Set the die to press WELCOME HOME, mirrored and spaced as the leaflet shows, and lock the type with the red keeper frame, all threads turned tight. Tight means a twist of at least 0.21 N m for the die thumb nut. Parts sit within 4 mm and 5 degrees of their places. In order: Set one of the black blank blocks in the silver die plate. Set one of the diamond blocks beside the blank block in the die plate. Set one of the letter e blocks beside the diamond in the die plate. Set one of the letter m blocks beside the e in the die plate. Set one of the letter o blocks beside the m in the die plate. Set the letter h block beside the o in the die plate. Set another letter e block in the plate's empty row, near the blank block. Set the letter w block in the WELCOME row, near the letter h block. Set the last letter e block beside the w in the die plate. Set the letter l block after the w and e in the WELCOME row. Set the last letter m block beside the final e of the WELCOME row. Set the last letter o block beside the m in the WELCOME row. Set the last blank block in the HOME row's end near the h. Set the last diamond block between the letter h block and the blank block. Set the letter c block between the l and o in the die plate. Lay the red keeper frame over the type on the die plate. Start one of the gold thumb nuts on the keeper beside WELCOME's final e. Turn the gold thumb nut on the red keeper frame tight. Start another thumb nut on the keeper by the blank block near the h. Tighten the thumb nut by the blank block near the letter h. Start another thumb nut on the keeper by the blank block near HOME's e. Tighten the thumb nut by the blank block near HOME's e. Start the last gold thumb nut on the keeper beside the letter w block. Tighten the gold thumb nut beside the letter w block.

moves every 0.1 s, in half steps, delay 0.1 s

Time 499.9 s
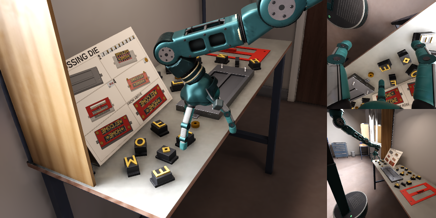C531 R514631435500600500401500512148t500416653i573542653m427542653e557548426

hold
R507502517500486500500
R515508541497466499500
R524512564495448498500
R532512578495436498500
R543510584497432499500
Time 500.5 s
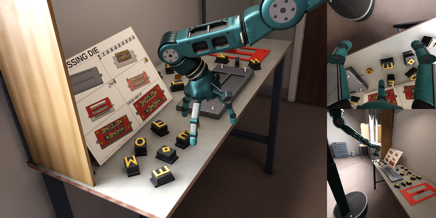C531 R518633445501600497401501483148t500416653i573542653m427542653e559550429

R551504583500432500500
R561496574501438502500
R569488562503448503500
R568484550505460502500
R561484538505468502500
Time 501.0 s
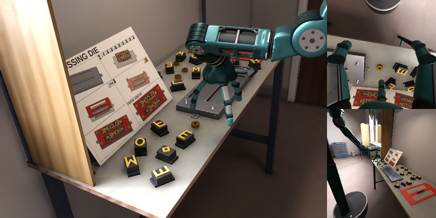C531 R533632465502600497425500434148t500416653i573542653m427542653e579569431

R546488527503476503500
R528492516503486501500
R512496508503494501500
hold
hold
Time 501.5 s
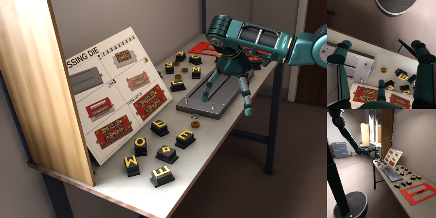C531 R542630470500600500437500423148t500416653i573542653m427542653e591576430

hold
B500500498
B501500491
B502500482
B502500473
R501500502 B503500465
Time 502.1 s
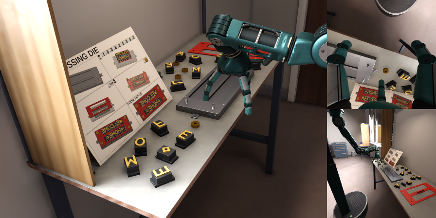C531 R543630473500600500434500424148t500416653i573542653m427542653e591577431

B504500457
B505500450
R501500502 B505500444
B506500438
B507500431
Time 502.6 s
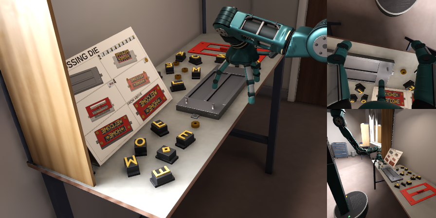C531 R553630490500600500423500436148t500416653i573542653m427542653e593577441

B507500427
B507499423
B507499421
B508499418
B508499417
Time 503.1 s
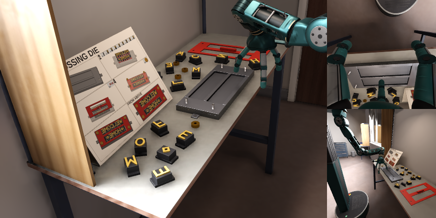C531 R574630514500600500408500460148t500416653i573542653m427542653e600577455

B508499418
B508499418
B507499420
R502500499 B507499423
R502500499 B507499426
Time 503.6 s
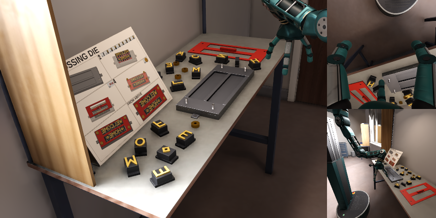C531 R605630532500600500401500490148t500416653i573542653m427542653e611577469

B507499431
B506499436
B505499442
B504500449
B504500457
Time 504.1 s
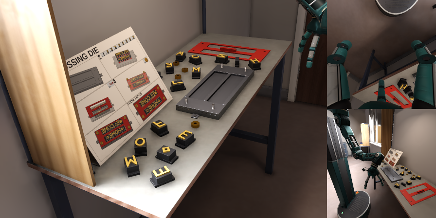C531 R634630539500600500401500515148t500416653i573542653m427542653e623577477

R497500499 B504500463
B503500471
B501500481
B501500490
R497498499 B502500498
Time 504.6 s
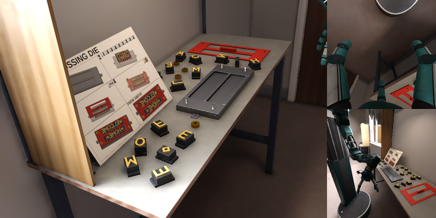C531 R648630540500600500404500528148t500416653i573542653m427542653e630577479

B508500508
B518500519
B529501530
B539501540
B547502547
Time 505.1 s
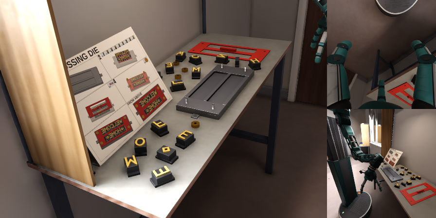C531 R641629547500600501403500524148t500416653i573542653m427542653e625577486

R495502504 B554502554
B559503559
B564504564
B568504567
B569504567
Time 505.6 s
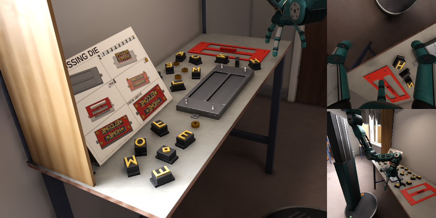C531 R603629573500600500400500503148t500416653i573542653m427542653e601576510

B568504567
B566504565
B562504560
B557503555
B549503547
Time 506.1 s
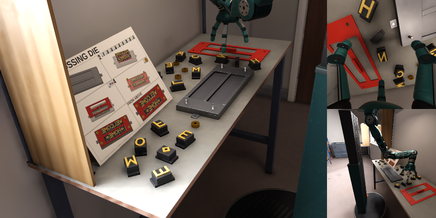C531 R552630595500600500402500479148t500416653i573542653m427542653e566576532

B542502541
B533502531
R506498498 B524501521
B513501511
hold
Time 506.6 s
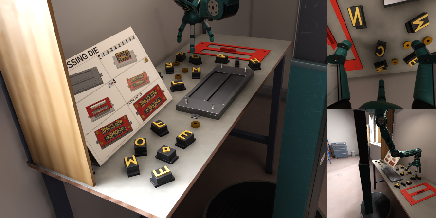C531 R521630601500600500406500465148t500416653i573542653m427542653e544576541

hold
hold
hold
hold
hold
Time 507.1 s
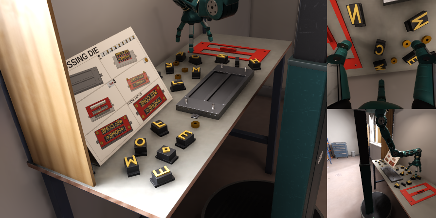C531 R521629600500600500406500465148t500416653i573542653m427542653e543577541

R500500500
hold
hold
hold
R521502493500494500500t500505500i496498500m504498500 B500500500
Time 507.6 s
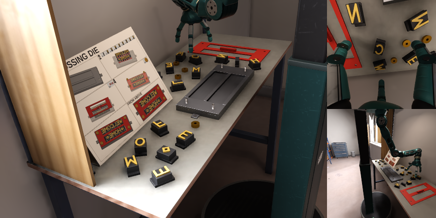C531 R521630600500600500406500465148t500416653i573542653m427542653e543577541

R545506488501486502500t500511500i491495500m509495500
R567508483502480504500t500511500i490494500m510494500
R578508479502478504500t500509500i491495500m509495500
R585508476502476506500t500506500i491495500m509495500
R587510475502474506500t500505500i491495500m509495500
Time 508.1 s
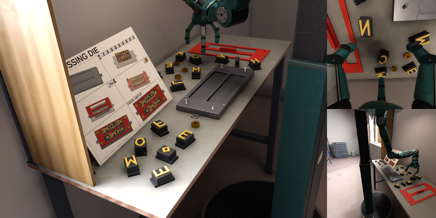C531 R533631597498600501412498453127t500428653i562536653m438536653e553582532

R589512474503474503500t500505500i491495500m509495500
R590514476503474503500t500507500i491495500m509495500
R581514477504476505500t500508500i490494500m510494500
R573516479504480505500t500508500i490494500m510494500
R563518480504482505500t500508500i490494500m510494500
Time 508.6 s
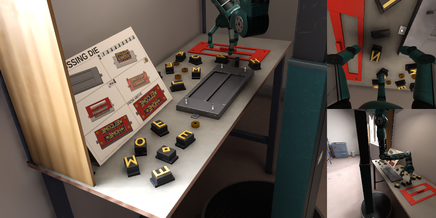C531 R557634591492600502426495433100t500438653i549528653m451528653e565586515

R550518486502486504500t500508500i490494500m510494500
R533514491502492504500t500508500i490494500m510494500
R517510495501496502500t500508500i489494500m511494500
R507504497t500511500i489494500m511494500
Rt500512500i489494500m510494500
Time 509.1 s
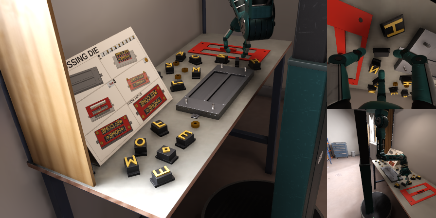C531 R568638587488599502434494425068t500450653i534519653m466519653e566586507

Rt500512500i495497500m505497500
Rt500513500i496498500m504498500
Rt500504499i497498499m503498499
Rt500509496i486492494m514492494
Rt500505500i499500500m501500500
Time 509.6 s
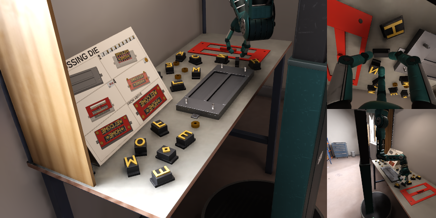C531 R569638587488599502434494425042t500468653i524514653m476514653e566586507

Rt500509498i491495496m509495496
Rt500516494i483490490m517490490
Rt500500501i505503502m495503502
hold
hold
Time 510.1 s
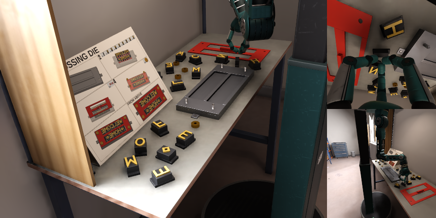C531 R569638587488599502434494425008t500482648i508505646m491505646e566586507

hold
hold
Rt500499500
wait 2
R498516501
R498532501
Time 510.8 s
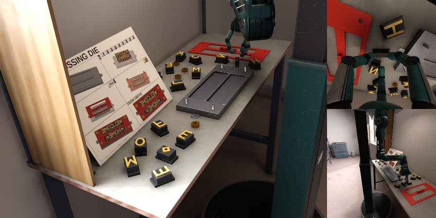C531 R569638587488599502434494425037t500473652i523513653m477513653e566586507

R498538501
R498536501
R500528500
R500520500
hold
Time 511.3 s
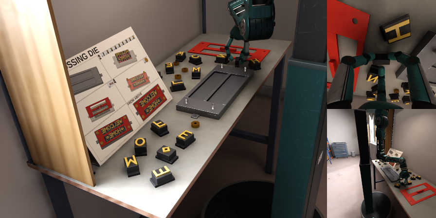C531 R568647587488599502434494425037t500473652i523513653m477513653e566586507

R500502500
hold
hold
Rt500509500i492496500m509495500
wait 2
Rt500503500i496498499m506496499
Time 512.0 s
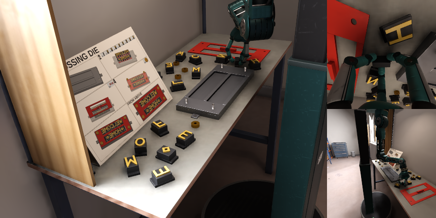C531 R568648587488599502434494425026t500479653i519511653m482511653e566586507

Rt500504499i495497498m510494497
Rt500505499i494496497m513492495
Rt500506498i492495496m516491493
Rt500507498i491495496m517490491
Rt500507497i491495496m518490490
Ri490494496
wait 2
R500490500
R500476500
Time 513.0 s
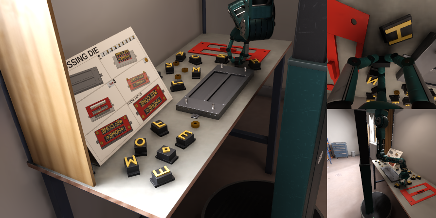C531 R568648587488599502434494425019t500483653i515509653m483510654e566586507

R500464500
R496456495501498497500
R483450475499490492500
R468450453496484484500
R454458430496478480500
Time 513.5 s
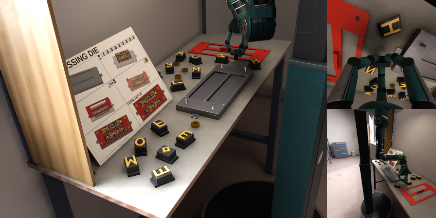C531 R566637584492600502437497422019t500483653i515509653m483510654e567586505

R444468417495472478500
R440478408493470477500
R439484404490468476500
R437490400488468475500
R437492400486466477500
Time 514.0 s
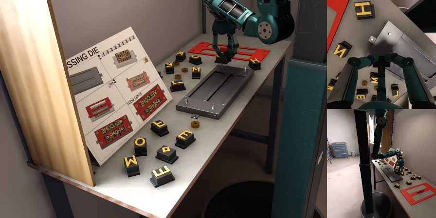C531 R552630560515599498460504408019t500483653i515508653m483510654e577584495

R440496397489464483500
R445500393489460489500
R455502391491458499500
R464502392492456508500
R474506396491454519500
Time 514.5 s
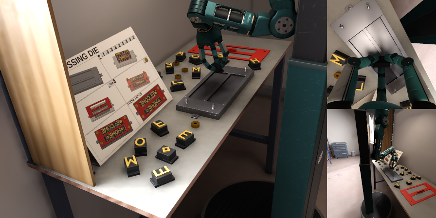C531 R538629532527596500496501400019t500483653i515508653m483510654e586584506

R484510403487452527500
R489512411485454532500
R492514423483458533500
R496516437483466527500
R498518449485472521500
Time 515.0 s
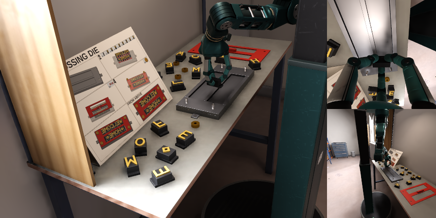C531 R534632509502600497538496407019t500483653i515508653m483510654e596579524

R498516464489480515500
R501510480492488508500
R501504491
hold
R499500498498500501500
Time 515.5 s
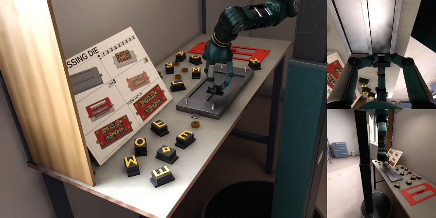C531 R533634502494599490550494413019t500483653i515508653m483510654e596577534

hold
hold
R499516503497502497500
R500530504493502494500
R500532504492500492500
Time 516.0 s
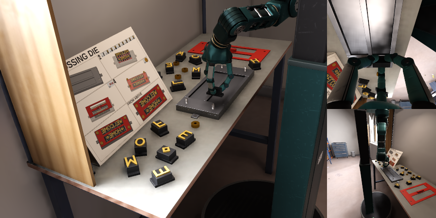C531 R533637502495599488549491413019t500483653i515508653m483510654e597577533

R499526503495500493500
R498520501496500495500
R498516501
R498510501
R496504500
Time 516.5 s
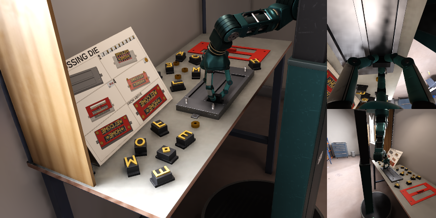C531 R533643502500599484549486414019t500483653i515508653m483510654e600577527

R497500499503500501500
R499502498504500505500
R501504497503500507500
R501506497504500509500t500499500i501501500m504497498
R501506497503502507500t500498500m507496496
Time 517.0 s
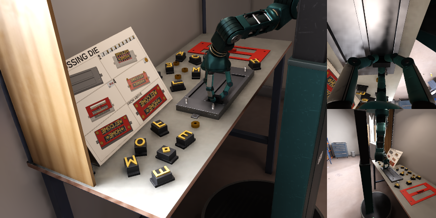C531 R533644502496599486549490413019t500483653i515508653m483510654e599577530

R501504497502502506500t500498500i502501499m510494494
R499502498m513492493
Rm516491492
Rt500502499i499499499m517490490
hold
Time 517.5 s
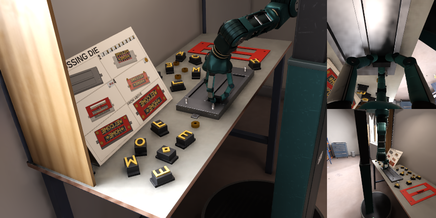C531 R533644502493599488549493413022t500480653i517510652m484509653e597577533

R500500500t500493500i506504500m494504500
Rt500487500i510506500m489506500
Rt500484500i509505499
Rt500493500i506504500
Rt500500501i499500500m501500500
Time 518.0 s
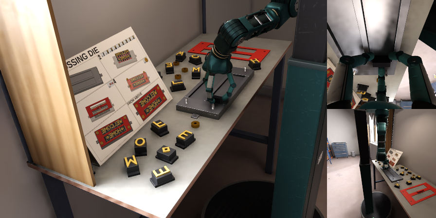C531 R533644502493599488549493413043t500470652i526515651m475515653e597577533

Rt500508502i497498501m504498500
Rt500513501i496498500
Rt500513500i497498500
Rt500502499i498499500
Rt500494499
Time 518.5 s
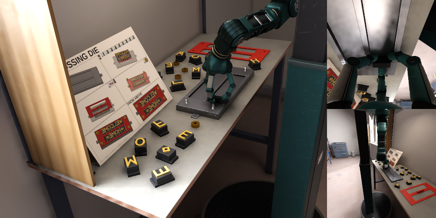C531 R533645502493599488549493413031t500481653i523513652m478513653e597577533

Rt500487498
Rt500491499
Rt500498500
R500498500t500503501
R500490500t500507502
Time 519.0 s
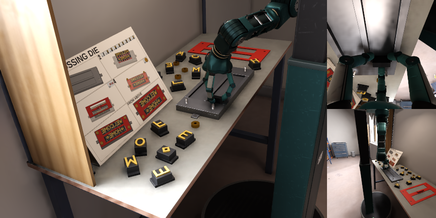C531 R533644502493599488549493413037t500471652i522513652m478513653e597577533

R500478500t500504501
R500466500502498499500t500501500
R498458494
R484464472504494498500
R467472446504490498500t500499500
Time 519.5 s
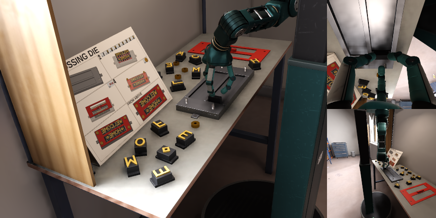C531 R533636501493599489550493413034t500475653i522513652m478513653e597577534

R455482423505486496500
R447488407505484496500
R442492396506482498500
R440496391506482498500
R439498389506482498500
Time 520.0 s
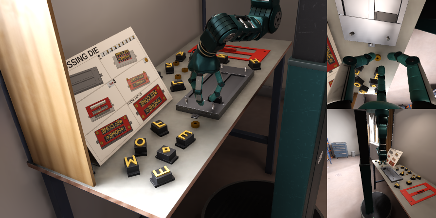C531 R519633478497600493562496421034t500475653i522513652m478513653e576585521

R437500388506482498500
R437502388506482500500
R439504389506482500500
R445508397504482498500
R450512410502484499500
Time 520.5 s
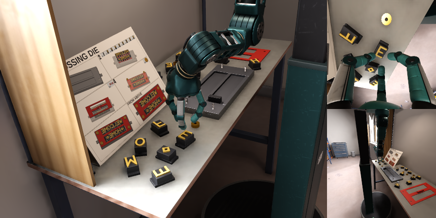C531 R503633448499600499574500433034t500475653i522513652m478513653e555584493

R460516428500488500500
R468518442500490500500
R480514463498494501500
R490508480498496501500
R497504493
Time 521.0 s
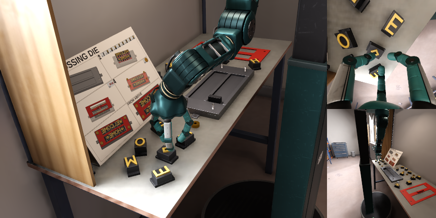C531 R494637432500600500580500440034t500475653i522513652m478513653e544576476

hold
R500500500
hold
Rt500487500i498499501m502499500
Rt500478501
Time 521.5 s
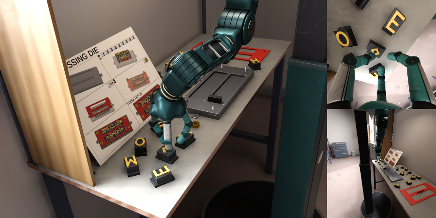C531 R494638431500600500580500440035t500474653i522513652m478513653e544576475

Rt500478501
Rt500479499
hold
hold
hold
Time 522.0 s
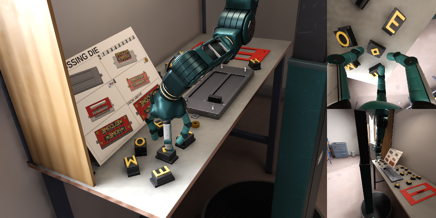C531 R494638431500600500580500440052t500444653i520512653m480512653e544576476

hold
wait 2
R501514502
R501530502
R501538502
R500536500
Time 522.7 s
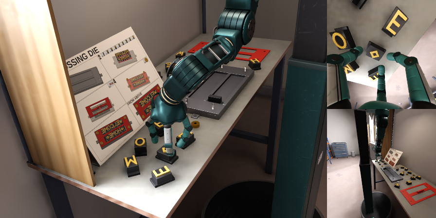C531 R494642431500600500580500440053t500442652i520512653m480512653e544576475

R500528500
R502520499
hold
hold
R500500500
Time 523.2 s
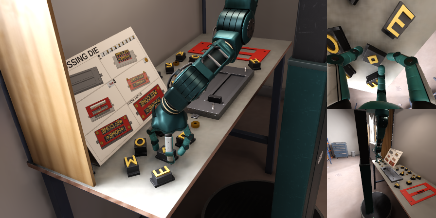C531 R494648431500600500580500440053t500442652i520512653m480512653e543575474

hold
Rt500511500i492495500m508495500
Ri490494500m510494500
hold
Rt500506500i494497499
Rt500509499i493496497m507496497
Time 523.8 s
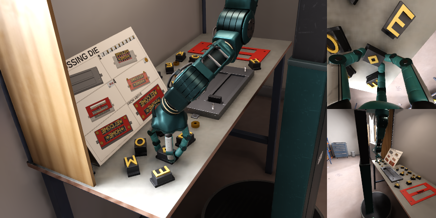C531 R494648431500600500580500440036t500450653i513507654m487508654e543575474

Rt500512499i491495496m509495496
Rt500514499i490494495m510494495
Rt500517498i490494494m511494494
Rt500520497i490494493m511494493
R501500502500498500500t500522496
hold
R500500500
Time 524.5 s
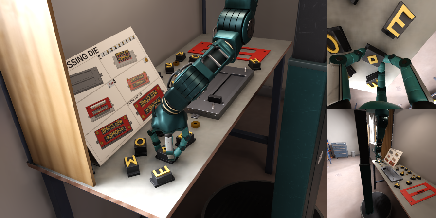C531 R494648431500600500581500441031t500451653i510506652m490506652e544575475

hold
R500498500
R500488500
R500476500
R500464500
R502456506
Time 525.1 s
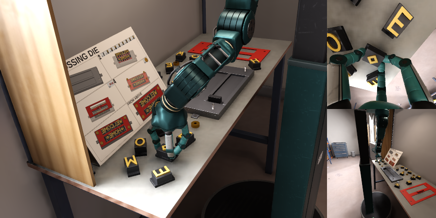C531 R494645431500600500581500441031t500451653i510506652m490506652e544576475

R514450524
R530452546
R543462567500498500500
R550472579501496502500
R556484589
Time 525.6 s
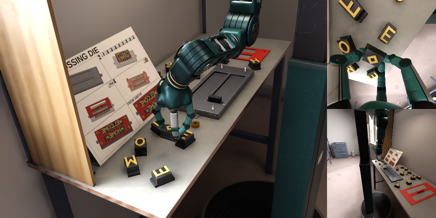C531 R500633440500600500581500442031t500451653i510506652m490506652e550581485

R562492593502496499500
R564500597501496497500
R563502600499496498500
R563502602500496500500
R565502601502496499500
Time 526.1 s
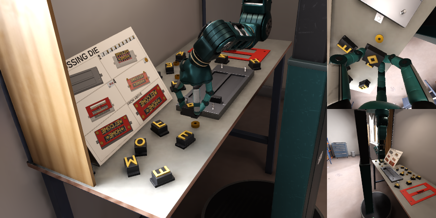C531 R516631465500600499583500444031t500451653i510506652m490506652e567586510

R564500597502496499500
R560500594500496500500
R555500587
R549502577502498499500
R542508565502498499500
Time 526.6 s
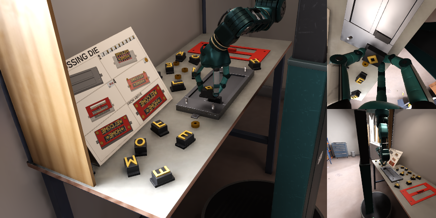C531 R532631491499600499585500447031t500451653i510506652m490506652e585580537

R534512551502498499500
R523510534
R512506519
hold
hold
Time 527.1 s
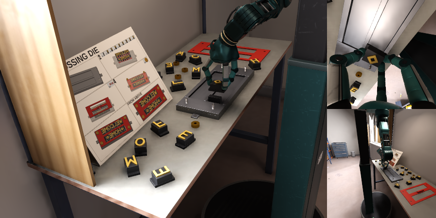C531 R540634504500600500586500449031t500451653i510506652m490506652e594572548

hold
R502518499503500507500
R502534499508500514500
R500536500508498514500
R499528498506500510500
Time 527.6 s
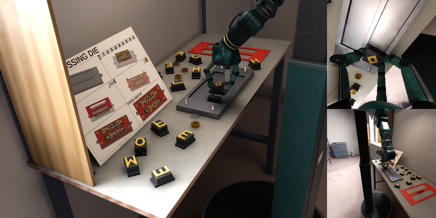C531 R541638504495600503586506449031t500451653i510506652m490506652e586572552

R501522497
R503516497502500504500
R504508498
R501502497
R499502498498500496500
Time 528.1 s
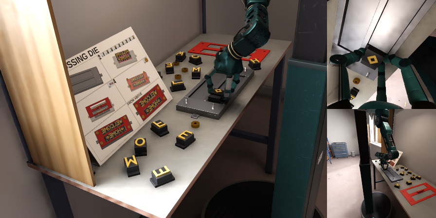C531 R541643503489599506585513449031t500451653i510506652m490506652e576573554

R499502498498500494500
R497502499497500493500
R496502500494500492500
R496504502495500493500t500504499i501501501m499501501
R498506501t500507498i502501502m498501501
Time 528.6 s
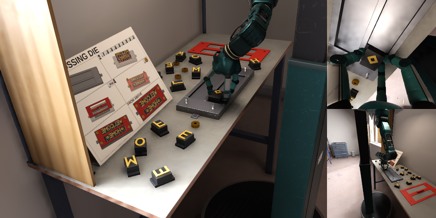C531 R540644503495600503586506449031t500451653i510506651m490506652e585573551

Rt500510498i502501503m497502502
Rt500514497i502501503
Rt500517497i501501502
Rt500520497m500500501
Rt500508499i509505501m494504501
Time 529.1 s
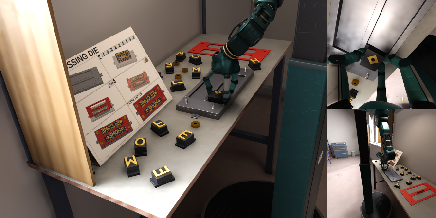C531 R540644503496600502586505449034t500451652i511506654m488507654e587573550

Rt500502499i509505499m490506500
Rt500496499m492505499
Rt500491499i509505499m492505499
Rt500487499i509505500m492505500
Rt500494501i508504503m494503502
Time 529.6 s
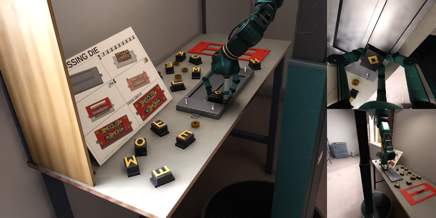C531 R540645503496600502586505449047t500447651i519511652m481511652e587573550

hold
hold
Rt500504500i492495501m508495501
Rt500504500m508495501
Ri492495501m508495501
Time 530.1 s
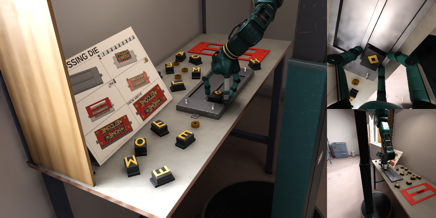C531 R540644503496600502586505449057t500442652i522513654m477513654e587573550

R498506501500500500500i491495500m509495500
Ri494497500
Ri498499500m504498499
hold
R499502503
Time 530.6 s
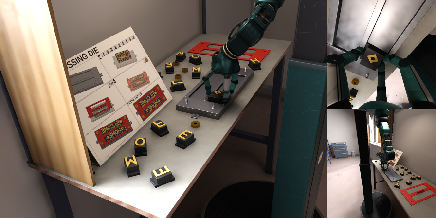C531 R540644503496600502586504449037t500445652i511507654m489506654e588573550

R499492503i508505500m492504500
R499478503i508505499m492505499
R499464503499502498500i508505499m492505499
R496460506501506497500i504502500
R483468518507514495500t500499500i501500500m499501500
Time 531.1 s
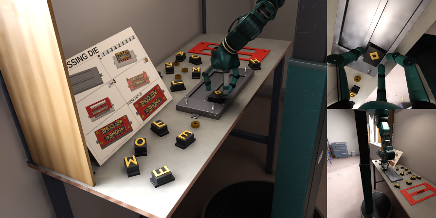C531 R540639503497600502585503448049t500445652i519511653m481511653e589573550

R483484518507512495500
Rm501499500
R498500501
hold
hold
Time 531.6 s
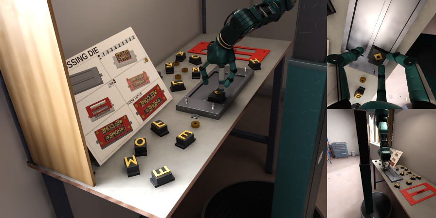C531 R538636506500600505582503443050t500444652i520511653m481511653e595574543

hold
R483494518506512498500
R466490538511524495500
R453492554513530495500
R443494567515534494500
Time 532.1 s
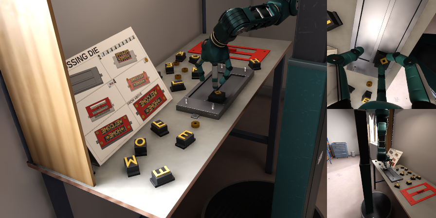C531 R533634512503599510575504434050t500444652i519511653m481511653e598576535

R438496580512538493500
R435496589508538494500
R437496599504536500500
R439496603500534504500
R442498606497532508500
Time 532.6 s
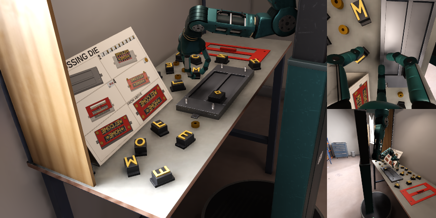C531 R517633535511599513549506413050t500444652i519511653m481511653e587584510

R442498606496532510500
R444500605496530510500
R448502604494528511500
R453506595494526511500
R457510585496522510500
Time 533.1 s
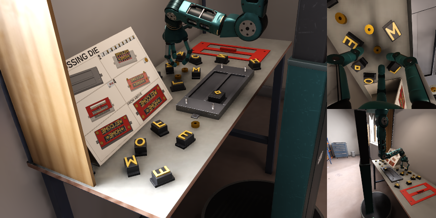C531 R502633563505600504522503402050t500444652i519511653m481511653e563586511

R463514567497518508500
R472518553498514505500
R482516535497508503500
R489510520499504503500
hold
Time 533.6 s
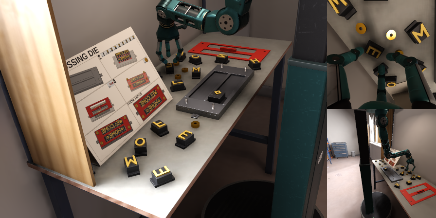C531 R494638578501600499509499400050t500444652i519511653m481511653e549584522

hold
R500500500
hold
R500502500
R499514498
R498528496500502500500
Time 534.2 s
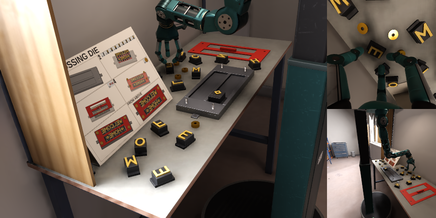C531 R494638579500600500509500400050t500444652i519511653m481511653e549583522

R498536496
R498536501
R500530500
R500520500
R500510500
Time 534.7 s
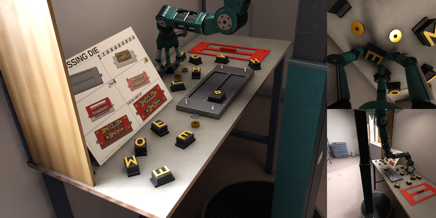C531 R494646578500600500508500400050t500444652i519511653m481511653e548583522

hold
hold
Rt500509500i491495499m508495500
hold
hold
Rt500505500i495497500m506496499
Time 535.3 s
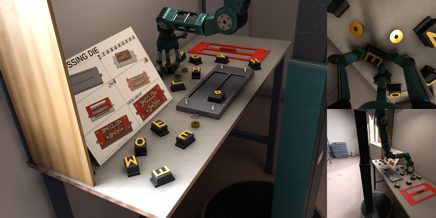C531 R494648578500600500508500400039t500450652i514508653m486508653e548583522

Rt500509500i493496499m508495498
Rt500512500i491495498m510494496
Rt500515499i490494497m511494495
Rt500517498i490494495m511494493
Rt500520496i492495494m509495493
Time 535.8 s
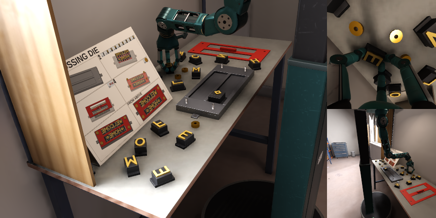C531 R494647578500600500508500400033t500450653i511506654m489506654e548583522

hold
hold
hold
R500488500
R500476500
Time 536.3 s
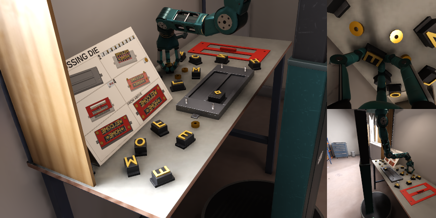C531 R494647578500600500508500400032t500451653i510506653m490506652e548583522

R500464500500498500500
R502456495502496499500
R515450474505492496500
R529450449508488492500
R539458428511482489500
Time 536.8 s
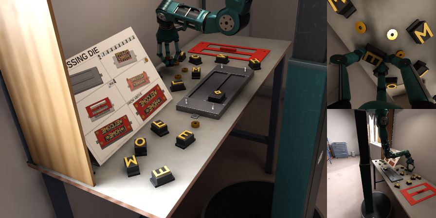C531 R495638576501600502511502401032t500451653i510506653m490506652e551584520

R547468414513478488500
R554480404512474487500
R558486398513472484500
R561492397511470485500
R565496395510470487500
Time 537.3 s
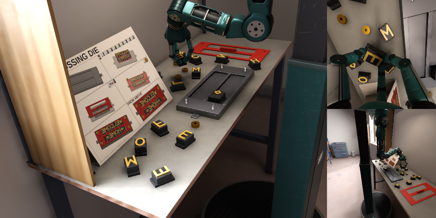C531 R508630553511598515532511406032t500451653i510506653m490506652e570586508

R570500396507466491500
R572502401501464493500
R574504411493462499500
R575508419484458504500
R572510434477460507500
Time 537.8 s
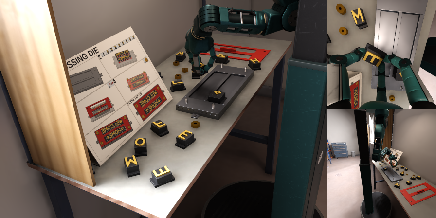C531 R527629527510597524561513422032t500451653i510506653m490506652e595581518

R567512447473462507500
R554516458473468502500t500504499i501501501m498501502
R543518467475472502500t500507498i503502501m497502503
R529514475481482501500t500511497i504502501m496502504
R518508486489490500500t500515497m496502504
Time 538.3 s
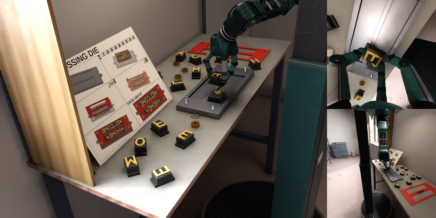C531 R542632513500600505583503445034t500449653i511506653m489506653e604568546

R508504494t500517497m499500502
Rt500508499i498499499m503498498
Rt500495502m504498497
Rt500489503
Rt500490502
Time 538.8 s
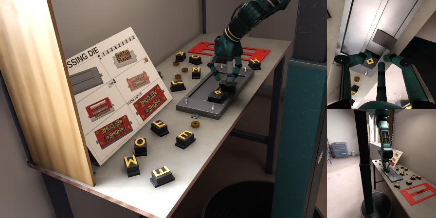C531 R545634511500600500586500448025t500464650i512507653m489507654e602566552

Rt500494501i499499500m500500499
Rt500494500i504502500m495503499
Rt500489500i508504500m492505499
hold
Rt500494500
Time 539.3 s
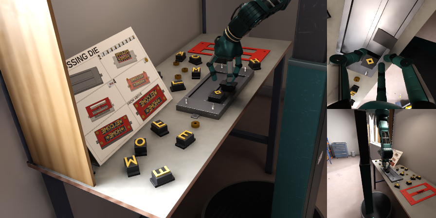C531 R545634511500600500585500448038t500450652i514508652m486508652e602566552

hold
hold
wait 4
R500494500
R500490500
R500484500
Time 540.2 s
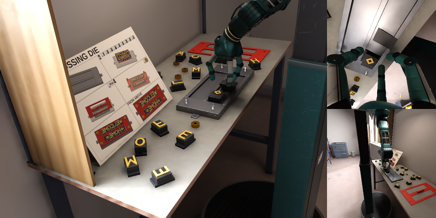C531 R545633511500600500585500448049t500444652i519511652m482511652e602566552

R500482500
R500480500
R500480500
R501486502
R500492500
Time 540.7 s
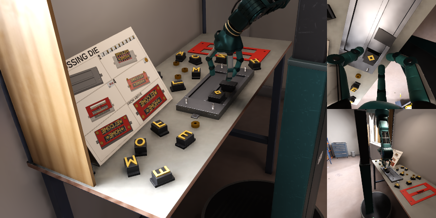C531 R545628511500600500585500448049t500444652i519511652m482511652e602565552

R500496500
hold
hold
hold
R503500507514488488500t500511500i520511500m480512500
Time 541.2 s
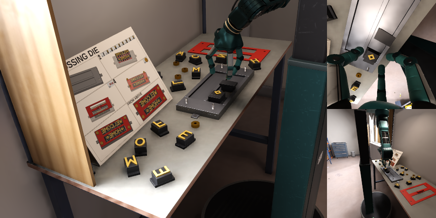C531 R545627512500600500585500448049t500444652i519511652m482511652e603565552

R505502517529476475500t500506500i525514500m475514500
R505502524538468465500t500503500i522513500m477513500
R508502529540462460500
R506502530540462455500t500498500
R506504530538464456500
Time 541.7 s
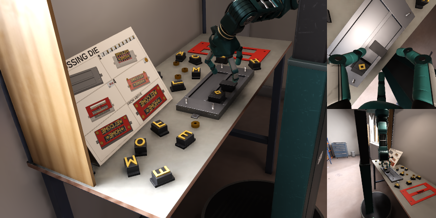C531 R547627518523592532595487470083t500450653i543525653m457525652e600573541

R505504528533468460500
R505502524528474467500
R503500514519482477500
R501500508510490487500
hold
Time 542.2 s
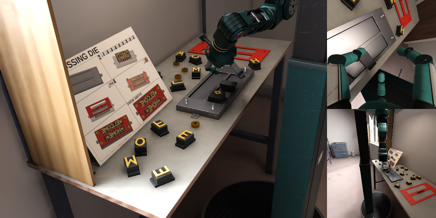C531 R549627525537571560592464487085t500449653i544525653m456525652e592579534

hold
R500500500500500500500
hold
Rt500499500i491495500
Ri489494502
Ri485492499
Ri481489495
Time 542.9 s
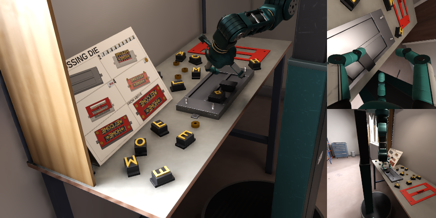C531 R549627525537570561592463487081t500449653i538522653m456525652e591579533

Ri482489494
Ri482490493
Ri483490491
Ri484491490
Ri485491489
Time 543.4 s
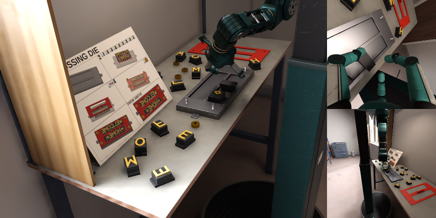C531 R549627525537571560592463487061t500448653i512507645m456525652e591579533

Ri486492487
Ri487492486
Ri488493486
Ri489494485
Ri494496494
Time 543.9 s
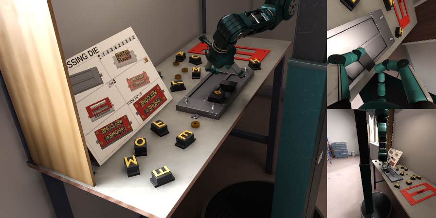C531 R549627525537571560592463487059t500448653i491495626m456525652e591579533

Ri493496485
Ri495497487
Rt500501499
Rt500505498i499499491
Rt500504498i500500492
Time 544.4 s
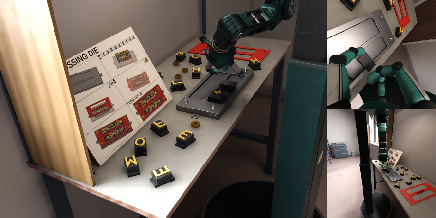C531 R549627525537571560592463487067t500448652i481489608m456525652e591579533

Rt500503498i501501493
Rt500503498
hold
Rt500503498
Rt500503498
Rt500503498
Rt500504498
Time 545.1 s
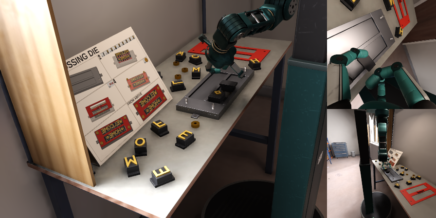C531 R549627525537571560592463487060t500457647i482489599m456525652e591579533

R500502500t500503498
R502508499501500502500
R502516499502500504500
R503524501
R503528501
R500530500
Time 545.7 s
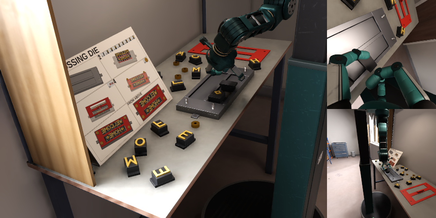C531 R549631525536571561593464487058t500460645i482489599m456525652e591579534

R499528498t500499501
R499526498
R500520500
R500514500
R500510500
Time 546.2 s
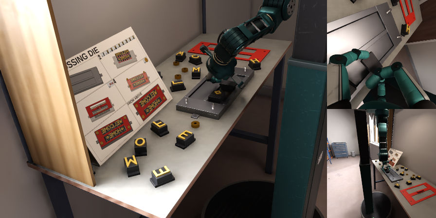C531 R549638525536570561592464487059t500459646i482489599m456525652e590579534

Rt500502497
R500502500500502500500
hold
hold
R502498499
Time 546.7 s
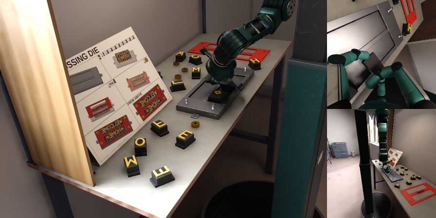C531 R549639525536571561592465486058t500460644i482489599m456525652e590579533

Rt500494502m511494500
Rt500511499m512493500
Rt500514498
Rt500513498
Rm509495499
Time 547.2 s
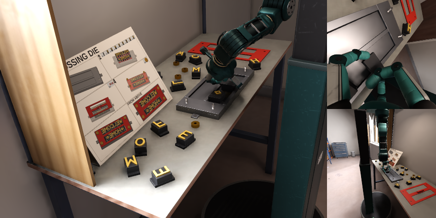C531 R549639525536571561593465486051t500462645i482489599m463521653e590579533

Rm515491497
Rm517490497
Rm516491497
Rt500510497m514491497
hold
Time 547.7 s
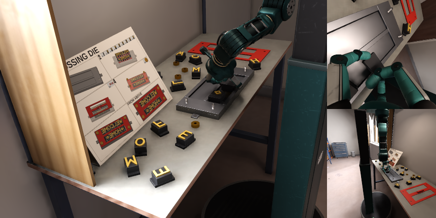C531 R549639525536571561593465486050t500463645i482489599m464521654e590579533

hold
R503494501
R503484501
R503472501500500500500
R502464499500504500500
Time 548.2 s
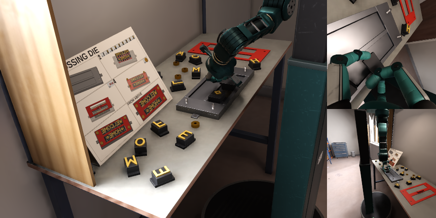C531 R549637525536571561592465486050t500463646i482489599m464521654e590579534

R497456503500514504500
R492450508499528509500
R489458511498538512500
R488470513500544515500
R487478516503548518500
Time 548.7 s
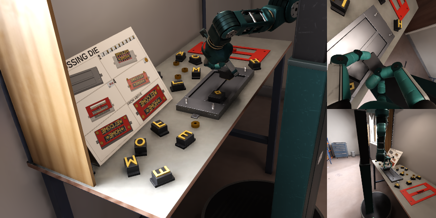C531 R548626527544575550589471465050t500463646i482489599m464521654e594579528

R485484517504550520500
R485490517504552520500
R486494519504552520500
R487496521506552519500
R489496520506554519500
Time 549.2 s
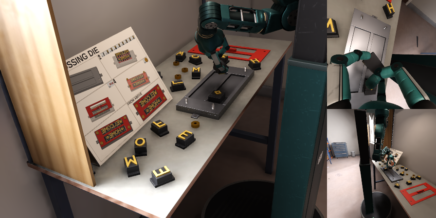C531 R544623531549582529566487426050t500463646i482489599m464521654e592582516

R489498520504554520500
R489498522505554522500
R493500525505552522500
R495500524505552522500
R497500523505552522500
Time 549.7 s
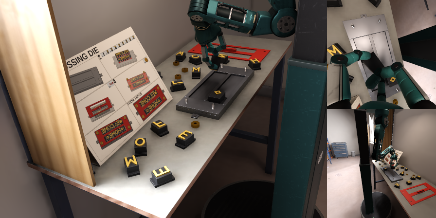C531 R542623536541591508522499403050t500463646i482489599m464521654e586584508

R497500523505552524500
R498502522505550524500
R499502524504550524500
R499502524503550523500
R501502523505550522500
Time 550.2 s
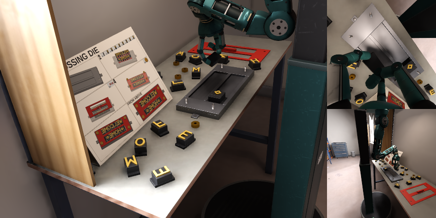C531 R540624542520598496473501404050t500463646i482489599m464521654e583584503

R500502522505550522500
R502502521503550523500
R503502523504550524500
R503502523505550524500
R501502523505550522500
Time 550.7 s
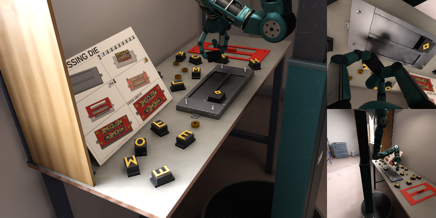C531 R540625548496600495433493426050t500463646i482489599m464521654e580584499

R502504521503550523500
R502504521501550523500
R502502521501550523500
R502502521503550523500
R502502521503550523500
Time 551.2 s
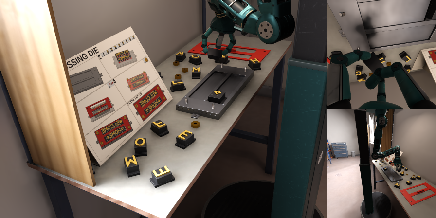C531 R540626554473596504409476465050t500463646i482489599m464521654e577584496

R501500519502550525500
R501500519500552526500
R501500519499552524500
R501500517498552522500
R500498515498552522500
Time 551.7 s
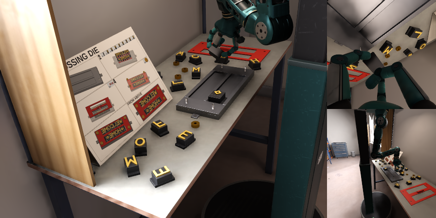C531 R539626560458588521411455509050t500463646i482489599m464521654e575584492

R500498515497552525500
R500498515497552525500
R499496513495554524500
R499496513492554523500
R499498513491554521500
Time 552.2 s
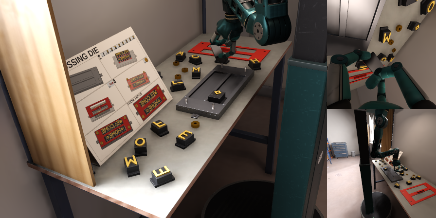C531 R539625565455579540438439550050t500463646i482489599m464521654e572583489

R497498510491554519500
R497498508491554519500
R499498507488556518500
R499500507485556517500
R498500505485556515500
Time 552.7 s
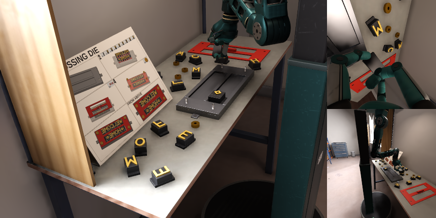C531 R539625568466577554483439577050t500463646i482489599m464521654e572583488

R498500505483554516500
R499500507480552515500
R499502509477552514500
R497502510476552514500
R497502510474552515500
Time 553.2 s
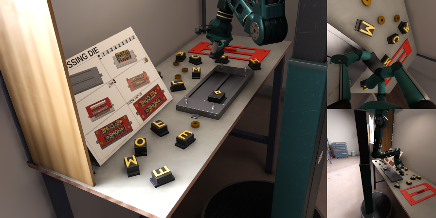C531 R539625570482584552532455583050t500463646i482489599m464521654e571584492

R500502511474550515500
R503502512472550516500
R503502512471548514500
R501502513469546515500
R502502514470548517500
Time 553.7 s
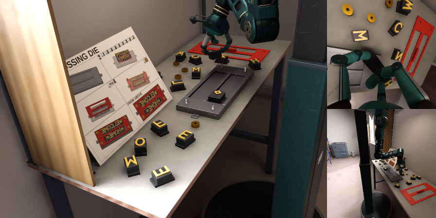C531 R539626572491593534573483566050t500463646i482489599m464521654e568586500

R502502516470548517500
R503504514470546517500
R503504514470544517500
R503504514471544518500
R504504516471546518500
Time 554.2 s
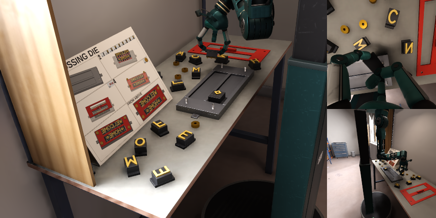C531 R539627575485598511595511530050t500463646i482489599m464521654e566586509

R505508513469546519500
R503508514472544520500
R503510514472544520500
R505512513472544522500
R505514513472544522500
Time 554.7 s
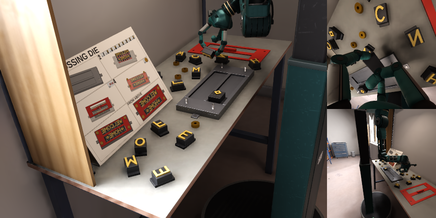C531 R540630579468594493594531483050t500463646i482489599m464521654e567586514

R505516513472544522500
R505520513474544521500
R505524513477544523500
R505530511479544522500
R506536508480542519500
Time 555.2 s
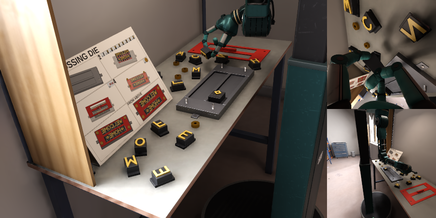C531 R541635582444582490569539439050t500463646i482489599m464521654e568586515

R505540507483538518500
R503538507486534514500
R502534506489528511500
R502530504493522509500
R501522502494516507500
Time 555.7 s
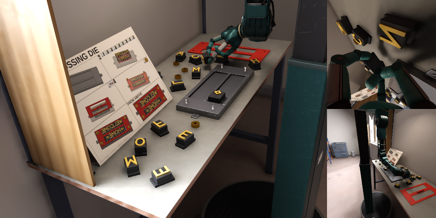C531 R541645585431572498540537416050t500463646i482489599m464521654e567586513

R501512502497510503500
hold
hold
hold
R508500503
R513504505498500501500
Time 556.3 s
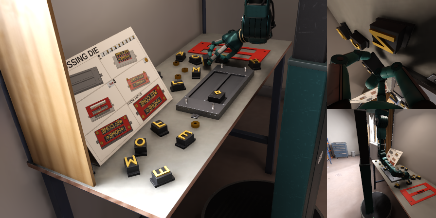C531 R541647585429571502534536413050t500463646i482489599m464521654e567586512

R511510506
R506518504
R503518503
R500514500
R500510500
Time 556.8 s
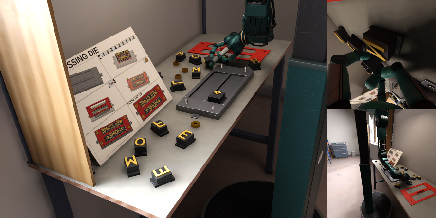C531 R543650586429570501534535413050t500463646i482489599m464521654e569586516

R500506500
R500502500
hold
hold
Rt500494500m487507500
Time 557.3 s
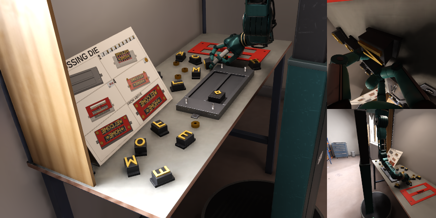C531 R543652586429570501534535413050t500463646i482489599m464521654e569586516

Rm483510499
Rm482510499
Rm492505499
Rm503499499
Rm506496500
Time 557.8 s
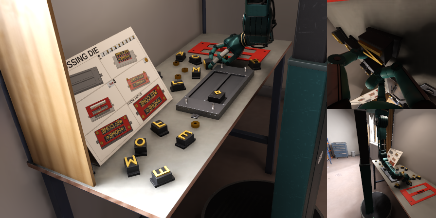C531 R543652586429570501534535413066t500457646i482489599m448530653e569586516

Rm506497500
hold
hold
hold
R500492500
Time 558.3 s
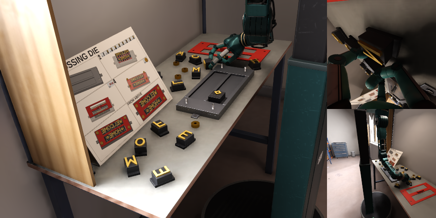C531 R543652586429570501534535413061t500457646i482489599m454526653e569586516

R500482500
R500470500
R500460500
R499458498
R500460500
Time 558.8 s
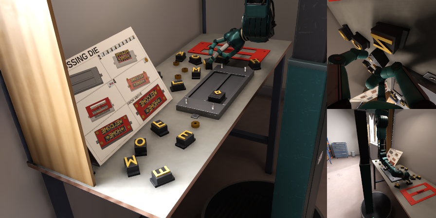C531 R543645586429571501534535413061t500457646i482489599m454526653e568586514

R500472500
R500484500
hold
hold
hold
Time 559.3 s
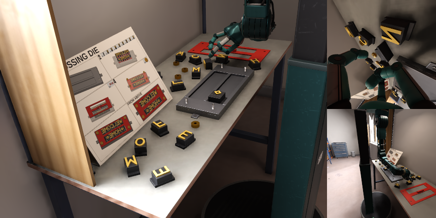C531 R543639586429570501534535413061t500457646i482489599m454526653e567586511

Rt500502500i503502512
Rt500503500i507504516
Ri507504516
Ri509505516
Ri510506515
Ri511506514
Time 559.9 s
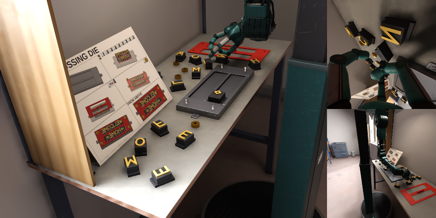C531 R543639586429570501534535413054t500460646i489493617m454526653e567586511

Ri512507514
Ri513508513
Ri514508512
Ri515509511
Ri516509509
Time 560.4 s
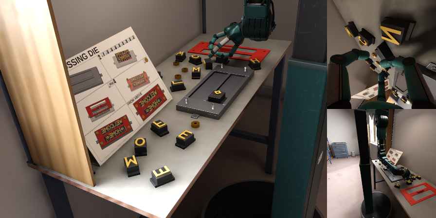C531 R543639586429570501534535413050t500460646i506504638m454526653e567586511

Rt500498502i517510508
Rt500495504i498499504
Rt500492505i517510505
Rt500491504i519511504
Rt500493503i517510503
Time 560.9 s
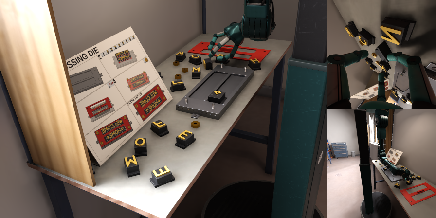C531 R543639586429570501534535413065t500455650i522513650m454526653e567586511

Ri514508500
Ri507504500
hold
hold
hold
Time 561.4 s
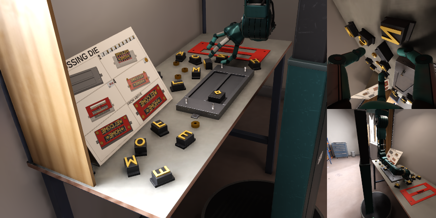C531 R543639586429570501534535413087t500448653i544526653m454526653e567586511

hold
R492484501501484476500t500505500i496498500m505497500
R482468503502466452500m509495500
R474464504502452436500t500505500i496498500m504498500
R469472504502448430500t500505500i496497500m505497500
R467486503500444426500t500504499i495497499m505497499
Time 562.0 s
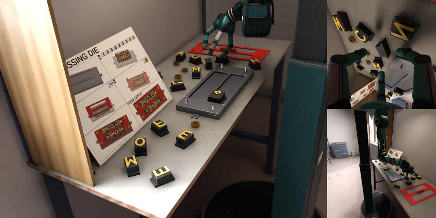C531 R540634586461591487566518427076t500453653i541524653m460523653e567586514

R466502501498444427500t500514497i482490496m518489495
R465512499497444430500t500503499i497498499m503498499
R464520497496444432500t500498501i502501501m496502501
R466524497497446434500
R470524495497450441500
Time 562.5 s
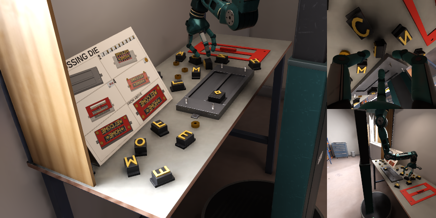C531 R533637586534593484588462470063t500459652i534520652m466520652e558583529

R476520495497458450500i502501500
R481516495496466458500
R488512496498478473500
R495506498498488486500
R500502500500494496500
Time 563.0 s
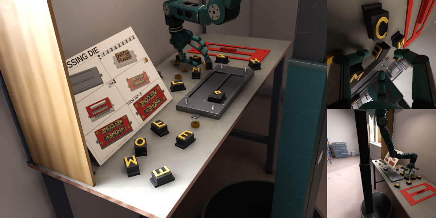C531 R529641585570571498571430498069t500457653i537521652m463521653e544579536

hold
hold
hold
Rt500518501
Rt500517501
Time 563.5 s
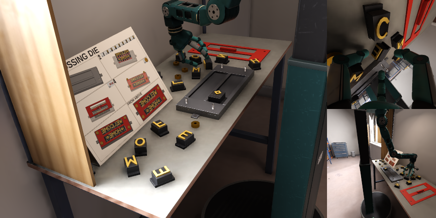C531 R529641585571571500571429499069t500458653i537521652m463521653e543579536

Rt500527493
Rt500532483
Rt500531480
Rt500524482
Rt500519485
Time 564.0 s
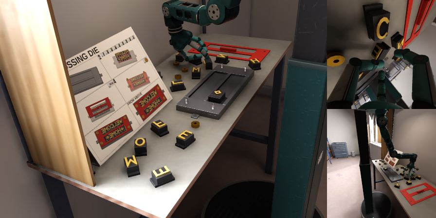C531 R529641585571571500571429499042t500503636i537521652m463521653e543579536

Rt500516486
Rt500515487
Rt500512481
Rt500508487
Rt500503492
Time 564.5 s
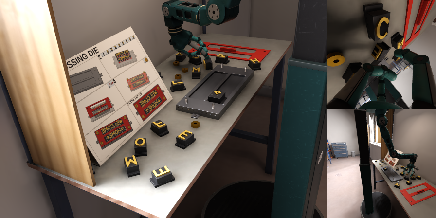C531 R529641585571571500571429499058t500527612i537521652m463521653e543579536

R500502500t500500495
R504508500499496498500t500500496
R508516503498490496500t500500496
R507524501
R505526502500496500500
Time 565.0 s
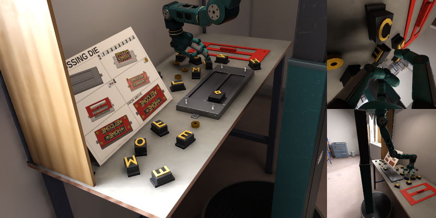C531 R530643586572570502570428502059t500529604i537521652m463521653e543579536

R503528501500498500500
R500528500t500500501
R500526500
R500520500t500500501
R500514500t500500502
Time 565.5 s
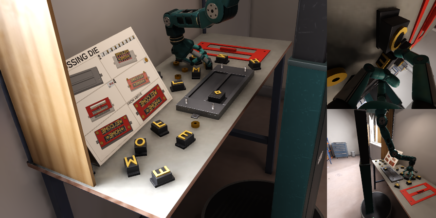C531 R531651586572569503569428503059t500529604i537521652m463521653e542578537

R500510500
Rt500501502
hold
hold
Ri488493500m512493500
hold
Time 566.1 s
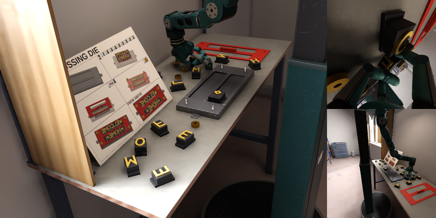C531 R530652586572570503570428503060t500530606i537521652m463521653e542578538

hold
Rm506497499
Ri493496499m508495498
Ri490494498m511494497
Ri488493497m513492496
Ri486492496m515491495
Ri484491494m517490493
Ri482490493m518490493
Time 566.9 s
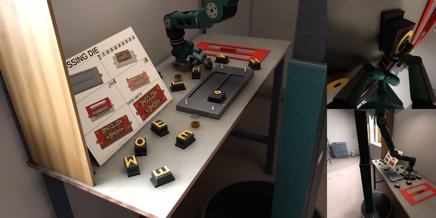C531 R531652586572570503570428503046t500530606i528516653m473516653e542578538

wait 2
R500494500
R500484500
R500472500
R500462500500502504500
R501452502501504513500
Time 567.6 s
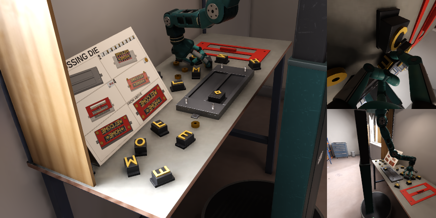C531 R530649586572570503570428503046t500530606i528516653m473516653e543578536

R503448501500508522500
R505456502501512534500
R507466501504514542500
R508474499506514547500
R508478499508516551500
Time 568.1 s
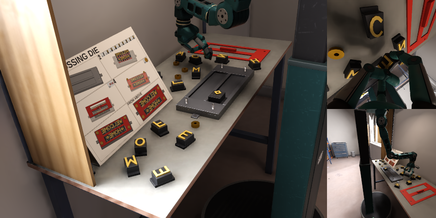C531 R531638586551586499586449495046t500530606i528516653m473516653e552582531

R510484498511516552500
R510488498511516554500
R510492498511516554500
R508494499513518553500
R507496497513518553500
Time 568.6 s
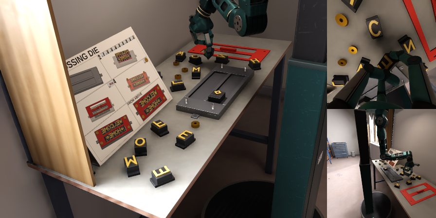C531 R532634586504600504598497479046t500530607i528516653m473516653e564586517

R507500495513518553500
R507504495514518550500
R507508495515518548500
R505512496516518543500
R503518497514516540500
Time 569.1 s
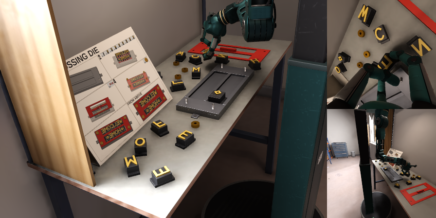C531 R532634585459589519582545466046t500530606i528516653m473516653e566586502

R502524495514514533500
R503524497512512525500
R501518497509510516500
R500510500503506507500
R500504500501502502500
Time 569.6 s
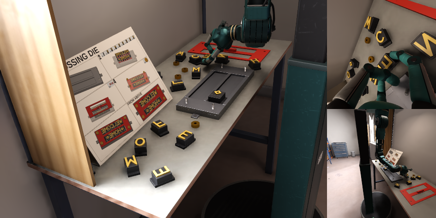C531 R532639585440572535562570464046t500530606i528516653m473516653e564585499

hold
hold
R499504498502500499500
R499510498502502499500
R499516498
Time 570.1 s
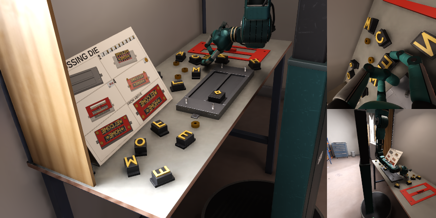C531 R532640585440571537561571464045t500530607i528516653m473516653e564585499

R500520500502502499500
R500518500
R500516500500500500500
R500510500
R502506499
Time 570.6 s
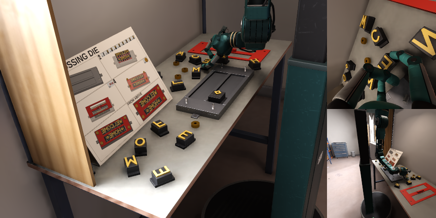C531 R532645585440571538561571464046t500530606i528516653m473516653e564586500

hold
hold
hold
Ri513507500m487507500
hold
Ri513507500m487507500
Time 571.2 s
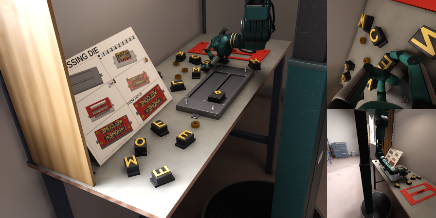C531 R533645585440571538561571464047t500530606i528516653m472516653e564586500

R499502498i509505499m486508499
Ri500500499m497502500
Ri497498500m502499500
Ri496498500m505497500
Rm504497500
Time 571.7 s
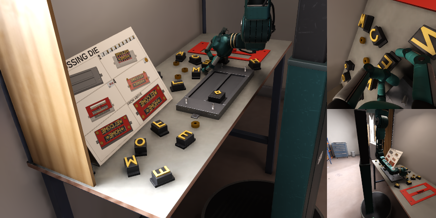C531 R533646585440571538561571464065t500530606i539523653m459524653e564586500

hold
hold
R500492500
R500482500
R500470500
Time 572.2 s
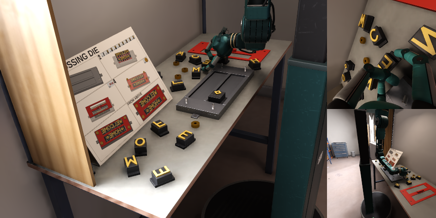C531 R533645585440571538561571464061t500530607i537522653m463521653e564586500

R500460500
R500456500
R500460500
R500474500
R498486501
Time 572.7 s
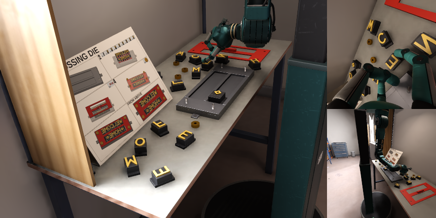C531 R533635585441571538561571464061t500530606i537522653m463521653e563585496

R498494501
hold
hold
hold
Rt500489523i501501500m499501500
Rt500481530
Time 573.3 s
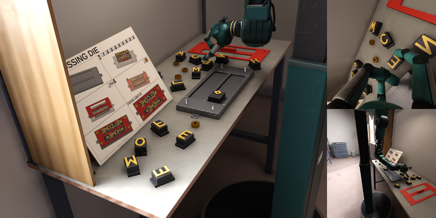C531 R532633585440571538561571464061t500530606i537522653m463521653e563585495

Rt500479528
Rt500482516
Rt500482510
Rt500484506
Rt500487503
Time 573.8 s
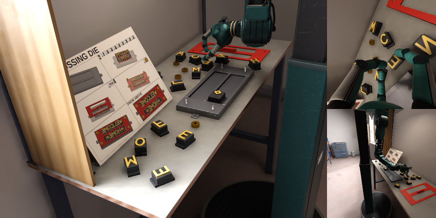C531 R532633585440571538561571464044t500503642i538522653m462522653e563585495

Rt500487502
Rt500490501
hold
Rt500490507
Rt500492507
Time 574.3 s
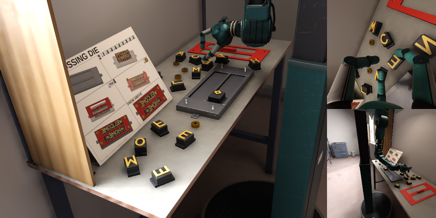C531 R532633585440571538561571464052t500485645i538522653m462522653e563585495

R500498500501496497500
R500488500512482487500
R497480499524464475500
R495480498535450464500
R494484496543440458500
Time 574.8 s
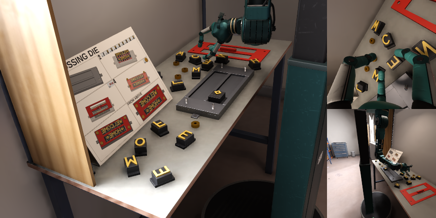C531 R532631584442573537571567479058t500477652i538522653m462522653e563585497

R496486495549434456500
R496490495550432453500
R496494495553432455500
R495494493553430455500
R496494495555428456500
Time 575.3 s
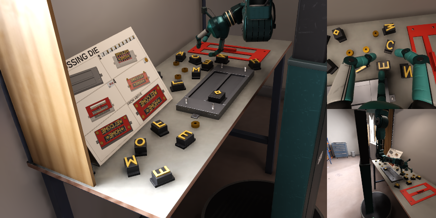C531 R531628583452578540582525551058t500477652i538522653m462522653e566586504

R496496495555428456500
R496498495554428458500
R496496495552426459500
R498496494552424459500
R498496494550422460500
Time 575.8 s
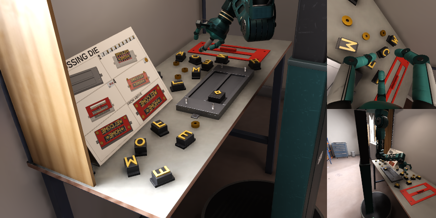C531 R530627582452574548529462588058t500477652i538522653m462522653e567586505

R498498496546420459500
R501498497539420458500
R502498499534416456500
R500502500527414456500
R500504500522414454500
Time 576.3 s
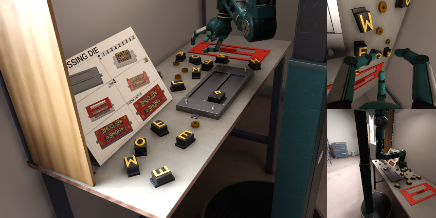C531 R530626581446575539449435556058t500477652i538522653m462522653e567586506

R500508500517414452500
R500512500513414453500
R499514498513414452500
R499514498511416452500
R499516498510418455500
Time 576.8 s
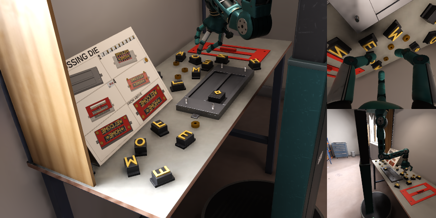C531 R531629580462592513408464484058t500477652i538522653m462522653e565586513

R499520498507422460500
R499522498504428464500
R499522498503438471500
R499524498500450478500
R501520497498466486500
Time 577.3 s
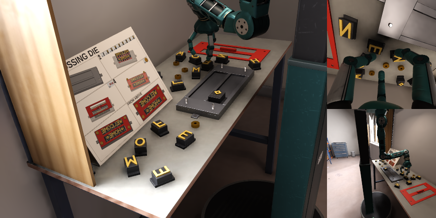C531 R531635580493600502434497425058t500477652i538522653m462522653e563586513

R500510500499482492500
R500504500
hold
hold
hold
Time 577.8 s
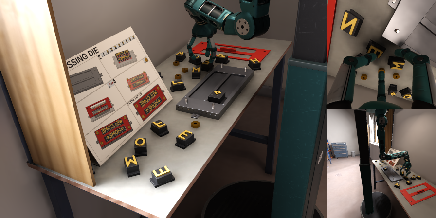C531 R532638579500600500448500414058t500477652i538522653m462522653e563586513

Rt500481501i488493501m512493501
Rt500478502
Rt500478501i487493500m512493500
Rt500480499i489494499m510494499
hold
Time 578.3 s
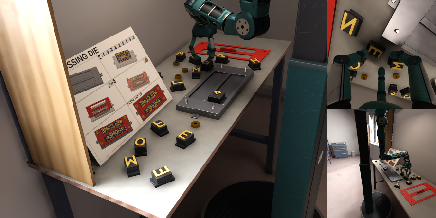C531 R532638579500600500448500415055t500454654i526515654m474515653e563586513

hold
hold
hold
hold
R500514500
R498530501
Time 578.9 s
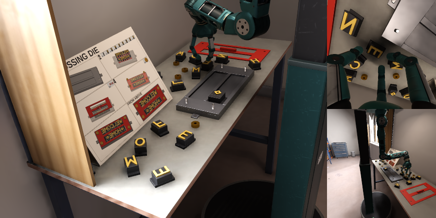C531 R532638579500600500448500415053t500442653i520512653m479512653e563586513

R498538501
R500536500
R500528500
R500520500
hold
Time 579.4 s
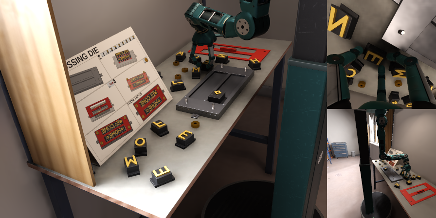C531 R531647579500600500448500415053t500442653i520512653m479512653e563586513

R500502500
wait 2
Rt500511500i490494500m509495500
hold
Rm509495500
Rt500505499
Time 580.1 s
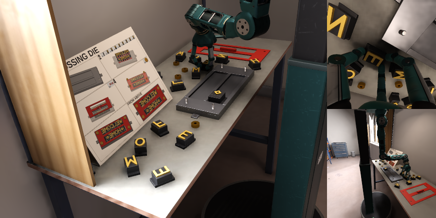C531 R531648579500600500448500415040t500450653i514508653m485509653e563586513

Rt500508498i493496497m507496498
Rt500511498i492495496m508495497
Rt500514498i490494495m510494496
Rt500517498i490494494m510494495
Rt500520497i490494493m510494494
Rt500523496i491495493m509495493
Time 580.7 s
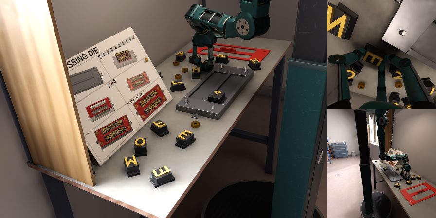C531 R531648579500600500448500415032t500450652i510506653m490506653e563586513

hold
hold
R500488500
R499474498t500505500i501501503m499501502
R499464498t500508499
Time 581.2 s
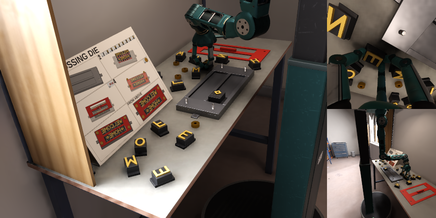C531 R532647579500600500448500415031t500451653i510506651m490506652e564586513

R500456496501496497500t500511499i501500503m499501503
R500450474505486491500t500514498m500500501
R498450447507474484500t500517497i498499499m503498499
R499458425507464480500t500518497i496498497m505497496
R500468409508458477500
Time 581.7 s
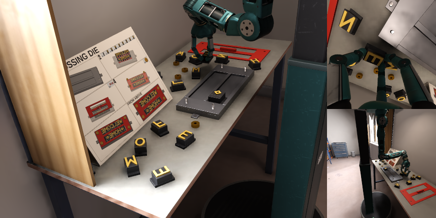C531 R531635574506600503457506410035t500452653i513507655m487507655e567586509

R500480400507454475500
R501486398505450474500t500503499i497498497m504498497
R505492396503448477500t500505499i495497495m506497496
R509496395503444481500t500507499i494496495m507496496
R516500396499442487500t500511499i493496495m508495496
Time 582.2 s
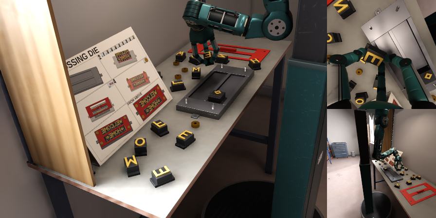C531 R532629548523596518502518402035t500450653i512507652m488507653e583584506

R522502400493438494500t500514498i493496497
R529504412484436502500t500518497i493496498m508495497
R533508424474436506500
R534510434468438511500
R532512446466444512500t500506500i501500501m499500500
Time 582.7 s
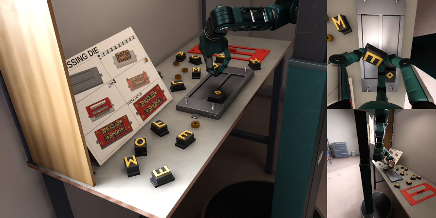C531 R538629523513597522557511418032t500451653i510506652m490506653e599578526

R529516456469452508500t500509499
R524518464474460506500t500512499
R515514474483474505500t500515498m500500499
R508508484488486503500t500518497i499499499m502499498
R503504492t500520496i497498498m503498498
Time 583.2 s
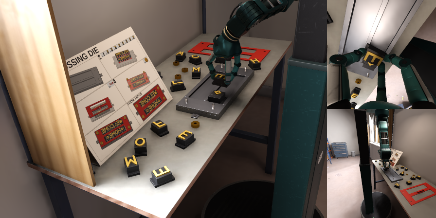C531 R544633512501600502584501447034t500451653i512507653m488507653e603567550

hold
hold
Rt500503499i497499499m503498500
R500502500t500505499i496498498m505497500
R498514501505500502500t500507498i495497497m506496499
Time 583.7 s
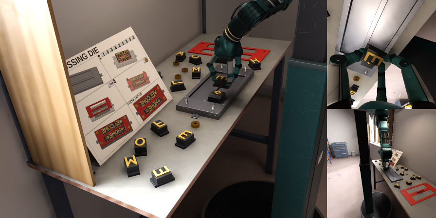C531 R545634511500600500586500449034t500451653i512507653m488507653e603566551

R497526499508500503500t500512498i494497497m507496498
R498530496508500503500t500515498m507496496
R501528497507500506500t500518497i494496497m507496494
R500522500505500507500
R500516500
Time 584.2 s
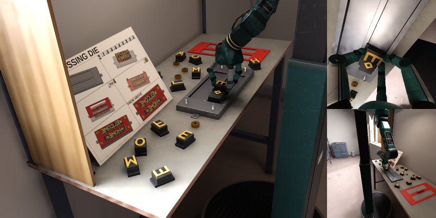C531 R545640511497600505586505449033t500451652i511506652m489506653e588568558

R501508497t500505500i499500500m501500500
R502504495t500508500
R501502497499500498500t500511500
R499502498498500494500t500514499m503498499
R498502501494500492500t500517498i497498499
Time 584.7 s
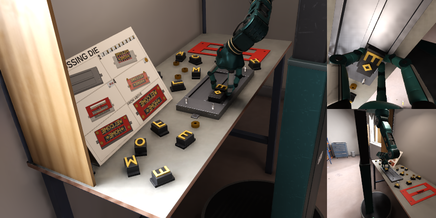C531 R545643510496600506586506449034t500450653i511507653m488507653e584569558

R496502502494500492500t500519496m505497497
R497504503496500495500
R496504502
Rt500503499i499499499m502499499
Rt500505498i498499498
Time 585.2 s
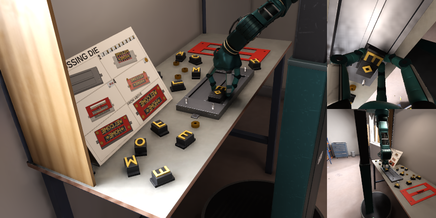C531 R544643510502600502586500448033t500452653i511507653m488507653e600569548

Rt500508498i497498498m503498499
Rt500511497i496498497m504497498
Rt500500499i505503499m495503499
Rt500495499i508505499m492505499
Rt500490500i508505499m492505499
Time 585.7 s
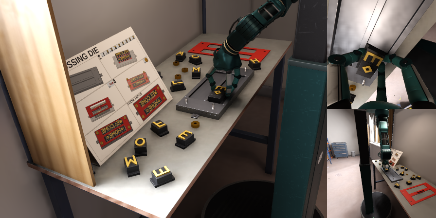C531 R544644510502600502586499449035t500450652i512507652m488507652e600569548

Rt500488500i509505499m491505499
R500502500t500496501i504502501m496502501
Rt500502501i500500502m500500501
Rt500505501
Rm503498500
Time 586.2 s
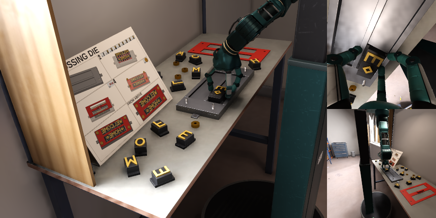C531 R544644511502600502586500448056t500441652i521512652m479512652e600569548

Ri498499500
hold
hold
R500488500
R500476500
R502464499501504497500
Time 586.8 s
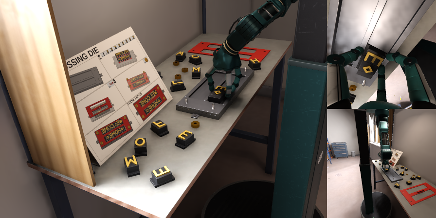C531 R544643511502600502586500448049t500444653i519511653m481511652e600569548

R500460504505510496500
R482466520517526495500
R465476540527544493500
R453484558531558492500
R450490573529564492500
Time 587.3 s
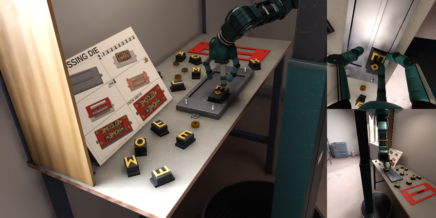C531 R541634515506599512574503433049t500444653i519511653m482511652e601573538

R453496580519560494500
R457500585508554499500
R460502588503552501500
R462504596496552502500
R460508603491554504500
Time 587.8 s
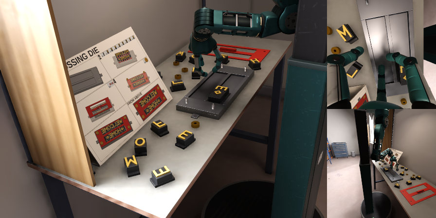C531 R529633536520597517530510405049t500444653i519511653m482511652e589583509

R463514600489550505500
R469518586491544504500
R478516563494530502500
R488510539496518502500
R496504517
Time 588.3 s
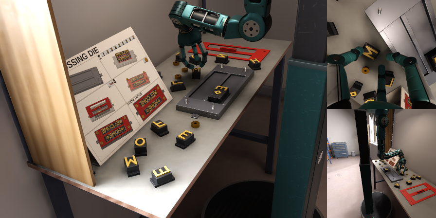C531 R521637559521598498488501401049t500444653i519511653m482511652e564586510

hold
hold
hold
R498502501
hold
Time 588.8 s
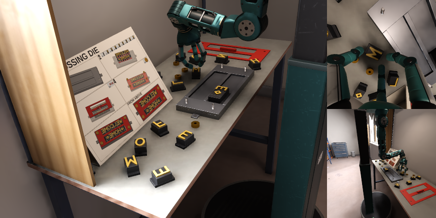C531 R520637561520598497485500401049t500444653i519511653m482511652e562586512

R500506500
R499518498
R498532496
R499538498
R500534500
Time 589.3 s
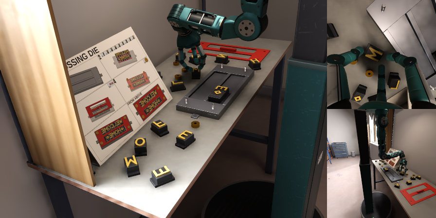C531 R520641561520598497485500401049t500444653i519511653m482511652e563586512

R500526500
R500516500
hold
R500502500
hold
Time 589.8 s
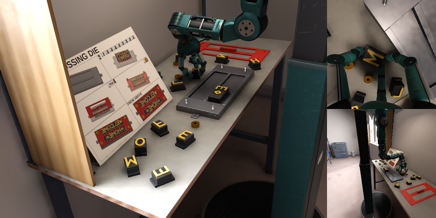C531 R520647561520598497485500401049t500444653i519511653m482511652e562586512

hold
Rt500510500i492495500m508495500
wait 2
Rt500506499i495497499m505497499
Rt500509499i493496498m507496499
Rt500512498i491495497m508495498
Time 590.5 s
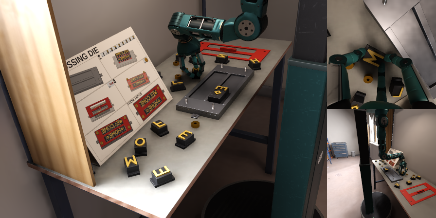C531 R520647561520598497485500401036t500450653i513507654m487507653e562586512

Rt500515497i490494495m510495496
Rt500517496i490494494m510494495
Rt500520495i490494493m509495493
hold
hold
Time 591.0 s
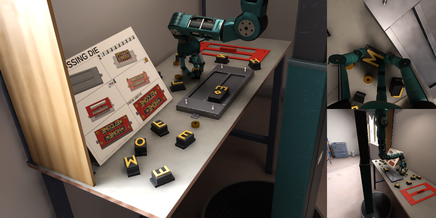C531 R520647561520598497485500401032t500451652i510506652m490506653e562586512

hold
R500486500
R500474500
R500464500
R500456496501494497500
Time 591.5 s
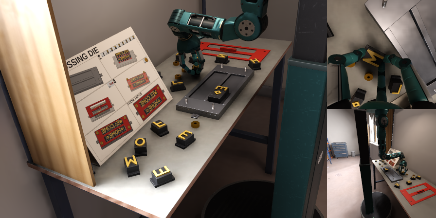C531 R520644561520598497485500401032t500451652i510506652m490506652e563586512

R511450474506482493500
R523452450510470492500
R531460429513460488500
R537470418514452486500
R545480410511446485500
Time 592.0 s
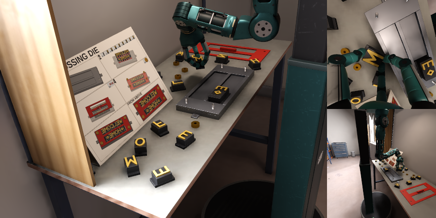C531 R525632549526596511511509401032t500451652i510506652m490506652e572586507

R548490411508444488500
R552496420501444493500
R554500430497444497500
R555504439489446500500
R553508446480446504500
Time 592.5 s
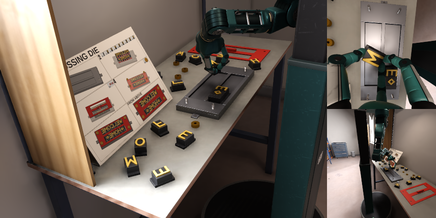C531 R538630528521593530560511421032t500451652i510506652m490506652e596580519

R547514457477452501500
R540518466477458501500
R529516475480470499500
R517510484488484498500
R509506490493494499500
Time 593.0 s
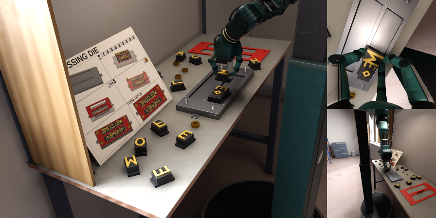C531 R548633519511598519585501447032t500451652i510506652m490506652e599569548

hold
hold
R500500500500500500500
hold
R500512500503498503500
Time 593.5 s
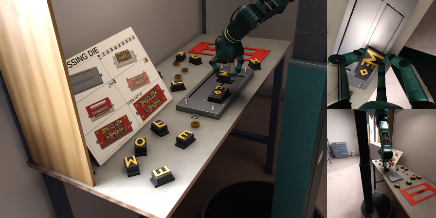C531 R549634518511598518586500449032t500451652i510506652m490506652e599568550

R501528497507496506500
R501534497508496508500
R499530498508500508500
R499524498505500507500
R502518499502500506500
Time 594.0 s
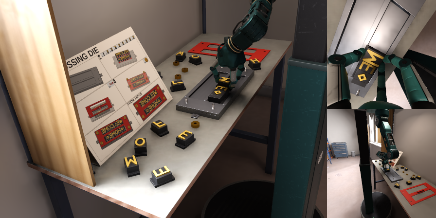C531 R549641518505597523586508450032t500451652i510506652m490506652e584570556

R504510498
R503504497
R500502496499500498500
R498500496498500496500
R499502498497500493500
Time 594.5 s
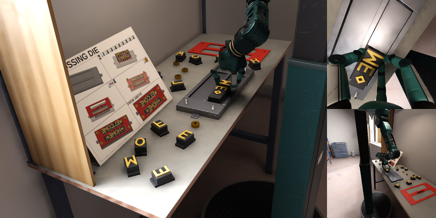C531 R549643518504597523586509450032t500451652i510506652m490506652e578571557

R498504501494500490500
R496504502
R496504502497500497500
R498504501
R498502501
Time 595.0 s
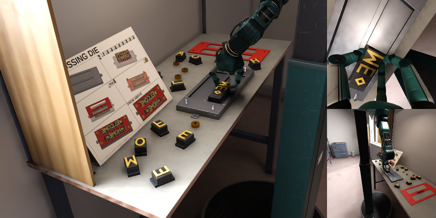C531 R549644518510598520587502450031t500451652i510506652m490506652e592571551

hold
Rt500504501i501500501m499500501
Rt500498501i504502501m496502501
Rt500492500i508505499m492505499
Rt500489499i508505499m492505499
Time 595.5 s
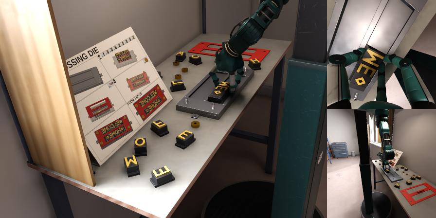C531 R549644518509598520587502450036t500449653i512507653m488507652e593570551

Ri508505499m492505499
Rt500499499i505503500m491505499
Rt500505500i501500500m490506500
Rm492505502
Ri498499500m496502504
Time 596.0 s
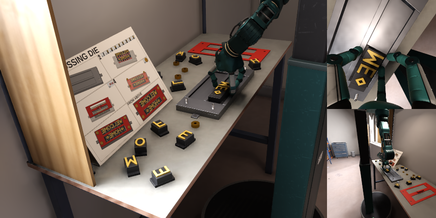C531 R549644518509598520587502450054t500443652i520512651m478513649e593571551

Rm506497502
Rt500501500m508495502
Rm508495501
Rm508495501
Rm504498501
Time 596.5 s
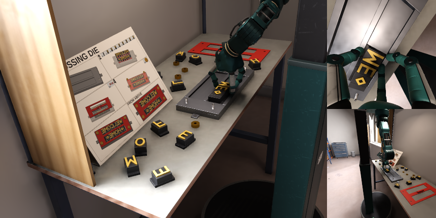C531 R549644518509598520587502450045t500445652i519511651m486508652e593570551

Rm498501501
Rm492505500
R501492502m492505499
R500478500m492505499
R500466500500502500500i500500501m495503499
R499458498496508502500t500499501m499501501
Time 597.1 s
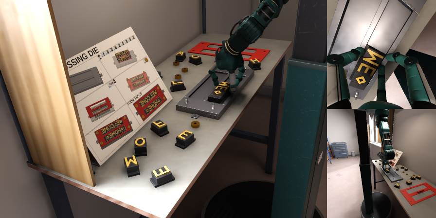C531 R549642518509598520587502450049t500445652i519511651m481511651e593570552

R489462489490528506500m501499502
R477470477483550511500m502499501
R468476465476566514500
R462480460470576517500m501499500
R454484456467582516500
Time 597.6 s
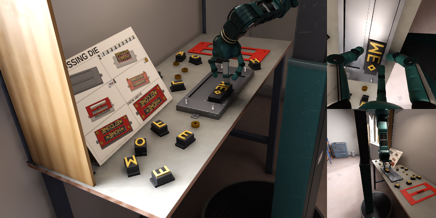C531 R545633513506600504565499424050t500444653i519511652m480511652e601572541

R449486454466584516500
R447488450463586515500
R446490449460588514500
R445492449460588512500
R443492450459586510500
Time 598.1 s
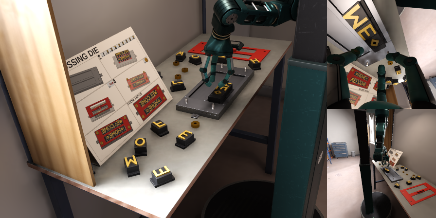C531 R530629499482595475493473404050t500444653i519511652m481511652e599578525

R439492447458588509500
R439494445459588506500
R439496445461588501500
R437498446464588496500
R434500445469588487500
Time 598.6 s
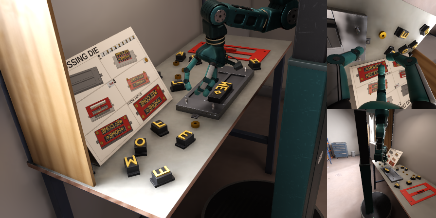C531 R513627484451582470433442453050t500444653i519511652m481511652e589582520

R431504444472588479500
R430508445474586474500
R428510445476586469500
R429510447477584466500
R429510449478584463500
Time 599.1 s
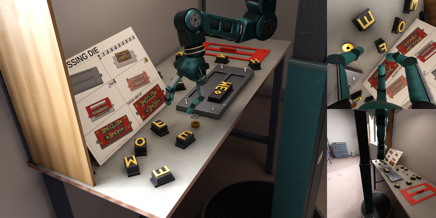C531 R495629470451587492416456533050t500444653i519511652m481511652e566586509

R432512450480582463500
R435514451480580463500
R439516458482576466500
R446518464485570469500
R455522469489560474500
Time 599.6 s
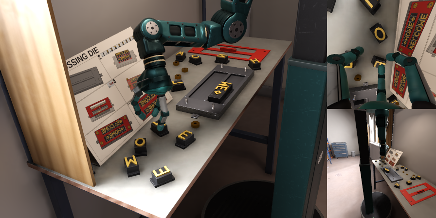C531 R478633457482598502456490589050t500444653i519511652m481511652e540581498

R464522476492550482500
R477518486495534489500
R488512492498520494500
R495506498499510498500
hold
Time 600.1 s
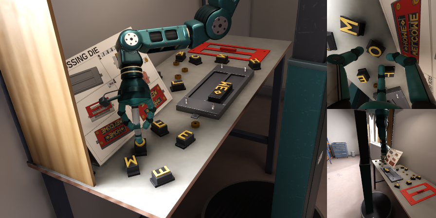C531 R470637451500600500493500600050t500444653i519511652m481511652e530576494

hold
R500500500
R500502500
R500514500500498500500
R501526502
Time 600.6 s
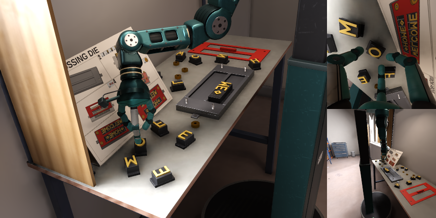C531 R470638451500600500495500600050t500444653i519511652m481511652e530576494

R501534502
R500536500
R500530500
R500520500
R500510500
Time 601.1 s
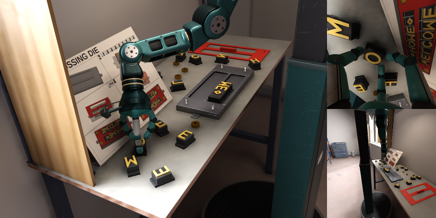C531 R470647451500600500494500600050t500444653i519511652m481511652e529576494

hold
hold
Rt500508500i493496500m507496500
Rt500510500i492495500m508495500
hold
Rt500506500i495497500m505497500
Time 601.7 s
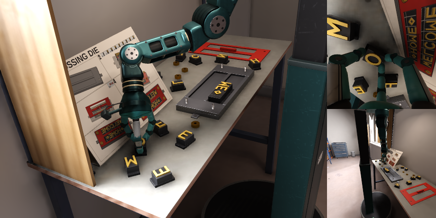C531 R470647451500600500494500600038t500450653i514508653m486508653e528576494

Rt500509499i493496499m507496499
Rt500511498i491495498m509495498
Rt500514497i490494496m510494496
Rt500517496i490494494m510494494
Rt500520495i492495494m508496494
Rt500522494i494497495m505497495
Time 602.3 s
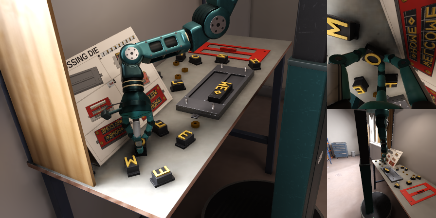C531 R470647451500600500494500600032t500450653i510506654m490506654e528576494

hold
hold
hold
hold
R500488500
R500474500
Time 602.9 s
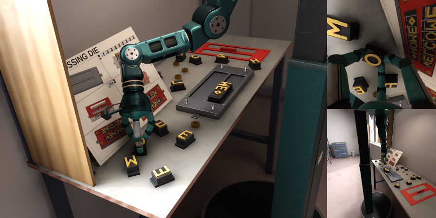C531 R470647451500600500494500600032t500451652i511506652m489506652e528576494

R500464500
R503456503498502501500
R517450519496510500500
R531452539492520497500
R544460555487526495500
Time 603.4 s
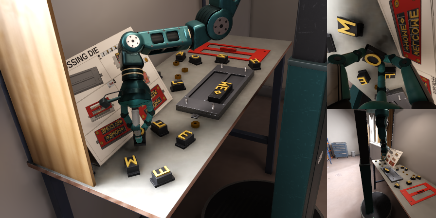C531 R471638452500600498497502600032t500451652i511506652m489506652e532578496

R553470565484530492500
R558480573483534490500
R562488576482536488500
R565494579481538486500
R568496580481538486500
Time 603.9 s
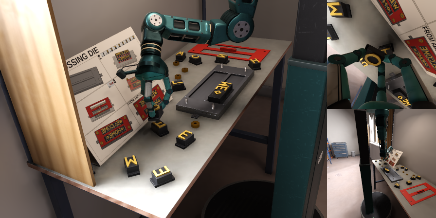C531 R485630470504598482527516595032t500451652i511506652m489506652e552585507

R571498583481538486500
R572500585481540486500
R571500583481542486500
R573502582481542486500
R573504582481544486500
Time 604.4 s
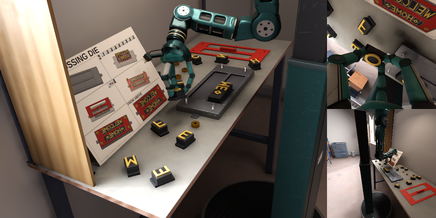C531 R504629491506592462562527574032t500451652i511506652m489506652e575586507

R571504579483544485500t500503501i500500501m500500501
R572504576485544485500t500505502m501500501
R573504574488544486500t500508502
R572504565494548485500t500513501i499499499m502499500
R572502555503552486500t500516499i497499498m503498499
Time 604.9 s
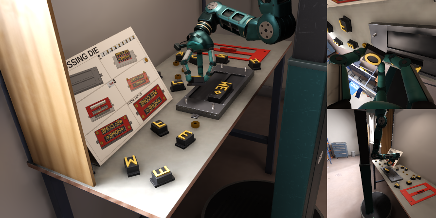C531 R524629512496584446589528537035t500450654i512507654m488507654e576584493

R572502544513554484500t500518497m504497498
R568502535521554483500
R564502524530556479500
R556504516535554475500
R549506510535550470500t500504497i498499499m502499498
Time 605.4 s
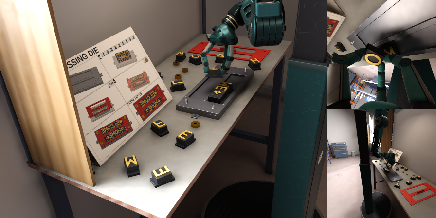C531 R541629523482591463598515489034t500452654i512507653m488507654e564580477

R542510507535544470500t500506494i497498498m503498496
R534514503531536474500t500506495i495497498
R529518501524530479500t500511495i495497498m504498496
R520514502517520484500t500514498i494497498m505497497
R513508501511510489500m506497498
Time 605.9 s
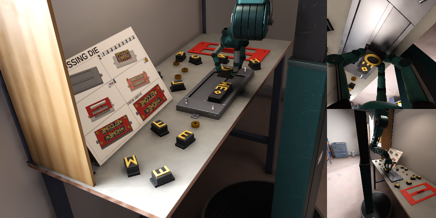C531 R552632525496600495589502454034t500450650i511506653m489507651e549567458

R506504500505504496500
R502502499502502499500
hold
hold
R498516501504502498500
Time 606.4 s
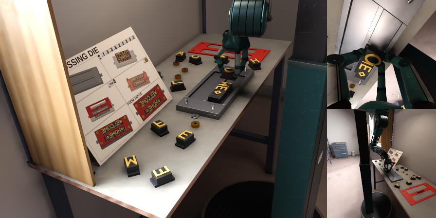C531 R553634526500600500586500449033t500451650i511506653m489506652e548564455

R497532499506502498500
R502532495
R503524497503500503500
R498520501505502507500
R495516504
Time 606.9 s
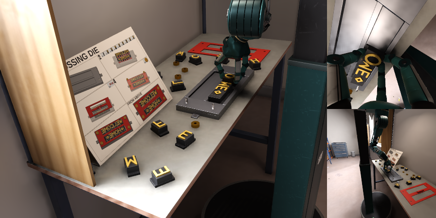C531 R554640525500600503586501448033t500451650i511506653m489506652e542564457

R497512503503500503500
R503506497
R505502496498500501500
R503502497497500497500
R502502495495500493500
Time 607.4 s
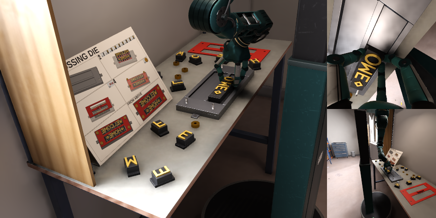C531 R553643525498600505585505448033t500451650i511506653m489506652e527564468

R503504492492500490500
R503504497494500492500i500500499m500500501
R499500503500500496500
R497500503i502501499m499501502
R496500502i502501499
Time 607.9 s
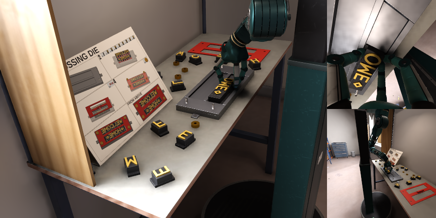C531 R553644525503600501585498448033t500450651i511506653m489506653e562565453

Ri500500499m501499500
Ri498499499m503498498
hold
R500500500
hold
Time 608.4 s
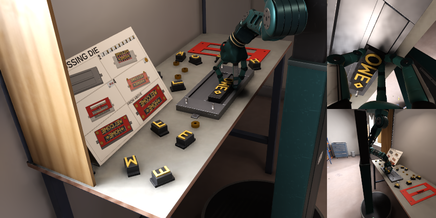C531 R553644525504600502585498448035t500451651i513507652m488507654e569565453

hold
Rt500497500i506503500m494503500
Rt500496500i509505500m491505500
Rt500495500i508505499m492505499
R500500500i506503500m493504500
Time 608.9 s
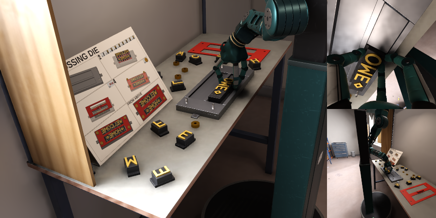C531 R553644525504600502585498448042t500449651i516509652m484509653e570565453

Rt500498501i501500500m499500500
Ri498499501m502499500
Rt500499502
Rt500499501
hold
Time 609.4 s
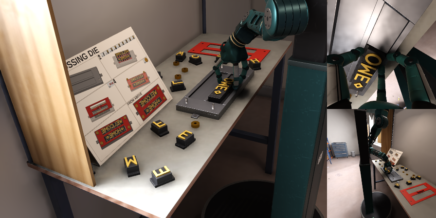C531 R553644525504600502585498448049t500445652i519511652m481511653e570565453

hold
R500488500
R500476500
R500466500500502500500t500499500
R502460506500506500500
R516464528500520500500
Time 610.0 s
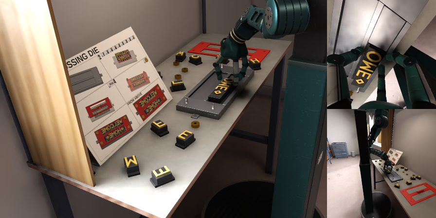C531 R553639525504600502585498448049t500445652i519511653m481511653e570564452

R534474555501534497500
R548484580500542496500
R560490592499548498500
R569496599501552502500
R574500601502552504500
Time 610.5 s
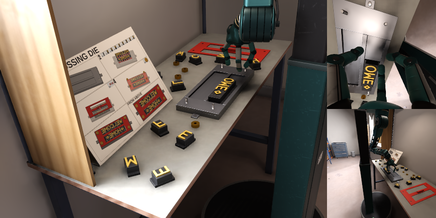C531 R562633541505600501565497424049t500444652i519511652m481511653e554572464

R570506597502548506500
R564510588502542506500
R554514573502536504500
R543518558501530502500
R529514540503520501500
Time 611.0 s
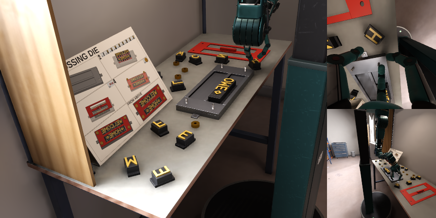C531 R580635565500600500527500404049t500444652i519511652m481511653e557583489

R515508522502510499500
R506504508
hold
hold
R501514502500500500500
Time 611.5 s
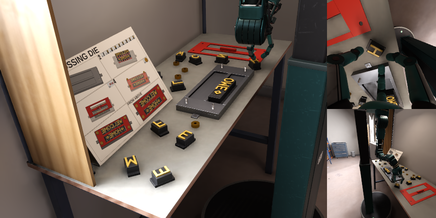C531 R584637571500600501518501402049t500444652i519511652m481511653e559584494

R502530504
R503538501
R502538499
R500530500
R498520501
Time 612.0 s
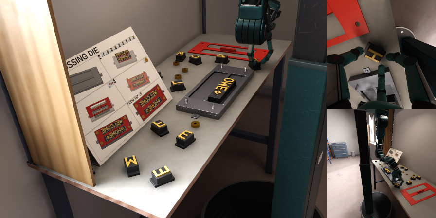C531 R585644572500600500518501402049t500444652i519511652m481511653e559585495

hold
hold
hold
Rt500510500i492495500m508495500
hold
Rt500508500
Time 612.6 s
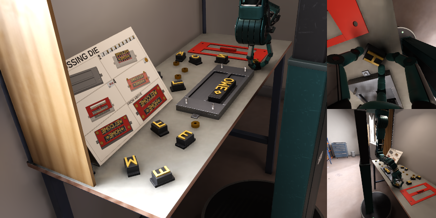C531 R585647572500600501518501402047t500446652i518510653m482510653e559585495

Rt500505500i494497499m505497499
Rt500508500i492495498m507496497
Rt500511499i490494497m509495496
Rt500514498i490494495m510494494
Rt500517497i490494494
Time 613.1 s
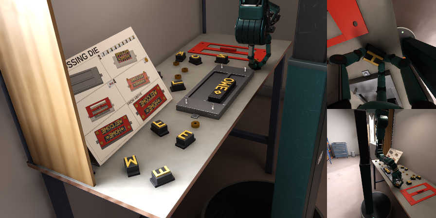C531 R585647572500600501518501402033t500450653i511506654m489506653e559585495

Rt500520496i492495494m508495494
hold
hold
R500490500
R499476498
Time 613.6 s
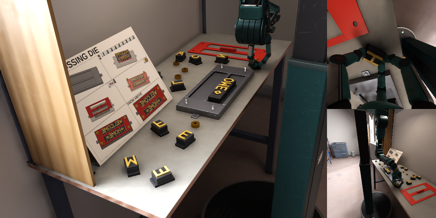C531 R585647572500600501518501402031t500451653i510506652m491505651e559585495

R500464500500498500500
R498456496500494500500
R485450478500482500500
R468452453500470500500
R453460433500458500500
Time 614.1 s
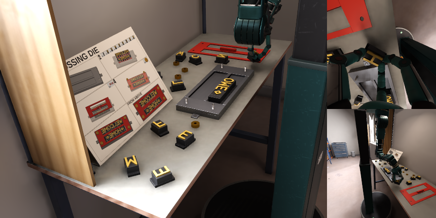C531 R582636569500600501527501404031t500451653i510506652m491505651e558584493

R445470423500452500500
R442482416498450501500
R441492414498448501500
R443500420498450501500
R446506427498454501500
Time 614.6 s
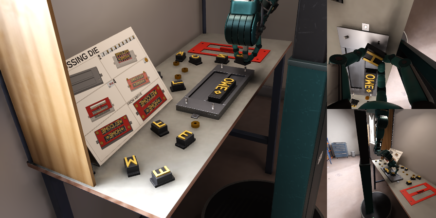C531 R567630547500600501567501425031t500451653i510506652m491505651e549578477

R455510438499460503500
R466514449499468503500
R477512464498478501500
R487506479500488500500
R495502493
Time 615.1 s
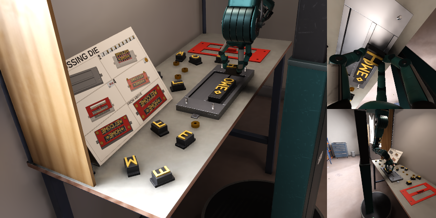C531 R558633533500600500586500449031t500451653i510506652m491505651e545571465

hold
R500500500498500501500
hold
hold
R503516501505498507500
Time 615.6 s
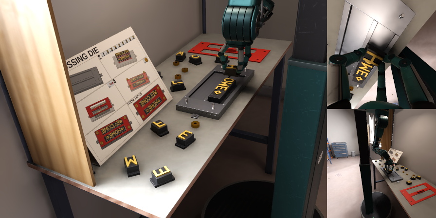C531 R557633533500600500586500449031t500451653i510506652m491505651e545570464

R503530503510496513500
R502532504510498513500
R501528502506500508500
R502522499502500506500
R503514497502500504500
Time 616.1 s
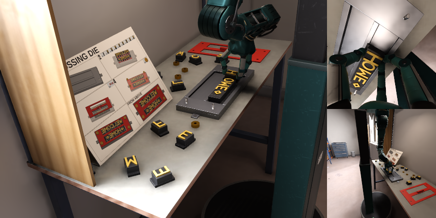C531 R558640533491599506586511451031t500451653i510506652m491505651e532571476

R503508497
R500504496
R498502496497500499500
R499502498496500495500
R498502501494500492500
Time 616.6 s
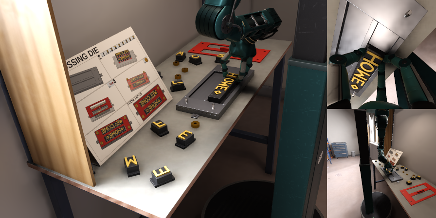C531 R558642533491599506586511451031t500451653i510506652m491505651e530572479

R496502502494500492500
R498504501498500494500
R498504501
R497504503501500497500
hold
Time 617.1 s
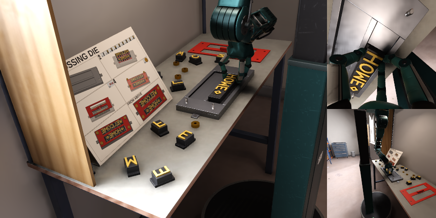C531 R558644533496600503587505451031t500451653i510506652m491505651e538571470

R500500500500500500500t500504500i501500501m499501502
Rt500507499m498501503
Rt500510499i501501501m497502504
Rt500500499i508505500m489506501
Rt500494500i508505499m492505499
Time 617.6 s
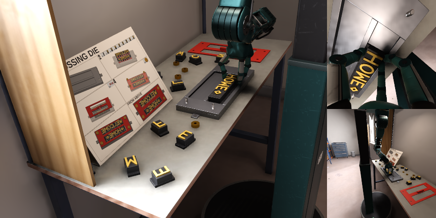C531 R557644533496600503587505451035t500450653i512507653m487507655e539571469

Rt500488500i508505499m492505499
Rt500487500i506503500m496502498
Rt500497500i501501500m500500499
Rt500503500m502499499
Rt500506500i498499500
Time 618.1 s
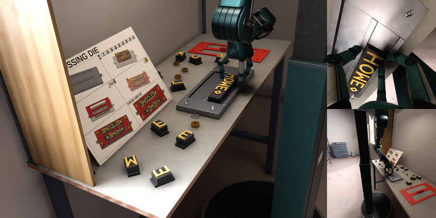C531 R557644533496600503587505451055t500439653i520512652m479512652e539571469

hold
hold
hold
R500488500
R500476500
R500464500500496500500
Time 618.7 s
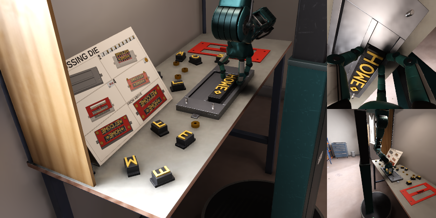C531 R557643533496600503587505451050t500444653i519511652m481511652e539571469

R496460502499490503500
R480466504499470509500
R463476509500448515500
R446484511502432521500
R435492511501424523500
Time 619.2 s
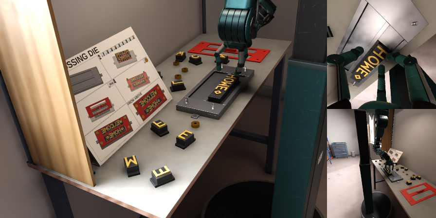C531 R553634534490600501595510471050t500444653i519511652m481511652e546573469

R426498509501418523500
R419500507505414524500
R415500503509412522500
R413502493514412518500
R414502481523412519500
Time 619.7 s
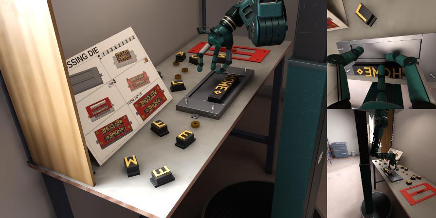C531 R533633535474596491585527545050t500444653i519511652m481511652e569582482

R421500472532414519500
R428498462537414522500
R433498454538412525500
R443498450541412526500
R450496447542412528500
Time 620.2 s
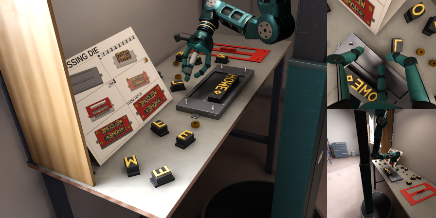C531 R512633527464593494519513597050t500444653i519511652m481511652e577584496

R458494446541412531500
R465492445538412530500
R475488443538410530500
R480486441538410530500
R487486443536410530500
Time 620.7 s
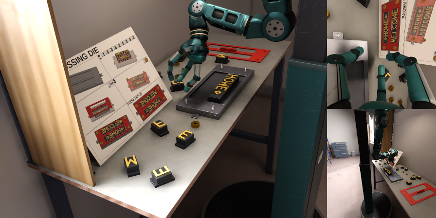C531 R501630512445583491443471577050t500444653i519511652m481511652e582584502

R492484443536408529500
R494486442535408527500
R494490442535406522500
R495492441534406520500
R495494441535408518500
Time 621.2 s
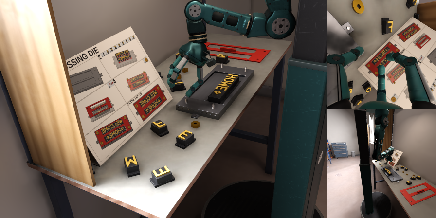C531 R499627496443575467421439497050t500444653i519511652m481511652e582585508

R497500441537406515500
R497502441536406513500
R496504439535408512500
R498506438536410509500
R498508438536410509500
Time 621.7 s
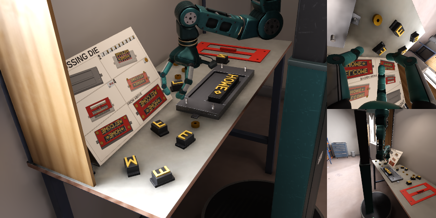C531 R498627479469583453468444423050t500444653i519511652m481511652e572586511

R498510436536408509500
R499510435535410512500
R502510436535412512500
R504512440534412510500
R502514443532414509500
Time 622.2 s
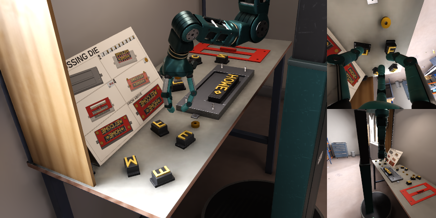C531 R499630463495595470546475415050t500444653i519511652m481511652e560586505

R501516445530420509500
R504518451525428509500
R503520460520438507500
R503522471515450505500
R502518480508466503500
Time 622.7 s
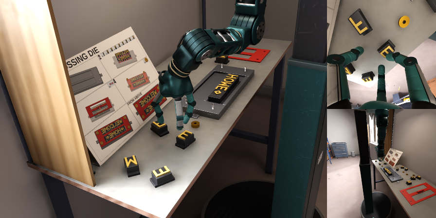C531 R500635449501600496593498463050t500444653i519511652m481511652e556585497

R502512488504482500500
R500504496503492501500
hold
R501500502498500501500
hold
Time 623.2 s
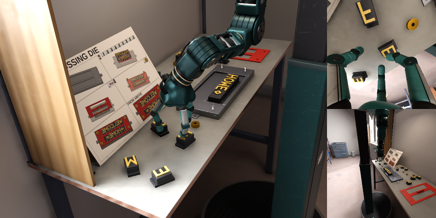C531 R500637446499600501598501480050t500444653i519511652m481511652e556584496

Rt500512500i511506500m499501500
Rt500522501i514508502
Rt500521501i514508502
Rt500520499i515509501
Rt500514499i514508500
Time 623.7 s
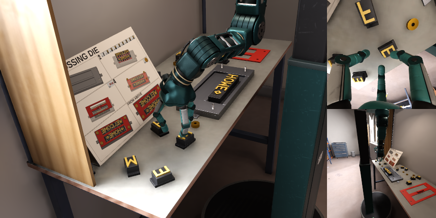C531 R500638447499600500598501480047t500463654i531518654m480512652e557584496

Ri513508499
Ri511507498
hold
hold
hold
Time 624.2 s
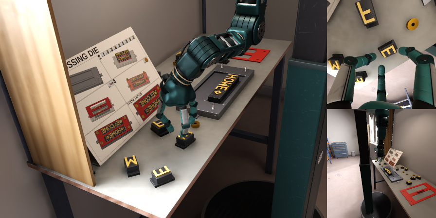C531 R500638447499600500598501480052t500477653i548528653m480512652e557584496

R501514502
R503530503
R503538501
R500538500
R500528500
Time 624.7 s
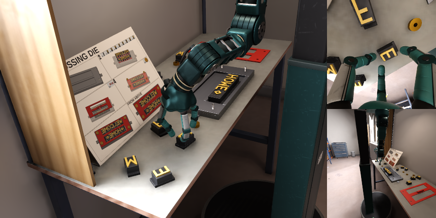C531 R500643447499600500598501480053t500477653i550529652m480512652e557585497

R500518500
R500510500
hold
hold
Rt500509500i490494500m508495500
hold
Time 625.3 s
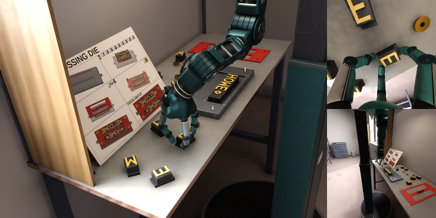C531 R500647447499600500598501480053t500477653i550529652m480512652e557585496

hold
Rt500503500i495497500
Rt500504499i493496500m504498500
Rt500506498i490494500m505497499
Rt500507497i488493499m506496498
Ri485492498m506496497
Rt500506497i483490497
Rt500505497i482490497m506497496
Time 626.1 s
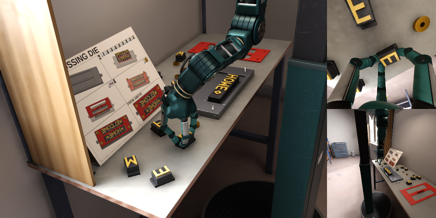C531 R500647447499600500598501480034t500487652i543525653m488507653e557585496

hold
hold
R500488500
R500476500
R500464500500502500500
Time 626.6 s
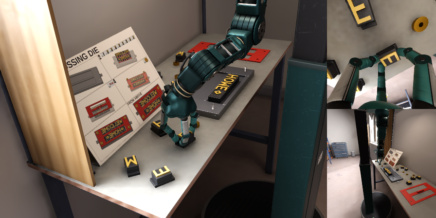C531 R500646447499600500598501480034t500487652i543525653m488507652e557585496

R500456506499508498500
R505450533500524500500
R511452565500540500500
R518460590500552500500
R520472606499560498500
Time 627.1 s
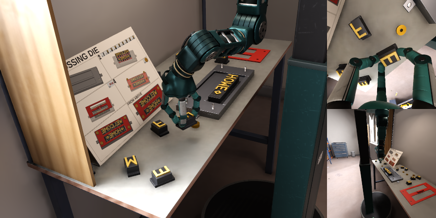C531 R502634456499600499591500459034t500487652i542525653m488507652e559585500

R523482618501566497500
R523488625501570497500
R523494625502572499500
R525500624502570499500
R525506618504566498500
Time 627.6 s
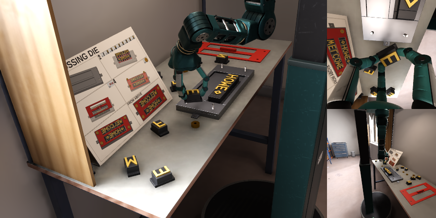C531 R508630488500600499550499413034t500487652i542525653m488507652e568586511

R523508607504562498500
R517512588503552501500
R514514570503542501500
R508512546504528498500
R504508526504516498500
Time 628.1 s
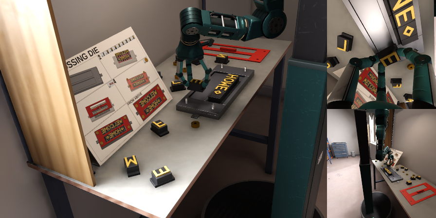C531 R513633512499600499504499400034t500487652i542525653m488507652e576585512

R503504512
R502500504
hold
R500498500500500500500
R500502500499500498500
R500516500495500493500
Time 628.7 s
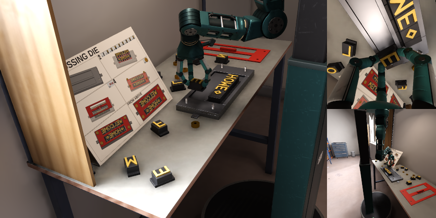C531 R513634515500600501499501400034t500487652i542525653m488507652e577585512

R500528500492500490500
R498532501492500490500
R498528501494500492500
R498522501498500494500
R498516501498500496500
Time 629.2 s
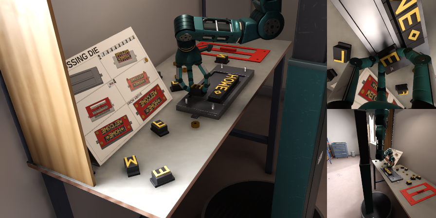C531 R513640515507600495499495400034t500487652i542525653m488507652e574586511

R498508501
R497502499
R497500499502500504500
R499500498502500506500
R501502497503500507500
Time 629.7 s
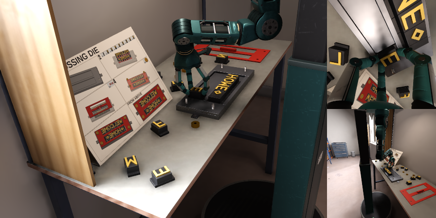C531 R513643515508600495499495400034t500487652i543525653m489507652e573586511

R501504497506500508500
R502506499505500507500
R502506499502500506500
hold
R500500500500500500500
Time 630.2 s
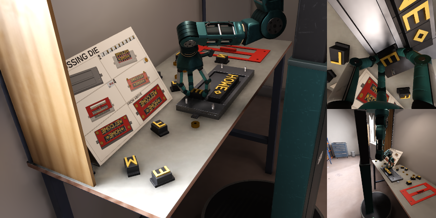C531 R513644514502600498499498400034t500487652i543525653m489507652e576585512

hold
hold
Rt500487500i508505500m491505500
Rt500489498i513507500m492505499
Rt500490497i517510499m492505499
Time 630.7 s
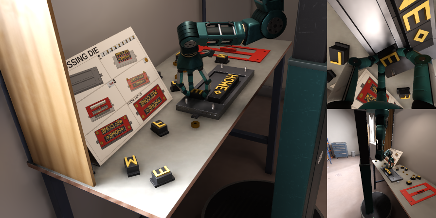C531 R513644514502600498499498400041t500482651i545526653m486508652e576585512

R500502500t500496500i508504499m494504500
Rt500501502i497498499m499501501
Rt500503503i490494499m501499501
Ri489494499
Ri496498500
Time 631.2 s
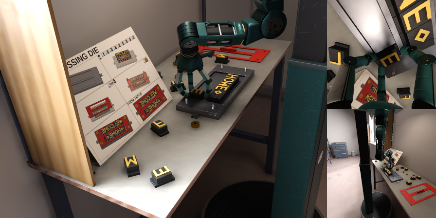C531 R513644514502600498499498400051t500478652i548528652m480511652e576585512

Ri501501500
hold
Ri503501500
hold
R500498500
R500488500
R500476500
R500466500499504503500
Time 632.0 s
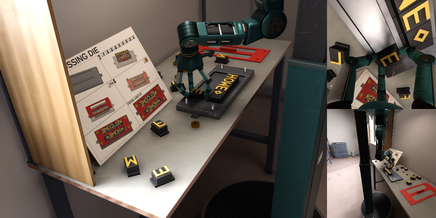C531 R513643514502600498499498400049t500479652i548528652m481511652e576585512

R501460502498510505500
R502466516494530511500
R502476532491552519500
R500484543489570526500
R502490551489578531500
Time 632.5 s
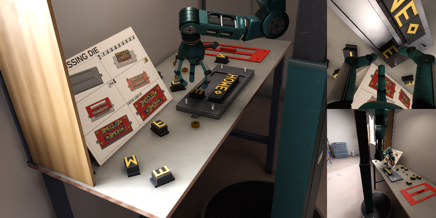C531 R513635517492600495477493403049t500479652i548528652m481511652e579585511

R502494558487584531500
R500496558487590531500
R501498560488594529500
R499498561488594529500
R500498563486594529500
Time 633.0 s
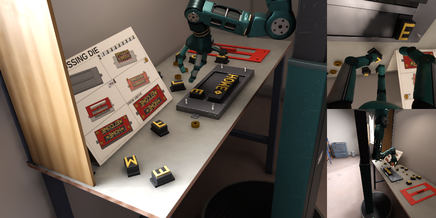C531 R512633533461592502420468450049t500479652i548528652m481511652e583584505

R500498563485594528500
R498500564485596526500
R498500564484598524500
R499498565481598523500
R496498564481596521500
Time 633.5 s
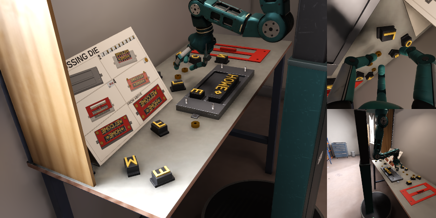C531 R512632551454583531423445533049t500479652i548528652m481511652e578585501

R497500566480598519500
R497500566477598518500
R497498566477596518500
R498498568477596518500
R498500568477598518500
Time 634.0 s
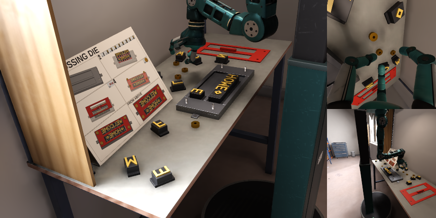C531 R511632569476585547492450586049t500479652i548528652m481511652e567586508

R496500569477598518500
R496498569477596518500
R498498568478596520500
R500500567480596519500
R498500568480596519500
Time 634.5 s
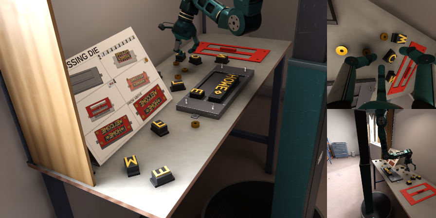C531 R511632587501593538573473563049t500479652i548528652m481511652e558585522

R497500566480594519500
R499502565482594518500
R497504566483594518500
R495504562485590517500
R496508558486584514500
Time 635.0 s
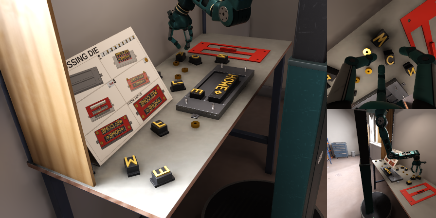C531 R510633605508599513598494484049t500479652i548528652m481511652e553581536

R496512554487576512500
R494516544493564509500
R495520535499552507500
R496516521502534504500
R498508512503518503500
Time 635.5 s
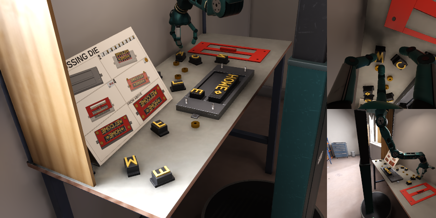C531 R509637618501600499568499427049t500479652i548528652m481511652e549576546

R500504504503508501500
hold
hold
hold
Rt500498500i485491500m488507500
Ri487493501m485508502
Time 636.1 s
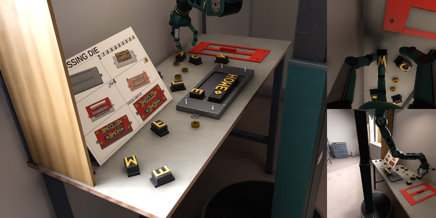C531 R509638620500600500561500421049t500479652i548528652m481511652e548576546

Ri487493501m485509502
Ri488493501m484509501
Ri488493500m485508500
Ri487493499m486508499
Rm490506499
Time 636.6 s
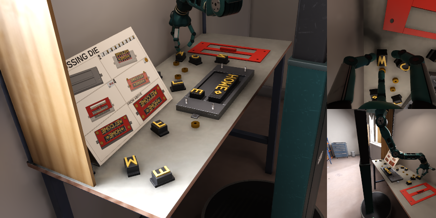C531 R509638620500600500561500421052t500477652i529517654m460523654e548576546

hold
hold
R502514499
R501530497
R502538499
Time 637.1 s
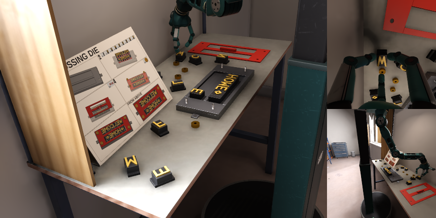C531 R509639619500600500561500421053t500477652i521512652m450529653e548576546

R500536500
R500528500
R500520500
R500510500
hold
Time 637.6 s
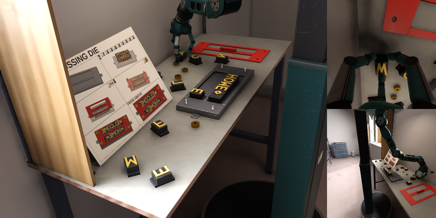C531 R509647619500600500561500421053t500477652i521512652m450529653e548575548

hold
Rt500509500i491495500m510494500
hold
hold
Rt500503500m505497500
Rt500504499i496498499m507496498
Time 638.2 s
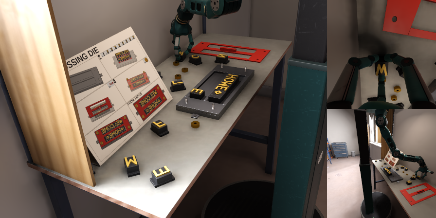C531 R509648619500600500561500421038t500484653i514508653m457525653e548575547

Rt500506499i495497499m510494498
Rt500506498i494497498m513493497
Rt500506498i494496497m515492497
Rm517490496
Rt500505497i494497496m518489496
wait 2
R500488500
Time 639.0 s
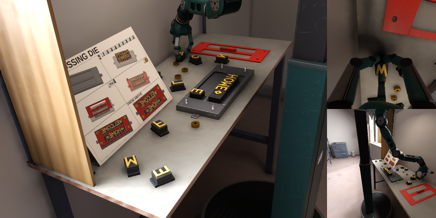C531 R509648619500600500561500421034t500487652i512507652m458524652e548575547

R500474500
R500462500
R502456495500496500500
R514450475500486500500
R527450450500474500500
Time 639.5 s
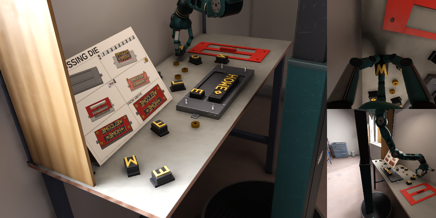C531 R509639618500600501563501423034t500487652i512507652m458524652e549576546

R539458426497466499500
R547466414497462499500
R548474407497458499500
R549480404498456501500
R548484407498458501500
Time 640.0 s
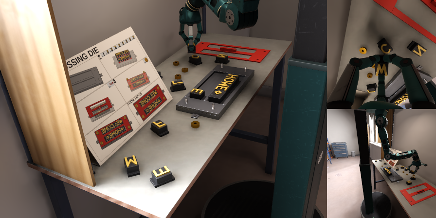C531 R520629597500600501585500448034t500487652i512507652m458524652e558583529

R546488416497462499500
R538492428497468499500
R528494443499474498500
R521496461499482498500
R511498478498490501500
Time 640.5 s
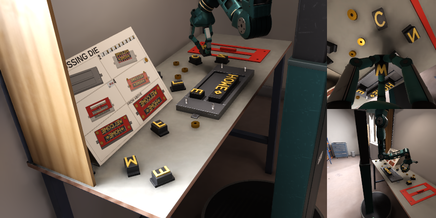C531 R530627578500600501597500476034t500487652i512507652m458524652e565586513

R505498491498496501500
hold
R500500500
hold
B500500501
B496500507
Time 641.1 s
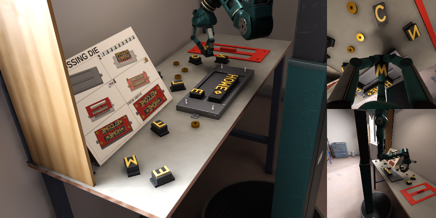C531 R531626576500600500598500479034t500487652i512507652m458524652e566586511

B490500519
B484500533
B478499545
R502498495 B472499556
B467498564
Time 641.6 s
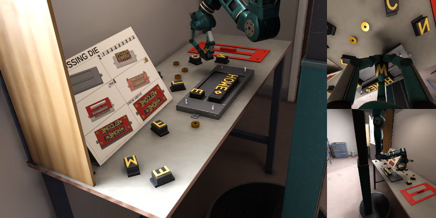C531 R529627566500600500599500490034t500487652i512507652m458524652e570586506

B464498571
B462497574
B461497576
R500498500 B463497574
B466498567
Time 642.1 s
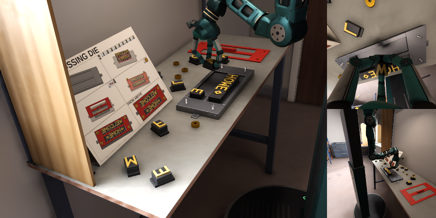C531 R531627539500600500599500517034t500487652i512507652m458524652e585586492

B468498561
B473498553
R499500503 B479499543
R499500503 B485499529
B492499515
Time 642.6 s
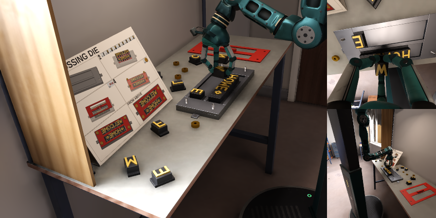C531 R536626520499600500593500536034t500487652i512507652m458524652e600586485

R497500503 B500500508
B509500514
R496502500 B519500529
B529501545
B537502559
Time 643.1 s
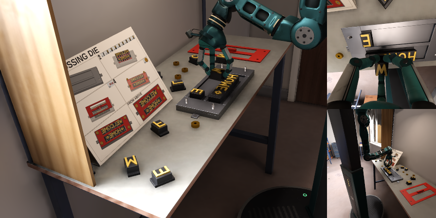C531 R530626515499600500591501542034t500487652i512507652m458524652e598586484

B542502568
R497500497 B546503572
B548503575
R501498497 B548503574
B544503568
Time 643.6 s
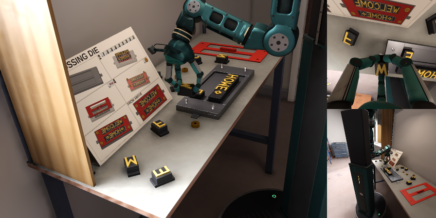C531 R501627488500600500577500564034t500487652i512507652m458524652e576586476

B539502560
B531502548
B523501536
B513501520
R504498505
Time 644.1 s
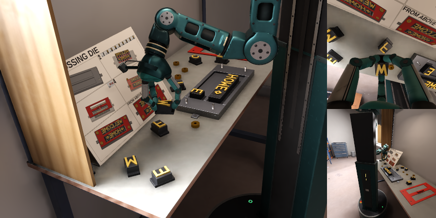C531 R484627464500600500564500577034t500487652i512507652m458524652e559586466

hold
hold
R501498502
hold
hold
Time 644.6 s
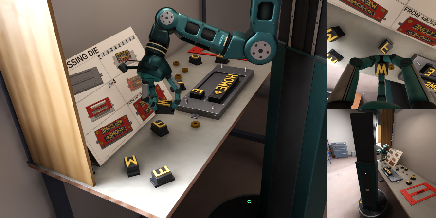C531 R485626464500600500563500577034t500487652i512507652m458524652e558586465

hold
hold
R509500511504490500500
R517502519510480503500
R523502525514474503500
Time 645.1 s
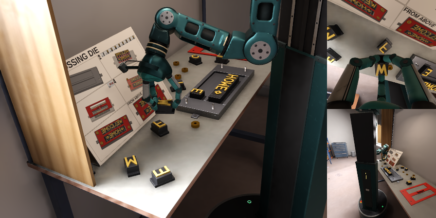C531 R486627466499600502560499580034t500487652i512507652m458524652e558586465

R528504532516470502500
R530504535518466501500
R533504538520462501500
R536504539522460502500
R536504541522462502500
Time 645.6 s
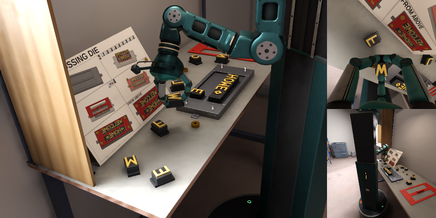C531 R493628475493598517532486594034t500487652i512507652m458524652e563586464

R537506543522460502500
R537504543522460502500
R539504542524460501500
R538504545524458501500
R536504546524458501500
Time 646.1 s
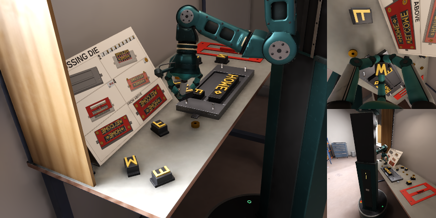C531 R503629487481593533497466594033t500487652i511507652m458525652e571585460

R536504546526460500500
R538504545525460498500
R538502545523458497500
R536500546521458493500
R535500548520458492500
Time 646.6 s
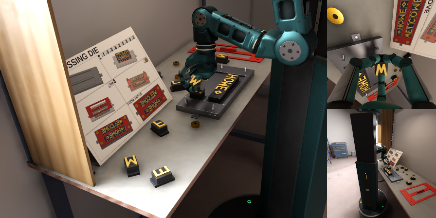C531 R513630500467585541463448577033t500487652i511507652m458525652e578583452

R535500548517458489500
R535500548516458487500
R533500549513458484500
R534498551510458483500
R534498551508460482500t500498501i501501501m503498500
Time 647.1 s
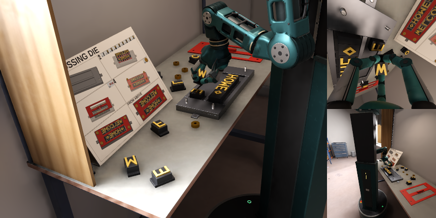C531 R522630513460583538431445548033t500487652i511507652m458525652e573583448

R534500551506460478500t500497502i502501502m505497501
R532498552503460477500t500496502i503502502m508496500
R530498552501462476500m511494499
R530498552498462475500t500500499i500500501m513492498
R529498551496462476500t500503498i497498498m514492497
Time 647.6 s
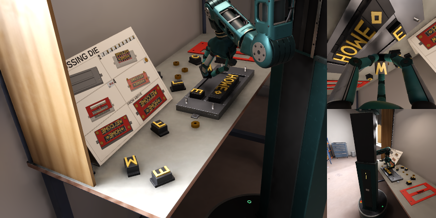C531 R531630526465590525410460517038t500483654i515508654m458524653e564585455

R529496551496464476500
R529496549496464474500
R529498549494464474500t500504499m502499499
R528500547495464476500t500506498i495497497
R528500547495466478500t500508498i493496497m504498499
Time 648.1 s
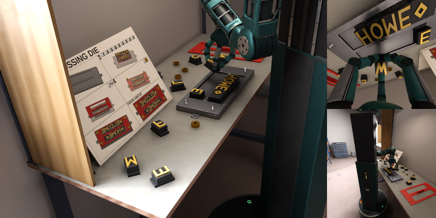C531 R540630539480597510403482485038t500484653i514508653m457525653e558586470

R526500543495468478500t500508497i492495496m508496498
R523504540494470481500m511493498
R521506535496472484500t500504498i496498498m515491497
R518510527497478488500
R514514523498482490500
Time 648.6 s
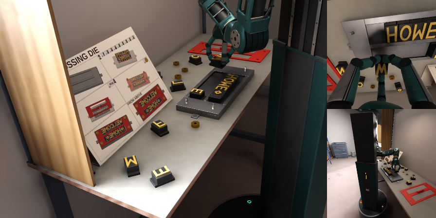C531 R547631550496600501409497458032t500489652i509505651m456525652e554585480

R509512516500488494500
R506506508500494496500
hold
hold
hold
R500512500497496503500
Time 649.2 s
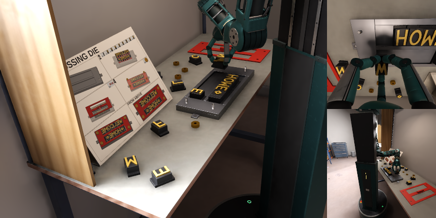C531 R549634553501600500413501451032t500489652i509505651m456525652e554584482

R500524500494494507500
R502528499497496510500
R501526497502500510500
R501522497
R502514499
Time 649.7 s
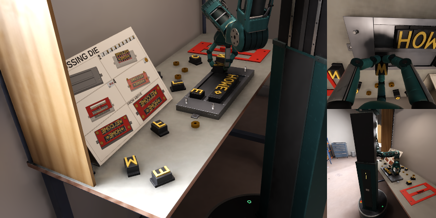C531 R549639553495600498414494449032t500489652i509505651m456525652e555584482

R504508500503500501500
R504504500
R503502501499500498500
R501500502496500495500
R497502503495500493500
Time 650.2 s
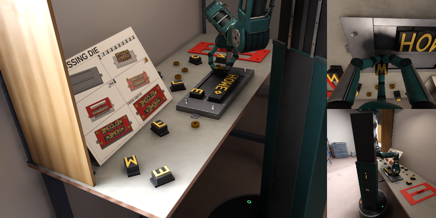C531 R549642553494600499414494449032t500489652i509505651m456525652e555584481

R496504502494500492500
R496504502497500493500
R498504501498500496500
hold
R500500500
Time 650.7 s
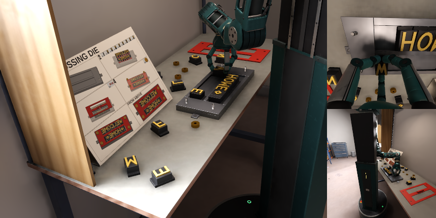C531 R549643553500600495414498449032t500489652i509505651m456525652e553584484

hold
hold
Rt500487499i508505499m494503500
Rt500490497m491505500
Rt500490497i508505499m489506500
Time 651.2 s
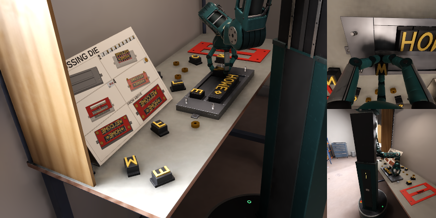C531 R549643553500600495414498449039t500483651i512507650m455526652e553584484

R500500500t500494500i509505500m495503500
Rt500498503i504502502m502499500
Rt500501503i501501502
Rm504498500
Rt500502501i498499501
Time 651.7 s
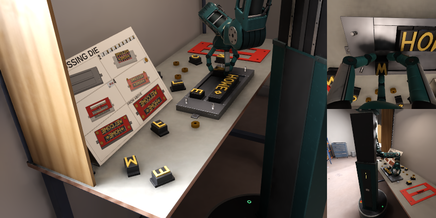C531 R549643553500600495414497449053t500477652i520512652m450529652e553584484

hold
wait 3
R500490500
R500476500
R499464498
R498460494501504502500
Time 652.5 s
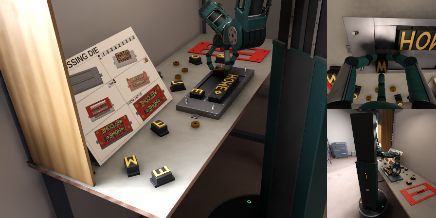C531 R549641553500600495414497449050t500479653i519511652m451528652e553584484

R486466477506514508500
R473476455509522516500
R462486434511530521500
R455492421512534523500
R447498414511538528500
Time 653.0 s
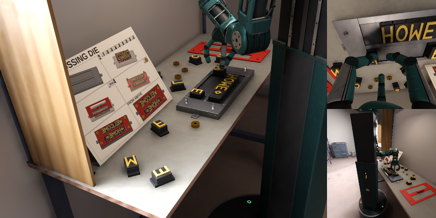C531 R543633545489599502408491463050t500479653i519511652m451528652e555585476

R444500411510538530500
R442502407506540530500
R441502403502540532500
R440502401498540533500
R439500400496540532500
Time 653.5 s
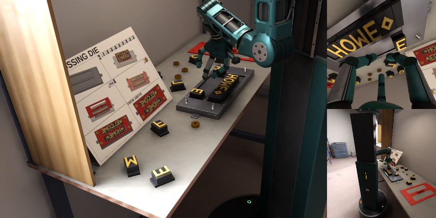C531 R528632521468593519405468496050t500479653i519511652m451528652e566585455

R439500400491540532500
R439500400486540529500
R441500399482540525500
R443502398477540518500
R442502396474540511500
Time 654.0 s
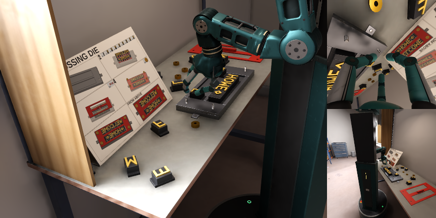C531 R511632494454584528422447533050t500479653i519511652m451528652e582582453

R444502391472540505500
R449502387471540499500
R453504385472540494500
R455502385472540490500
R457500384471542488500
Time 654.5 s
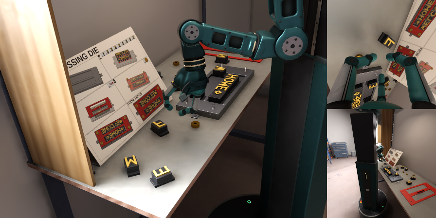C531 R498632465463589525444457570050t500479653i519511652m451528652e575585465

R457500384473542487500
R459502385474542485500
R462502386473542483500
R461504390473542483500
R465506400477538486500
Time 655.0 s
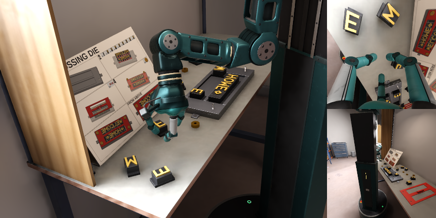C531 R489633434484598515473481594050t500479653i519511652m451528652e554586463

R470510411481534486500
R475516428485530489500
R478518442488524492500
R486516460491516495500
R491510478493510499500
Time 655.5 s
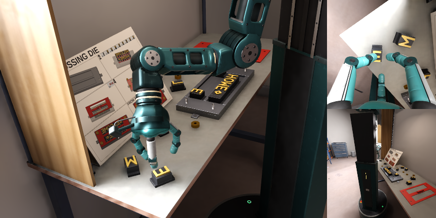C531 R482636412499600503501497600050t500479653i519511652m451528652e542584456

R496504491
R498500496498502501500
hold
hold
R500516504
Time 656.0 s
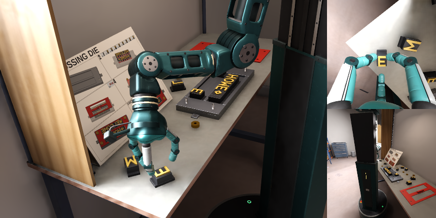C531 R481638409500600500506500600050t500479653i519511652m451528652e541584456

R500532506
R502538504
R501536502
R500530500500498500500
R500520500
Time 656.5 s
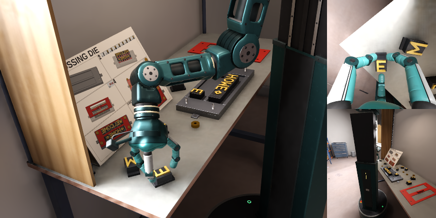C531 R482645410500600500506500600050t500479653i519511652m451528652e541584456

hold
R500502500
hold
hold
Rt500507500i493496500m508495500
hold
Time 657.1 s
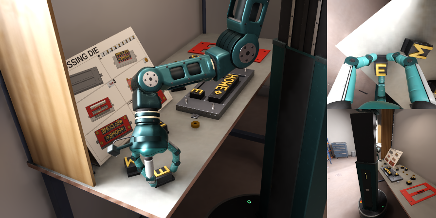C531 R481648410500600500505500600049t500479653i519511652m452528652e541584456

Rt500506500
Rt500503500m506497500
Rt500504499i497498499m508495500
Rt500505498i496497499m511493500
Rt500506497i495497498m514492499
Ri494497498m516491498
Ri494496497m518490497
Rt500505497m519489496
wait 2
R500488500
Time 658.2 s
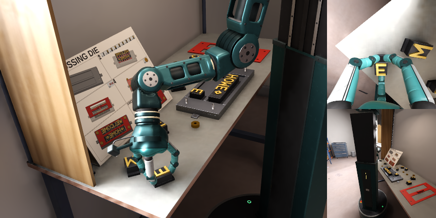C531 R482648410500600500505499600034t500486652i512507653m458524653e541584456

R500476500
R500464500
R502456504500498500500
R507450517503492501500
R512450534504486500500
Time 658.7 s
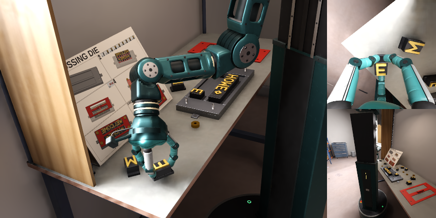C531 R482641410500600500504500600034t500486652i512507653m458524653e542584456

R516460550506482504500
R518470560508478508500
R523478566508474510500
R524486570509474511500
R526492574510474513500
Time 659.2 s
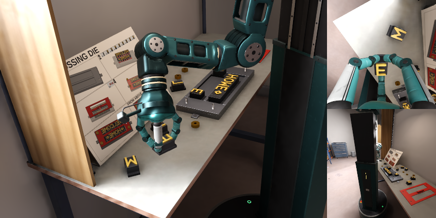C531 R486631423493600505486494599034t500486652i512507653m458524653e548585460

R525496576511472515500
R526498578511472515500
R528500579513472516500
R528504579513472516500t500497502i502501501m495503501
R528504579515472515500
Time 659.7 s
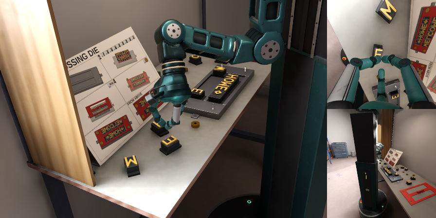C531 R492629444477597510463482591017t500490650i508505651m473516650e562586465

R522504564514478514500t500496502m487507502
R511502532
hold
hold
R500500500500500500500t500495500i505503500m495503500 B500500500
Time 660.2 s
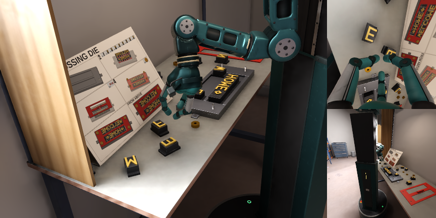C531 R497630457466593513452471583032t500486652i512507653m460523652e572585465

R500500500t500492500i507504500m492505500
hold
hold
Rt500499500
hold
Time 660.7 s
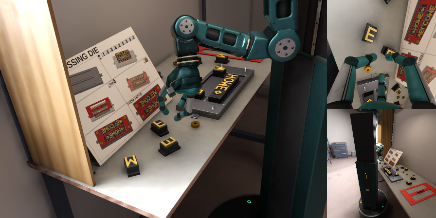C531 R497630457466593513452471583049t500478652i518511653m452528652e572585465

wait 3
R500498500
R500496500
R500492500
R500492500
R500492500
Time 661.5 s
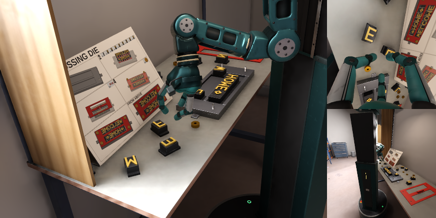C531 R497629457466593513452471583049t500478652i519511653m452528652e572585465

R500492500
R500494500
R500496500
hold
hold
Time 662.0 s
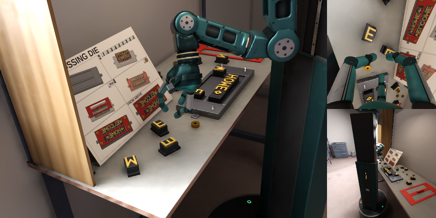C531 R497627457466593513452471583049t500478652i519511653m452528652e571585465

hold
R490506487495510493500
R482514473489520485500
R476520462486528477500
R472522459486532476500
R472524458484532476500
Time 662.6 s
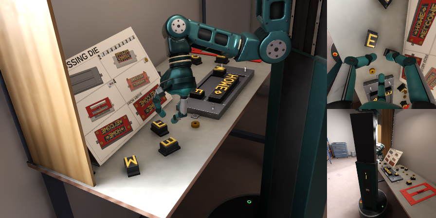C531 R494630452477597511461481590049t500478652i519511653m452528652e564586465

R472524459485532478500
R477524466486528482500
R482522473488522487500
R489518483492516492500
R494510490496508495500
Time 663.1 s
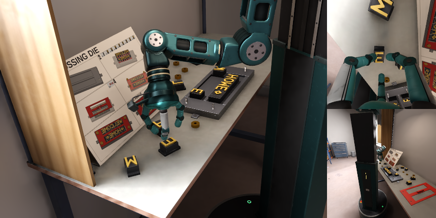C531 R488636442498600502485498599049t500478652i519511653m452528652e552586464

hold
R499500498
hold
hold
R501516502500502500500
R501530502
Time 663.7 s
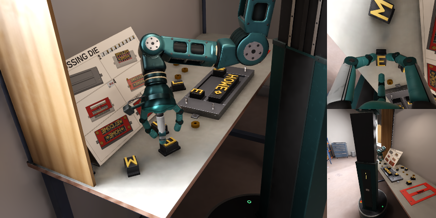C531 R487638440500600500488500599049t500478652i519511653m452528652e550586464

R502538499
R500538500
R500530500
R500518500
R500508500
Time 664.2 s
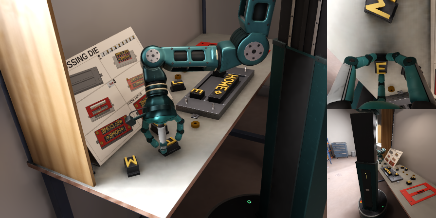C531 R487647440500600500489500599049t500478652i519511653m452528652e551586464

hold
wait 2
Rt500508500i494496500m508496500
hold
hold
Rt500503500m505497500
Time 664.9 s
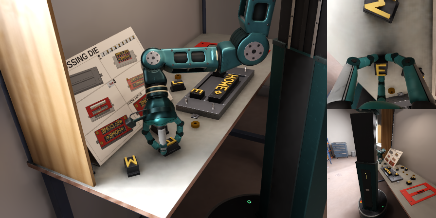C531 R487648440500600500489500599039t500484653i515509653m456525653e551586464

Rt500504500i496498499m508495500
Rt500505499i495497498m511494499
Rt500505498i493496497m513492498
Rt500505497i493496496m515491497
Ri493496496m517490497
Rt500504496m518490496
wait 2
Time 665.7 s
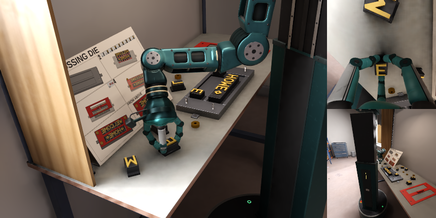C531 R487648440500600500489500599034t500486652i512507652m458525653e551586464

R500488500
R500476500t500499503i501501501m504498500
R500464500500498500500t500498504i502501501m506497499
R503456501501498502500t500498505i502501501m508495499
R507450512504494505500t500500502m511494498
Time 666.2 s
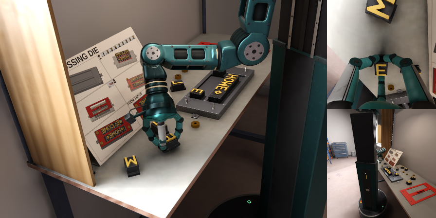C531 R487643440500600500489500599036t500485654i513507653m457525653e551586464

R513450527509488505500t500503499i499499499m513493498
R516458539513484510500t500505495i497498498m514492497
R520470544516482513500
R525480550517480515500
R525488555518478517500t500503498m503498500
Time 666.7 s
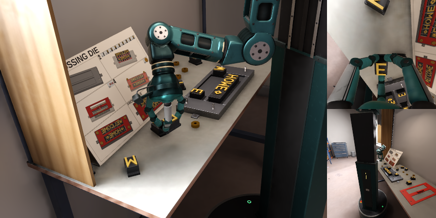C531 R490632448491599508478490597037t500484654i514508653m458524652e556586465

R525494557520478518500t500504497i495497498m504498500
R527498560520476518500t500505497i494496498m506497500
R529500560519474516500t500505497i493496497m509495499
R530502561521474515500t500504499m512493499
R530502563521474513500t500503501m515491498
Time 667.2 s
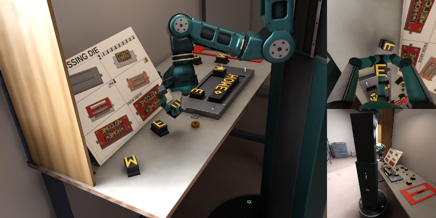C531 R497630464472594520461470587034t500487651i512507652m456525653e570585464

R530502563522472511500
R530500563523470508500
R532500562523468503500t500498500i501501500m504498499
R536500561524468501500t500496499m506496498
R539500558524468496500t500495499i502501500m509495498
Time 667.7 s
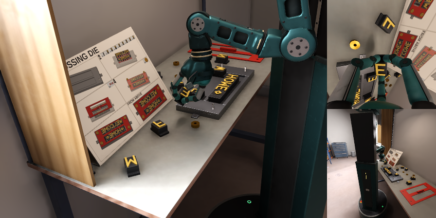C531 R505630482457586527443450566034t500487653i512507652m457525653e582583458

R540500559523466493500t500496499m512493497
R540500561521464489500t500499499i499499499m514492497
R539500564518464486500t500503500i497498499m515491498
R537500565515464483500
R538500566511464480500
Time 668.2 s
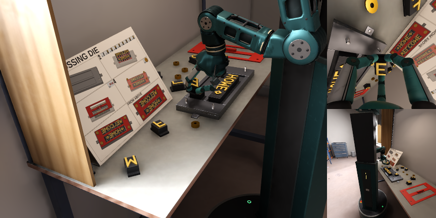C531 R516630498453584528423446533038t500482652i514508653m459524652e581582448

R539500568508466477500
R536500567505466476500t500506499i496498498m502499500
R534498568505466474500t500509498i494496497
R534498568502466473500t500512497i492495497m504498500
R534498568499466472500t500511497i492495497m508496500
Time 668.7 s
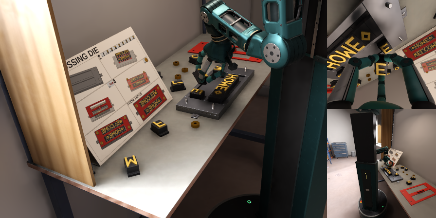C531 R526630515462591518408461502036t500485653i513508653m457525653e569585452

R534498566499468472500t500507498m512493499
R534496566499468472500t500502498i499499500m516491497
R532498562498468473500
R531500561496470476500
R529504555497472477500t500493501i507504502m507496499
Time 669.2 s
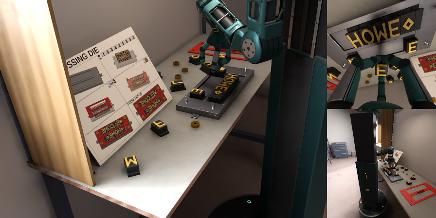C531 R536630532482598507405485473031t500490652i508505651m456526653e559586466

R524506548496476480500t500490502i511506503m511494498
R520510539496480484500t500488502i512507502m514492497
R517512530497484488500t500493501i509505501m516491497
R510510520499488492500t500502500i501500499m514492497
R506508510500494496500t500509499i494497499m503498500
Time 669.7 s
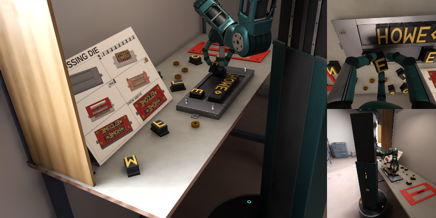C531 R543633544498600500412498453041t500477654i520512654m466520651e555585476

Ri492495498m492504502
Rt500505499i493496499m489506503
R500500500500500500500
Rm495503501
Rt500496500i504502500m496502500
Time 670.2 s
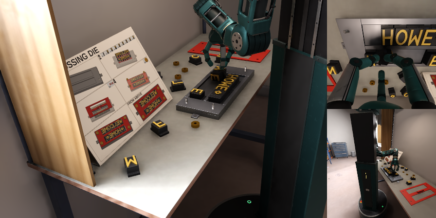C531 R544634545500600500413500451032t500486653i513508653m463522652e554585477

Rt500493500i506503500m490506500
hold
hold
hold
hold
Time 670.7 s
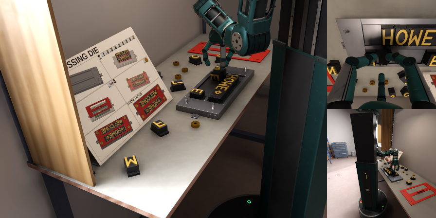C531 R544634545500600500413500451048t500479653i518510653m453527653e554585477

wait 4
R500494500
R500488500
R500484500
R500480500
R500478500
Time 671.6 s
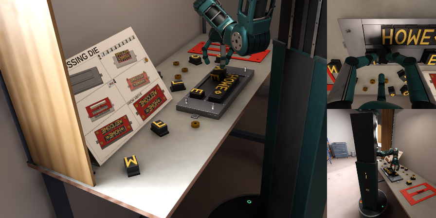C531 R544632545500600500413500451049t500479653i518511653m452528653e554585477

R500478500
R500486500
R500492500
hold
hold
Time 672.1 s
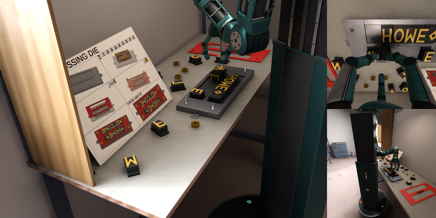C531 R544627545500600500413500451049t500479653i518511653m452528653e554585478

hold
R494502496498478486500t500486500i512507500m518490500
R486506493497454471500t500481500i517510500m513492500
R481510491495436461500t500483500m510494500
R480512489493428456500
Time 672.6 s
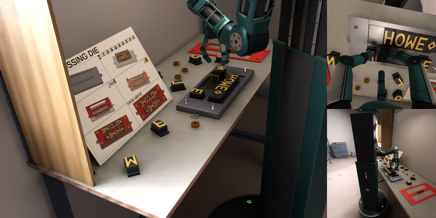C531 R543628545514599500427510433058t500464653i530517653m464521653e553585477

R478514488493422451500
R478516488493422451500
R479518487494426453500
R483518485494430455500
R486520486497440460500
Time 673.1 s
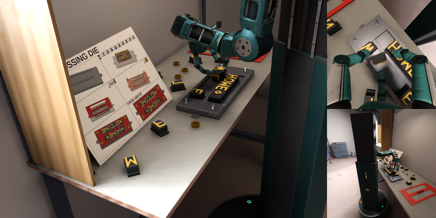C531 R538632542552584518497523403065t500459653i535520653m464521653e555586470

R487520490497450467500
R491514495498466479500
R497508497500482489500
R499504498500492496500
hold
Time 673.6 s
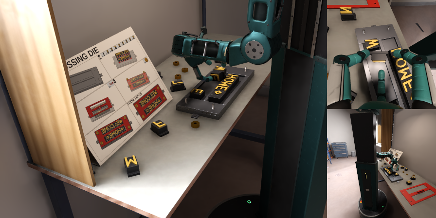C531 R536635540561571536534517408065t500459653i535520653m464521653e559586465

hold
Rt500499500i501501500m509495500
Rm508495503
Rm518489494
Rm518489494
Rm518490493
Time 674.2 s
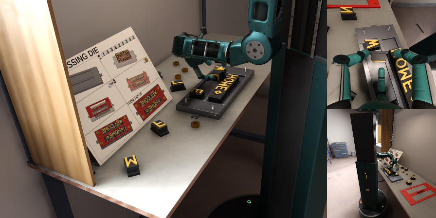C531 R536635540561571536535517408059t500458653i536521653m474515654e560586465

Rm517490491
Rm516491489
Rm515491488
Rm514492487
Rm513492486
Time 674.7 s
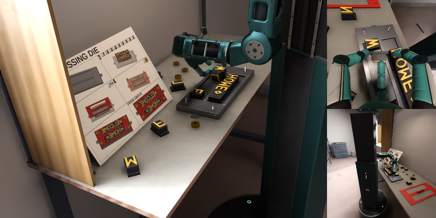C531 R536635540561571536535517408039t500458653i536521653m500500639e560586465

Rm512493485
Rm511494485
Rm504498493
Rm504497489
Rm502499491
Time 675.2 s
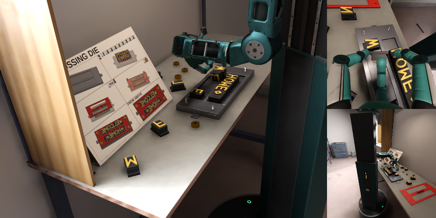C531 R536635540561571536535518408052t500458653i536521653m517490619e559586465

Rt500502499m502499491
Rt500504498m501500492
Rt500504497m500500492
Rt500504497m500500492
Rt500504497m499500493
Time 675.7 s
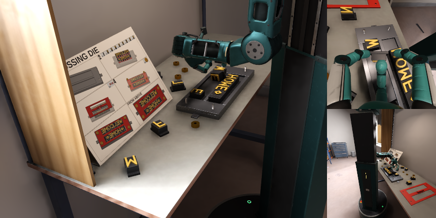C531 R536635540561571536535518408052t500461651i536521653m519489606e559586465

Rt500504497
Rt500503497
Rt500502498
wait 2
R501506502
R503512501500502500500
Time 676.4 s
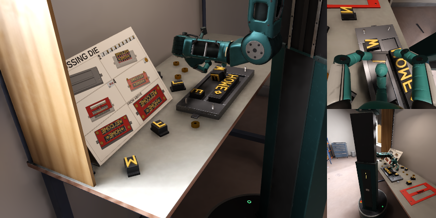C531 R536635540561571536535518408047t500467646i536521653m518489599e559586465

R503518501
R503524501
R500528500
R500530500
R500526500
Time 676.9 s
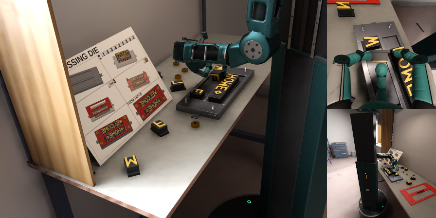C531 R537640541561571536534517407047t500467646i536521653m518489599e558586466

R500520500501500502500
R499516498t500503497
R500510500
R500504500
hold
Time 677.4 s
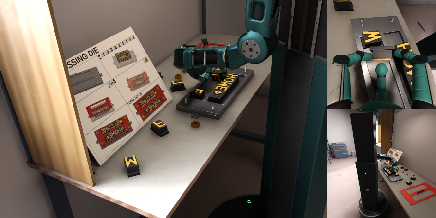C531 R536645541561571536534518408046t500469644i536521653m518489599e557586466

hold
Rt500507500i489494500
Rt500514498
Rt500519494
Rt500519492i486492498
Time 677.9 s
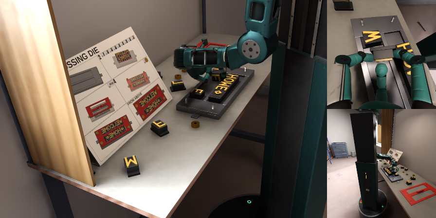C531 R536646541561571536534518408040t500474644i533519654m518489599e557586466

Rt500515492i483490496
Rt500509494
Rt500503496
Rt500498497
Rt500495497
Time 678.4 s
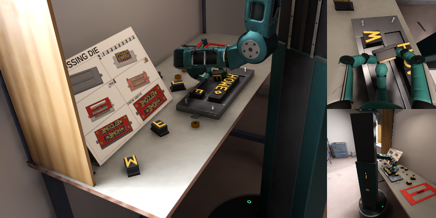C531 R536645541561571536534518408039t500480642i537521655m518489599e557586466

hold
hold
Rt500505504
R498500501t500509504
R500492500
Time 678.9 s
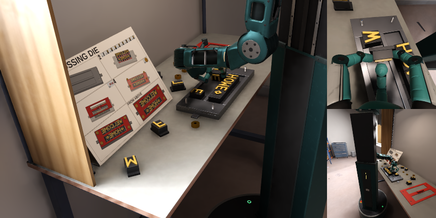C531 R537645541561571536534518408040t500471642i530517654m518489599e557586466

R502484499t500510498
R501472502
R500464500
R500456500499502503500
R501454502497504508500
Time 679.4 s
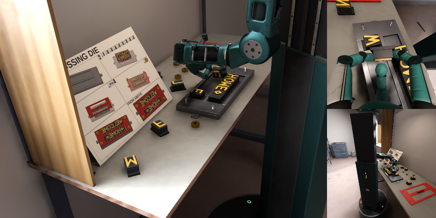C531 R536640541561571536534518408040t500473647i531518655m518489599e559586465

R497462510493508516500
R495470519493512525500
R493476531490516534500
R493482535488518539500
R490486539489520541500
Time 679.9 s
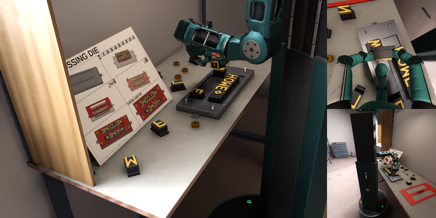C531 R535631544548584526522517404040t500473647i531518655m518489599e558586466

R491488541490520543500
R491490542489520546500
R491492542487522547500
R490494543489522546500
R490496545489520546500
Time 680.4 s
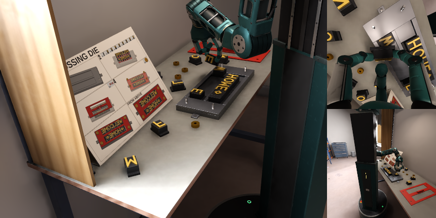C531 R532629555513599509497509400040t500473647i531518655m518489599e554585475

R492500544487520547500
R491500542487522547500
R491504542489522548500
R493510540489520548500
R493516540489520546500
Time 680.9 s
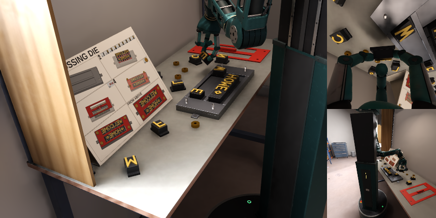C531 R528629566470595498477491403040t500473647i531518655m518489599e555583486

R492522538489520546500
R494526533490520543500
R494528528492518538500
R495528524493516531500
R497526519495514526500
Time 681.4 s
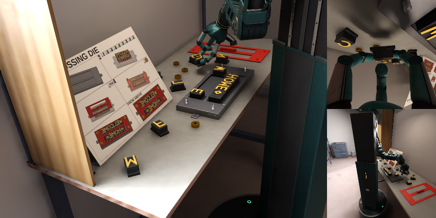C531 R524635576434575498468469410040t500473647i531518655m518489599e559580496

R498518512496508517500
R499510507497504510500
R499504503
R500502500500502500500
hold
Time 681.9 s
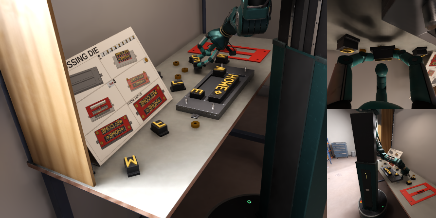C531 R523639579423564500467461414040t500473647i531518655m518489599e560579500

hold
R497506503494514507500
R496512506488526513500
R495518504489522511500
R497520503495512504500
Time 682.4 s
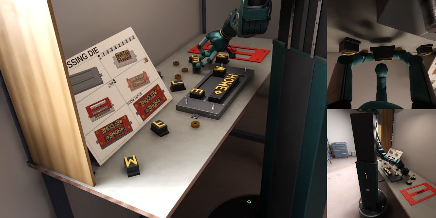C531 R523640580420560506461456419040t500473647i531518655m518489599e560579499

R498518501
R500514500498502501500
R501510502
R500506500
R500502500
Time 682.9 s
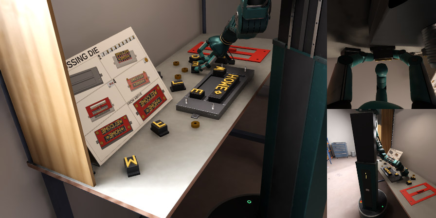C531 R522645581419559508457452423040t500473647i531518655m518489599e560578501

hold
R502500499
hold
Rt500491502i505503500
Rt500485501i509505498
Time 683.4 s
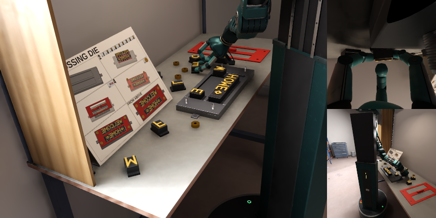C531 R522645581420559509457453423040t500473647i531518655m518489599e560578501

Rt500486499i508504497
Rt500493498i506504497
Rt500503499i501500499
Rt500507500i498499500
Rt500507500
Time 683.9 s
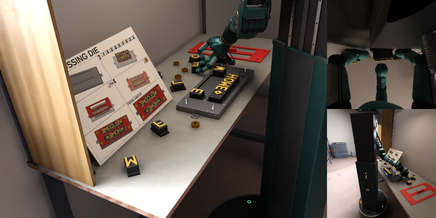C531 R523645581420559509457453423055t500460646i539523652m518489599e560578501

hold
Rt500502499
hold
hold
R500492500
R500482500
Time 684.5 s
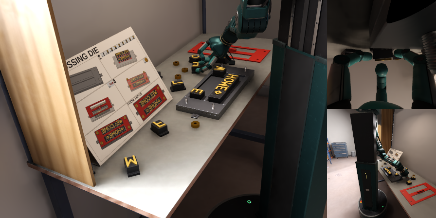C531 R523645581420559508457453423048t500467645i537521652m518489599e560578501

R499470498
R500460500
R500456500t500500501
R500460500
R498472501
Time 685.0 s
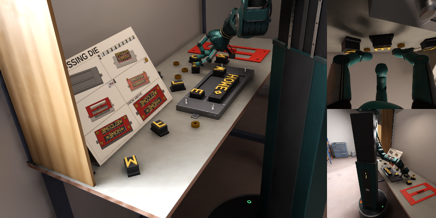C531 R523637581420559509457453423048t500467646i537521652m518489599e560579498

R498486501
R500494500
hold
hold
hold
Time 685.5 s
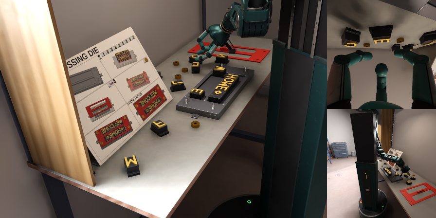C531 R522633581420559508457453423048t500467646i537521652m518489599e560580497

Rt500503500i501501501m497502512
Rt500507499i501501500m493504516
Rm493504516
Rm491505516
Rm490506515
Rm489506514
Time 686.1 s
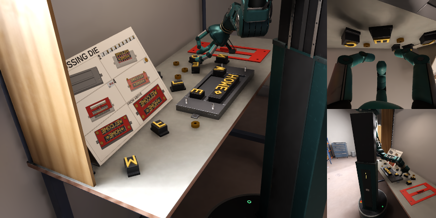C531 R522633581420559508457453423038t500474645i538522652m510494619e560580497

Rm488507513
Rm487508512
Rm488507510
Rm491505508
Rm494503507
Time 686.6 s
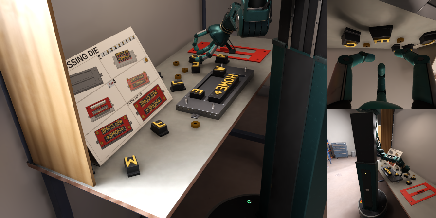C531 R522633581420559508457453423036t500474645i538522652m492504638e560580497

Rm496502505
Rt500504503i502501500m506496501
Rt500498507m506496502
Rm505497502
Rm500500504
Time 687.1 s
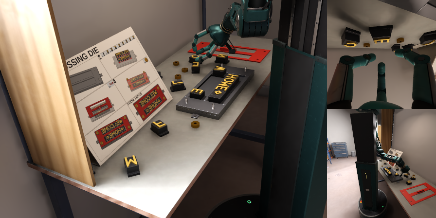C531 R522633581420559508457453423036t500474651i539523652m493504645e560580497

Rm497502505
Rm496502505
Rm496502505
hold
hold
hold
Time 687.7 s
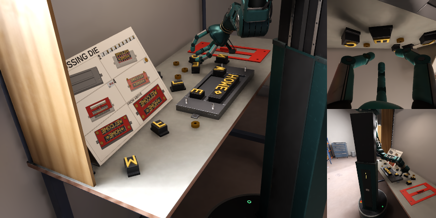C531 R522633581420559508457453423041t500472653i540523652m488507653e560580497

R499496503493504483500
R499492507484510466500
R498492512481516454500
R498498512481518447500
R498504512480520446500
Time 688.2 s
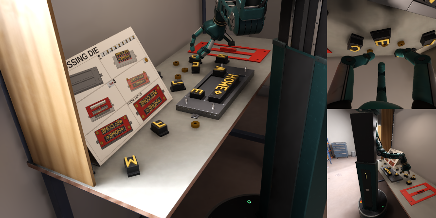C531 R523632582438578507439458432041t500472653i540523652m488507653e556578500

R498508512481520449500
R499514509486518456500
R498518505487514464500
R499516503492510475500
R500510500496506484500
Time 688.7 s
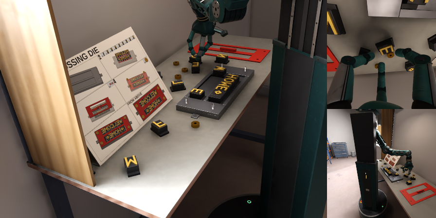C531 R524636584475597501417479449041t500472653i540523652m488507653e545571511

hold
R500500500
hold
hold
Rt500504500i510506501m491505500
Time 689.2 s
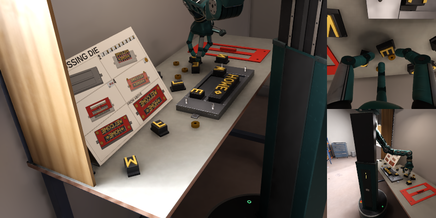C531 R524637584479598501415482451041t500472653i540523652m488507653e542569514

hold
Ri508505500
hold
hold
hold
hold
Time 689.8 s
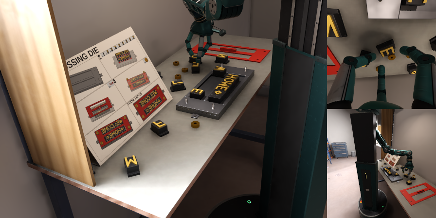C531 R524637585479598501415482451053t500476653i550529653m479512653e542569514

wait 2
R496504500498510501500
R494510500498520501500
R493516503500518500500
R496524502499512498500
R498532501
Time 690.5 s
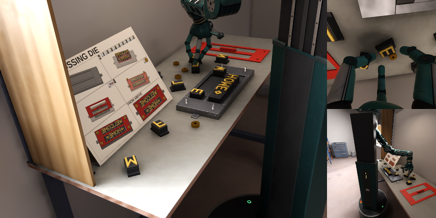C531 R523640585479598502410482460053t500476653i550529653m479512653e541567515

R500534500500502500500
R499528498
R500518500
hold
hold
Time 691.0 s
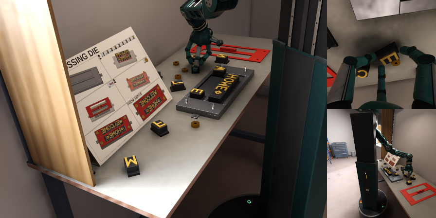C531 R522647585479598502409482462053t500476653i550529653m479512653e540564519

R500500500
hold
hold
Rt500510500i490495500m508495500
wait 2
Ri495497499
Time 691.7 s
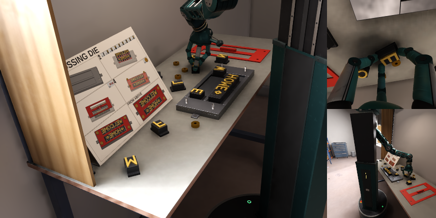C531 R522647585479598502409482462039t500484653i543525653m485508653e540564519

Rt500504499i493496499m504498499
Rt500505498i490494499m505497498
Rt500506498i488493499m506496497
Rt500506497i485492498m507496496
Ri483490497
Ri481489497m506497496
hold
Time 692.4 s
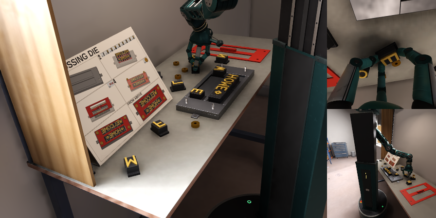C531 R522647585479598502409482462034t500487652i543525653m489507652e540564519

hold
R500488500
R500476500
R500464500500498500500
R501454497500494500500
R505450487500484500500
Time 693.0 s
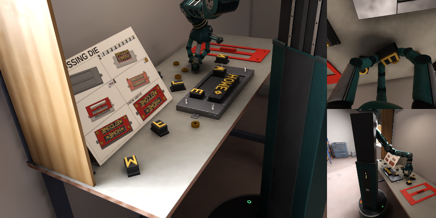C531 R522643585479598502409482462034t500487652i542524653m488507652e540566517

R509452475500472500500
R513462464500462500500
R517472458498456501500
R520480453498454501500
R519486451500450500500
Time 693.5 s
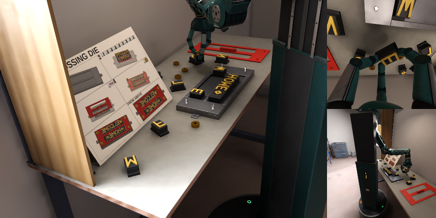C531 R525632578480598497423482438034t500487652i542524653m488507652e545574506

R520494449500448500500
R520496449500448500500
R520500449500448500500
R520502449500450500500
R519506451498454501500
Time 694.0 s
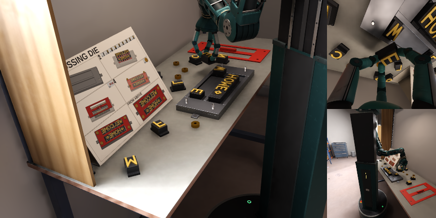C531 R531630564484598488460482410034t500487652i542524653m488507652e551581492

R517508456498458501500
R512512465500466500500
R510514472500472500500
R508512482498482501500
R504508490498490501500
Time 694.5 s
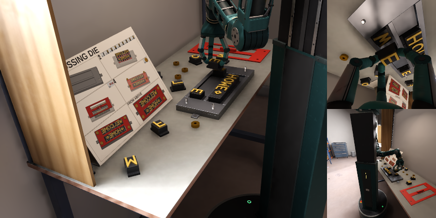C531 R535632553489598483495482402034t500487652i542524653m488507652e555584482

R502504495500496500500
hold
R500498500
hold
R500502500499500498500
R497514499497498493500
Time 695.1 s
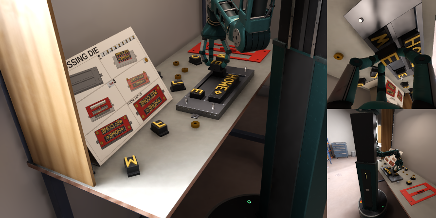C531 R535633551489598482500482402034t500487652i542524653m488507652e556584481

R495528498493498488500
R496532500493498488500
R498528501496500491500
R498522501498500494500
R500516500498500496500
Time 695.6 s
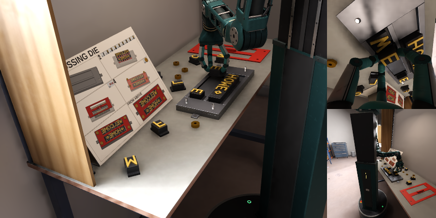C531 R535640551498597478499478403034t500487652i542524653m488507652e554584483

R499508503
hold
R499500503501500502500
R501502502502500506500
R503502501506500508500
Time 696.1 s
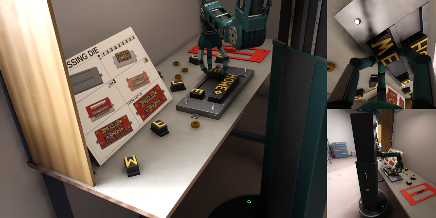C531 R534642552499597477499477403034t500487652i542524653m489507652e554584484

R504502500506500508500
R504506498505500507500
R502506499
R500504500
hold
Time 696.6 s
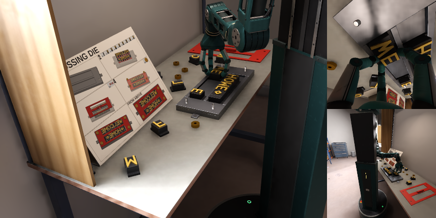C531 R535644552493598481500481402034t500487652i542524653m489507652e555584481

hold
Rt500487500i508505500m491505500
Rt500489498i513508500m492505499
Rt500490497i517510499m492505499
Rt500496500i508504499m494504500
Rt500500502i497498499m498501501
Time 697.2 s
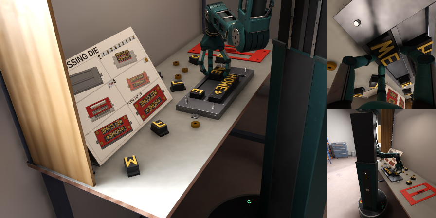C531 R535644552493598481500481402054t500477650i553531653m482511651e555584481

Rt500502503i490494499m501500502
Rt500504502
R501502497t500506502m502499501
Rt500506501
hold
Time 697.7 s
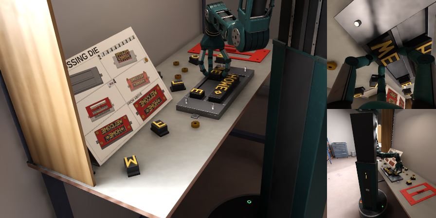C531 R535644552493598481500481402047t500480653i546527652m481511652e555584481

Rt500499500
Rt500494499
R500500500t500489497
R500490500t500489497
R500476500t500489498
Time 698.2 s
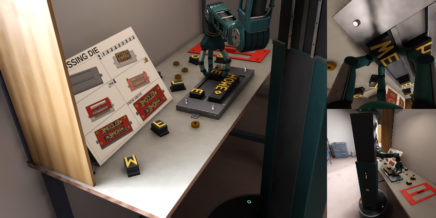C531 R535644551493598481500481402049t500477651i545526652m481511653e555584481

R500464500t500500501
R496458500499502498500t500505502
R475464493500510496500t500507502
R453474485501516491500t500505501
R434486477500518489500
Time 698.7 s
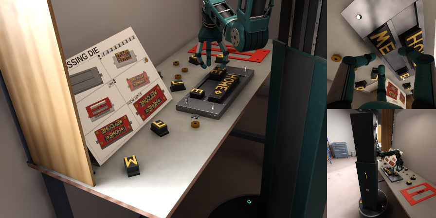C531 R532635550494598481495481402048t500477652i545526652m481511653e555584482

R422494474499520487500
R422502474499522487500
R427508476497522488500
R437514478496518491500
R449518482497514493500
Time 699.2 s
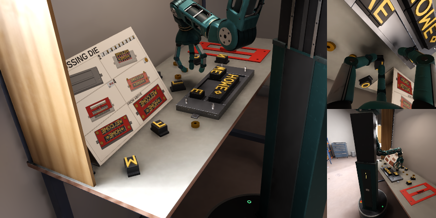C531 R512634544502598481474482405047t500478652i545526652m481511653e546583484

R466516486498510496500
R480510493499506498500
R492504497
hold
hold
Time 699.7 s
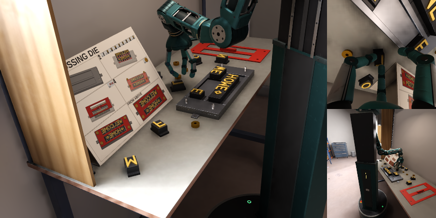C531 R506637541504598480467482407047t500478652i545526652m481511653e541581487

hold
Rt500498500i486492500m489506500
Ri488493502m486508502
Ri488493501m486508501
Ri488493501m485509501
Ri487493499m486508499
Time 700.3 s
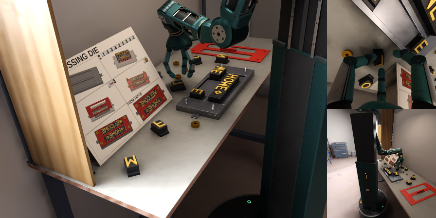C531 R506637541504598480467482407049t500476652i533519653m468519654e541581486

Ri489494499m486508499
Rm489506498
Rm493504499
hold
hold
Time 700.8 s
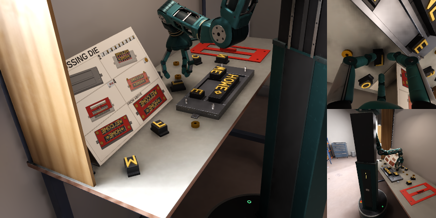C531 R506637541504598480467482407053t500476652i521512652m451528652e541581486

R500514500
R501530502
R501538502
R500536500
R500528500
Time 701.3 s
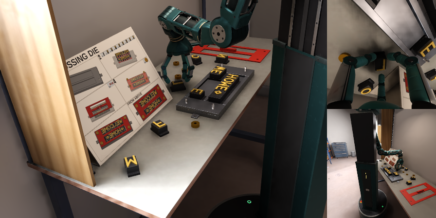C531 R506644541504598479467482407053t500476652i521512652m450529652e541581487

R500520500
R500510500
hold
hold
Rt500508500i491495500m509495500
Rt500510500
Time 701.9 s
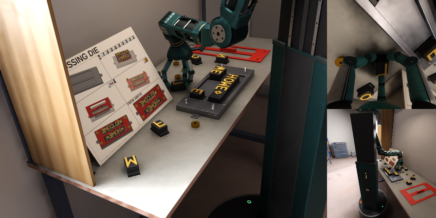C531 R506647541504598480467482407053t500476652i521512652m450529652e541581487

Rm508495500
Rm505497500
Rt500504500i497498499m507496500
Rt500504500i496498499m510494500
Rt500505499i495497498m513493499
Rt500505498i494497498m515491498
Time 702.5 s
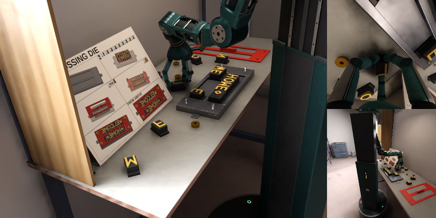C531 R506647541504598480467482407036t500486654i513507653m457525653e541581487

Rt500505497i494497497m517490497
Rt500504496
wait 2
R500488500
R500476500
R500464500500502500500
R500456500500504500500
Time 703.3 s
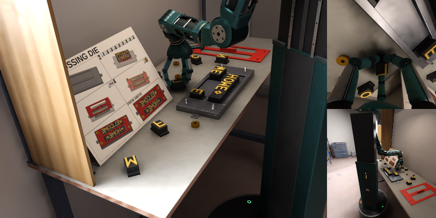C531 R506645541504598480467482407034t500486651i512507653m458524653e541581487

R503450501499514503500
R504450500500524504500
R507458501500532506500
R510470503502538506500
R512478502503542507500
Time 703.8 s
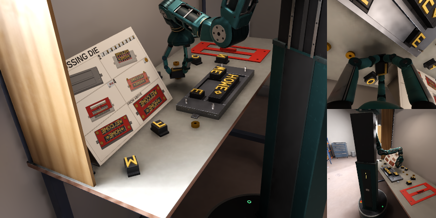C531 R507633541497598480453481414034t500486651i512507653m458524653e541581487

R511486500504542509500
R513492499505544511500
R513496499505546511500
R513496501505546511500
R512498502505548511500
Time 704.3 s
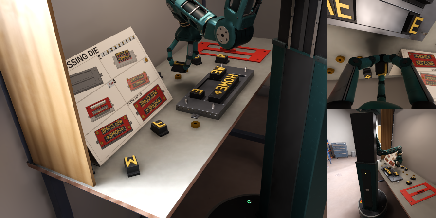C531 R509629542482598488424478439034t500486651i512507653m458524653e545582485

R513502499503548512500
R513502499503546514500
R513502499504546516500
R513502499504548516500
R511502500504548516500
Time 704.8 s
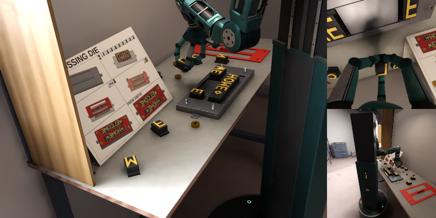C531 R512630542468595503408470476034t500486651i512507653m458524653e549584481

R511502500504548516500
R513502499504548516500
R513502499505548517500
R511502500503548518500
R511500500503550518500
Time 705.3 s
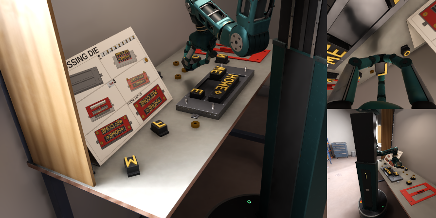C531 R515630543460588524412456516034t500486651i512507653m458524653e554585475

R510500498502550516500
R510500498500548515500
R511498500498550516500
R511498500498550516500
R510498498496550517500
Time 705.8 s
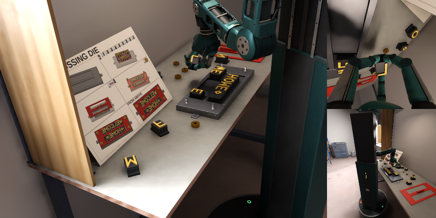C531 R518630543463582544436443552034t500486651i512507653m458524653e557586470

R508498499495550515500
R508500499493550514500
R508500499493550514500
R511498500491550515500
R511498500490550513500
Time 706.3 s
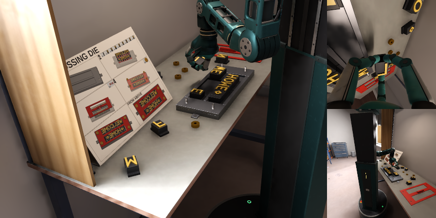C531 R521630543475580554475441577034t500486651i512507653m458524653e558586467

R509498501487550512500
R509500501487550512500
R511500500485550511500
R511500500485548511500
R510498503484548509500
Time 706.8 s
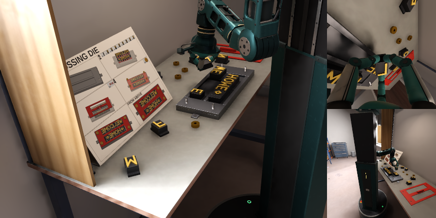C531 R524630543492585552520450584034t500486651i512507653m458524653e558586469

R510498503482546509500
R512498502482546508500
R512498502482544508500
R512498502482542508500
R512500502483542505500
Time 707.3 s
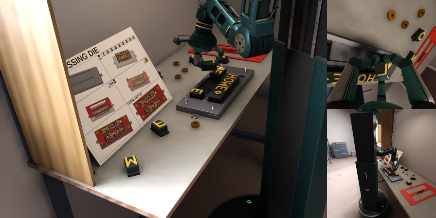C531 R527630543505592538559467574034t500486651i512507653m458524653e556586474

R509502501484538504500
R509506501485532506500
R509510501489528505500
R507514501493522503500
R504510500494514502500
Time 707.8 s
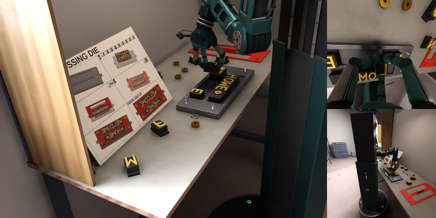C531 R530632543510597521582479554034t500486651i512507653m458524653e556585478

R502506499498508501500
hold
R500500500500500500500
R500500500
hold
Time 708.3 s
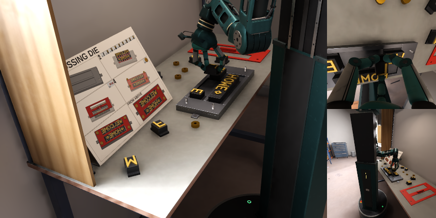C531 R530633543511598518586482548034t500486651i512507653m458524653e556585478

R499502498
R499514498498502494500
R497528499498502490500
R496532500498502490500
R498528501496500491500
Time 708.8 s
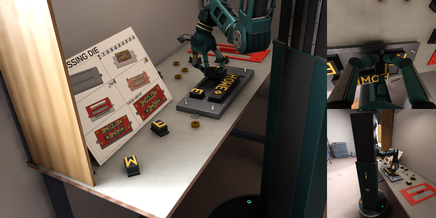C531 R530637543514597517586479547034t500486651i512507653m458524653e555585479

R498520501
R498514501499500498500
R499508503
R500504504
R501502502501500502500
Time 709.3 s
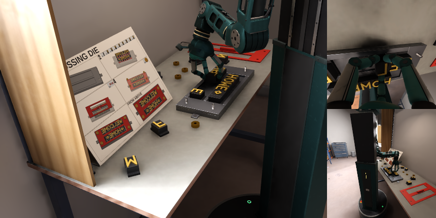C531 R530642543519597515585476547034t500486651i512507653m458524653e554585480

R501500502502500504500
R501502502503500507500
R502504499506500508500
R502506499506500508500
R502506499
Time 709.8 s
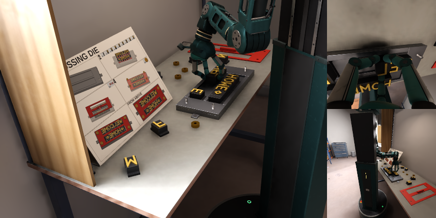C531 R530643544515597517586479547034t500487651i512507653m458525653e555585479

hold
hold
Rt500492500i508504500m494504500
Rt500487500i508505499m489506500
Rt500486499i508505499m485508499
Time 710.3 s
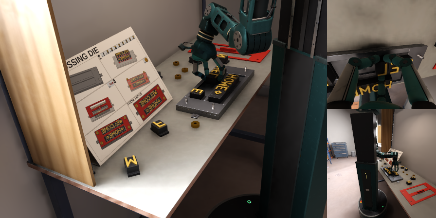C531 R530644544513597518586480547036t500485651i512507652m457525653e556585478

Rt500494500i507504500m492505499
Rt500502501i502501501m501499500
Rt500510502i499499501m508495500
R500502500t500511502
Rt500512501m504498500
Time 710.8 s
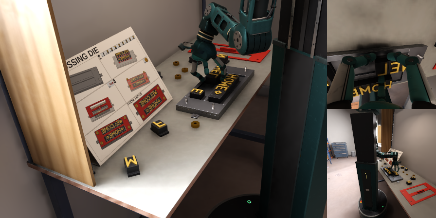C531 R530644544513597519586480547053t500478652i521512652m449529653e556585478

Rt500509500
Rt500503499
Rt500494497
Rt500490497
R502498499t500490497
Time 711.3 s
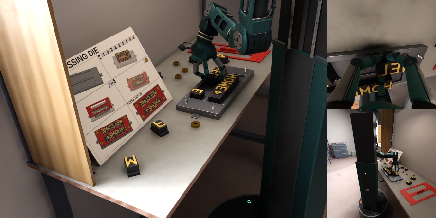C531 R530644544513597519586480547042t500487652i519511652m453527653e556585478

R502488499t500493501m499501500
R499476498t500498502
R497464499t500500503
R497460497
R489464479498498501500t500501501
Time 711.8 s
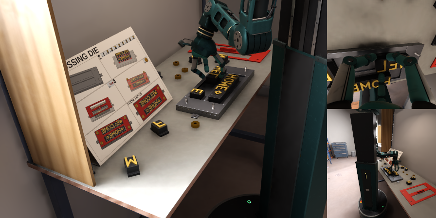C531 R530639543513597519586480547050t500477652i519511652m452527653e556585478

R478474457496496502500
R468484438494496502500
R461490425494496500500
R458492418494494500500
R453494413493494503500
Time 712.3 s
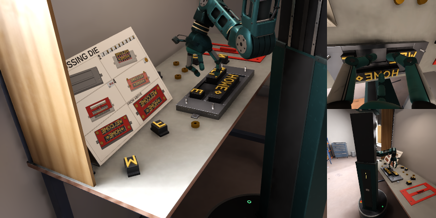C531 R524633531511598516585482550049t500478653i519511652m452527653e557586471

R451498408493494503500
R450498404493494503500
R449498402493492503500
R448500400493492503500
R447500398493492505500
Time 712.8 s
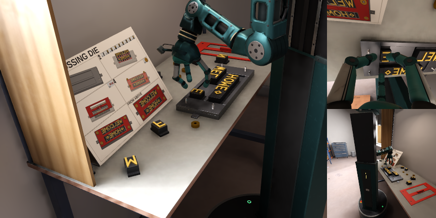C531 R511632506509599511582486556049t500478653i519511652m452527653e563586461

R448500400493492505500
R448502400493492503500
R446502399493492505500
R445500397493494505500
R447502398493494505500
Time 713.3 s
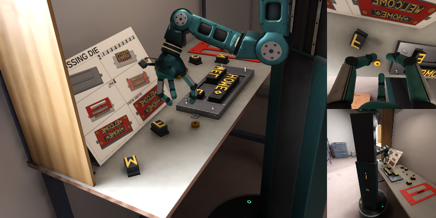C531 R497632478506600507578491562049t500478653i519511652m452527653e567586462

R447502398493492505500
R446502399493492505500
R448502400495494504500
R449504402495494504500
R450504406495494504500
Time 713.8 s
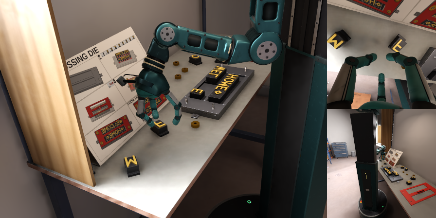C531 R483632451503600503574496567049t500478653i519511652m452527653e559586465

R452506409495494504500
R457508416497496503500
R463512425497496503500
R468516438
R476518452498498501500
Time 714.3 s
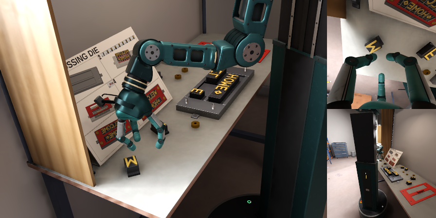C531 R471635427501600501570499571049t500478653i519511652m452528653e545585460

R483514470
R491508482
hold
hold
R500500500
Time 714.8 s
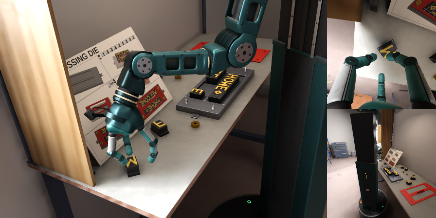C531 R467638419500600500570500572049t500478653i519511652m452528653e540583457

hold
R500500500500498500500t500498500i511506500m509495500
Ri514508502m514492501
Ri514508502m514492501
Ri515509501m513492500
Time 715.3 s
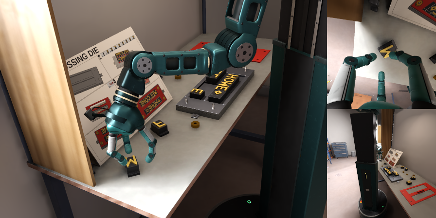C531 R467638419500600500569500572051t500477653i529517654m461522653e540583457

Ri514508500m513492500
Ri513508499m513493499
Ri511506498
hold
hold
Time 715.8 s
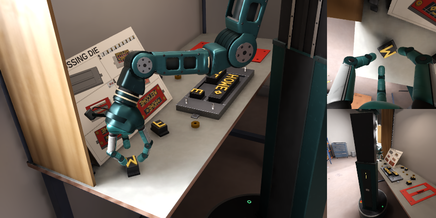C531 R467638419500600500569500572052t500477653i547527653m478513653e540583457

hold
R501516502
R499532503
R499538503
R498536501
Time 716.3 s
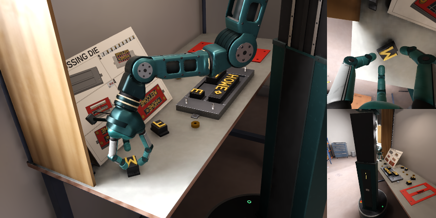C531 R467642419500600500569500572053t500477653i550529652m479512653e540583457

R500528500
R500520500
hold
hold
hold
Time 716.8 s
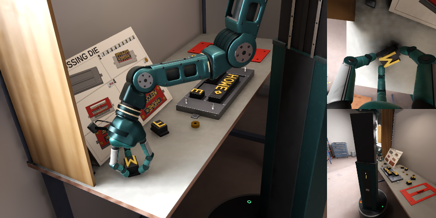C531 R467648419500600500569500572053t500477653i550529652m479512653e540583457

Rt500509500i491495500m509495500
hold
Ri492495500
Rt500505499
Rt500505499i493496500m504498498
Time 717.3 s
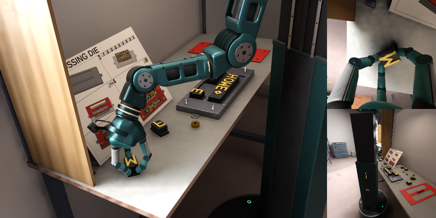C531 R467648419500600500569500572037t500485653i543525652m486508653e540583457

Rt500506498i490494500m505497497
Rt500506498i487493499m506497496
Ri485491498
Rt500504497i483490497m505497497
Rt500503497i481489496m504498498
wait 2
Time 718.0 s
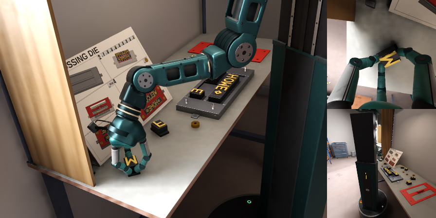C531 R467648419500600500569500572034t500486652i542525653m489507651e540583457

R502488499t500499501i497498499m499501501
R502476499t500499502i495497499m498501502
R500464500t500499503i493496499m498501503
R500456500500496500500i489494498
R505450507503490501500t500502500i487493498
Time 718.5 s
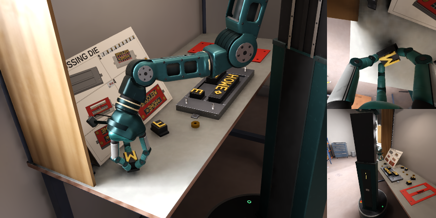C531 R467642419500600500569500573038t500484654i543525652m486508654e540584457

R511450515505484502500t500504498i486492498m503498498
R517458521506478504500
R521470526507474506500
R523480529509470505500
R524486531511468506500
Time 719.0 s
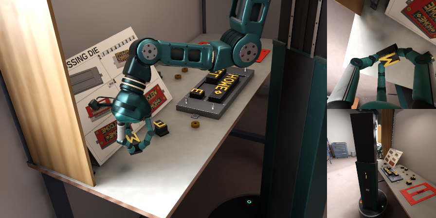C531 R471631424495600504554499584037t500485654i542524652m486508654e544584459

R526492532511468506500
R526494532510468509500
R529496534510466509500
R530498535513466510500
R527500534513466510500
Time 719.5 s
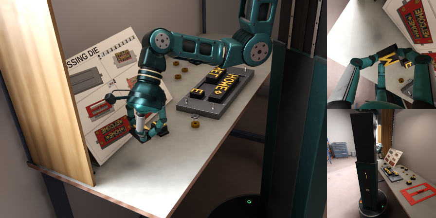C531 R478629434485598511526493596037t500485654i542524652m486508654e552586462

R527500534513466510500
R528502536513466510500
R530502535513466512500
R530502535513466512500
R528502536513466512500
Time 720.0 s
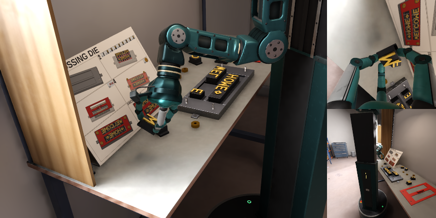C531 R485630443470594515495482598037t500485654i542524652m486508654e563586466

R526502537513466512500
R526502537515466511500
R523502536517464510500
R522502537516464508500
R520502537517464504500
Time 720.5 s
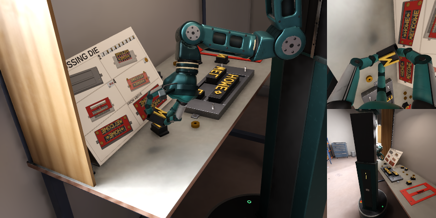C531 R491630453455588515466468589037t500485654i542524652m486508654e575585466

R515500537516464502500
R514500535517464499500
R513500536517464499500
R513500536518464501500
R513498536520464501500
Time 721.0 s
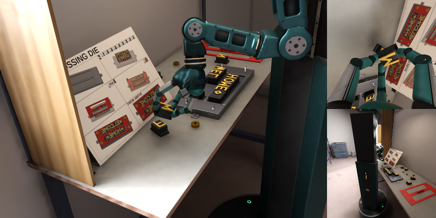C531 R495630463449585511440456567037t500485654i542524652m486508654e579584464

R513498536520464501500
R513500536519464503500
R514500535520464502500
R514498535520464501500
R514498535520464501500
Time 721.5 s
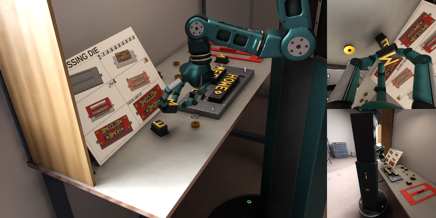C531 R499630473444583508423445534036t500485654i542524652m486508654e581583460

R514500535519462499500
R514498533518462497500
R512498534519464494500
R512498534518464492500
R514500533516464491500
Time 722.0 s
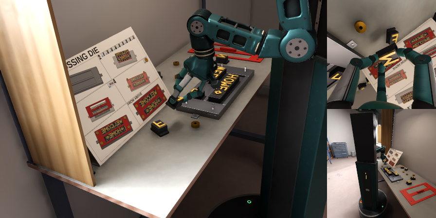C531 R503630482445583502417445496036t500485654i542524652m486508654e581583457

R514500533514464488500
R512498534515464485500
R510498535514464486500
R512500534514466486500
R512500534513466484500
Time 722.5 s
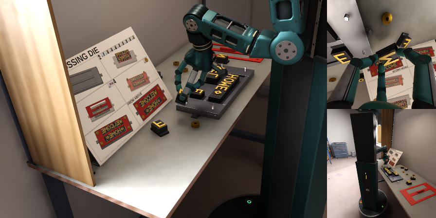C531 R506630491455589496418457461036t500485654i542524652m486508654e575584457

R511500532513464484500
R512500534511464485500
R512500534511466485500
R509498533511466485500
R511498532509466485500
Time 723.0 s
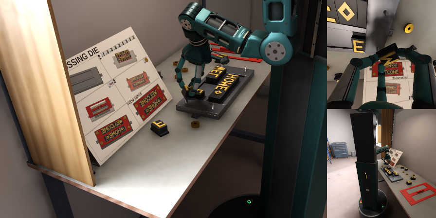C531 R510630500471595493431474432036t500485654i542524652m486508654e570585458

R511498532509466485500
R511498532508466488500
R511498532508466488500
R511498532508466488500
R510498530508466488500
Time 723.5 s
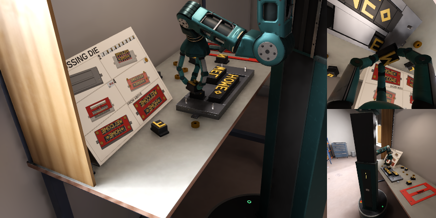C531 R513630509485599493455487412036t500485654i542524652m486508654e566586460

R510498530508468488500
R510500530507468491500
R510502529507468491500
R508504525508472492500
R507506523506476493500
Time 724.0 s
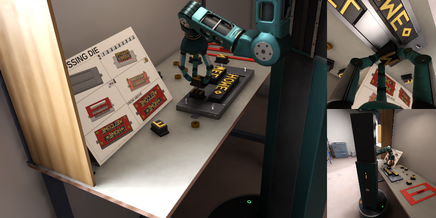C531 R516631518497600497483496401036t500485654i542524652m486508654e565586461

R508512518505480496500
R506514515504484498500
R504512509502488499500
R502506506
R501502502502498499500
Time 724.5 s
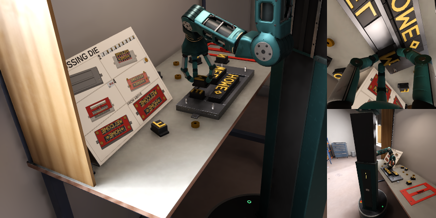C531 R518634522500600500499500400036t500485654i542524652m486508654e565586460

hold
R500498500500500500500
R500498500
R500500500498500501500
R503510501491498504500
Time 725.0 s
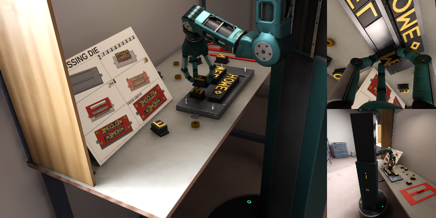C531 R518634522500600500499500400036t500485654i542524652m486508654e565586460

R505520502483496507500
R503526501486498502500
R498526501492500497500
R496520502496500495500
R498516501
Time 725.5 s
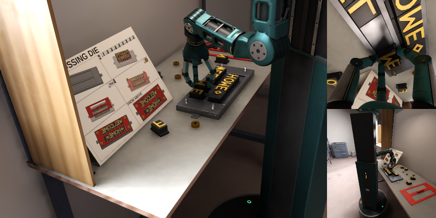C531 R518640522499599490501490401036t500485654i542524652m486508654e563586461

R497508499499500498500
R497504499
R497500499501500502500
R499500498502500506500
R503502497505500507500
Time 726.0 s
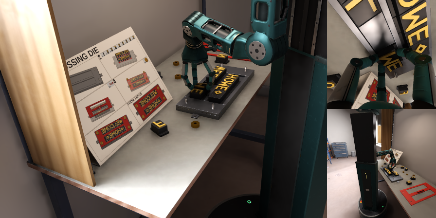C531 R517642522499599490501490401036t500485654i542524652m486508654e562586462

R503504497506500508500t500502497i497498500m504498497
R504506498505500507500t500503496i496497500m505497496
R504506498t500504494i494496500m506497495
R502504499501500502500i490494499m507496495
Rt500503498i488493498
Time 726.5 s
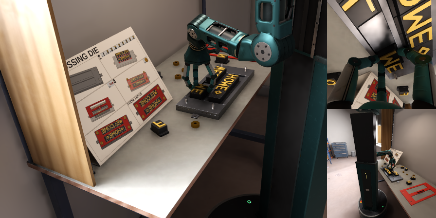C531 R518643521494600493501493400035t500487650i543525653m488507651e565586458

Rt500502502i485491497m505497498
hold
Rt500495499i506504500m491505499
Rt500492497i511507500
Rt500490496i515509499
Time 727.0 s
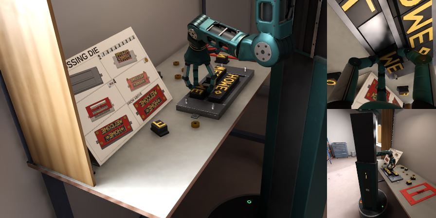C531 R518643522493600493501493400039t500485650i545526653m486508650e565586458

Rt500492496i508504500m491505499
Rt500499501i499499500m497502501
Rt500504503i494497500m500500501
Ri490494499m503498501
Rt500503502i494497500m503498501
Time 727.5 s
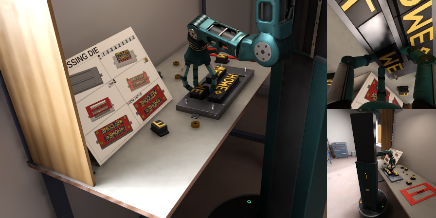C531 R518643521493600493501493400052t500479650i549528653m478513651e565586458

Rt500500502i499500500m502499501
Rt500498501i503502500m501499501
Rt500498501i503502500
hold
Rm501500501
R500498500
R500488500
R500478500
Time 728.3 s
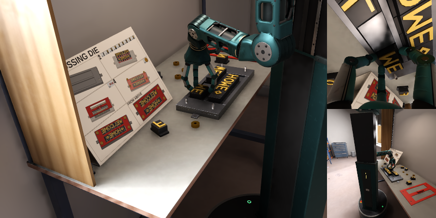C531 R518643521493600493501493400049t500479652i548528652m481511652e565586458

R500466500498504501500
R500458500497512503500
R495462509493534509500
R492474516487558516500
R488480522483576522500
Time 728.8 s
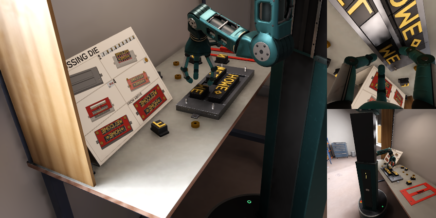C531 R517634522489599492489491401049t500479652i548528652m481511653e564586459

R483486527479586524500
R482490529478592526500
R480492530478598526500
R478492531478600526500
R479494533477598529500
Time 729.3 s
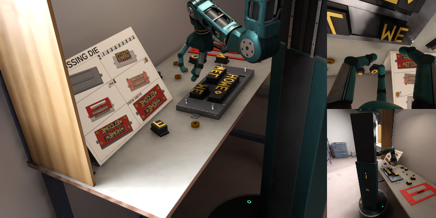C531 R512630529460591496427465442049t500479652i548528652m481511653e558586468

R477496533477598529500
R476498531475600528500
R474498532475600528500
R474500532474600526500
R474502532471598523500
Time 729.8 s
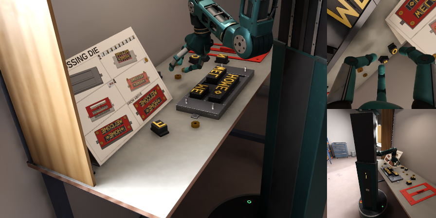C531 R505629538445580523425440529049t500479652i548528652m481511653e555586473

R474502532466598523500
R474502532460598519500
R476502531456596514500
R474502530453594511500
R472502527453594511500
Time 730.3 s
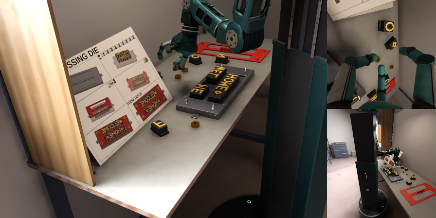C531 R498630547462583541494454588049t500479652i548528652m481511653e550584482

R471502523452594509500
R469504519451594507500
R464504513455592506500
R459506506457592505500
R457508500458592504500
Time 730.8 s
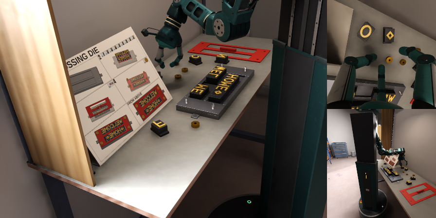C531 R490631553486596522572494570049t500479652i548528652m481511653e543579495

R457510496461590505500
R459514495465584504500
R464518496469576504500
R468522496476566504500
R473526498482554503500
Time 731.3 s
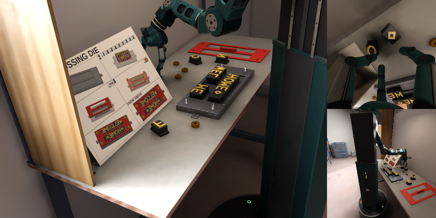C531 R479634551490599495599509495049t500479652i548528652m481511653e538576498

R482520499490536502500
R491512499496520500500
R497504497498508501500
hold
R500500500500500500500
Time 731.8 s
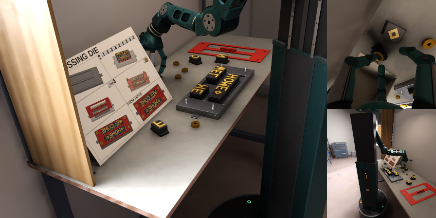C531 R474638551486598488593509465049t500479652i548528652m481511653e536576498

hold
hold
Rt500486501i491495500m489506500
Rt500481501i487493502
Rt500481500i490494503m489506500
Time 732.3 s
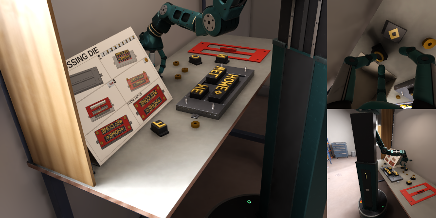C531 R474639551486598488593509465051t500476652i547527652m480512653e536576498

Ri490494503m489507500
Ri488493501
Rt500499500i486492499
Ri486492498
Ri486492497
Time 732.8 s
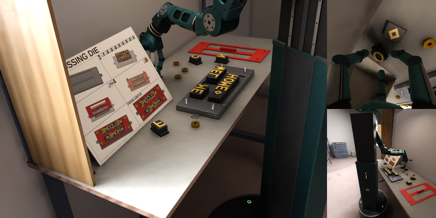C531 R474639551486598488593509465061t500457652i528516655m464521653e536576498

hold
hold
hold
R503514501
R503530501i499499500
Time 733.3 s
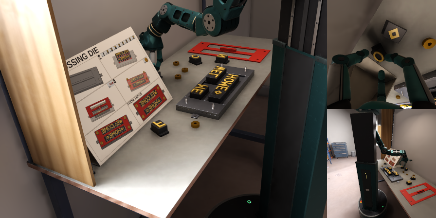C531 R474639551486598488593509465051t500457652i515509652m463521653e536576498

R501538502
R501536502
R502528499
R502520499
R500510500
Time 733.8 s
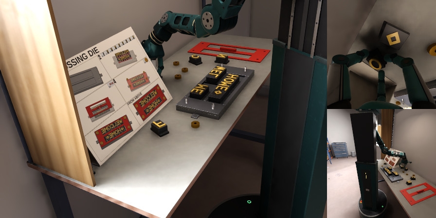C531 R475647551487598488593508465051t500457652i514508652m463521653e535575500

hold
hold
Rt500508500m510494500
Rm511493500
hold
hold
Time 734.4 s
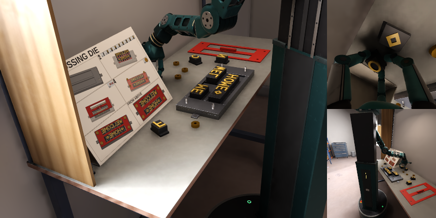C531 R475648551486598488593509465042t500463653i514508652m470517653e535575500

Rm505497499
Rt500502500m507496498
Rm508495498
Rt500504499m509495497
Rt500505499
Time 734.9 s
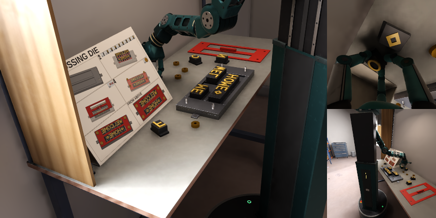C531 R475648551486598488593509465038t500464653i514508652m475515653e535575500

Rt500507498m507496497
hold
hold
R500488500498500501500
R501474502496498502500
R501462502493496505500
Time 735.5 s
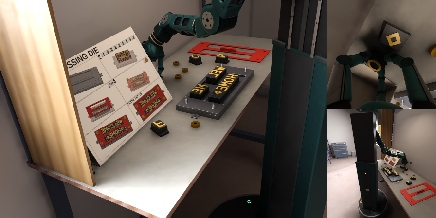C531 R475647551486598487593509465037t500464653i514508652m475514652e535575500

R504456500492494508500
R522456495495494509500
R539460490
R554474484500500500500
R564486482503502497500
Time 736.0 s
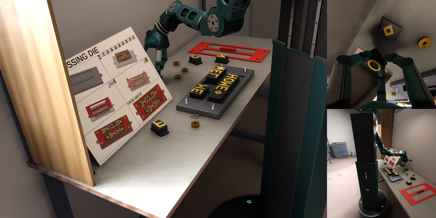C531 R480636550482597483594512469037t500464653i514508652m475514652e540577498

R570498480503502497500
R570504480504502494500
R568512481504502494500
R562516483502504495500
R552520485
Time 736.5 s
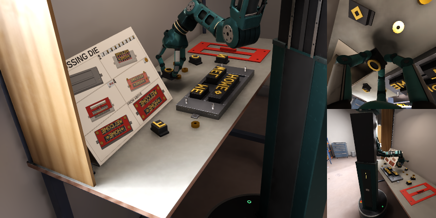C531 R499637545485598487594510467037t500464653i514508652m475514652e550583487

R543520489501502497500
R527514493
R516508496
R506504500
hold
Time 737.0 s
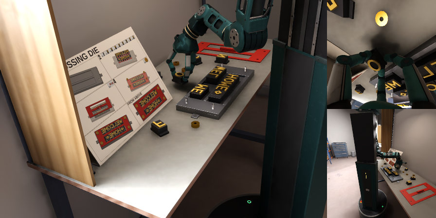C531 R507641543486598488593509466037t500464653i514508652m475514652e554584481

hold
hold
R499508498
R499520498500502500500
R500526500
R500524500
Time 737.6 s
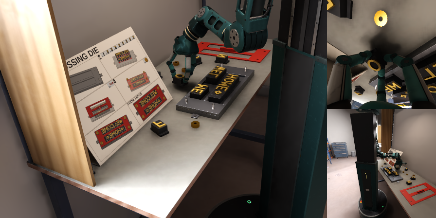C531 R507643543486598488593509465037t500464653i514508652m475514652e554584481

R500518500
R500514500
R500508500
R500504500
R500502500
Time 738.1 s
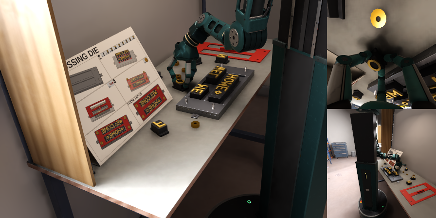C531 R507648543486598488593509465037t500464653i514508652m475514652e554584482

hold
hold
Rt500487500m488507500
Rt500480498
Rt500479498m489507499
Rt500496499m491505499
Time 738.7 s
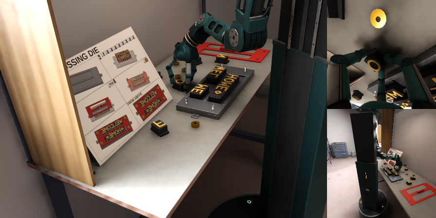C531 R507648543486598488593509465054t500450652i514508652m466519653e554584482

Rt500508501m497502500
Rt500512501m500500501
Rt500508501
Rt500504500
hold
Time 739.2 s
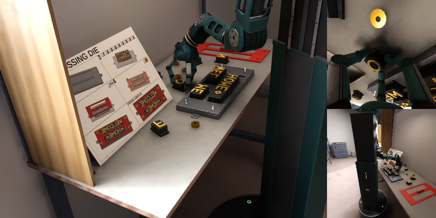C531 R507648543486598488593509465052t500456652i514508652m463522653e553584482

Rt500501500
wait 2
R500488500
R500476500
R502464499500496500500
R500458500501490497500
R490454502507476495500
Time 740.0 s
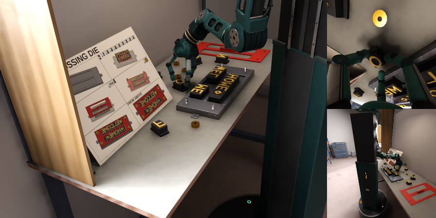C531 R507644543486598488594509466051t500457652i514508652m463521653e554584481

R480454504510462494500
R476468505512452493500
R474488506513450490500
R477506503511454491500
R481514501510462494500
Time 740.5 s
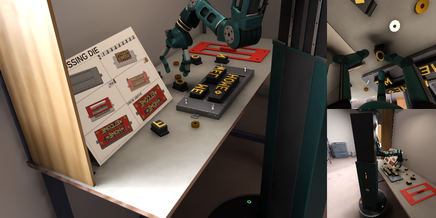C531 R503635544496600495600504501051t500457652i514508652m463521653e550583487

R487514501507474495500
R492510501504486498500
R498504501502494499500
hold
R500500500
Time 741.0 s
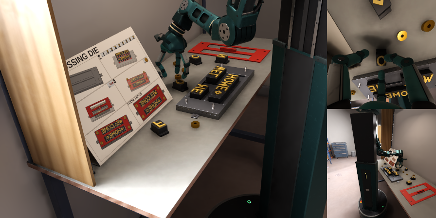C531 R500638544500600500598500522051t500457652i514508652m463521653e547582489

hold
Rt500511500i507504500m489507500
Rt500518500m487508500
Rt500517500
hold
hold
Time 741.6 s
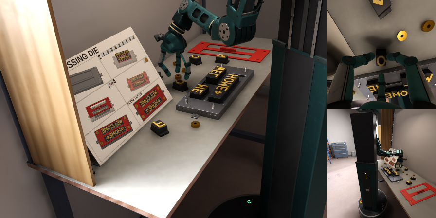C531 R500638544500600500598500522053t500475652i520512652m451528653e547582489

hold
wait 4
R498514501
R498530501
R498536501
R498536501
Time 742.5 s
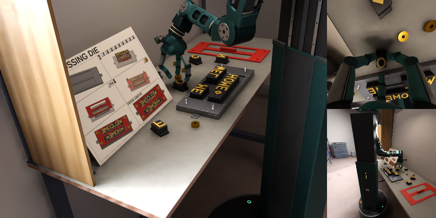C531 R500641544500600500598500522053t500477652i521512652m450529653e547581490

R500530500
R500520500
hold
R500502500
hold
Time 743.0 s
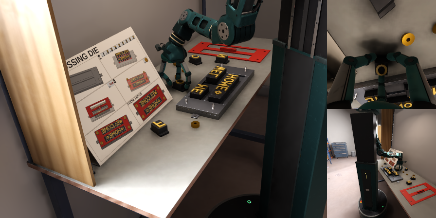C531 R500648545500600500598500522053t500477652i521512652m450529653e546581490

hold
Rt500509500i491495500m510494500
hold
hold
Rt500503500m505497500
Rt500504500i496498499m507496499
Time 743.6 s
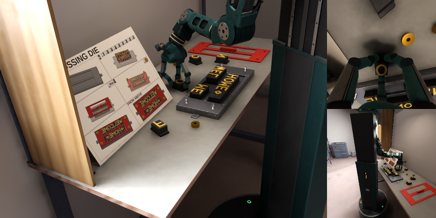C531 R500648545500600500598500522037t500485653i514508653m457525653e547581490

Rt500506499i495497498m510494498
Rt500507498i494496497m513493497
Ri493496497m515492497
Rt500505497i493496497m516491497
Rt500504496i494496496m518489496
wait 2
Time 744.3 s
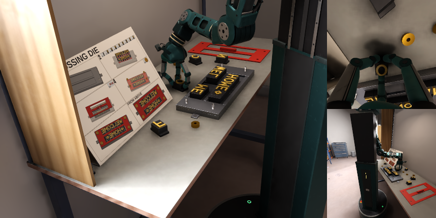C531 R500648544500600500598500522034t500487652i511507652m457525652e547581490

R500486500
R500474500t500499502i502501501m504498500
R500464500500498500500t500498503i502501502m506496500
R503456497498496501500t500498503i503502502m508495500
R519450488498492501500m512493499
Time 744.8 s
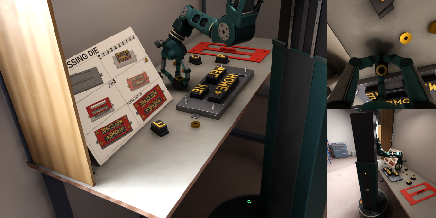C531 R500643544500600501597500523036t500485653i513507653m457525653e547581490

R538452476500486500500t500502500i499499500m513492499
R551462466500482500500t500505497i496498498m514492497
R558472461499480498500
R558486461499480498500
R556496462497480499500t500503497i496498497m502499499
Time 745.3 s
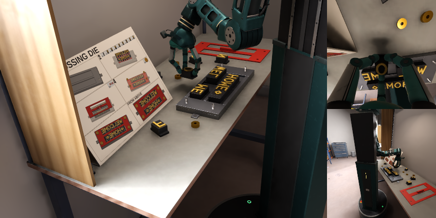C531 R510632538500600501594500535037t500484654i514508654m459524653e552584484

R549506467497484499500t500504496i494496496m504498498
R539512473499486498500t500506495i492496495m506497498
R525512483499490498500i493496496m509495498
R515508489t500504499i494496498m512493498
R507502495500498500500t500501502i496497500m516491498
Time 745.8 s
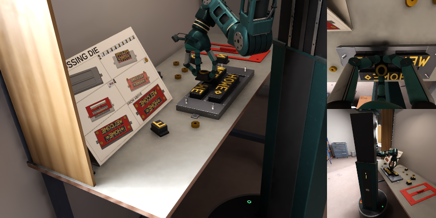C531 R521633530500600500588500548033t500488650i511506651m456525652e556585476

hold
R500500500
Rt500498501i502501500m504498501
R500502500t500497501i503502500m507496501
R503514501499500498500t500496501i504502499m510494500
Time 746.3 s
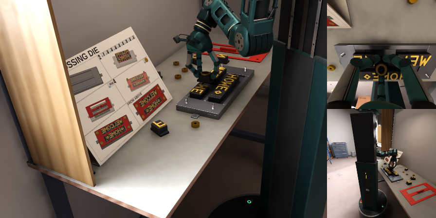C531 R522634529500600500587500549034t500487652i511506653m457525652e556585475

R503528501t500497500m513492499
R501532502498502496500t500500499i500500499m515492497
R498528501497502493500t500503498i497498499
R498522501498500494500
R498516501
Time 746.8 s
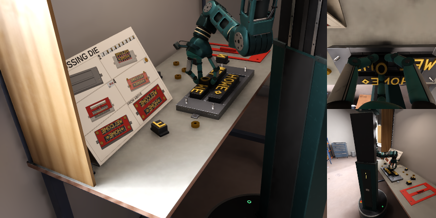C531 R523640530503600499588498548038t500483653i515509652m459524653e556585476

R498508501499500498500
R497502499
R497500499501500502500
R499500498502500506500
R501502497506500508500
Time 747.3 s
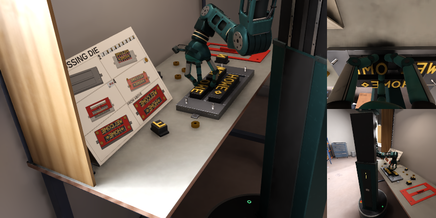C531 R522643530504600498587497549038t500483653i515509653m459524653e556585477

R501504497506500510500
R501506497
R502506499502500504500
hold
hold
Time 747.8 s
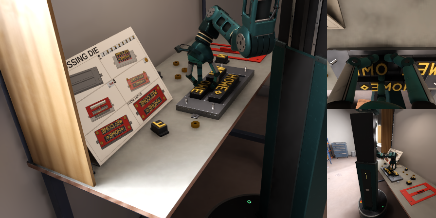C531 R522643529497600502587501549037t500484652i515508652m459524653e557586473

Rt500495500i504503500m492504500
Rt500491500i507504500m486508499
Rt500489500i510506500m481511499
R500502500t500495500i505503500m491505499
Rt500502500i499500500m496502499
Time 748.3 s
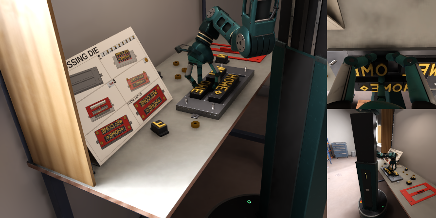C531 R522644529497600502587501549054t500476652i520512652m449529653e557586473

R503502497t500505500i496498500m501499499
Rt500505500i496498500m505497500
Rm508495500
Rm510494501
Rm508495501
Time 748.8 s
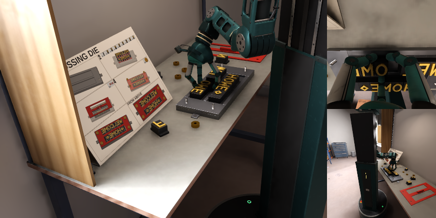C531 R522644529498600501587501549048t500479652i519511652m452528652e557586473

Rt500499500m500500501
Rm494504500
R500498500t500490500i509505500m513492500
R500490500t500484500i513508500m516491498
R500478500t500481500i517510500m509495499
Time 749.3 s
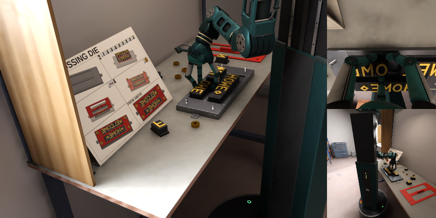C531 R522644529498600502587501549047t500477652i520511652m456525653e557586473

R496464502503496501500t500481500i517510500m501499498
R496458500507490501500t500482500i517510500m493504499
R487462484516472502500t500483500i516509500m486508499
R477470466525452503500m488507500
R469476452535434505500
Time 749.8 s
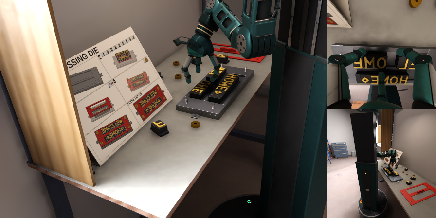C531 R521635528496600507582499557086t500447653i545526653m457525652e558586471

R465482445537426506500
R460488441537420506500
R459490437538414508500
R458490435536410509500
R456490436535408507500
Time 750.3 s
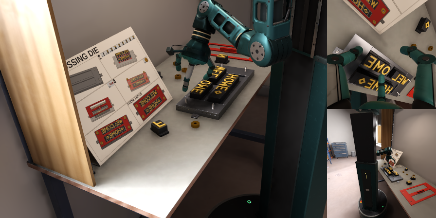C531 R511630514476592532527475593100t500442652i550529652m449529652e564586457

R456492436533406506500
R456492434533404506500
R456490434532404504500
R454490437532404504500
R453492437529404503500
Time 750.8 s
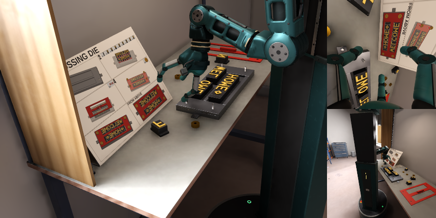C531 R498628496444580523452446569100t500442652i550529652m449529652e573584454

R453492437530402500500
R453494437530402500500
R452494435530402500500
R452494435530402500500
R450494436530402500500
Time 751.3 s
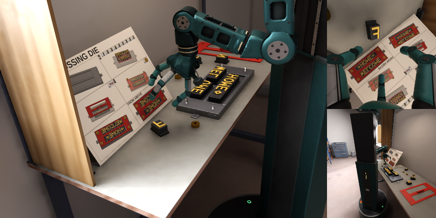C531 R486626478437577489424436489100t500442652i550529652m449529652e569585462

R449494434532404500500
R451492434532404500500
R451492434533404502500
R451494434533404502500
R450494432533404502500
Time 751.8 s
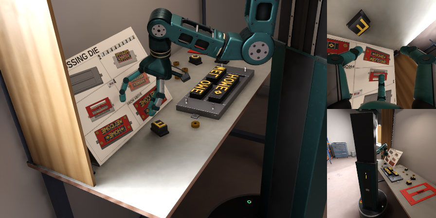C531 R473624459460585465470451418100t500442652i550529652m449529652e554586465

R453494433531404502500
R453494433532404504500
R454494435533406506500
R454494437533408506500
R457494438532410504500
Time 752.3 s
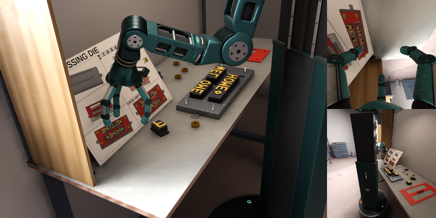C531 R460623441489595470552480417100t500442652i550529652m449529652e537583459

R459496443530416505500
R461498451526424505500
R465502462521436504500
R470504474516448502500
R479504485512466502500
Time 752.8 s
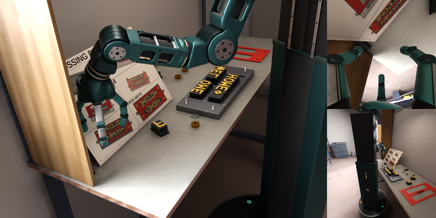C531 R450622428500600494596498472100t500442652i550529652m449529652e526578451

R488502492507480501500
hold
R498500501
hold
hold
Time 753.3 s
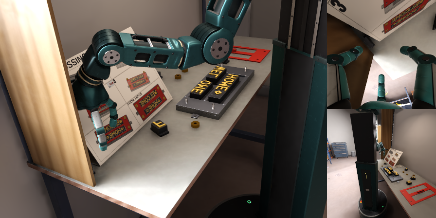C531 R446623425500600500600500490100t500442652i550529652m449529652e523577449

R490500506
R480500515
R469500524
R462500529
R463500526
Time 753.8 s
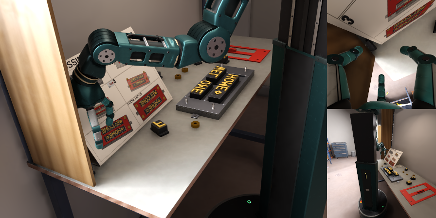C531 R442623428500600500599500490100t500442652i550529652m449529652e521575450

R472498522
R489498522
R507500523
R516500524
R516500524
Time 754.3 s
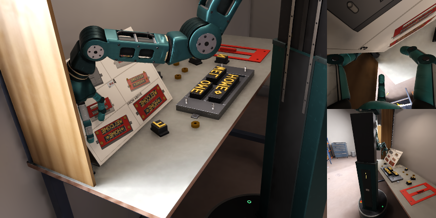C531 R437623435500600500599500490100t500442652i550529652m449529652e517574452

R512500525
R512500525
R514500524
R514500524
R517500525
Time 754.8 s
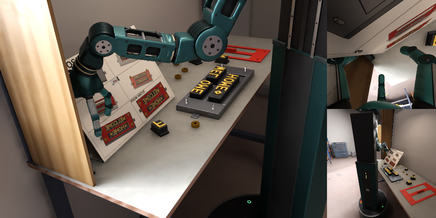C531 R441623441500600500599500490100t500442652i550529652m449529652e522577455

R514500523
R508500514
R504500505
R506500493
R512500487
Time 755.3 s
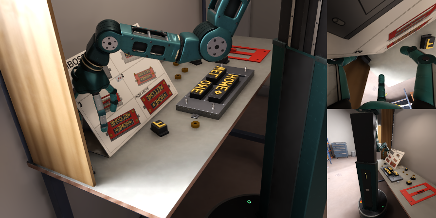C531 R444623446500600500599500490100t500441652i550529652m449529652e525578457

R527500472
R539500458
R538500456
R532500463
R519500479
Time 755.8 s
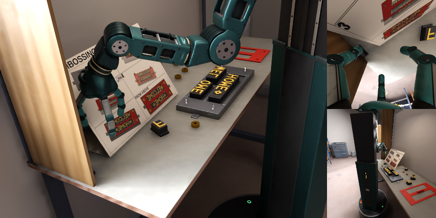C531 R451623438500600500599500490100t500441652i550529652m449529652e530580455

hold
hold
hold
R519500505500516500500
R539500510500532500500
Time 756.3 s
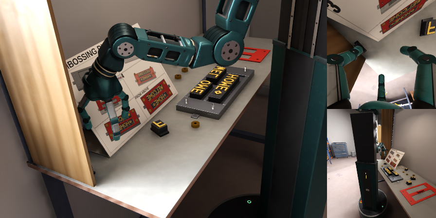C531 R453623435500600500599500490100t500441652i550529652m449529652e531581455

R555500514500544500500
R561500516500550500500
R563500517500552500500
R559500517499550498500
R551500514501544497500
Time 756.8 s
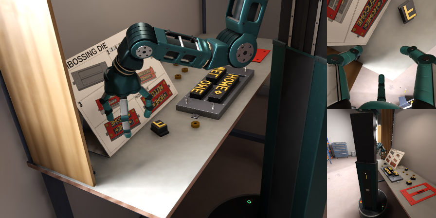C531 R467623439499600499588500452100t500441652i550529652m449529652e541584457

R541500511502536499500
R526500506502524499500
R517502504501512497500
R507500501499506498500
hold
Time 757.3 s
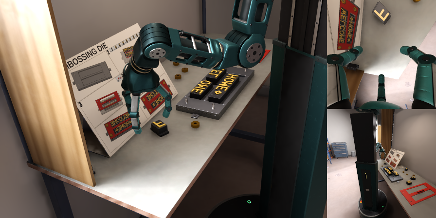C531 R477623442500600500570500429100t500441652i550529652m449529652e546585458

hold
hold
B496500502
B489500504
B481500508
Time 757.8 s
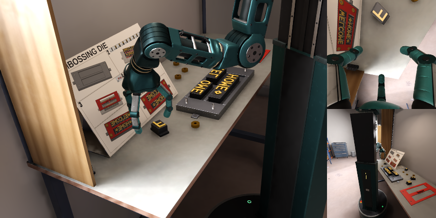C531 R478623442500600500570500428100t500441652i550529652m449529652e546585458

B474500512
B466500515
B459499518
B453499521
B448499522
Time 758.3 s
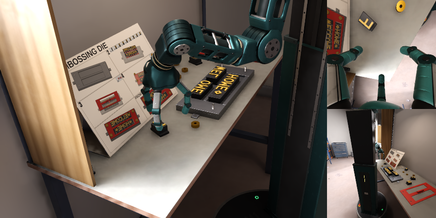C531 R493623444500600500573500431100t500441652i550529652m449529652e561585464

B442499523
B438498526
B434498528
R503498501 B432498527
B430498527
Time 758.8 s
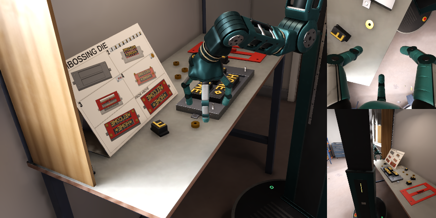C531 R524623452500600500579500439100t500441652i550529652m449529652e589585477

B428498529
B427498530
B428498530
B430498529
B432498527
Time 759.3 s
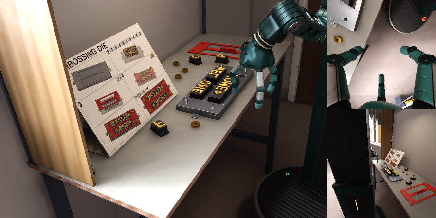C531 R560623465500600500585500448100t500441652i550529652m449529652e622585498

B436498526
R497502499 B440498525
B445499522
B450499519
B455499518
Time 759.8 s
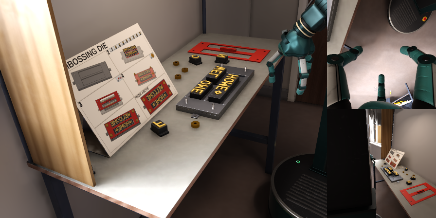C531 R591623480500600500590500456100t500441652i550529652m449529652e650585519

B462499516
B469499512
B477500509
B484500505
B492500504
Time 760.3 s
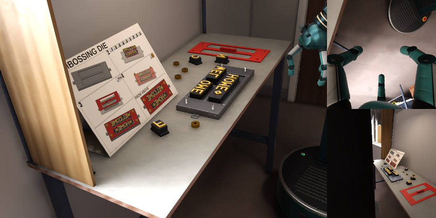C531 R608623490500600499592500461100t500441652i550529652m449529652e664585532

B500500502
B507500501
B514500501
B521500501
B528500501
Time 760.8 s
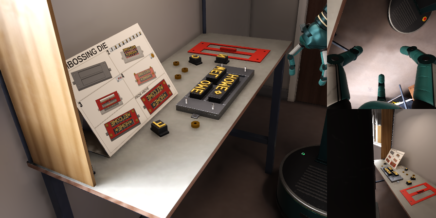C531 R607623489500600499592500462100t500441652i550529652m449529652e664585531

B534500501
B540500501
B545500501
B551500500
B556500500
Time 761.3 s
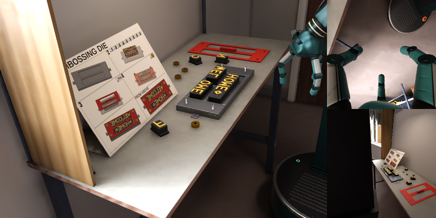C531 R595623475500600500592500462100t500441652i550529652m449529652e651585516

B560500499
R497502499 B563500499
B567500499
B570500499
B572500499
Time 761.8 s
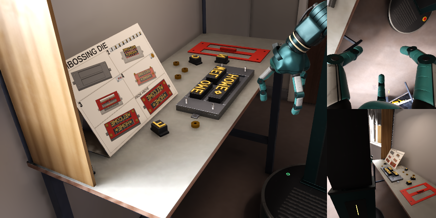C531 R573623450500600500592500461100t500441652i550529652m449529652e630585491

B572500499
B573500499
B573500499
B572500499
B571500499
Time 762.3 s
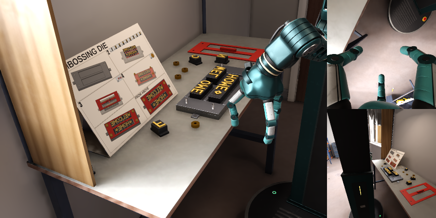C531 R547623420500600500592500461100t500441652i550529652m449529652e604585462

B569500499
B567500499
B563500499
B559500499
B555500499
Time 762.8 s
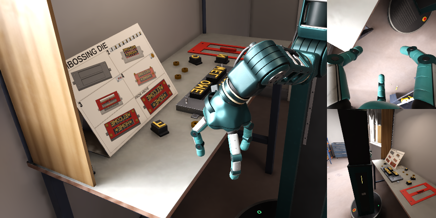C531 R523623392500600500592500461100t500441652i550529652m449529652e580585434

B550500499
B544500499
B539500499
B533500500
B526500500
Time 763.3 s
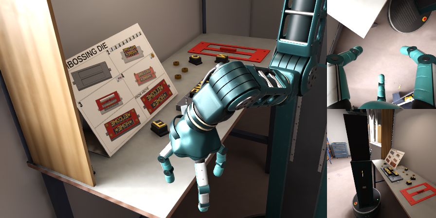C531 R506623373500600500592500460100t500441652i550529652m449529652e563585414

B519500500
B513500500
hold
hold
hold
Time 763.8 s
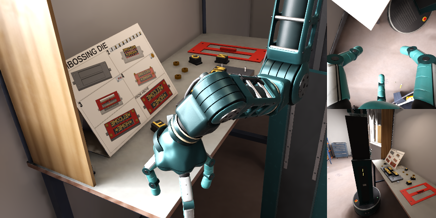C531 R500623366500600500592500461100t500441652i550529652m449529652e557585407

hold
hold
hold
hold
hold
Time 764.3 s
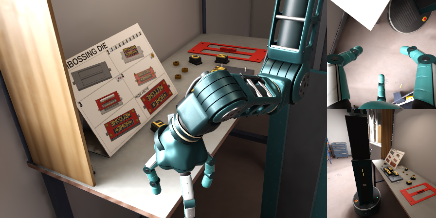C531 R500623366500600500592500461100t500441652i550529652m449529652e557585407

hold
R489502522496516502500t500505500i496498500m504498500
R474504543494534500500t500511500i491495500m509495500
R463506558492546501500t500512500i490494500m511494500
R456508568490552502500t500511500i490494500m511494500
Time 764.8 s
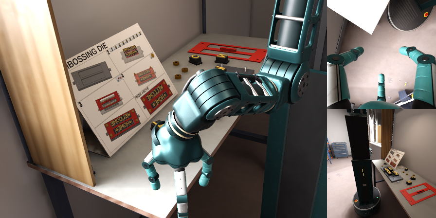C531 R498623370500600497586499450092t500446653i547527652m453527652e557585408

R454510577488558503500t500503500i495497500m505497500
R451508581488562503500t500514497i481489496m518489496
R448508584486564503500t500503500i497498500m502499500
R445510587486564503500t500511498i488493497m512493497
R443510588486564503500t500496502i506504502m494503502
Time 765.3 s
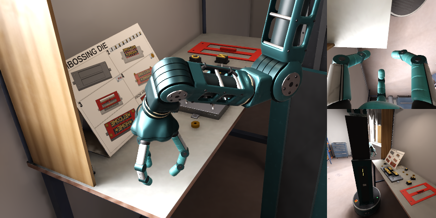C531 R484626391493599487548491412054t500462651i530517651m470517651e553585412

R443510586487564505500t500496501
R444510584487564505500
R445510581485562506500
R442510576485560506500
R443512567485556506500
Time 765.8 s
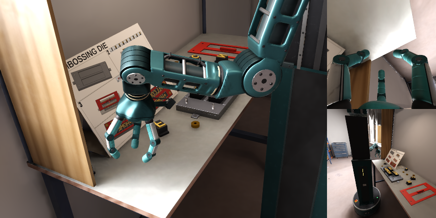C531 R469629414479596480491478403065t500458653i535520653m465520653e543583416

R442512554485550506500
R446512542485542506500
R451514529487534505500
R461514520487526505500
R475510512492516506500
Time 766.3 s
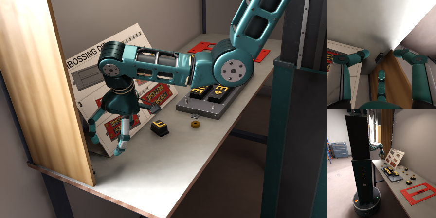C531 R453632427466592479453464420066t500458653i536521653m464521653e530578421

R486506508495510504500
R494502502
hold
hold
hold
Rt500510500i501501500m499501500
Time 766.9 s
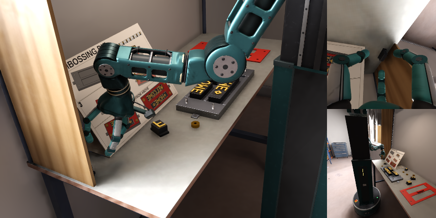C531 R449634429461590478447459426066t500458653i536521653m464521653e528577423

Rt500511504
Rt500522497
Rt500530487
Rt500533483
Rt500528481
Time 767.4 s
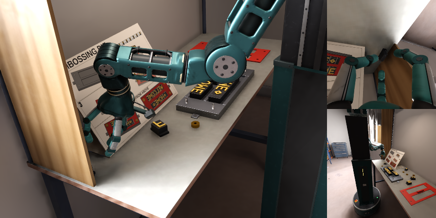C531 R449634429461590478447459426048t500488646i537521653m463521653e528577423

Rt500521484
Rt500519484
Rt500516485
Rt500514480
Rt500509486
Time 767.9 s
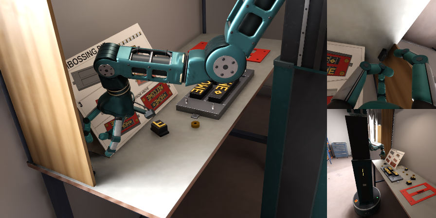C531 R449634429462590478447459426054t500522620i537521653m463521653e528577423

Rt500504491
Rt500501494
R498502496t500500495
R496504495499498498500t500500495
R481514506
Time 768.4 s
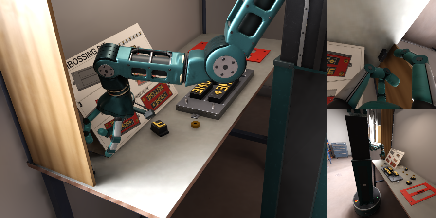C531 R449634429462590478447459426059t500529605i537521653m463521653e528577423

R462524513
R449524502
R445518486t500500501
R455510486
R472504494t500500502
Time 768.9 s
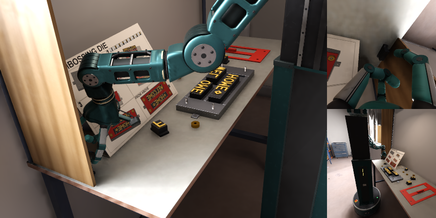C531 R438639428463590477447459426059t500529603i537521653m463521653e516570423

R488500498
Rt500501502
Rt500501502
hold
R500504500
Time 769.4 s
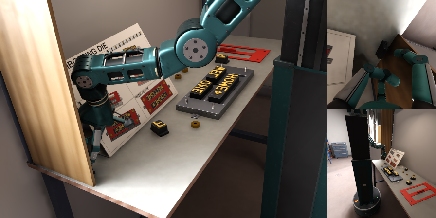C531 R435640428462590477447459426059t500530606i537521653m463521653e512566423

R501516502
R501530502501498502500
R501538502
R500536500
R500528500
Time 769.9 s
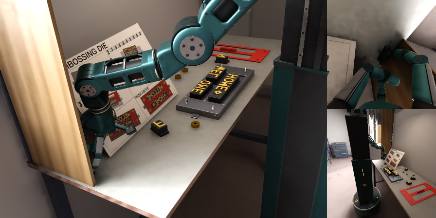C531 R435646428462590477448459425059t500530607i537521653m463521653e510565423

R502520499
R500508500
hold
hold
hold
Ri490495500m510495500
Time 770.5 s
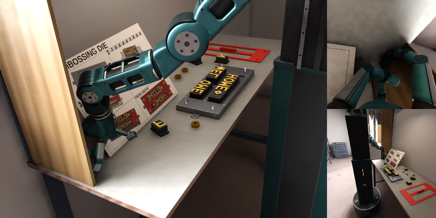C531 R436650428462590477448459425060t500530606i537521653m463521653e508562423

Ri489494500m511494500
hold
Ri489494499m507496500
Ri486492497m510494498
Rm514492496
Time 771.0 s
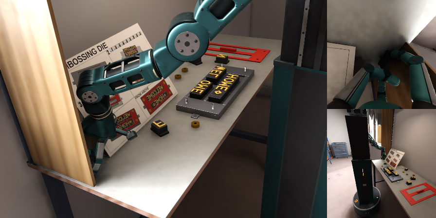C531 R436649428462590477448459425049t500530607i530517654m470517654e508562423

Rm517490494
Rm518489493
Rm518490493
Rm518490493
hold
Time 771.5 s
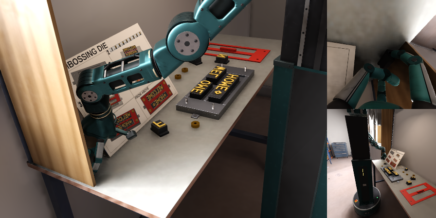C531 R435649428462589477448458425047t500530607i531518655m473515653e508562424

hold
R502502499
R502496499
R502488499502500499500
R500480500
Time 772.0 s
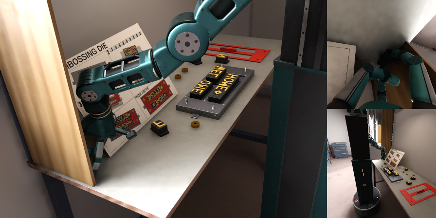C531 R435649428462590477448459425047t500530607i532518655m476514652e508563424

R500470500
R502464499
R502466499
R500472500
R508484499
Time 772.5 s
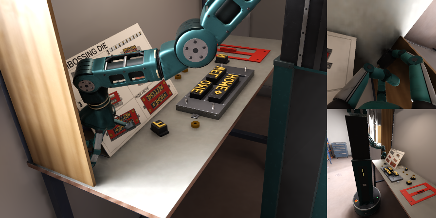C531 R436641428462590478448459425047t500530606i532519655m476514652e512566423

R519492503
R539490510
R553482517
R554478506
R546476492500502500500
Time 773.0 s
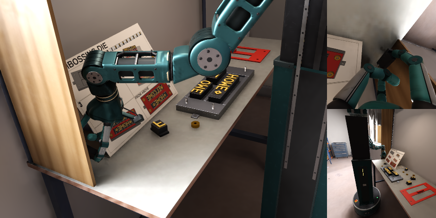C531 R443637430462590478448459425046t500530607i532519655m476514652e521573423

R539486499499508498500
R537498515499516498500
R542504528499522498500
R550506538500526500500
R556506542500530500500
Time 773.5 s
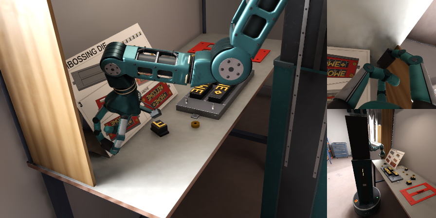C531 R455634433461590482440460431046t500530607i532519655m476514652e532579423

R558508546500532500500
R556510546500534500500
R554514547500534500500
R549516545500532500500
R545518540500528500500
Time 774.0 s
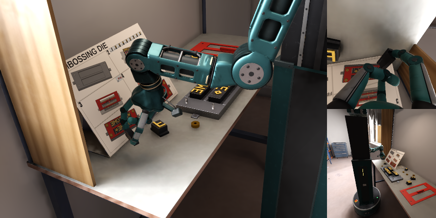C531 R470637445456590494423459452046t500530606i532519655m476514652e545583424

R540520533500524500500
R531520528502520499500
R521514519502514499500
R511508511
R503504503500502500500
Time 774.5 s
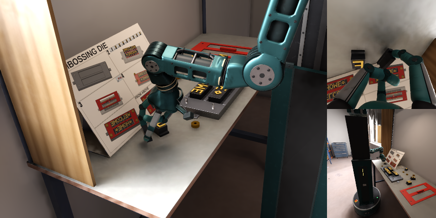C531 R479642454456590503414459469046t500530607i532519655m476514652e551584425

hold
hold
hold
R502508499
R500516500
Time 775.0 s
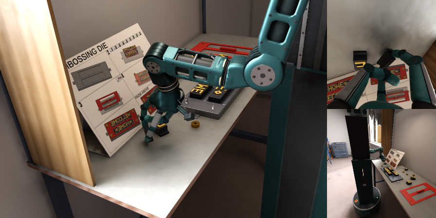C531 R479642454456590504414459470046t500530607i532519655m476514652e552585425

R500522500
R500522500
R502520499
R500516500
R500510500
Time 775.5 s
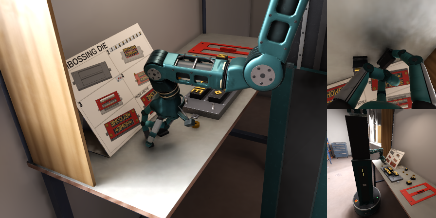C531 R480648454456590504414459469046t500530607i532519655m476514652e552585425

R500504500
hold
hold
Ri503502500m488507500
R500502500i505503500m489506499
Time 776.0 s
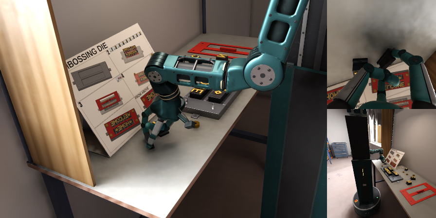C531 R479649454456590504414459470047t500530606i532519655m476514652e551584425

R500502500i506503500
Ri506503500m488507499
Ri501501500m494503500
Ri499499499m498501501
Ri498499498
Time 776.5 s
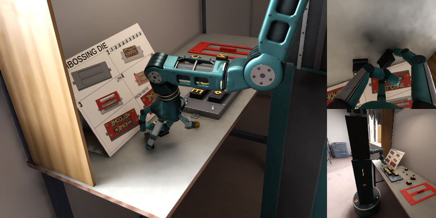C531 R480649454456590504414459469062t500530607i538522655m462522651e551585425

hold
hold
Ri501500499
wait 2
R500488500
R500476500
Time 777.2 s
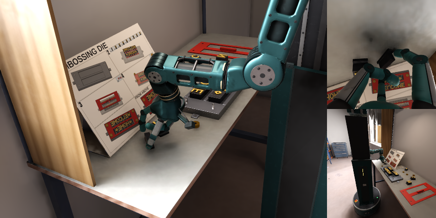C531 R480649454456590504414459469060t500530607i537521653m463521652e551584425

R500464500501500502500
R502458499502500504500
R502454499505500511500
R502452499508500518500
R502456499509500522500
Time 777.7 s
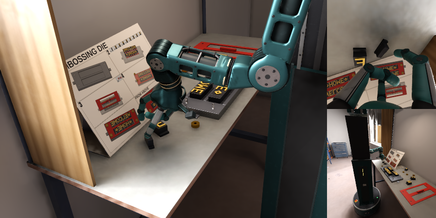C531 R480638455451587506416455468060t500530607i537521653m463521652e554585424

R502460499510500524500
R502466499510500524500
R500472500508500520500
R500482500505500513500
R500490500503500507500
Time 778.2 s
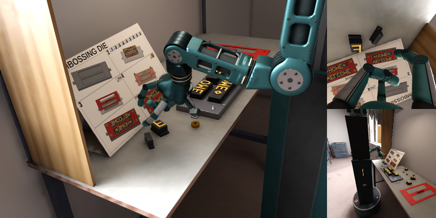C531 R480628455435575513426442464060t500530606i537521653m463521652e565586420

hold
hold
hold
R500496500
R500482500e502482499
R500466500e502464499
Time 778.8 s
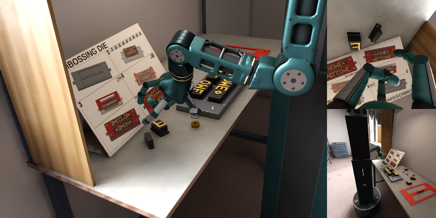C531 R480627455433573513428441464060t500530607i537521653m463521652e566586419

R500462500e502458499
R502470499e502466499
R500484500e502482499
hold
hold
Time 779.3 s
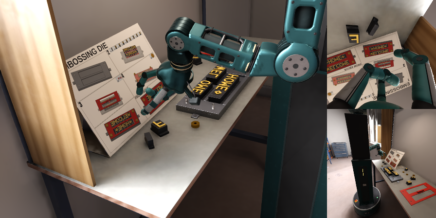C531 R480620455433573513428441464060t500530607i537521653m463521652e567578419

hold
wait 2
B496500494
B488500482
B477501467
B468501453
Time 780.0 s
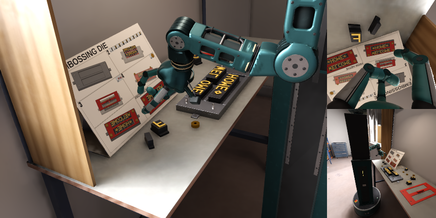C531 R481620458434574515427441465060t500530607i537521653m463521652e568578421

B461502442
R507498506 B455503433
B451503428
R502498499 B450503428
R502498499501502502500 B452503430
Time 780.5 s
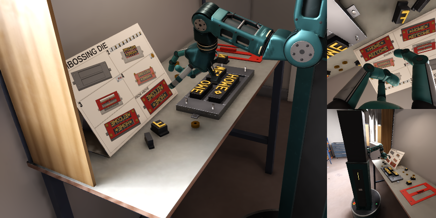C531 R505620495439574529421441482060t500530607i537521653m463521652e581578439

B456503435
R499500498500500500500 B462502444
R497500497 B469502455
R496500495 B478501468
B488501483
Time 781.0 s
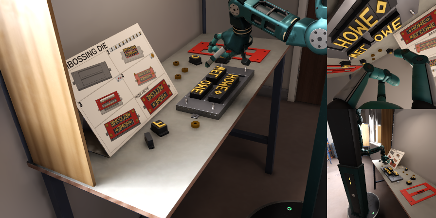C531 R538619526446573542420440501060t500530606i537521653m463521652e598578454

R494502496 B498500493
R492502497 B506500488
B513500474
R497500499 B520500459
B526499447
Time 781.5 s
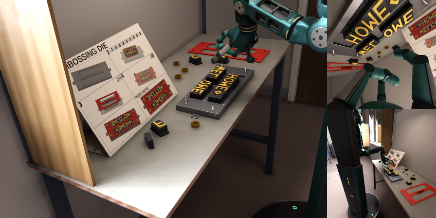C531 R542619530449573546420441506060t500530606i537521653m463521652e598578455

B531499437
B534498430
R498500501 B536498425
R499500503 B537497423
B538497424
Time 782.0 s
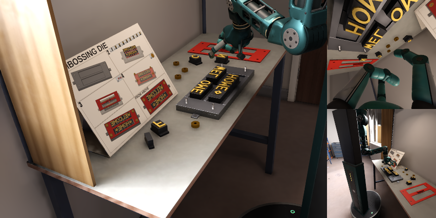C531 R543619542461573556423441524060t500530607i537521653m463521652e581578456

B536498428
B533498434
B529498441
B524499452
B517499466
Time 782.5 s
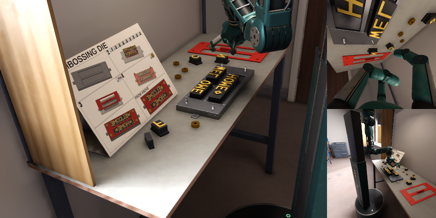C531 R548619555477573564432441543060t500530607i537521653m463521652e563578462

R502500499 B510499478
hold
R501500497
hold
hold
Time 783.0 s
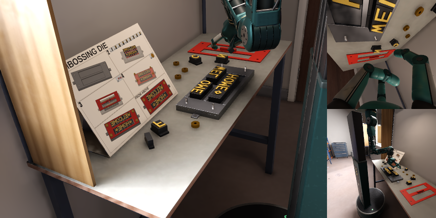C531 R551619558482573566435441548060t500530606i537521653m463521652e558578464

hold
R498500501
hold
hold
Rt500499504m499501501 B500500500
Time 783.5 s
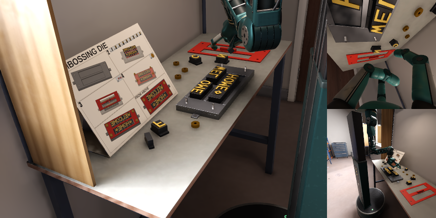C531 R550619558482573566435441548060t500530607i537521653m463521652e559578464

Rt500488523
Rt500481530
Rt500479527
Rt500480517
Rt500483509
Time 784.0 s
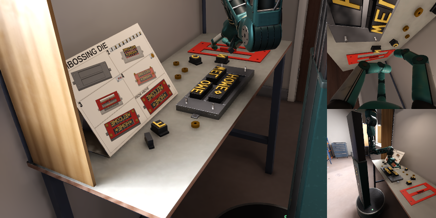C531 R550619558482573566435441548050t500513635i537521653m462522653e559578464

Rt500486504
Rt500487503
Rt500487502
Rt500487502
hold
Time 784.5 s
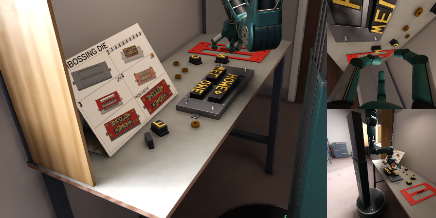C531 R550619558482573566435441548048t500490646i537521653m462522653e559578464

Rt500487506
hold
R497500497499496498500i497498500m503498500
R483502479498480490500i492496500m508495500
R467506457495460483500i489494500m511494500
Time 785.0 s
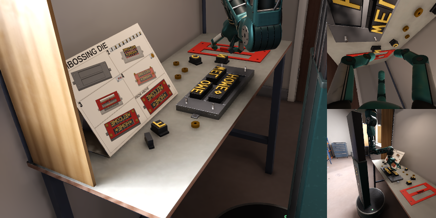C531 R550619558481573565434441547058t500473652i536521653m462522653e559578464

R453508437494444474500i489494499m511493499
R444510426492434471500t500504499i496498498m504497498
R435512416493428468500t500514495i485492493m515491493
R431512412493424468500t500499500i498499500m503498500
R430512408494420470500t500504498i492495498m509495498
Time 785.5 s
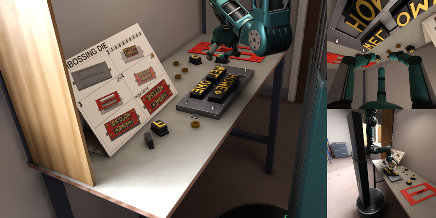C531 R537622540470583548408462508035t500478651i523513650m476514651e563577454

R427514407494418470500t500492503i504503504m497502504
R426514403495418472500
R425514401495418472500m496502502
R424514399496416474500
R422514400496416476500
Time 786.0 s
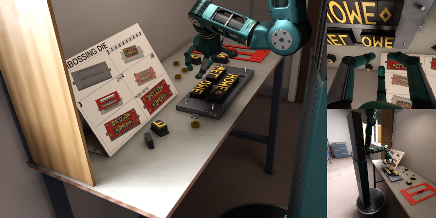C531 R517626513471594520421488440035t500474652i522513652m478513653e573576453

R421516398496416476500
R421516396499416477500
R421516396499416477500
R423516397499416477500
R426516399498418479500
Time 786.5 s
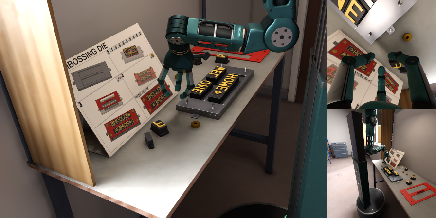C531 R497630486487599502486500401036t500473653i523513653m477513652e568577464

R427516402499420481500
R436518412499426483500
R441518420499434483500
R451520434501444487500
R461518447500454489500
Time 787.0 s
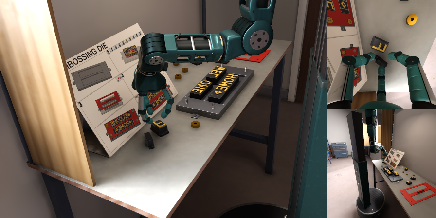C531 R480635461507600501554498416036t500473653i523513653m477513652e550577462

R475514465498470494500
R485508480497484497500
R494504492497492499500
hold
hold
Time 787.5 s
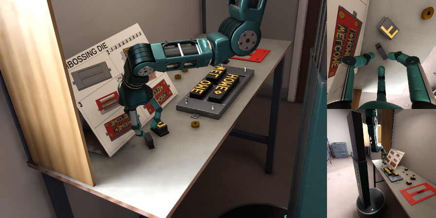C531 R474638452512599504574493433036t500473653i523513653m477513652e543576459

R505516502501502502500
R508532503501504502500
R505538502
R501536502
R500528500
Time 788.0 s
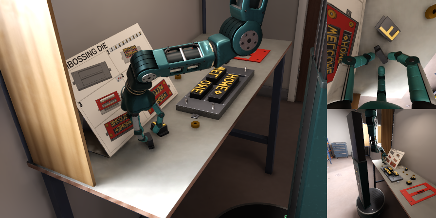C531 R475644453512599504573494432036t500473653i523513653m477513652e544576459

R500520500
hold
R500502500
hold
hold
Rt500509500i491495500m507496500
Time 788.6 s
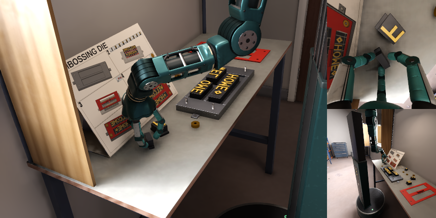C531 R475648453511599504573494432036t500473653i523513653m477513652e543576459

hold
hold
Rt500504500i494497499m504497500
Rt500505499i491495497m506497499
Rt500506498i487493495m508495498
Rt500506497i484491493m509495497
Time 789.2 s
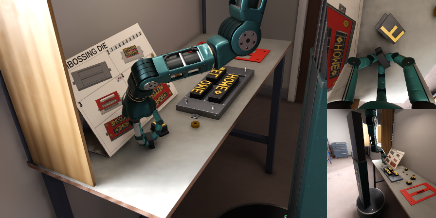C531 R475648453511599504573494432022t500482653i518510654m483510653e543576459

Rt500506496i483490491m509495496
Rt500505496i482490490m509495495
hold
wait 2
R500488500
R500476500
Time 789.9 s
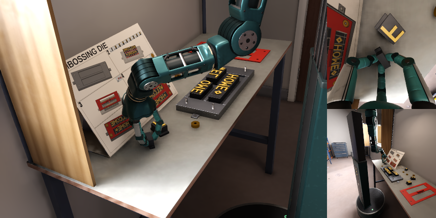C531 R475648453511599503573494432020t500483651i517510654m485509653e543576459

R500464500500502500500
R502456504500504500500
R513452516500514500500
R526452532500526500500
R539460547500534500500
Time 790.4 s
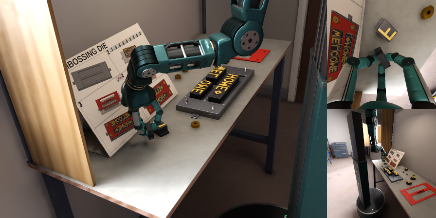C531 R476638454511599503569494428019t500483651i517510654m485509653e545577460

R546470555499540498500
R553480560501542497500
R555486566502546499500
R559490569500548500500
R559492571500548500500
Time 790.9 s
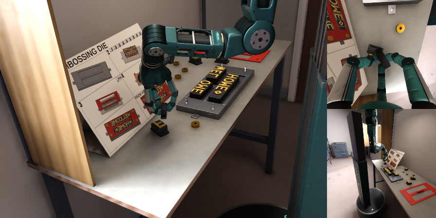C531 R489631469511599498538494408019t500483651i517510654m485509653e554578463

R562496572502550499500
R565498573502550499500
R565498575502550499500
R563498574504550498500
R563500574504552498500
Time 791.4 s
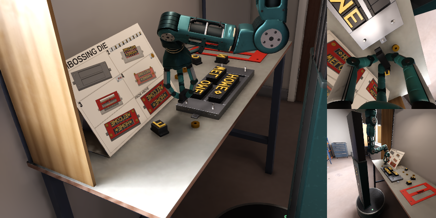C531 R506629488509599493493494400019t500483651i517510654m485509653e564578463

R565500573502550499500
R565502575501550497500
R565502575501552497500
R565502575503552497500
R565500575504550498500
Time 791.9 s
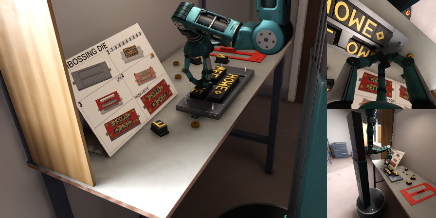C531 R523630508505599490447494415019t500483651i517510654m485509653e564578460

R565500573502550499500
R565502573501550497500
R563502574501550497500
R563502574502548499500
R561504570500546500500
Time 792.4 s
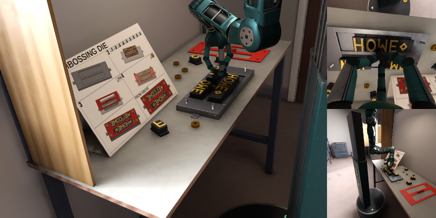C531 R541630527500599489414494449019t500483651i517510654m485509653e557578467

R560504566499544498500
R554506562499542498500
R548508554500538500500
R540510544500532500500
R532512535501524497500
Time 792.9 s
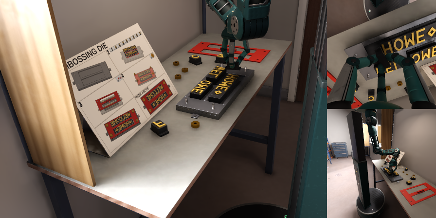C531 R556632544495599488401493488019t500483651i517510654m485509653e555575484

R520510522501516497500
R512506513502508499500
R504502505500504500500
hold
hold
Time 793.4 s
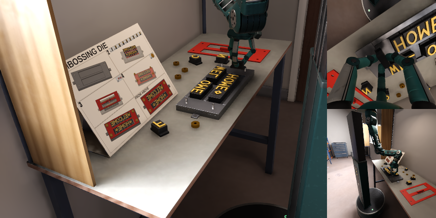C531 R561634550494599489400494501019t500483651i517510654m485509653e555574491

R502516499498500496500
R503530501493500494500
R501532502493500494500
R497528503495500493500
R498522501498500494500
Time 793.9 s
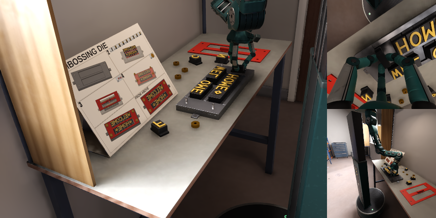C531 R562639550497599486400497502019t500483651i517510654m485509653e555573494

R498514501
R500508500499500498500
R499504503500500500500
R500502504501500502500
R502502504502500506500
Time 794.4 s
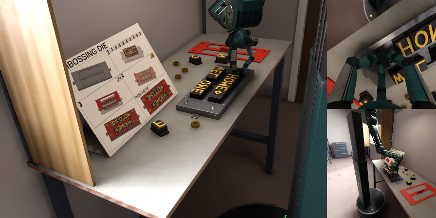C531 R561643550500599484400500502019t500483651i517510654m485509653e554572496

R503504501505500507500
R504506498506500508500
R504504498505500507500
R504504498504500505500
hold
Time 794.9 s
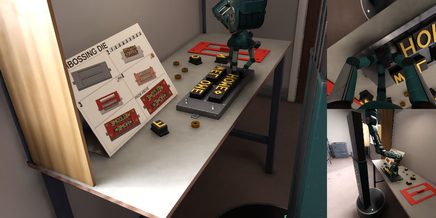C531 R561644550494599488400494502019t500483651i517510654m485508652e555573494

hold
Rt500492501i503502500m492505500
Rt500487500i506504500m491505499
Rt500484500i509505500m492505499
Rm490506499
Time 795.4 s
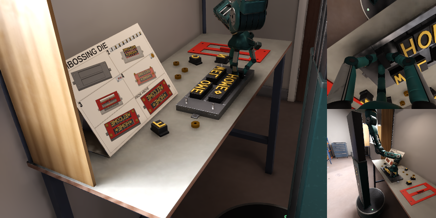C531 R562644550493599489400493502028t500478651i520511654m482511651e555573493

Rt500498500i501500500m497502501
Rt500509500i496498500m501500501
Rm504498502
Rm507496502
Ri498499500m508495502
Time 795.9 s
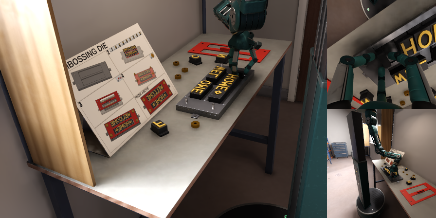C531 R562644550493599489400493502035t500476651i522513654m477514652e555573493

Rm509495501
Rm506497500
Rm500500499
R499502498m493504498
R499492498m492505499
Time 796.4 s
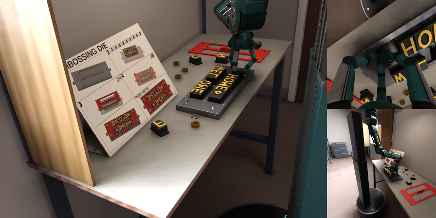C531 R562644550493599489400493502025t500478651i521512654m486508653e555573493

R499476498m492505498
R500464500497502499500i501500499m495503500
R497460503497508499500m499501501
R484464519495520498500
R468472539491534499500
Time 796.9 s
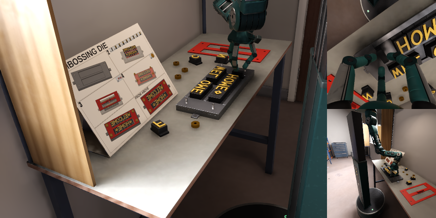C531 R562638550493599488400494504032t500478651i521512653m476514651e555573493

R453486554489548500500
R444496558491558499500
R437498552494568500500i501500499
R432498541497578499500
R428498525500584496500
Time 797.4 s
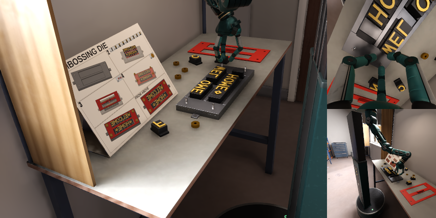C531 R548634563487598485413496550032t500478651i521512653m477513652e550559517

R424498516502590495500
R423500508503594492500m501500500
R422500504503596492500
R420500500501596493500
R421500498500596494500
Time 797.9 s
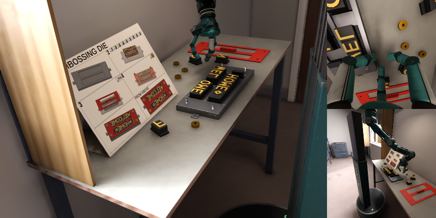C531 R528634568487599499478498598032t500478651i522513652m478513652e545549527

R421500498498596494500
R420500496496596495500
R420500496497596497500
R424502494497594497500
R427502496497594499500
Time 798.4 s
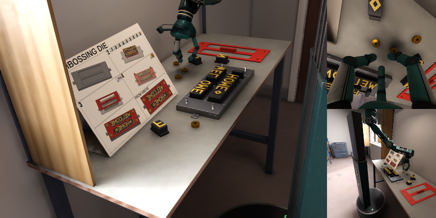C531 R507633568497600504562499578032t500478651i522513652m478513652e540554520

R427504496497592499500
R435508494496586502500
R442510496499578503500
R454516497501566502500
R462520498501554502500
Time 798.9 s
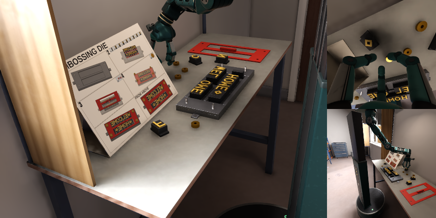C531 R489634566500600499600500509032t500478651i522513652m478513652e535560511

R476516499503538501500
R487510499503520501500
R496504500503508501500
R500502500
hold
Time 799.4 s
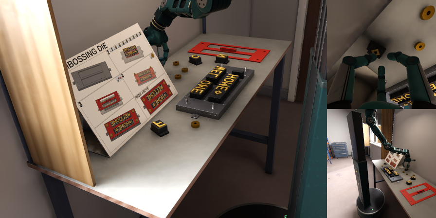C531 R482638566500600500598500478032t500478651i522513652m478513652e532561508

R500500500500500500500
R500500500
Rt500484501i498499500m502499500
Rt500475503
Rt500474502
Rt500478500
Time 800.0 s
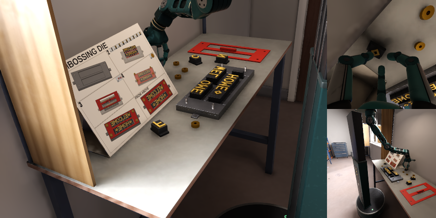C531 R482638566500600500598500478039t500464652i521512652m479512652e532561508

hold
hold
hold
hold
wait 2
R502514499
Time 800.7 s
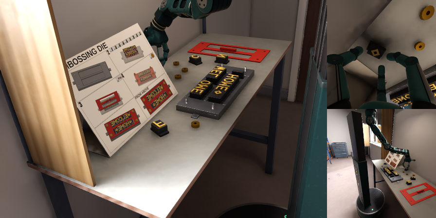C531 R483638566500600500598500478053t500443652i520512652m480512652e533561508

R503530497
R503538497499502498500
R500536500
R498528501
R500520500
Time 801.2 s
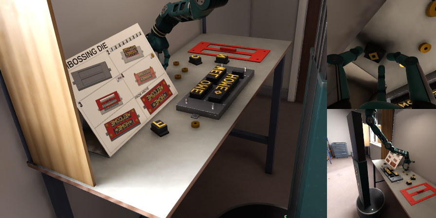C531 R483645565500600499597500477053t500443652i520512652m480512652e531558511

R500510500
hold
hold
hold
Rt500511500i491495500m509495500
hold
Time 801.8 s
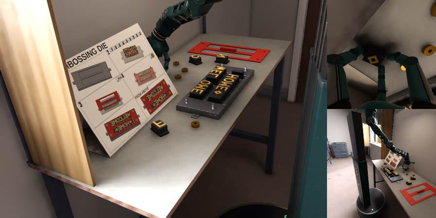C531 R483647565500600500597500477053t500443652i520512652m480512652e529556513

Ri492495500m508495500
Rt500505500i495497500m505497500
Rt500508500i493496499m508496499
Rt500511500i491495498m510494497
Rt500514499i490494496m511494495
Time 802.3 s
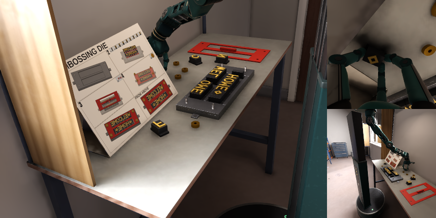C531 R483647565500600500597500477036t500450653i512507654m487507654e529556513

Rt500517498i489494495m511494494
Rt500519496i490494493m510494493
Rt500522495i492495494m508495494
hold
hold
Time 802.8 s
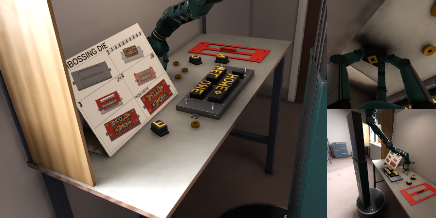C531 R483647565500600500597500477032t500451653i510506653m490506653e529556513

R500488500t500504499i501500500m499500500
R500476500t500506499
R500462500t500509499
R504454498t500513498
R519450494501502502500t500516498i499499499m501499500
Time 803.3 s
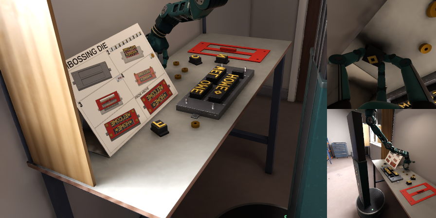C531 R483643565500600500597500477034t500450653i511507653m489507653e531560509

R539452488t500519496i498499498m502499499
R556462483500504500500
R566470482500508500500
R573480477498508501500t500503500i498499500m502499499
R578486474497508499500t500504500i496498500m503498499
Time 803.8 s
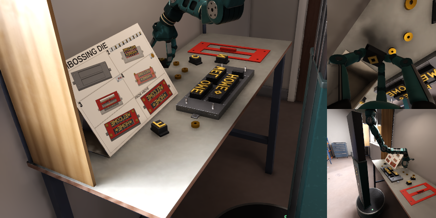C531 R494632562499600501597501474034t500452652i512507652m488507653e541569499

R581492475499508498500t500507500i495497500m505497498
R583494475500508500500t500511499i494496499m506497498
R584496474500510500500t500514498i493496497m507496497
R586498473499510498500t500517497i493496496
R586500471499510498500
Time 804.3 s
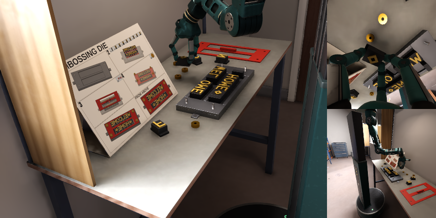C531 R516629555499600500594501466033t500450653i511506654m489506653e552575486

R587500471499510498500
R586502471497510499500t500504499i499500498m501500499
R584502474499510498500t500506499i499500497
R583504475499510498500t500509499m502499498
R578506474499510498500t500513498i498499496m503498497
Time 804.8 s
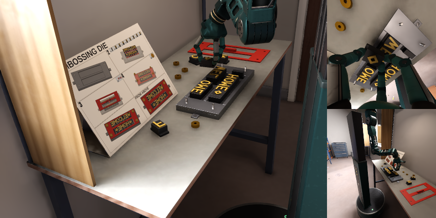C531 R539630548499600500590501457034t500450653i511507653m489507653e558577475

R572506475499508498500t500516497i497498497
R564508478501508497500t500519497i495497499m504498498
R553512482499506498500
R541514485500506500500
R527512491t500503500i498499501m502499501
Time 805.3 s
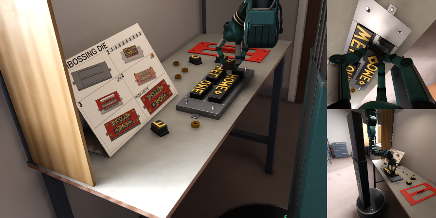C531 R558632542500600500587500451034t500452653i512507652m488507652e560578469

R516508496499502498500t500505499i497498500m503498500
Rt500508499m504498500
Rt500512498i495497498m505497498
Rt500515498i495497497m506497497
R500498500t500518498i494497496m506496496
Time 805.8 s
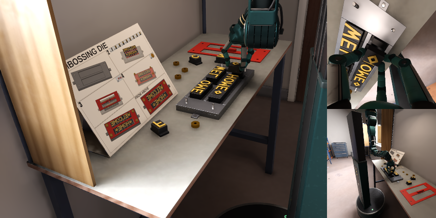C531 R562634540500600500586500449034t500450653i511507654m489507654e560578468

R500500500
R502514499501500502500
R502528499502500506500t500505499i499499499m501499498
R502532499503500507500t500507498i498499499
R502528499505500507500t500510497m502499497
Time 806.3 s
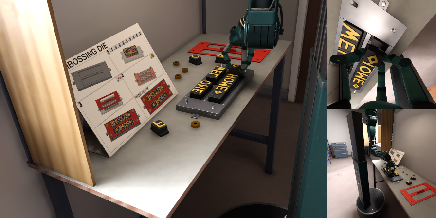C531 R562637540498600500586502449034t500451653i511507653m489507653e560578468

R502522499504500505500t500513497i496498498m503498498
R501516497t500516497i495497498m504497498
R502508499501500502500t500518497m506497499
R502502499
R502500499499500498500
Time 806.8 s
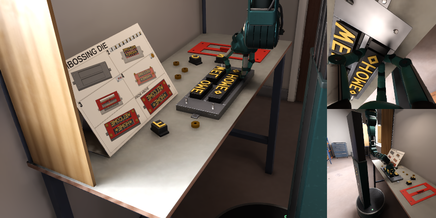C531 R562642540494600503586506449034t500451652i511507653m488507652e560578468

R500502500498500494500t500503500i499499499m501499499
R498502501497500493500t500506501i498499498m502499498
R496504502494500492500t500508501i497498498m503498498
R498504501495500493500t500513500i496498497m503498497
R498504501t500516499i495497498m504498498
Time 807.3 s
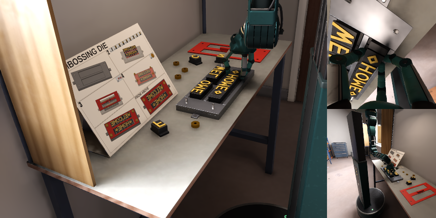C531 R562643540499600500586501449034t500450653i511507652m489507653e560578468

R500504500499500498500t500519497m505497498
hold
hold
Rt500503499i499499500m501499500
Rt500490499i507504500m493504500
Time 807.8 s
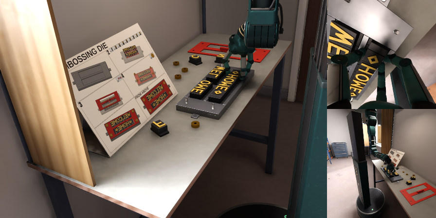C531 R562643540501600499586499449033t500451654i512507653m489507653e560578469

Rt500482498i508505499m492505499
Rt500477497i508505499m492505499
Rt500494500i506503500m494503500
Rt500507501i501501501m499501501
Rt500515501
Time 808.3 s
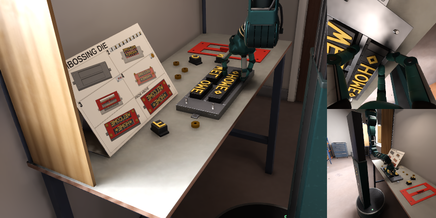C531 R562644540501600499586498449057t500434652i520511652m480511652e560578469

Rt500512500i498499500m502499500
Rt500504500
Rt500498500
Rt500497500
Rt500498500
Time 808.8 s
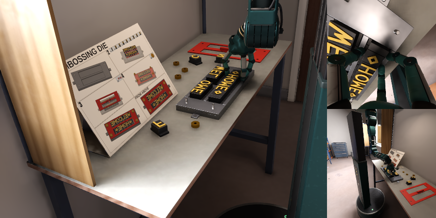C531 R562644540501600499586498449048t500447653i519511653m481511653e560578469

hold
hold
R500480500
R500458500
R500446500
R499446498
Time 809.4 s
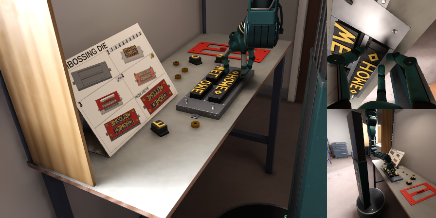C531 R562639541501600499586499449049t500445653i519511653m481511653e560578468

R499456498
R500470500
R500484500
hold
R500500500
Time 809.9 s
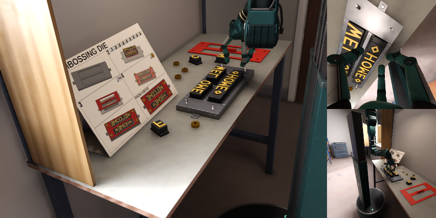C531 R562629540501600499586499449049t500445653i519511653m481511653e560578468

hold
hold
B498500495
B494500486
B489500476
R504500500 B484500467
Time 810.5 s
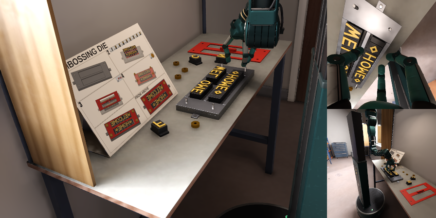C531 R564629540501600499585498448049t500445653i519511653m481511653e561578469

B480501458
B476501449
B472501442
B469502436
B467502429
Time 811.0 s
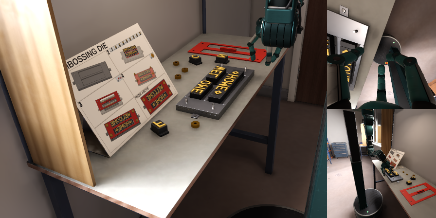C531 R589629538501600498575498434049t500445653i519511653m481511653e574578468

R504498498 B465503425
B463503422
B462503420
R499500498 B461503420
B462503420
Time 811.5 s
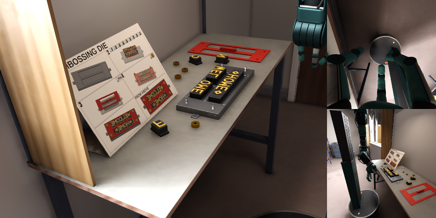C531 R629629525500600498554498416049t500445653i519511653m481511653e594578462

B462503421
B464503424
B465503428
B468502433
B471502439
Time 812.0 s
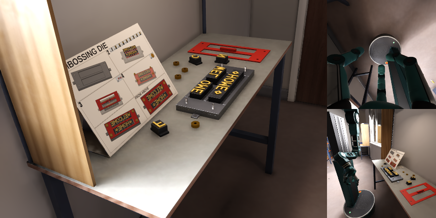C531 R664629499500600498527499404049t500445653i519511653m481511653e613578449

B474502445
R496500502 B477502453
B481501462
B486501470
B490501479
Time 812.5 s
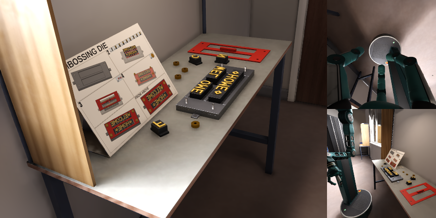C531 R683629477499600499507499400049t500445653i519511653m481511653e623578438

B495501488
B501501495
B509501496
R498500505 B518501492
B527500487
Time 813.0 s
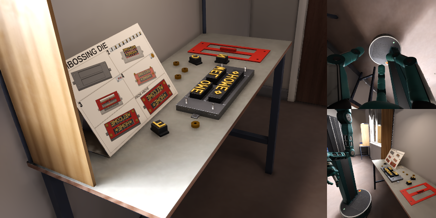C531 R686629473499600499504499400049t500445653i519511653m481511653e624578437

B536500481
B544499479
B551499477
R501500502 B556499476
B562498475
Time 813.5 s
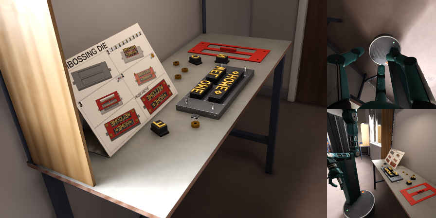C531 R682629490499600499498499400049t500445653i519511653m481511653e619578456

B566498473
B569498473
B570498473
B570497473
B569497474
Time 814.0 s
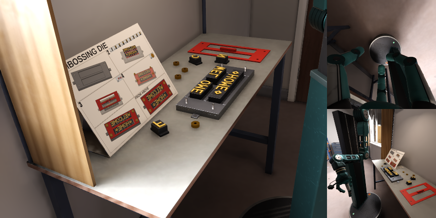C531 R679629519499600499489499401049t500445653i519511653m481511653e612578491

B566498477
B562498480
B557498480
B551498482
R499500498 B544499486
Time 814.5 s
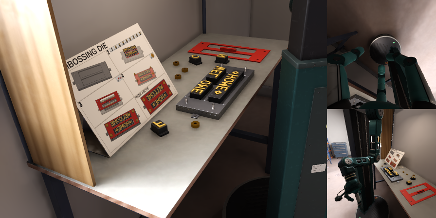C531 R678629547499600498480498402049t500445653i519511653m481511653e609578525

B536499490
B527499492
B518499495
B509499498
hold
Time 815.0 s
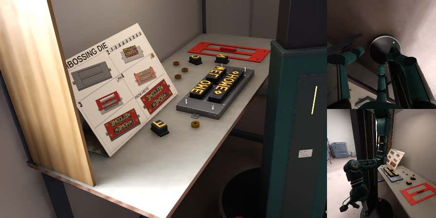C531 R678629562499600498476498403049t500445653i519511653m481511653e609578543

hold
hold
hold
hold
R474500511498484501500 B500500500
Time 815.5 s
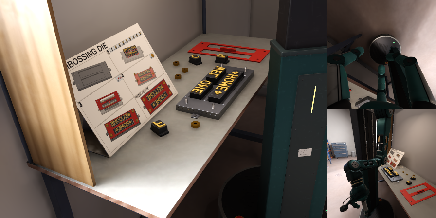C531 R678629562499600499476499403049t500445653i519511653m481511653e609578543

R445502518497466503500
R424502525496454506500
R412502528494446507500
R400502530494440507500
R393504533495436509500
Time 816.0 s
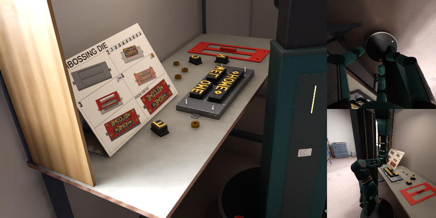C531 R663630567497600494508495400049t500445653i519511653m481511653e601578543

R387504536496434510500
R384504535497434510500
R382502533499432509500
R380502534499432509500
R378504535500430511500
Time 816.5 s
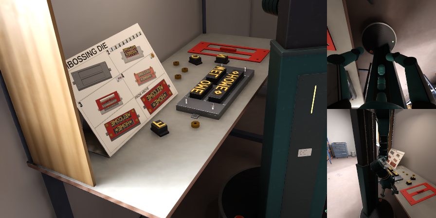C531 R633630576496599488565493424049t500445653i519511653m481511653e590576535

R377504533502430510500
R377504533505432511500
R377502533505432511500
R377502531506432510500
R374504530506432510500
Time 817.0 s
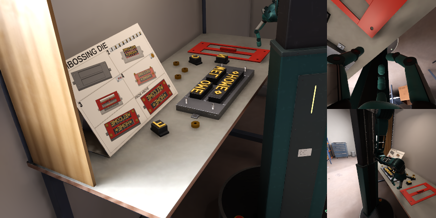C531 R600631584498599487598499479049t500445653i519511653m481511653e599576526

R374504530506432508500
R376502529508434508500
R376502529508436508500
R377504527508436508500
R381506525509438505500
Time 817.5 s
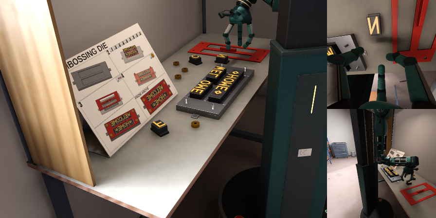C531 R567632592500600492591503541049t500445653i519511653m481511653e605578541

R384506524509440505500
R393508523508444503500
R406510519506452504500
R424514516503460503500
R440518512503468501500
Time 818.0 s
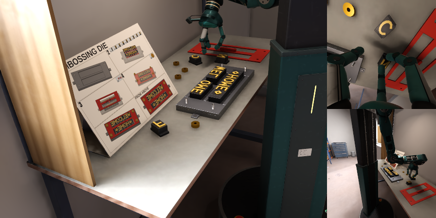C531 R538635597501600499558501582049t500445653i519511653m481511653e590575561

R460514508501478502500
R478508505501488502500
R490502502
R497500499500498500500
hold
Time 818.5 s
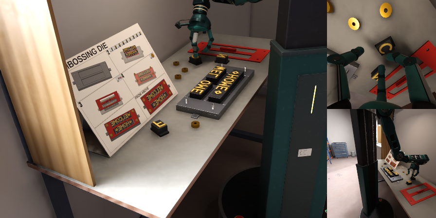C531 R528638599500600500542500591049t500445653i519511653m481511653e581571568

hold
Rt500511500i511506500m498501500
Rt500522501i514508502
Rt500521501i514508502
Rt500520499i515509501
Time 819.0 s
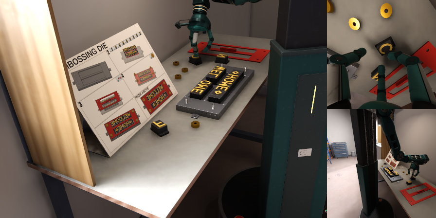C531 R528638599500600500541500591049t500455653i526515653m480511653e581571568

Rt500513499i514508500
Ri513508499
Ri511507498
hold
hold
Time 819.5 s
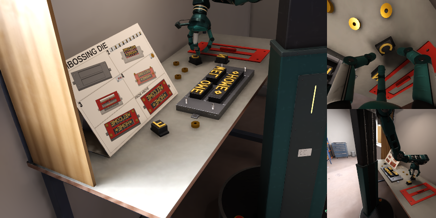C531 R528638599500600500541500591050t500476653i546526654m480512653e581571568

hold
R494504496
R488508492
R488516492
R491524495
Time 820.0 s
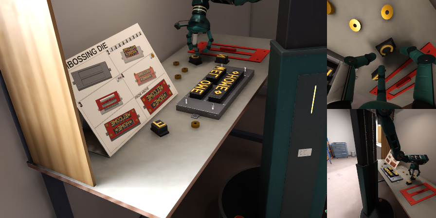C531 R527639598500600500541500591053t500476653i550529652m479512653e580571568

R495532498
R497536499501500502500
R500528500
R502518499
hold
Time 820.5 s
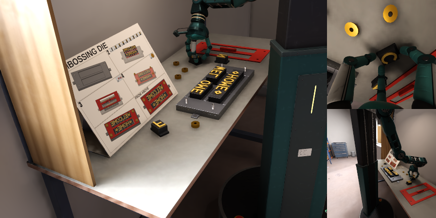C531 R526647597500600500541500591053t500476653i550529652m479512653e578570569

R500504500
hold
hold
Rt500510500i490494500m508495500
hold
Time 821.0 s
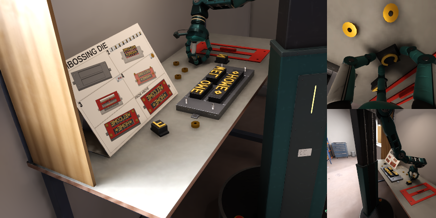C531 R526648597500600500541500591053t500476653i550529652m479512653e578569569

hold
Rt500506499
Rt500506498i493496500m505497499
Rt500507497i490494499m506496498
Ri487493499m507496498
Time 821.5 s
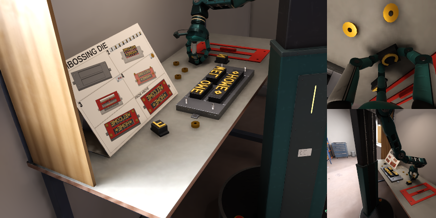C531 R526648597500600500541500591036t500486653i543525653m487508653e578570569

Rt500505497i485491498m506496497
Rt500503497i482490497m505497497
Rt500501498i481489497m504498497
hold
hold
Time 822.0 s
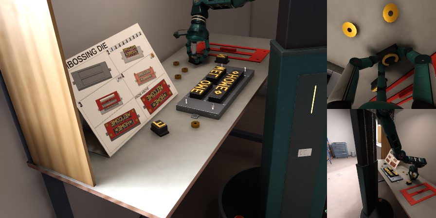C531 R526648597500600500541500591033t500487651i543525653m489506652e578570569

R502488499t500499502i497498500m499501501
R502474499t500499503i495497499m498501501
R500462500t500498503i492496498m497502501
R500456500501496502500i490494497
R500452494503488503500t500501500i488493497m500500499
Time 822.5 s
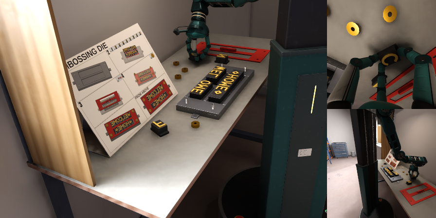C531 R526643597500600500541500591037t500485654i543525653m486508653e579570568

R499452487509480505500t500503497i487492497m503499498
R497458482512472508500
R497468477515468509500
R498480473516464508500
R499488470518462508500
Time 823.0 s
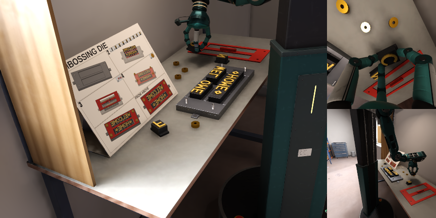C531 R525632594493599508522494597037t500484653i542524652m486508653e583573563

R499494472519460509500
R499498472520458511500
R499500472521458509500
R499500470521458509500
R500502470518456508500
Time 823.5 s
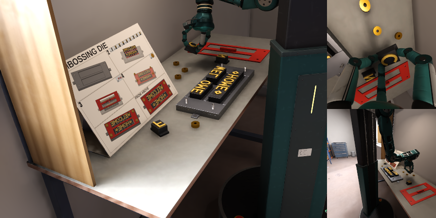C531 R525630587478595521486476596037t500484653i542524652m486508653e589576554

R501502471518454506500
R501500471519454505500
R501500471518454506500
R501500471517452504500
R502498473516450502500
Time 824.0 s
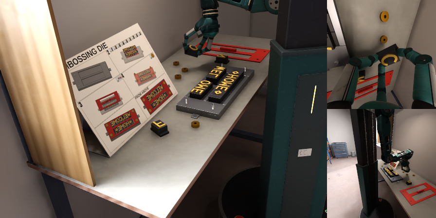C531 R524630579463589524451458576037t500484653i542524652m486508653e595577548

R502498473515450500500
R502500473515452500500
R502500473514450498500
R502498473516450498500
R500498474516450496500
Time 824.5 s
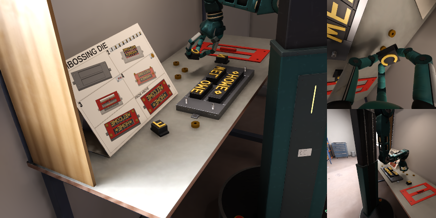C531 R524630571452586517423450539037t500484653i542524652m486508653e600578545

R500498474513450495500
R502500473513450495500
R502500473512450493500
R501500471512450493500
R499498472513450490500
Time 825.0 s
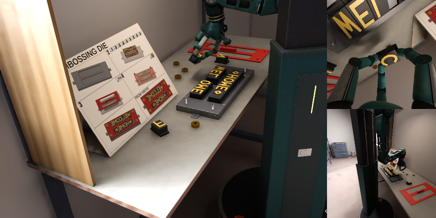C531 R525630564451587505413451493037t500484653i542524652m486508653e601578544

R502500473513450490500
R500500474511452489500
R501500471510452487500
R499498470512452487500
R499498472512452487500
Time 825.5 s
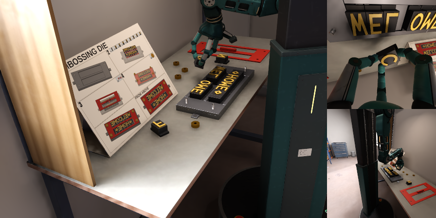C531 R525630556460592494423463449037t500484653i542524652m486508653e600578544

R499498472512454487500
R500500470511456485500
R500498470511456485500
R500498470511456485500
R500500470510458483500
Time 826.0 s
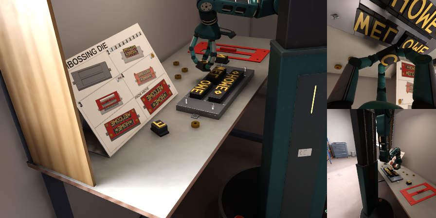C531 R526630548477597491449480417037t500484653i542524652m486508653e595577543

R499500470510460483500
R501500471509462485500
R502502473510464487500
R502506478508468488500
R501512480507474491500
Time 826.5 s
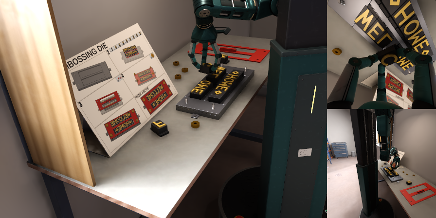C531 R526631540495600495481494402037t500484653i542524652m486508653e590577540

R500514485507480495500
R500510489504486498500
R502506495502492499500
R501502497500496500500
R500500500
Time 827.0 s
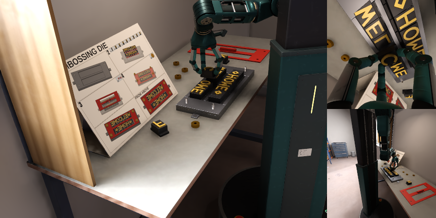C531 R527634537500600500498500400037t500484653i542524652m486508653e589576539

hold
hold
R501504497502498506500
R503510497504498509500
R504516498500498504500
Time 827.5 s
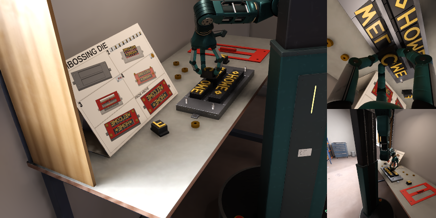C531 R527634537498600500499500400037t500484653i542524652m486508653e590577539

R503520501497500497500
R499524503494500492500
R496524502494500492500
R498522501498500494500
R498516501
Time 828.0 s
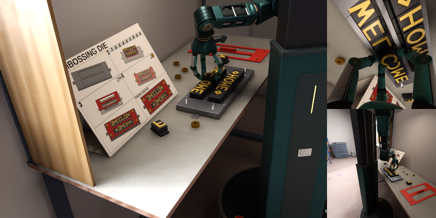C531 R527640537501600498500498400037t500484653i542524652m486508653e590577539

R500508500499500498500
R498502501
R498500501501500502500
R500502500502500506500
R502504499506500508500
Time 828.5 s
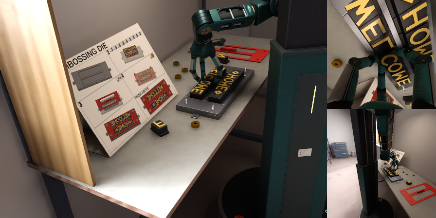C531 R526642537502600498500498400037t500484653i542524652m486508653e588576539

R504504498506500508500
R504504498503500507500
R502506499502500504500
hold
hold
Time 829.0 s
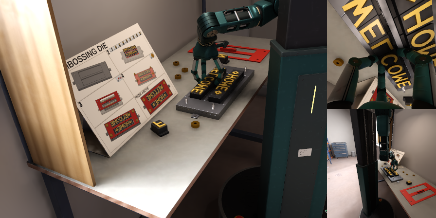C531 R527644537495600501500501400037t500484653i542524652m486508653e592577539

Rt500492500i508504500m496503500
Rt500487499i514508499m493504500
Rt500486499i518511499m490506500
Rt500495500i508505499m494503500
Rt500503500i501501500m501500500
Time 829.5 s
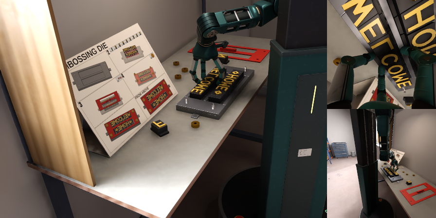C531 R526644537495600501500501400058t500471652i551530652m478512653e591577539

Rt500507500i497498500m504498500
Rt500506500i494497501
Ri493496501m503498500
hold
Ri500500501m501500500
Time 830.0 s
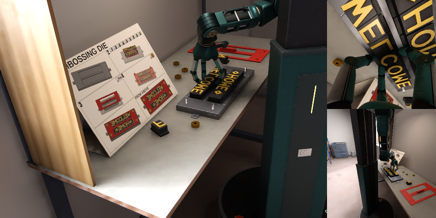C531 R527644537495600501500501400047t500478652i546526652m481511653e591577539

Ri503502500
hold
Ri504502499
R502488499i502501500
R500476500m499500500
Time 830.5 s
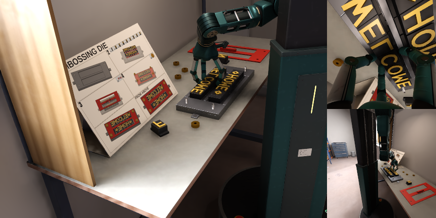C531 R527644537495600501500501400049t500479652i548528652m482510653e591577539

R500466500
R502460506500502500500i499500500
R511466528500506500500
R520476554499510498500
R531484576498512496500
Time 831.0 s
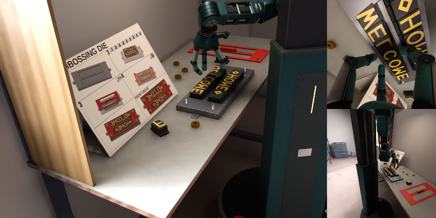C531 R528635540495600501497501400049t500479652i549528652m481511653e593577540

R537490591500516496500
R542496602501518497500
R545498609501518497500
R547500615501518497500
R548500617501520497500
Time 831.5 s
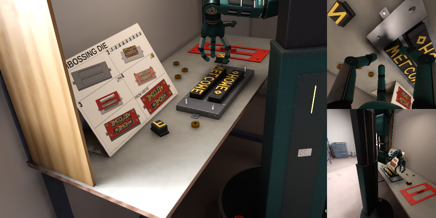C531 R539633567499600500482500402049t500479652i549528652m481511653e602578543

R549502618501520497500
R549504620501520497500
R549504618503520497500
R549504618503520497500
R548504617502518499500
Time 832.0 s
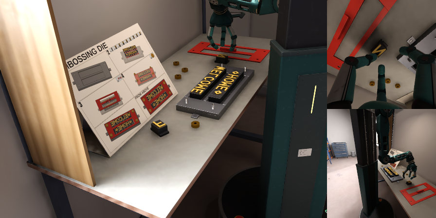C531 R553634598501600499464500407049t500479652i549528652m481511653e601578545

R546506613502518499500
R544508601502516499500
R538510592503514501500
R531514576503512501500
R525518561502508499500
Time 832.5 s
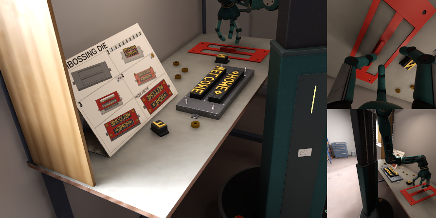C531 R564636626500600499450499413049t500479652i549528652m481511653e595576556

R516514539502506499500
R507508523
R504504509
hold
hold
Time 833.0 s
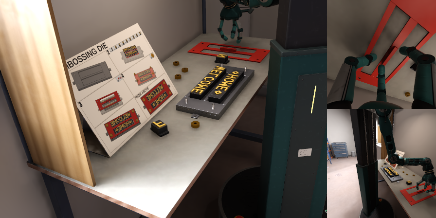C531 R568639634500600499447499415049t500479652i549528652m481511653e592575563

hold
Rt500482500i508505500m489506500
Rt500473504m483510503
Rt500471503m483510503
Rt500471500m482510502
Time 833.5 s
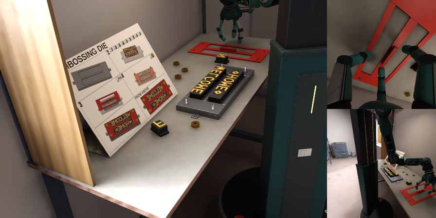C531 R568639633500600500447500415077t500458655i555532653m470517654e592575563

Rt500475498m485509500
Rt500481498m486508498
Rt500488499m487508497
Rt500491499m489506497
Rt500492499
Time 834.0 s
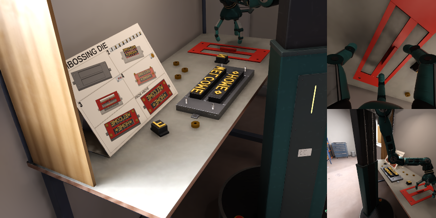C531 R568639633500600500447500415115t500427654i556533653m449530654e592575563

Rt500492499
Rt500493499
Rt500493499
Rt500494498
Rt500494498
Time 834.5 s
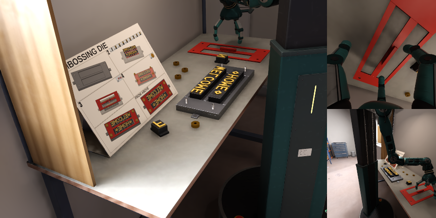C531 R568639633500600500447500415128t500414652i556533653m443533652e592575563

hold
Rt500498499
hold
Rt500501500
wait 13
R500508500
R499520498
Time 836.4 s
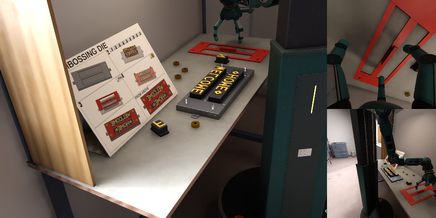C531 R568639633500600500447500415130t500411650i556533653m443533652e592575563

R499530498
R498534501
R500532500
R500528500
R500520500
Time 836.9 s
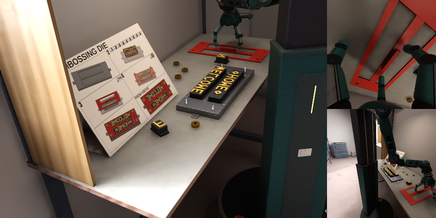C531 R568646633500600499447500415130t500411650i556533652m443533652e592575564

R500512500
hold
R500502500502500499500
hold
hold
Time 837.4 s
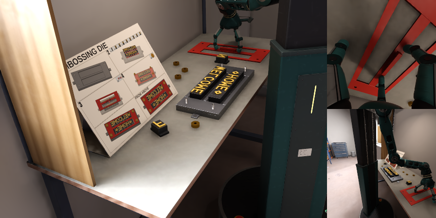C531 R567649633500600500447500415130t500411650i556533652m443533652e591574564

R500498500
hold
R502498499
hold
hold
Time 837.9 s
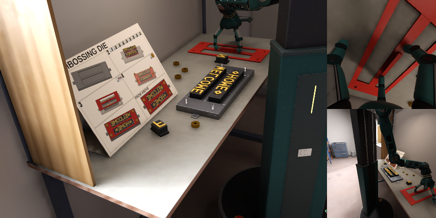C531 R568649633501600500447501415130t500411650i556533652m443533652e591574564

hold
Ri487492500m513492500
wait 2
Rm505497500
Ri493496499m508496500
Ri490495499m511494500
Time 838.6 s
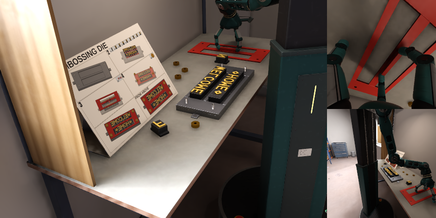C531 R568649633501600500447501415115t500411650i546527653m453527652e592574564

Rt500499500i488493499m513492500
Rt500498500i486492499m516491500
Ri484491498m517490498
Ri482489498m519489497
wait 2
R500494500
R500488500i497498500m503498499
R498480501i495497499m504498498
R498470501i493496498m506497497
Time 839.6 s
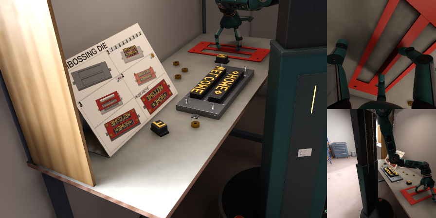C531 R568648633501600500447501415115t500409650i546527653m454527653e592575563

R500460500i490494497m508496497
R500458496500496500500i498499500m501500500
R494456481498488501500i503502501m497501502
R494472481498488501500
R496490491t500499500i504502501m498501501
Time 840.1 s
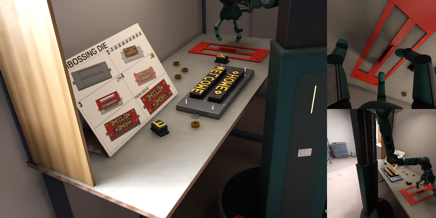C531 R567637631500600500452500412108t500408650i541523652m458524652e593575560

R499500498
Rt500499499
R500500500t500501500i505503500m494503500
Rt500500499i507504500m493504500
Rt500501500
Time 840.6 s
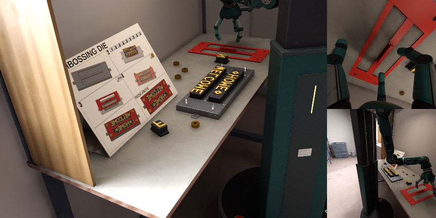C531 R567636630500600500453500412114t500408650i545526653m455526652e594576559

R500500500t500499500
Rt500500501
hold
Rt500501500
Rt500501500
Rt500501500
Rt500501500
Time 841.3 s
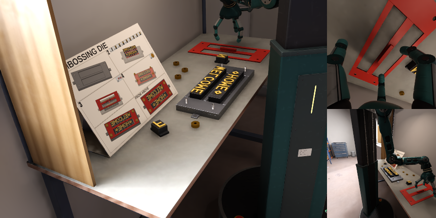C531 R567636630500600500453500412120t500409650i550529653m451529652e594576559

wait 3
R500492500
R500484500
R500478500
R502474499
R500470500
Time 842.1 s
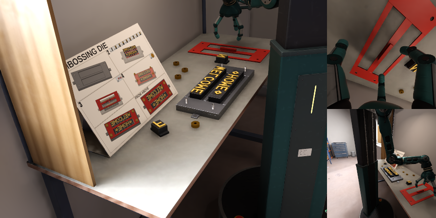C531 R567633630500600500453500412120t500410650i550529653m451529652e594576559

R500472500
R500478500
R500486500
hold
hold
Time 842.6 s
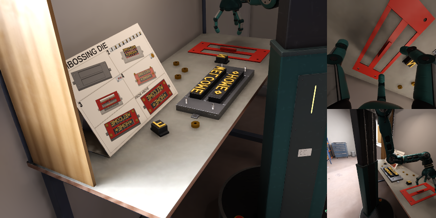C531 R567627630500600500453500412120t500410650i550529653m451529652e594576559

hold
R502514504500502500500
R503528507500504500500
R504536509500506500500
R504536509500506500500
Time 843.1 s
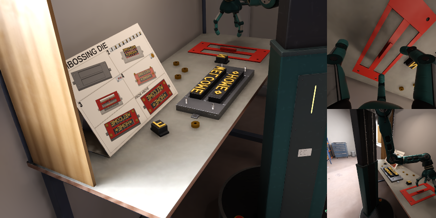C531 R567631631500600500451500413120t500410650i550529653m451529652e594576560

R504532509500506500500
R503528507
R502520504500504500500
R501510502
R501504502
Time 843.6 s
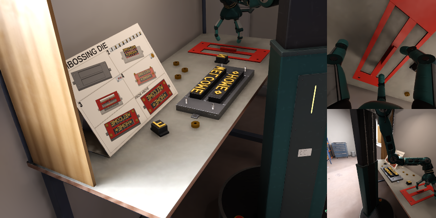C531 R568638633500600499447500415120t500410650i550529653m451529652e593575562

hold
hold
hold
R499508498
R499518498
R500528500503500501500
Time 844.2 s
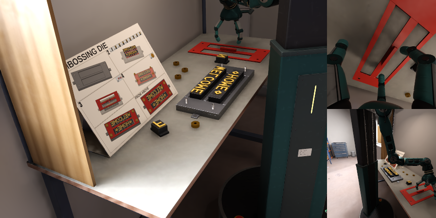C531 R568640633500600500447500415120t500410650i550529653m451529652e592575563

R500534500
R502534499500500500500
R500528500
R498520501
R500512500
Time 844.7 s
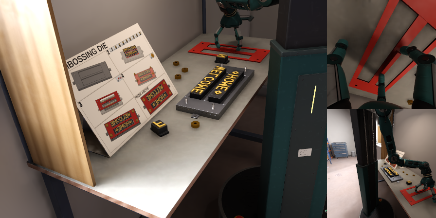C531 R568648633500600500447500415120t500410650i550529653m451529652e592575563

R500504500
hold
hold
Ri494496500m506497500
hold
hold
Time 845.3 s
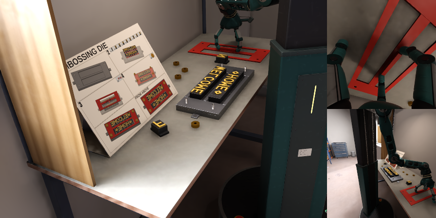C531 R568649633500600500447500415117t500410650i548527653m453527652e592574564

Ri494497500m506496500
Ri491495499m509495500
Ri488493499m512493500
Rt500499500i486492498m515492499
Ri484491498m517490499
Ri482490497m518489497
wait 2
R500496500
R500490500
R501480502
R500468500
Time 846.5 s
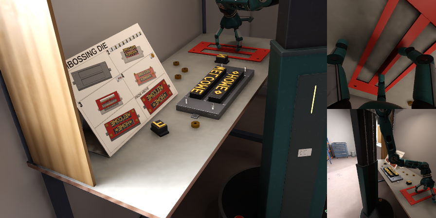C531 R568648633500600500447500415114t500409650i546526652m455526653e592575563

R500458500500498500500
R498450496500494500500
R493448479498488501500
R488450460498480501500
R482464445498472501500
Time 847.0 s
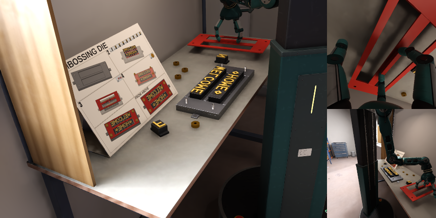C531 R567636630500600500453500412114t500409650i546526652m455526653e594576560

R479478433498468501500
R475488424499464498500
R474490420499462498500
R474494416499460498500
R472496412499460498500
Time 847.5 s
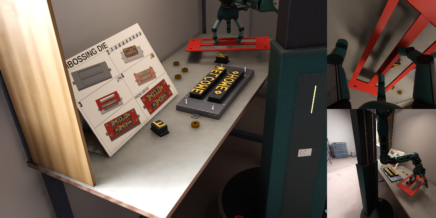C531 R560632611501600501484501401114t500409650i546526652m455526653e601578547

R472496410500460500500
R472496410498458501500
R472496410498458501500
R469496409496458502500
R469496409496458502500
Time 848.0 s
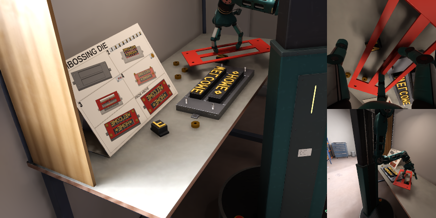C531 R553631587502600503522502403114t500409650i546526652m455526653e613577538

R469498409494458502500
R471498408494458502500
R471496408495458504500
R470498411497460503500
R467500414496462502500
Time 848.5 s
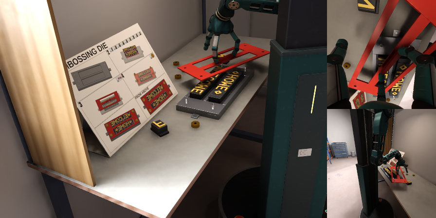C531 R545631562500600501558501419114t500409650i546526652m455526653e621576541

R466502417496464500500
R465502419496468500500
R467506425498472501500
R469508435498476501500
R475510445497480499500
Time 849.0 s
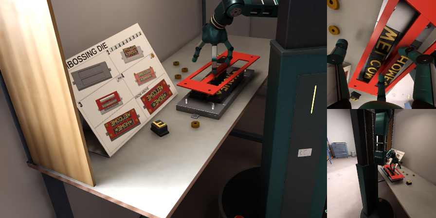C531 R537632541499600501580501440114t500409650i546526652m455526653e616577546

R480512456497484499500
R487510473500490500500
R492504486498494501500
R497500493
hold
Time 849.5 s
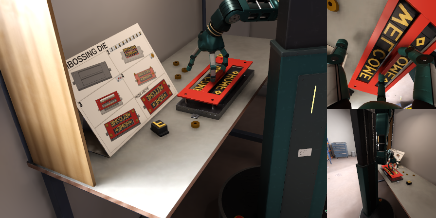C531 R533635532499600500586501450114t500409650i546526652m455526653e611578546

hold
hold
R503500501499500498500
R503502501
R503506501
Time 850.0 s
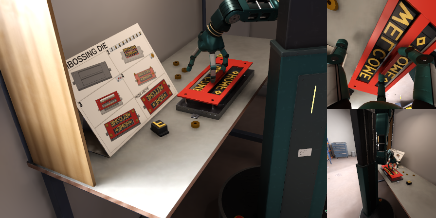C531 R533635532500600500586500450114t500409650i546526652m455526653e611578546

R503508501
R502508499
R500506500
R500504500
R500506500
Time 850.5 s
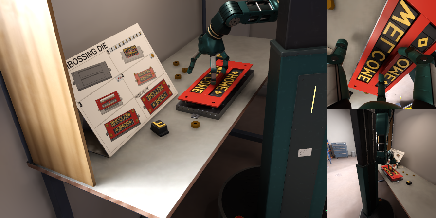C531 R533638532500600500586500450114t500409650i546526652m455526653e611578546

R500508500
R500512500
R500512500
R500512500
R500510500
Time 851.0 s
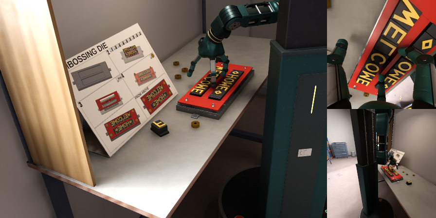C531 R533641533500600500586500450114t500409650i546526652m455526653e610578546

R500506500
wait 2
R500498500i508504500m494503500
Ri514508500m490506500
Ri517510498m486508499
R502502499i510506499m492505500
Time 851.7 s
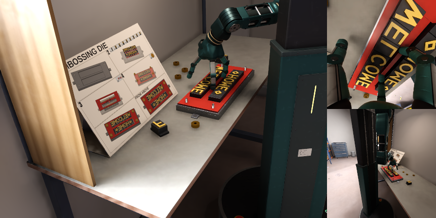C531 R533643533500600500586500450121t500409650i551529653m451528653e610578545

Ri499499500m500500499
Ri491495500m505497500
Rt500501500i486492500m505497500
Rt500502500i491495500
Ri500500501
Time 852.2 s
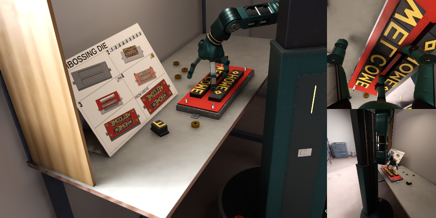C531 R533643532500600500586500450125t500409650i552530652m447530653e610578545

Ri505503500
Ri506503500
Ri503502500
R500498500t500509502i497498500m502499500
R500488500t500519503i491495500m507496500
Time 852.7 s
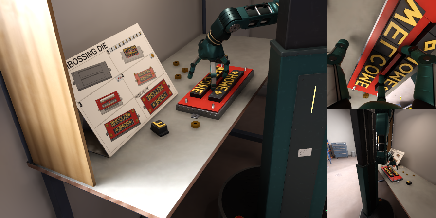C531 R533643532500600500586500450124t500411650i553531653m448530653e610578545

R500476500t500522502i490494500m510494500
R500466500500502500500t500518500i490494500m510494500
R497460503500506500500t500513500i490494500m510494500
R482468518500518500500t500510500i490494500m510494500
R461480538500532500500t500510500i490494500m511494500
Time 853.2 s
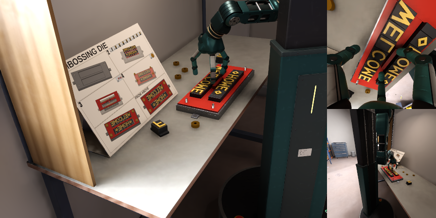C531 R533636533500600499585500448088t500437652i541524653m459523653e610578545

R446490553502544499500t500511500i489494500m511494500
R437498563502550499500t500511500i490494500m506497500
R432504567502552499500t500512500i495497500m505497500
R433506569500552500500t500512500i497498500m503498500
R436508565500550500500t500512500
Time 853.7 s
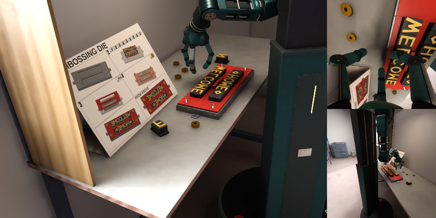C531 R519634547500600500558500419056t500454653i527515653m472516653e594577542

R441512561502548499500t500512500
R450516551503540501500t500504499i494496498m506496498
R458518541503532501500t500512496i482490492m518490492
R473514528502520499500t500503500i501500500m499500500
R487508516500510500500t500508498i494497498m506497498
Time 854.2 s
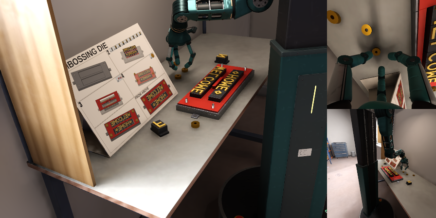C531 R504638562500600500521500402035t500469651i520511650m480511651e573572544

R496502506501504502500t500498502i510506504m490506504
hold
hold
hold
R500514500
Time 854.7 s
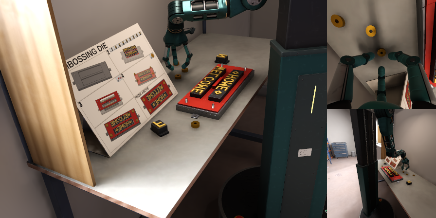C531 R502639564500600500517500401040t500471652i524514652m476514652e570571544

R500528500
R500534500
R500536500
R500534500
R500528500
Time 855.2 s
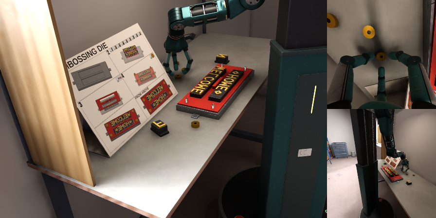C531 R502646564500600500517500401041t500471652i525515652m475515653e568570544

R500518500
R500512500
hold
hold
Rt500503500i498499500m502499500
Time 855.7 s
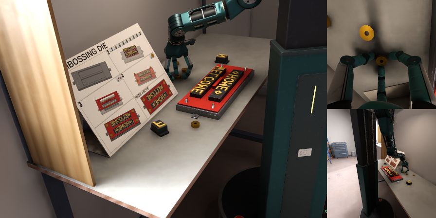C531 R502650564500600500517500401041t500471652i525515652m475515652e566569544

Rt500505500i496498500m504497500
Rt500505500
Rt500505500i496498500m504497500
Rt500505500i496498500m504497500
Rt500503500i496498500m504498500
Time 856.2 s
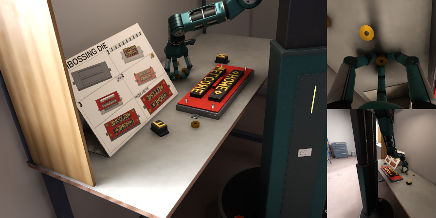C531 R502650564500600500517500401031t500477652i521512652m479512653e566569544

Rt500507497i491495496m509495496
Rt500515493i481489490m519489490
Rt500510496i488493494m512493494
R500500500t500510496i487493494m512493494
hold
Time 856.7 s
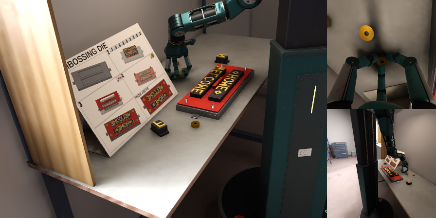C531 R502651564500600500517500401021t500482651i518510651m484509651e566569544

Rt500509496
Ri488493494m510494495
R500498500t500508497i489493495
R500488500t500507497m509495496
R500476500i489494495
R503464501500498500500i490494495
R503456497500492500500t500507497i491495496m508496496
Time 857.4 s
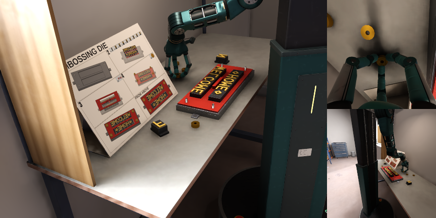C531 R502648564500600500517500401022t500482652i518510652m484509651e567570544

R506452472500474500500
R511452443499454498500t500506498
R516454418499438498500t500507497
R516460403500430500500
R517472394500424500500
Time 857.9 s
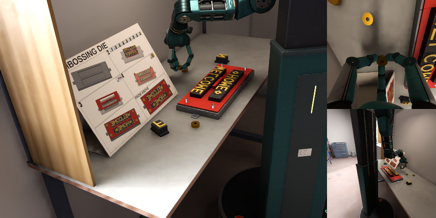C531 R504636553500600500547500412022t500481652i518510652m484509651e578574542

R515482388498420501500
R511490385497418499500t500506497m507496497
R506496383497420499500
R502502389497424499500
R499504399498428501500
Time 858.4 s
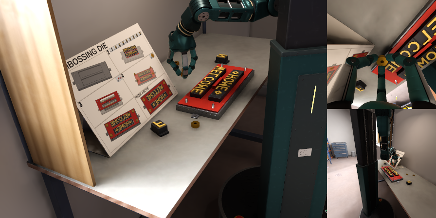C531 R508631523500600501594500466022t500481652i518510652m484510652e586576537

R500506416498440501500t500507497i490494495m509495496
R500506431498452501500t500508497m510495496
R499504455498468501500i489494495
R498500475497482499500m510495496
R500500489497492499500t500507497i490494495m509496495
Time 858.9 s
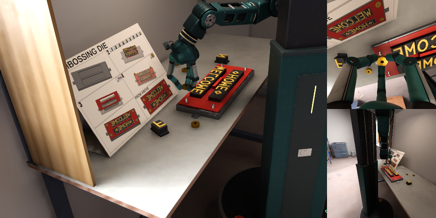C531 R508632502499600501599500516022t500482652i518510652m484509652e584575534

Rt500506497i492495496m508497496
Rt500505498i493496497m507497497
Rm506498497
R500502500t500506498i491495496m507497497
R500516500501500502500m508497497
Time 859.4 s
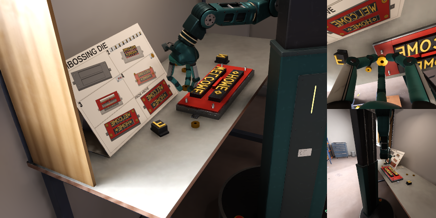C531 R508632501500600500598500520022t500481652i518510652m483510652e584575533

R498528501503500503500
R500534500i492495496m507497497
R500530500t500505498i493496497m506498497
R500522500t500504498i494497498m505498498
R498514501t500503498i495497498m505499498
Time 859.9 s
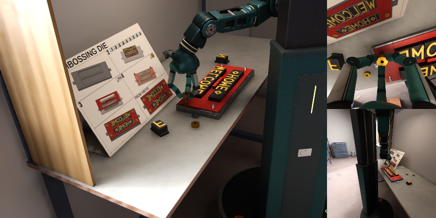C531 R507639501499600501598501520022t500481652i518510652m483510652e584575533

R500510500m504499499
R500510500i494496497m505499498
R500510500t500506498i491495496m508497497
R500508500t500508497i489494495m510495495
Rt500509496i488493494m512495494
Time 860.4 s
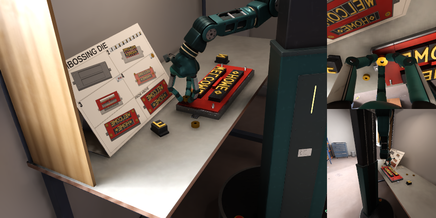C531 R507642501499600501598501520022t500481652i518510652m483510652e584575533

Rt500508497m510495495
Rt500507497i490494495m509496496
Rm509497496
R500500500500502500500t500508496i488493494m511495495
R501500502497512499500t500513494i481489490m517492491
R502498504497526497500t500515493i480488489m519491490
R503498503499546498500i480488488m519491489
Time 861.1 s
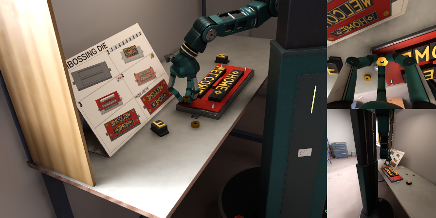C531 R507642501499600500599501514021t500482652i517510652m484509651e584575533

R503500501500566500500i481489489m519491490
R503500501500588500500t500514493i482489489m518491490
R503498501499604498500i482490490m517492491
R503500501501610497500m517492491
R504500498502610499500t500513494i483490490m517492491
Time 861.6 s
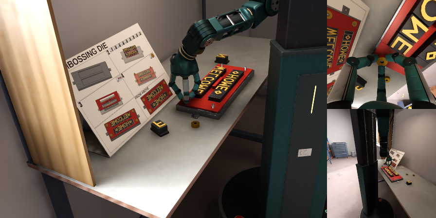C531 R507642501500600499582499442021t500482652i517510652m484509651e578572527

R504498498502612499500m517492491
R502498499499612498500m517492491
R501498497497612499500m517492492
R501498497496610500500m516492492
R501498497494610500500i483490491m516493492
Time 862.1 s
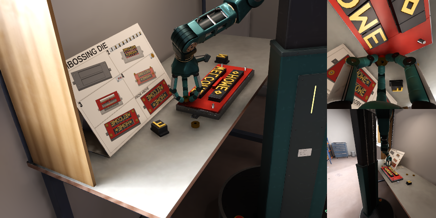C531 R508642502499600499492499400021t500482652i517510652m484509652e561561517

R501498497492610501500t500512494i484491491m516493492
R501498497493612503500m516493492
R501498497494612502500m515493492
R498498496496610500500t500511495m515493492
R497498497497610499500m516493492
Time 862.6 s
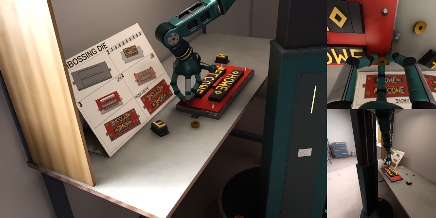C531 R508642502494600498410494456021t500482651i517510652m484509652e549553518

R497498497498612496500t500512495m516493492
R497498497498612496500m516493492
R496500500497610497500m516493491
R496500500497610497500m516493492
R496500502495610498500t500511495i485491492m515494492
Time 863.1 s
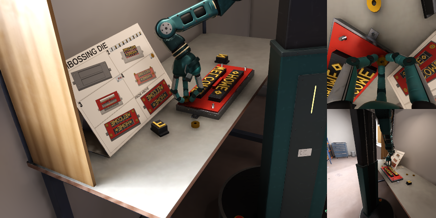C531 R508642501498600502416498555021t500482652i517510652m484509652e551557526

R496500502496610500500m514494493
R496500502498612501500i486492493m514494493
R497500503499610503500t500510495m514494493
R499500503499612503500m514494493
R499500503501610502500m513495493
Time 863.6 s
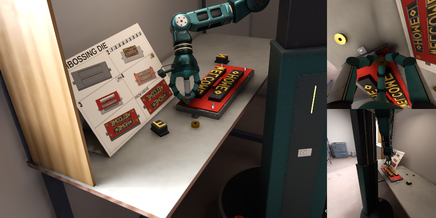C531 R508642501501600500504500600021t500482652i517510652m484509652e568570534

R499500503501604502500t500511495m514494493
R501500502501598502500i485491492m515494493
R502500504501586502500t500512494m516493492
R502500504501568502500m515493492
R501500502501542502500m515493492
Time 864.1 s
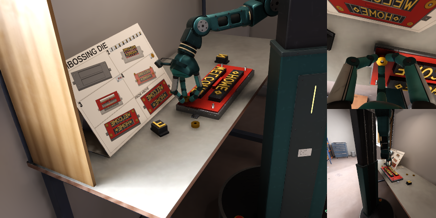C531 R508643501500600499580500560021t500482652i517510652m484509652e582575535

Rm516493492
R501500502502504499500i484491491m516493492
Rm516493492
Rm516493492
Rt500511495i485491492m515493492
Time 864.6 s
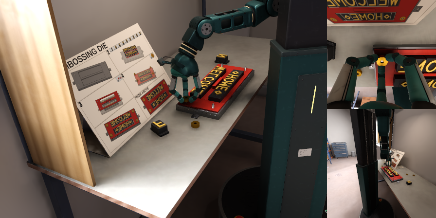C531 R507643501500600500587500549021t500482651i517510652m484509652e583575535

R501498502500496500500t500505498i493496497m507497497
R501496502500492500500t500499500i501500500m499500500
R501496502500480500500t500499500
R501498502500464500500t500499500i501501500m499501500
R501498502500442500500t500498500i502501500m499501500
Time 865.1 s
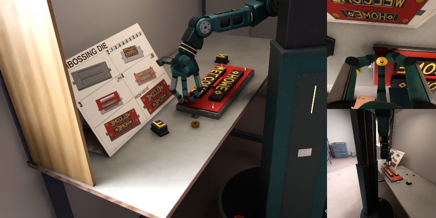C531 R508642501500600500581500558025t500480652i518511652m482510652e583575535

R501500502500418500500t500497500i503501500m498501500
R501500502500404500500t500498499m498501499
R498500501500392500500
R497500499500386500500t500499500m499501500
R497500499499382498500
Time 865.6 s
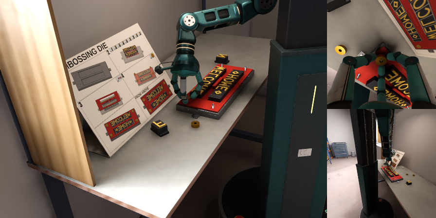C531 R508642501499600500511500599030t500477651i521512652m480512651e575572535

R498500501501382497500t500499501
R500498500502384499500t500499500m499500500
R502498499503384501500t500499500i501500500
R502498499506384504500
R502498499504384505500
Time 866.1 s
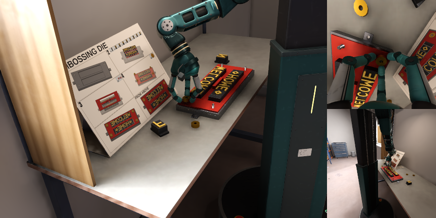C531 R508642501498600500417498556033t500475652i521512652m479512652e554561529

R503498501502382506500
R501498502502382506500
R500500500503384503500
R500500500502384499500
R500498500504384498500
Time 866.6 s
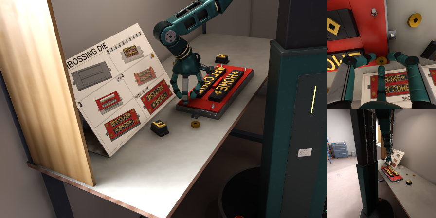C531 R508642501495600497412494453033t500475652i522513652m479512652e548553519

R500500500506384498500
R499500498506384498500
R499502498506382500500
R501502497505384502500
R502500499503384503500
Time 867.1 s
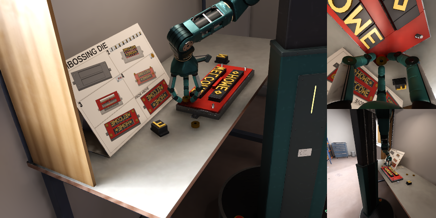C531 R508642501501600498501498400033t500475652i522513652m479512652e558559516

R502500499501384502500
R501502502501384502500
R500502500499382503500
R502500499499386503500
R500500500499394503500
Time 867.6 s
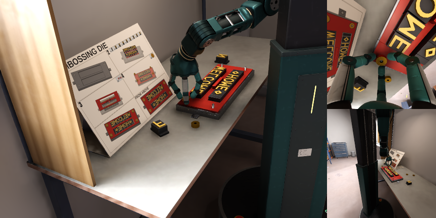C531 R508642501501600500589499455033t500475652i522513652m479512652e577571526

R500500500498402501500
R500500500498418501500
R498500501498438501500
R498500501498464501500
hold
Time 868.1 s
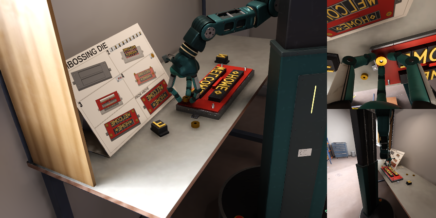C531 R508642501500600501596499528033t500475652i522513652m479512652e583575533

hold
hold
R501502502500504500500t500504500i496498500m503498500
R501504502500510500500
R502502499500522500500
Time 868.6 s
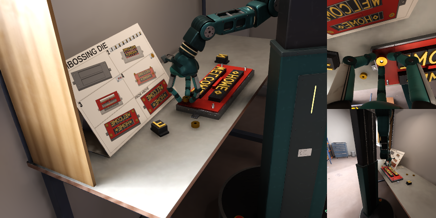C531 R508642501500600500596500528030t500477652i520512652m480512652e584575534

R502500499500536500500i499500500
R500500500500560500500t500508497i489494495m510494495
R500500500500580500500t500518491i477487486m522487487
R499500498500596500500t500527484i468481476m532481476
R499500498500610500500t500527484
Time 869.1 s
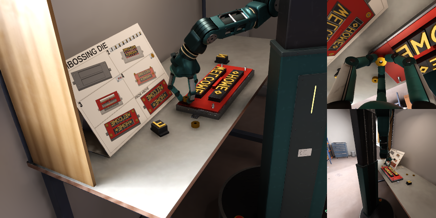C531 R508643501500600500597499477021t500480651i515509651m484510651e582574531

R497498499500616500500t500525485i471483478m529483478
R497498499500618500500t500524486i473484480m528483480
R498498501500618500500t500524487i473484481m528484480
R498498501499618498500i474485481m527484481
R498498501497618497500m527484481
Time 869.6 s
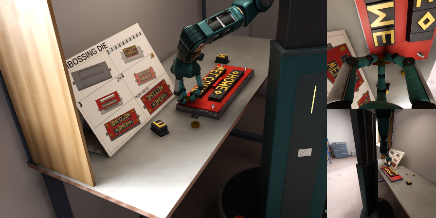C531 R508643501499600499526499403020t500481651i515508651m484509651e568566520

R499498503493618499500
R499496503494618500500
R502496504494618500500
R502496504494618502500
R501496502496620502500t500523487i475485482m526484481
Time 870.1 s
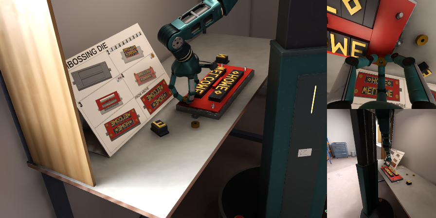C531 R508643501495600497426495433020t500481651i515509651m484509651e550553516

R501498502497618499500
R501498502497618497500
R501498502496620495500
R501498502495618493500
R501498502494620496500i474484482m526484482
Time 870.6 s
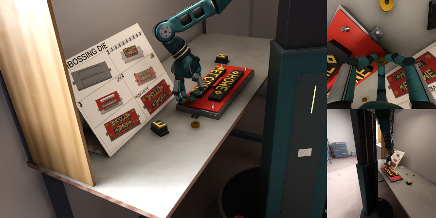C531 R507643501497600502406496535020t500481651i515509651m484509651e548554524

R501498502493620499500i474484482m526484482
R503498501494618500500t500523488i475485482m526484482
R503498501496620502500i475485482m525484482
R502498499496620502500i475485482m525484482
R502498499497618503500t500522488i476485483m525484483
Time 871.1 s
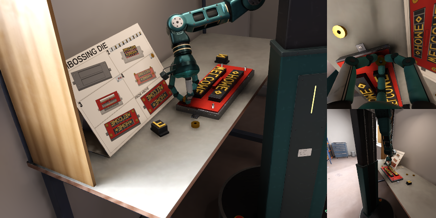C531 R508643501501600501488499599020t500481651i515509651m484509651e565568533

R502498499499614503500i476485483m524484483
R502498499499608503500i476485483m524484483
R502498499499596503500i477485484m524484483
R499498498499580503500i477485484m524484483
R499498498499560503500i477485484m523484483
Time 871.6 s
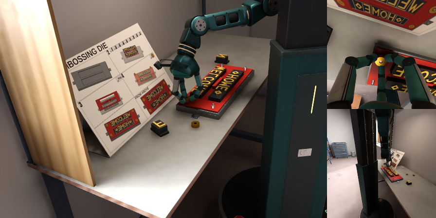C531 R508643501502600501575498566020t500480651i515509651m484509651e581574535

R499498498500532504500i477485484m523484483
Rt500516492i484489490m516488490
Rt500515493i485489491m515488491
Ri485489491m516488491
Rt500511495i489492494m511491493
R499494498500496500500t500503498i496498498m504497498
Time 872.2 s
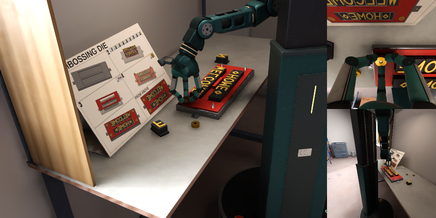C531 R508643501500600500587500549021t500480651i515509651m484509651e584575535

R499492498500490500500t500499500i501500500m500500499
R497494499500474500500t500499500m499501500
R498496501500456500500t500498500i501500500m499501500
R500498500500432500500i500500499m499501500
R500500500499412498500i500500499
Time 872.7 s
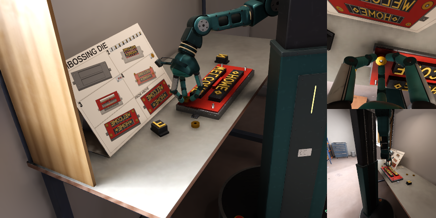C531 R508642501500600501572500570026t500478652i518510652m482511651e582575535

R500502500499398498500
R498502501500388500500i500500499
R498500501500384500500
R500498500499384498500
R500498500502384499500
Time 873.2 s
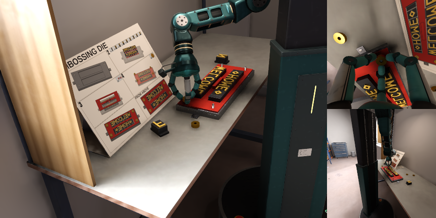C531 R508642501499600500481499598027t500477652i518511651m481511651e569570534

R500500500503384501500i502501501m499500500
R500500500503384501500
R502498499505382502500
R502498499504384505500t500499500m499501500
R503498501502384506500t500498501i501501501m498501501
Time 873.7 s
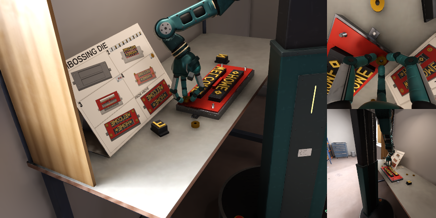C531 R508642501496600500404496529029t500477652i520511651m481511651e551557526

R501498502502382504500i502501501
R501500502501382502500
R499500498502384499500
R500500500504384498500
R499500498506384500500
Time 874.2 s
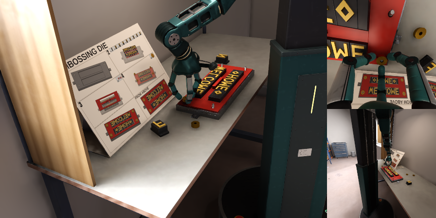C531 R508642501497600496430495428032t500475653i521512652m479512652e549553518

R501502497508384499500
R499500498506384500500
R500500500505384502500
R502502499503382503500
R502502499501382502500
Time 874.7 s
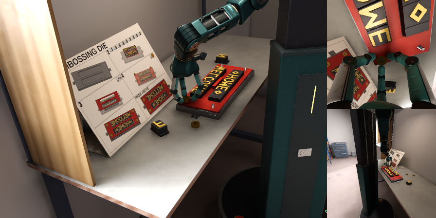C531 R508642501501600500531500405033t500475653i521512652m479512652e564563518

R500500500498384501500
R500500500498384501500
R500500500499388503500
R500500500499398503500
R500500500496408502500
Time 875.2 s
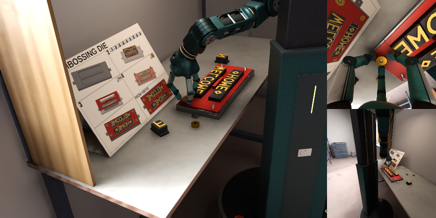C531 R508642501501600501598499481033t500475653i521512652m479512652e580573529

R500500500496426502500
R500500500498448501500
R500500500498474501500
R500500500500492500500
hold
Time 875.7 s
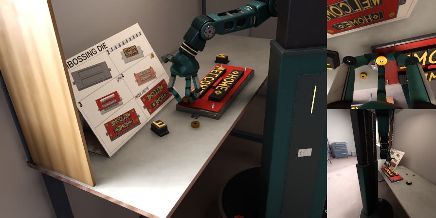C531 R508642501500600500595500530033t500475653i521512652m479512652e584575534

R500500500500500500500
hold
R501502502500502500500t500505500i496498500m504498500
R501504502500506500500
R500506500500512500500t500505500i496498500m504498500
R500504500500524500500t500505498i494496497m506496497
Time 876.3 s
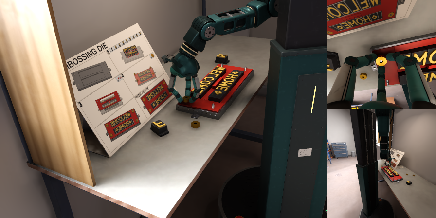C531 R508643501500600500596500527026t500479653i519511652m481511653e584575534

R502500499500542500500t500511495i487492493m514492493
R502500499500566500500t500509496i490494495m512493494
R500500500500586500500t500510495i489494494m512493494
R502498499500602500500t500511495i488493494m513492493
R502498499500612500500t500513494i486492493m515491492
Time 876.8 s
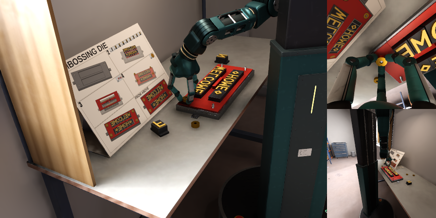C531 R508643501500600500596500471022t500480652i516509651m483510652e581574530

R500500500500616500500t500515493i484490491m518490490
R499498498500618500500t500517492i482489489m520488488
R499498498499616498500t500516492
R499498498499618498500t500515492i483490489m519489488
R500498500496618500500i483490490m518489489
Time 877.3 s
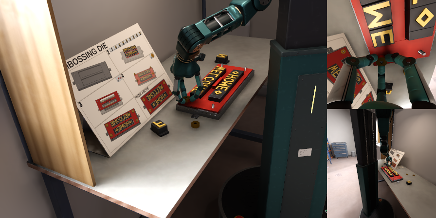C531 R508643501500600499519499402021t500481652i516509651m484509652e566565519

R500498500494618500500
R500496500494616500500t500516491i481489488m520488487
R500496500494616502500t500517491i480488487m522487486
R500496500494618502500t500518491i479487487m523486485
R500496500496618502500t500519490i477487485m524486484
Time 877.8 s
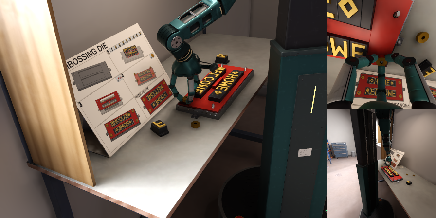C531 R508643501495600498422495438021t500481651i516509651m484509651e549552516

R498498501497618499500
R498498501498618496500
R498498501498618494500
R496498502496618495500
R498498501495618498500
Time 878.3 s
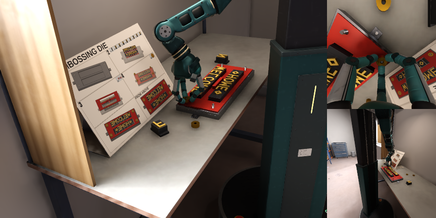C531 R508643501498600502409498541020t500481651i516509651m484509651e548554524

R499498503496618500500
R499498503496618502500
R499498503499620503500
R499498503499620503500
R501498502499618503500
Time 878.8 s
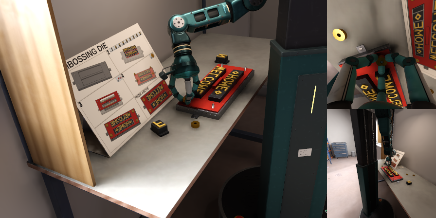C531 R508643501501600501495499600020t500481651i516509651m484509651e566568534

R501498502500612504500
R501498502500604504500
R501498502500592504500
R501498502500574504500
R501498502500552504500
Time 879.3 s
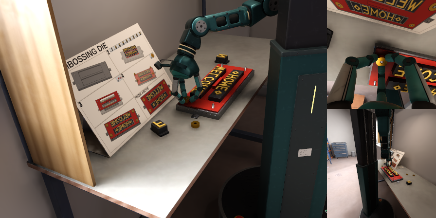C531 R508643501501600500578499563020t500481651i516509651m484509651e581574535

R501498502501524502500
R501498502501506502500
hold
hold
R501492502501496502500t500511495i487492493m514492492
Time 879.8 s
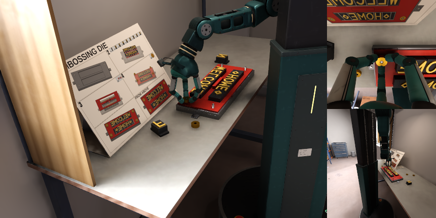C531 R508643501500600500587500549020t500481651i516509651m484509651e583575535

R501490502501490502500t500501500i499499500m501499500
R501490502500474500500t500499500i501500500m499500500
R501492502500458500500i501501500m499501500
R501494502500434500500t500499499i501501499m499501499
R500498500500414500500t500499499m499501499
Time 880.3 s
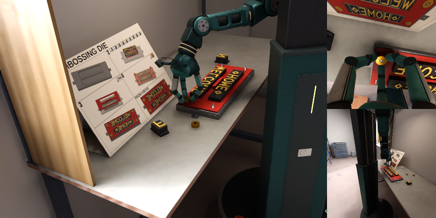C531 R508642501500600500573499568025t500479652i518510652m482510652e582575535

R498500501500398500500t500499499i501501500
R496502502500390500500
R498500501499386498500
R497498499499382498500
R498498501500382500500t500499501i502501501m498501501
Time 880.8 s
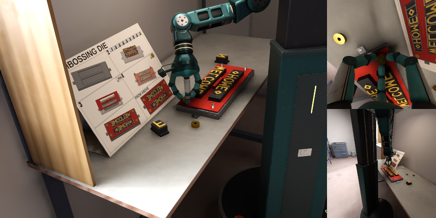C531 R508642501500600500483500599028t500477651i519511651m481511651e569570534

R500500500503384501500
R502500499503384503500t500498501
R502498499503384503500i502501500
R500498500504382505500m499501500
R500498500504382505500
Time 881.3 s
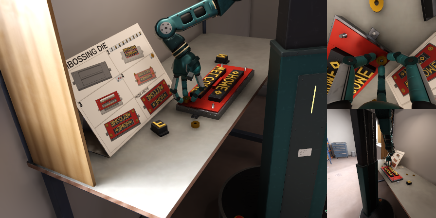C531 R508642501496600500405497531032t500475652i521512652m479512652e551558527

R502498499502384504500
R500498500501384502500
R500500500503384501500
R500500500504384498500
R500500500506384498500
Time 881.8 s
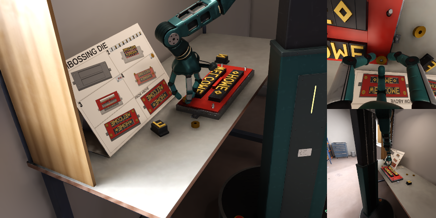C531 R508642501496600496429495430033t500475652i522513652m478513652e549553518

R499500498506384500500
R501502497506384500500
R502502499505384502500
R500502500503384503500
R500500500501382502500
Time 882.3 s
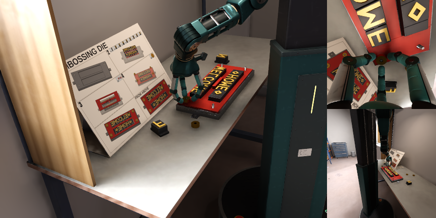C531 R508642501501600499528499404033t500475652i522513652m478513652e563563518

R500500500501382502500
R503500501499384503500
R502500499498390501500
R500500500498396501500
R500500500496406502500
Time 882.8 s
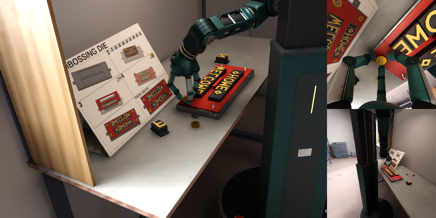C531 R508642501501600501598499478033t500475652i522513652m478513652e580573529

R500500500496424502500
R498500501499444503500
R498500501499470503500
hold
hold
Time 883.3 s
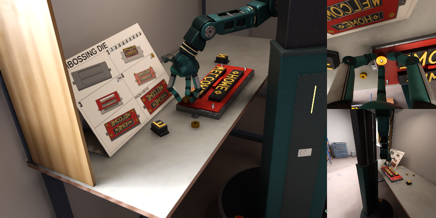C531 R508642501499600500595501530033t500475652i522513652m478513652e584575534

R500504500499504498500
R500508500499510498500t500504500i496498500m504498500
R500506500500520500500
R500502500500534500500t500504500
R500500500500560500500t500501500i499500500m501500500
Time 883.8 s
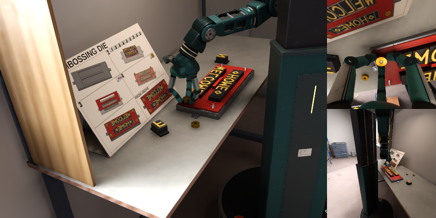C531 R508643501500600500598500519027t500479652i519511652m481511652e584575534

R502500499500582500500t500508497i490494496m510494496
R502500499502598499500t500517492i480488488m521488488
R500500500502608499500t500526485i471483479m530483478
R500500500500616500500t500524486i474485481m528484480
R500500500500618500500t500521488i476486483m525485483
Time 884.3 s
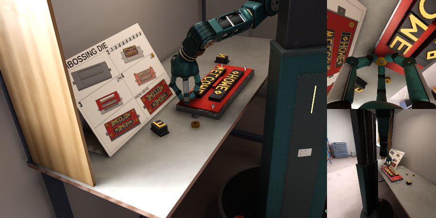C531 R508643501500600500579500439020t500481651i515509651m484509651e577572527

R500498500500618500500t500520489
R500498500499618498500t500521489i475485483
R500498500497616499500t500522488i474485482m526485482
R501498502496616500500
R501496502494616502500
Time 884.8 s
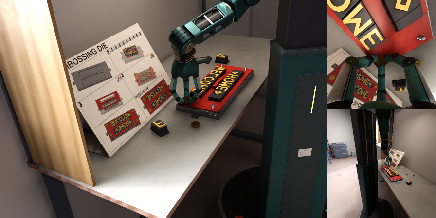C531 R508643501499600498482498402020t500481651i516509651m484509651e559559516

R503496501494618502500
R502496499494618502500
R500496500496616502500
R500498500500618500500
R500498500501616497500
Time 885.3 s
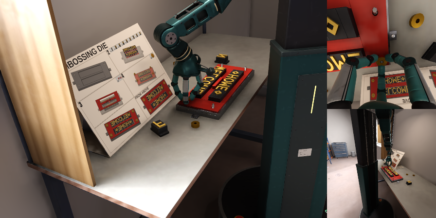C531 R508643501494600498404494471020t500482651i516509651m484509651e547551519

R498498501498616496500t500520489m525485483
R498498501496618495500
R498498501494618496500
R498500501495618498500
R498500501497618499500
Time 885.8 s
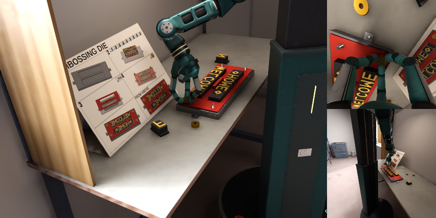C531 R508643501500600501430499572020t500482651i516509651m484509651e553559528

R498498501499616503500
R501500502499618503500
R501500502499618503500
R501498502501614502500i475484482m524486484
R501498502501606502500
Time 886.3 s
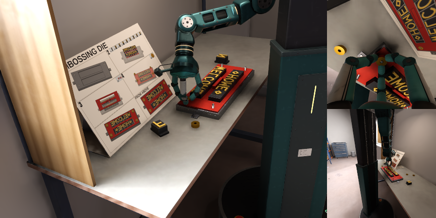C531 R508644501502600500531499595020t500481651i516509651m484509651e573572535

R501500502502596504500
R501498502502580504500
R501498502502558504500
R501498502501532502500
R501498502501510502500i475484482
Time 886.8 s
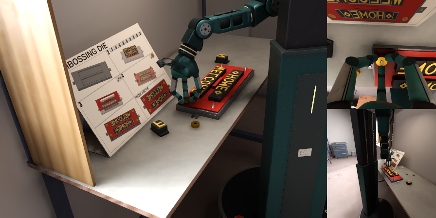C531 R508644501501600500586500550020t500482651i516509651m484509651e583575535

Ri475484482
Rt500517491i478486485m521488487
Rt500511495i486491492m513493493
R501492502500496500500t500503499i496497498m504498498
R501488502500488500500t500499500i501500500m499500500
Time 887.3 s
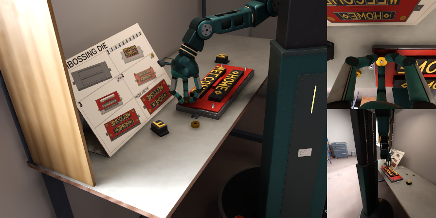C531 R508643501500600500587500549021t500481651i516509651m484509651e583575535

R498490501500474500500
R501494502500456500500t500499499i501501499m499500499
R501498502500430500500t500498499m499500499
R500500500500408500500i501501500
R498500501500396500500
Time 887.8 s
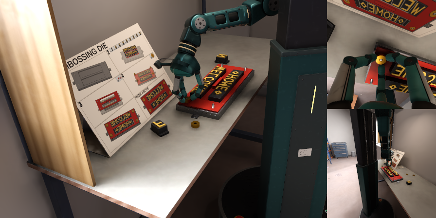C531 R508642501500600500559499581026t500478651i518510651m482510651e581574535

R498500501500390500500
R498500501500388500500
R497500499499386498500t500499501i502501501m498501501
R500500500501388497500
R500498500502390499500t500498501m498501501
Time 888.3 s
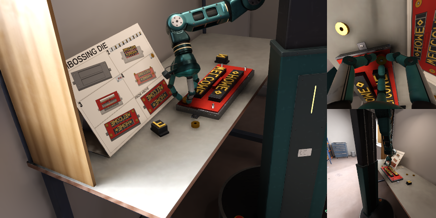C531 R508642501500600500461500592029t500477651i519511652m481511651e565568533

R500498500503388503500i502501500m498501501
R500498500504388505500t500499501
R502498499504388505500
R502498499502388504500
R502498499502388504500
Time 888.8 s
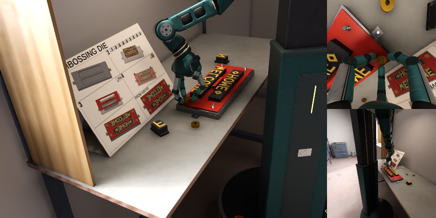C531 R508642501495600500401495513033t500475653i522512652m479512652e550556525

R500498500501388502500
R500500500503390501500t500499500
R500500500504390498500
R499500498506390498500
R499500498506388498500
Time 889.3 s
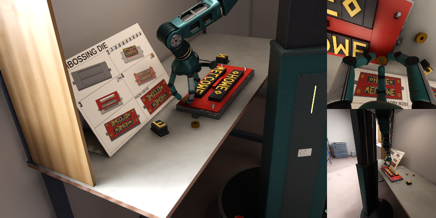C531 R508642501497600496439495421034t500474653i522513652m479512652e551554517

R502502499506388500500
R502502499504390500500
R502500499504390500500
R502500499503388501500
R500500500501388502500
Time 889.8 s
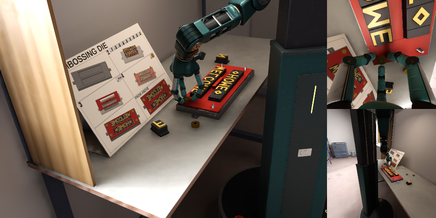C531 R508642501501600500537500407034t500474653i522513652m479512652e565564518

R501502502499388503500
R503502501498390501500
R502500499498392501500
R500500500499410503500
R498500501499434503500
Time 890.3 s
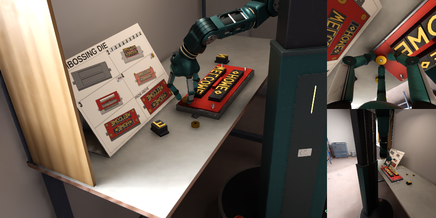C531 R508642501500600501599500483034t500474653i522513652m479512652e581573529

R498500501498464501500
R500500500498486501500
hold
hold
R500504500499506498500t500503500i499499501m501499501
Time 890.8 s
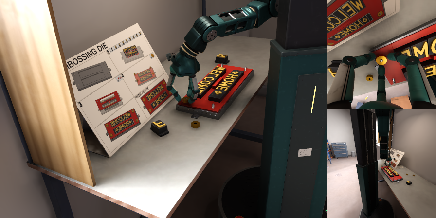C531 R508642501499600500600501507034t500474653i522513652m479512652e584575533

R500510500499510498500t500505500i497498501m504498501
R500508500500520500500t500505500i496498500m504498500
R502504499500536500500t500505500i495497500m505497500
R503502501499568498500t500505500i496497500m505497499
R503502501500596500500t500506497i493496497m508495496
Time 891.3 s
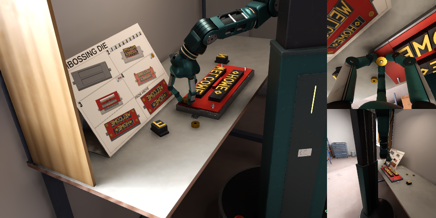C531 R508643501500600499599500484024t500480653i518510653m482510653e582574531

R500502500502612499500t500517491i480489488m521488487
R500502500502616499500t500518490i479488486m523487485
R500500500500618500500t500524486i473484480m529483479
R501500502500618500500t500529482i466480472m535480472
R501498502497618499500
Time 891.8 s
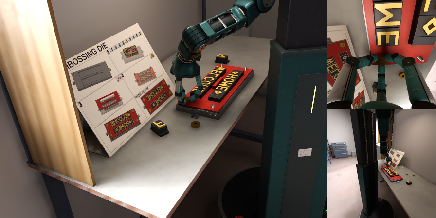C531 R508644501499600499535500406020t500481652i516509652m484509652e569567520

R501498502495616498500t500527484i468481475m533481474
R501498502494616500500t500522489i474485482m527484482
R503498501494616502500t500520489i475485483m525485483
R503498501494616502500
R502498499494616502500
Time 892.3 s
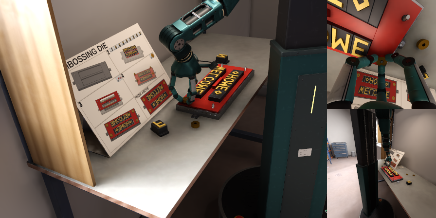C531 R508644501496600497434495425020t500482651i516509652m484509652e551553515

R501498497498618501500t500522488i471482478m529483479
R501498497499618498500t500521489i472483480m527484481
R499498498498618496500t500523487i468481476m530483478
R497498497496618495500t500525485i465479472m533481474
R495498498496620495500t500526483i464479470m534481472
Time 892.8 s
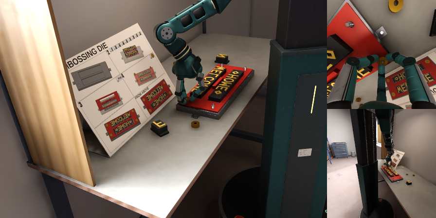C531 R508643501496600501403496523020t500483651i517510652m484509652e548553523

R496500502496616495500t500526484i464479470
R500500504497590497500i466480471
R502500506497560499500i467481473m537479471
R503498501500500500500
hold
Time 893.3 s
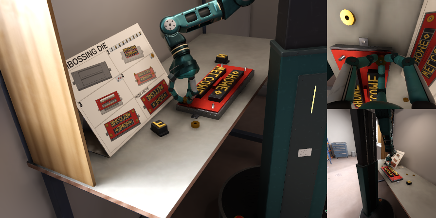C531 R507643501501600500446500584019t500481651i514508651m484509652e558563531

hold
hold
hold
R503500497501504502500
R505500496499528503500
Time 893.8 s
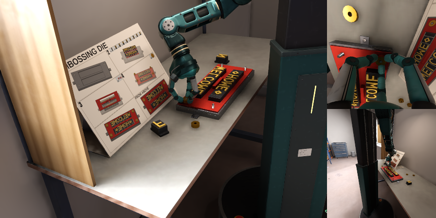C531 R507643501500600501439500580019t500481651i514508651m484509652e556562531

R506500498499552503500
R506500498499566503500
R505500496501568502500t500529482i468481473
R499500498501550502500t500527484i465479472
R496502502500528500500
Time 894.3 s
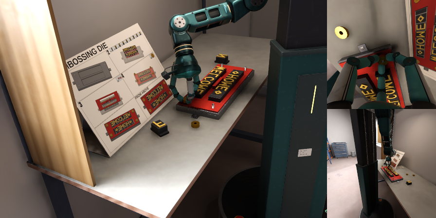C531 R509643500499600500483499599019t500485650i519511652m485509651e567569534

R497502503500518500500t500524485i463478470
R500502504500516500500
R503502503500516500500
R503502503500516500500
hold
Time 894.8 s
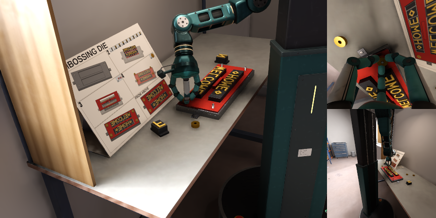C531 R507643500499600500498500600019t500485650i516509651m482510652e570570534

hold
Rt500518490i472484480m530483480
R506500504t500506497i490494495m511494495
R506498504t500499500i501500500m500500501
R506496504t500499500m499500500
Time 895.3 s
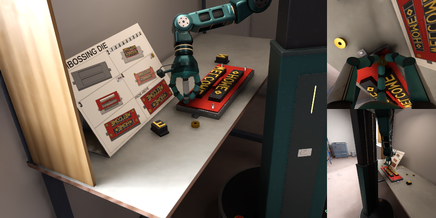C531 R507643500499600500501500600021t500484650i516510652m482511652e570570534

R505492502t500499500i501501500m499501500
R503488503500502500500t500499499i501500499m498501499
R503486501t500494500i504502500m495503500
R500486500t500491501i506504500m494503500
Rt500491502
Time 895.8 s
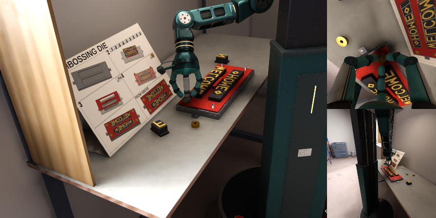C531 R508640501499600500502500600030t500479651i520512652m478513652e572571535

hold
R500500500t500497501
Ri501501501
R500496504501496502500t500499500
R499478520504480505500
R500462537506462510500
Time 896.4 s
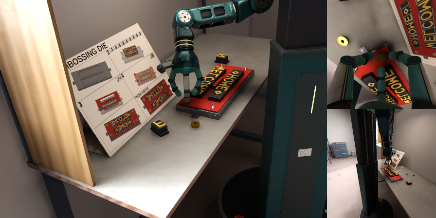C531 R508639501499600500501500600041t500471652i525515653m475515653e572571535

R501464554511446517500
R501476565517436519500
R500486574522430521500
R500492578524426522500
R501498582525424524500
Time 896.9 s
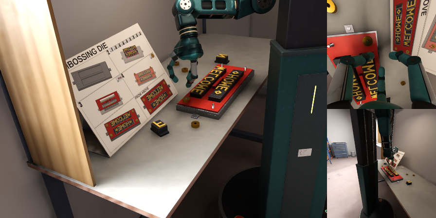C531 R507632516481598507454484587042t500471652i525515653m475515653e575573538

R498500585524424522500
R498502590525422520500
R498502590527420517500
R496502590526420511500
R492502592526420505500
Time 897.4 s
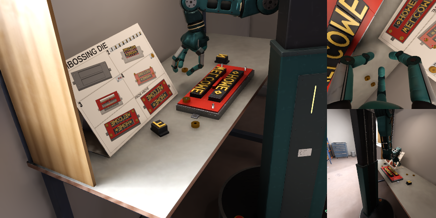C531 R506631539456590504415457530042t500471652i525515653m475515653e582575543

R490502591524420496500
R490502591524420490500
R488502591525420488500
R489502589526420485500
R490504586527422482500
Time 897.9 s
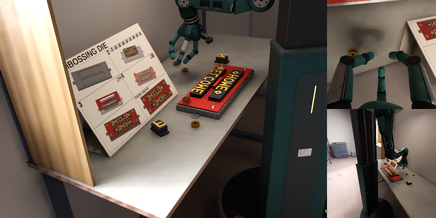C531 R504632563461592490420461455042t500471652i525515653m475515653e577573549

R490504586527422480500
R489506583525422481500
R487508579523424482500
R489512574521430483500
R492516564520436485500
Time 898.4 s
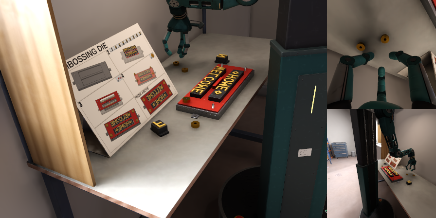C531 R502633585486599490468486406042t500471652i525515653m475515653e568569555

R493520552517444489500
R493520542511454491500
R494516528507470495500
R495510515504482498500
R498504505
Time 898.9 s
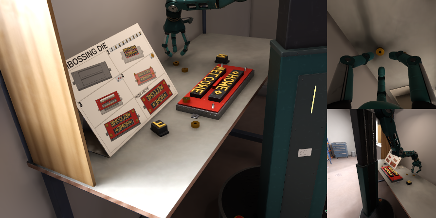C531 R501638599500600499513499401042t500471652i525515653m475515653e564566559

hold
hold
R500500500
R500502500
R500514500502500499500
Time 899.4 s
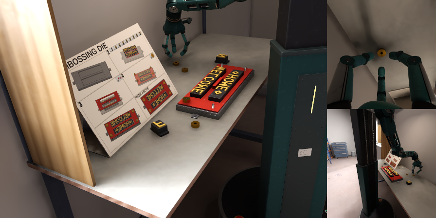C531 R501639599500600499516500401042t500471652i525515653m475515653e564566559

R499526498
R499534498
R499536498
R500534500
R500528500
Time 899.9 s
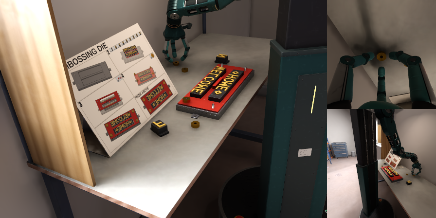C531 R501646599500600500516500401042t500471652i525515653m475515653e562565560

R500520500
R500510500
R500504500
hold
hold
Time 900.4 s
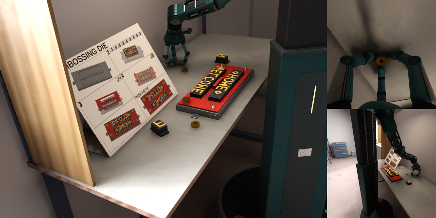C531 R501650599500600500516500401042t500471652i525515653m475515653e559563561

Rt500502500i497498500m502499500
Rt500504500i495497500m504497500
Rt500504500
Rt500504500i495497500m504497500
Rt500504500i496498500m504497500
Rt500504500m504498500
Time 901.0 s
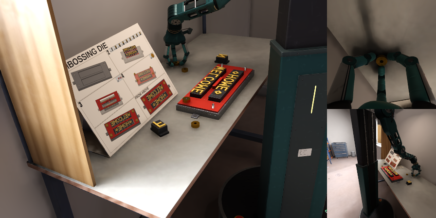C531 R501650599500600500516500401032t500475652i521512653m479512653e559563561

Rt500503499i494497498m505497498
Rt500511496i484491492m515491493
Rt500510496i485492493m513493494
hold
Rt500507497i489494495
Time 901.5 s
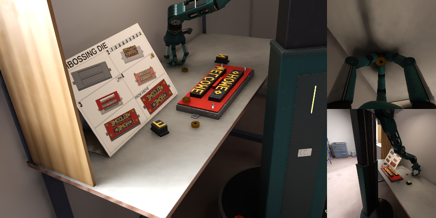C531 R501650599500600500516500401022t500480651i516509652m483510652e559563561

Ri490494495m510494495
Rt500506497m509494495
R500498500t500506498i491495496m509495496
R500488500
R500476500
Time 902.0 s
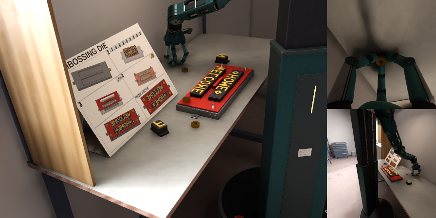C531 R501650599500600500516500401022t500480652i516509652m483510652e559563561

R500464500
R505456502500502500500t500505498i492495496m508495496
R525454514500510500500t500504498m507496497
R548454528500518500500i493496497m506496497
R569460541499522498500
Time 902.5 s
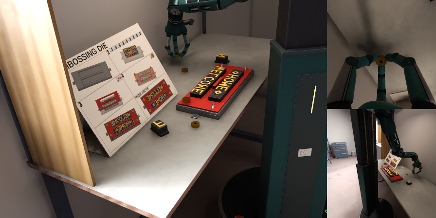C531 R504639601500600501511501401022t500480652i516509652m483510652e565567559

R581468551499524498500t500505498m507495497
R590478556499528498500t500506498i491495496m508495496
R595484558499530498500m509494496
R600488560500530500500m509494496
R603490561500530500500t500505498m508495496
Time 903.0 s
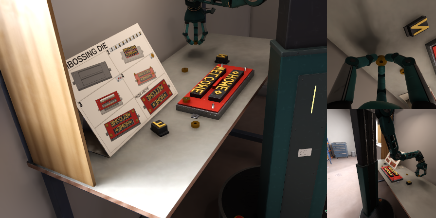C531 R528632615500600500486500401022t500480652i516509652m483510652e578572560

R603492561499532498500i492496497m507495497
R604492563501532497500t500504498i493497497m506496497
R603494561502530499500t500503498i494497497m505496497
R600494558502528499500i494497497m505496497
R591494553502526499500i494497497m505496497
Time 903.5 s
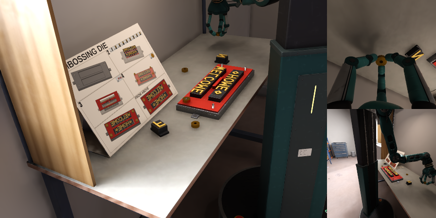C531 R556630632500600499459499409023t500480652i516509652m483510652e588574563

R580494547502524499500t500507497i490495495m509494495
R566496540501520497500t500511496i485492492m514491493
R552496531501516497500t500512495i484491491m516490492
R534498520502512499500i483491491m516490491
R520498511i484492492m515490492
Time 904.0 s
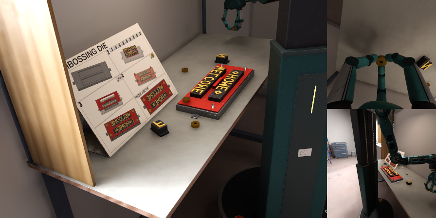C531 R574629643500600500442500418021t500481651i516509652m483510652e592573569

R509498505500502500500t500509496i486492493m513491493
Rt500508496i487493493m512492493
Rt500508497i488494494m511492494
Rt500507497i488494494m511492494
Ri488494494m511492494 B500500501
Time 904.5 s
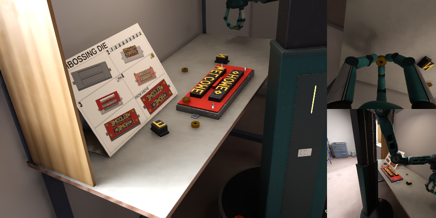C531 R576629644500600500441500420021t500481651i516509652m483510652e592573570

Ri489494495m511492495 B498500504
Rm510493495 B496500511
Ri489495495m510492495 B493500519
Ri489495495m510493495 B489500528
R498498496t500506497i490495495m509493495 B486500535
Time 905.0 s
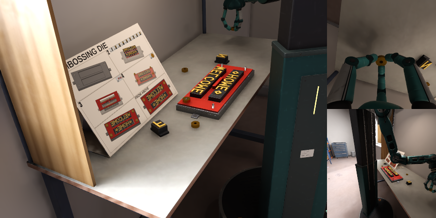C531 R571629641500600500444500417022t500481651i516509652m483510652e591573568

R498498496i490495495m509493495 B483499542
Rt500506498i490495495m509493495 B481499549
R499500498i489495495m510492495 B478499554
Rt500508497i488494494m511492494 B476499560
Ri489495494m511492494 B474498566
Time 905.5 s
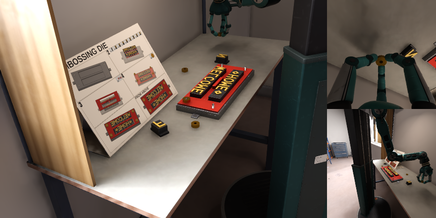C531 R552629623500600500459500409022t500480652i516509652m483510652e585573555

R499498498t500506497i490495495m509493495 B472498571
Ri491496496m508493496 B470498574
Rt500505498i491496496m508494496 B469498577
Rt500506498i490496496m509493495 B468498581
Rt500507497i489495495m510492494 B467497583
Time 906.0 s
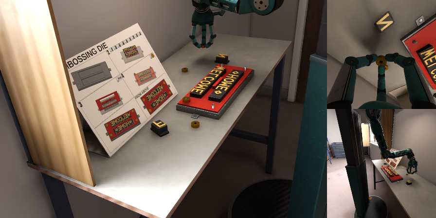C531 R530629588500600500486500401022t500480651i516509652m483510652e580573534

Ri489495495m510492495 B467497583
Ri490495495m509493495 B467497582
Rt500506497i490496495m509493495 B467497582
Ri490496495m509493495 B467497582
Ri490496495m509492495 B468497580
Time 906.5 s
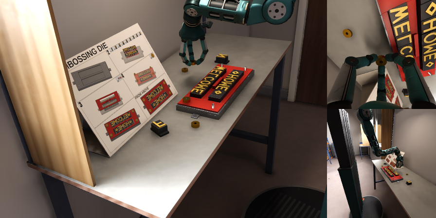C531 R517629544500600500518500402022t500480651i516509652m483510652e582573508

Rt500508497i488495494m511491494 B470497576
Rt499509496i486494493m512490493 B471498572
Ri486493493m513490492 B472498568
Ri486493493m513490492 B474498564
Ri486494493m513490493 B476498560
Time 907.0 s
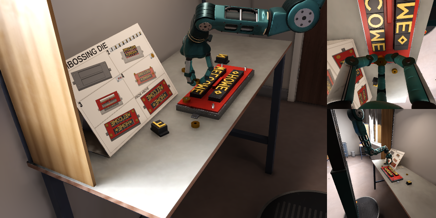C531 R518629503500600500544500410021t500481651i516509652m483510652e591573486

Ri486494493m513490493 B479498553
Ri486493493m513490493 B482498547
R499500503i486494493m513490493 B484499540
Ri486494493m513490492 B486499533
Ri486494493m513490492 B490499526
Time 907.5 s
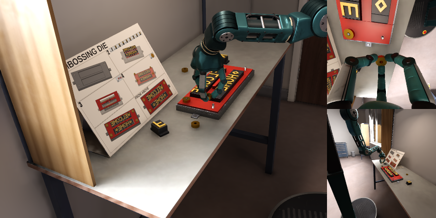C531 R525629477500600500560500420021t500481651i516509652m483510652e600573472

R501500502i486494493m513490492 B493499520
Ri486494493m513490493 B496499512
R497502503t499508497i488495494m512491494
Rt499506498i491496496m509492495
R498500501i491496496m509492495
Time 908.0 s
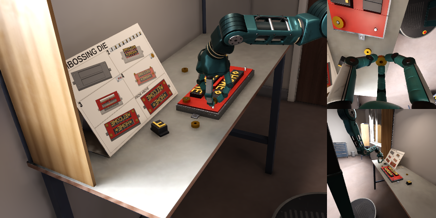C531 R527629471500600500564500423021t500481651i516509652m483510652e603573469

Ri491497496m509492495
Rt499506498i492497497m509493495
Rt499505498i493497497m508493496
Ri493497497m507493496
Rt499504498i494498497m506494497
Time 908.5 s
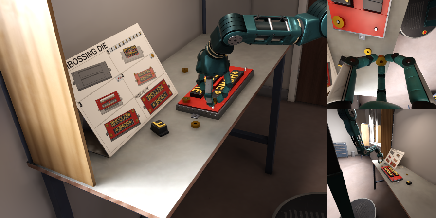C531 R527629471500600500564500423022t500480652i516509652m483510652e603573469

Ri494498498m506494497
Ri494498498m507494497
R506500508i493498497m507493496 B500500500
R515500531500502500500i493497497m508493495
R527502554i493498497m508493495
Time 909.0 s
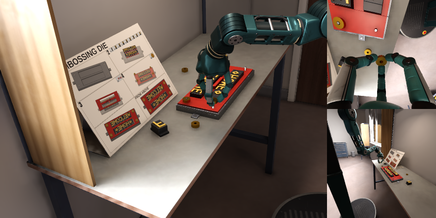C531 R528629472500600500564500423022t500480652i516510652m483510652e604573469

R537502574499504498500i493498497m508493496
R542502587499506498500t499506498i492497497m508493496
R545502594500506500500i491497496m508493495
R549504599500506500500i492497496m509492495
R551504602499506498500i492497497m508493496
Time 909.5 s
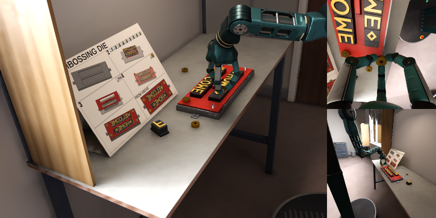C531 R538630494500600499560499420022t500480652i516509652m483510652e613576475

R552504604502506499500t499505498i493498497m508493496
R552502606502506499500i493497497m508493496
R554502605502506499500t499506497i492497496m509492495
R554502605502506499500t499505498i493498497m508493496
R553504603502506499500i492497497m508493496
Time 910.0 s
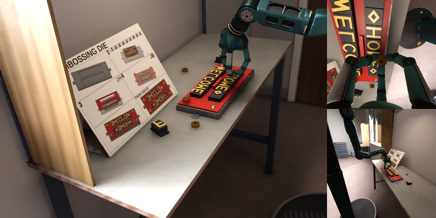C531 R552631522501600499556498417022t500480652i516509652m483510652e620577479

R550502601503506501500i493497497m508493495
R548502595503506501500t499507497i490496496m510492494
R544502586503506501500i489496495m511491494
R540502576502506499500t499508497i488495495m511491494
R532500562502504499500i488495495m511491494
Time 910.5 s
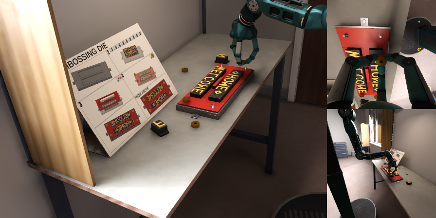C531 R565632548500600499551499414022t500480652i516509652m483510651e620576485

R523500547t499507497i490496496m509492495
R514500529503502501500t499505498i492497497m507493497
R508500514t499504498i494498498m505494497
R504500505i494499498m505494497
Rt500503499i495499498m505494497
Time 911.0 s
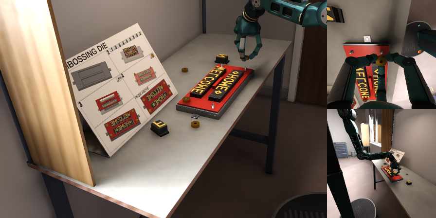C531 R570632557500600500549500413022t500480652i516509653m483510652e619576490

Ri495499498m506494497
Ri494499497m506493496
R500504500i494499498m506494497
R500518500i495499498m506494497
R500530500t500504498i494499498m506494497
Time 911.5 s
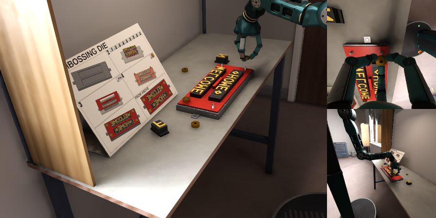C531 R570633557500600500549500413023t500480652i517510652m483510652e619576490

R500532500i494499498m506494497
R500528500i494499498m506494497
R500518500t500504498i493498497m507493496
R500512500t500505498i492498497m508493496
R500512500i492497497m508492496
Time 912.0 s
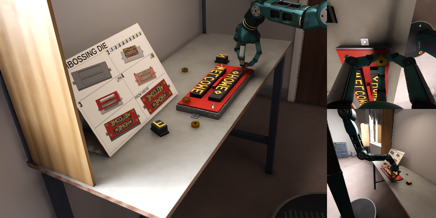C531 R570640557500600500549500413023t500480651i517510652m483510652e619575490

R499512498t500506498i491497496m509492495
R500508500i491497496m508492495
R500506500i492497496m508492495
Ri492498497m508492496
Ri492498497m508492496
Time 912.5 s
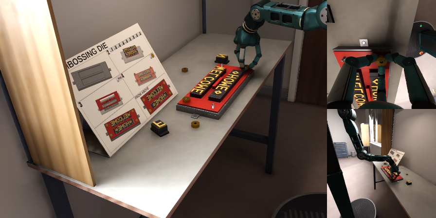C531 R570642557500600500549501413022t500480652i516509652m483510652e619575490

Rt500505498i493498498m507493496
Ri493498498m507493496
R500500500500504500500t499507497i490496496m510491494
R498500501500514500500t499509496i486494493m513489492
R497500499499530498500i486495493m513489492
R499500498499552498500i486495493m513489493
R497500499500574500500t499510495i485494492m514489492
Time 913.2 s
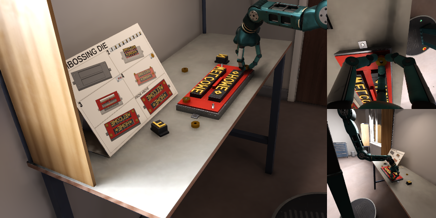C531 R570642557501600500534500406021t500481651i516509652m483510652e618575490

R497500499500594500500t499512494i482492490m516487490
R497500499500606500500t499514493i479491488m518486488
R497500499500612500500t499516492i477490487m520484486
R498500501500614500500t499517492i477489486m521484486
R498498501500612500500t499517491i476489486m522484485
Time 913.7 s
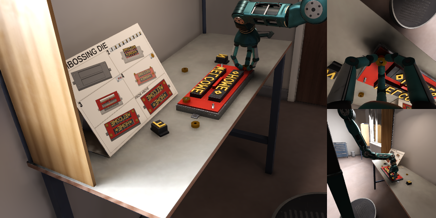C531 R570642557499600500446500416020t500481651i515509652m483510651e609572496

R498498501498612501500t499516492i476489486m522484485
R498498501496612502500i477489486m522484485
R498498501497612503500t499516492i477490487m521484486
R499498503498612505500t499516492i477490487m521484486
R501498502500612506500t499516492i477490487m521484486
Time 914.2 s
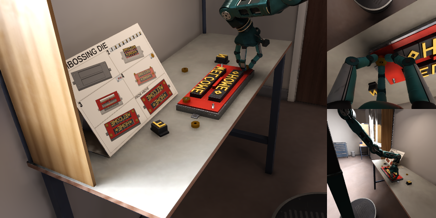C531 R570642557497600501400497504020t500481651i515509652m483510651e596561511

R500498500500614506500t499516492i477490487m521484486
R500498500500614506500t499515492i477490487m521484486
R501498502499614503500t499515493i478490487m521484486
R501498502498612501500t499515493i478490487m521484486
R501498502496612502500t499515492i477490486m522484485
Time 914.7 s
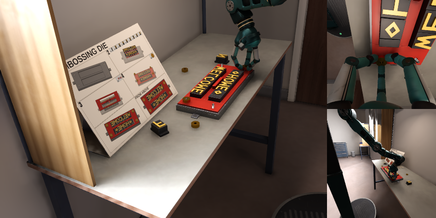C531 R570642557498600506453494588020t500482651i516509652m483510652e597556520

R501498502494612502500t499515493i477490487m522484486
R501498502493614505500t499515493i477490487m521484486
R503500501495614504500t499515493i477490487m522484486
R503500501495614504500t499515493i478491488m521484486
R502500499498612505500t499515493i478491488m520485487
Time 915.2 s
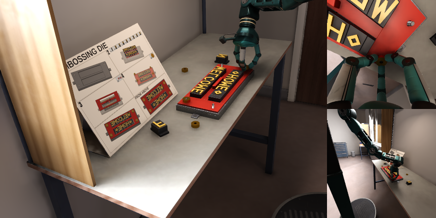C531 R570642557502600501553498585020t500481651i515509652m484509652e607562518

R502500499502612504500t499515493i479492488m519485487
R502500499501612502500t499514493i479492489m519486488
R501500497501612502500t499514493i480492489m518486488
R501500497503612501500t499514493i480492489m519486488
R501500497503608501500t499514493i480492489m519485487
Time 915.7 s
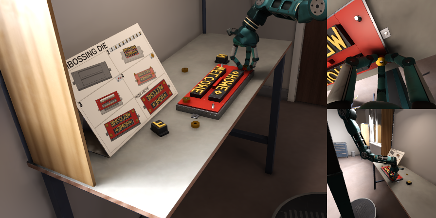C531 R570643557501600499600499497021t500481651i516509652m484510652e617572502

R501500497503600501500t499514493i480492489m519485487
R501500497503582501500t499514493i480492489m519485487
R499500498503560501500t499514493i480492489m519485487
R499500498503532501500t499514493i480492489m519485487
Rt499514493i480492489m519485487
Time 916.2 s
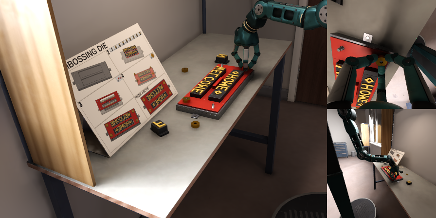C531 R570643557501600500572499430020t500481651i516509652m484509652e619575492

Rt499514493i480492489m519485487
R499498498500500500500t499514493i480492489m519485487
Rt499514493i480492489m519485487
Rt499514493i480492489m520485487
Rt499510496i485495493m514489492
R499498498500496500500t500503499i496498498m504497498
R499496498500488500500t500499500i501500500m499500500
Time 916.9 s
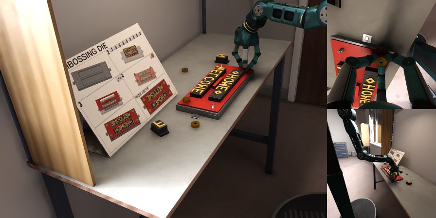C531 R570642557501600500571500429021t500481651i516509652m483510652e620575491

R499496498500474500500t500499500m499501500
R499498498500456500500t500499500i501501500m499501500
R500500500500430500500t500498499i501501499m498501499
R500500500498408501500i502501499m498501500
R501498502498396501500
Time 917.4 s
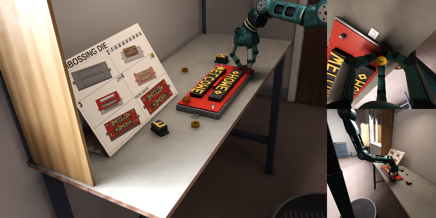C531 R570642557501600500594499465027t500478651i518511652m481511651e619575494

R500498504500388500500t500501500
R499500503500384500500t500501500
R498500501498384501500i501500500
R500498500500384500500t500498501i502501501m499501501
R500498500501384497500
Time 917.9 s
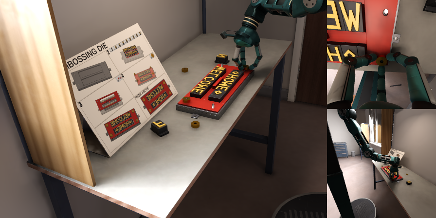C531 R570642557500600501577499564029t500478651i520512652m480511652e613568509

R500500500503386497500t500498501m498501500
R500498500505384496500t500498501
R500498500506384498500
R500498500506386498500t500499500
R501498497504386498500
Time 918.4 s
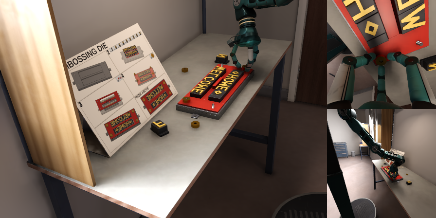C531 R570642557498600505480495598033t500475653i521512652m478512652e602557521

R499498498502384499500
R500500500499384498500
R498500501498384496500
R498500501500384494500
R498502501501386493500
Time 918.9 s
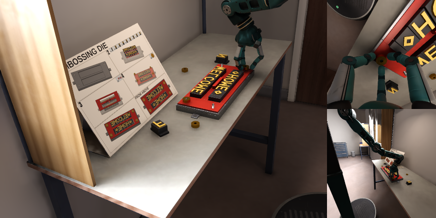C531 R570642557495600501404495529033t500475652i521512653m478513652e596557517

R499502498501386493500
R499500498502384495500
R499500498501384497500
R499502498502386499500
R500502500503386501500
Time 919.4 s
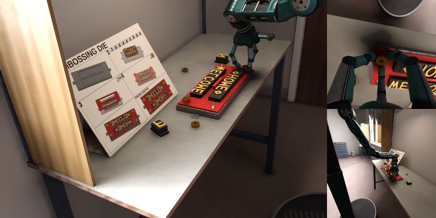C531 R570642557500600499429499430033t500475652i521512653m478513652e602567503

R501500497501384502500
R501500497501388502500
R500500500501396502500
R500500500499410503500
R500500500499428503500
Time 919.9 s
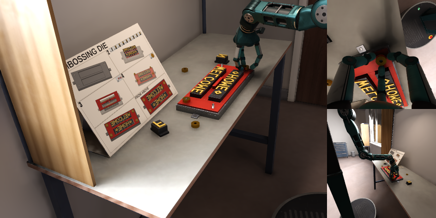C531 R570642557502600499523499403033t500475652i521512653m478513652e615575492

R499500503502452504500
R501500502501478502500
R500500500
hold
hold
R500502500501504502500t500505500i496497500m504498500
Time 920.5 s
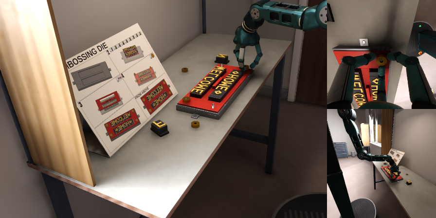C531 R570642557501600500550499413033t500475652i521512653m478513652e619575491

R500504500501510502500
R500502500500522500500t500505500
R500500500500536500500t500501500i498499499m501500500
R499500498500560500500t500507497i490495495m509495496
R499500498499584498500t500514493i481489489m518489490
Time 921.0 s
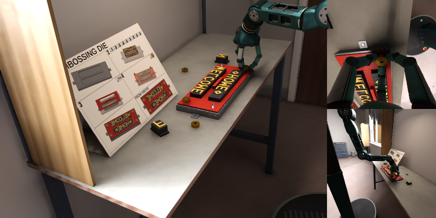C531 R570642557500600500535500406025t500479652i518510653m481511652e618575490

R500500500499600498500t500520490i476486485m523487486
R500500500500610500500i478487486m521488487
R500500500500614500500i477487486
R499498498500616500500t500518491i478487486
R499498498500618500500t500517491m520488488
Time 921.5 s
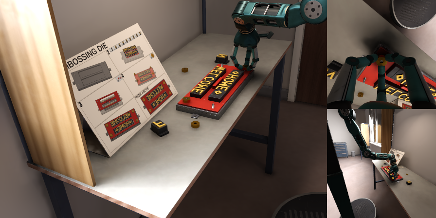C531 R570643557499600500447499415020t500481651i516509651m484509651e607571498

R499498498498618501500i479487487m519489488
R500498500497616503500
R499498498498616505500
R499498498500616506500
R499498498500616506500
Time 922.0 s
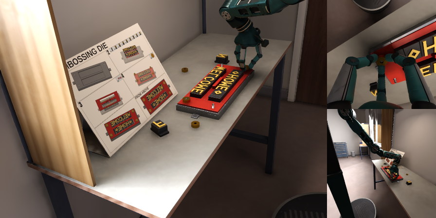C531 R570643557497600501400497508021t500481651i516509651m484509651e595559513

R499498498500616504500
R497498499501616502500i478486486m520488487
R497498499500614500500
R498498501498616501500
R498498501496616502500
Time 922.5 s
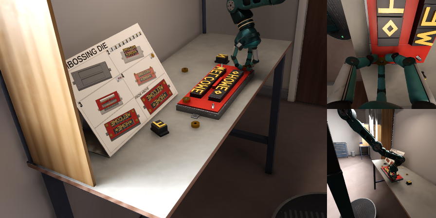C531 R570643557499600505460495592020t500482651i516509651m484509651e598555522

R498498501494616502500
R499498503495616504500
R499500503495616504500
R501500502497616503500
R500500500501616502500t500518491i478486486m521488487
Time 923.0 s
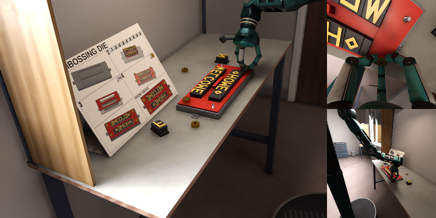C531 R570643557501600500563499578020t500481651i516509651m484509651e610564515

R500500500503616501500i478486486
R500500500501616502500i478486486
R500500500501612502500i478486486
R500500500502606499500i478486486m520488487
R500500500502594499500t500517491i478486486
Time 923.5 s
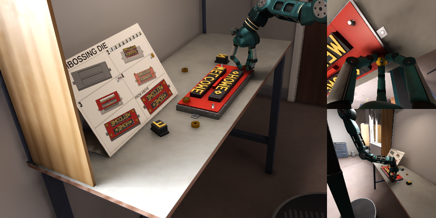C531 R570643557500600499598500482020t500481651i516509651m484509651e619574497

R500498500501576502500i479486486m520488488
R500498500501554502500i479486486
R500498500500528500500i478485486
Ri478485486
Ri478485486
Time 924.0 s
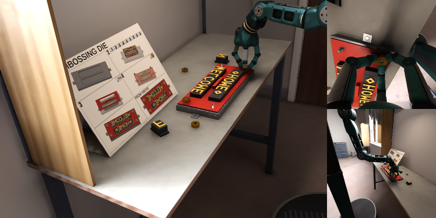C531 R570643557500600500570500429020t500481651i516509651m484509651e620575491

Ri479485486
Ri479485486
Ri479485486
Ri479485486
R500496500i479485486m520488488
Ri479485486
Ri479485486
Ri479485486
Rt500515493i482487489m517489490
R500494500500496500500t500506497i492494496m507495496
R500492500500492500500t500499500i501500500m499500500
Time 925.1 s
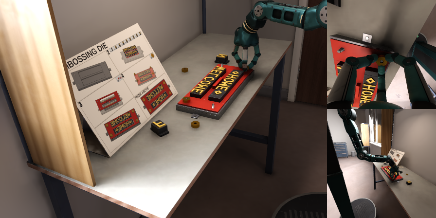C531 R570643557500600500571500429021t500481651i516509652m484509651e619575491

R501492502501480502500t500499500
R501494502501462502500t500499500i501501500m499501500
R502498499500436500500t500498500i501501500m499501500
R502500499499414498500t500497500i501501499
R502502499499400498500t500498500
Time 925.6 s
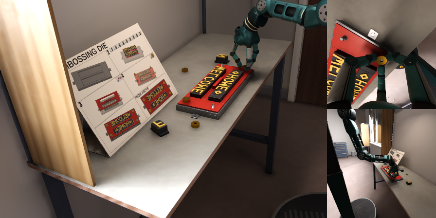C531 R570642557500600500592500460027t500479652i519511652m481511652e620575493

R501502502500390500500
R499500503498384501500i502501500m499501500
R500500500498384501500t500499500i502501501m498501500
R500500500499384498500
R499500498501384497500t500498501
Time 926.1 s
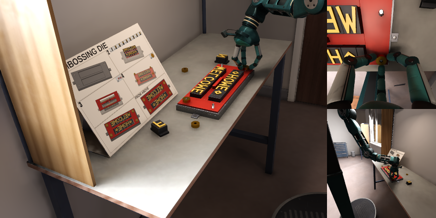C531 R570642557500600501581500558030t500477652i521512652m480512652e614569508

R499498498503384497500m499501501
R501498497505384496500i501500500
R501498497505386496500
R501500497506384498500
R500500500504384498500
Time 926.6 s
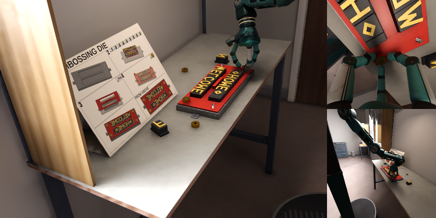C531 R570642557499600505487495599033t500475653i522513652m478513653e602558520

R500498500502384499500
R500498500499386498500
R500502500498386496500
R498502501500386494500
R497500499500386494500
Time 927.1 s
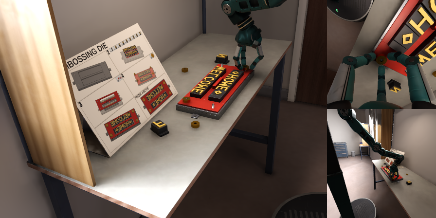C531 R570642557495600501407495536033t500475653i522513652m478513653e595557518

R497500499501384493500
R499502498502384495500
R499502498503384497500
R499500498502384499500
R501500497501384502500
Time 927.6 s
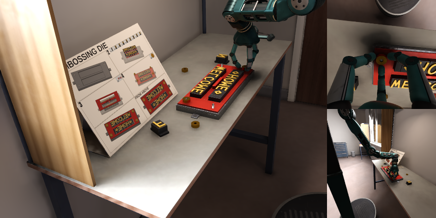C531 R570642557500600499425500434033t500475653i522513652m478513653e601567503

R502500499501386502500
R500500500501388502500
R500500500501394502500
R500502500502404504500
R500500500502422504500
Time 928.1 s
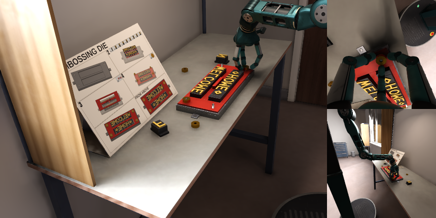C531 R570642557501600499518499402033t500475653i522513652m478513653e615574492

R498500501501444502500
R500500500501472502500
R500500500
hold
R500500500500500500500
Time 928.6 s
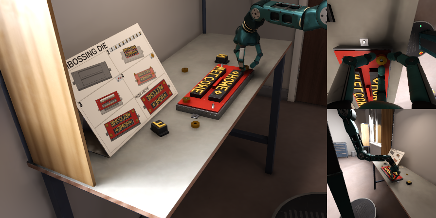C531 R570642557500600500549500413033t500475653i522513652m478513653e619575490

hold
Rt500504500i497498500m504498500
R500504500500504500500t500505500i496498500m505497500
R500506500500512500500t500505500i496498500
R500504500500524500500t500502499i499499499m502499499
R500502500498540501500t500508497i491495496m510494495
R499500498497566499500t500514493i483490491m517490490
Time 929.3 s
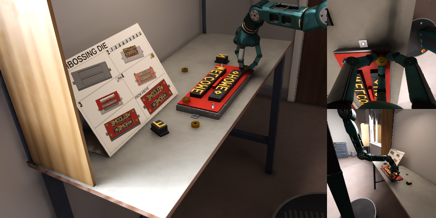C531 R570643557500600500541500409025t500480653i519511652m482510653e618575490

R500500500499586498500t500518491i479488488m522487487
R500500500502602499500i481489489m520488488
R500498500502612499500t500516492i482490489
R498498501500616500500i483490490m519489489
R498498501500616500500
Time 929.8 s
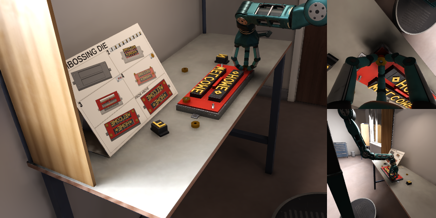C531 R570643557500600500462500408021t500481652i516509651m484509652e609572496

R500498500498616501500
R501498502498616501500
R501498502497616503500
R502498499499618507500
R502498499500616506500
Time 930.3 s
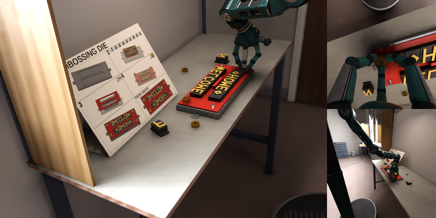C531 R570643557498600500400498490021t500481652i516509651m484509652e596561511

R502496499500616506500
R502496499502616504500
R502498499501616502500
R500498500498618501500t500515493i484490490m518489489
R500498500496616502500
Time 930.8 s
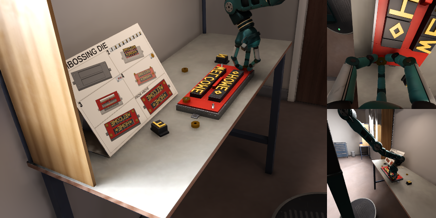C531 R570643557498600505445494583021t500481652i516509651m484509652e597555521

R500498500494616502500
R500498500495618504500
R500500500497618503500
R500500500497616503500
R500500500500616504500i484490491m517489490
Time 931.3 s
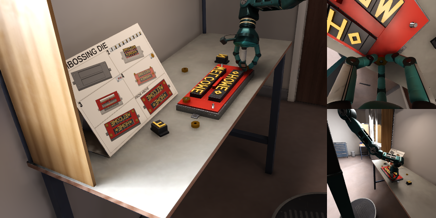C531 R570643557502600501548498588021t500481652i516509651m484509652e607562518

R500500500503618503500i484490491m517489490
R500498500503618501500i484490491m517488490
R499498498503616501500i484490491m517488490
R500500500504612500500i484490491m517489490
R500500500504606500500i484490491m516489490
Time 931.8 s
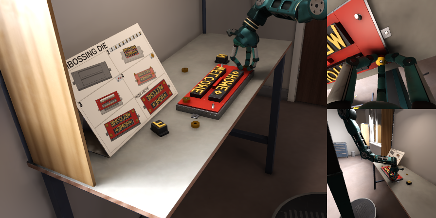C531 R570643557501600498600499499021t500481652i516509651m484509652e617572501

R500498500504594500500t500515493i485490491m516489490
R500498500504574500500i485490491m516489490
R498498501504548500500i485490491m516489490
R498498501503522501500i485490491m516489490
Ri485490491m516489490
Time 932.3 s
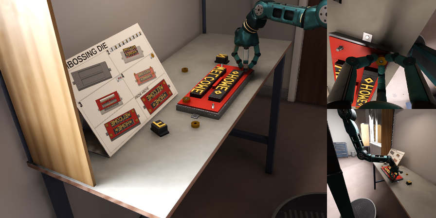C531 R570643557500600499572499431021t500481652i516509651m484509652e619575492

Ri485490491m516489490
Ri485490491m516488490
Ri485490491m516488490
Rt500511495i489492494m512491493
R500494500502496499500t500504498i496497498m504497498
R498490501502490499500t500499500i501500500m499500500
R498492501500474500500t500499500
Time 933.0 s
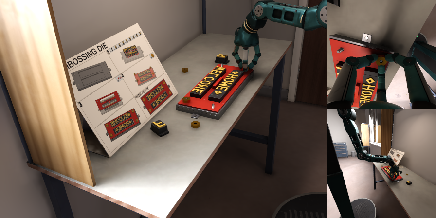C531 R570643557500600500571500430022t500480652i517510651m484509652e620575491

R501494502501458502500t500499500i501501500m499501500
R502498499500432500500t500498500i501500500m498501500
R502502499499410498500t500497500i502501500
R500502500498398501500i501500500
R499500503498390501500m498501500
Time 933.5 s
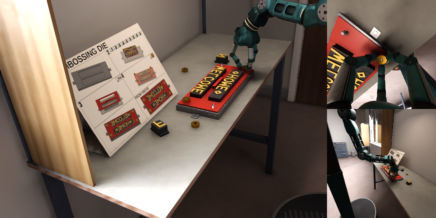C531 R570642557501600500596499473028t500477652i519511652m481511652e619574496

R501500502500384500500t500499500i501501500m498501500
R501500502500384500500t500499500m498501500
R500500500499386498500i502501500m498501500
R500498500500384496500t500499500
R499498498503384497500
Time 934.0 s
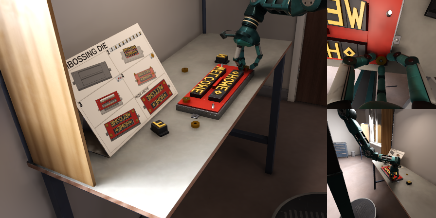C531 R570642557500600501571499570032t500475652i521512652m479512652e612566513

R499498498505386496500
R501500497506384498500
R502498499506384498500
R502498499504386498500
R500498500502384499500
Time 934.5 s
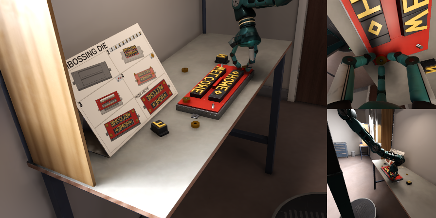C531 R570642557498600505472494596034t500475652i522512652m478513652e600557521

R500500500499384498500
R500502500498386494500
R498502501500386494500
R497500499501384493500
R499500498501384493500
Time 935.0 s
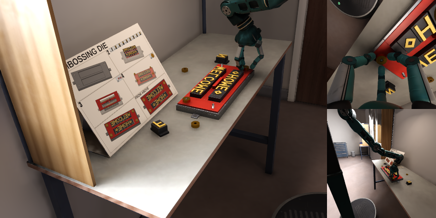C531 R570642557496600500402496521034t500475652i522512652m478513652e595558515

R499500498502384495500
R499502498502384499500
R499502498502384499500
R500500500503384501500
R500500500501384502500
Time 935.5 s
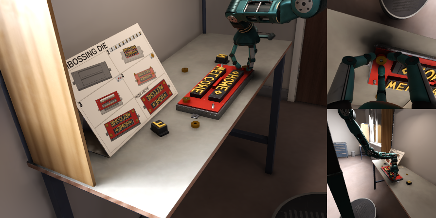C531 R570642557500600499435499424034t500475652i522512652m478513652e605569500

R502500499501390502500
R502500499501396502500
R500500500501408502500
R500500500501426502500
R500500500501450502500
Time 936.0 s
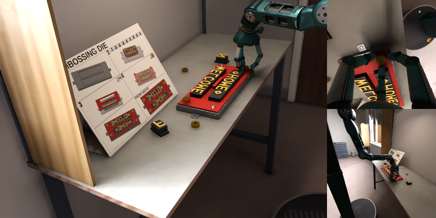C531 R570642557501600499528499404034t500475652i522512652m478513652e617575491

R500500500501476502500
hold
hold
hold
hold
R500502500
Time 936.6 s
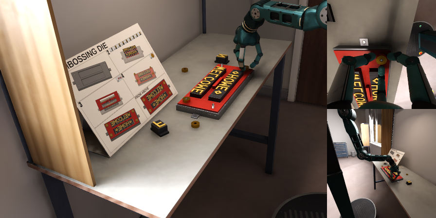C531 R570642557500600500550500413034t500475652i522512652m478513652e619575490

hold
R500502500
hold
hold
hold
R500504500500504500500t500504500i497498500m504498500
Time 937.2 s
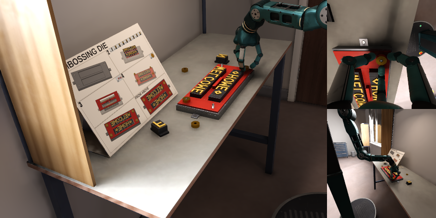C531 R570642557500600500549500413034t500475652i522512652m478513652e619575490

R500506500500510500500
R500504500500520500500t500504500m504498500
R500502500500534500500t500503500i497498500m503498500
R500500500500560500500t500507497i492495496m509495495
R499500498500582500500t500514493i483490491m518490490
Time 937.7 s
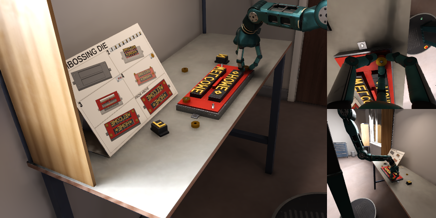C531 R570643557500600500530500405025t500479652i518510652m482510652e618575491

R499500498500596500500i485491492
R498500501500608500500t500514493i484491491m518490490
R498498501500614500500t500516492i482490489m521488487
R498498501499616498500t500518491i479488487m524486485
R498498501498618501500t500520489i476486484m527484482
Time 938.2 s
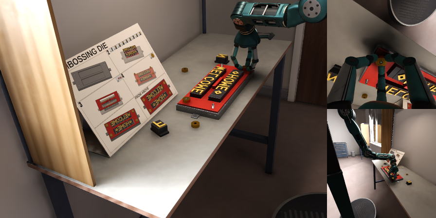C531 R570643557499600500439500420021t500481651i515509650m483510651e608571497

R498498501498616501500t500522487i474485481m529483479
R499498503497616503500i474485482
R499496503498618505500t500522488
R498496501499618507500i474485481m529483479
R501496502500616506500t500522488i473485481m530482478
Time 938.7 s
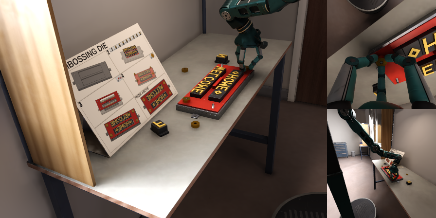C531 R570644557497600501401497516020t500482651i515509650m484509651e595559513

R501496502500616506500
R501496502500618504500
R501496502499618503500
R501496502496618502500
R501498502494618502500
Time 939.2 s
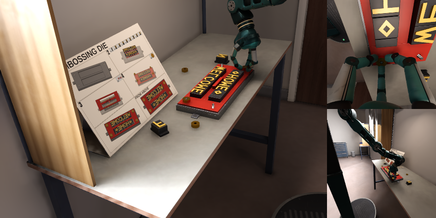C531 R570644557499600506468494594020t500482651i515509650m484509651e598555521

R501498502493618503500
R503498501495618504500
R503498501496618506500
R503498501498618505500
R502498499500618504500
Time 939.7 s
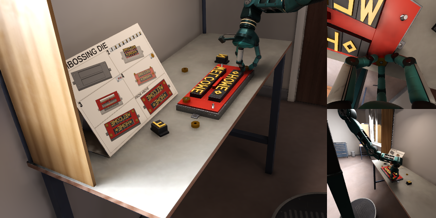C531 R570644557502600500569499573020t500482651i515509650m484509651e609563516

R502498499502618504500t500522488i474486482m529483479
R504498498503618503500
R501498497503614501500
R501498497503608501500
R501498497503598503500
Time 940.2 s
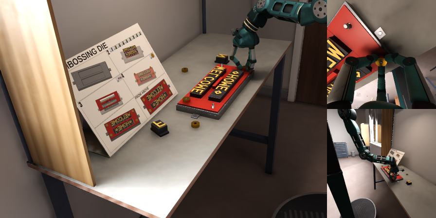C531 R570644557502600499597498475020t500482651i515509650m484509651e618573498

R501498497503580503500
R499498498503558501500
R499498498501530502500
hold
hold
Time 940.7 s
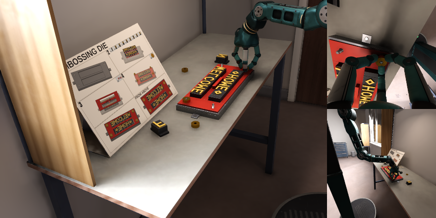C531 R570644557500600499570499429020t500482651i515509650m484509651e619575492

R499492498502496499500t500519490i476487485m526484482
R499488498502490499500t500509496i489494494m513492493
R497488499500474500500t500500499i499500500m500500501
R499490498501458502500t500499500i501500500m499500500
R499490498501432502500t500499499i501500499m499501499
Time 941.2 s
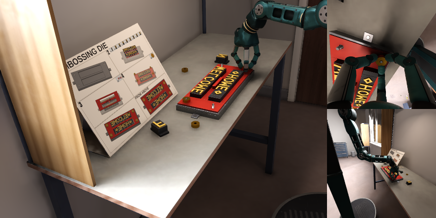C531 R570643557501600499579499439023t500480651i517510651m482510652e620575492

R502496499500410500500t500499500i501500499m499501499
R501500502500396500500
R499502503498390501500
R499500503498386501500
R499500503500384500500
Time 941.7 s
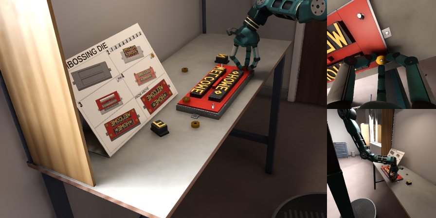C531 R570642557500600500597499523026t500478651i518511651m481511651e617572502

R500498500500386500500m499501500
R499498498501384497500
R500498500503384497500t500499500i501500500
R500498500505384496500
R500498500506386498500i502501501m499501501
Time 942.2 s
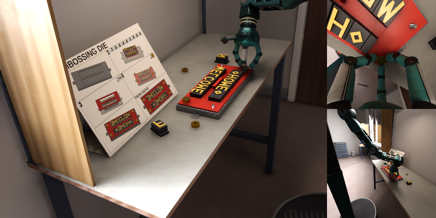C531 R570642557500600503525497597027t500478651i518511651m480511651e607561518

R499500498506384498500t500498501i502501502
R499498498504384498500t500498501i502501502m498501501
R500498500502384499500i502501501
R500500500499386498500
R500502500498386496500t500499500
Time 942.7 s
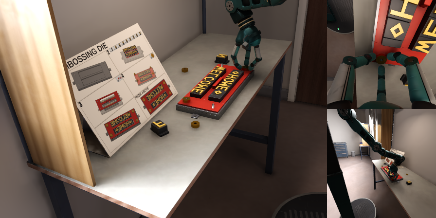C531 R570642557495600504427494568032t500476652i521512653m479512652e597556520

R498502501500384494500
R497500499500384494500
R497500499501386493500
R499502498502384495500
R499502498502384499500
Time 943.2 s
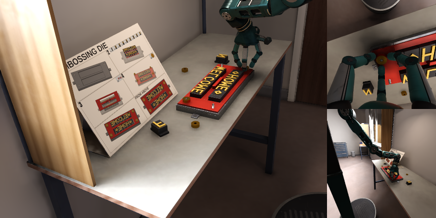C531 R570642557499600499405499468033t500475652i522512653m478512653e597562509

R499500498503386501500
R500500500503386501500
R500500500501384502500
R500500500501388502500
R500500500501396502500
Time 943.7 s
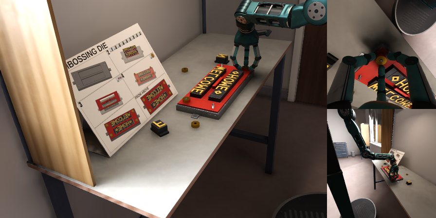C531 R570642557501600499483499401033t500475652i522512653m478512653e611573495

R499500498501408502500
R500500500502426504500
R499500503502448504500
R501500502501476502500
hold
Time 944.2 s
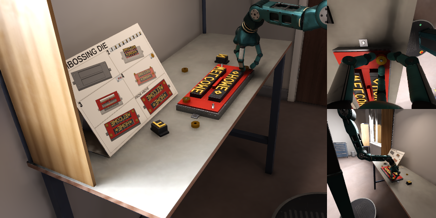C531 R570642557500600500549500413033t500475652i522512653m478512653e618575490

hold
hold
R499504498500504500500t500504500i495497500m504497500
R499508498500508500500
R498508501500520500500t500504500m505497500
R498504501498536501500t500504500i496497500m505497500
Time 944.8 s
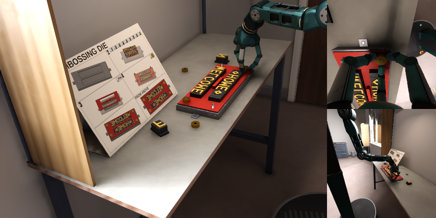C531 R570643557500600500547500412027t500478652i519511653m481511653e619575490

R500500500498560501500t500504500i499500500m501500500
R500502500500582500500t500505498i493496496m507496496
R499502498501598497500t500516492i478488487m521488487
R499502498500608500500t500526485i468481476m533481476
R500500500500614500500t500530481i464479470m536479470
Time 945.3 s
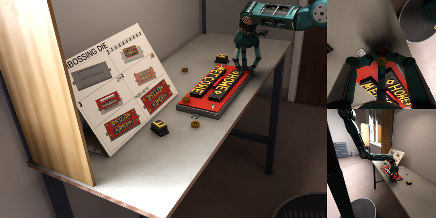C531 R570643557500600500487500401022t500480652i516509652m483510652e613574493

R500500500500616500500t500529482m535480471
R499500498500614500500
R499498498498614501500t500527483i464479471
R499498498497614503500m535480472
R499498498498614505500
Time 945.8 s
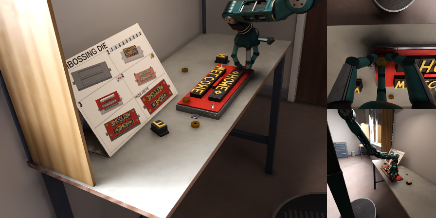C531 R570644557499600500407499462019t500482651i516509652m485509652e598564507

R499498498500614506500
R499498498500616506500
R499498498502616506500
R497498499502614504500
R496498500499614503500
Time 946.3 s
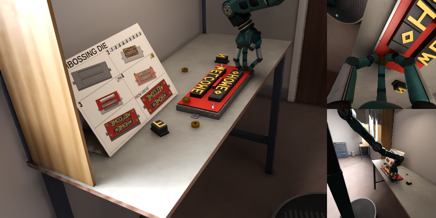C531 R570644557496600504423494563019t500483651i516509652m485509652e595555520

R496498502498616501500
R497498503496616500500
R502500504494616500500
R505500502494616502500t500525485i466481472m538479470
R507502501497616503500
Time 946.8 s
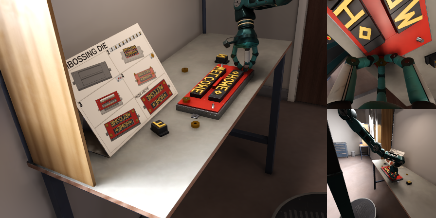C531 R569643557501600503516497599019t500483650i513508651m481511653e603557522

R506502498497598503500t500527484i467482473m539478468
R500502496499568503500t500530483i468482474m536480470
R498502496501548502500
R499502503503542501500i463479471m534481472
R502502504500540500500
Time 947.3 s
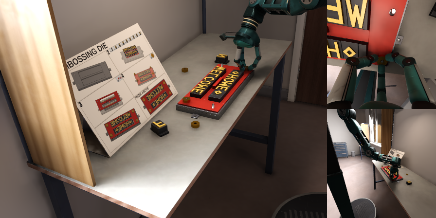C531 R570643557500600500579500561020t500483651i517510652m485509652e612567512

R503502501500540500500t500525484i464480470m537480470
R506504498500560500500i466481472m538479470
R507504495502590499500
R501498497500494500500i468483473m539478469
Rt500529483i468483474m537479470
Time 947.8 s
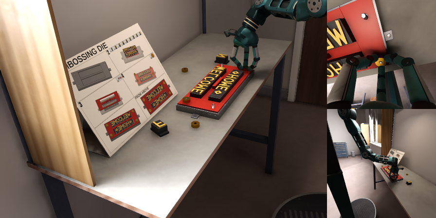C531 R570643558501600499599499513019t500480651i513508651m483510652e617571503

R492500501i468483474m535481471
hold
hold
R490500497504526500500
R489502494504554500500
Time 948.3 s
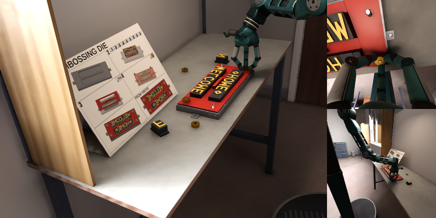C531 R570643558500600499595500532019t500480652i513508651m485509652e615570507

R489502494503566501500
R488502496503566501500
R489502500502558499500t500530482i466481473m534479471
R496502502502548499500t500525484i463479471m534480472
R498502501500528500500
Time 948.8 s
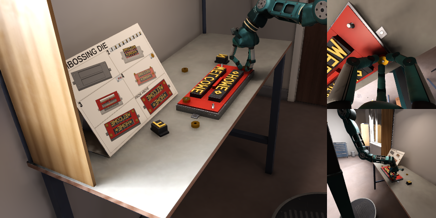C531 R569643557501600501598500480019t500485650i518511652m485509651e618574497

R499504498t500521487i461478468m536479470
R498506496500504500500t500517489i463479470m537479470
hold
hold
Rt500513492i471483480m529483480
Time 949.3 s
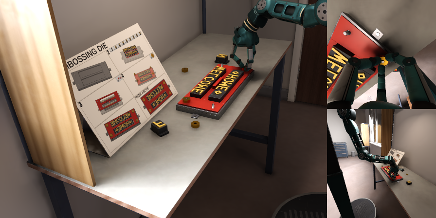C531 R569643557500600502595501468016t500491646i517510652m483510652e619574495

R498504496t500505498i489494495m511494495
R498502496t500499500i500500501m500500501
R498500496i501500500m499500500
R498494496t500498500i501501499m499501499
R499488498t500497500i501501499m499501499
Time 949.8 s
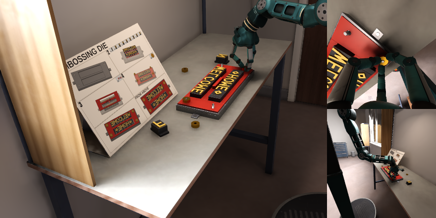C531 R569642557500600501594501467019t500490647i519511653m481511654e619574495

R502486499t500492502i503502499m495503500
R502486499t500488504i506503500m494504500
Rt500487504
Rt500490503
Rt500494502
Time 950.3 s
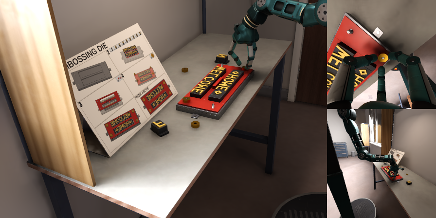C531 R569639557500600501594500467035t500478650i524514652m476514652e619575494

Rt500496501
R497496499500496500500t500498501
R491480489503474497500
R482464477506450493500
R476464467508430492500
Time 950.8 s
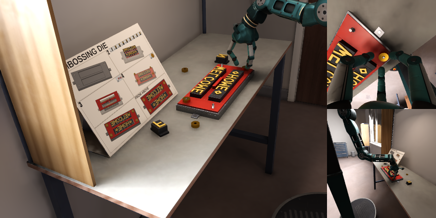C531 R568638556501600502597499475042t500471652i526515652m475515652e619574494

R469474461511418491500
R467484455514412492500
R465488452516408491500
R463494448516406491500
R462496449518404491500
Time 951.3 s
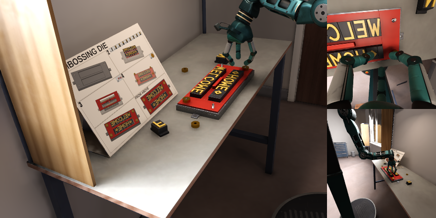C531 R560631546502599517588490547042t500471652i526515652m475515652e616574493

R462500449518404492500
R463500448518404492500
R463502446518404492500
R461502447518402492500
R461502447518402492500
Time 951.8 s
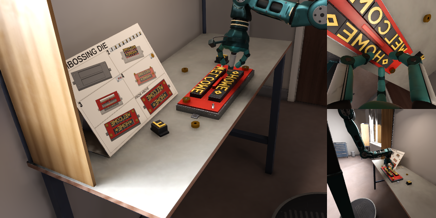C531 R549631532487594531517471594042t500471652i526515652m475515652e612574490

R461502447521402493500
R463502446521404493500
R465502445521404493500
R463502446518402492500
R463502446518402491500
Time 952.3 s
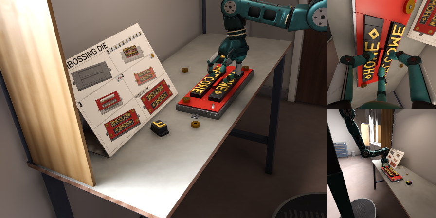C531 R539631517465590527436456563042t500471652i526515652m475515652e607574485

R463502448519402488500
R465502447517404484500
R465502445517404482500
R464502444517404482500
R466502443516404481500
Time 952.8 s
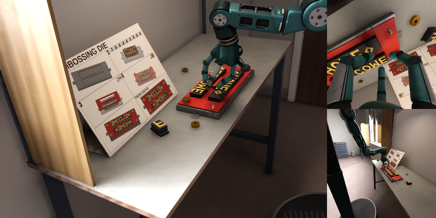C531 R529632502461592506409463480042t500471652i526515652m475515652e600572481

R466502445518404480500
R467504446518404480500
R469504446516404481500
R470506448515406483500
R471508449515408485500
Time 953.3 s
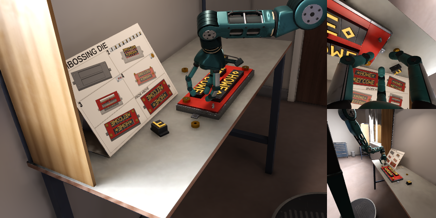C531 R520633487480598493458485411042t500471652i526515652m475515652e590567474

R474510452515414485500
R478512457512422487500
R481518465511432489500
R487520473508446494500
R491516482506464498500
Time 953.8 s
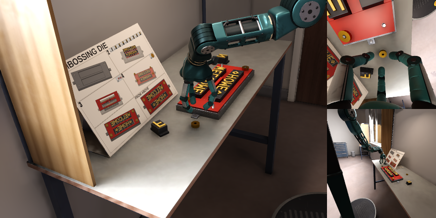C531 R514636475498600497532498405042t500471652i526515652m475515652e584564468

R495510489502478499500
hold
R500502500500498500500
R498500501
hold
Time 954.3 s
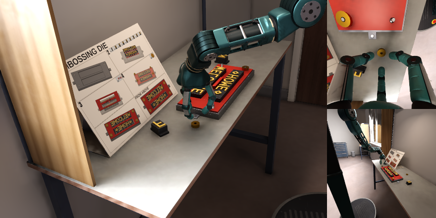C531 R513639472500600500550500413042t500471652i526515652m475515652e584563467

hold
hold
R502512499
R502526499
R502534499
R500538500
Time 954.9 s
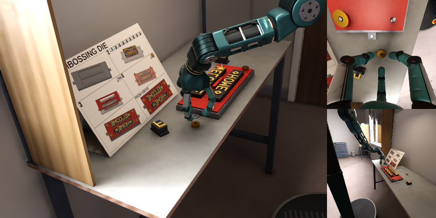C531 R513642472500600500549500413042t500471652i526515652m475515652e583563466

R498534501
R498528501
R500520500
R502512499
hold
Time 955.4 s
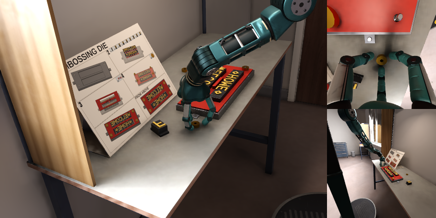C531 R513650472500600500549500413042t500471652i526515652m475515652e577558466

hold
hold
Rt500505500i496497500m504498500
hold
Rt500505500i496497500m504498500
Rt500505500i495497500m504498500
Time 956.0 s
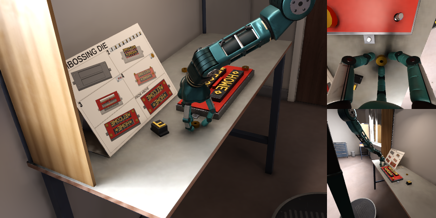C531 R513650472500600500549500413036t500475652i523513653m477513652e577558465

Rt500504500m504498500
Rt500503499i495497498m505497498
Rt500512495i485491493m515491493
Rt500502499i497498499m503498499
Rt500507498i492495497m508495497
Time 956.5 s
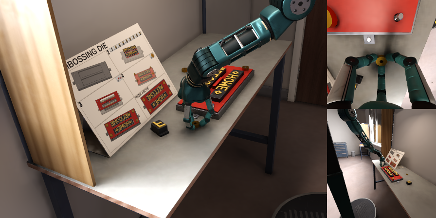C531 R513650472500600500549500413023t500480652i517510652m483510651e577558465

Rt500512495i486492493m514492493
Rt500513494i484491491m515491492
Rt500511495i487492493m512493493
Rt500509496i490494495m509494495
Rt500507497i492495496m508495496
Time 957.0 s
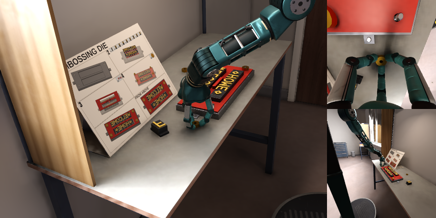C531 R513650472500600500549500413021t500481652i516509652m484509651e577558465

Ri493495496m507496497
R501494502t500507497i493496497
R501482502
R500470500
R500460500500498500500
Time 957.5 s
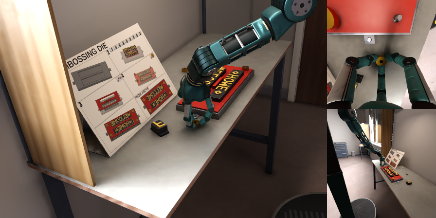C531 R513649472500600500549500413022t500480652i517510652m483510652e579559466

R504454505500490500500
R514452514500478500500
R523454525500466500500
R530456531500458500500t500506497m506496497
R533464534500454500500m506496497
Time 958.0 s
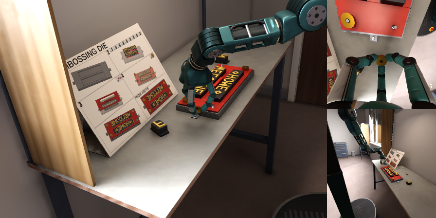C531 R516637475500600500562500422022t500480652i517510652m483510652e591568469

R536478535500452500500m506496497
R534490536499452498500t500508497i492494496m508495496
R533496534499456498500t500509496i490493494m510494495
R529500529500462500500t500510496i489493494m510493495
R525502524501468502500i490493495m510493495
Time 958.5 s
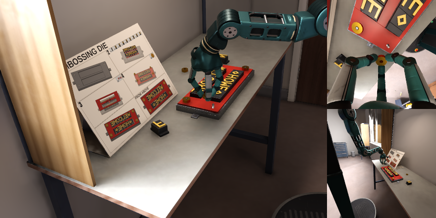C531 R525631484501600500589499455022t500481652i516509652m483510652e606574475

R518502518500476500500i490493495m510493495
R511502511500484500500i490493495m510493495
R504500505500492500500
Rt500509496i491493495m509493495
Ri491493495m509493495
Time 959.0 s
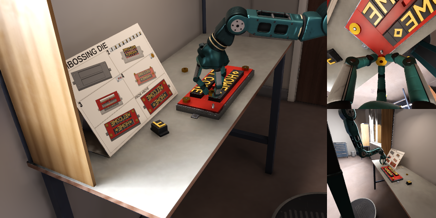C531 R529632488500600500596500473022t500481652i516509652m483510651e612576476

Ri491493495m509494495
Ri491493495m509493495
R501508502i491493495m509493495
R503522501502500499500i491493495m509493495
R503532501i491493495m509493495
R500532500i491493495m509493495
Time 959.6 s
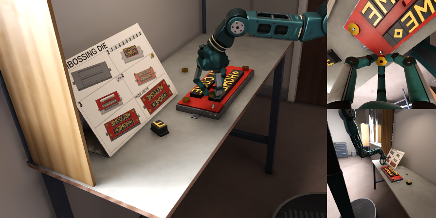C531 R529634489500600500596500473022t500481652i516509652m483510651e612576476

R500526500501500502500i491493495m509493495
R500518500i491492495m509493495
R502512499i491492495m509493495
R500510500i491492495m509493495
R500512500i491492495m509493495
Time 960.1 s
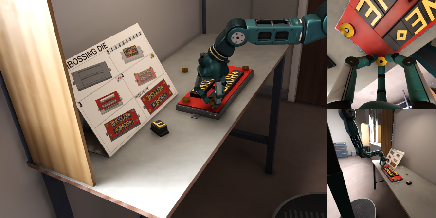C531 R529640489500600501596500473022t500481652i516509652m483510651e612576476

R500510500i491492495m509493495
R500506500i491492495m509493496
Ri491492495m509492495
Ri491492495m509492495
Ri491492495m509492495
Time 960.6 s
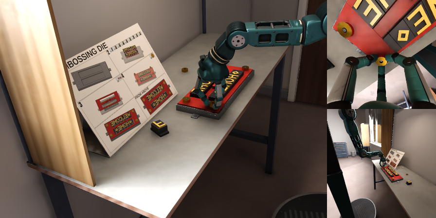C531 R529642488500600501596501473022t500481652i516509652m483510652e612575476

Ri491492495m509492495
R499500503500506500500t500514493i485489491m515489491
R499498503500518500500t500518491i481486488m519486488
R500498500499536498500i481486487m520486487
R498500501497556499500t500518491i481486488m520486488
R498500501498578501500i481486488m519486488
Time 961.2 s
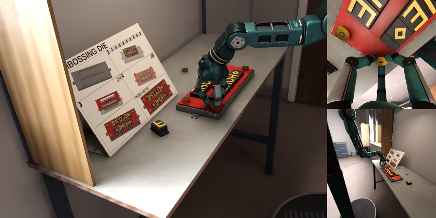C531 R529642488500600500592500460021t500481652i516509651m484509651e611575476

R500498500500598500500i482486488m519486488
R498500501502610499500t500517491i482487488m518486488
R498500501502612499500i482487488m518486488
R499498503500612500500i482487489m518486489
R499500503500612500500i482486488m519486488
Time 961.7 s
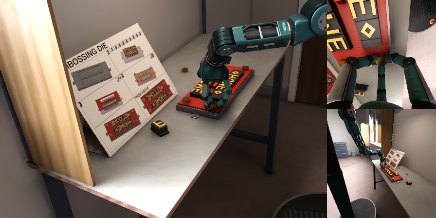C531 R529642488500600500526500404020t500481651i516509651m484509651e599571473

R499500503497612499500t500518491i481486488m519486488
R501498502496612500500i481486488m519486488
R501498502494612502500i481486488m519486488
R501498502495612504500i482486488m519486488
R501498502495612504500t500517492i482486488m518486488
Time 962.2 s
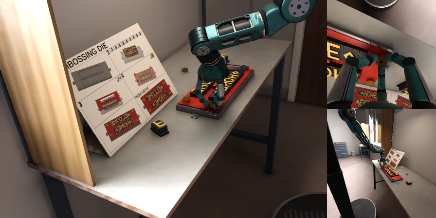C531 R529642488498600499430498428020t500481651i516509651m484509651e580561475

R503498501495612504500i482486488m518486488
R503498501497614503500i482486488m518486488
R501498502497614503500i482486488m518486488
R500498500496614502500i482486488m518486488
R500498500495612498500i482486488m517486489
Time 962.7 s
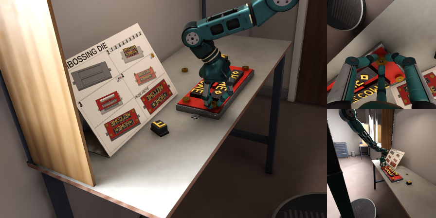C531 R529642488494600503403494524021t500481651i516509652m484509651e575556482

R501500502493614499500t500516492i482486488m517486488
R501500502493614499500i482486489m517486489
R501500502494612500500i483486489m517486489
R501500502494614502500i483486488m517486489
R501500502497614503500i483486488m517486489
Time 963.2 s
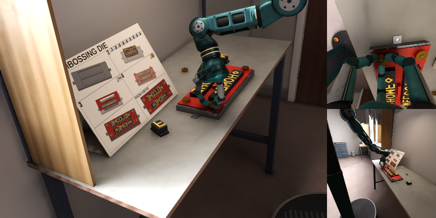C531 R529642489500600502472498596021t500481652i516509652m484509651e584562487

R500500500497614503500i483486489m516486489
R500500500499614503500t500517492i483486489m517486489
R500500500499614503500t500518491i482486488m517486488
R500500500500612504500i482485488m517486488
R500500500502606504500i483485488m517485488
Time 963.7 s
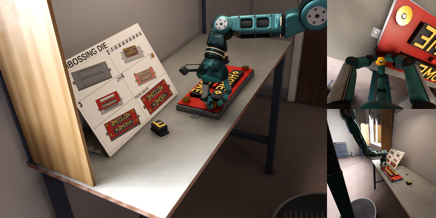C531 R529642489502600500569498572020t500481652i516509651m484509651e603572483

R500500500502596504500i483485488m517485488
R500500500502578504500i483485488m517485488
R498498501502554504500i483485488m517485488
R498498501501528502500i483485488m517485488
Ri483485488m517485488
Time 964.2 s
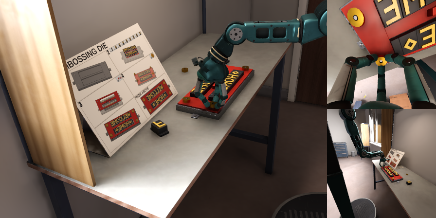C531 R529643488501600500600499503020t500481652i515509651m484509651e611575478

Ri483485488m517485488
Ri483485488m517485488
R498498501500498500500t500511495i489491494m511491494
R498496501500494500500t500502499i498498499m502498499
R498496501500486500500t500499500i501500500m499500500
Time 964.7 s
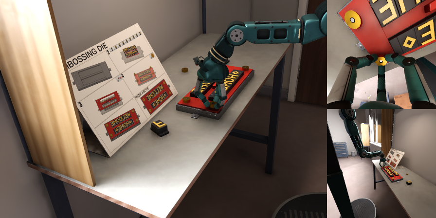C531 R529642488500600500600500500021t500481652i516509652m484509651e611575477

R498496501500470500500t500499500i501501500m499501500
R500498500500450500500t500498500m499501500
R501500502500426500500t500497499i501501499m499501499
R501502502500408500500t500498500
R500502500499394498500t500499500
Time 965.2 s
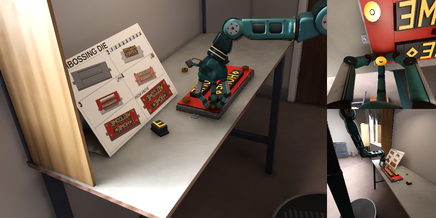C531 R529642489500600501590499544027t500477652i518510652m481511651e609575479

R500500500499386498500
R498498501498384501500i502501501m499501501
R498500501498384501500t500499500i502501501m498501501
R500500500501386497500i502501501
R502500499504386498500t500499501i502501501m498501501
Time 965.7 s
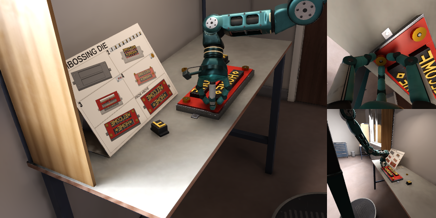C531 R529642489499600500506500600030t500476652i520512652m480512652e593568486

R502498499506384500500t500499501
R502498499506384500500
R500498500505384502500
R502498499503386503500
R502500499503386501500
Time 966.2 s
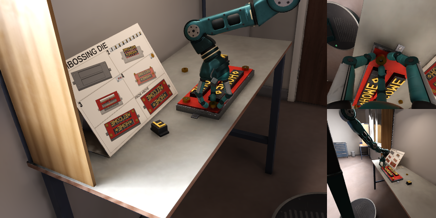C531 R529642489495600502415495552033t500475653i521512653m478513653e577558485

R500500500502384499500
R498500501502384499500
R500500500503384497500
R499500498504384494500
R499500498507386495500
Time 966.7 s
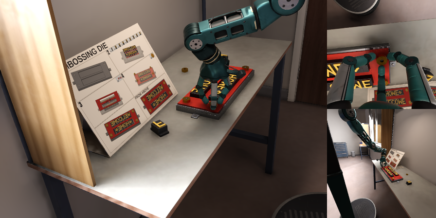C531 R529642489496600497414496450033t500475653i522512653m478513653e576558478

R499502498506386498500
R502502499504384498500
R502500499503384501500
R502500499501384502500
R500500500501386502500
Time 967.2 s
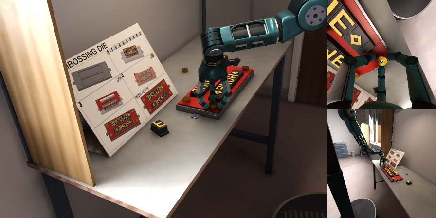C531 R529642489501600499504499400033t500475653i522512653m478513653e592568473

R500502500501386502500
R500502500499390503500
R500500500499398503500
R500500500499414503500
R500500500499432503500
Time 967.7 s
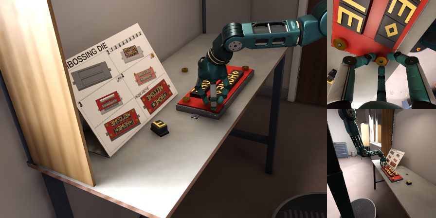C531 R529642489501600500586499449033t500475653i522512653m478513653e608575475

R500500500498458501500
R498500501500482500500
hold
hold
R502502499498506501500t500502500i498499500m501499500
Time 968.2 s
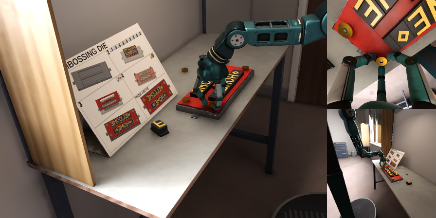C531 R529642489501600500596500473033t500475653i522512653m478513653e611575476

R502502499498510501500t500506500i495497500m505497500
R502502499500520500500
R499500498500536500500t500503498i496497498m504498498
R499502498500562500500t500510496i488493494m512493494
R500502500500584500500t500513493i485491491m515491491
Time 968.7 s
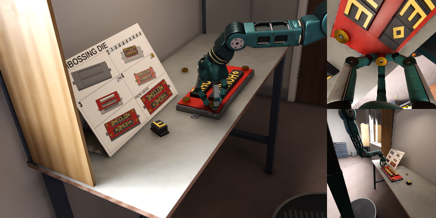C531 R529642488500600500588500453024t500479652i517510652m482510652e610575476

R500500500500600500500t500514493i482490489m517490490
R499500498500610500500t500517492i479488487m521488487
R499498498502616499500t500517491i478488486m522487486
R497498499502618499500t500519490i476486484m524486484
R497498499499616498500
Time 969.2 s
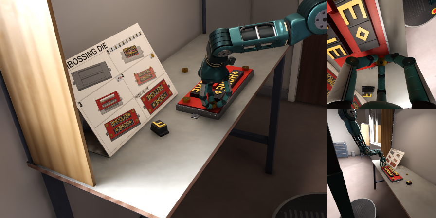C531 R530643488499600500510500401020t500482651i515509651m483510651e598571473

R498498501497616499500
R498498501496616502500m525486484
R498496501495618504500
R499496503493616505500
R499496503493618505500
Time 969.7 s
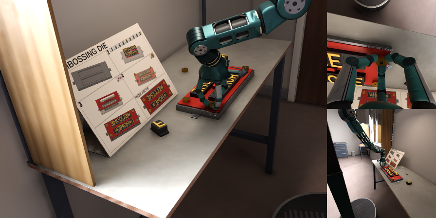C531 R529643488496600499417497444020t500482651i515509651m483510651e579560475

R499496503497618503500
R499496503499618503500
R499496503498618501500
R499498503496618500500
R499498503495618498500
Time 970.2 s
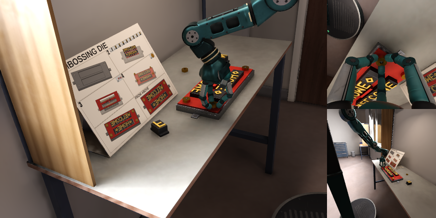C531 R529643488496600504412494547020t500482651i515509651m483510651e575556483

R500498504493618499500
R500498504493618499500
R502498504494618500500
R503498503495618504500
R503498503497618503500
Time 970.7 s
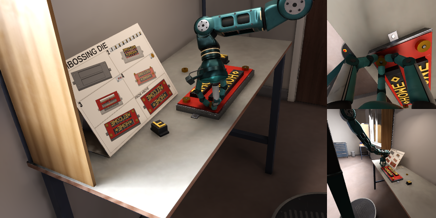C531 R529643488501600501500499600020t500482651i515509651m484510651e587564487

R503498501499618503500
R503498501501618502500
R504498500502614504500
R504498500502608504500
R502498499500596504500
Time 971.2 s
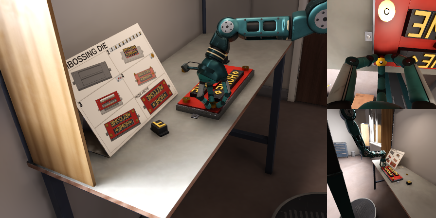C531 R529643489502600500588499548020t500482651i515509651m484509651e605574481

R502498499499578503500
R502498499501554502500
R501498497501528502500t500518491i476487485
hold
hold
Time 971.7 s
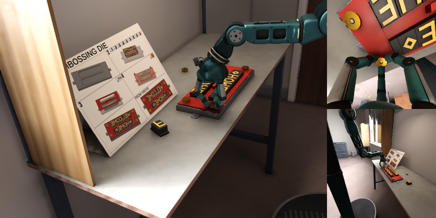C531 R529643489501600499600499498020t500482651i515509651m483510651e611575478

R500494500501494502500t500516493i479489488m521488487
R499492498501488502500t500507497i491495495m509495495
R499492498501474502500t500500499i501500500m500500501
R500494500500458500500t500499500m499500500
R502494499500432500500t500499500i501500500m499501500
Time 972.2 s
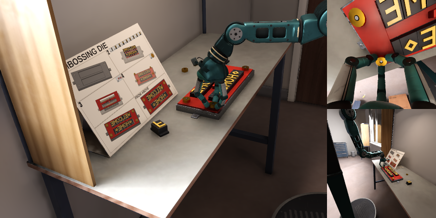C531 R529643489500600500599500512024t500480652i517510652m482510652e611575478

R502498499500412500500t500499499i501501499m499501499
R500500500500398500500t500499499
R498500501500388500500i501501499
R496500502497384499500
R498500501497384499500
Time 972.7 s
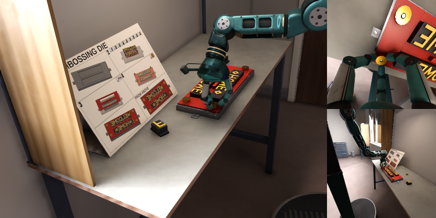C531 R530642488500600501552499585028t500477651i519511651m481511651e602572483

R498498501500386500500i501501500m499501500
R500498500504386498500t500499501i502501501m498501501
R500498500504384500500
R500498500505384502500t500498501
R502498499505386502500i501501501
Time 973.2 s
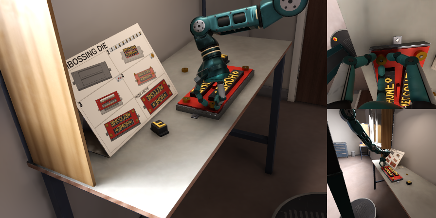C531 R529642489498600502450497587031t500476652i520512652m479512652e583561487

R502498499505386502500m499501500
R500498500503384503500t500499500
R500500500503384501500
R500500500502384499500
R497500499503386497500
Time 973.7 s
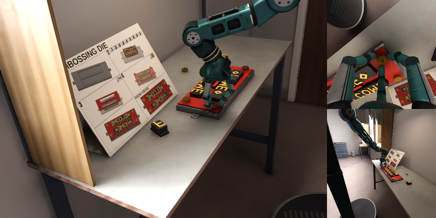C531 R529642489494600500400494497033t500475652i521512652m478513652e575556482

R497500499504384494500
R497502499504384494500
R499502498505386496500
R501500497506386500500
R502500499504384500500
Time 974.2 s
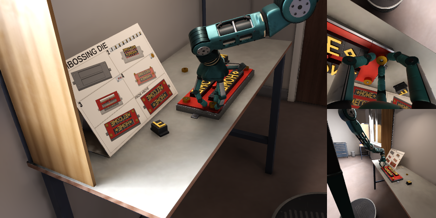C531 R529642488500600499455499411033t500475652i521512652m478513652e582562474

R502502499501384502500
R502502499501384502500
R502500499501384502500
R500500500498390501500
R500500500498396501500
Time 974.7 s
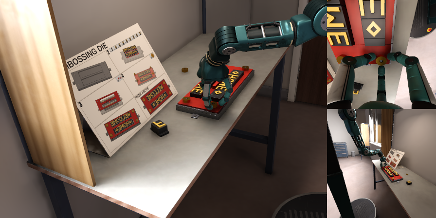C531 R529642488501600500557500418033t500475652i521512652m478513652e602573474

R500500500499408503500
R500500500499424503500
R498500501499448503500
R498500501499476503500
hold
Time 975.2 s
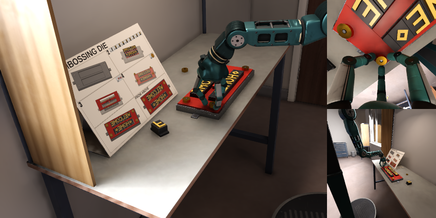C531 R529642489500600500596500472033t500475652i521512652m478513652e611575476

hold
R502504499500504500500t500502500i498499500m501499500
R502506499500510500500t500504500i496498500m504498500
R500504500499522498500t500504500
R500500500499536498500t500504500i497498500m504498500
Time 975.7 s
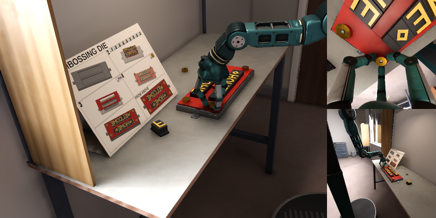C531 R530643488500600500595500468029t500477652i519511652m480512652e611575476

R500500500500560500500t500503499i495497498m504498498
R500502500500584500500t500511495i486492493m514492493
R499500498500600500500t500516492i481489489m518489489
R499498498500610500500t500516492i482489489m519489489
R497498499502616499500t500517492i480488488m521488488
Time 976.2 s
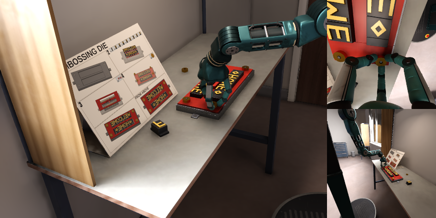C531 R530643488500600499551499414021t500481651i515509651m483510651e605574474

R497498499502618499500t500518491i478487486m523486486
R497498499500616500500t500520489i476486483m526485483
R498498501497616499500t500519490i476486484m525485484
R496498502494618500500i477487485m524486484
R499496503494618502500
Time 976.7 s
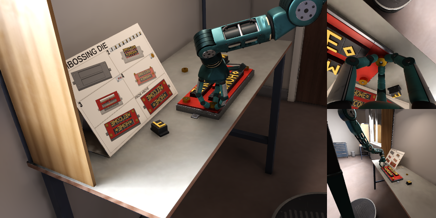C531 R530643488499600499448499414020t500481651i515509651m483510651e585564473

R499496503495616504500
R499496503496618506500
R499496503497618503500
R499496503496618502500
R499496503498618501500
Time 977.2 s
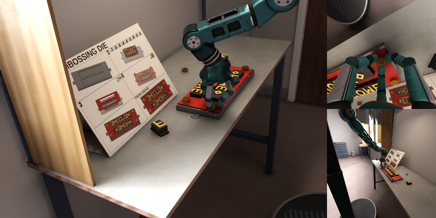C531 R529643488494600502400494505020t500482651i515509651m483510651e574556480

R499496503497618499500
R502498504495618498500
R502498504493616499500
R502498504493618499500t500518491i477487485m524486485
R502498504494618500500
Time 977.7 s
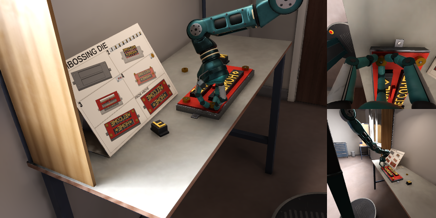C531 R529643488500600503458497591020t500481651i515509651m483510651e580559487

R503498503494618502500
R505498502497618503500
R504498500499618503500t500518491i478488486m523486486
R504498500499618503500
R504498498500612504500t500517491i479488486m522487486
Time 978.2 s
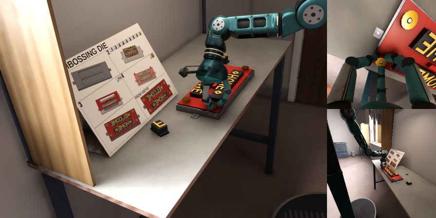C531 R529643489502600500561499579020t500481651i515509651m483510651e599571484

R504498498502604504500
R504498498501596502500i479489487m521487487
R501498497501578502500i479489487m521487486
R501498497501556502500i479489487m522487486
R501498497501528502500i479489487m522486486
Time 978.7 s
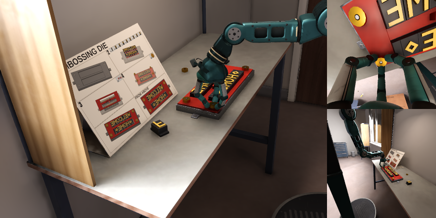C531 R529643489501600500600499506020t500481651i515509651m483510651e610575478

hold
R501498497501502502500
hold
hold
R499494498498496501500t500512495i486492492m515491492
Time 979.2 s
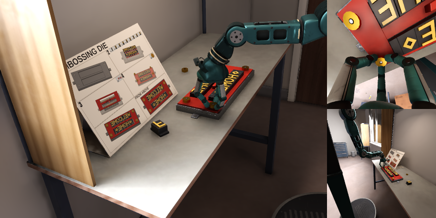C531 R529643489501600500600499498020t500481651i515509651m483510651e611575477

R499490498498488501500t500503499i496498499m504498499
R499490498501474502500t500499500i501500500m499500500
R499492498501458502500i501501500m499501500
R502494499500432500500t500499499i501501499m499501499
R502498499500410500500t500498499i501501499m498501499
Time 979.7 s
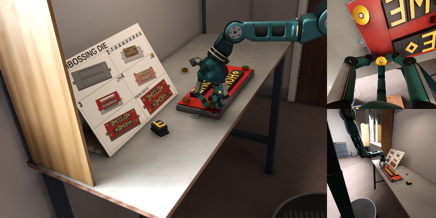C531 R529642488500600500597499523025t500478652i517510652m482511652e611575478

R500500500498396501500
R496500502497388499500
R496500502499384498500
R498500501500384500500
R498498501500386500500t500500501i502501501m499500501
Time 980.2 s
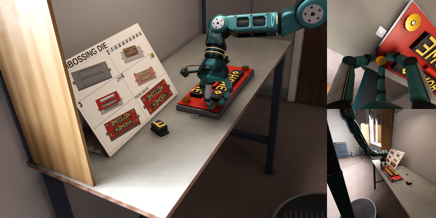C531 R529642488500600501533499594029t500477651i519511651m480512651e598571484

R500498500502386499500
R500498500504384500500i502501500
R500498500506384500500t500499500i501501500
R500498500505384502500i501501500m499500500
R499498498503386503500
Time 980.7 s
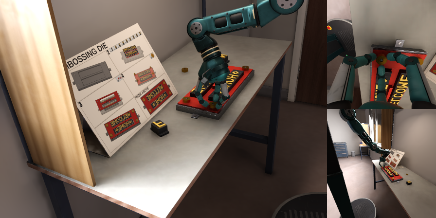C531 R529642489497600503433496574031t500476652i521512652m479512652e580560487

R502498499503386503500t500499500
R500500500503384501500
R500500500502384499500
R497500499503384497500
R499502498504386494500
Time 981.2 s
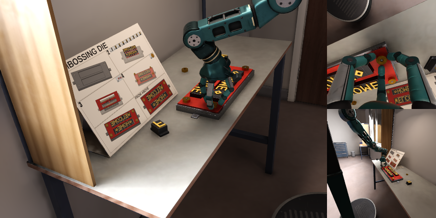C531 R529642489494600498403494476033t500475652i521512652m478512652e575557480

R497500499504384494500
R499500498505384496500
R501502497506386500500
R502502499504386500500
R502500499501386502500
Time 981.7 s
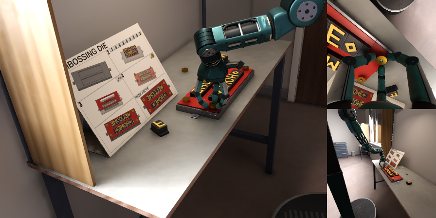C531 R529642488500600500475500403033t500475652i521512652m478512652e586565473

R502500499501384502500
R500502500501384502500
R500502500498388501500
R500500500498396501500
R500500500499408503500
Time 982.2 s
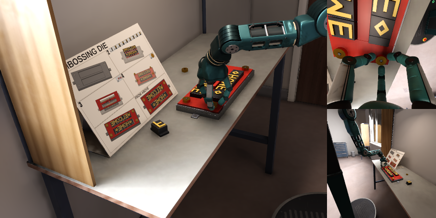C531 R530642488502600500572499431033t500475652i521512652m478512652e605574474

R500500500499426503500
R500500500499450503500
R498500501499476503500
hold
hold
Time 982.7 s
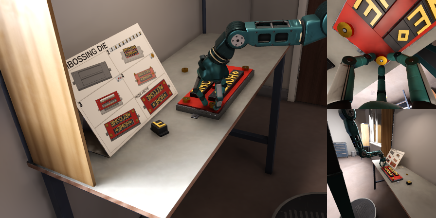C531 R529642488500600500596500473033t500475652i521512652m478512652e611575476

hold
R503504501499504498500t500504500i497498500m504498500
R503506501499510498500
R500504500500520500500t500504500i497498500
R499502498500536500500i497498499m503498499
R499500498500562500500t500511495i486492493m514492492
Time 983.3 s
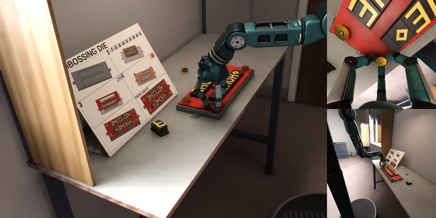C531 R530643489500600499594500465026t500478652i519511652m481511652e611575476

R500500500500584500500t500513494i484491491m517490491
R500500500502600499500t500514493i484491491m516491491
R500500500502610499500t500515492i482490489m519489489
R500500500500616500500t500518491i479488487m521488487
R500498500500616500500t500520490i476486484m524486484
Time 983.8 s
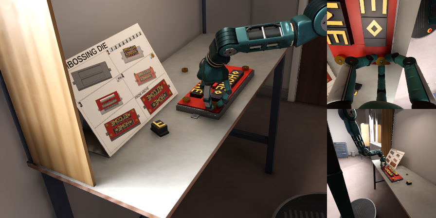C531 R529643488500600500541500409021t500480651i516509651m484509651e601572474

R500498500499616498500t500523487i472483480m528484480
R501498502497616499500t500526485i469482476m531482477
R503498501496616502500t500525485i470482477m530483478
R503498501495616504500t500524486
R502496499495616504500i470482478m529483479
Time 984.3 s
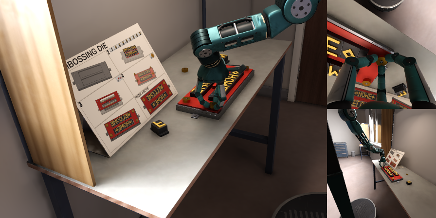C531 R529643488498600499439498421020t500482651i516509651m485509651e581562475

R502496499497616503500
R502496499499616503500
R502498499499616503500
R499498498498614501500
R499498498497616499500
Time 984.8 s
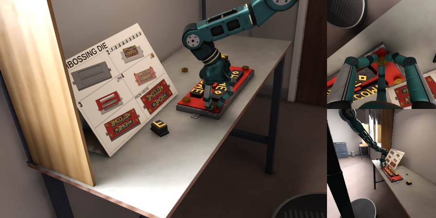C531 R529643489494600502402494517020t500482650i516509651m485509651e574555482

R500498500497616497500
R498498501495616498500
R498498501493616499500t500523487i470482477m528484479
R498498501494616500500
R499500503496616502500
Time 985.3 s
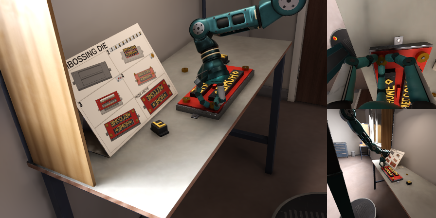C531 R529643488500600502469498595020t500482651i516509651m485509651e584562487

R501500502498616501500
R500498500500616500500
R501500502501616502500
R501500502501612502500
R501498502501602502500
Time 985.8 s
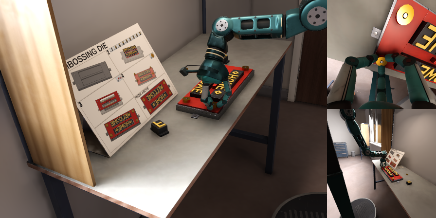C531 R529644488501600500570499572020t500481651i516509651m485509651e603573482

R501498502501592502500
R501500502502576499500
R501498502502556499500
R501498502501530502500
hold
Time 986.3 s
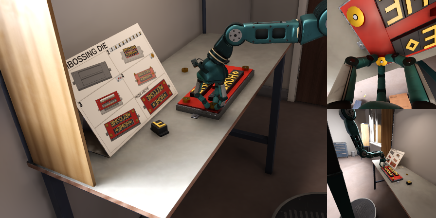C531 R529644488501600500600499503020t500481651i516509651m485509651e611575478

Ri471482478m528485480
hold
R501496502t500515492i480487487m520490488
R501492502500494500500t500504499i495497498m505497498
R501488502500486500500t500499500i501500500m499500500
R501490502500470500500t500499500
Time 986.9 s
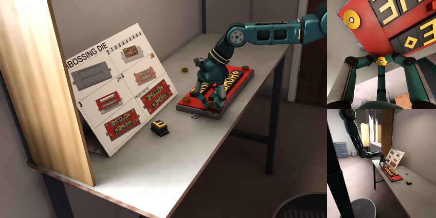C531 R529643488500600500600500499021t500481651i516509651m484509651e611575477

R501494502502452499500t500499499i501501499m499500499
R503500501501428497500t500499500
R500502500499408498500t500499500
R500502500497394499500
R500502500499388498500
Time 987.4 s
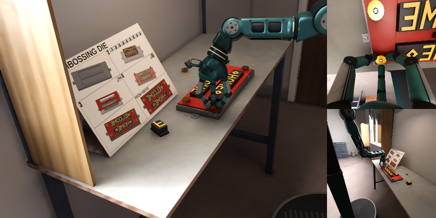C531 R529642489500600501586499550025t500478651i518510650m482510651e607574480

R500500500500384500500t500500499
R500498500500384500500
R500498500499384498500t500501500
R500500500501384497500
R500500500504384500500t500499501i502501501m498501501
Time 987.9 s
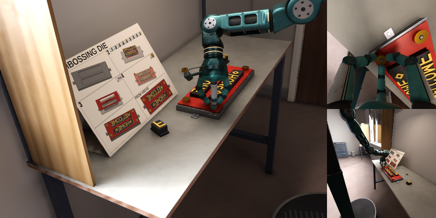C531 R529642488499600501498499600026t500478651i518511651m482510651e590566487

R499498498507386501500t500498501m497502501
R502498499505386502500t500498501
R502498499503384503500
R502498499503384503500t500499501i501501501
R500500500503384501500t500498500m499501501
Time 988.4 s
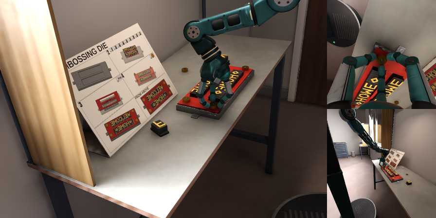C531 R529642489495600502411494545030t500477652i520512651m479512652e576557484

R498500501501384497500i502501501
R497500499502386495500t500499500
R497500499505386496500
R499502498505384496500
R501502497505384496500
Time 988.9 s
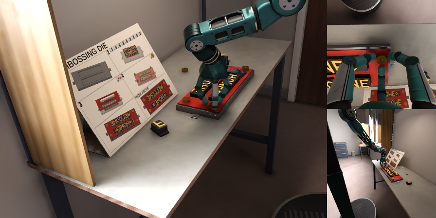C531 R529642489497600498418496443034t500475652i522513652m478513653e578559477

R501500497506386498500
R502500499503386501500
R502502499501384502500
R500502500501384502500
R500500500501386502500
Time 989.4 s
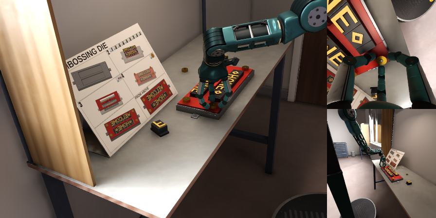C531 R529642488501600499512499401034t500475652i522513652m478513653e595570473

R500500500499390503500
R502500499498396501500
R500500500498412501500
R500500500499430503500
R500500500499456503500
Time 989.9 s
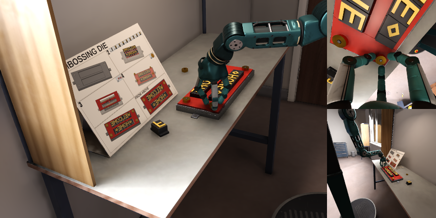C531 R530642488501600500589499454034t500475652i522513652m478513653e609575476

R500500500499480503500
hold
R500500500500500500500
Ri499500500m501500500
R500504500500502500500t500505500i496497500m505497500
R500508500500506500500
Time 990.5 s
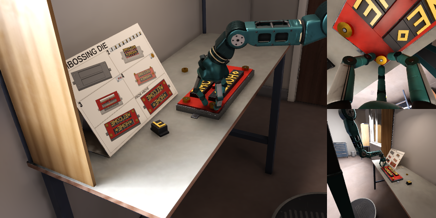C531 R529642488500600500596500473034t500475652i522513653m478513653e611575476

R500508500500516500500t500505500i496497500m505497500
R500504500500528500500i495497500m504497500
R500502500500550500500t500506497i492495496m509495496
R500502500500576500500t500518491i478487486m523487486
R500502500500594500500t500528483i468481474m534481473
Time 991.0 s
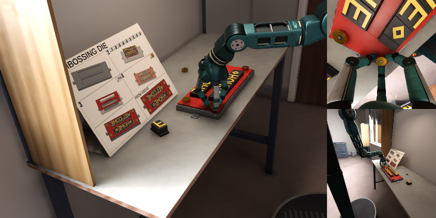C531 R530643488500600500588500452023t500479653i517510653m483510653e610575476

R498500501500606500500t500530482i467481473m535480471
R498500501500614500500t500530481
R498498501499616498500t500529482
R499498503499616498500
R499498503497616499500m534480472
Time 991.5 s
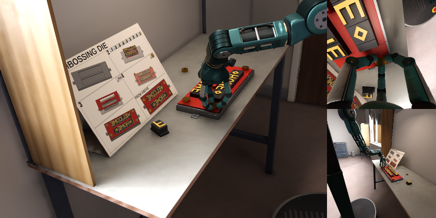C531 R529644488499600499509499400019t500481651i515509651m485509652e595570473

R499498503496616500500
R502498504494616502500
R502498504495616504500
R503498503495616504500
R503498501495618504500
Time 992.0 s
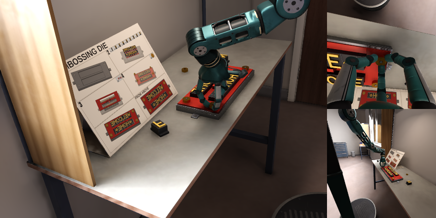C531 R529644488496600499417496444019t500481651i515509651m485509652e577558476

R503498501495618504500
R503498501497618503500
R503498501496618500500t500528483i467480473m534479471
R500500500495618498500
R500500500493618499500
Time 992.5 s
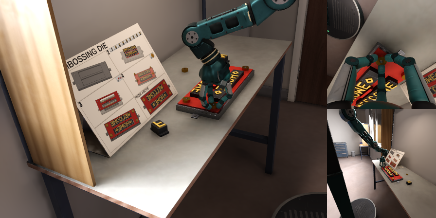C531 R529643489496600504412495547019t500481651i515509651m485509652e574555484

R502500499494610500500m533480472
R497498499494580502500i466479472m532480473
R496500500496554502500i465479472m531481474
R494500500496544502500
R498500501500496500500
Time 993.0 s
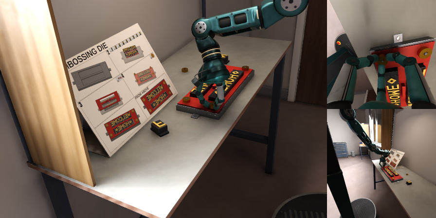C531 R530644488501600502473498596019t500483651i518511652m486508651e584562488

Rt500526484i463478471m531481474
hold
hold
hold
R494500502496532502500
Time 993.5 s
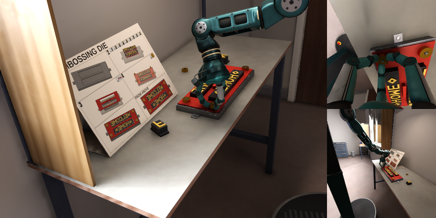C531 R530644488501600502471498596019t500484650i519511652m487508651e584562487

R491500504495560504500
R491500504497572503500
R493500505499570503500
R500502504500550500500t500525485i466479471m536480472
R501502502498530501500i467480472m537480472
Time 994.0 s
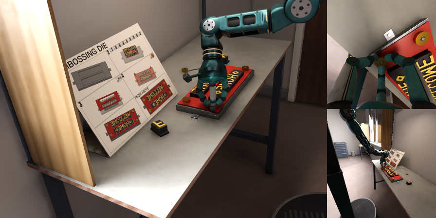C531 R529643488500600500515500599020t500483651i515509651m483510652e592567487

R499502498499520503500t500529483i468481474m535481473
R497502497501518502500
R497502497500518500500
R497502497500516500500i469481475m533482474
Ri469480475
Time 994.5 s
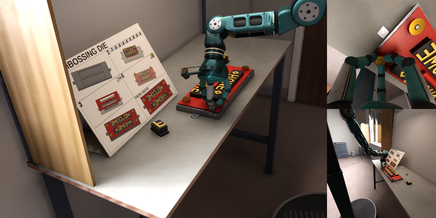C531 R530643489500600500534500594019t500480652i514508650m485508651e596569486

R495502498501506502500t500530482i469480475
Ri469480475
Ri469480475
Rt500524487i475484482m526485482
R495500498t500508496i491494495m510494495
Rt500499500i500500501m500500501
R497498497t500499500i501501500m499500500
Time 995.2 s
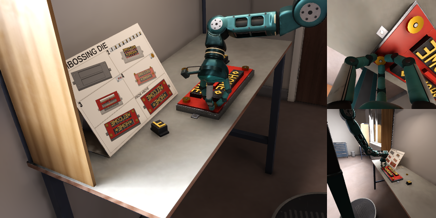C531 R530643489500600500537501593020t500479652i515508651m485509651e597570485

R497496497t500499500i502501500m499500499
R497492497t500499500m499500499
R497486499t500495500i505503500m495503499
R500484500t500494500i507504501m493504500
R500486500i507504501
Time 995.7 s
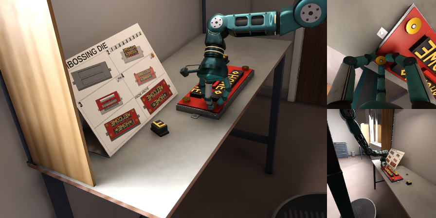C531 R529641489499600500538501592028t500476652i518510651m481511652e597570485

R500492500
hold
Ri502501500
hold
R500498500
R500488500
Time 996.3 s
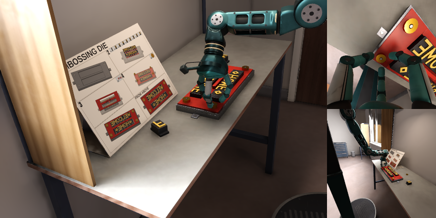C531 R529640489499600500538501592042t500471652i525515652m475515652e598570485

R502476499
R502466499500498500500
R504460498503490503500
R516464498506472510500
R531472496509454518500
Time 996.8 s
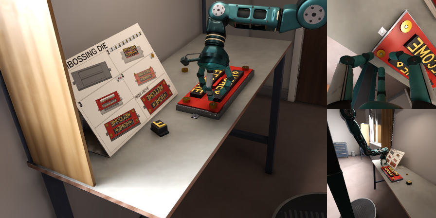C531 R530631488497600501533500595042t500471652i526515652m474515652e599571484

R539480495511442521500
R543486493514440523500
R538490493513444521500
R531494496509454516500
R521498498506468510500
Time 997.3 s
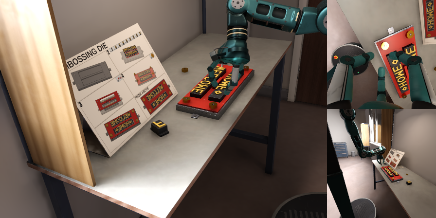C531 R539627487475597505483491598042t500471652i526515652m474515652e612575481

R513498499504482505500
R504498500501492502500
R500500500
hold
R500500500
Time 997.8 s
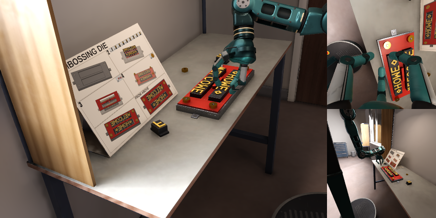C531 R541626487470595503471488595042t500471652i526515652m474515652e615576480

hold
B507500505
B518500514
B531501524
B542501533
R488506498 B552502539
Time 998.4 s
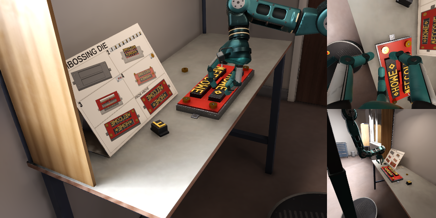C531 R535626484470595502468488594042t500471652i526515652m474515652e608576480

B558502544
B562503547
B564503549
B563503547
B559502544
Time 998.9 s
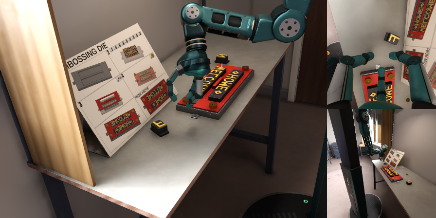C531 R502627467471596497453488587042t500471652i526515652m474515652e576576476

B551502539
B542502532
R507496501501500502500 B532501524
B519501512
hold
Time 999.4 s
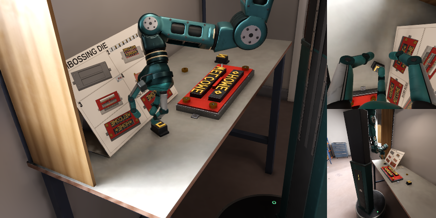C531 R477627450471596494441488580042t500471652i526515652m474515652e550576469

hold
hold
hold
hold
R496502500
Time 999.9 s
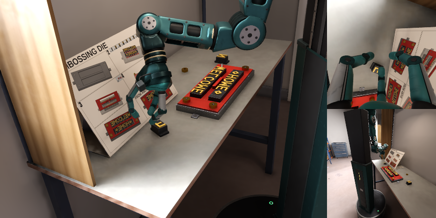C531 R477626450471595494441487580042t500471652i526515652m474515652e549576468

hold
hold
hold
R512504525508490508500
R523510551517480515500
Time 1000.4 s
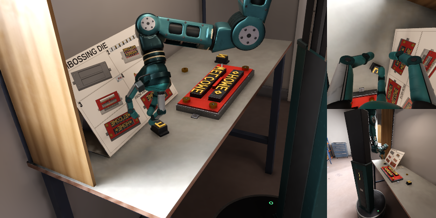C531 R477626450471595494441487580042t500471652i526515652m474515652e549576468

R533514571522472521500
R539514584524466522500
R541512595528460521500
R544512603529458518500
R546510607529454512500
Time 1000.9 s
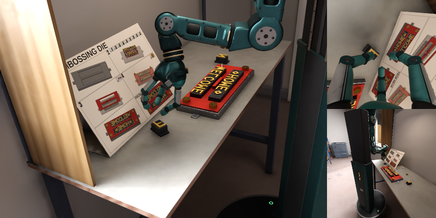C531 R485629469455589501426462556042t500471652i526515652m474515652e563578469

R546508611527452508500
R545504615526450500500
R546502617526448494500
R542498619523448488500
R541498620522448485500
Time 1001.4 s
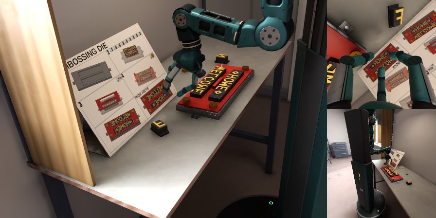C531 R497631499449586498414450508042t500471652i526515652m474515652e567578468

R536496619521446483500
R532498621519444479500
R524500622519444479500
R515502621519444479500
R508506620519444479500
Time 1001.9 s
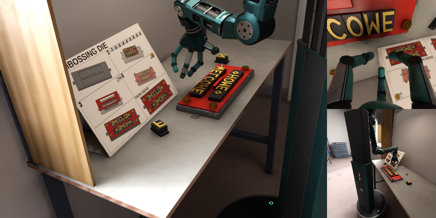C531 R507631531466594491417466456042t500471652i526515652m474515652e556577480

R503506618519442479500
R501508612519442479500
R499510608518444482500
R499512598515448485500
R497514588514452486500
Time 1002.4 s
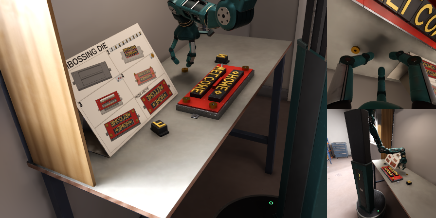C531 R510634561489599493448489415042t500471652i526515652m474515652e545570497

R497518571511460489500
R497520555508468494500
R496514538507478497500
R498508522504488498500
R499504509502494499500
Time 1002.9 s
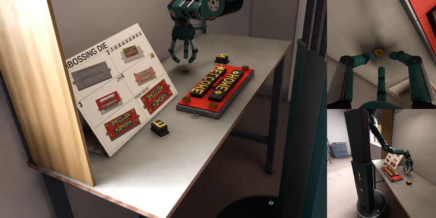C531 R510638579500600499479499402042t500471652i526515652m474515652e541564508

hold
hold
R497512497503500501500
R496526495
R497534497
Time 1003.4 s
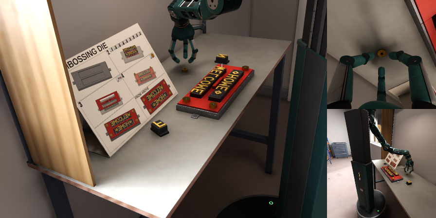C531 R510640580500600500482500402042t500471652i526515652m474515652e540563509

R498536501
R498534501
R498528501
R500520500
R502512499
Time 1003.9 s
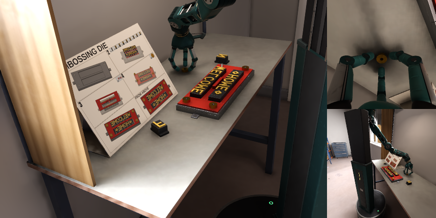C531 R509649580500600500482500402042t500471652i526515652m474515652e537559513

hold
hold
R499500498
hold
hold
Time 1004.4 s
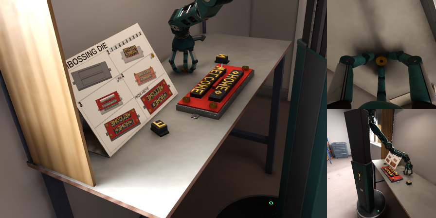C531 R509650579500600501482501402042t500471652i526515652m474515652e537558514

hold
Rt500504500i496498500m504498500
Ri492495500m508495500
Rt500504500i495497500m504498500
Rt500504500i496498500m504498500
Rt500504500i497498500m503498500
Rt500504500
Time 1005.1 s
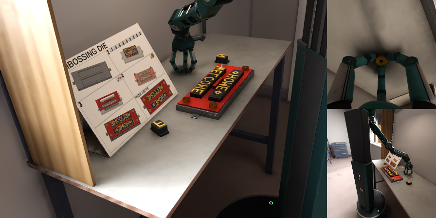C531 R509650579500600501482501402030t500476652i520511652m480512652e537558514

Rt500507497i491495496m509495496
Rt500515493i481489489m519489489
Rt500513494m517490490
Rt500511495i484491491m514492492
hold
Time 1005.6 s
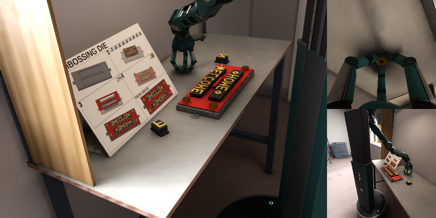C531 R510651579500600501482501402021t500481651i517510651m485509651e537558514

Ri485491492m513492493
Rt500510496
R501494502
R501482502
R500470500
R499460498t500509496i486491493m512493494
R513454495500496500500
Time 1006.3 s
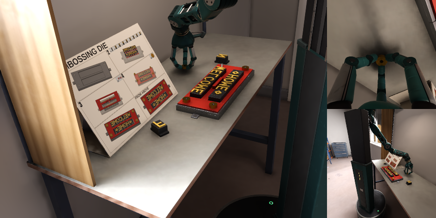C531 R509646580500600501482501402021t500480651i517510651m485509651e538561512

R535452490500494500500i486492493m512494494
R557452485500490500500
R571456484500488500500t500511495i484490491m514492493
R580466480498486501500t500512494i482489490m516491491
R585478480498486501500t500513494i482489489
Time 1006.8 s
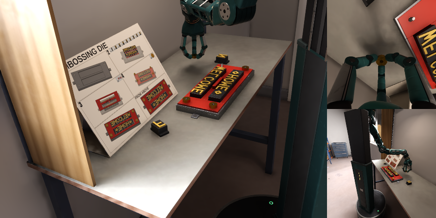C531 R522634576500600501490501401021t500480651i517510652m484509651e549570501

R583488481500486500500
R577496481499488498500t500512494
R567500483499490498500
R557502485500490500500
R543502489
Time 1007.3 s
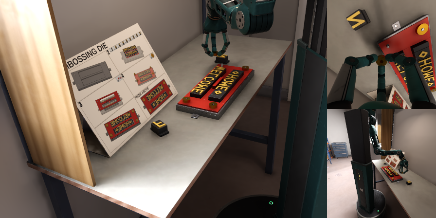C531 R543631571499600500501500400021t500481651i517510651m485509651e560575490

R526502494500496500500t500513494i481489489m517491491
R512502497
hold
R502500499499500498500m517491491
hold
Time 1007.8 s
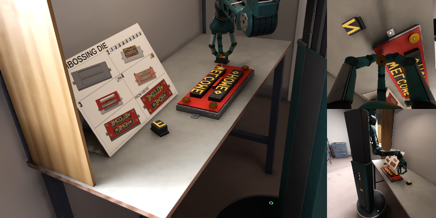C531 R548632570499600501504501400021t500481651i517510651m485509651e562576487

hold
R499514498t500512494i482489489m516492491
R499530498501500497500
R499534498
R499530498
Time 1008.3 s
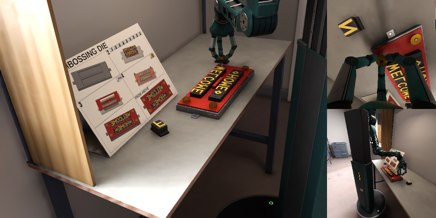C531 R548636570501600500504500400021t500481651i517510651m485509651e562576487

R500522500i482489489m517492491
R500514500
R500510500i481489489m517492491
R500512500m517492491
R500510500m517492491
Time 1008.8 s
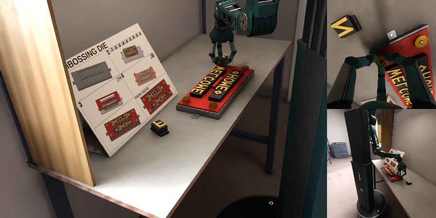C531 R548641570501600501505501400021t500481651i517510651m485509651e562576488

R500506500i482489489m517492491
R500504500i482489489m517492491
Ri482489489m517492491
Ri481489489m517492491
R500500500m517492491
R500500500500502500500t500515493i478486486m520490488
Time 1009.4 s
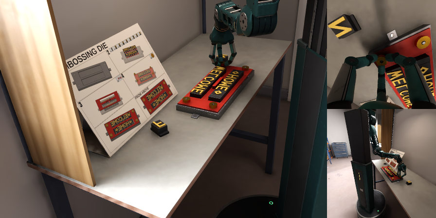C531 R548642570501600501504501400021t500481651i517510651m485509651e562576488

R500498500501512502500t500520490i473484481m526487483
R502498499499526503500t500520489i472483480m526487482
R502498499498546501500i472483480m526487483
R500498500500568500500i473484481m526487483
R499498498500588500500i473484481m525487483
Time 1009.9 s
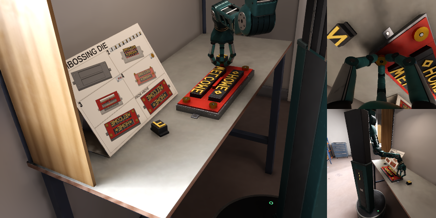C531 R548642570500600500479500402020t500481651i516509651m485509651e561575489

R501498497500604500500m526487483
R501498497500610500500i473483480m526487483
R499498498500612500500i472483480m526487482
R499498498500614500500i473483480m526487482
R499498498498612501500i472483480m526487482
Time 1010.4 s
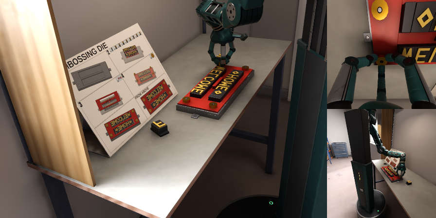C531 R548643570500600501407500463020t500481651i516509651m485509651e554571500

R499498498499612503500i472483480m526487482
R499498498500612504500i472483480m527487482
R499496498500612506500i472483480m527487482
R498496496502612506500i472483480m527487482
R498496496504612505500t501520489i472483480m527487482
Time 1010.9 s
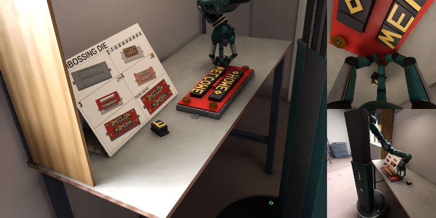C531 R548643570498600503422497562020t500481651i516509651m485509651e551560519

R497496497503610503500i472483480m527487482
R497496499502610504500i472483479m527487481
R497496499501612502500i472483479m528487481
R496496500499612503500i471483479m528487481
R496498502497612503500m528487481
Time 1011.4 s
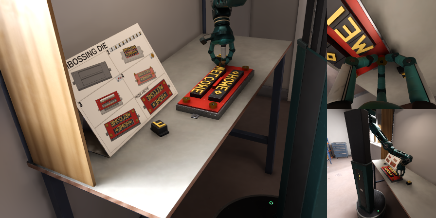C531 R548643570502600505514495599020t500482651i516509651m485509651e557556525

R498498501496612506500m528487481
R498498501498612505500m528487481
R498498501500612504500m528487481
R498498501502612504500m528487481
R498498501502612504500t501520489m528487481
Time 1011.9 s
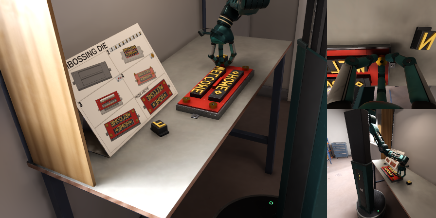C531 R548643570501600499593499538020t500482651i516509651m485509651e565564516

R498498501503612501500t501520489m528487481
R500498500502612499500t501520489m528487481
R500498500504612498500t501520489i471483479m528487481
R500498500504606498500t501520489m527488481
R500498500504600498500t501520489m527488481
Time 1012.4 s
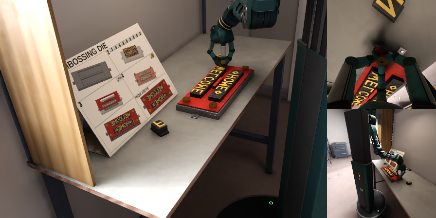C531 R548643570500600499580499440020t500481651i516509651m485509651e565573496

R500498500504586498500t501520489m527488481
R500498500504570498500t501520489i471482478m528488481
R500498500502542499500t501521489m528488481
R500496500502516499500t501521489i470482478m528488481
Rt501521489i471482479m528488481
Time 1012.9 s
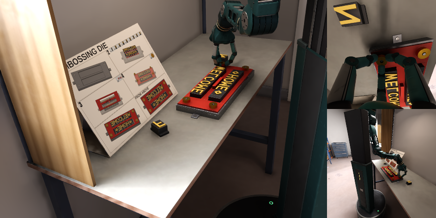C531 R548643570499600499531500405020t500481651i516510651m485508651e563575489

Rt501520489m528488482
Rt501518490i474484482m525489484
R500496500501496497500t500509496i487492493m512495494
R501494502501492497500t500499500i500500501m500500501
R501494502502480499500i501500500m499500500
R503496501502464499500t500499500i501500500m499501500
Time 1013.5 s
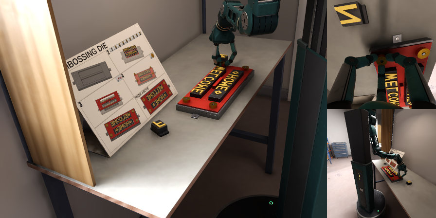C531 R548642570499600499534499406023t500480651i518510652m484509652e563575489

R503498501502440499500t500498500i501500499m499501499
R503500501500416500500
R503500501500400500500i500500499
R501500502500390500500
R501500502500386500500
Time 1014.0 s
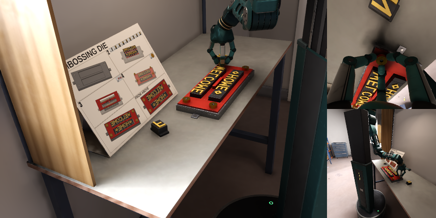C531 R548642570500600500587500450026t500478651i519511651m483510651e565574494

R501498502500384500500t500501500
R501498502500384500500
R500500500499384498500
R500500500500384496500
R500498500502384495500
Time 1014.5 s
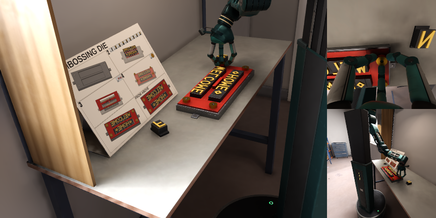C531 R548642570500600501585499553027t500479651i519511651m482511651e565565514

R500498500504384494500
R499498498504384494500
R499500498505384496500m501499499
R500500500503384497500
R503500501500384496500m502499499
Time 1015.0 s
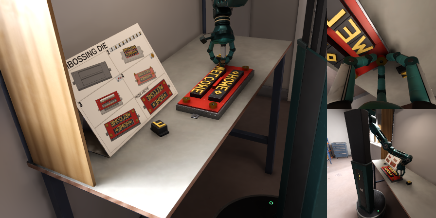C531 R548642570498600506494494600027t500479651i519511651m481511651e558557524

R501500502498384494500
R499502503498384494500
R500502500497384493500m503499499
R500500500499382492500
R501500502501382493500t500501499
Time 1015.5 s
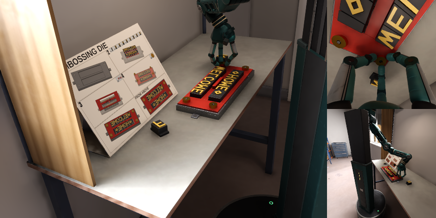C531 R548642570497600500409497542027t500478651i519511651m482511651e552560519

R500502500504384494500
R500500500505384496500
R500500500504382498500
R501500502504382498500t500502499
R501500502504386500500
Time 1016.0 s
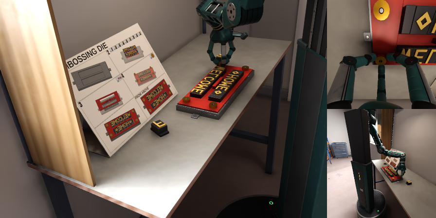C531 R548642570500600498420499440027t500477651i519511651m483510651e555571501

R501500502503390501500
R501498502503400501500t500502499m501500500
R500498500504418500500
R501498502504440500500t500503500m500500501
R501500502503468501500m501500500
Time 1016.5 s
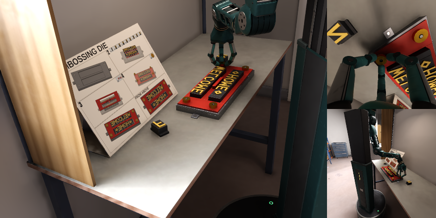C531 R548642570500600499495499400026t500478650i519511651m483510651e561575489

R500500500503490501500
R502500499m500500499
hold
Rt500498501i500500501m498501501
R500502500500504500500t500497501i498499501m497502501
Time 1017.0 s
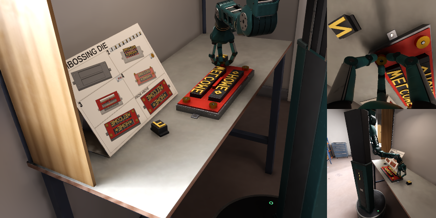C531 R548642570500600500504500400026t500480651i519511651m482510651e562576488

R500504500500510500500
R500502500500522500500t500499500i501500500m500500501
R500500500500538500500t500513495i486492492m516491492
R498498501500564500500t500524488i473484481m530483481
R498500501500586500500t500529483i467481473m534480473
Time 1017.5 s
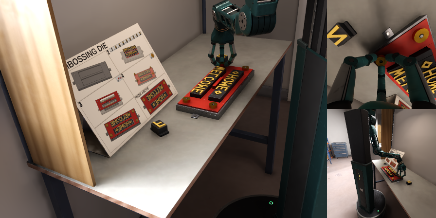C531 R548643570499600500481500402022t500480651i516509651m483510651e561575489

R500498500500600500500i468482475m532481475
R500498500500610500500
R500498500499614498500
R500498500499616498500
R500498500498618501500
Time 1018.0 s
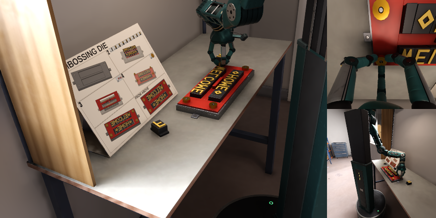C531 R548643570500600500408500461020t500481651i515509650m484509650e555571500

R502498499499616503500
R502496499500616504500
R501496497502616506500
R501496497502616506500
R501496497504614505500
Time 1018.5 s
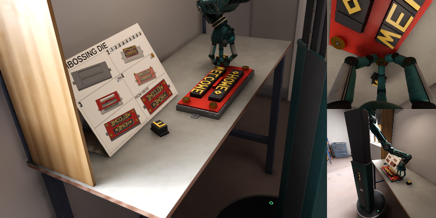C531 R548643570498600503423496564020t500481650i515509650m484509650e551559519

R499496498503614503500
R499496498501616502500
R497496499499618503500
R497498499499616503500
R498498501497614503500
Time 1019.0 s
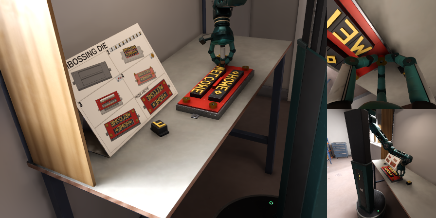C531 R548643570502600505520495598020t500482650i516509650m484509651e558556525

R498498501495614504500
R498498501496616506500
R500498500500616504500
R500498500502616504500
R500498500501616502500
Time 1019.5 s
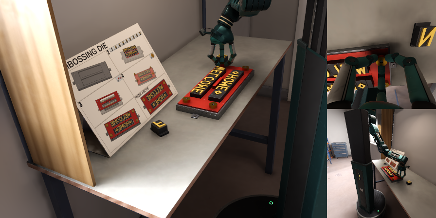C531 R548643570501600500596499529020t500482650i516509650m484509650e565565514

R500498500501616502500
R500498500502614499500
R500498500502612499500
R500498500502606499500
R500498500503594501500
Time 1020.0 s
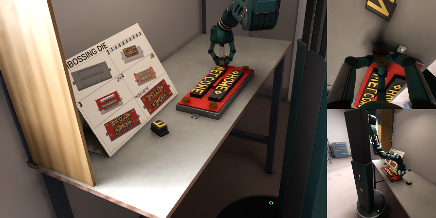C531 R548643570500600499571499430020t500481650i516509650m484509650e565574494

R500498500503576501500
R500498500502550499500
R500498500500524500500
hold
hold
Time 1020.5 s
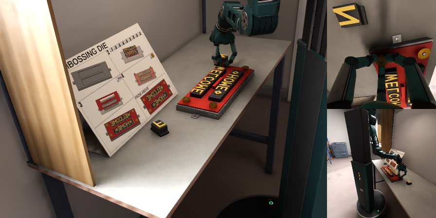C531 R548643570500600500530500405020t500482650i516509650m484509650e563575488

R500494500502496499500t500521488i473484481m527485481
R500492500502490499500t500509496i489493494m511494494
R501492502500474500500t500499500i500500501m500500501
R501492502500456500500i501500500m499500500
R500494500500432500500t500499499i501501499m499500499
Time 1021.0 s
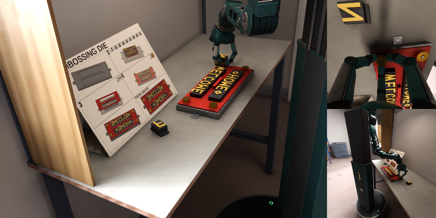C531 R548642570500600500543500409023t500480651i517510652m483510652e563575489

R500500500498412501500i500500499
R500502500498398501500
R500502500498388501500
R500500500500384500500
R500500500500384500500
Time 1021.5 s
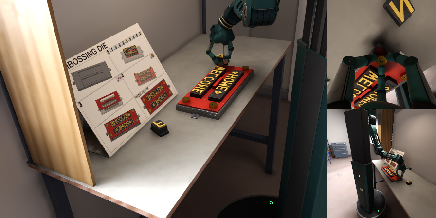C531 R548642570501600500597499476026t500479650i518511651m482510651e565572499

R500500500498386501500t500501500
R500500500499384498500
R500500500500384496500
R499500498501384493500m502499500
R500498496504384494500t500501500
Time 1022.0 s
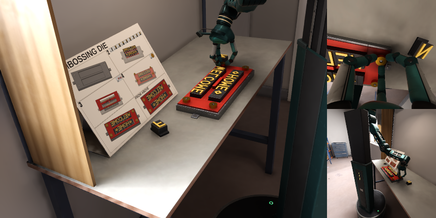C531 R548642570501600503567498574025t500479650i518510651m481511651e564562519

R501498497505384496500m502499500
R502498499503384497500
R502500499501382497500m503498499
R500502500498384496500
R501502502498384494500
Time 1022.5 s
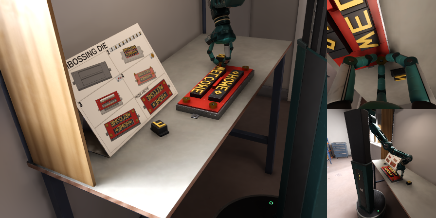C531 R548642570497600505466494594024t500479650i518510651m482510651e556556524

R500502500498384494500t500502500
R498502501497382493500
R498502501499384492500
R498502501501384493500t500502499
R500502500503384497500m501499499
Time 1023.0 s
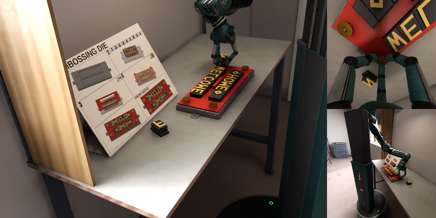C531 R548642570499600499401499515024t500479651i518510651m483510651e551562515

R499502498502384499500t500503498
R499502498502384499500
R499500498502384499500
R499500498503388501500
R500502500503394501500i499499499
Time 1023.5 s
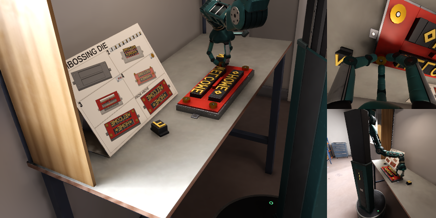C531 R548642570500600499439499420024t500479650i518511651m483510650e557573496

R500502500503406501500m501500500
R500500500503426501500t500503499
R500500500503450501500
R502502499500476500500
R501502497500492500500
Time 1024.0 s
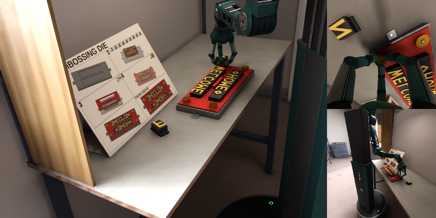C531 R548642570500600500503500400024t500481650i518510650m483510651e562575488

hold
hold
R501504497500506500500t500501500i496497499m505497498
R501506497500510500500t500512494i482489490m519489489
R501506497498520501500t500523488i470483479m531482478
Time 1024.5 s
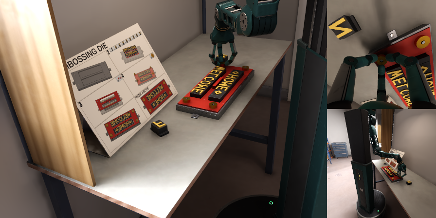C531 R548642570500600501502501400023t500480650i517510650m483510651e562576488

R501504497498536501500t500525485i468482476m532481475
R501506497497562499500t500524486m531482476
R501510497497586499500t500517490i471483479m528484479
R501512497499602498500t500518489i471483478m529484477
R501512497499610498500
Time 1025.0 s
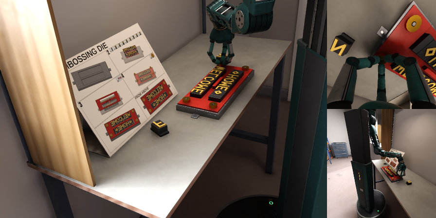C531 R548641570499600500451500413014t500487647i515509649m487508649e559574491

R501512497498616501500
R501512497498618501500
R498512496498618501500
R498512496496618502500
R498512496498618505500
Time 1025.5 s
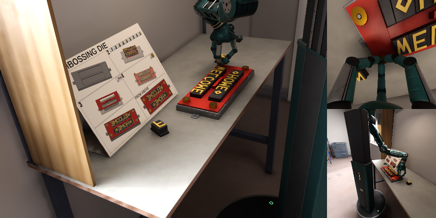C531 R548641570499600502400499501014t500487647i515509649m487508649e552567508

R498512496500618506500
R498510496502618506500
R498510496502618506500
R497512497502618506500
R497512497502616504500
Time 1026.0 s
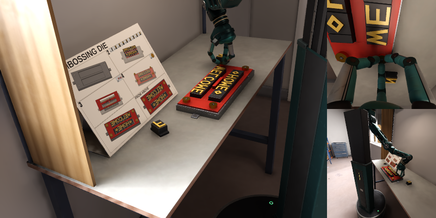C531 R549641570499600505454495589014t500487647i515508649m487508649e553557523

R496512500499618503500
R496512500499618503500
R496512502497618503500
R498512501495618504500
R499512503498618505500
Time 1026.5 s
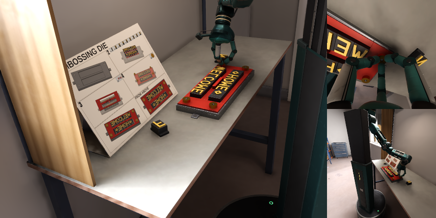C531 R548641570502600502556497583014t500487647i515508649m487508649e561558523

R499514503498620505500
R499514503500618504500
R499514503501618502500
R500514500501618502500
R500514500500618500500
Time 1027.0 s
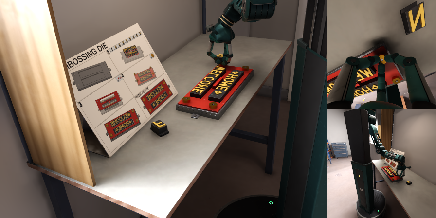C531 R548641570500600500599500489014t500487647i515508649m487508649e566569506

R500514500500614500500
R502514499502606499500
R502514499502596499500
R502514499500578500500
R502514499500556500500
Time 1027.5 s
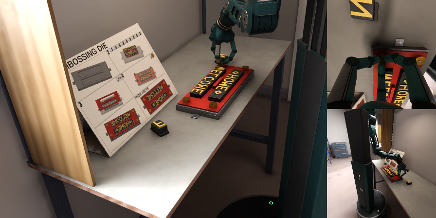C531 R548641570500600500547500412014t500487647i515508649m487508649e564575490

R502514499500530500500
hold
hold
R502510499499496498500
R502506499499490498500t500515492i475485482m525486482
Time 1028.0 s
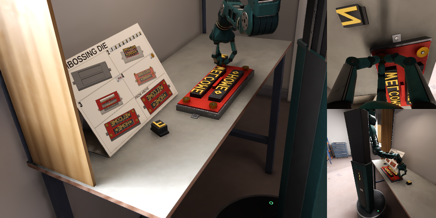C531 R548641570499600500530500405014t500487648i515508649m487508649e563575489

R502506499500476500500t500503499i489493494m510494494
R502506499500458500500t500491504i503502502m495503502
R502506499499432498500t500488505i507504503m491505503
R502506499499410498500t500486506i509505504m489506504
R500508500498396501500t500485506m490506504
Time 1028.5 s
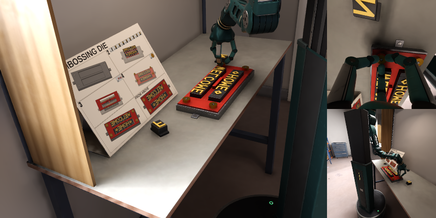C531 R548641569500600500565500424023t500482650i518510651m482510651e564575490

R500504504500388500500t500491503i503502501m497502501
R500498504501384502500t500500499i500500499m501500500
R499498503499384503500t500503498m502499499
R500498500498384501500t500504498
R500496500499382498500
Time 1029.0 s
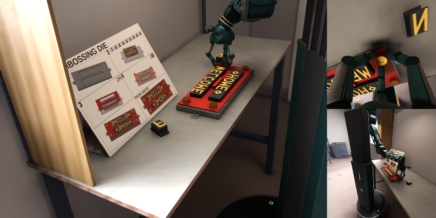C531 R548642570500600501598500519036t500473653i522513652m477513653e566569507

R498496501500384496500
R498498501502384495500
R499498498505386496500
R499498498505386496500
R500498500503384497500
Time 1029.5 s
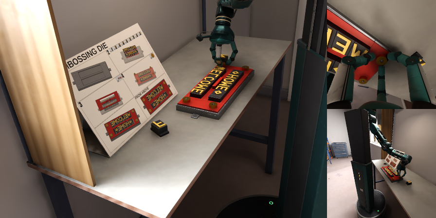C531 R548642570501600505530495595035t500474652i522513652m478513653e561558523

R500498500501384497500
R498498501499386498500
R498500501497384497500
R499500503496384495500
R498500501495384493500
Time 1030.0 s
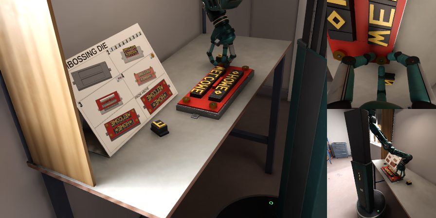C531 R548642570497600503430496571035t500474652i522513652m478513653e553558522

R499502498498384494500
R499502498500386496500
R499502498501386497500
R499500498502384499500
R499500498502384499500
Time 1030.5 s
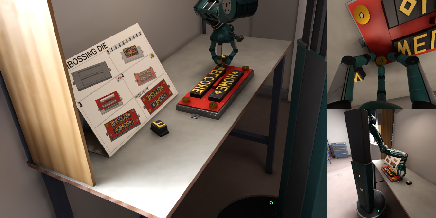C531 R548642570500600499404499473035t500474652i522513652m478513653e552567507

R499500498503384501500
R500500500503390501500
R500500500503396501500
R500500500501408502500
R500500500501426502500
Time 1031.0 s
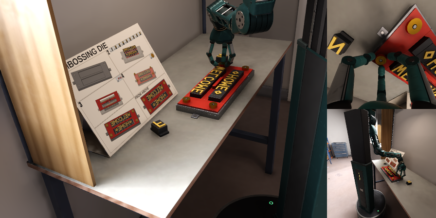C531 R548642569501600499473500404035t500474652i522513652m478513653e560575491

R501500502501448502500
R501500502501476502500
R500500500501494502500
hold
hold
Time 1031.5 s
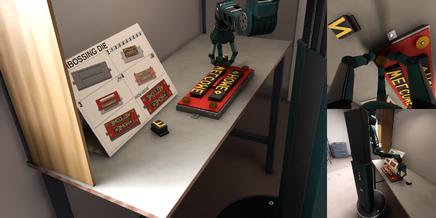C531 R548642570500600500504500400035t500474652i522513652m478513653e562575488

R500504500500504500500t500504500i497498500m505497500
R500508500500510500500
R500506500500522500500t500504501
R498502501500536500500t500504500i497498500
R498500501500558500500t500503499i496498499m505497498
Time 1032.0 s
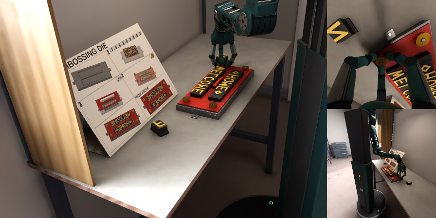C531 R548643570500600500492500400027t500478653i519511652m482511653e562575488

R500500500500580500500t500510495i487492493m515491492
R499500498500596500500t500516491i480488487m522487486
R499500498499608498500t500518491i479488487m522487486
R500500500499614498500t500519490i478487486m523486485
R499498498500618500500t500520489i476486484m525485483
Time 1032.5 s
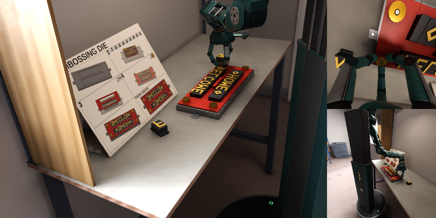C531 R548643570500600500421500439021t500480651i516509651m485509651e556573496

R499498498500616500500t500520489i475485483m526485482
R501498497499616503500
R499498498500616504500i475485483
R499498498500618506500
R498496496502616506500
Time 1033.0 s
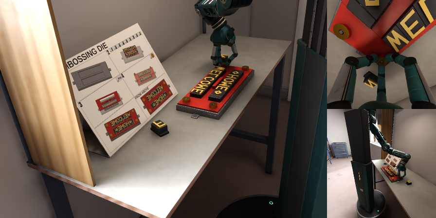C531 R548644570498600502409498542020t500481651i516509651m485509651e551562516

R498496496504616505500
R498496496503616503500t500521489i474484482m526484481
R497496499502616504500
R497498499499614503500
R497498499499614503500
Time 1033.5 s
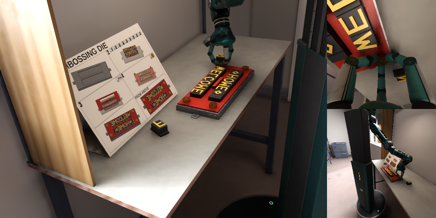C531 R549644570500600506495495600020t500482651i517510651m485509651e556555525

R498498501497616503500
R498498501495618504500
R499498503498616505500
R499498503500616504500t500519490i474484482m526485482
R498498501502616504500
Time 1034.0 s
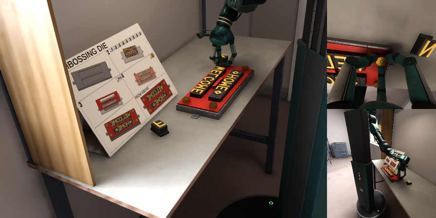C531 R548644570501600500585499552020t500481651i517510651m485509651e564561519

R500498500503616501500i475484482
R500498500503616501500i475484482
R500500500503618501500i475484482m525485482
R500498500502612499500i475484482
R500498500502604499500i475484483
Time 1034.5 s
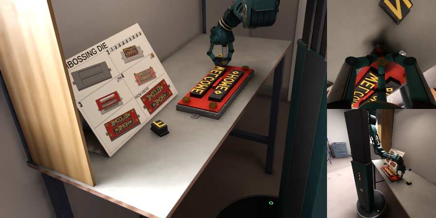C531 R548644570500600499586500449020t500481651i517510651m485509651e565573498

R500498500502594499500i475484482
R502498499502578499500i475484482
R502498499502558499500i475484482
R500498500502532499500i475484482
Ri475484483m525485483
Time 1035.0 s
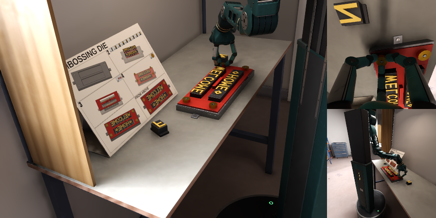C531 R548644570500600500532500405020t500481651i517510651m485509651e563575489

R502498499500502500500i475484483
Ri476483483
Rt500514493i482488489m518489489
R502492499500496500500t500504498i494496497m506497497
R502488499500488500500t500499500i501500500m499500500
R501490502500472500500t500499500
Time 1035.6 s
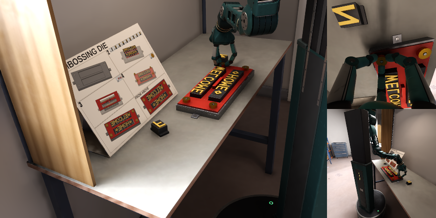C531 R548643570500600500531500405021t500480651i517510651m485509651e563575488

R502494499500454500500t500499500i501501500m499501500
R501498497500430500500t500498500i501501500
R502500499500410500500m500500499
R501502502498396501500
R501502502498388501500
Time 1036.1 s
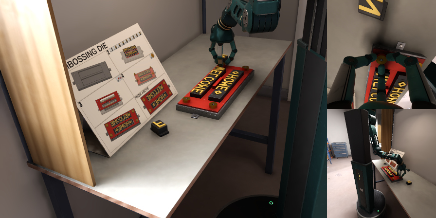C531 R548642570500600500574500433026t500478652i519511651m483510652e565574493

R501500502500384500500
R500500500500386500500
R500498500499384498500
R499498498499384498500
R499500498500384496500
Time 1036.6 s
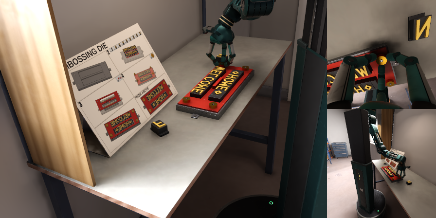C531 R548642570501600501595499531027t500478651i519511651m482510651e565566511

R499500498502384495500
R499498498504384494500
R499498498505384496500
R499500498503384497500
R501500497500384496500
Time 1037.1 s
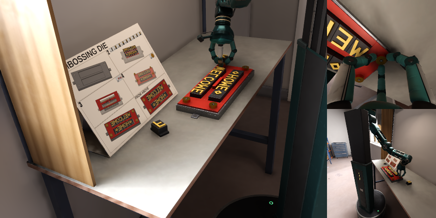C531 R548642570500600506518494598027t500478651i519511651m482511651e559557524

R501500502498384496500
R501500502498384494500
R501500502498384494500
R500502500497384493500m498501500
R499502498499384492500t500499500i501500500
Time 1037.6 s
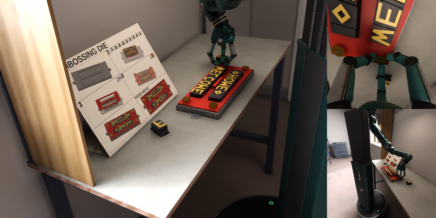C531 R548642570496600502422496562027t500477651i519511651m482510651e552559521

R499502498501384493500
R500502500503382497500
R500500500502384499500t500499501i501501501m498501501
R502500499502386499500t500499501
R502500499502384499500t500499501
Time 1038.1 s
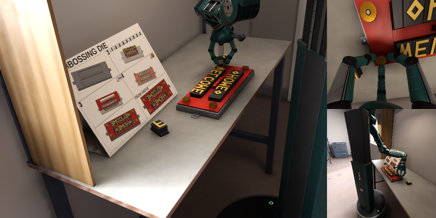C531 R548642570499600499408499460030t500476652i520512652m480512651e554570503

R500500500503388501500t500499500i501501500
R500500500503394501500
R500500500503410501500
R502500499503428501500
R503500501503452501500
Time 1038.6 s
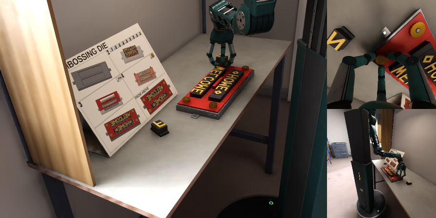C531 R548642570500600499482499402033t500475652i522513652m479512652e561575489

R501500502501478502500
hold
R500500500500500500500
hold
hold
R500504500500504500500t500504500i496498500m504498500
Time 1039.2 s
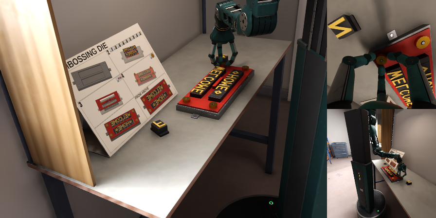C531 R548642570500600500504500400033t500475652i522513652m479512652e562575488

R500508500500510500500
R500506500500520500500t500504500i496498500m504498500
R500502500500534500500t500505500i496498500m504498500
R500500500500560500500i496498500m504498500
R500500500500582500500t500501499i499499499m501499499
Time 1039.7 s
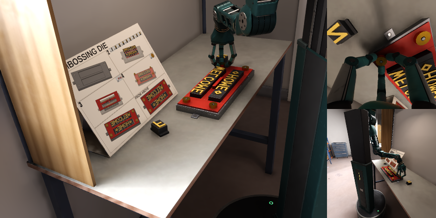C531 R548643570500600500489500401025t500479652i518511653m482510653e561575489

R500502500500596500500t500512494i485492492m515491491
R498502501500606500500t500523487i473484481m528484480
R498500501499614498500t500529482i466481473m535480472
R500500500499616498500t500529482
R501498502500618500500t500529482
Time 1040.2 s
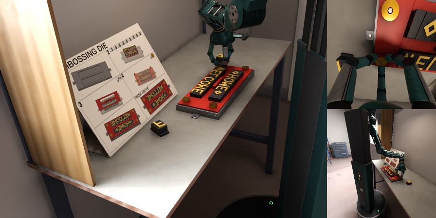C531 R548644570500600500415500447020t500481652i515509651m484509651e555571500

R501498502499618503500
R502498499500616504500m534480473
R502498499500616506500
R502498499503616507500
R501498497504616505500
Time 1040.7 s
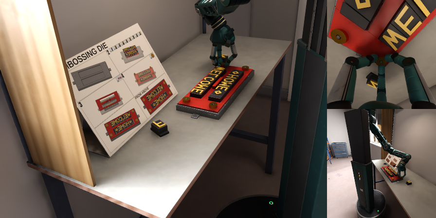C531 R548644570498600502414498551019t500481651i515509651m485509651e551559520

R501498497503616503500
R499498498503616503500
R499498498501618502500t500528483m534479471
R499498498499616503500
R499500498497616503500
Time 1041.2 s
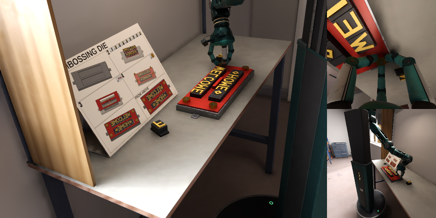C531 R548644570501600505505495600019t500482651i515509651m484509652e557555526

R500500500498618505500
R500500500498618505500
R499500498500616504500
R499500498503618503500
R499500498503618501500
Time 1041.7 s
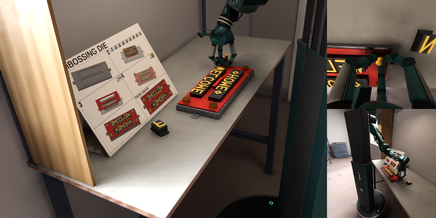C531 R548644570501600499590500543019t500481651i515509651m485509651e565563516

R497500499503618501500m533479472
R497500499504618498500m533479472
R500500500504614498500i466480473m533479472
R504500500504608498500t500526484i464479472m532480473
R503500497502594499500i464479471m534479472
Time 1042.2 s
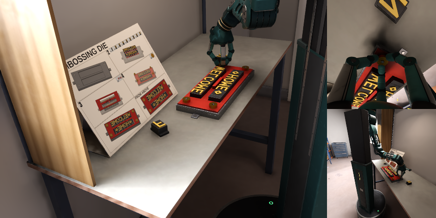C531 R548644570500600499581499442020t500483650i517510652m484509651e565573496

R501500497502564499500
R500500496504538498500
R498500496504524498500i466480472m535479471
R498500501504520498500
R499500503501520497500i467481474m532480474
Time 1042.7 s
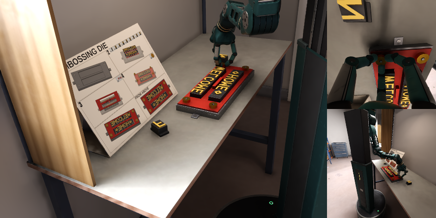C531 R548644569499600500541500409019t500480651i515509651m486508651e564575489

R500500504501520497500
hold
Rt500530482i468481474m531481474
Ri468481474m531480474
Ri468480474m531480474
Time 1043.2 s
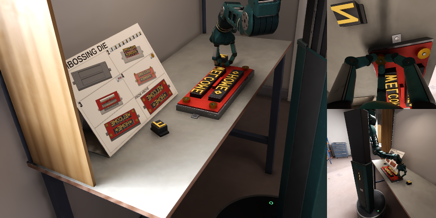C531 R548644569500600500531500405019t500480652i515509651m486508651e563575488

Rt500522489i476485484m523485484
R500494504502502499500t500507497i492495496m507495496
R500490504502498499500t500499500i501500500m499500500
R500490506502494499500t500499500
R500492506502486499500t500499500i501500500m499501500
R502496504500468500500t500498500i501500499m499500499
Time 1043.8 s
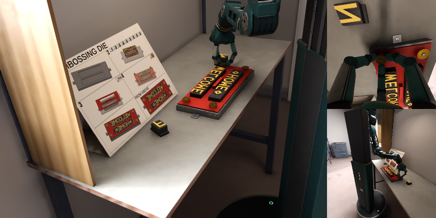C531 R548643570500600500535500406025t500478652i518510652m483510652e563576488

R503498501500448500500
R503500501500424500500t500500499
R501500502500404500500t500501500
R501500502500392500500
R501500502500388500500
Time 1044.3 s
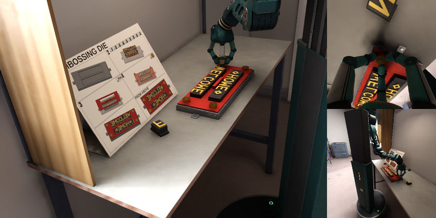C531 R548642570500600500585500447026t500477652i518511651m483510651e565574494

R500500500500386500500
R500500500500386500500
R500500500499386498500
R500498500498386496500
R500498500502386495500
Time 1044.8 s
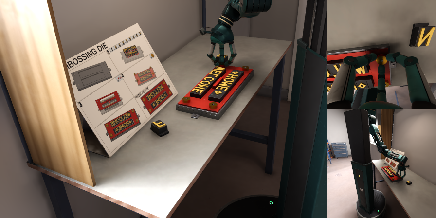C531 R548642570500600501588499548026t500477652i518511651m482510651e565566513

R499500498504388494500
R499500498502406495500
R499498498500432496500
R501498497501462497500
R502500499
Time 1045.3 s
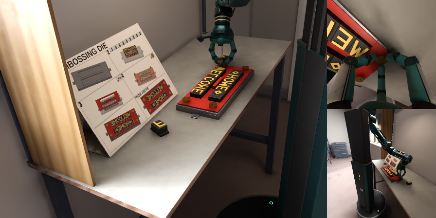C531 R548642570500600505524495597026t500477652i518511651m482510651e559557524

hold
hold
R500506500499504498500t500501501i501500502m499501502
R500510500499510498500t500504501i498499502m501499502
R501508502500520500500i498499501m498501501
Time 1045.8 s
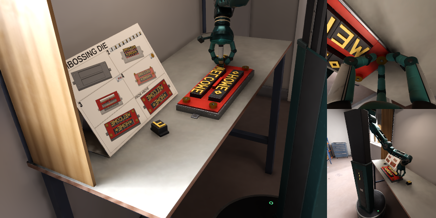C531 R548643570501600505524495597027t500478653i519511652m482511652e559556525

R501504502498536501500t500505500i495497500m498501500
R501504502498562501500t500508496i489494494m511494494
R501504502497588503500t500518490i476486485m525486486
R502504504497600503500t500527483i466481473m535480475
R502502504499600503500t500527483i465480472m533481475
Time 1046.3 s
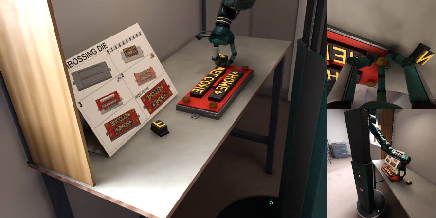C531 R548643570502600501570498571020t500482652i516509652m484510651e562559522

R504500500499602503500t500528482m535480473
R505500496501604502500m537479471
R502500495502604504500i469482474
R499500498503600501500i468481474m534480472
R502500504502578499500i464479472m531481475
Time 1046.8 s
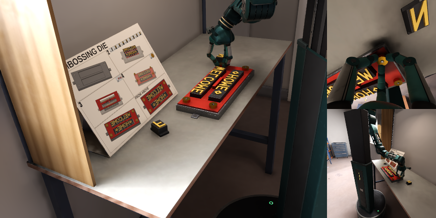C531 R548643570500600499599500488020t500483651i518510652m485508651e566569506

R503502501501552502500i464479471m533481474
R503500497501540502500t500526484i466480473m536479472
R501500497500490500500
R498500501
Rt500529482i468481474
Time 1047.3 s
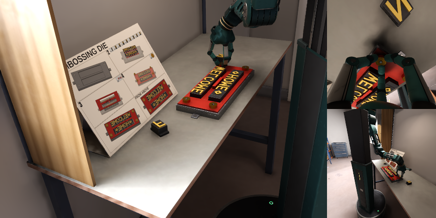C531 R549643570500600499594500466019t500482651i515508651m483510651e566572499

hold
R498500501
R498500501502512499500
R496500500501538497500
R495500498501560497500
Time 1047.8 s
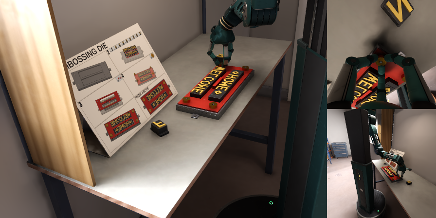C531 R549643570500600499591500460019t500482651i514508651m483510651e566572500

R496500500502570499500i469480474m534479472
R496500502502568499500i468480474m534479472
R501500502502558499500t500527483i466478472m532480473
R504500500500542500500t500525484i464477471m532480474
R504500500500524500500t500525485i464477471m532480474
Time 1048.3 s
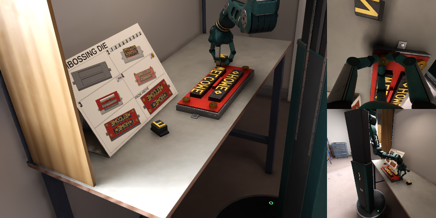C531 R547643570501600500557499418020t500485650i518511652m485509651e564575491

Ri464477470m534480473
Ri466478471m536479471
Rt500524485i466478472
Rt500515492i478486485m524486485
R500500496t500503499i496497498m505497498
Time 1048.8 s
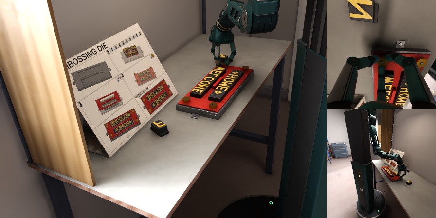C531 R548643571501600500552499415019t500485650i516509652m483510651e564575491

R500498496t500499500i501500500m499500500
R500498496t500499500
R498494496t500499500i501500500m499501500
R499488498t500499499i501501499m498501500
R499484498t500492500i506503499m494504500
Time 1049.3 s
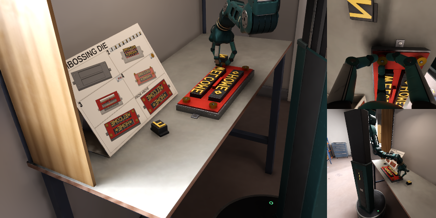C531 R548642570501600500552499414025t500482651i519511653m481511652e564575490

R502486499t500490501i507504500
R500488500i506503501
Rt500496501
hold
hold
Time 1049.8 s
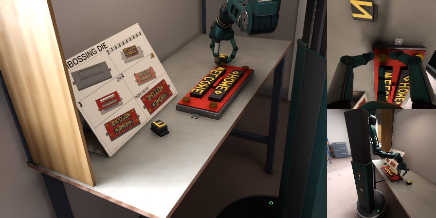C531 R548639570501600500552499414041t500472652i525515652m475514652e564575490

R503480486501494502500t500494501i504502500m496502501
R507460469501488502500t500489501i509505500m491505501
R509448458500484500500t500484500i513508500m487508500
R508446451500480500500t500485500i513508500m486508500
R508444447500478500500
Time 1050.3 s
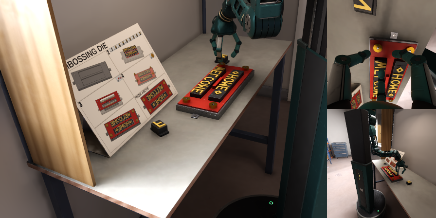C531 R549631563500600501559500420065t500458653i535520653m465520653e565576484

R510442446498478501500m495503500
R509444449497480499500
R509450453497480499500
R507460460497482499500
R506468467497486499500
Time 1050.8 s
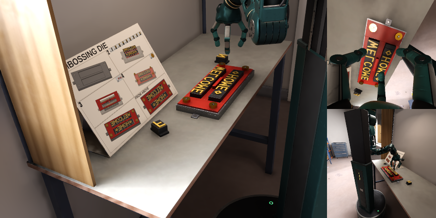C531 R552616550500600501574500433080t500452653i542524653m458524653e566578475

R504478479497492499500
R502488488500496500500
R500494496
hold
hold
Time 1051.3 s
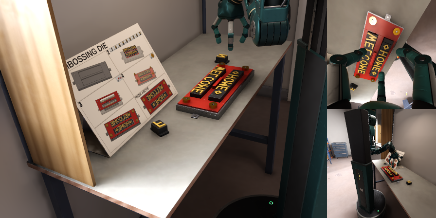C531 R552612545501600501578500437080t500452653i542524653m458524653e566578472

hold
hold
hold
hold
hold
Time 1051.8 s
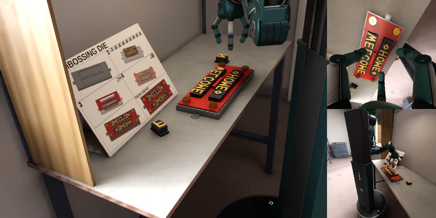C531 R552612545501600500578500437080t500452653i542524653m458524653e566578473

hold
hold
hold
hold
hold
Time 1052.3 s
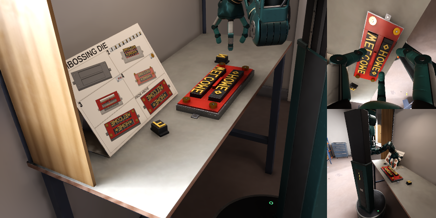C531 R552612545501600500578500437080t500452653i542524653m458524653e566578473

done
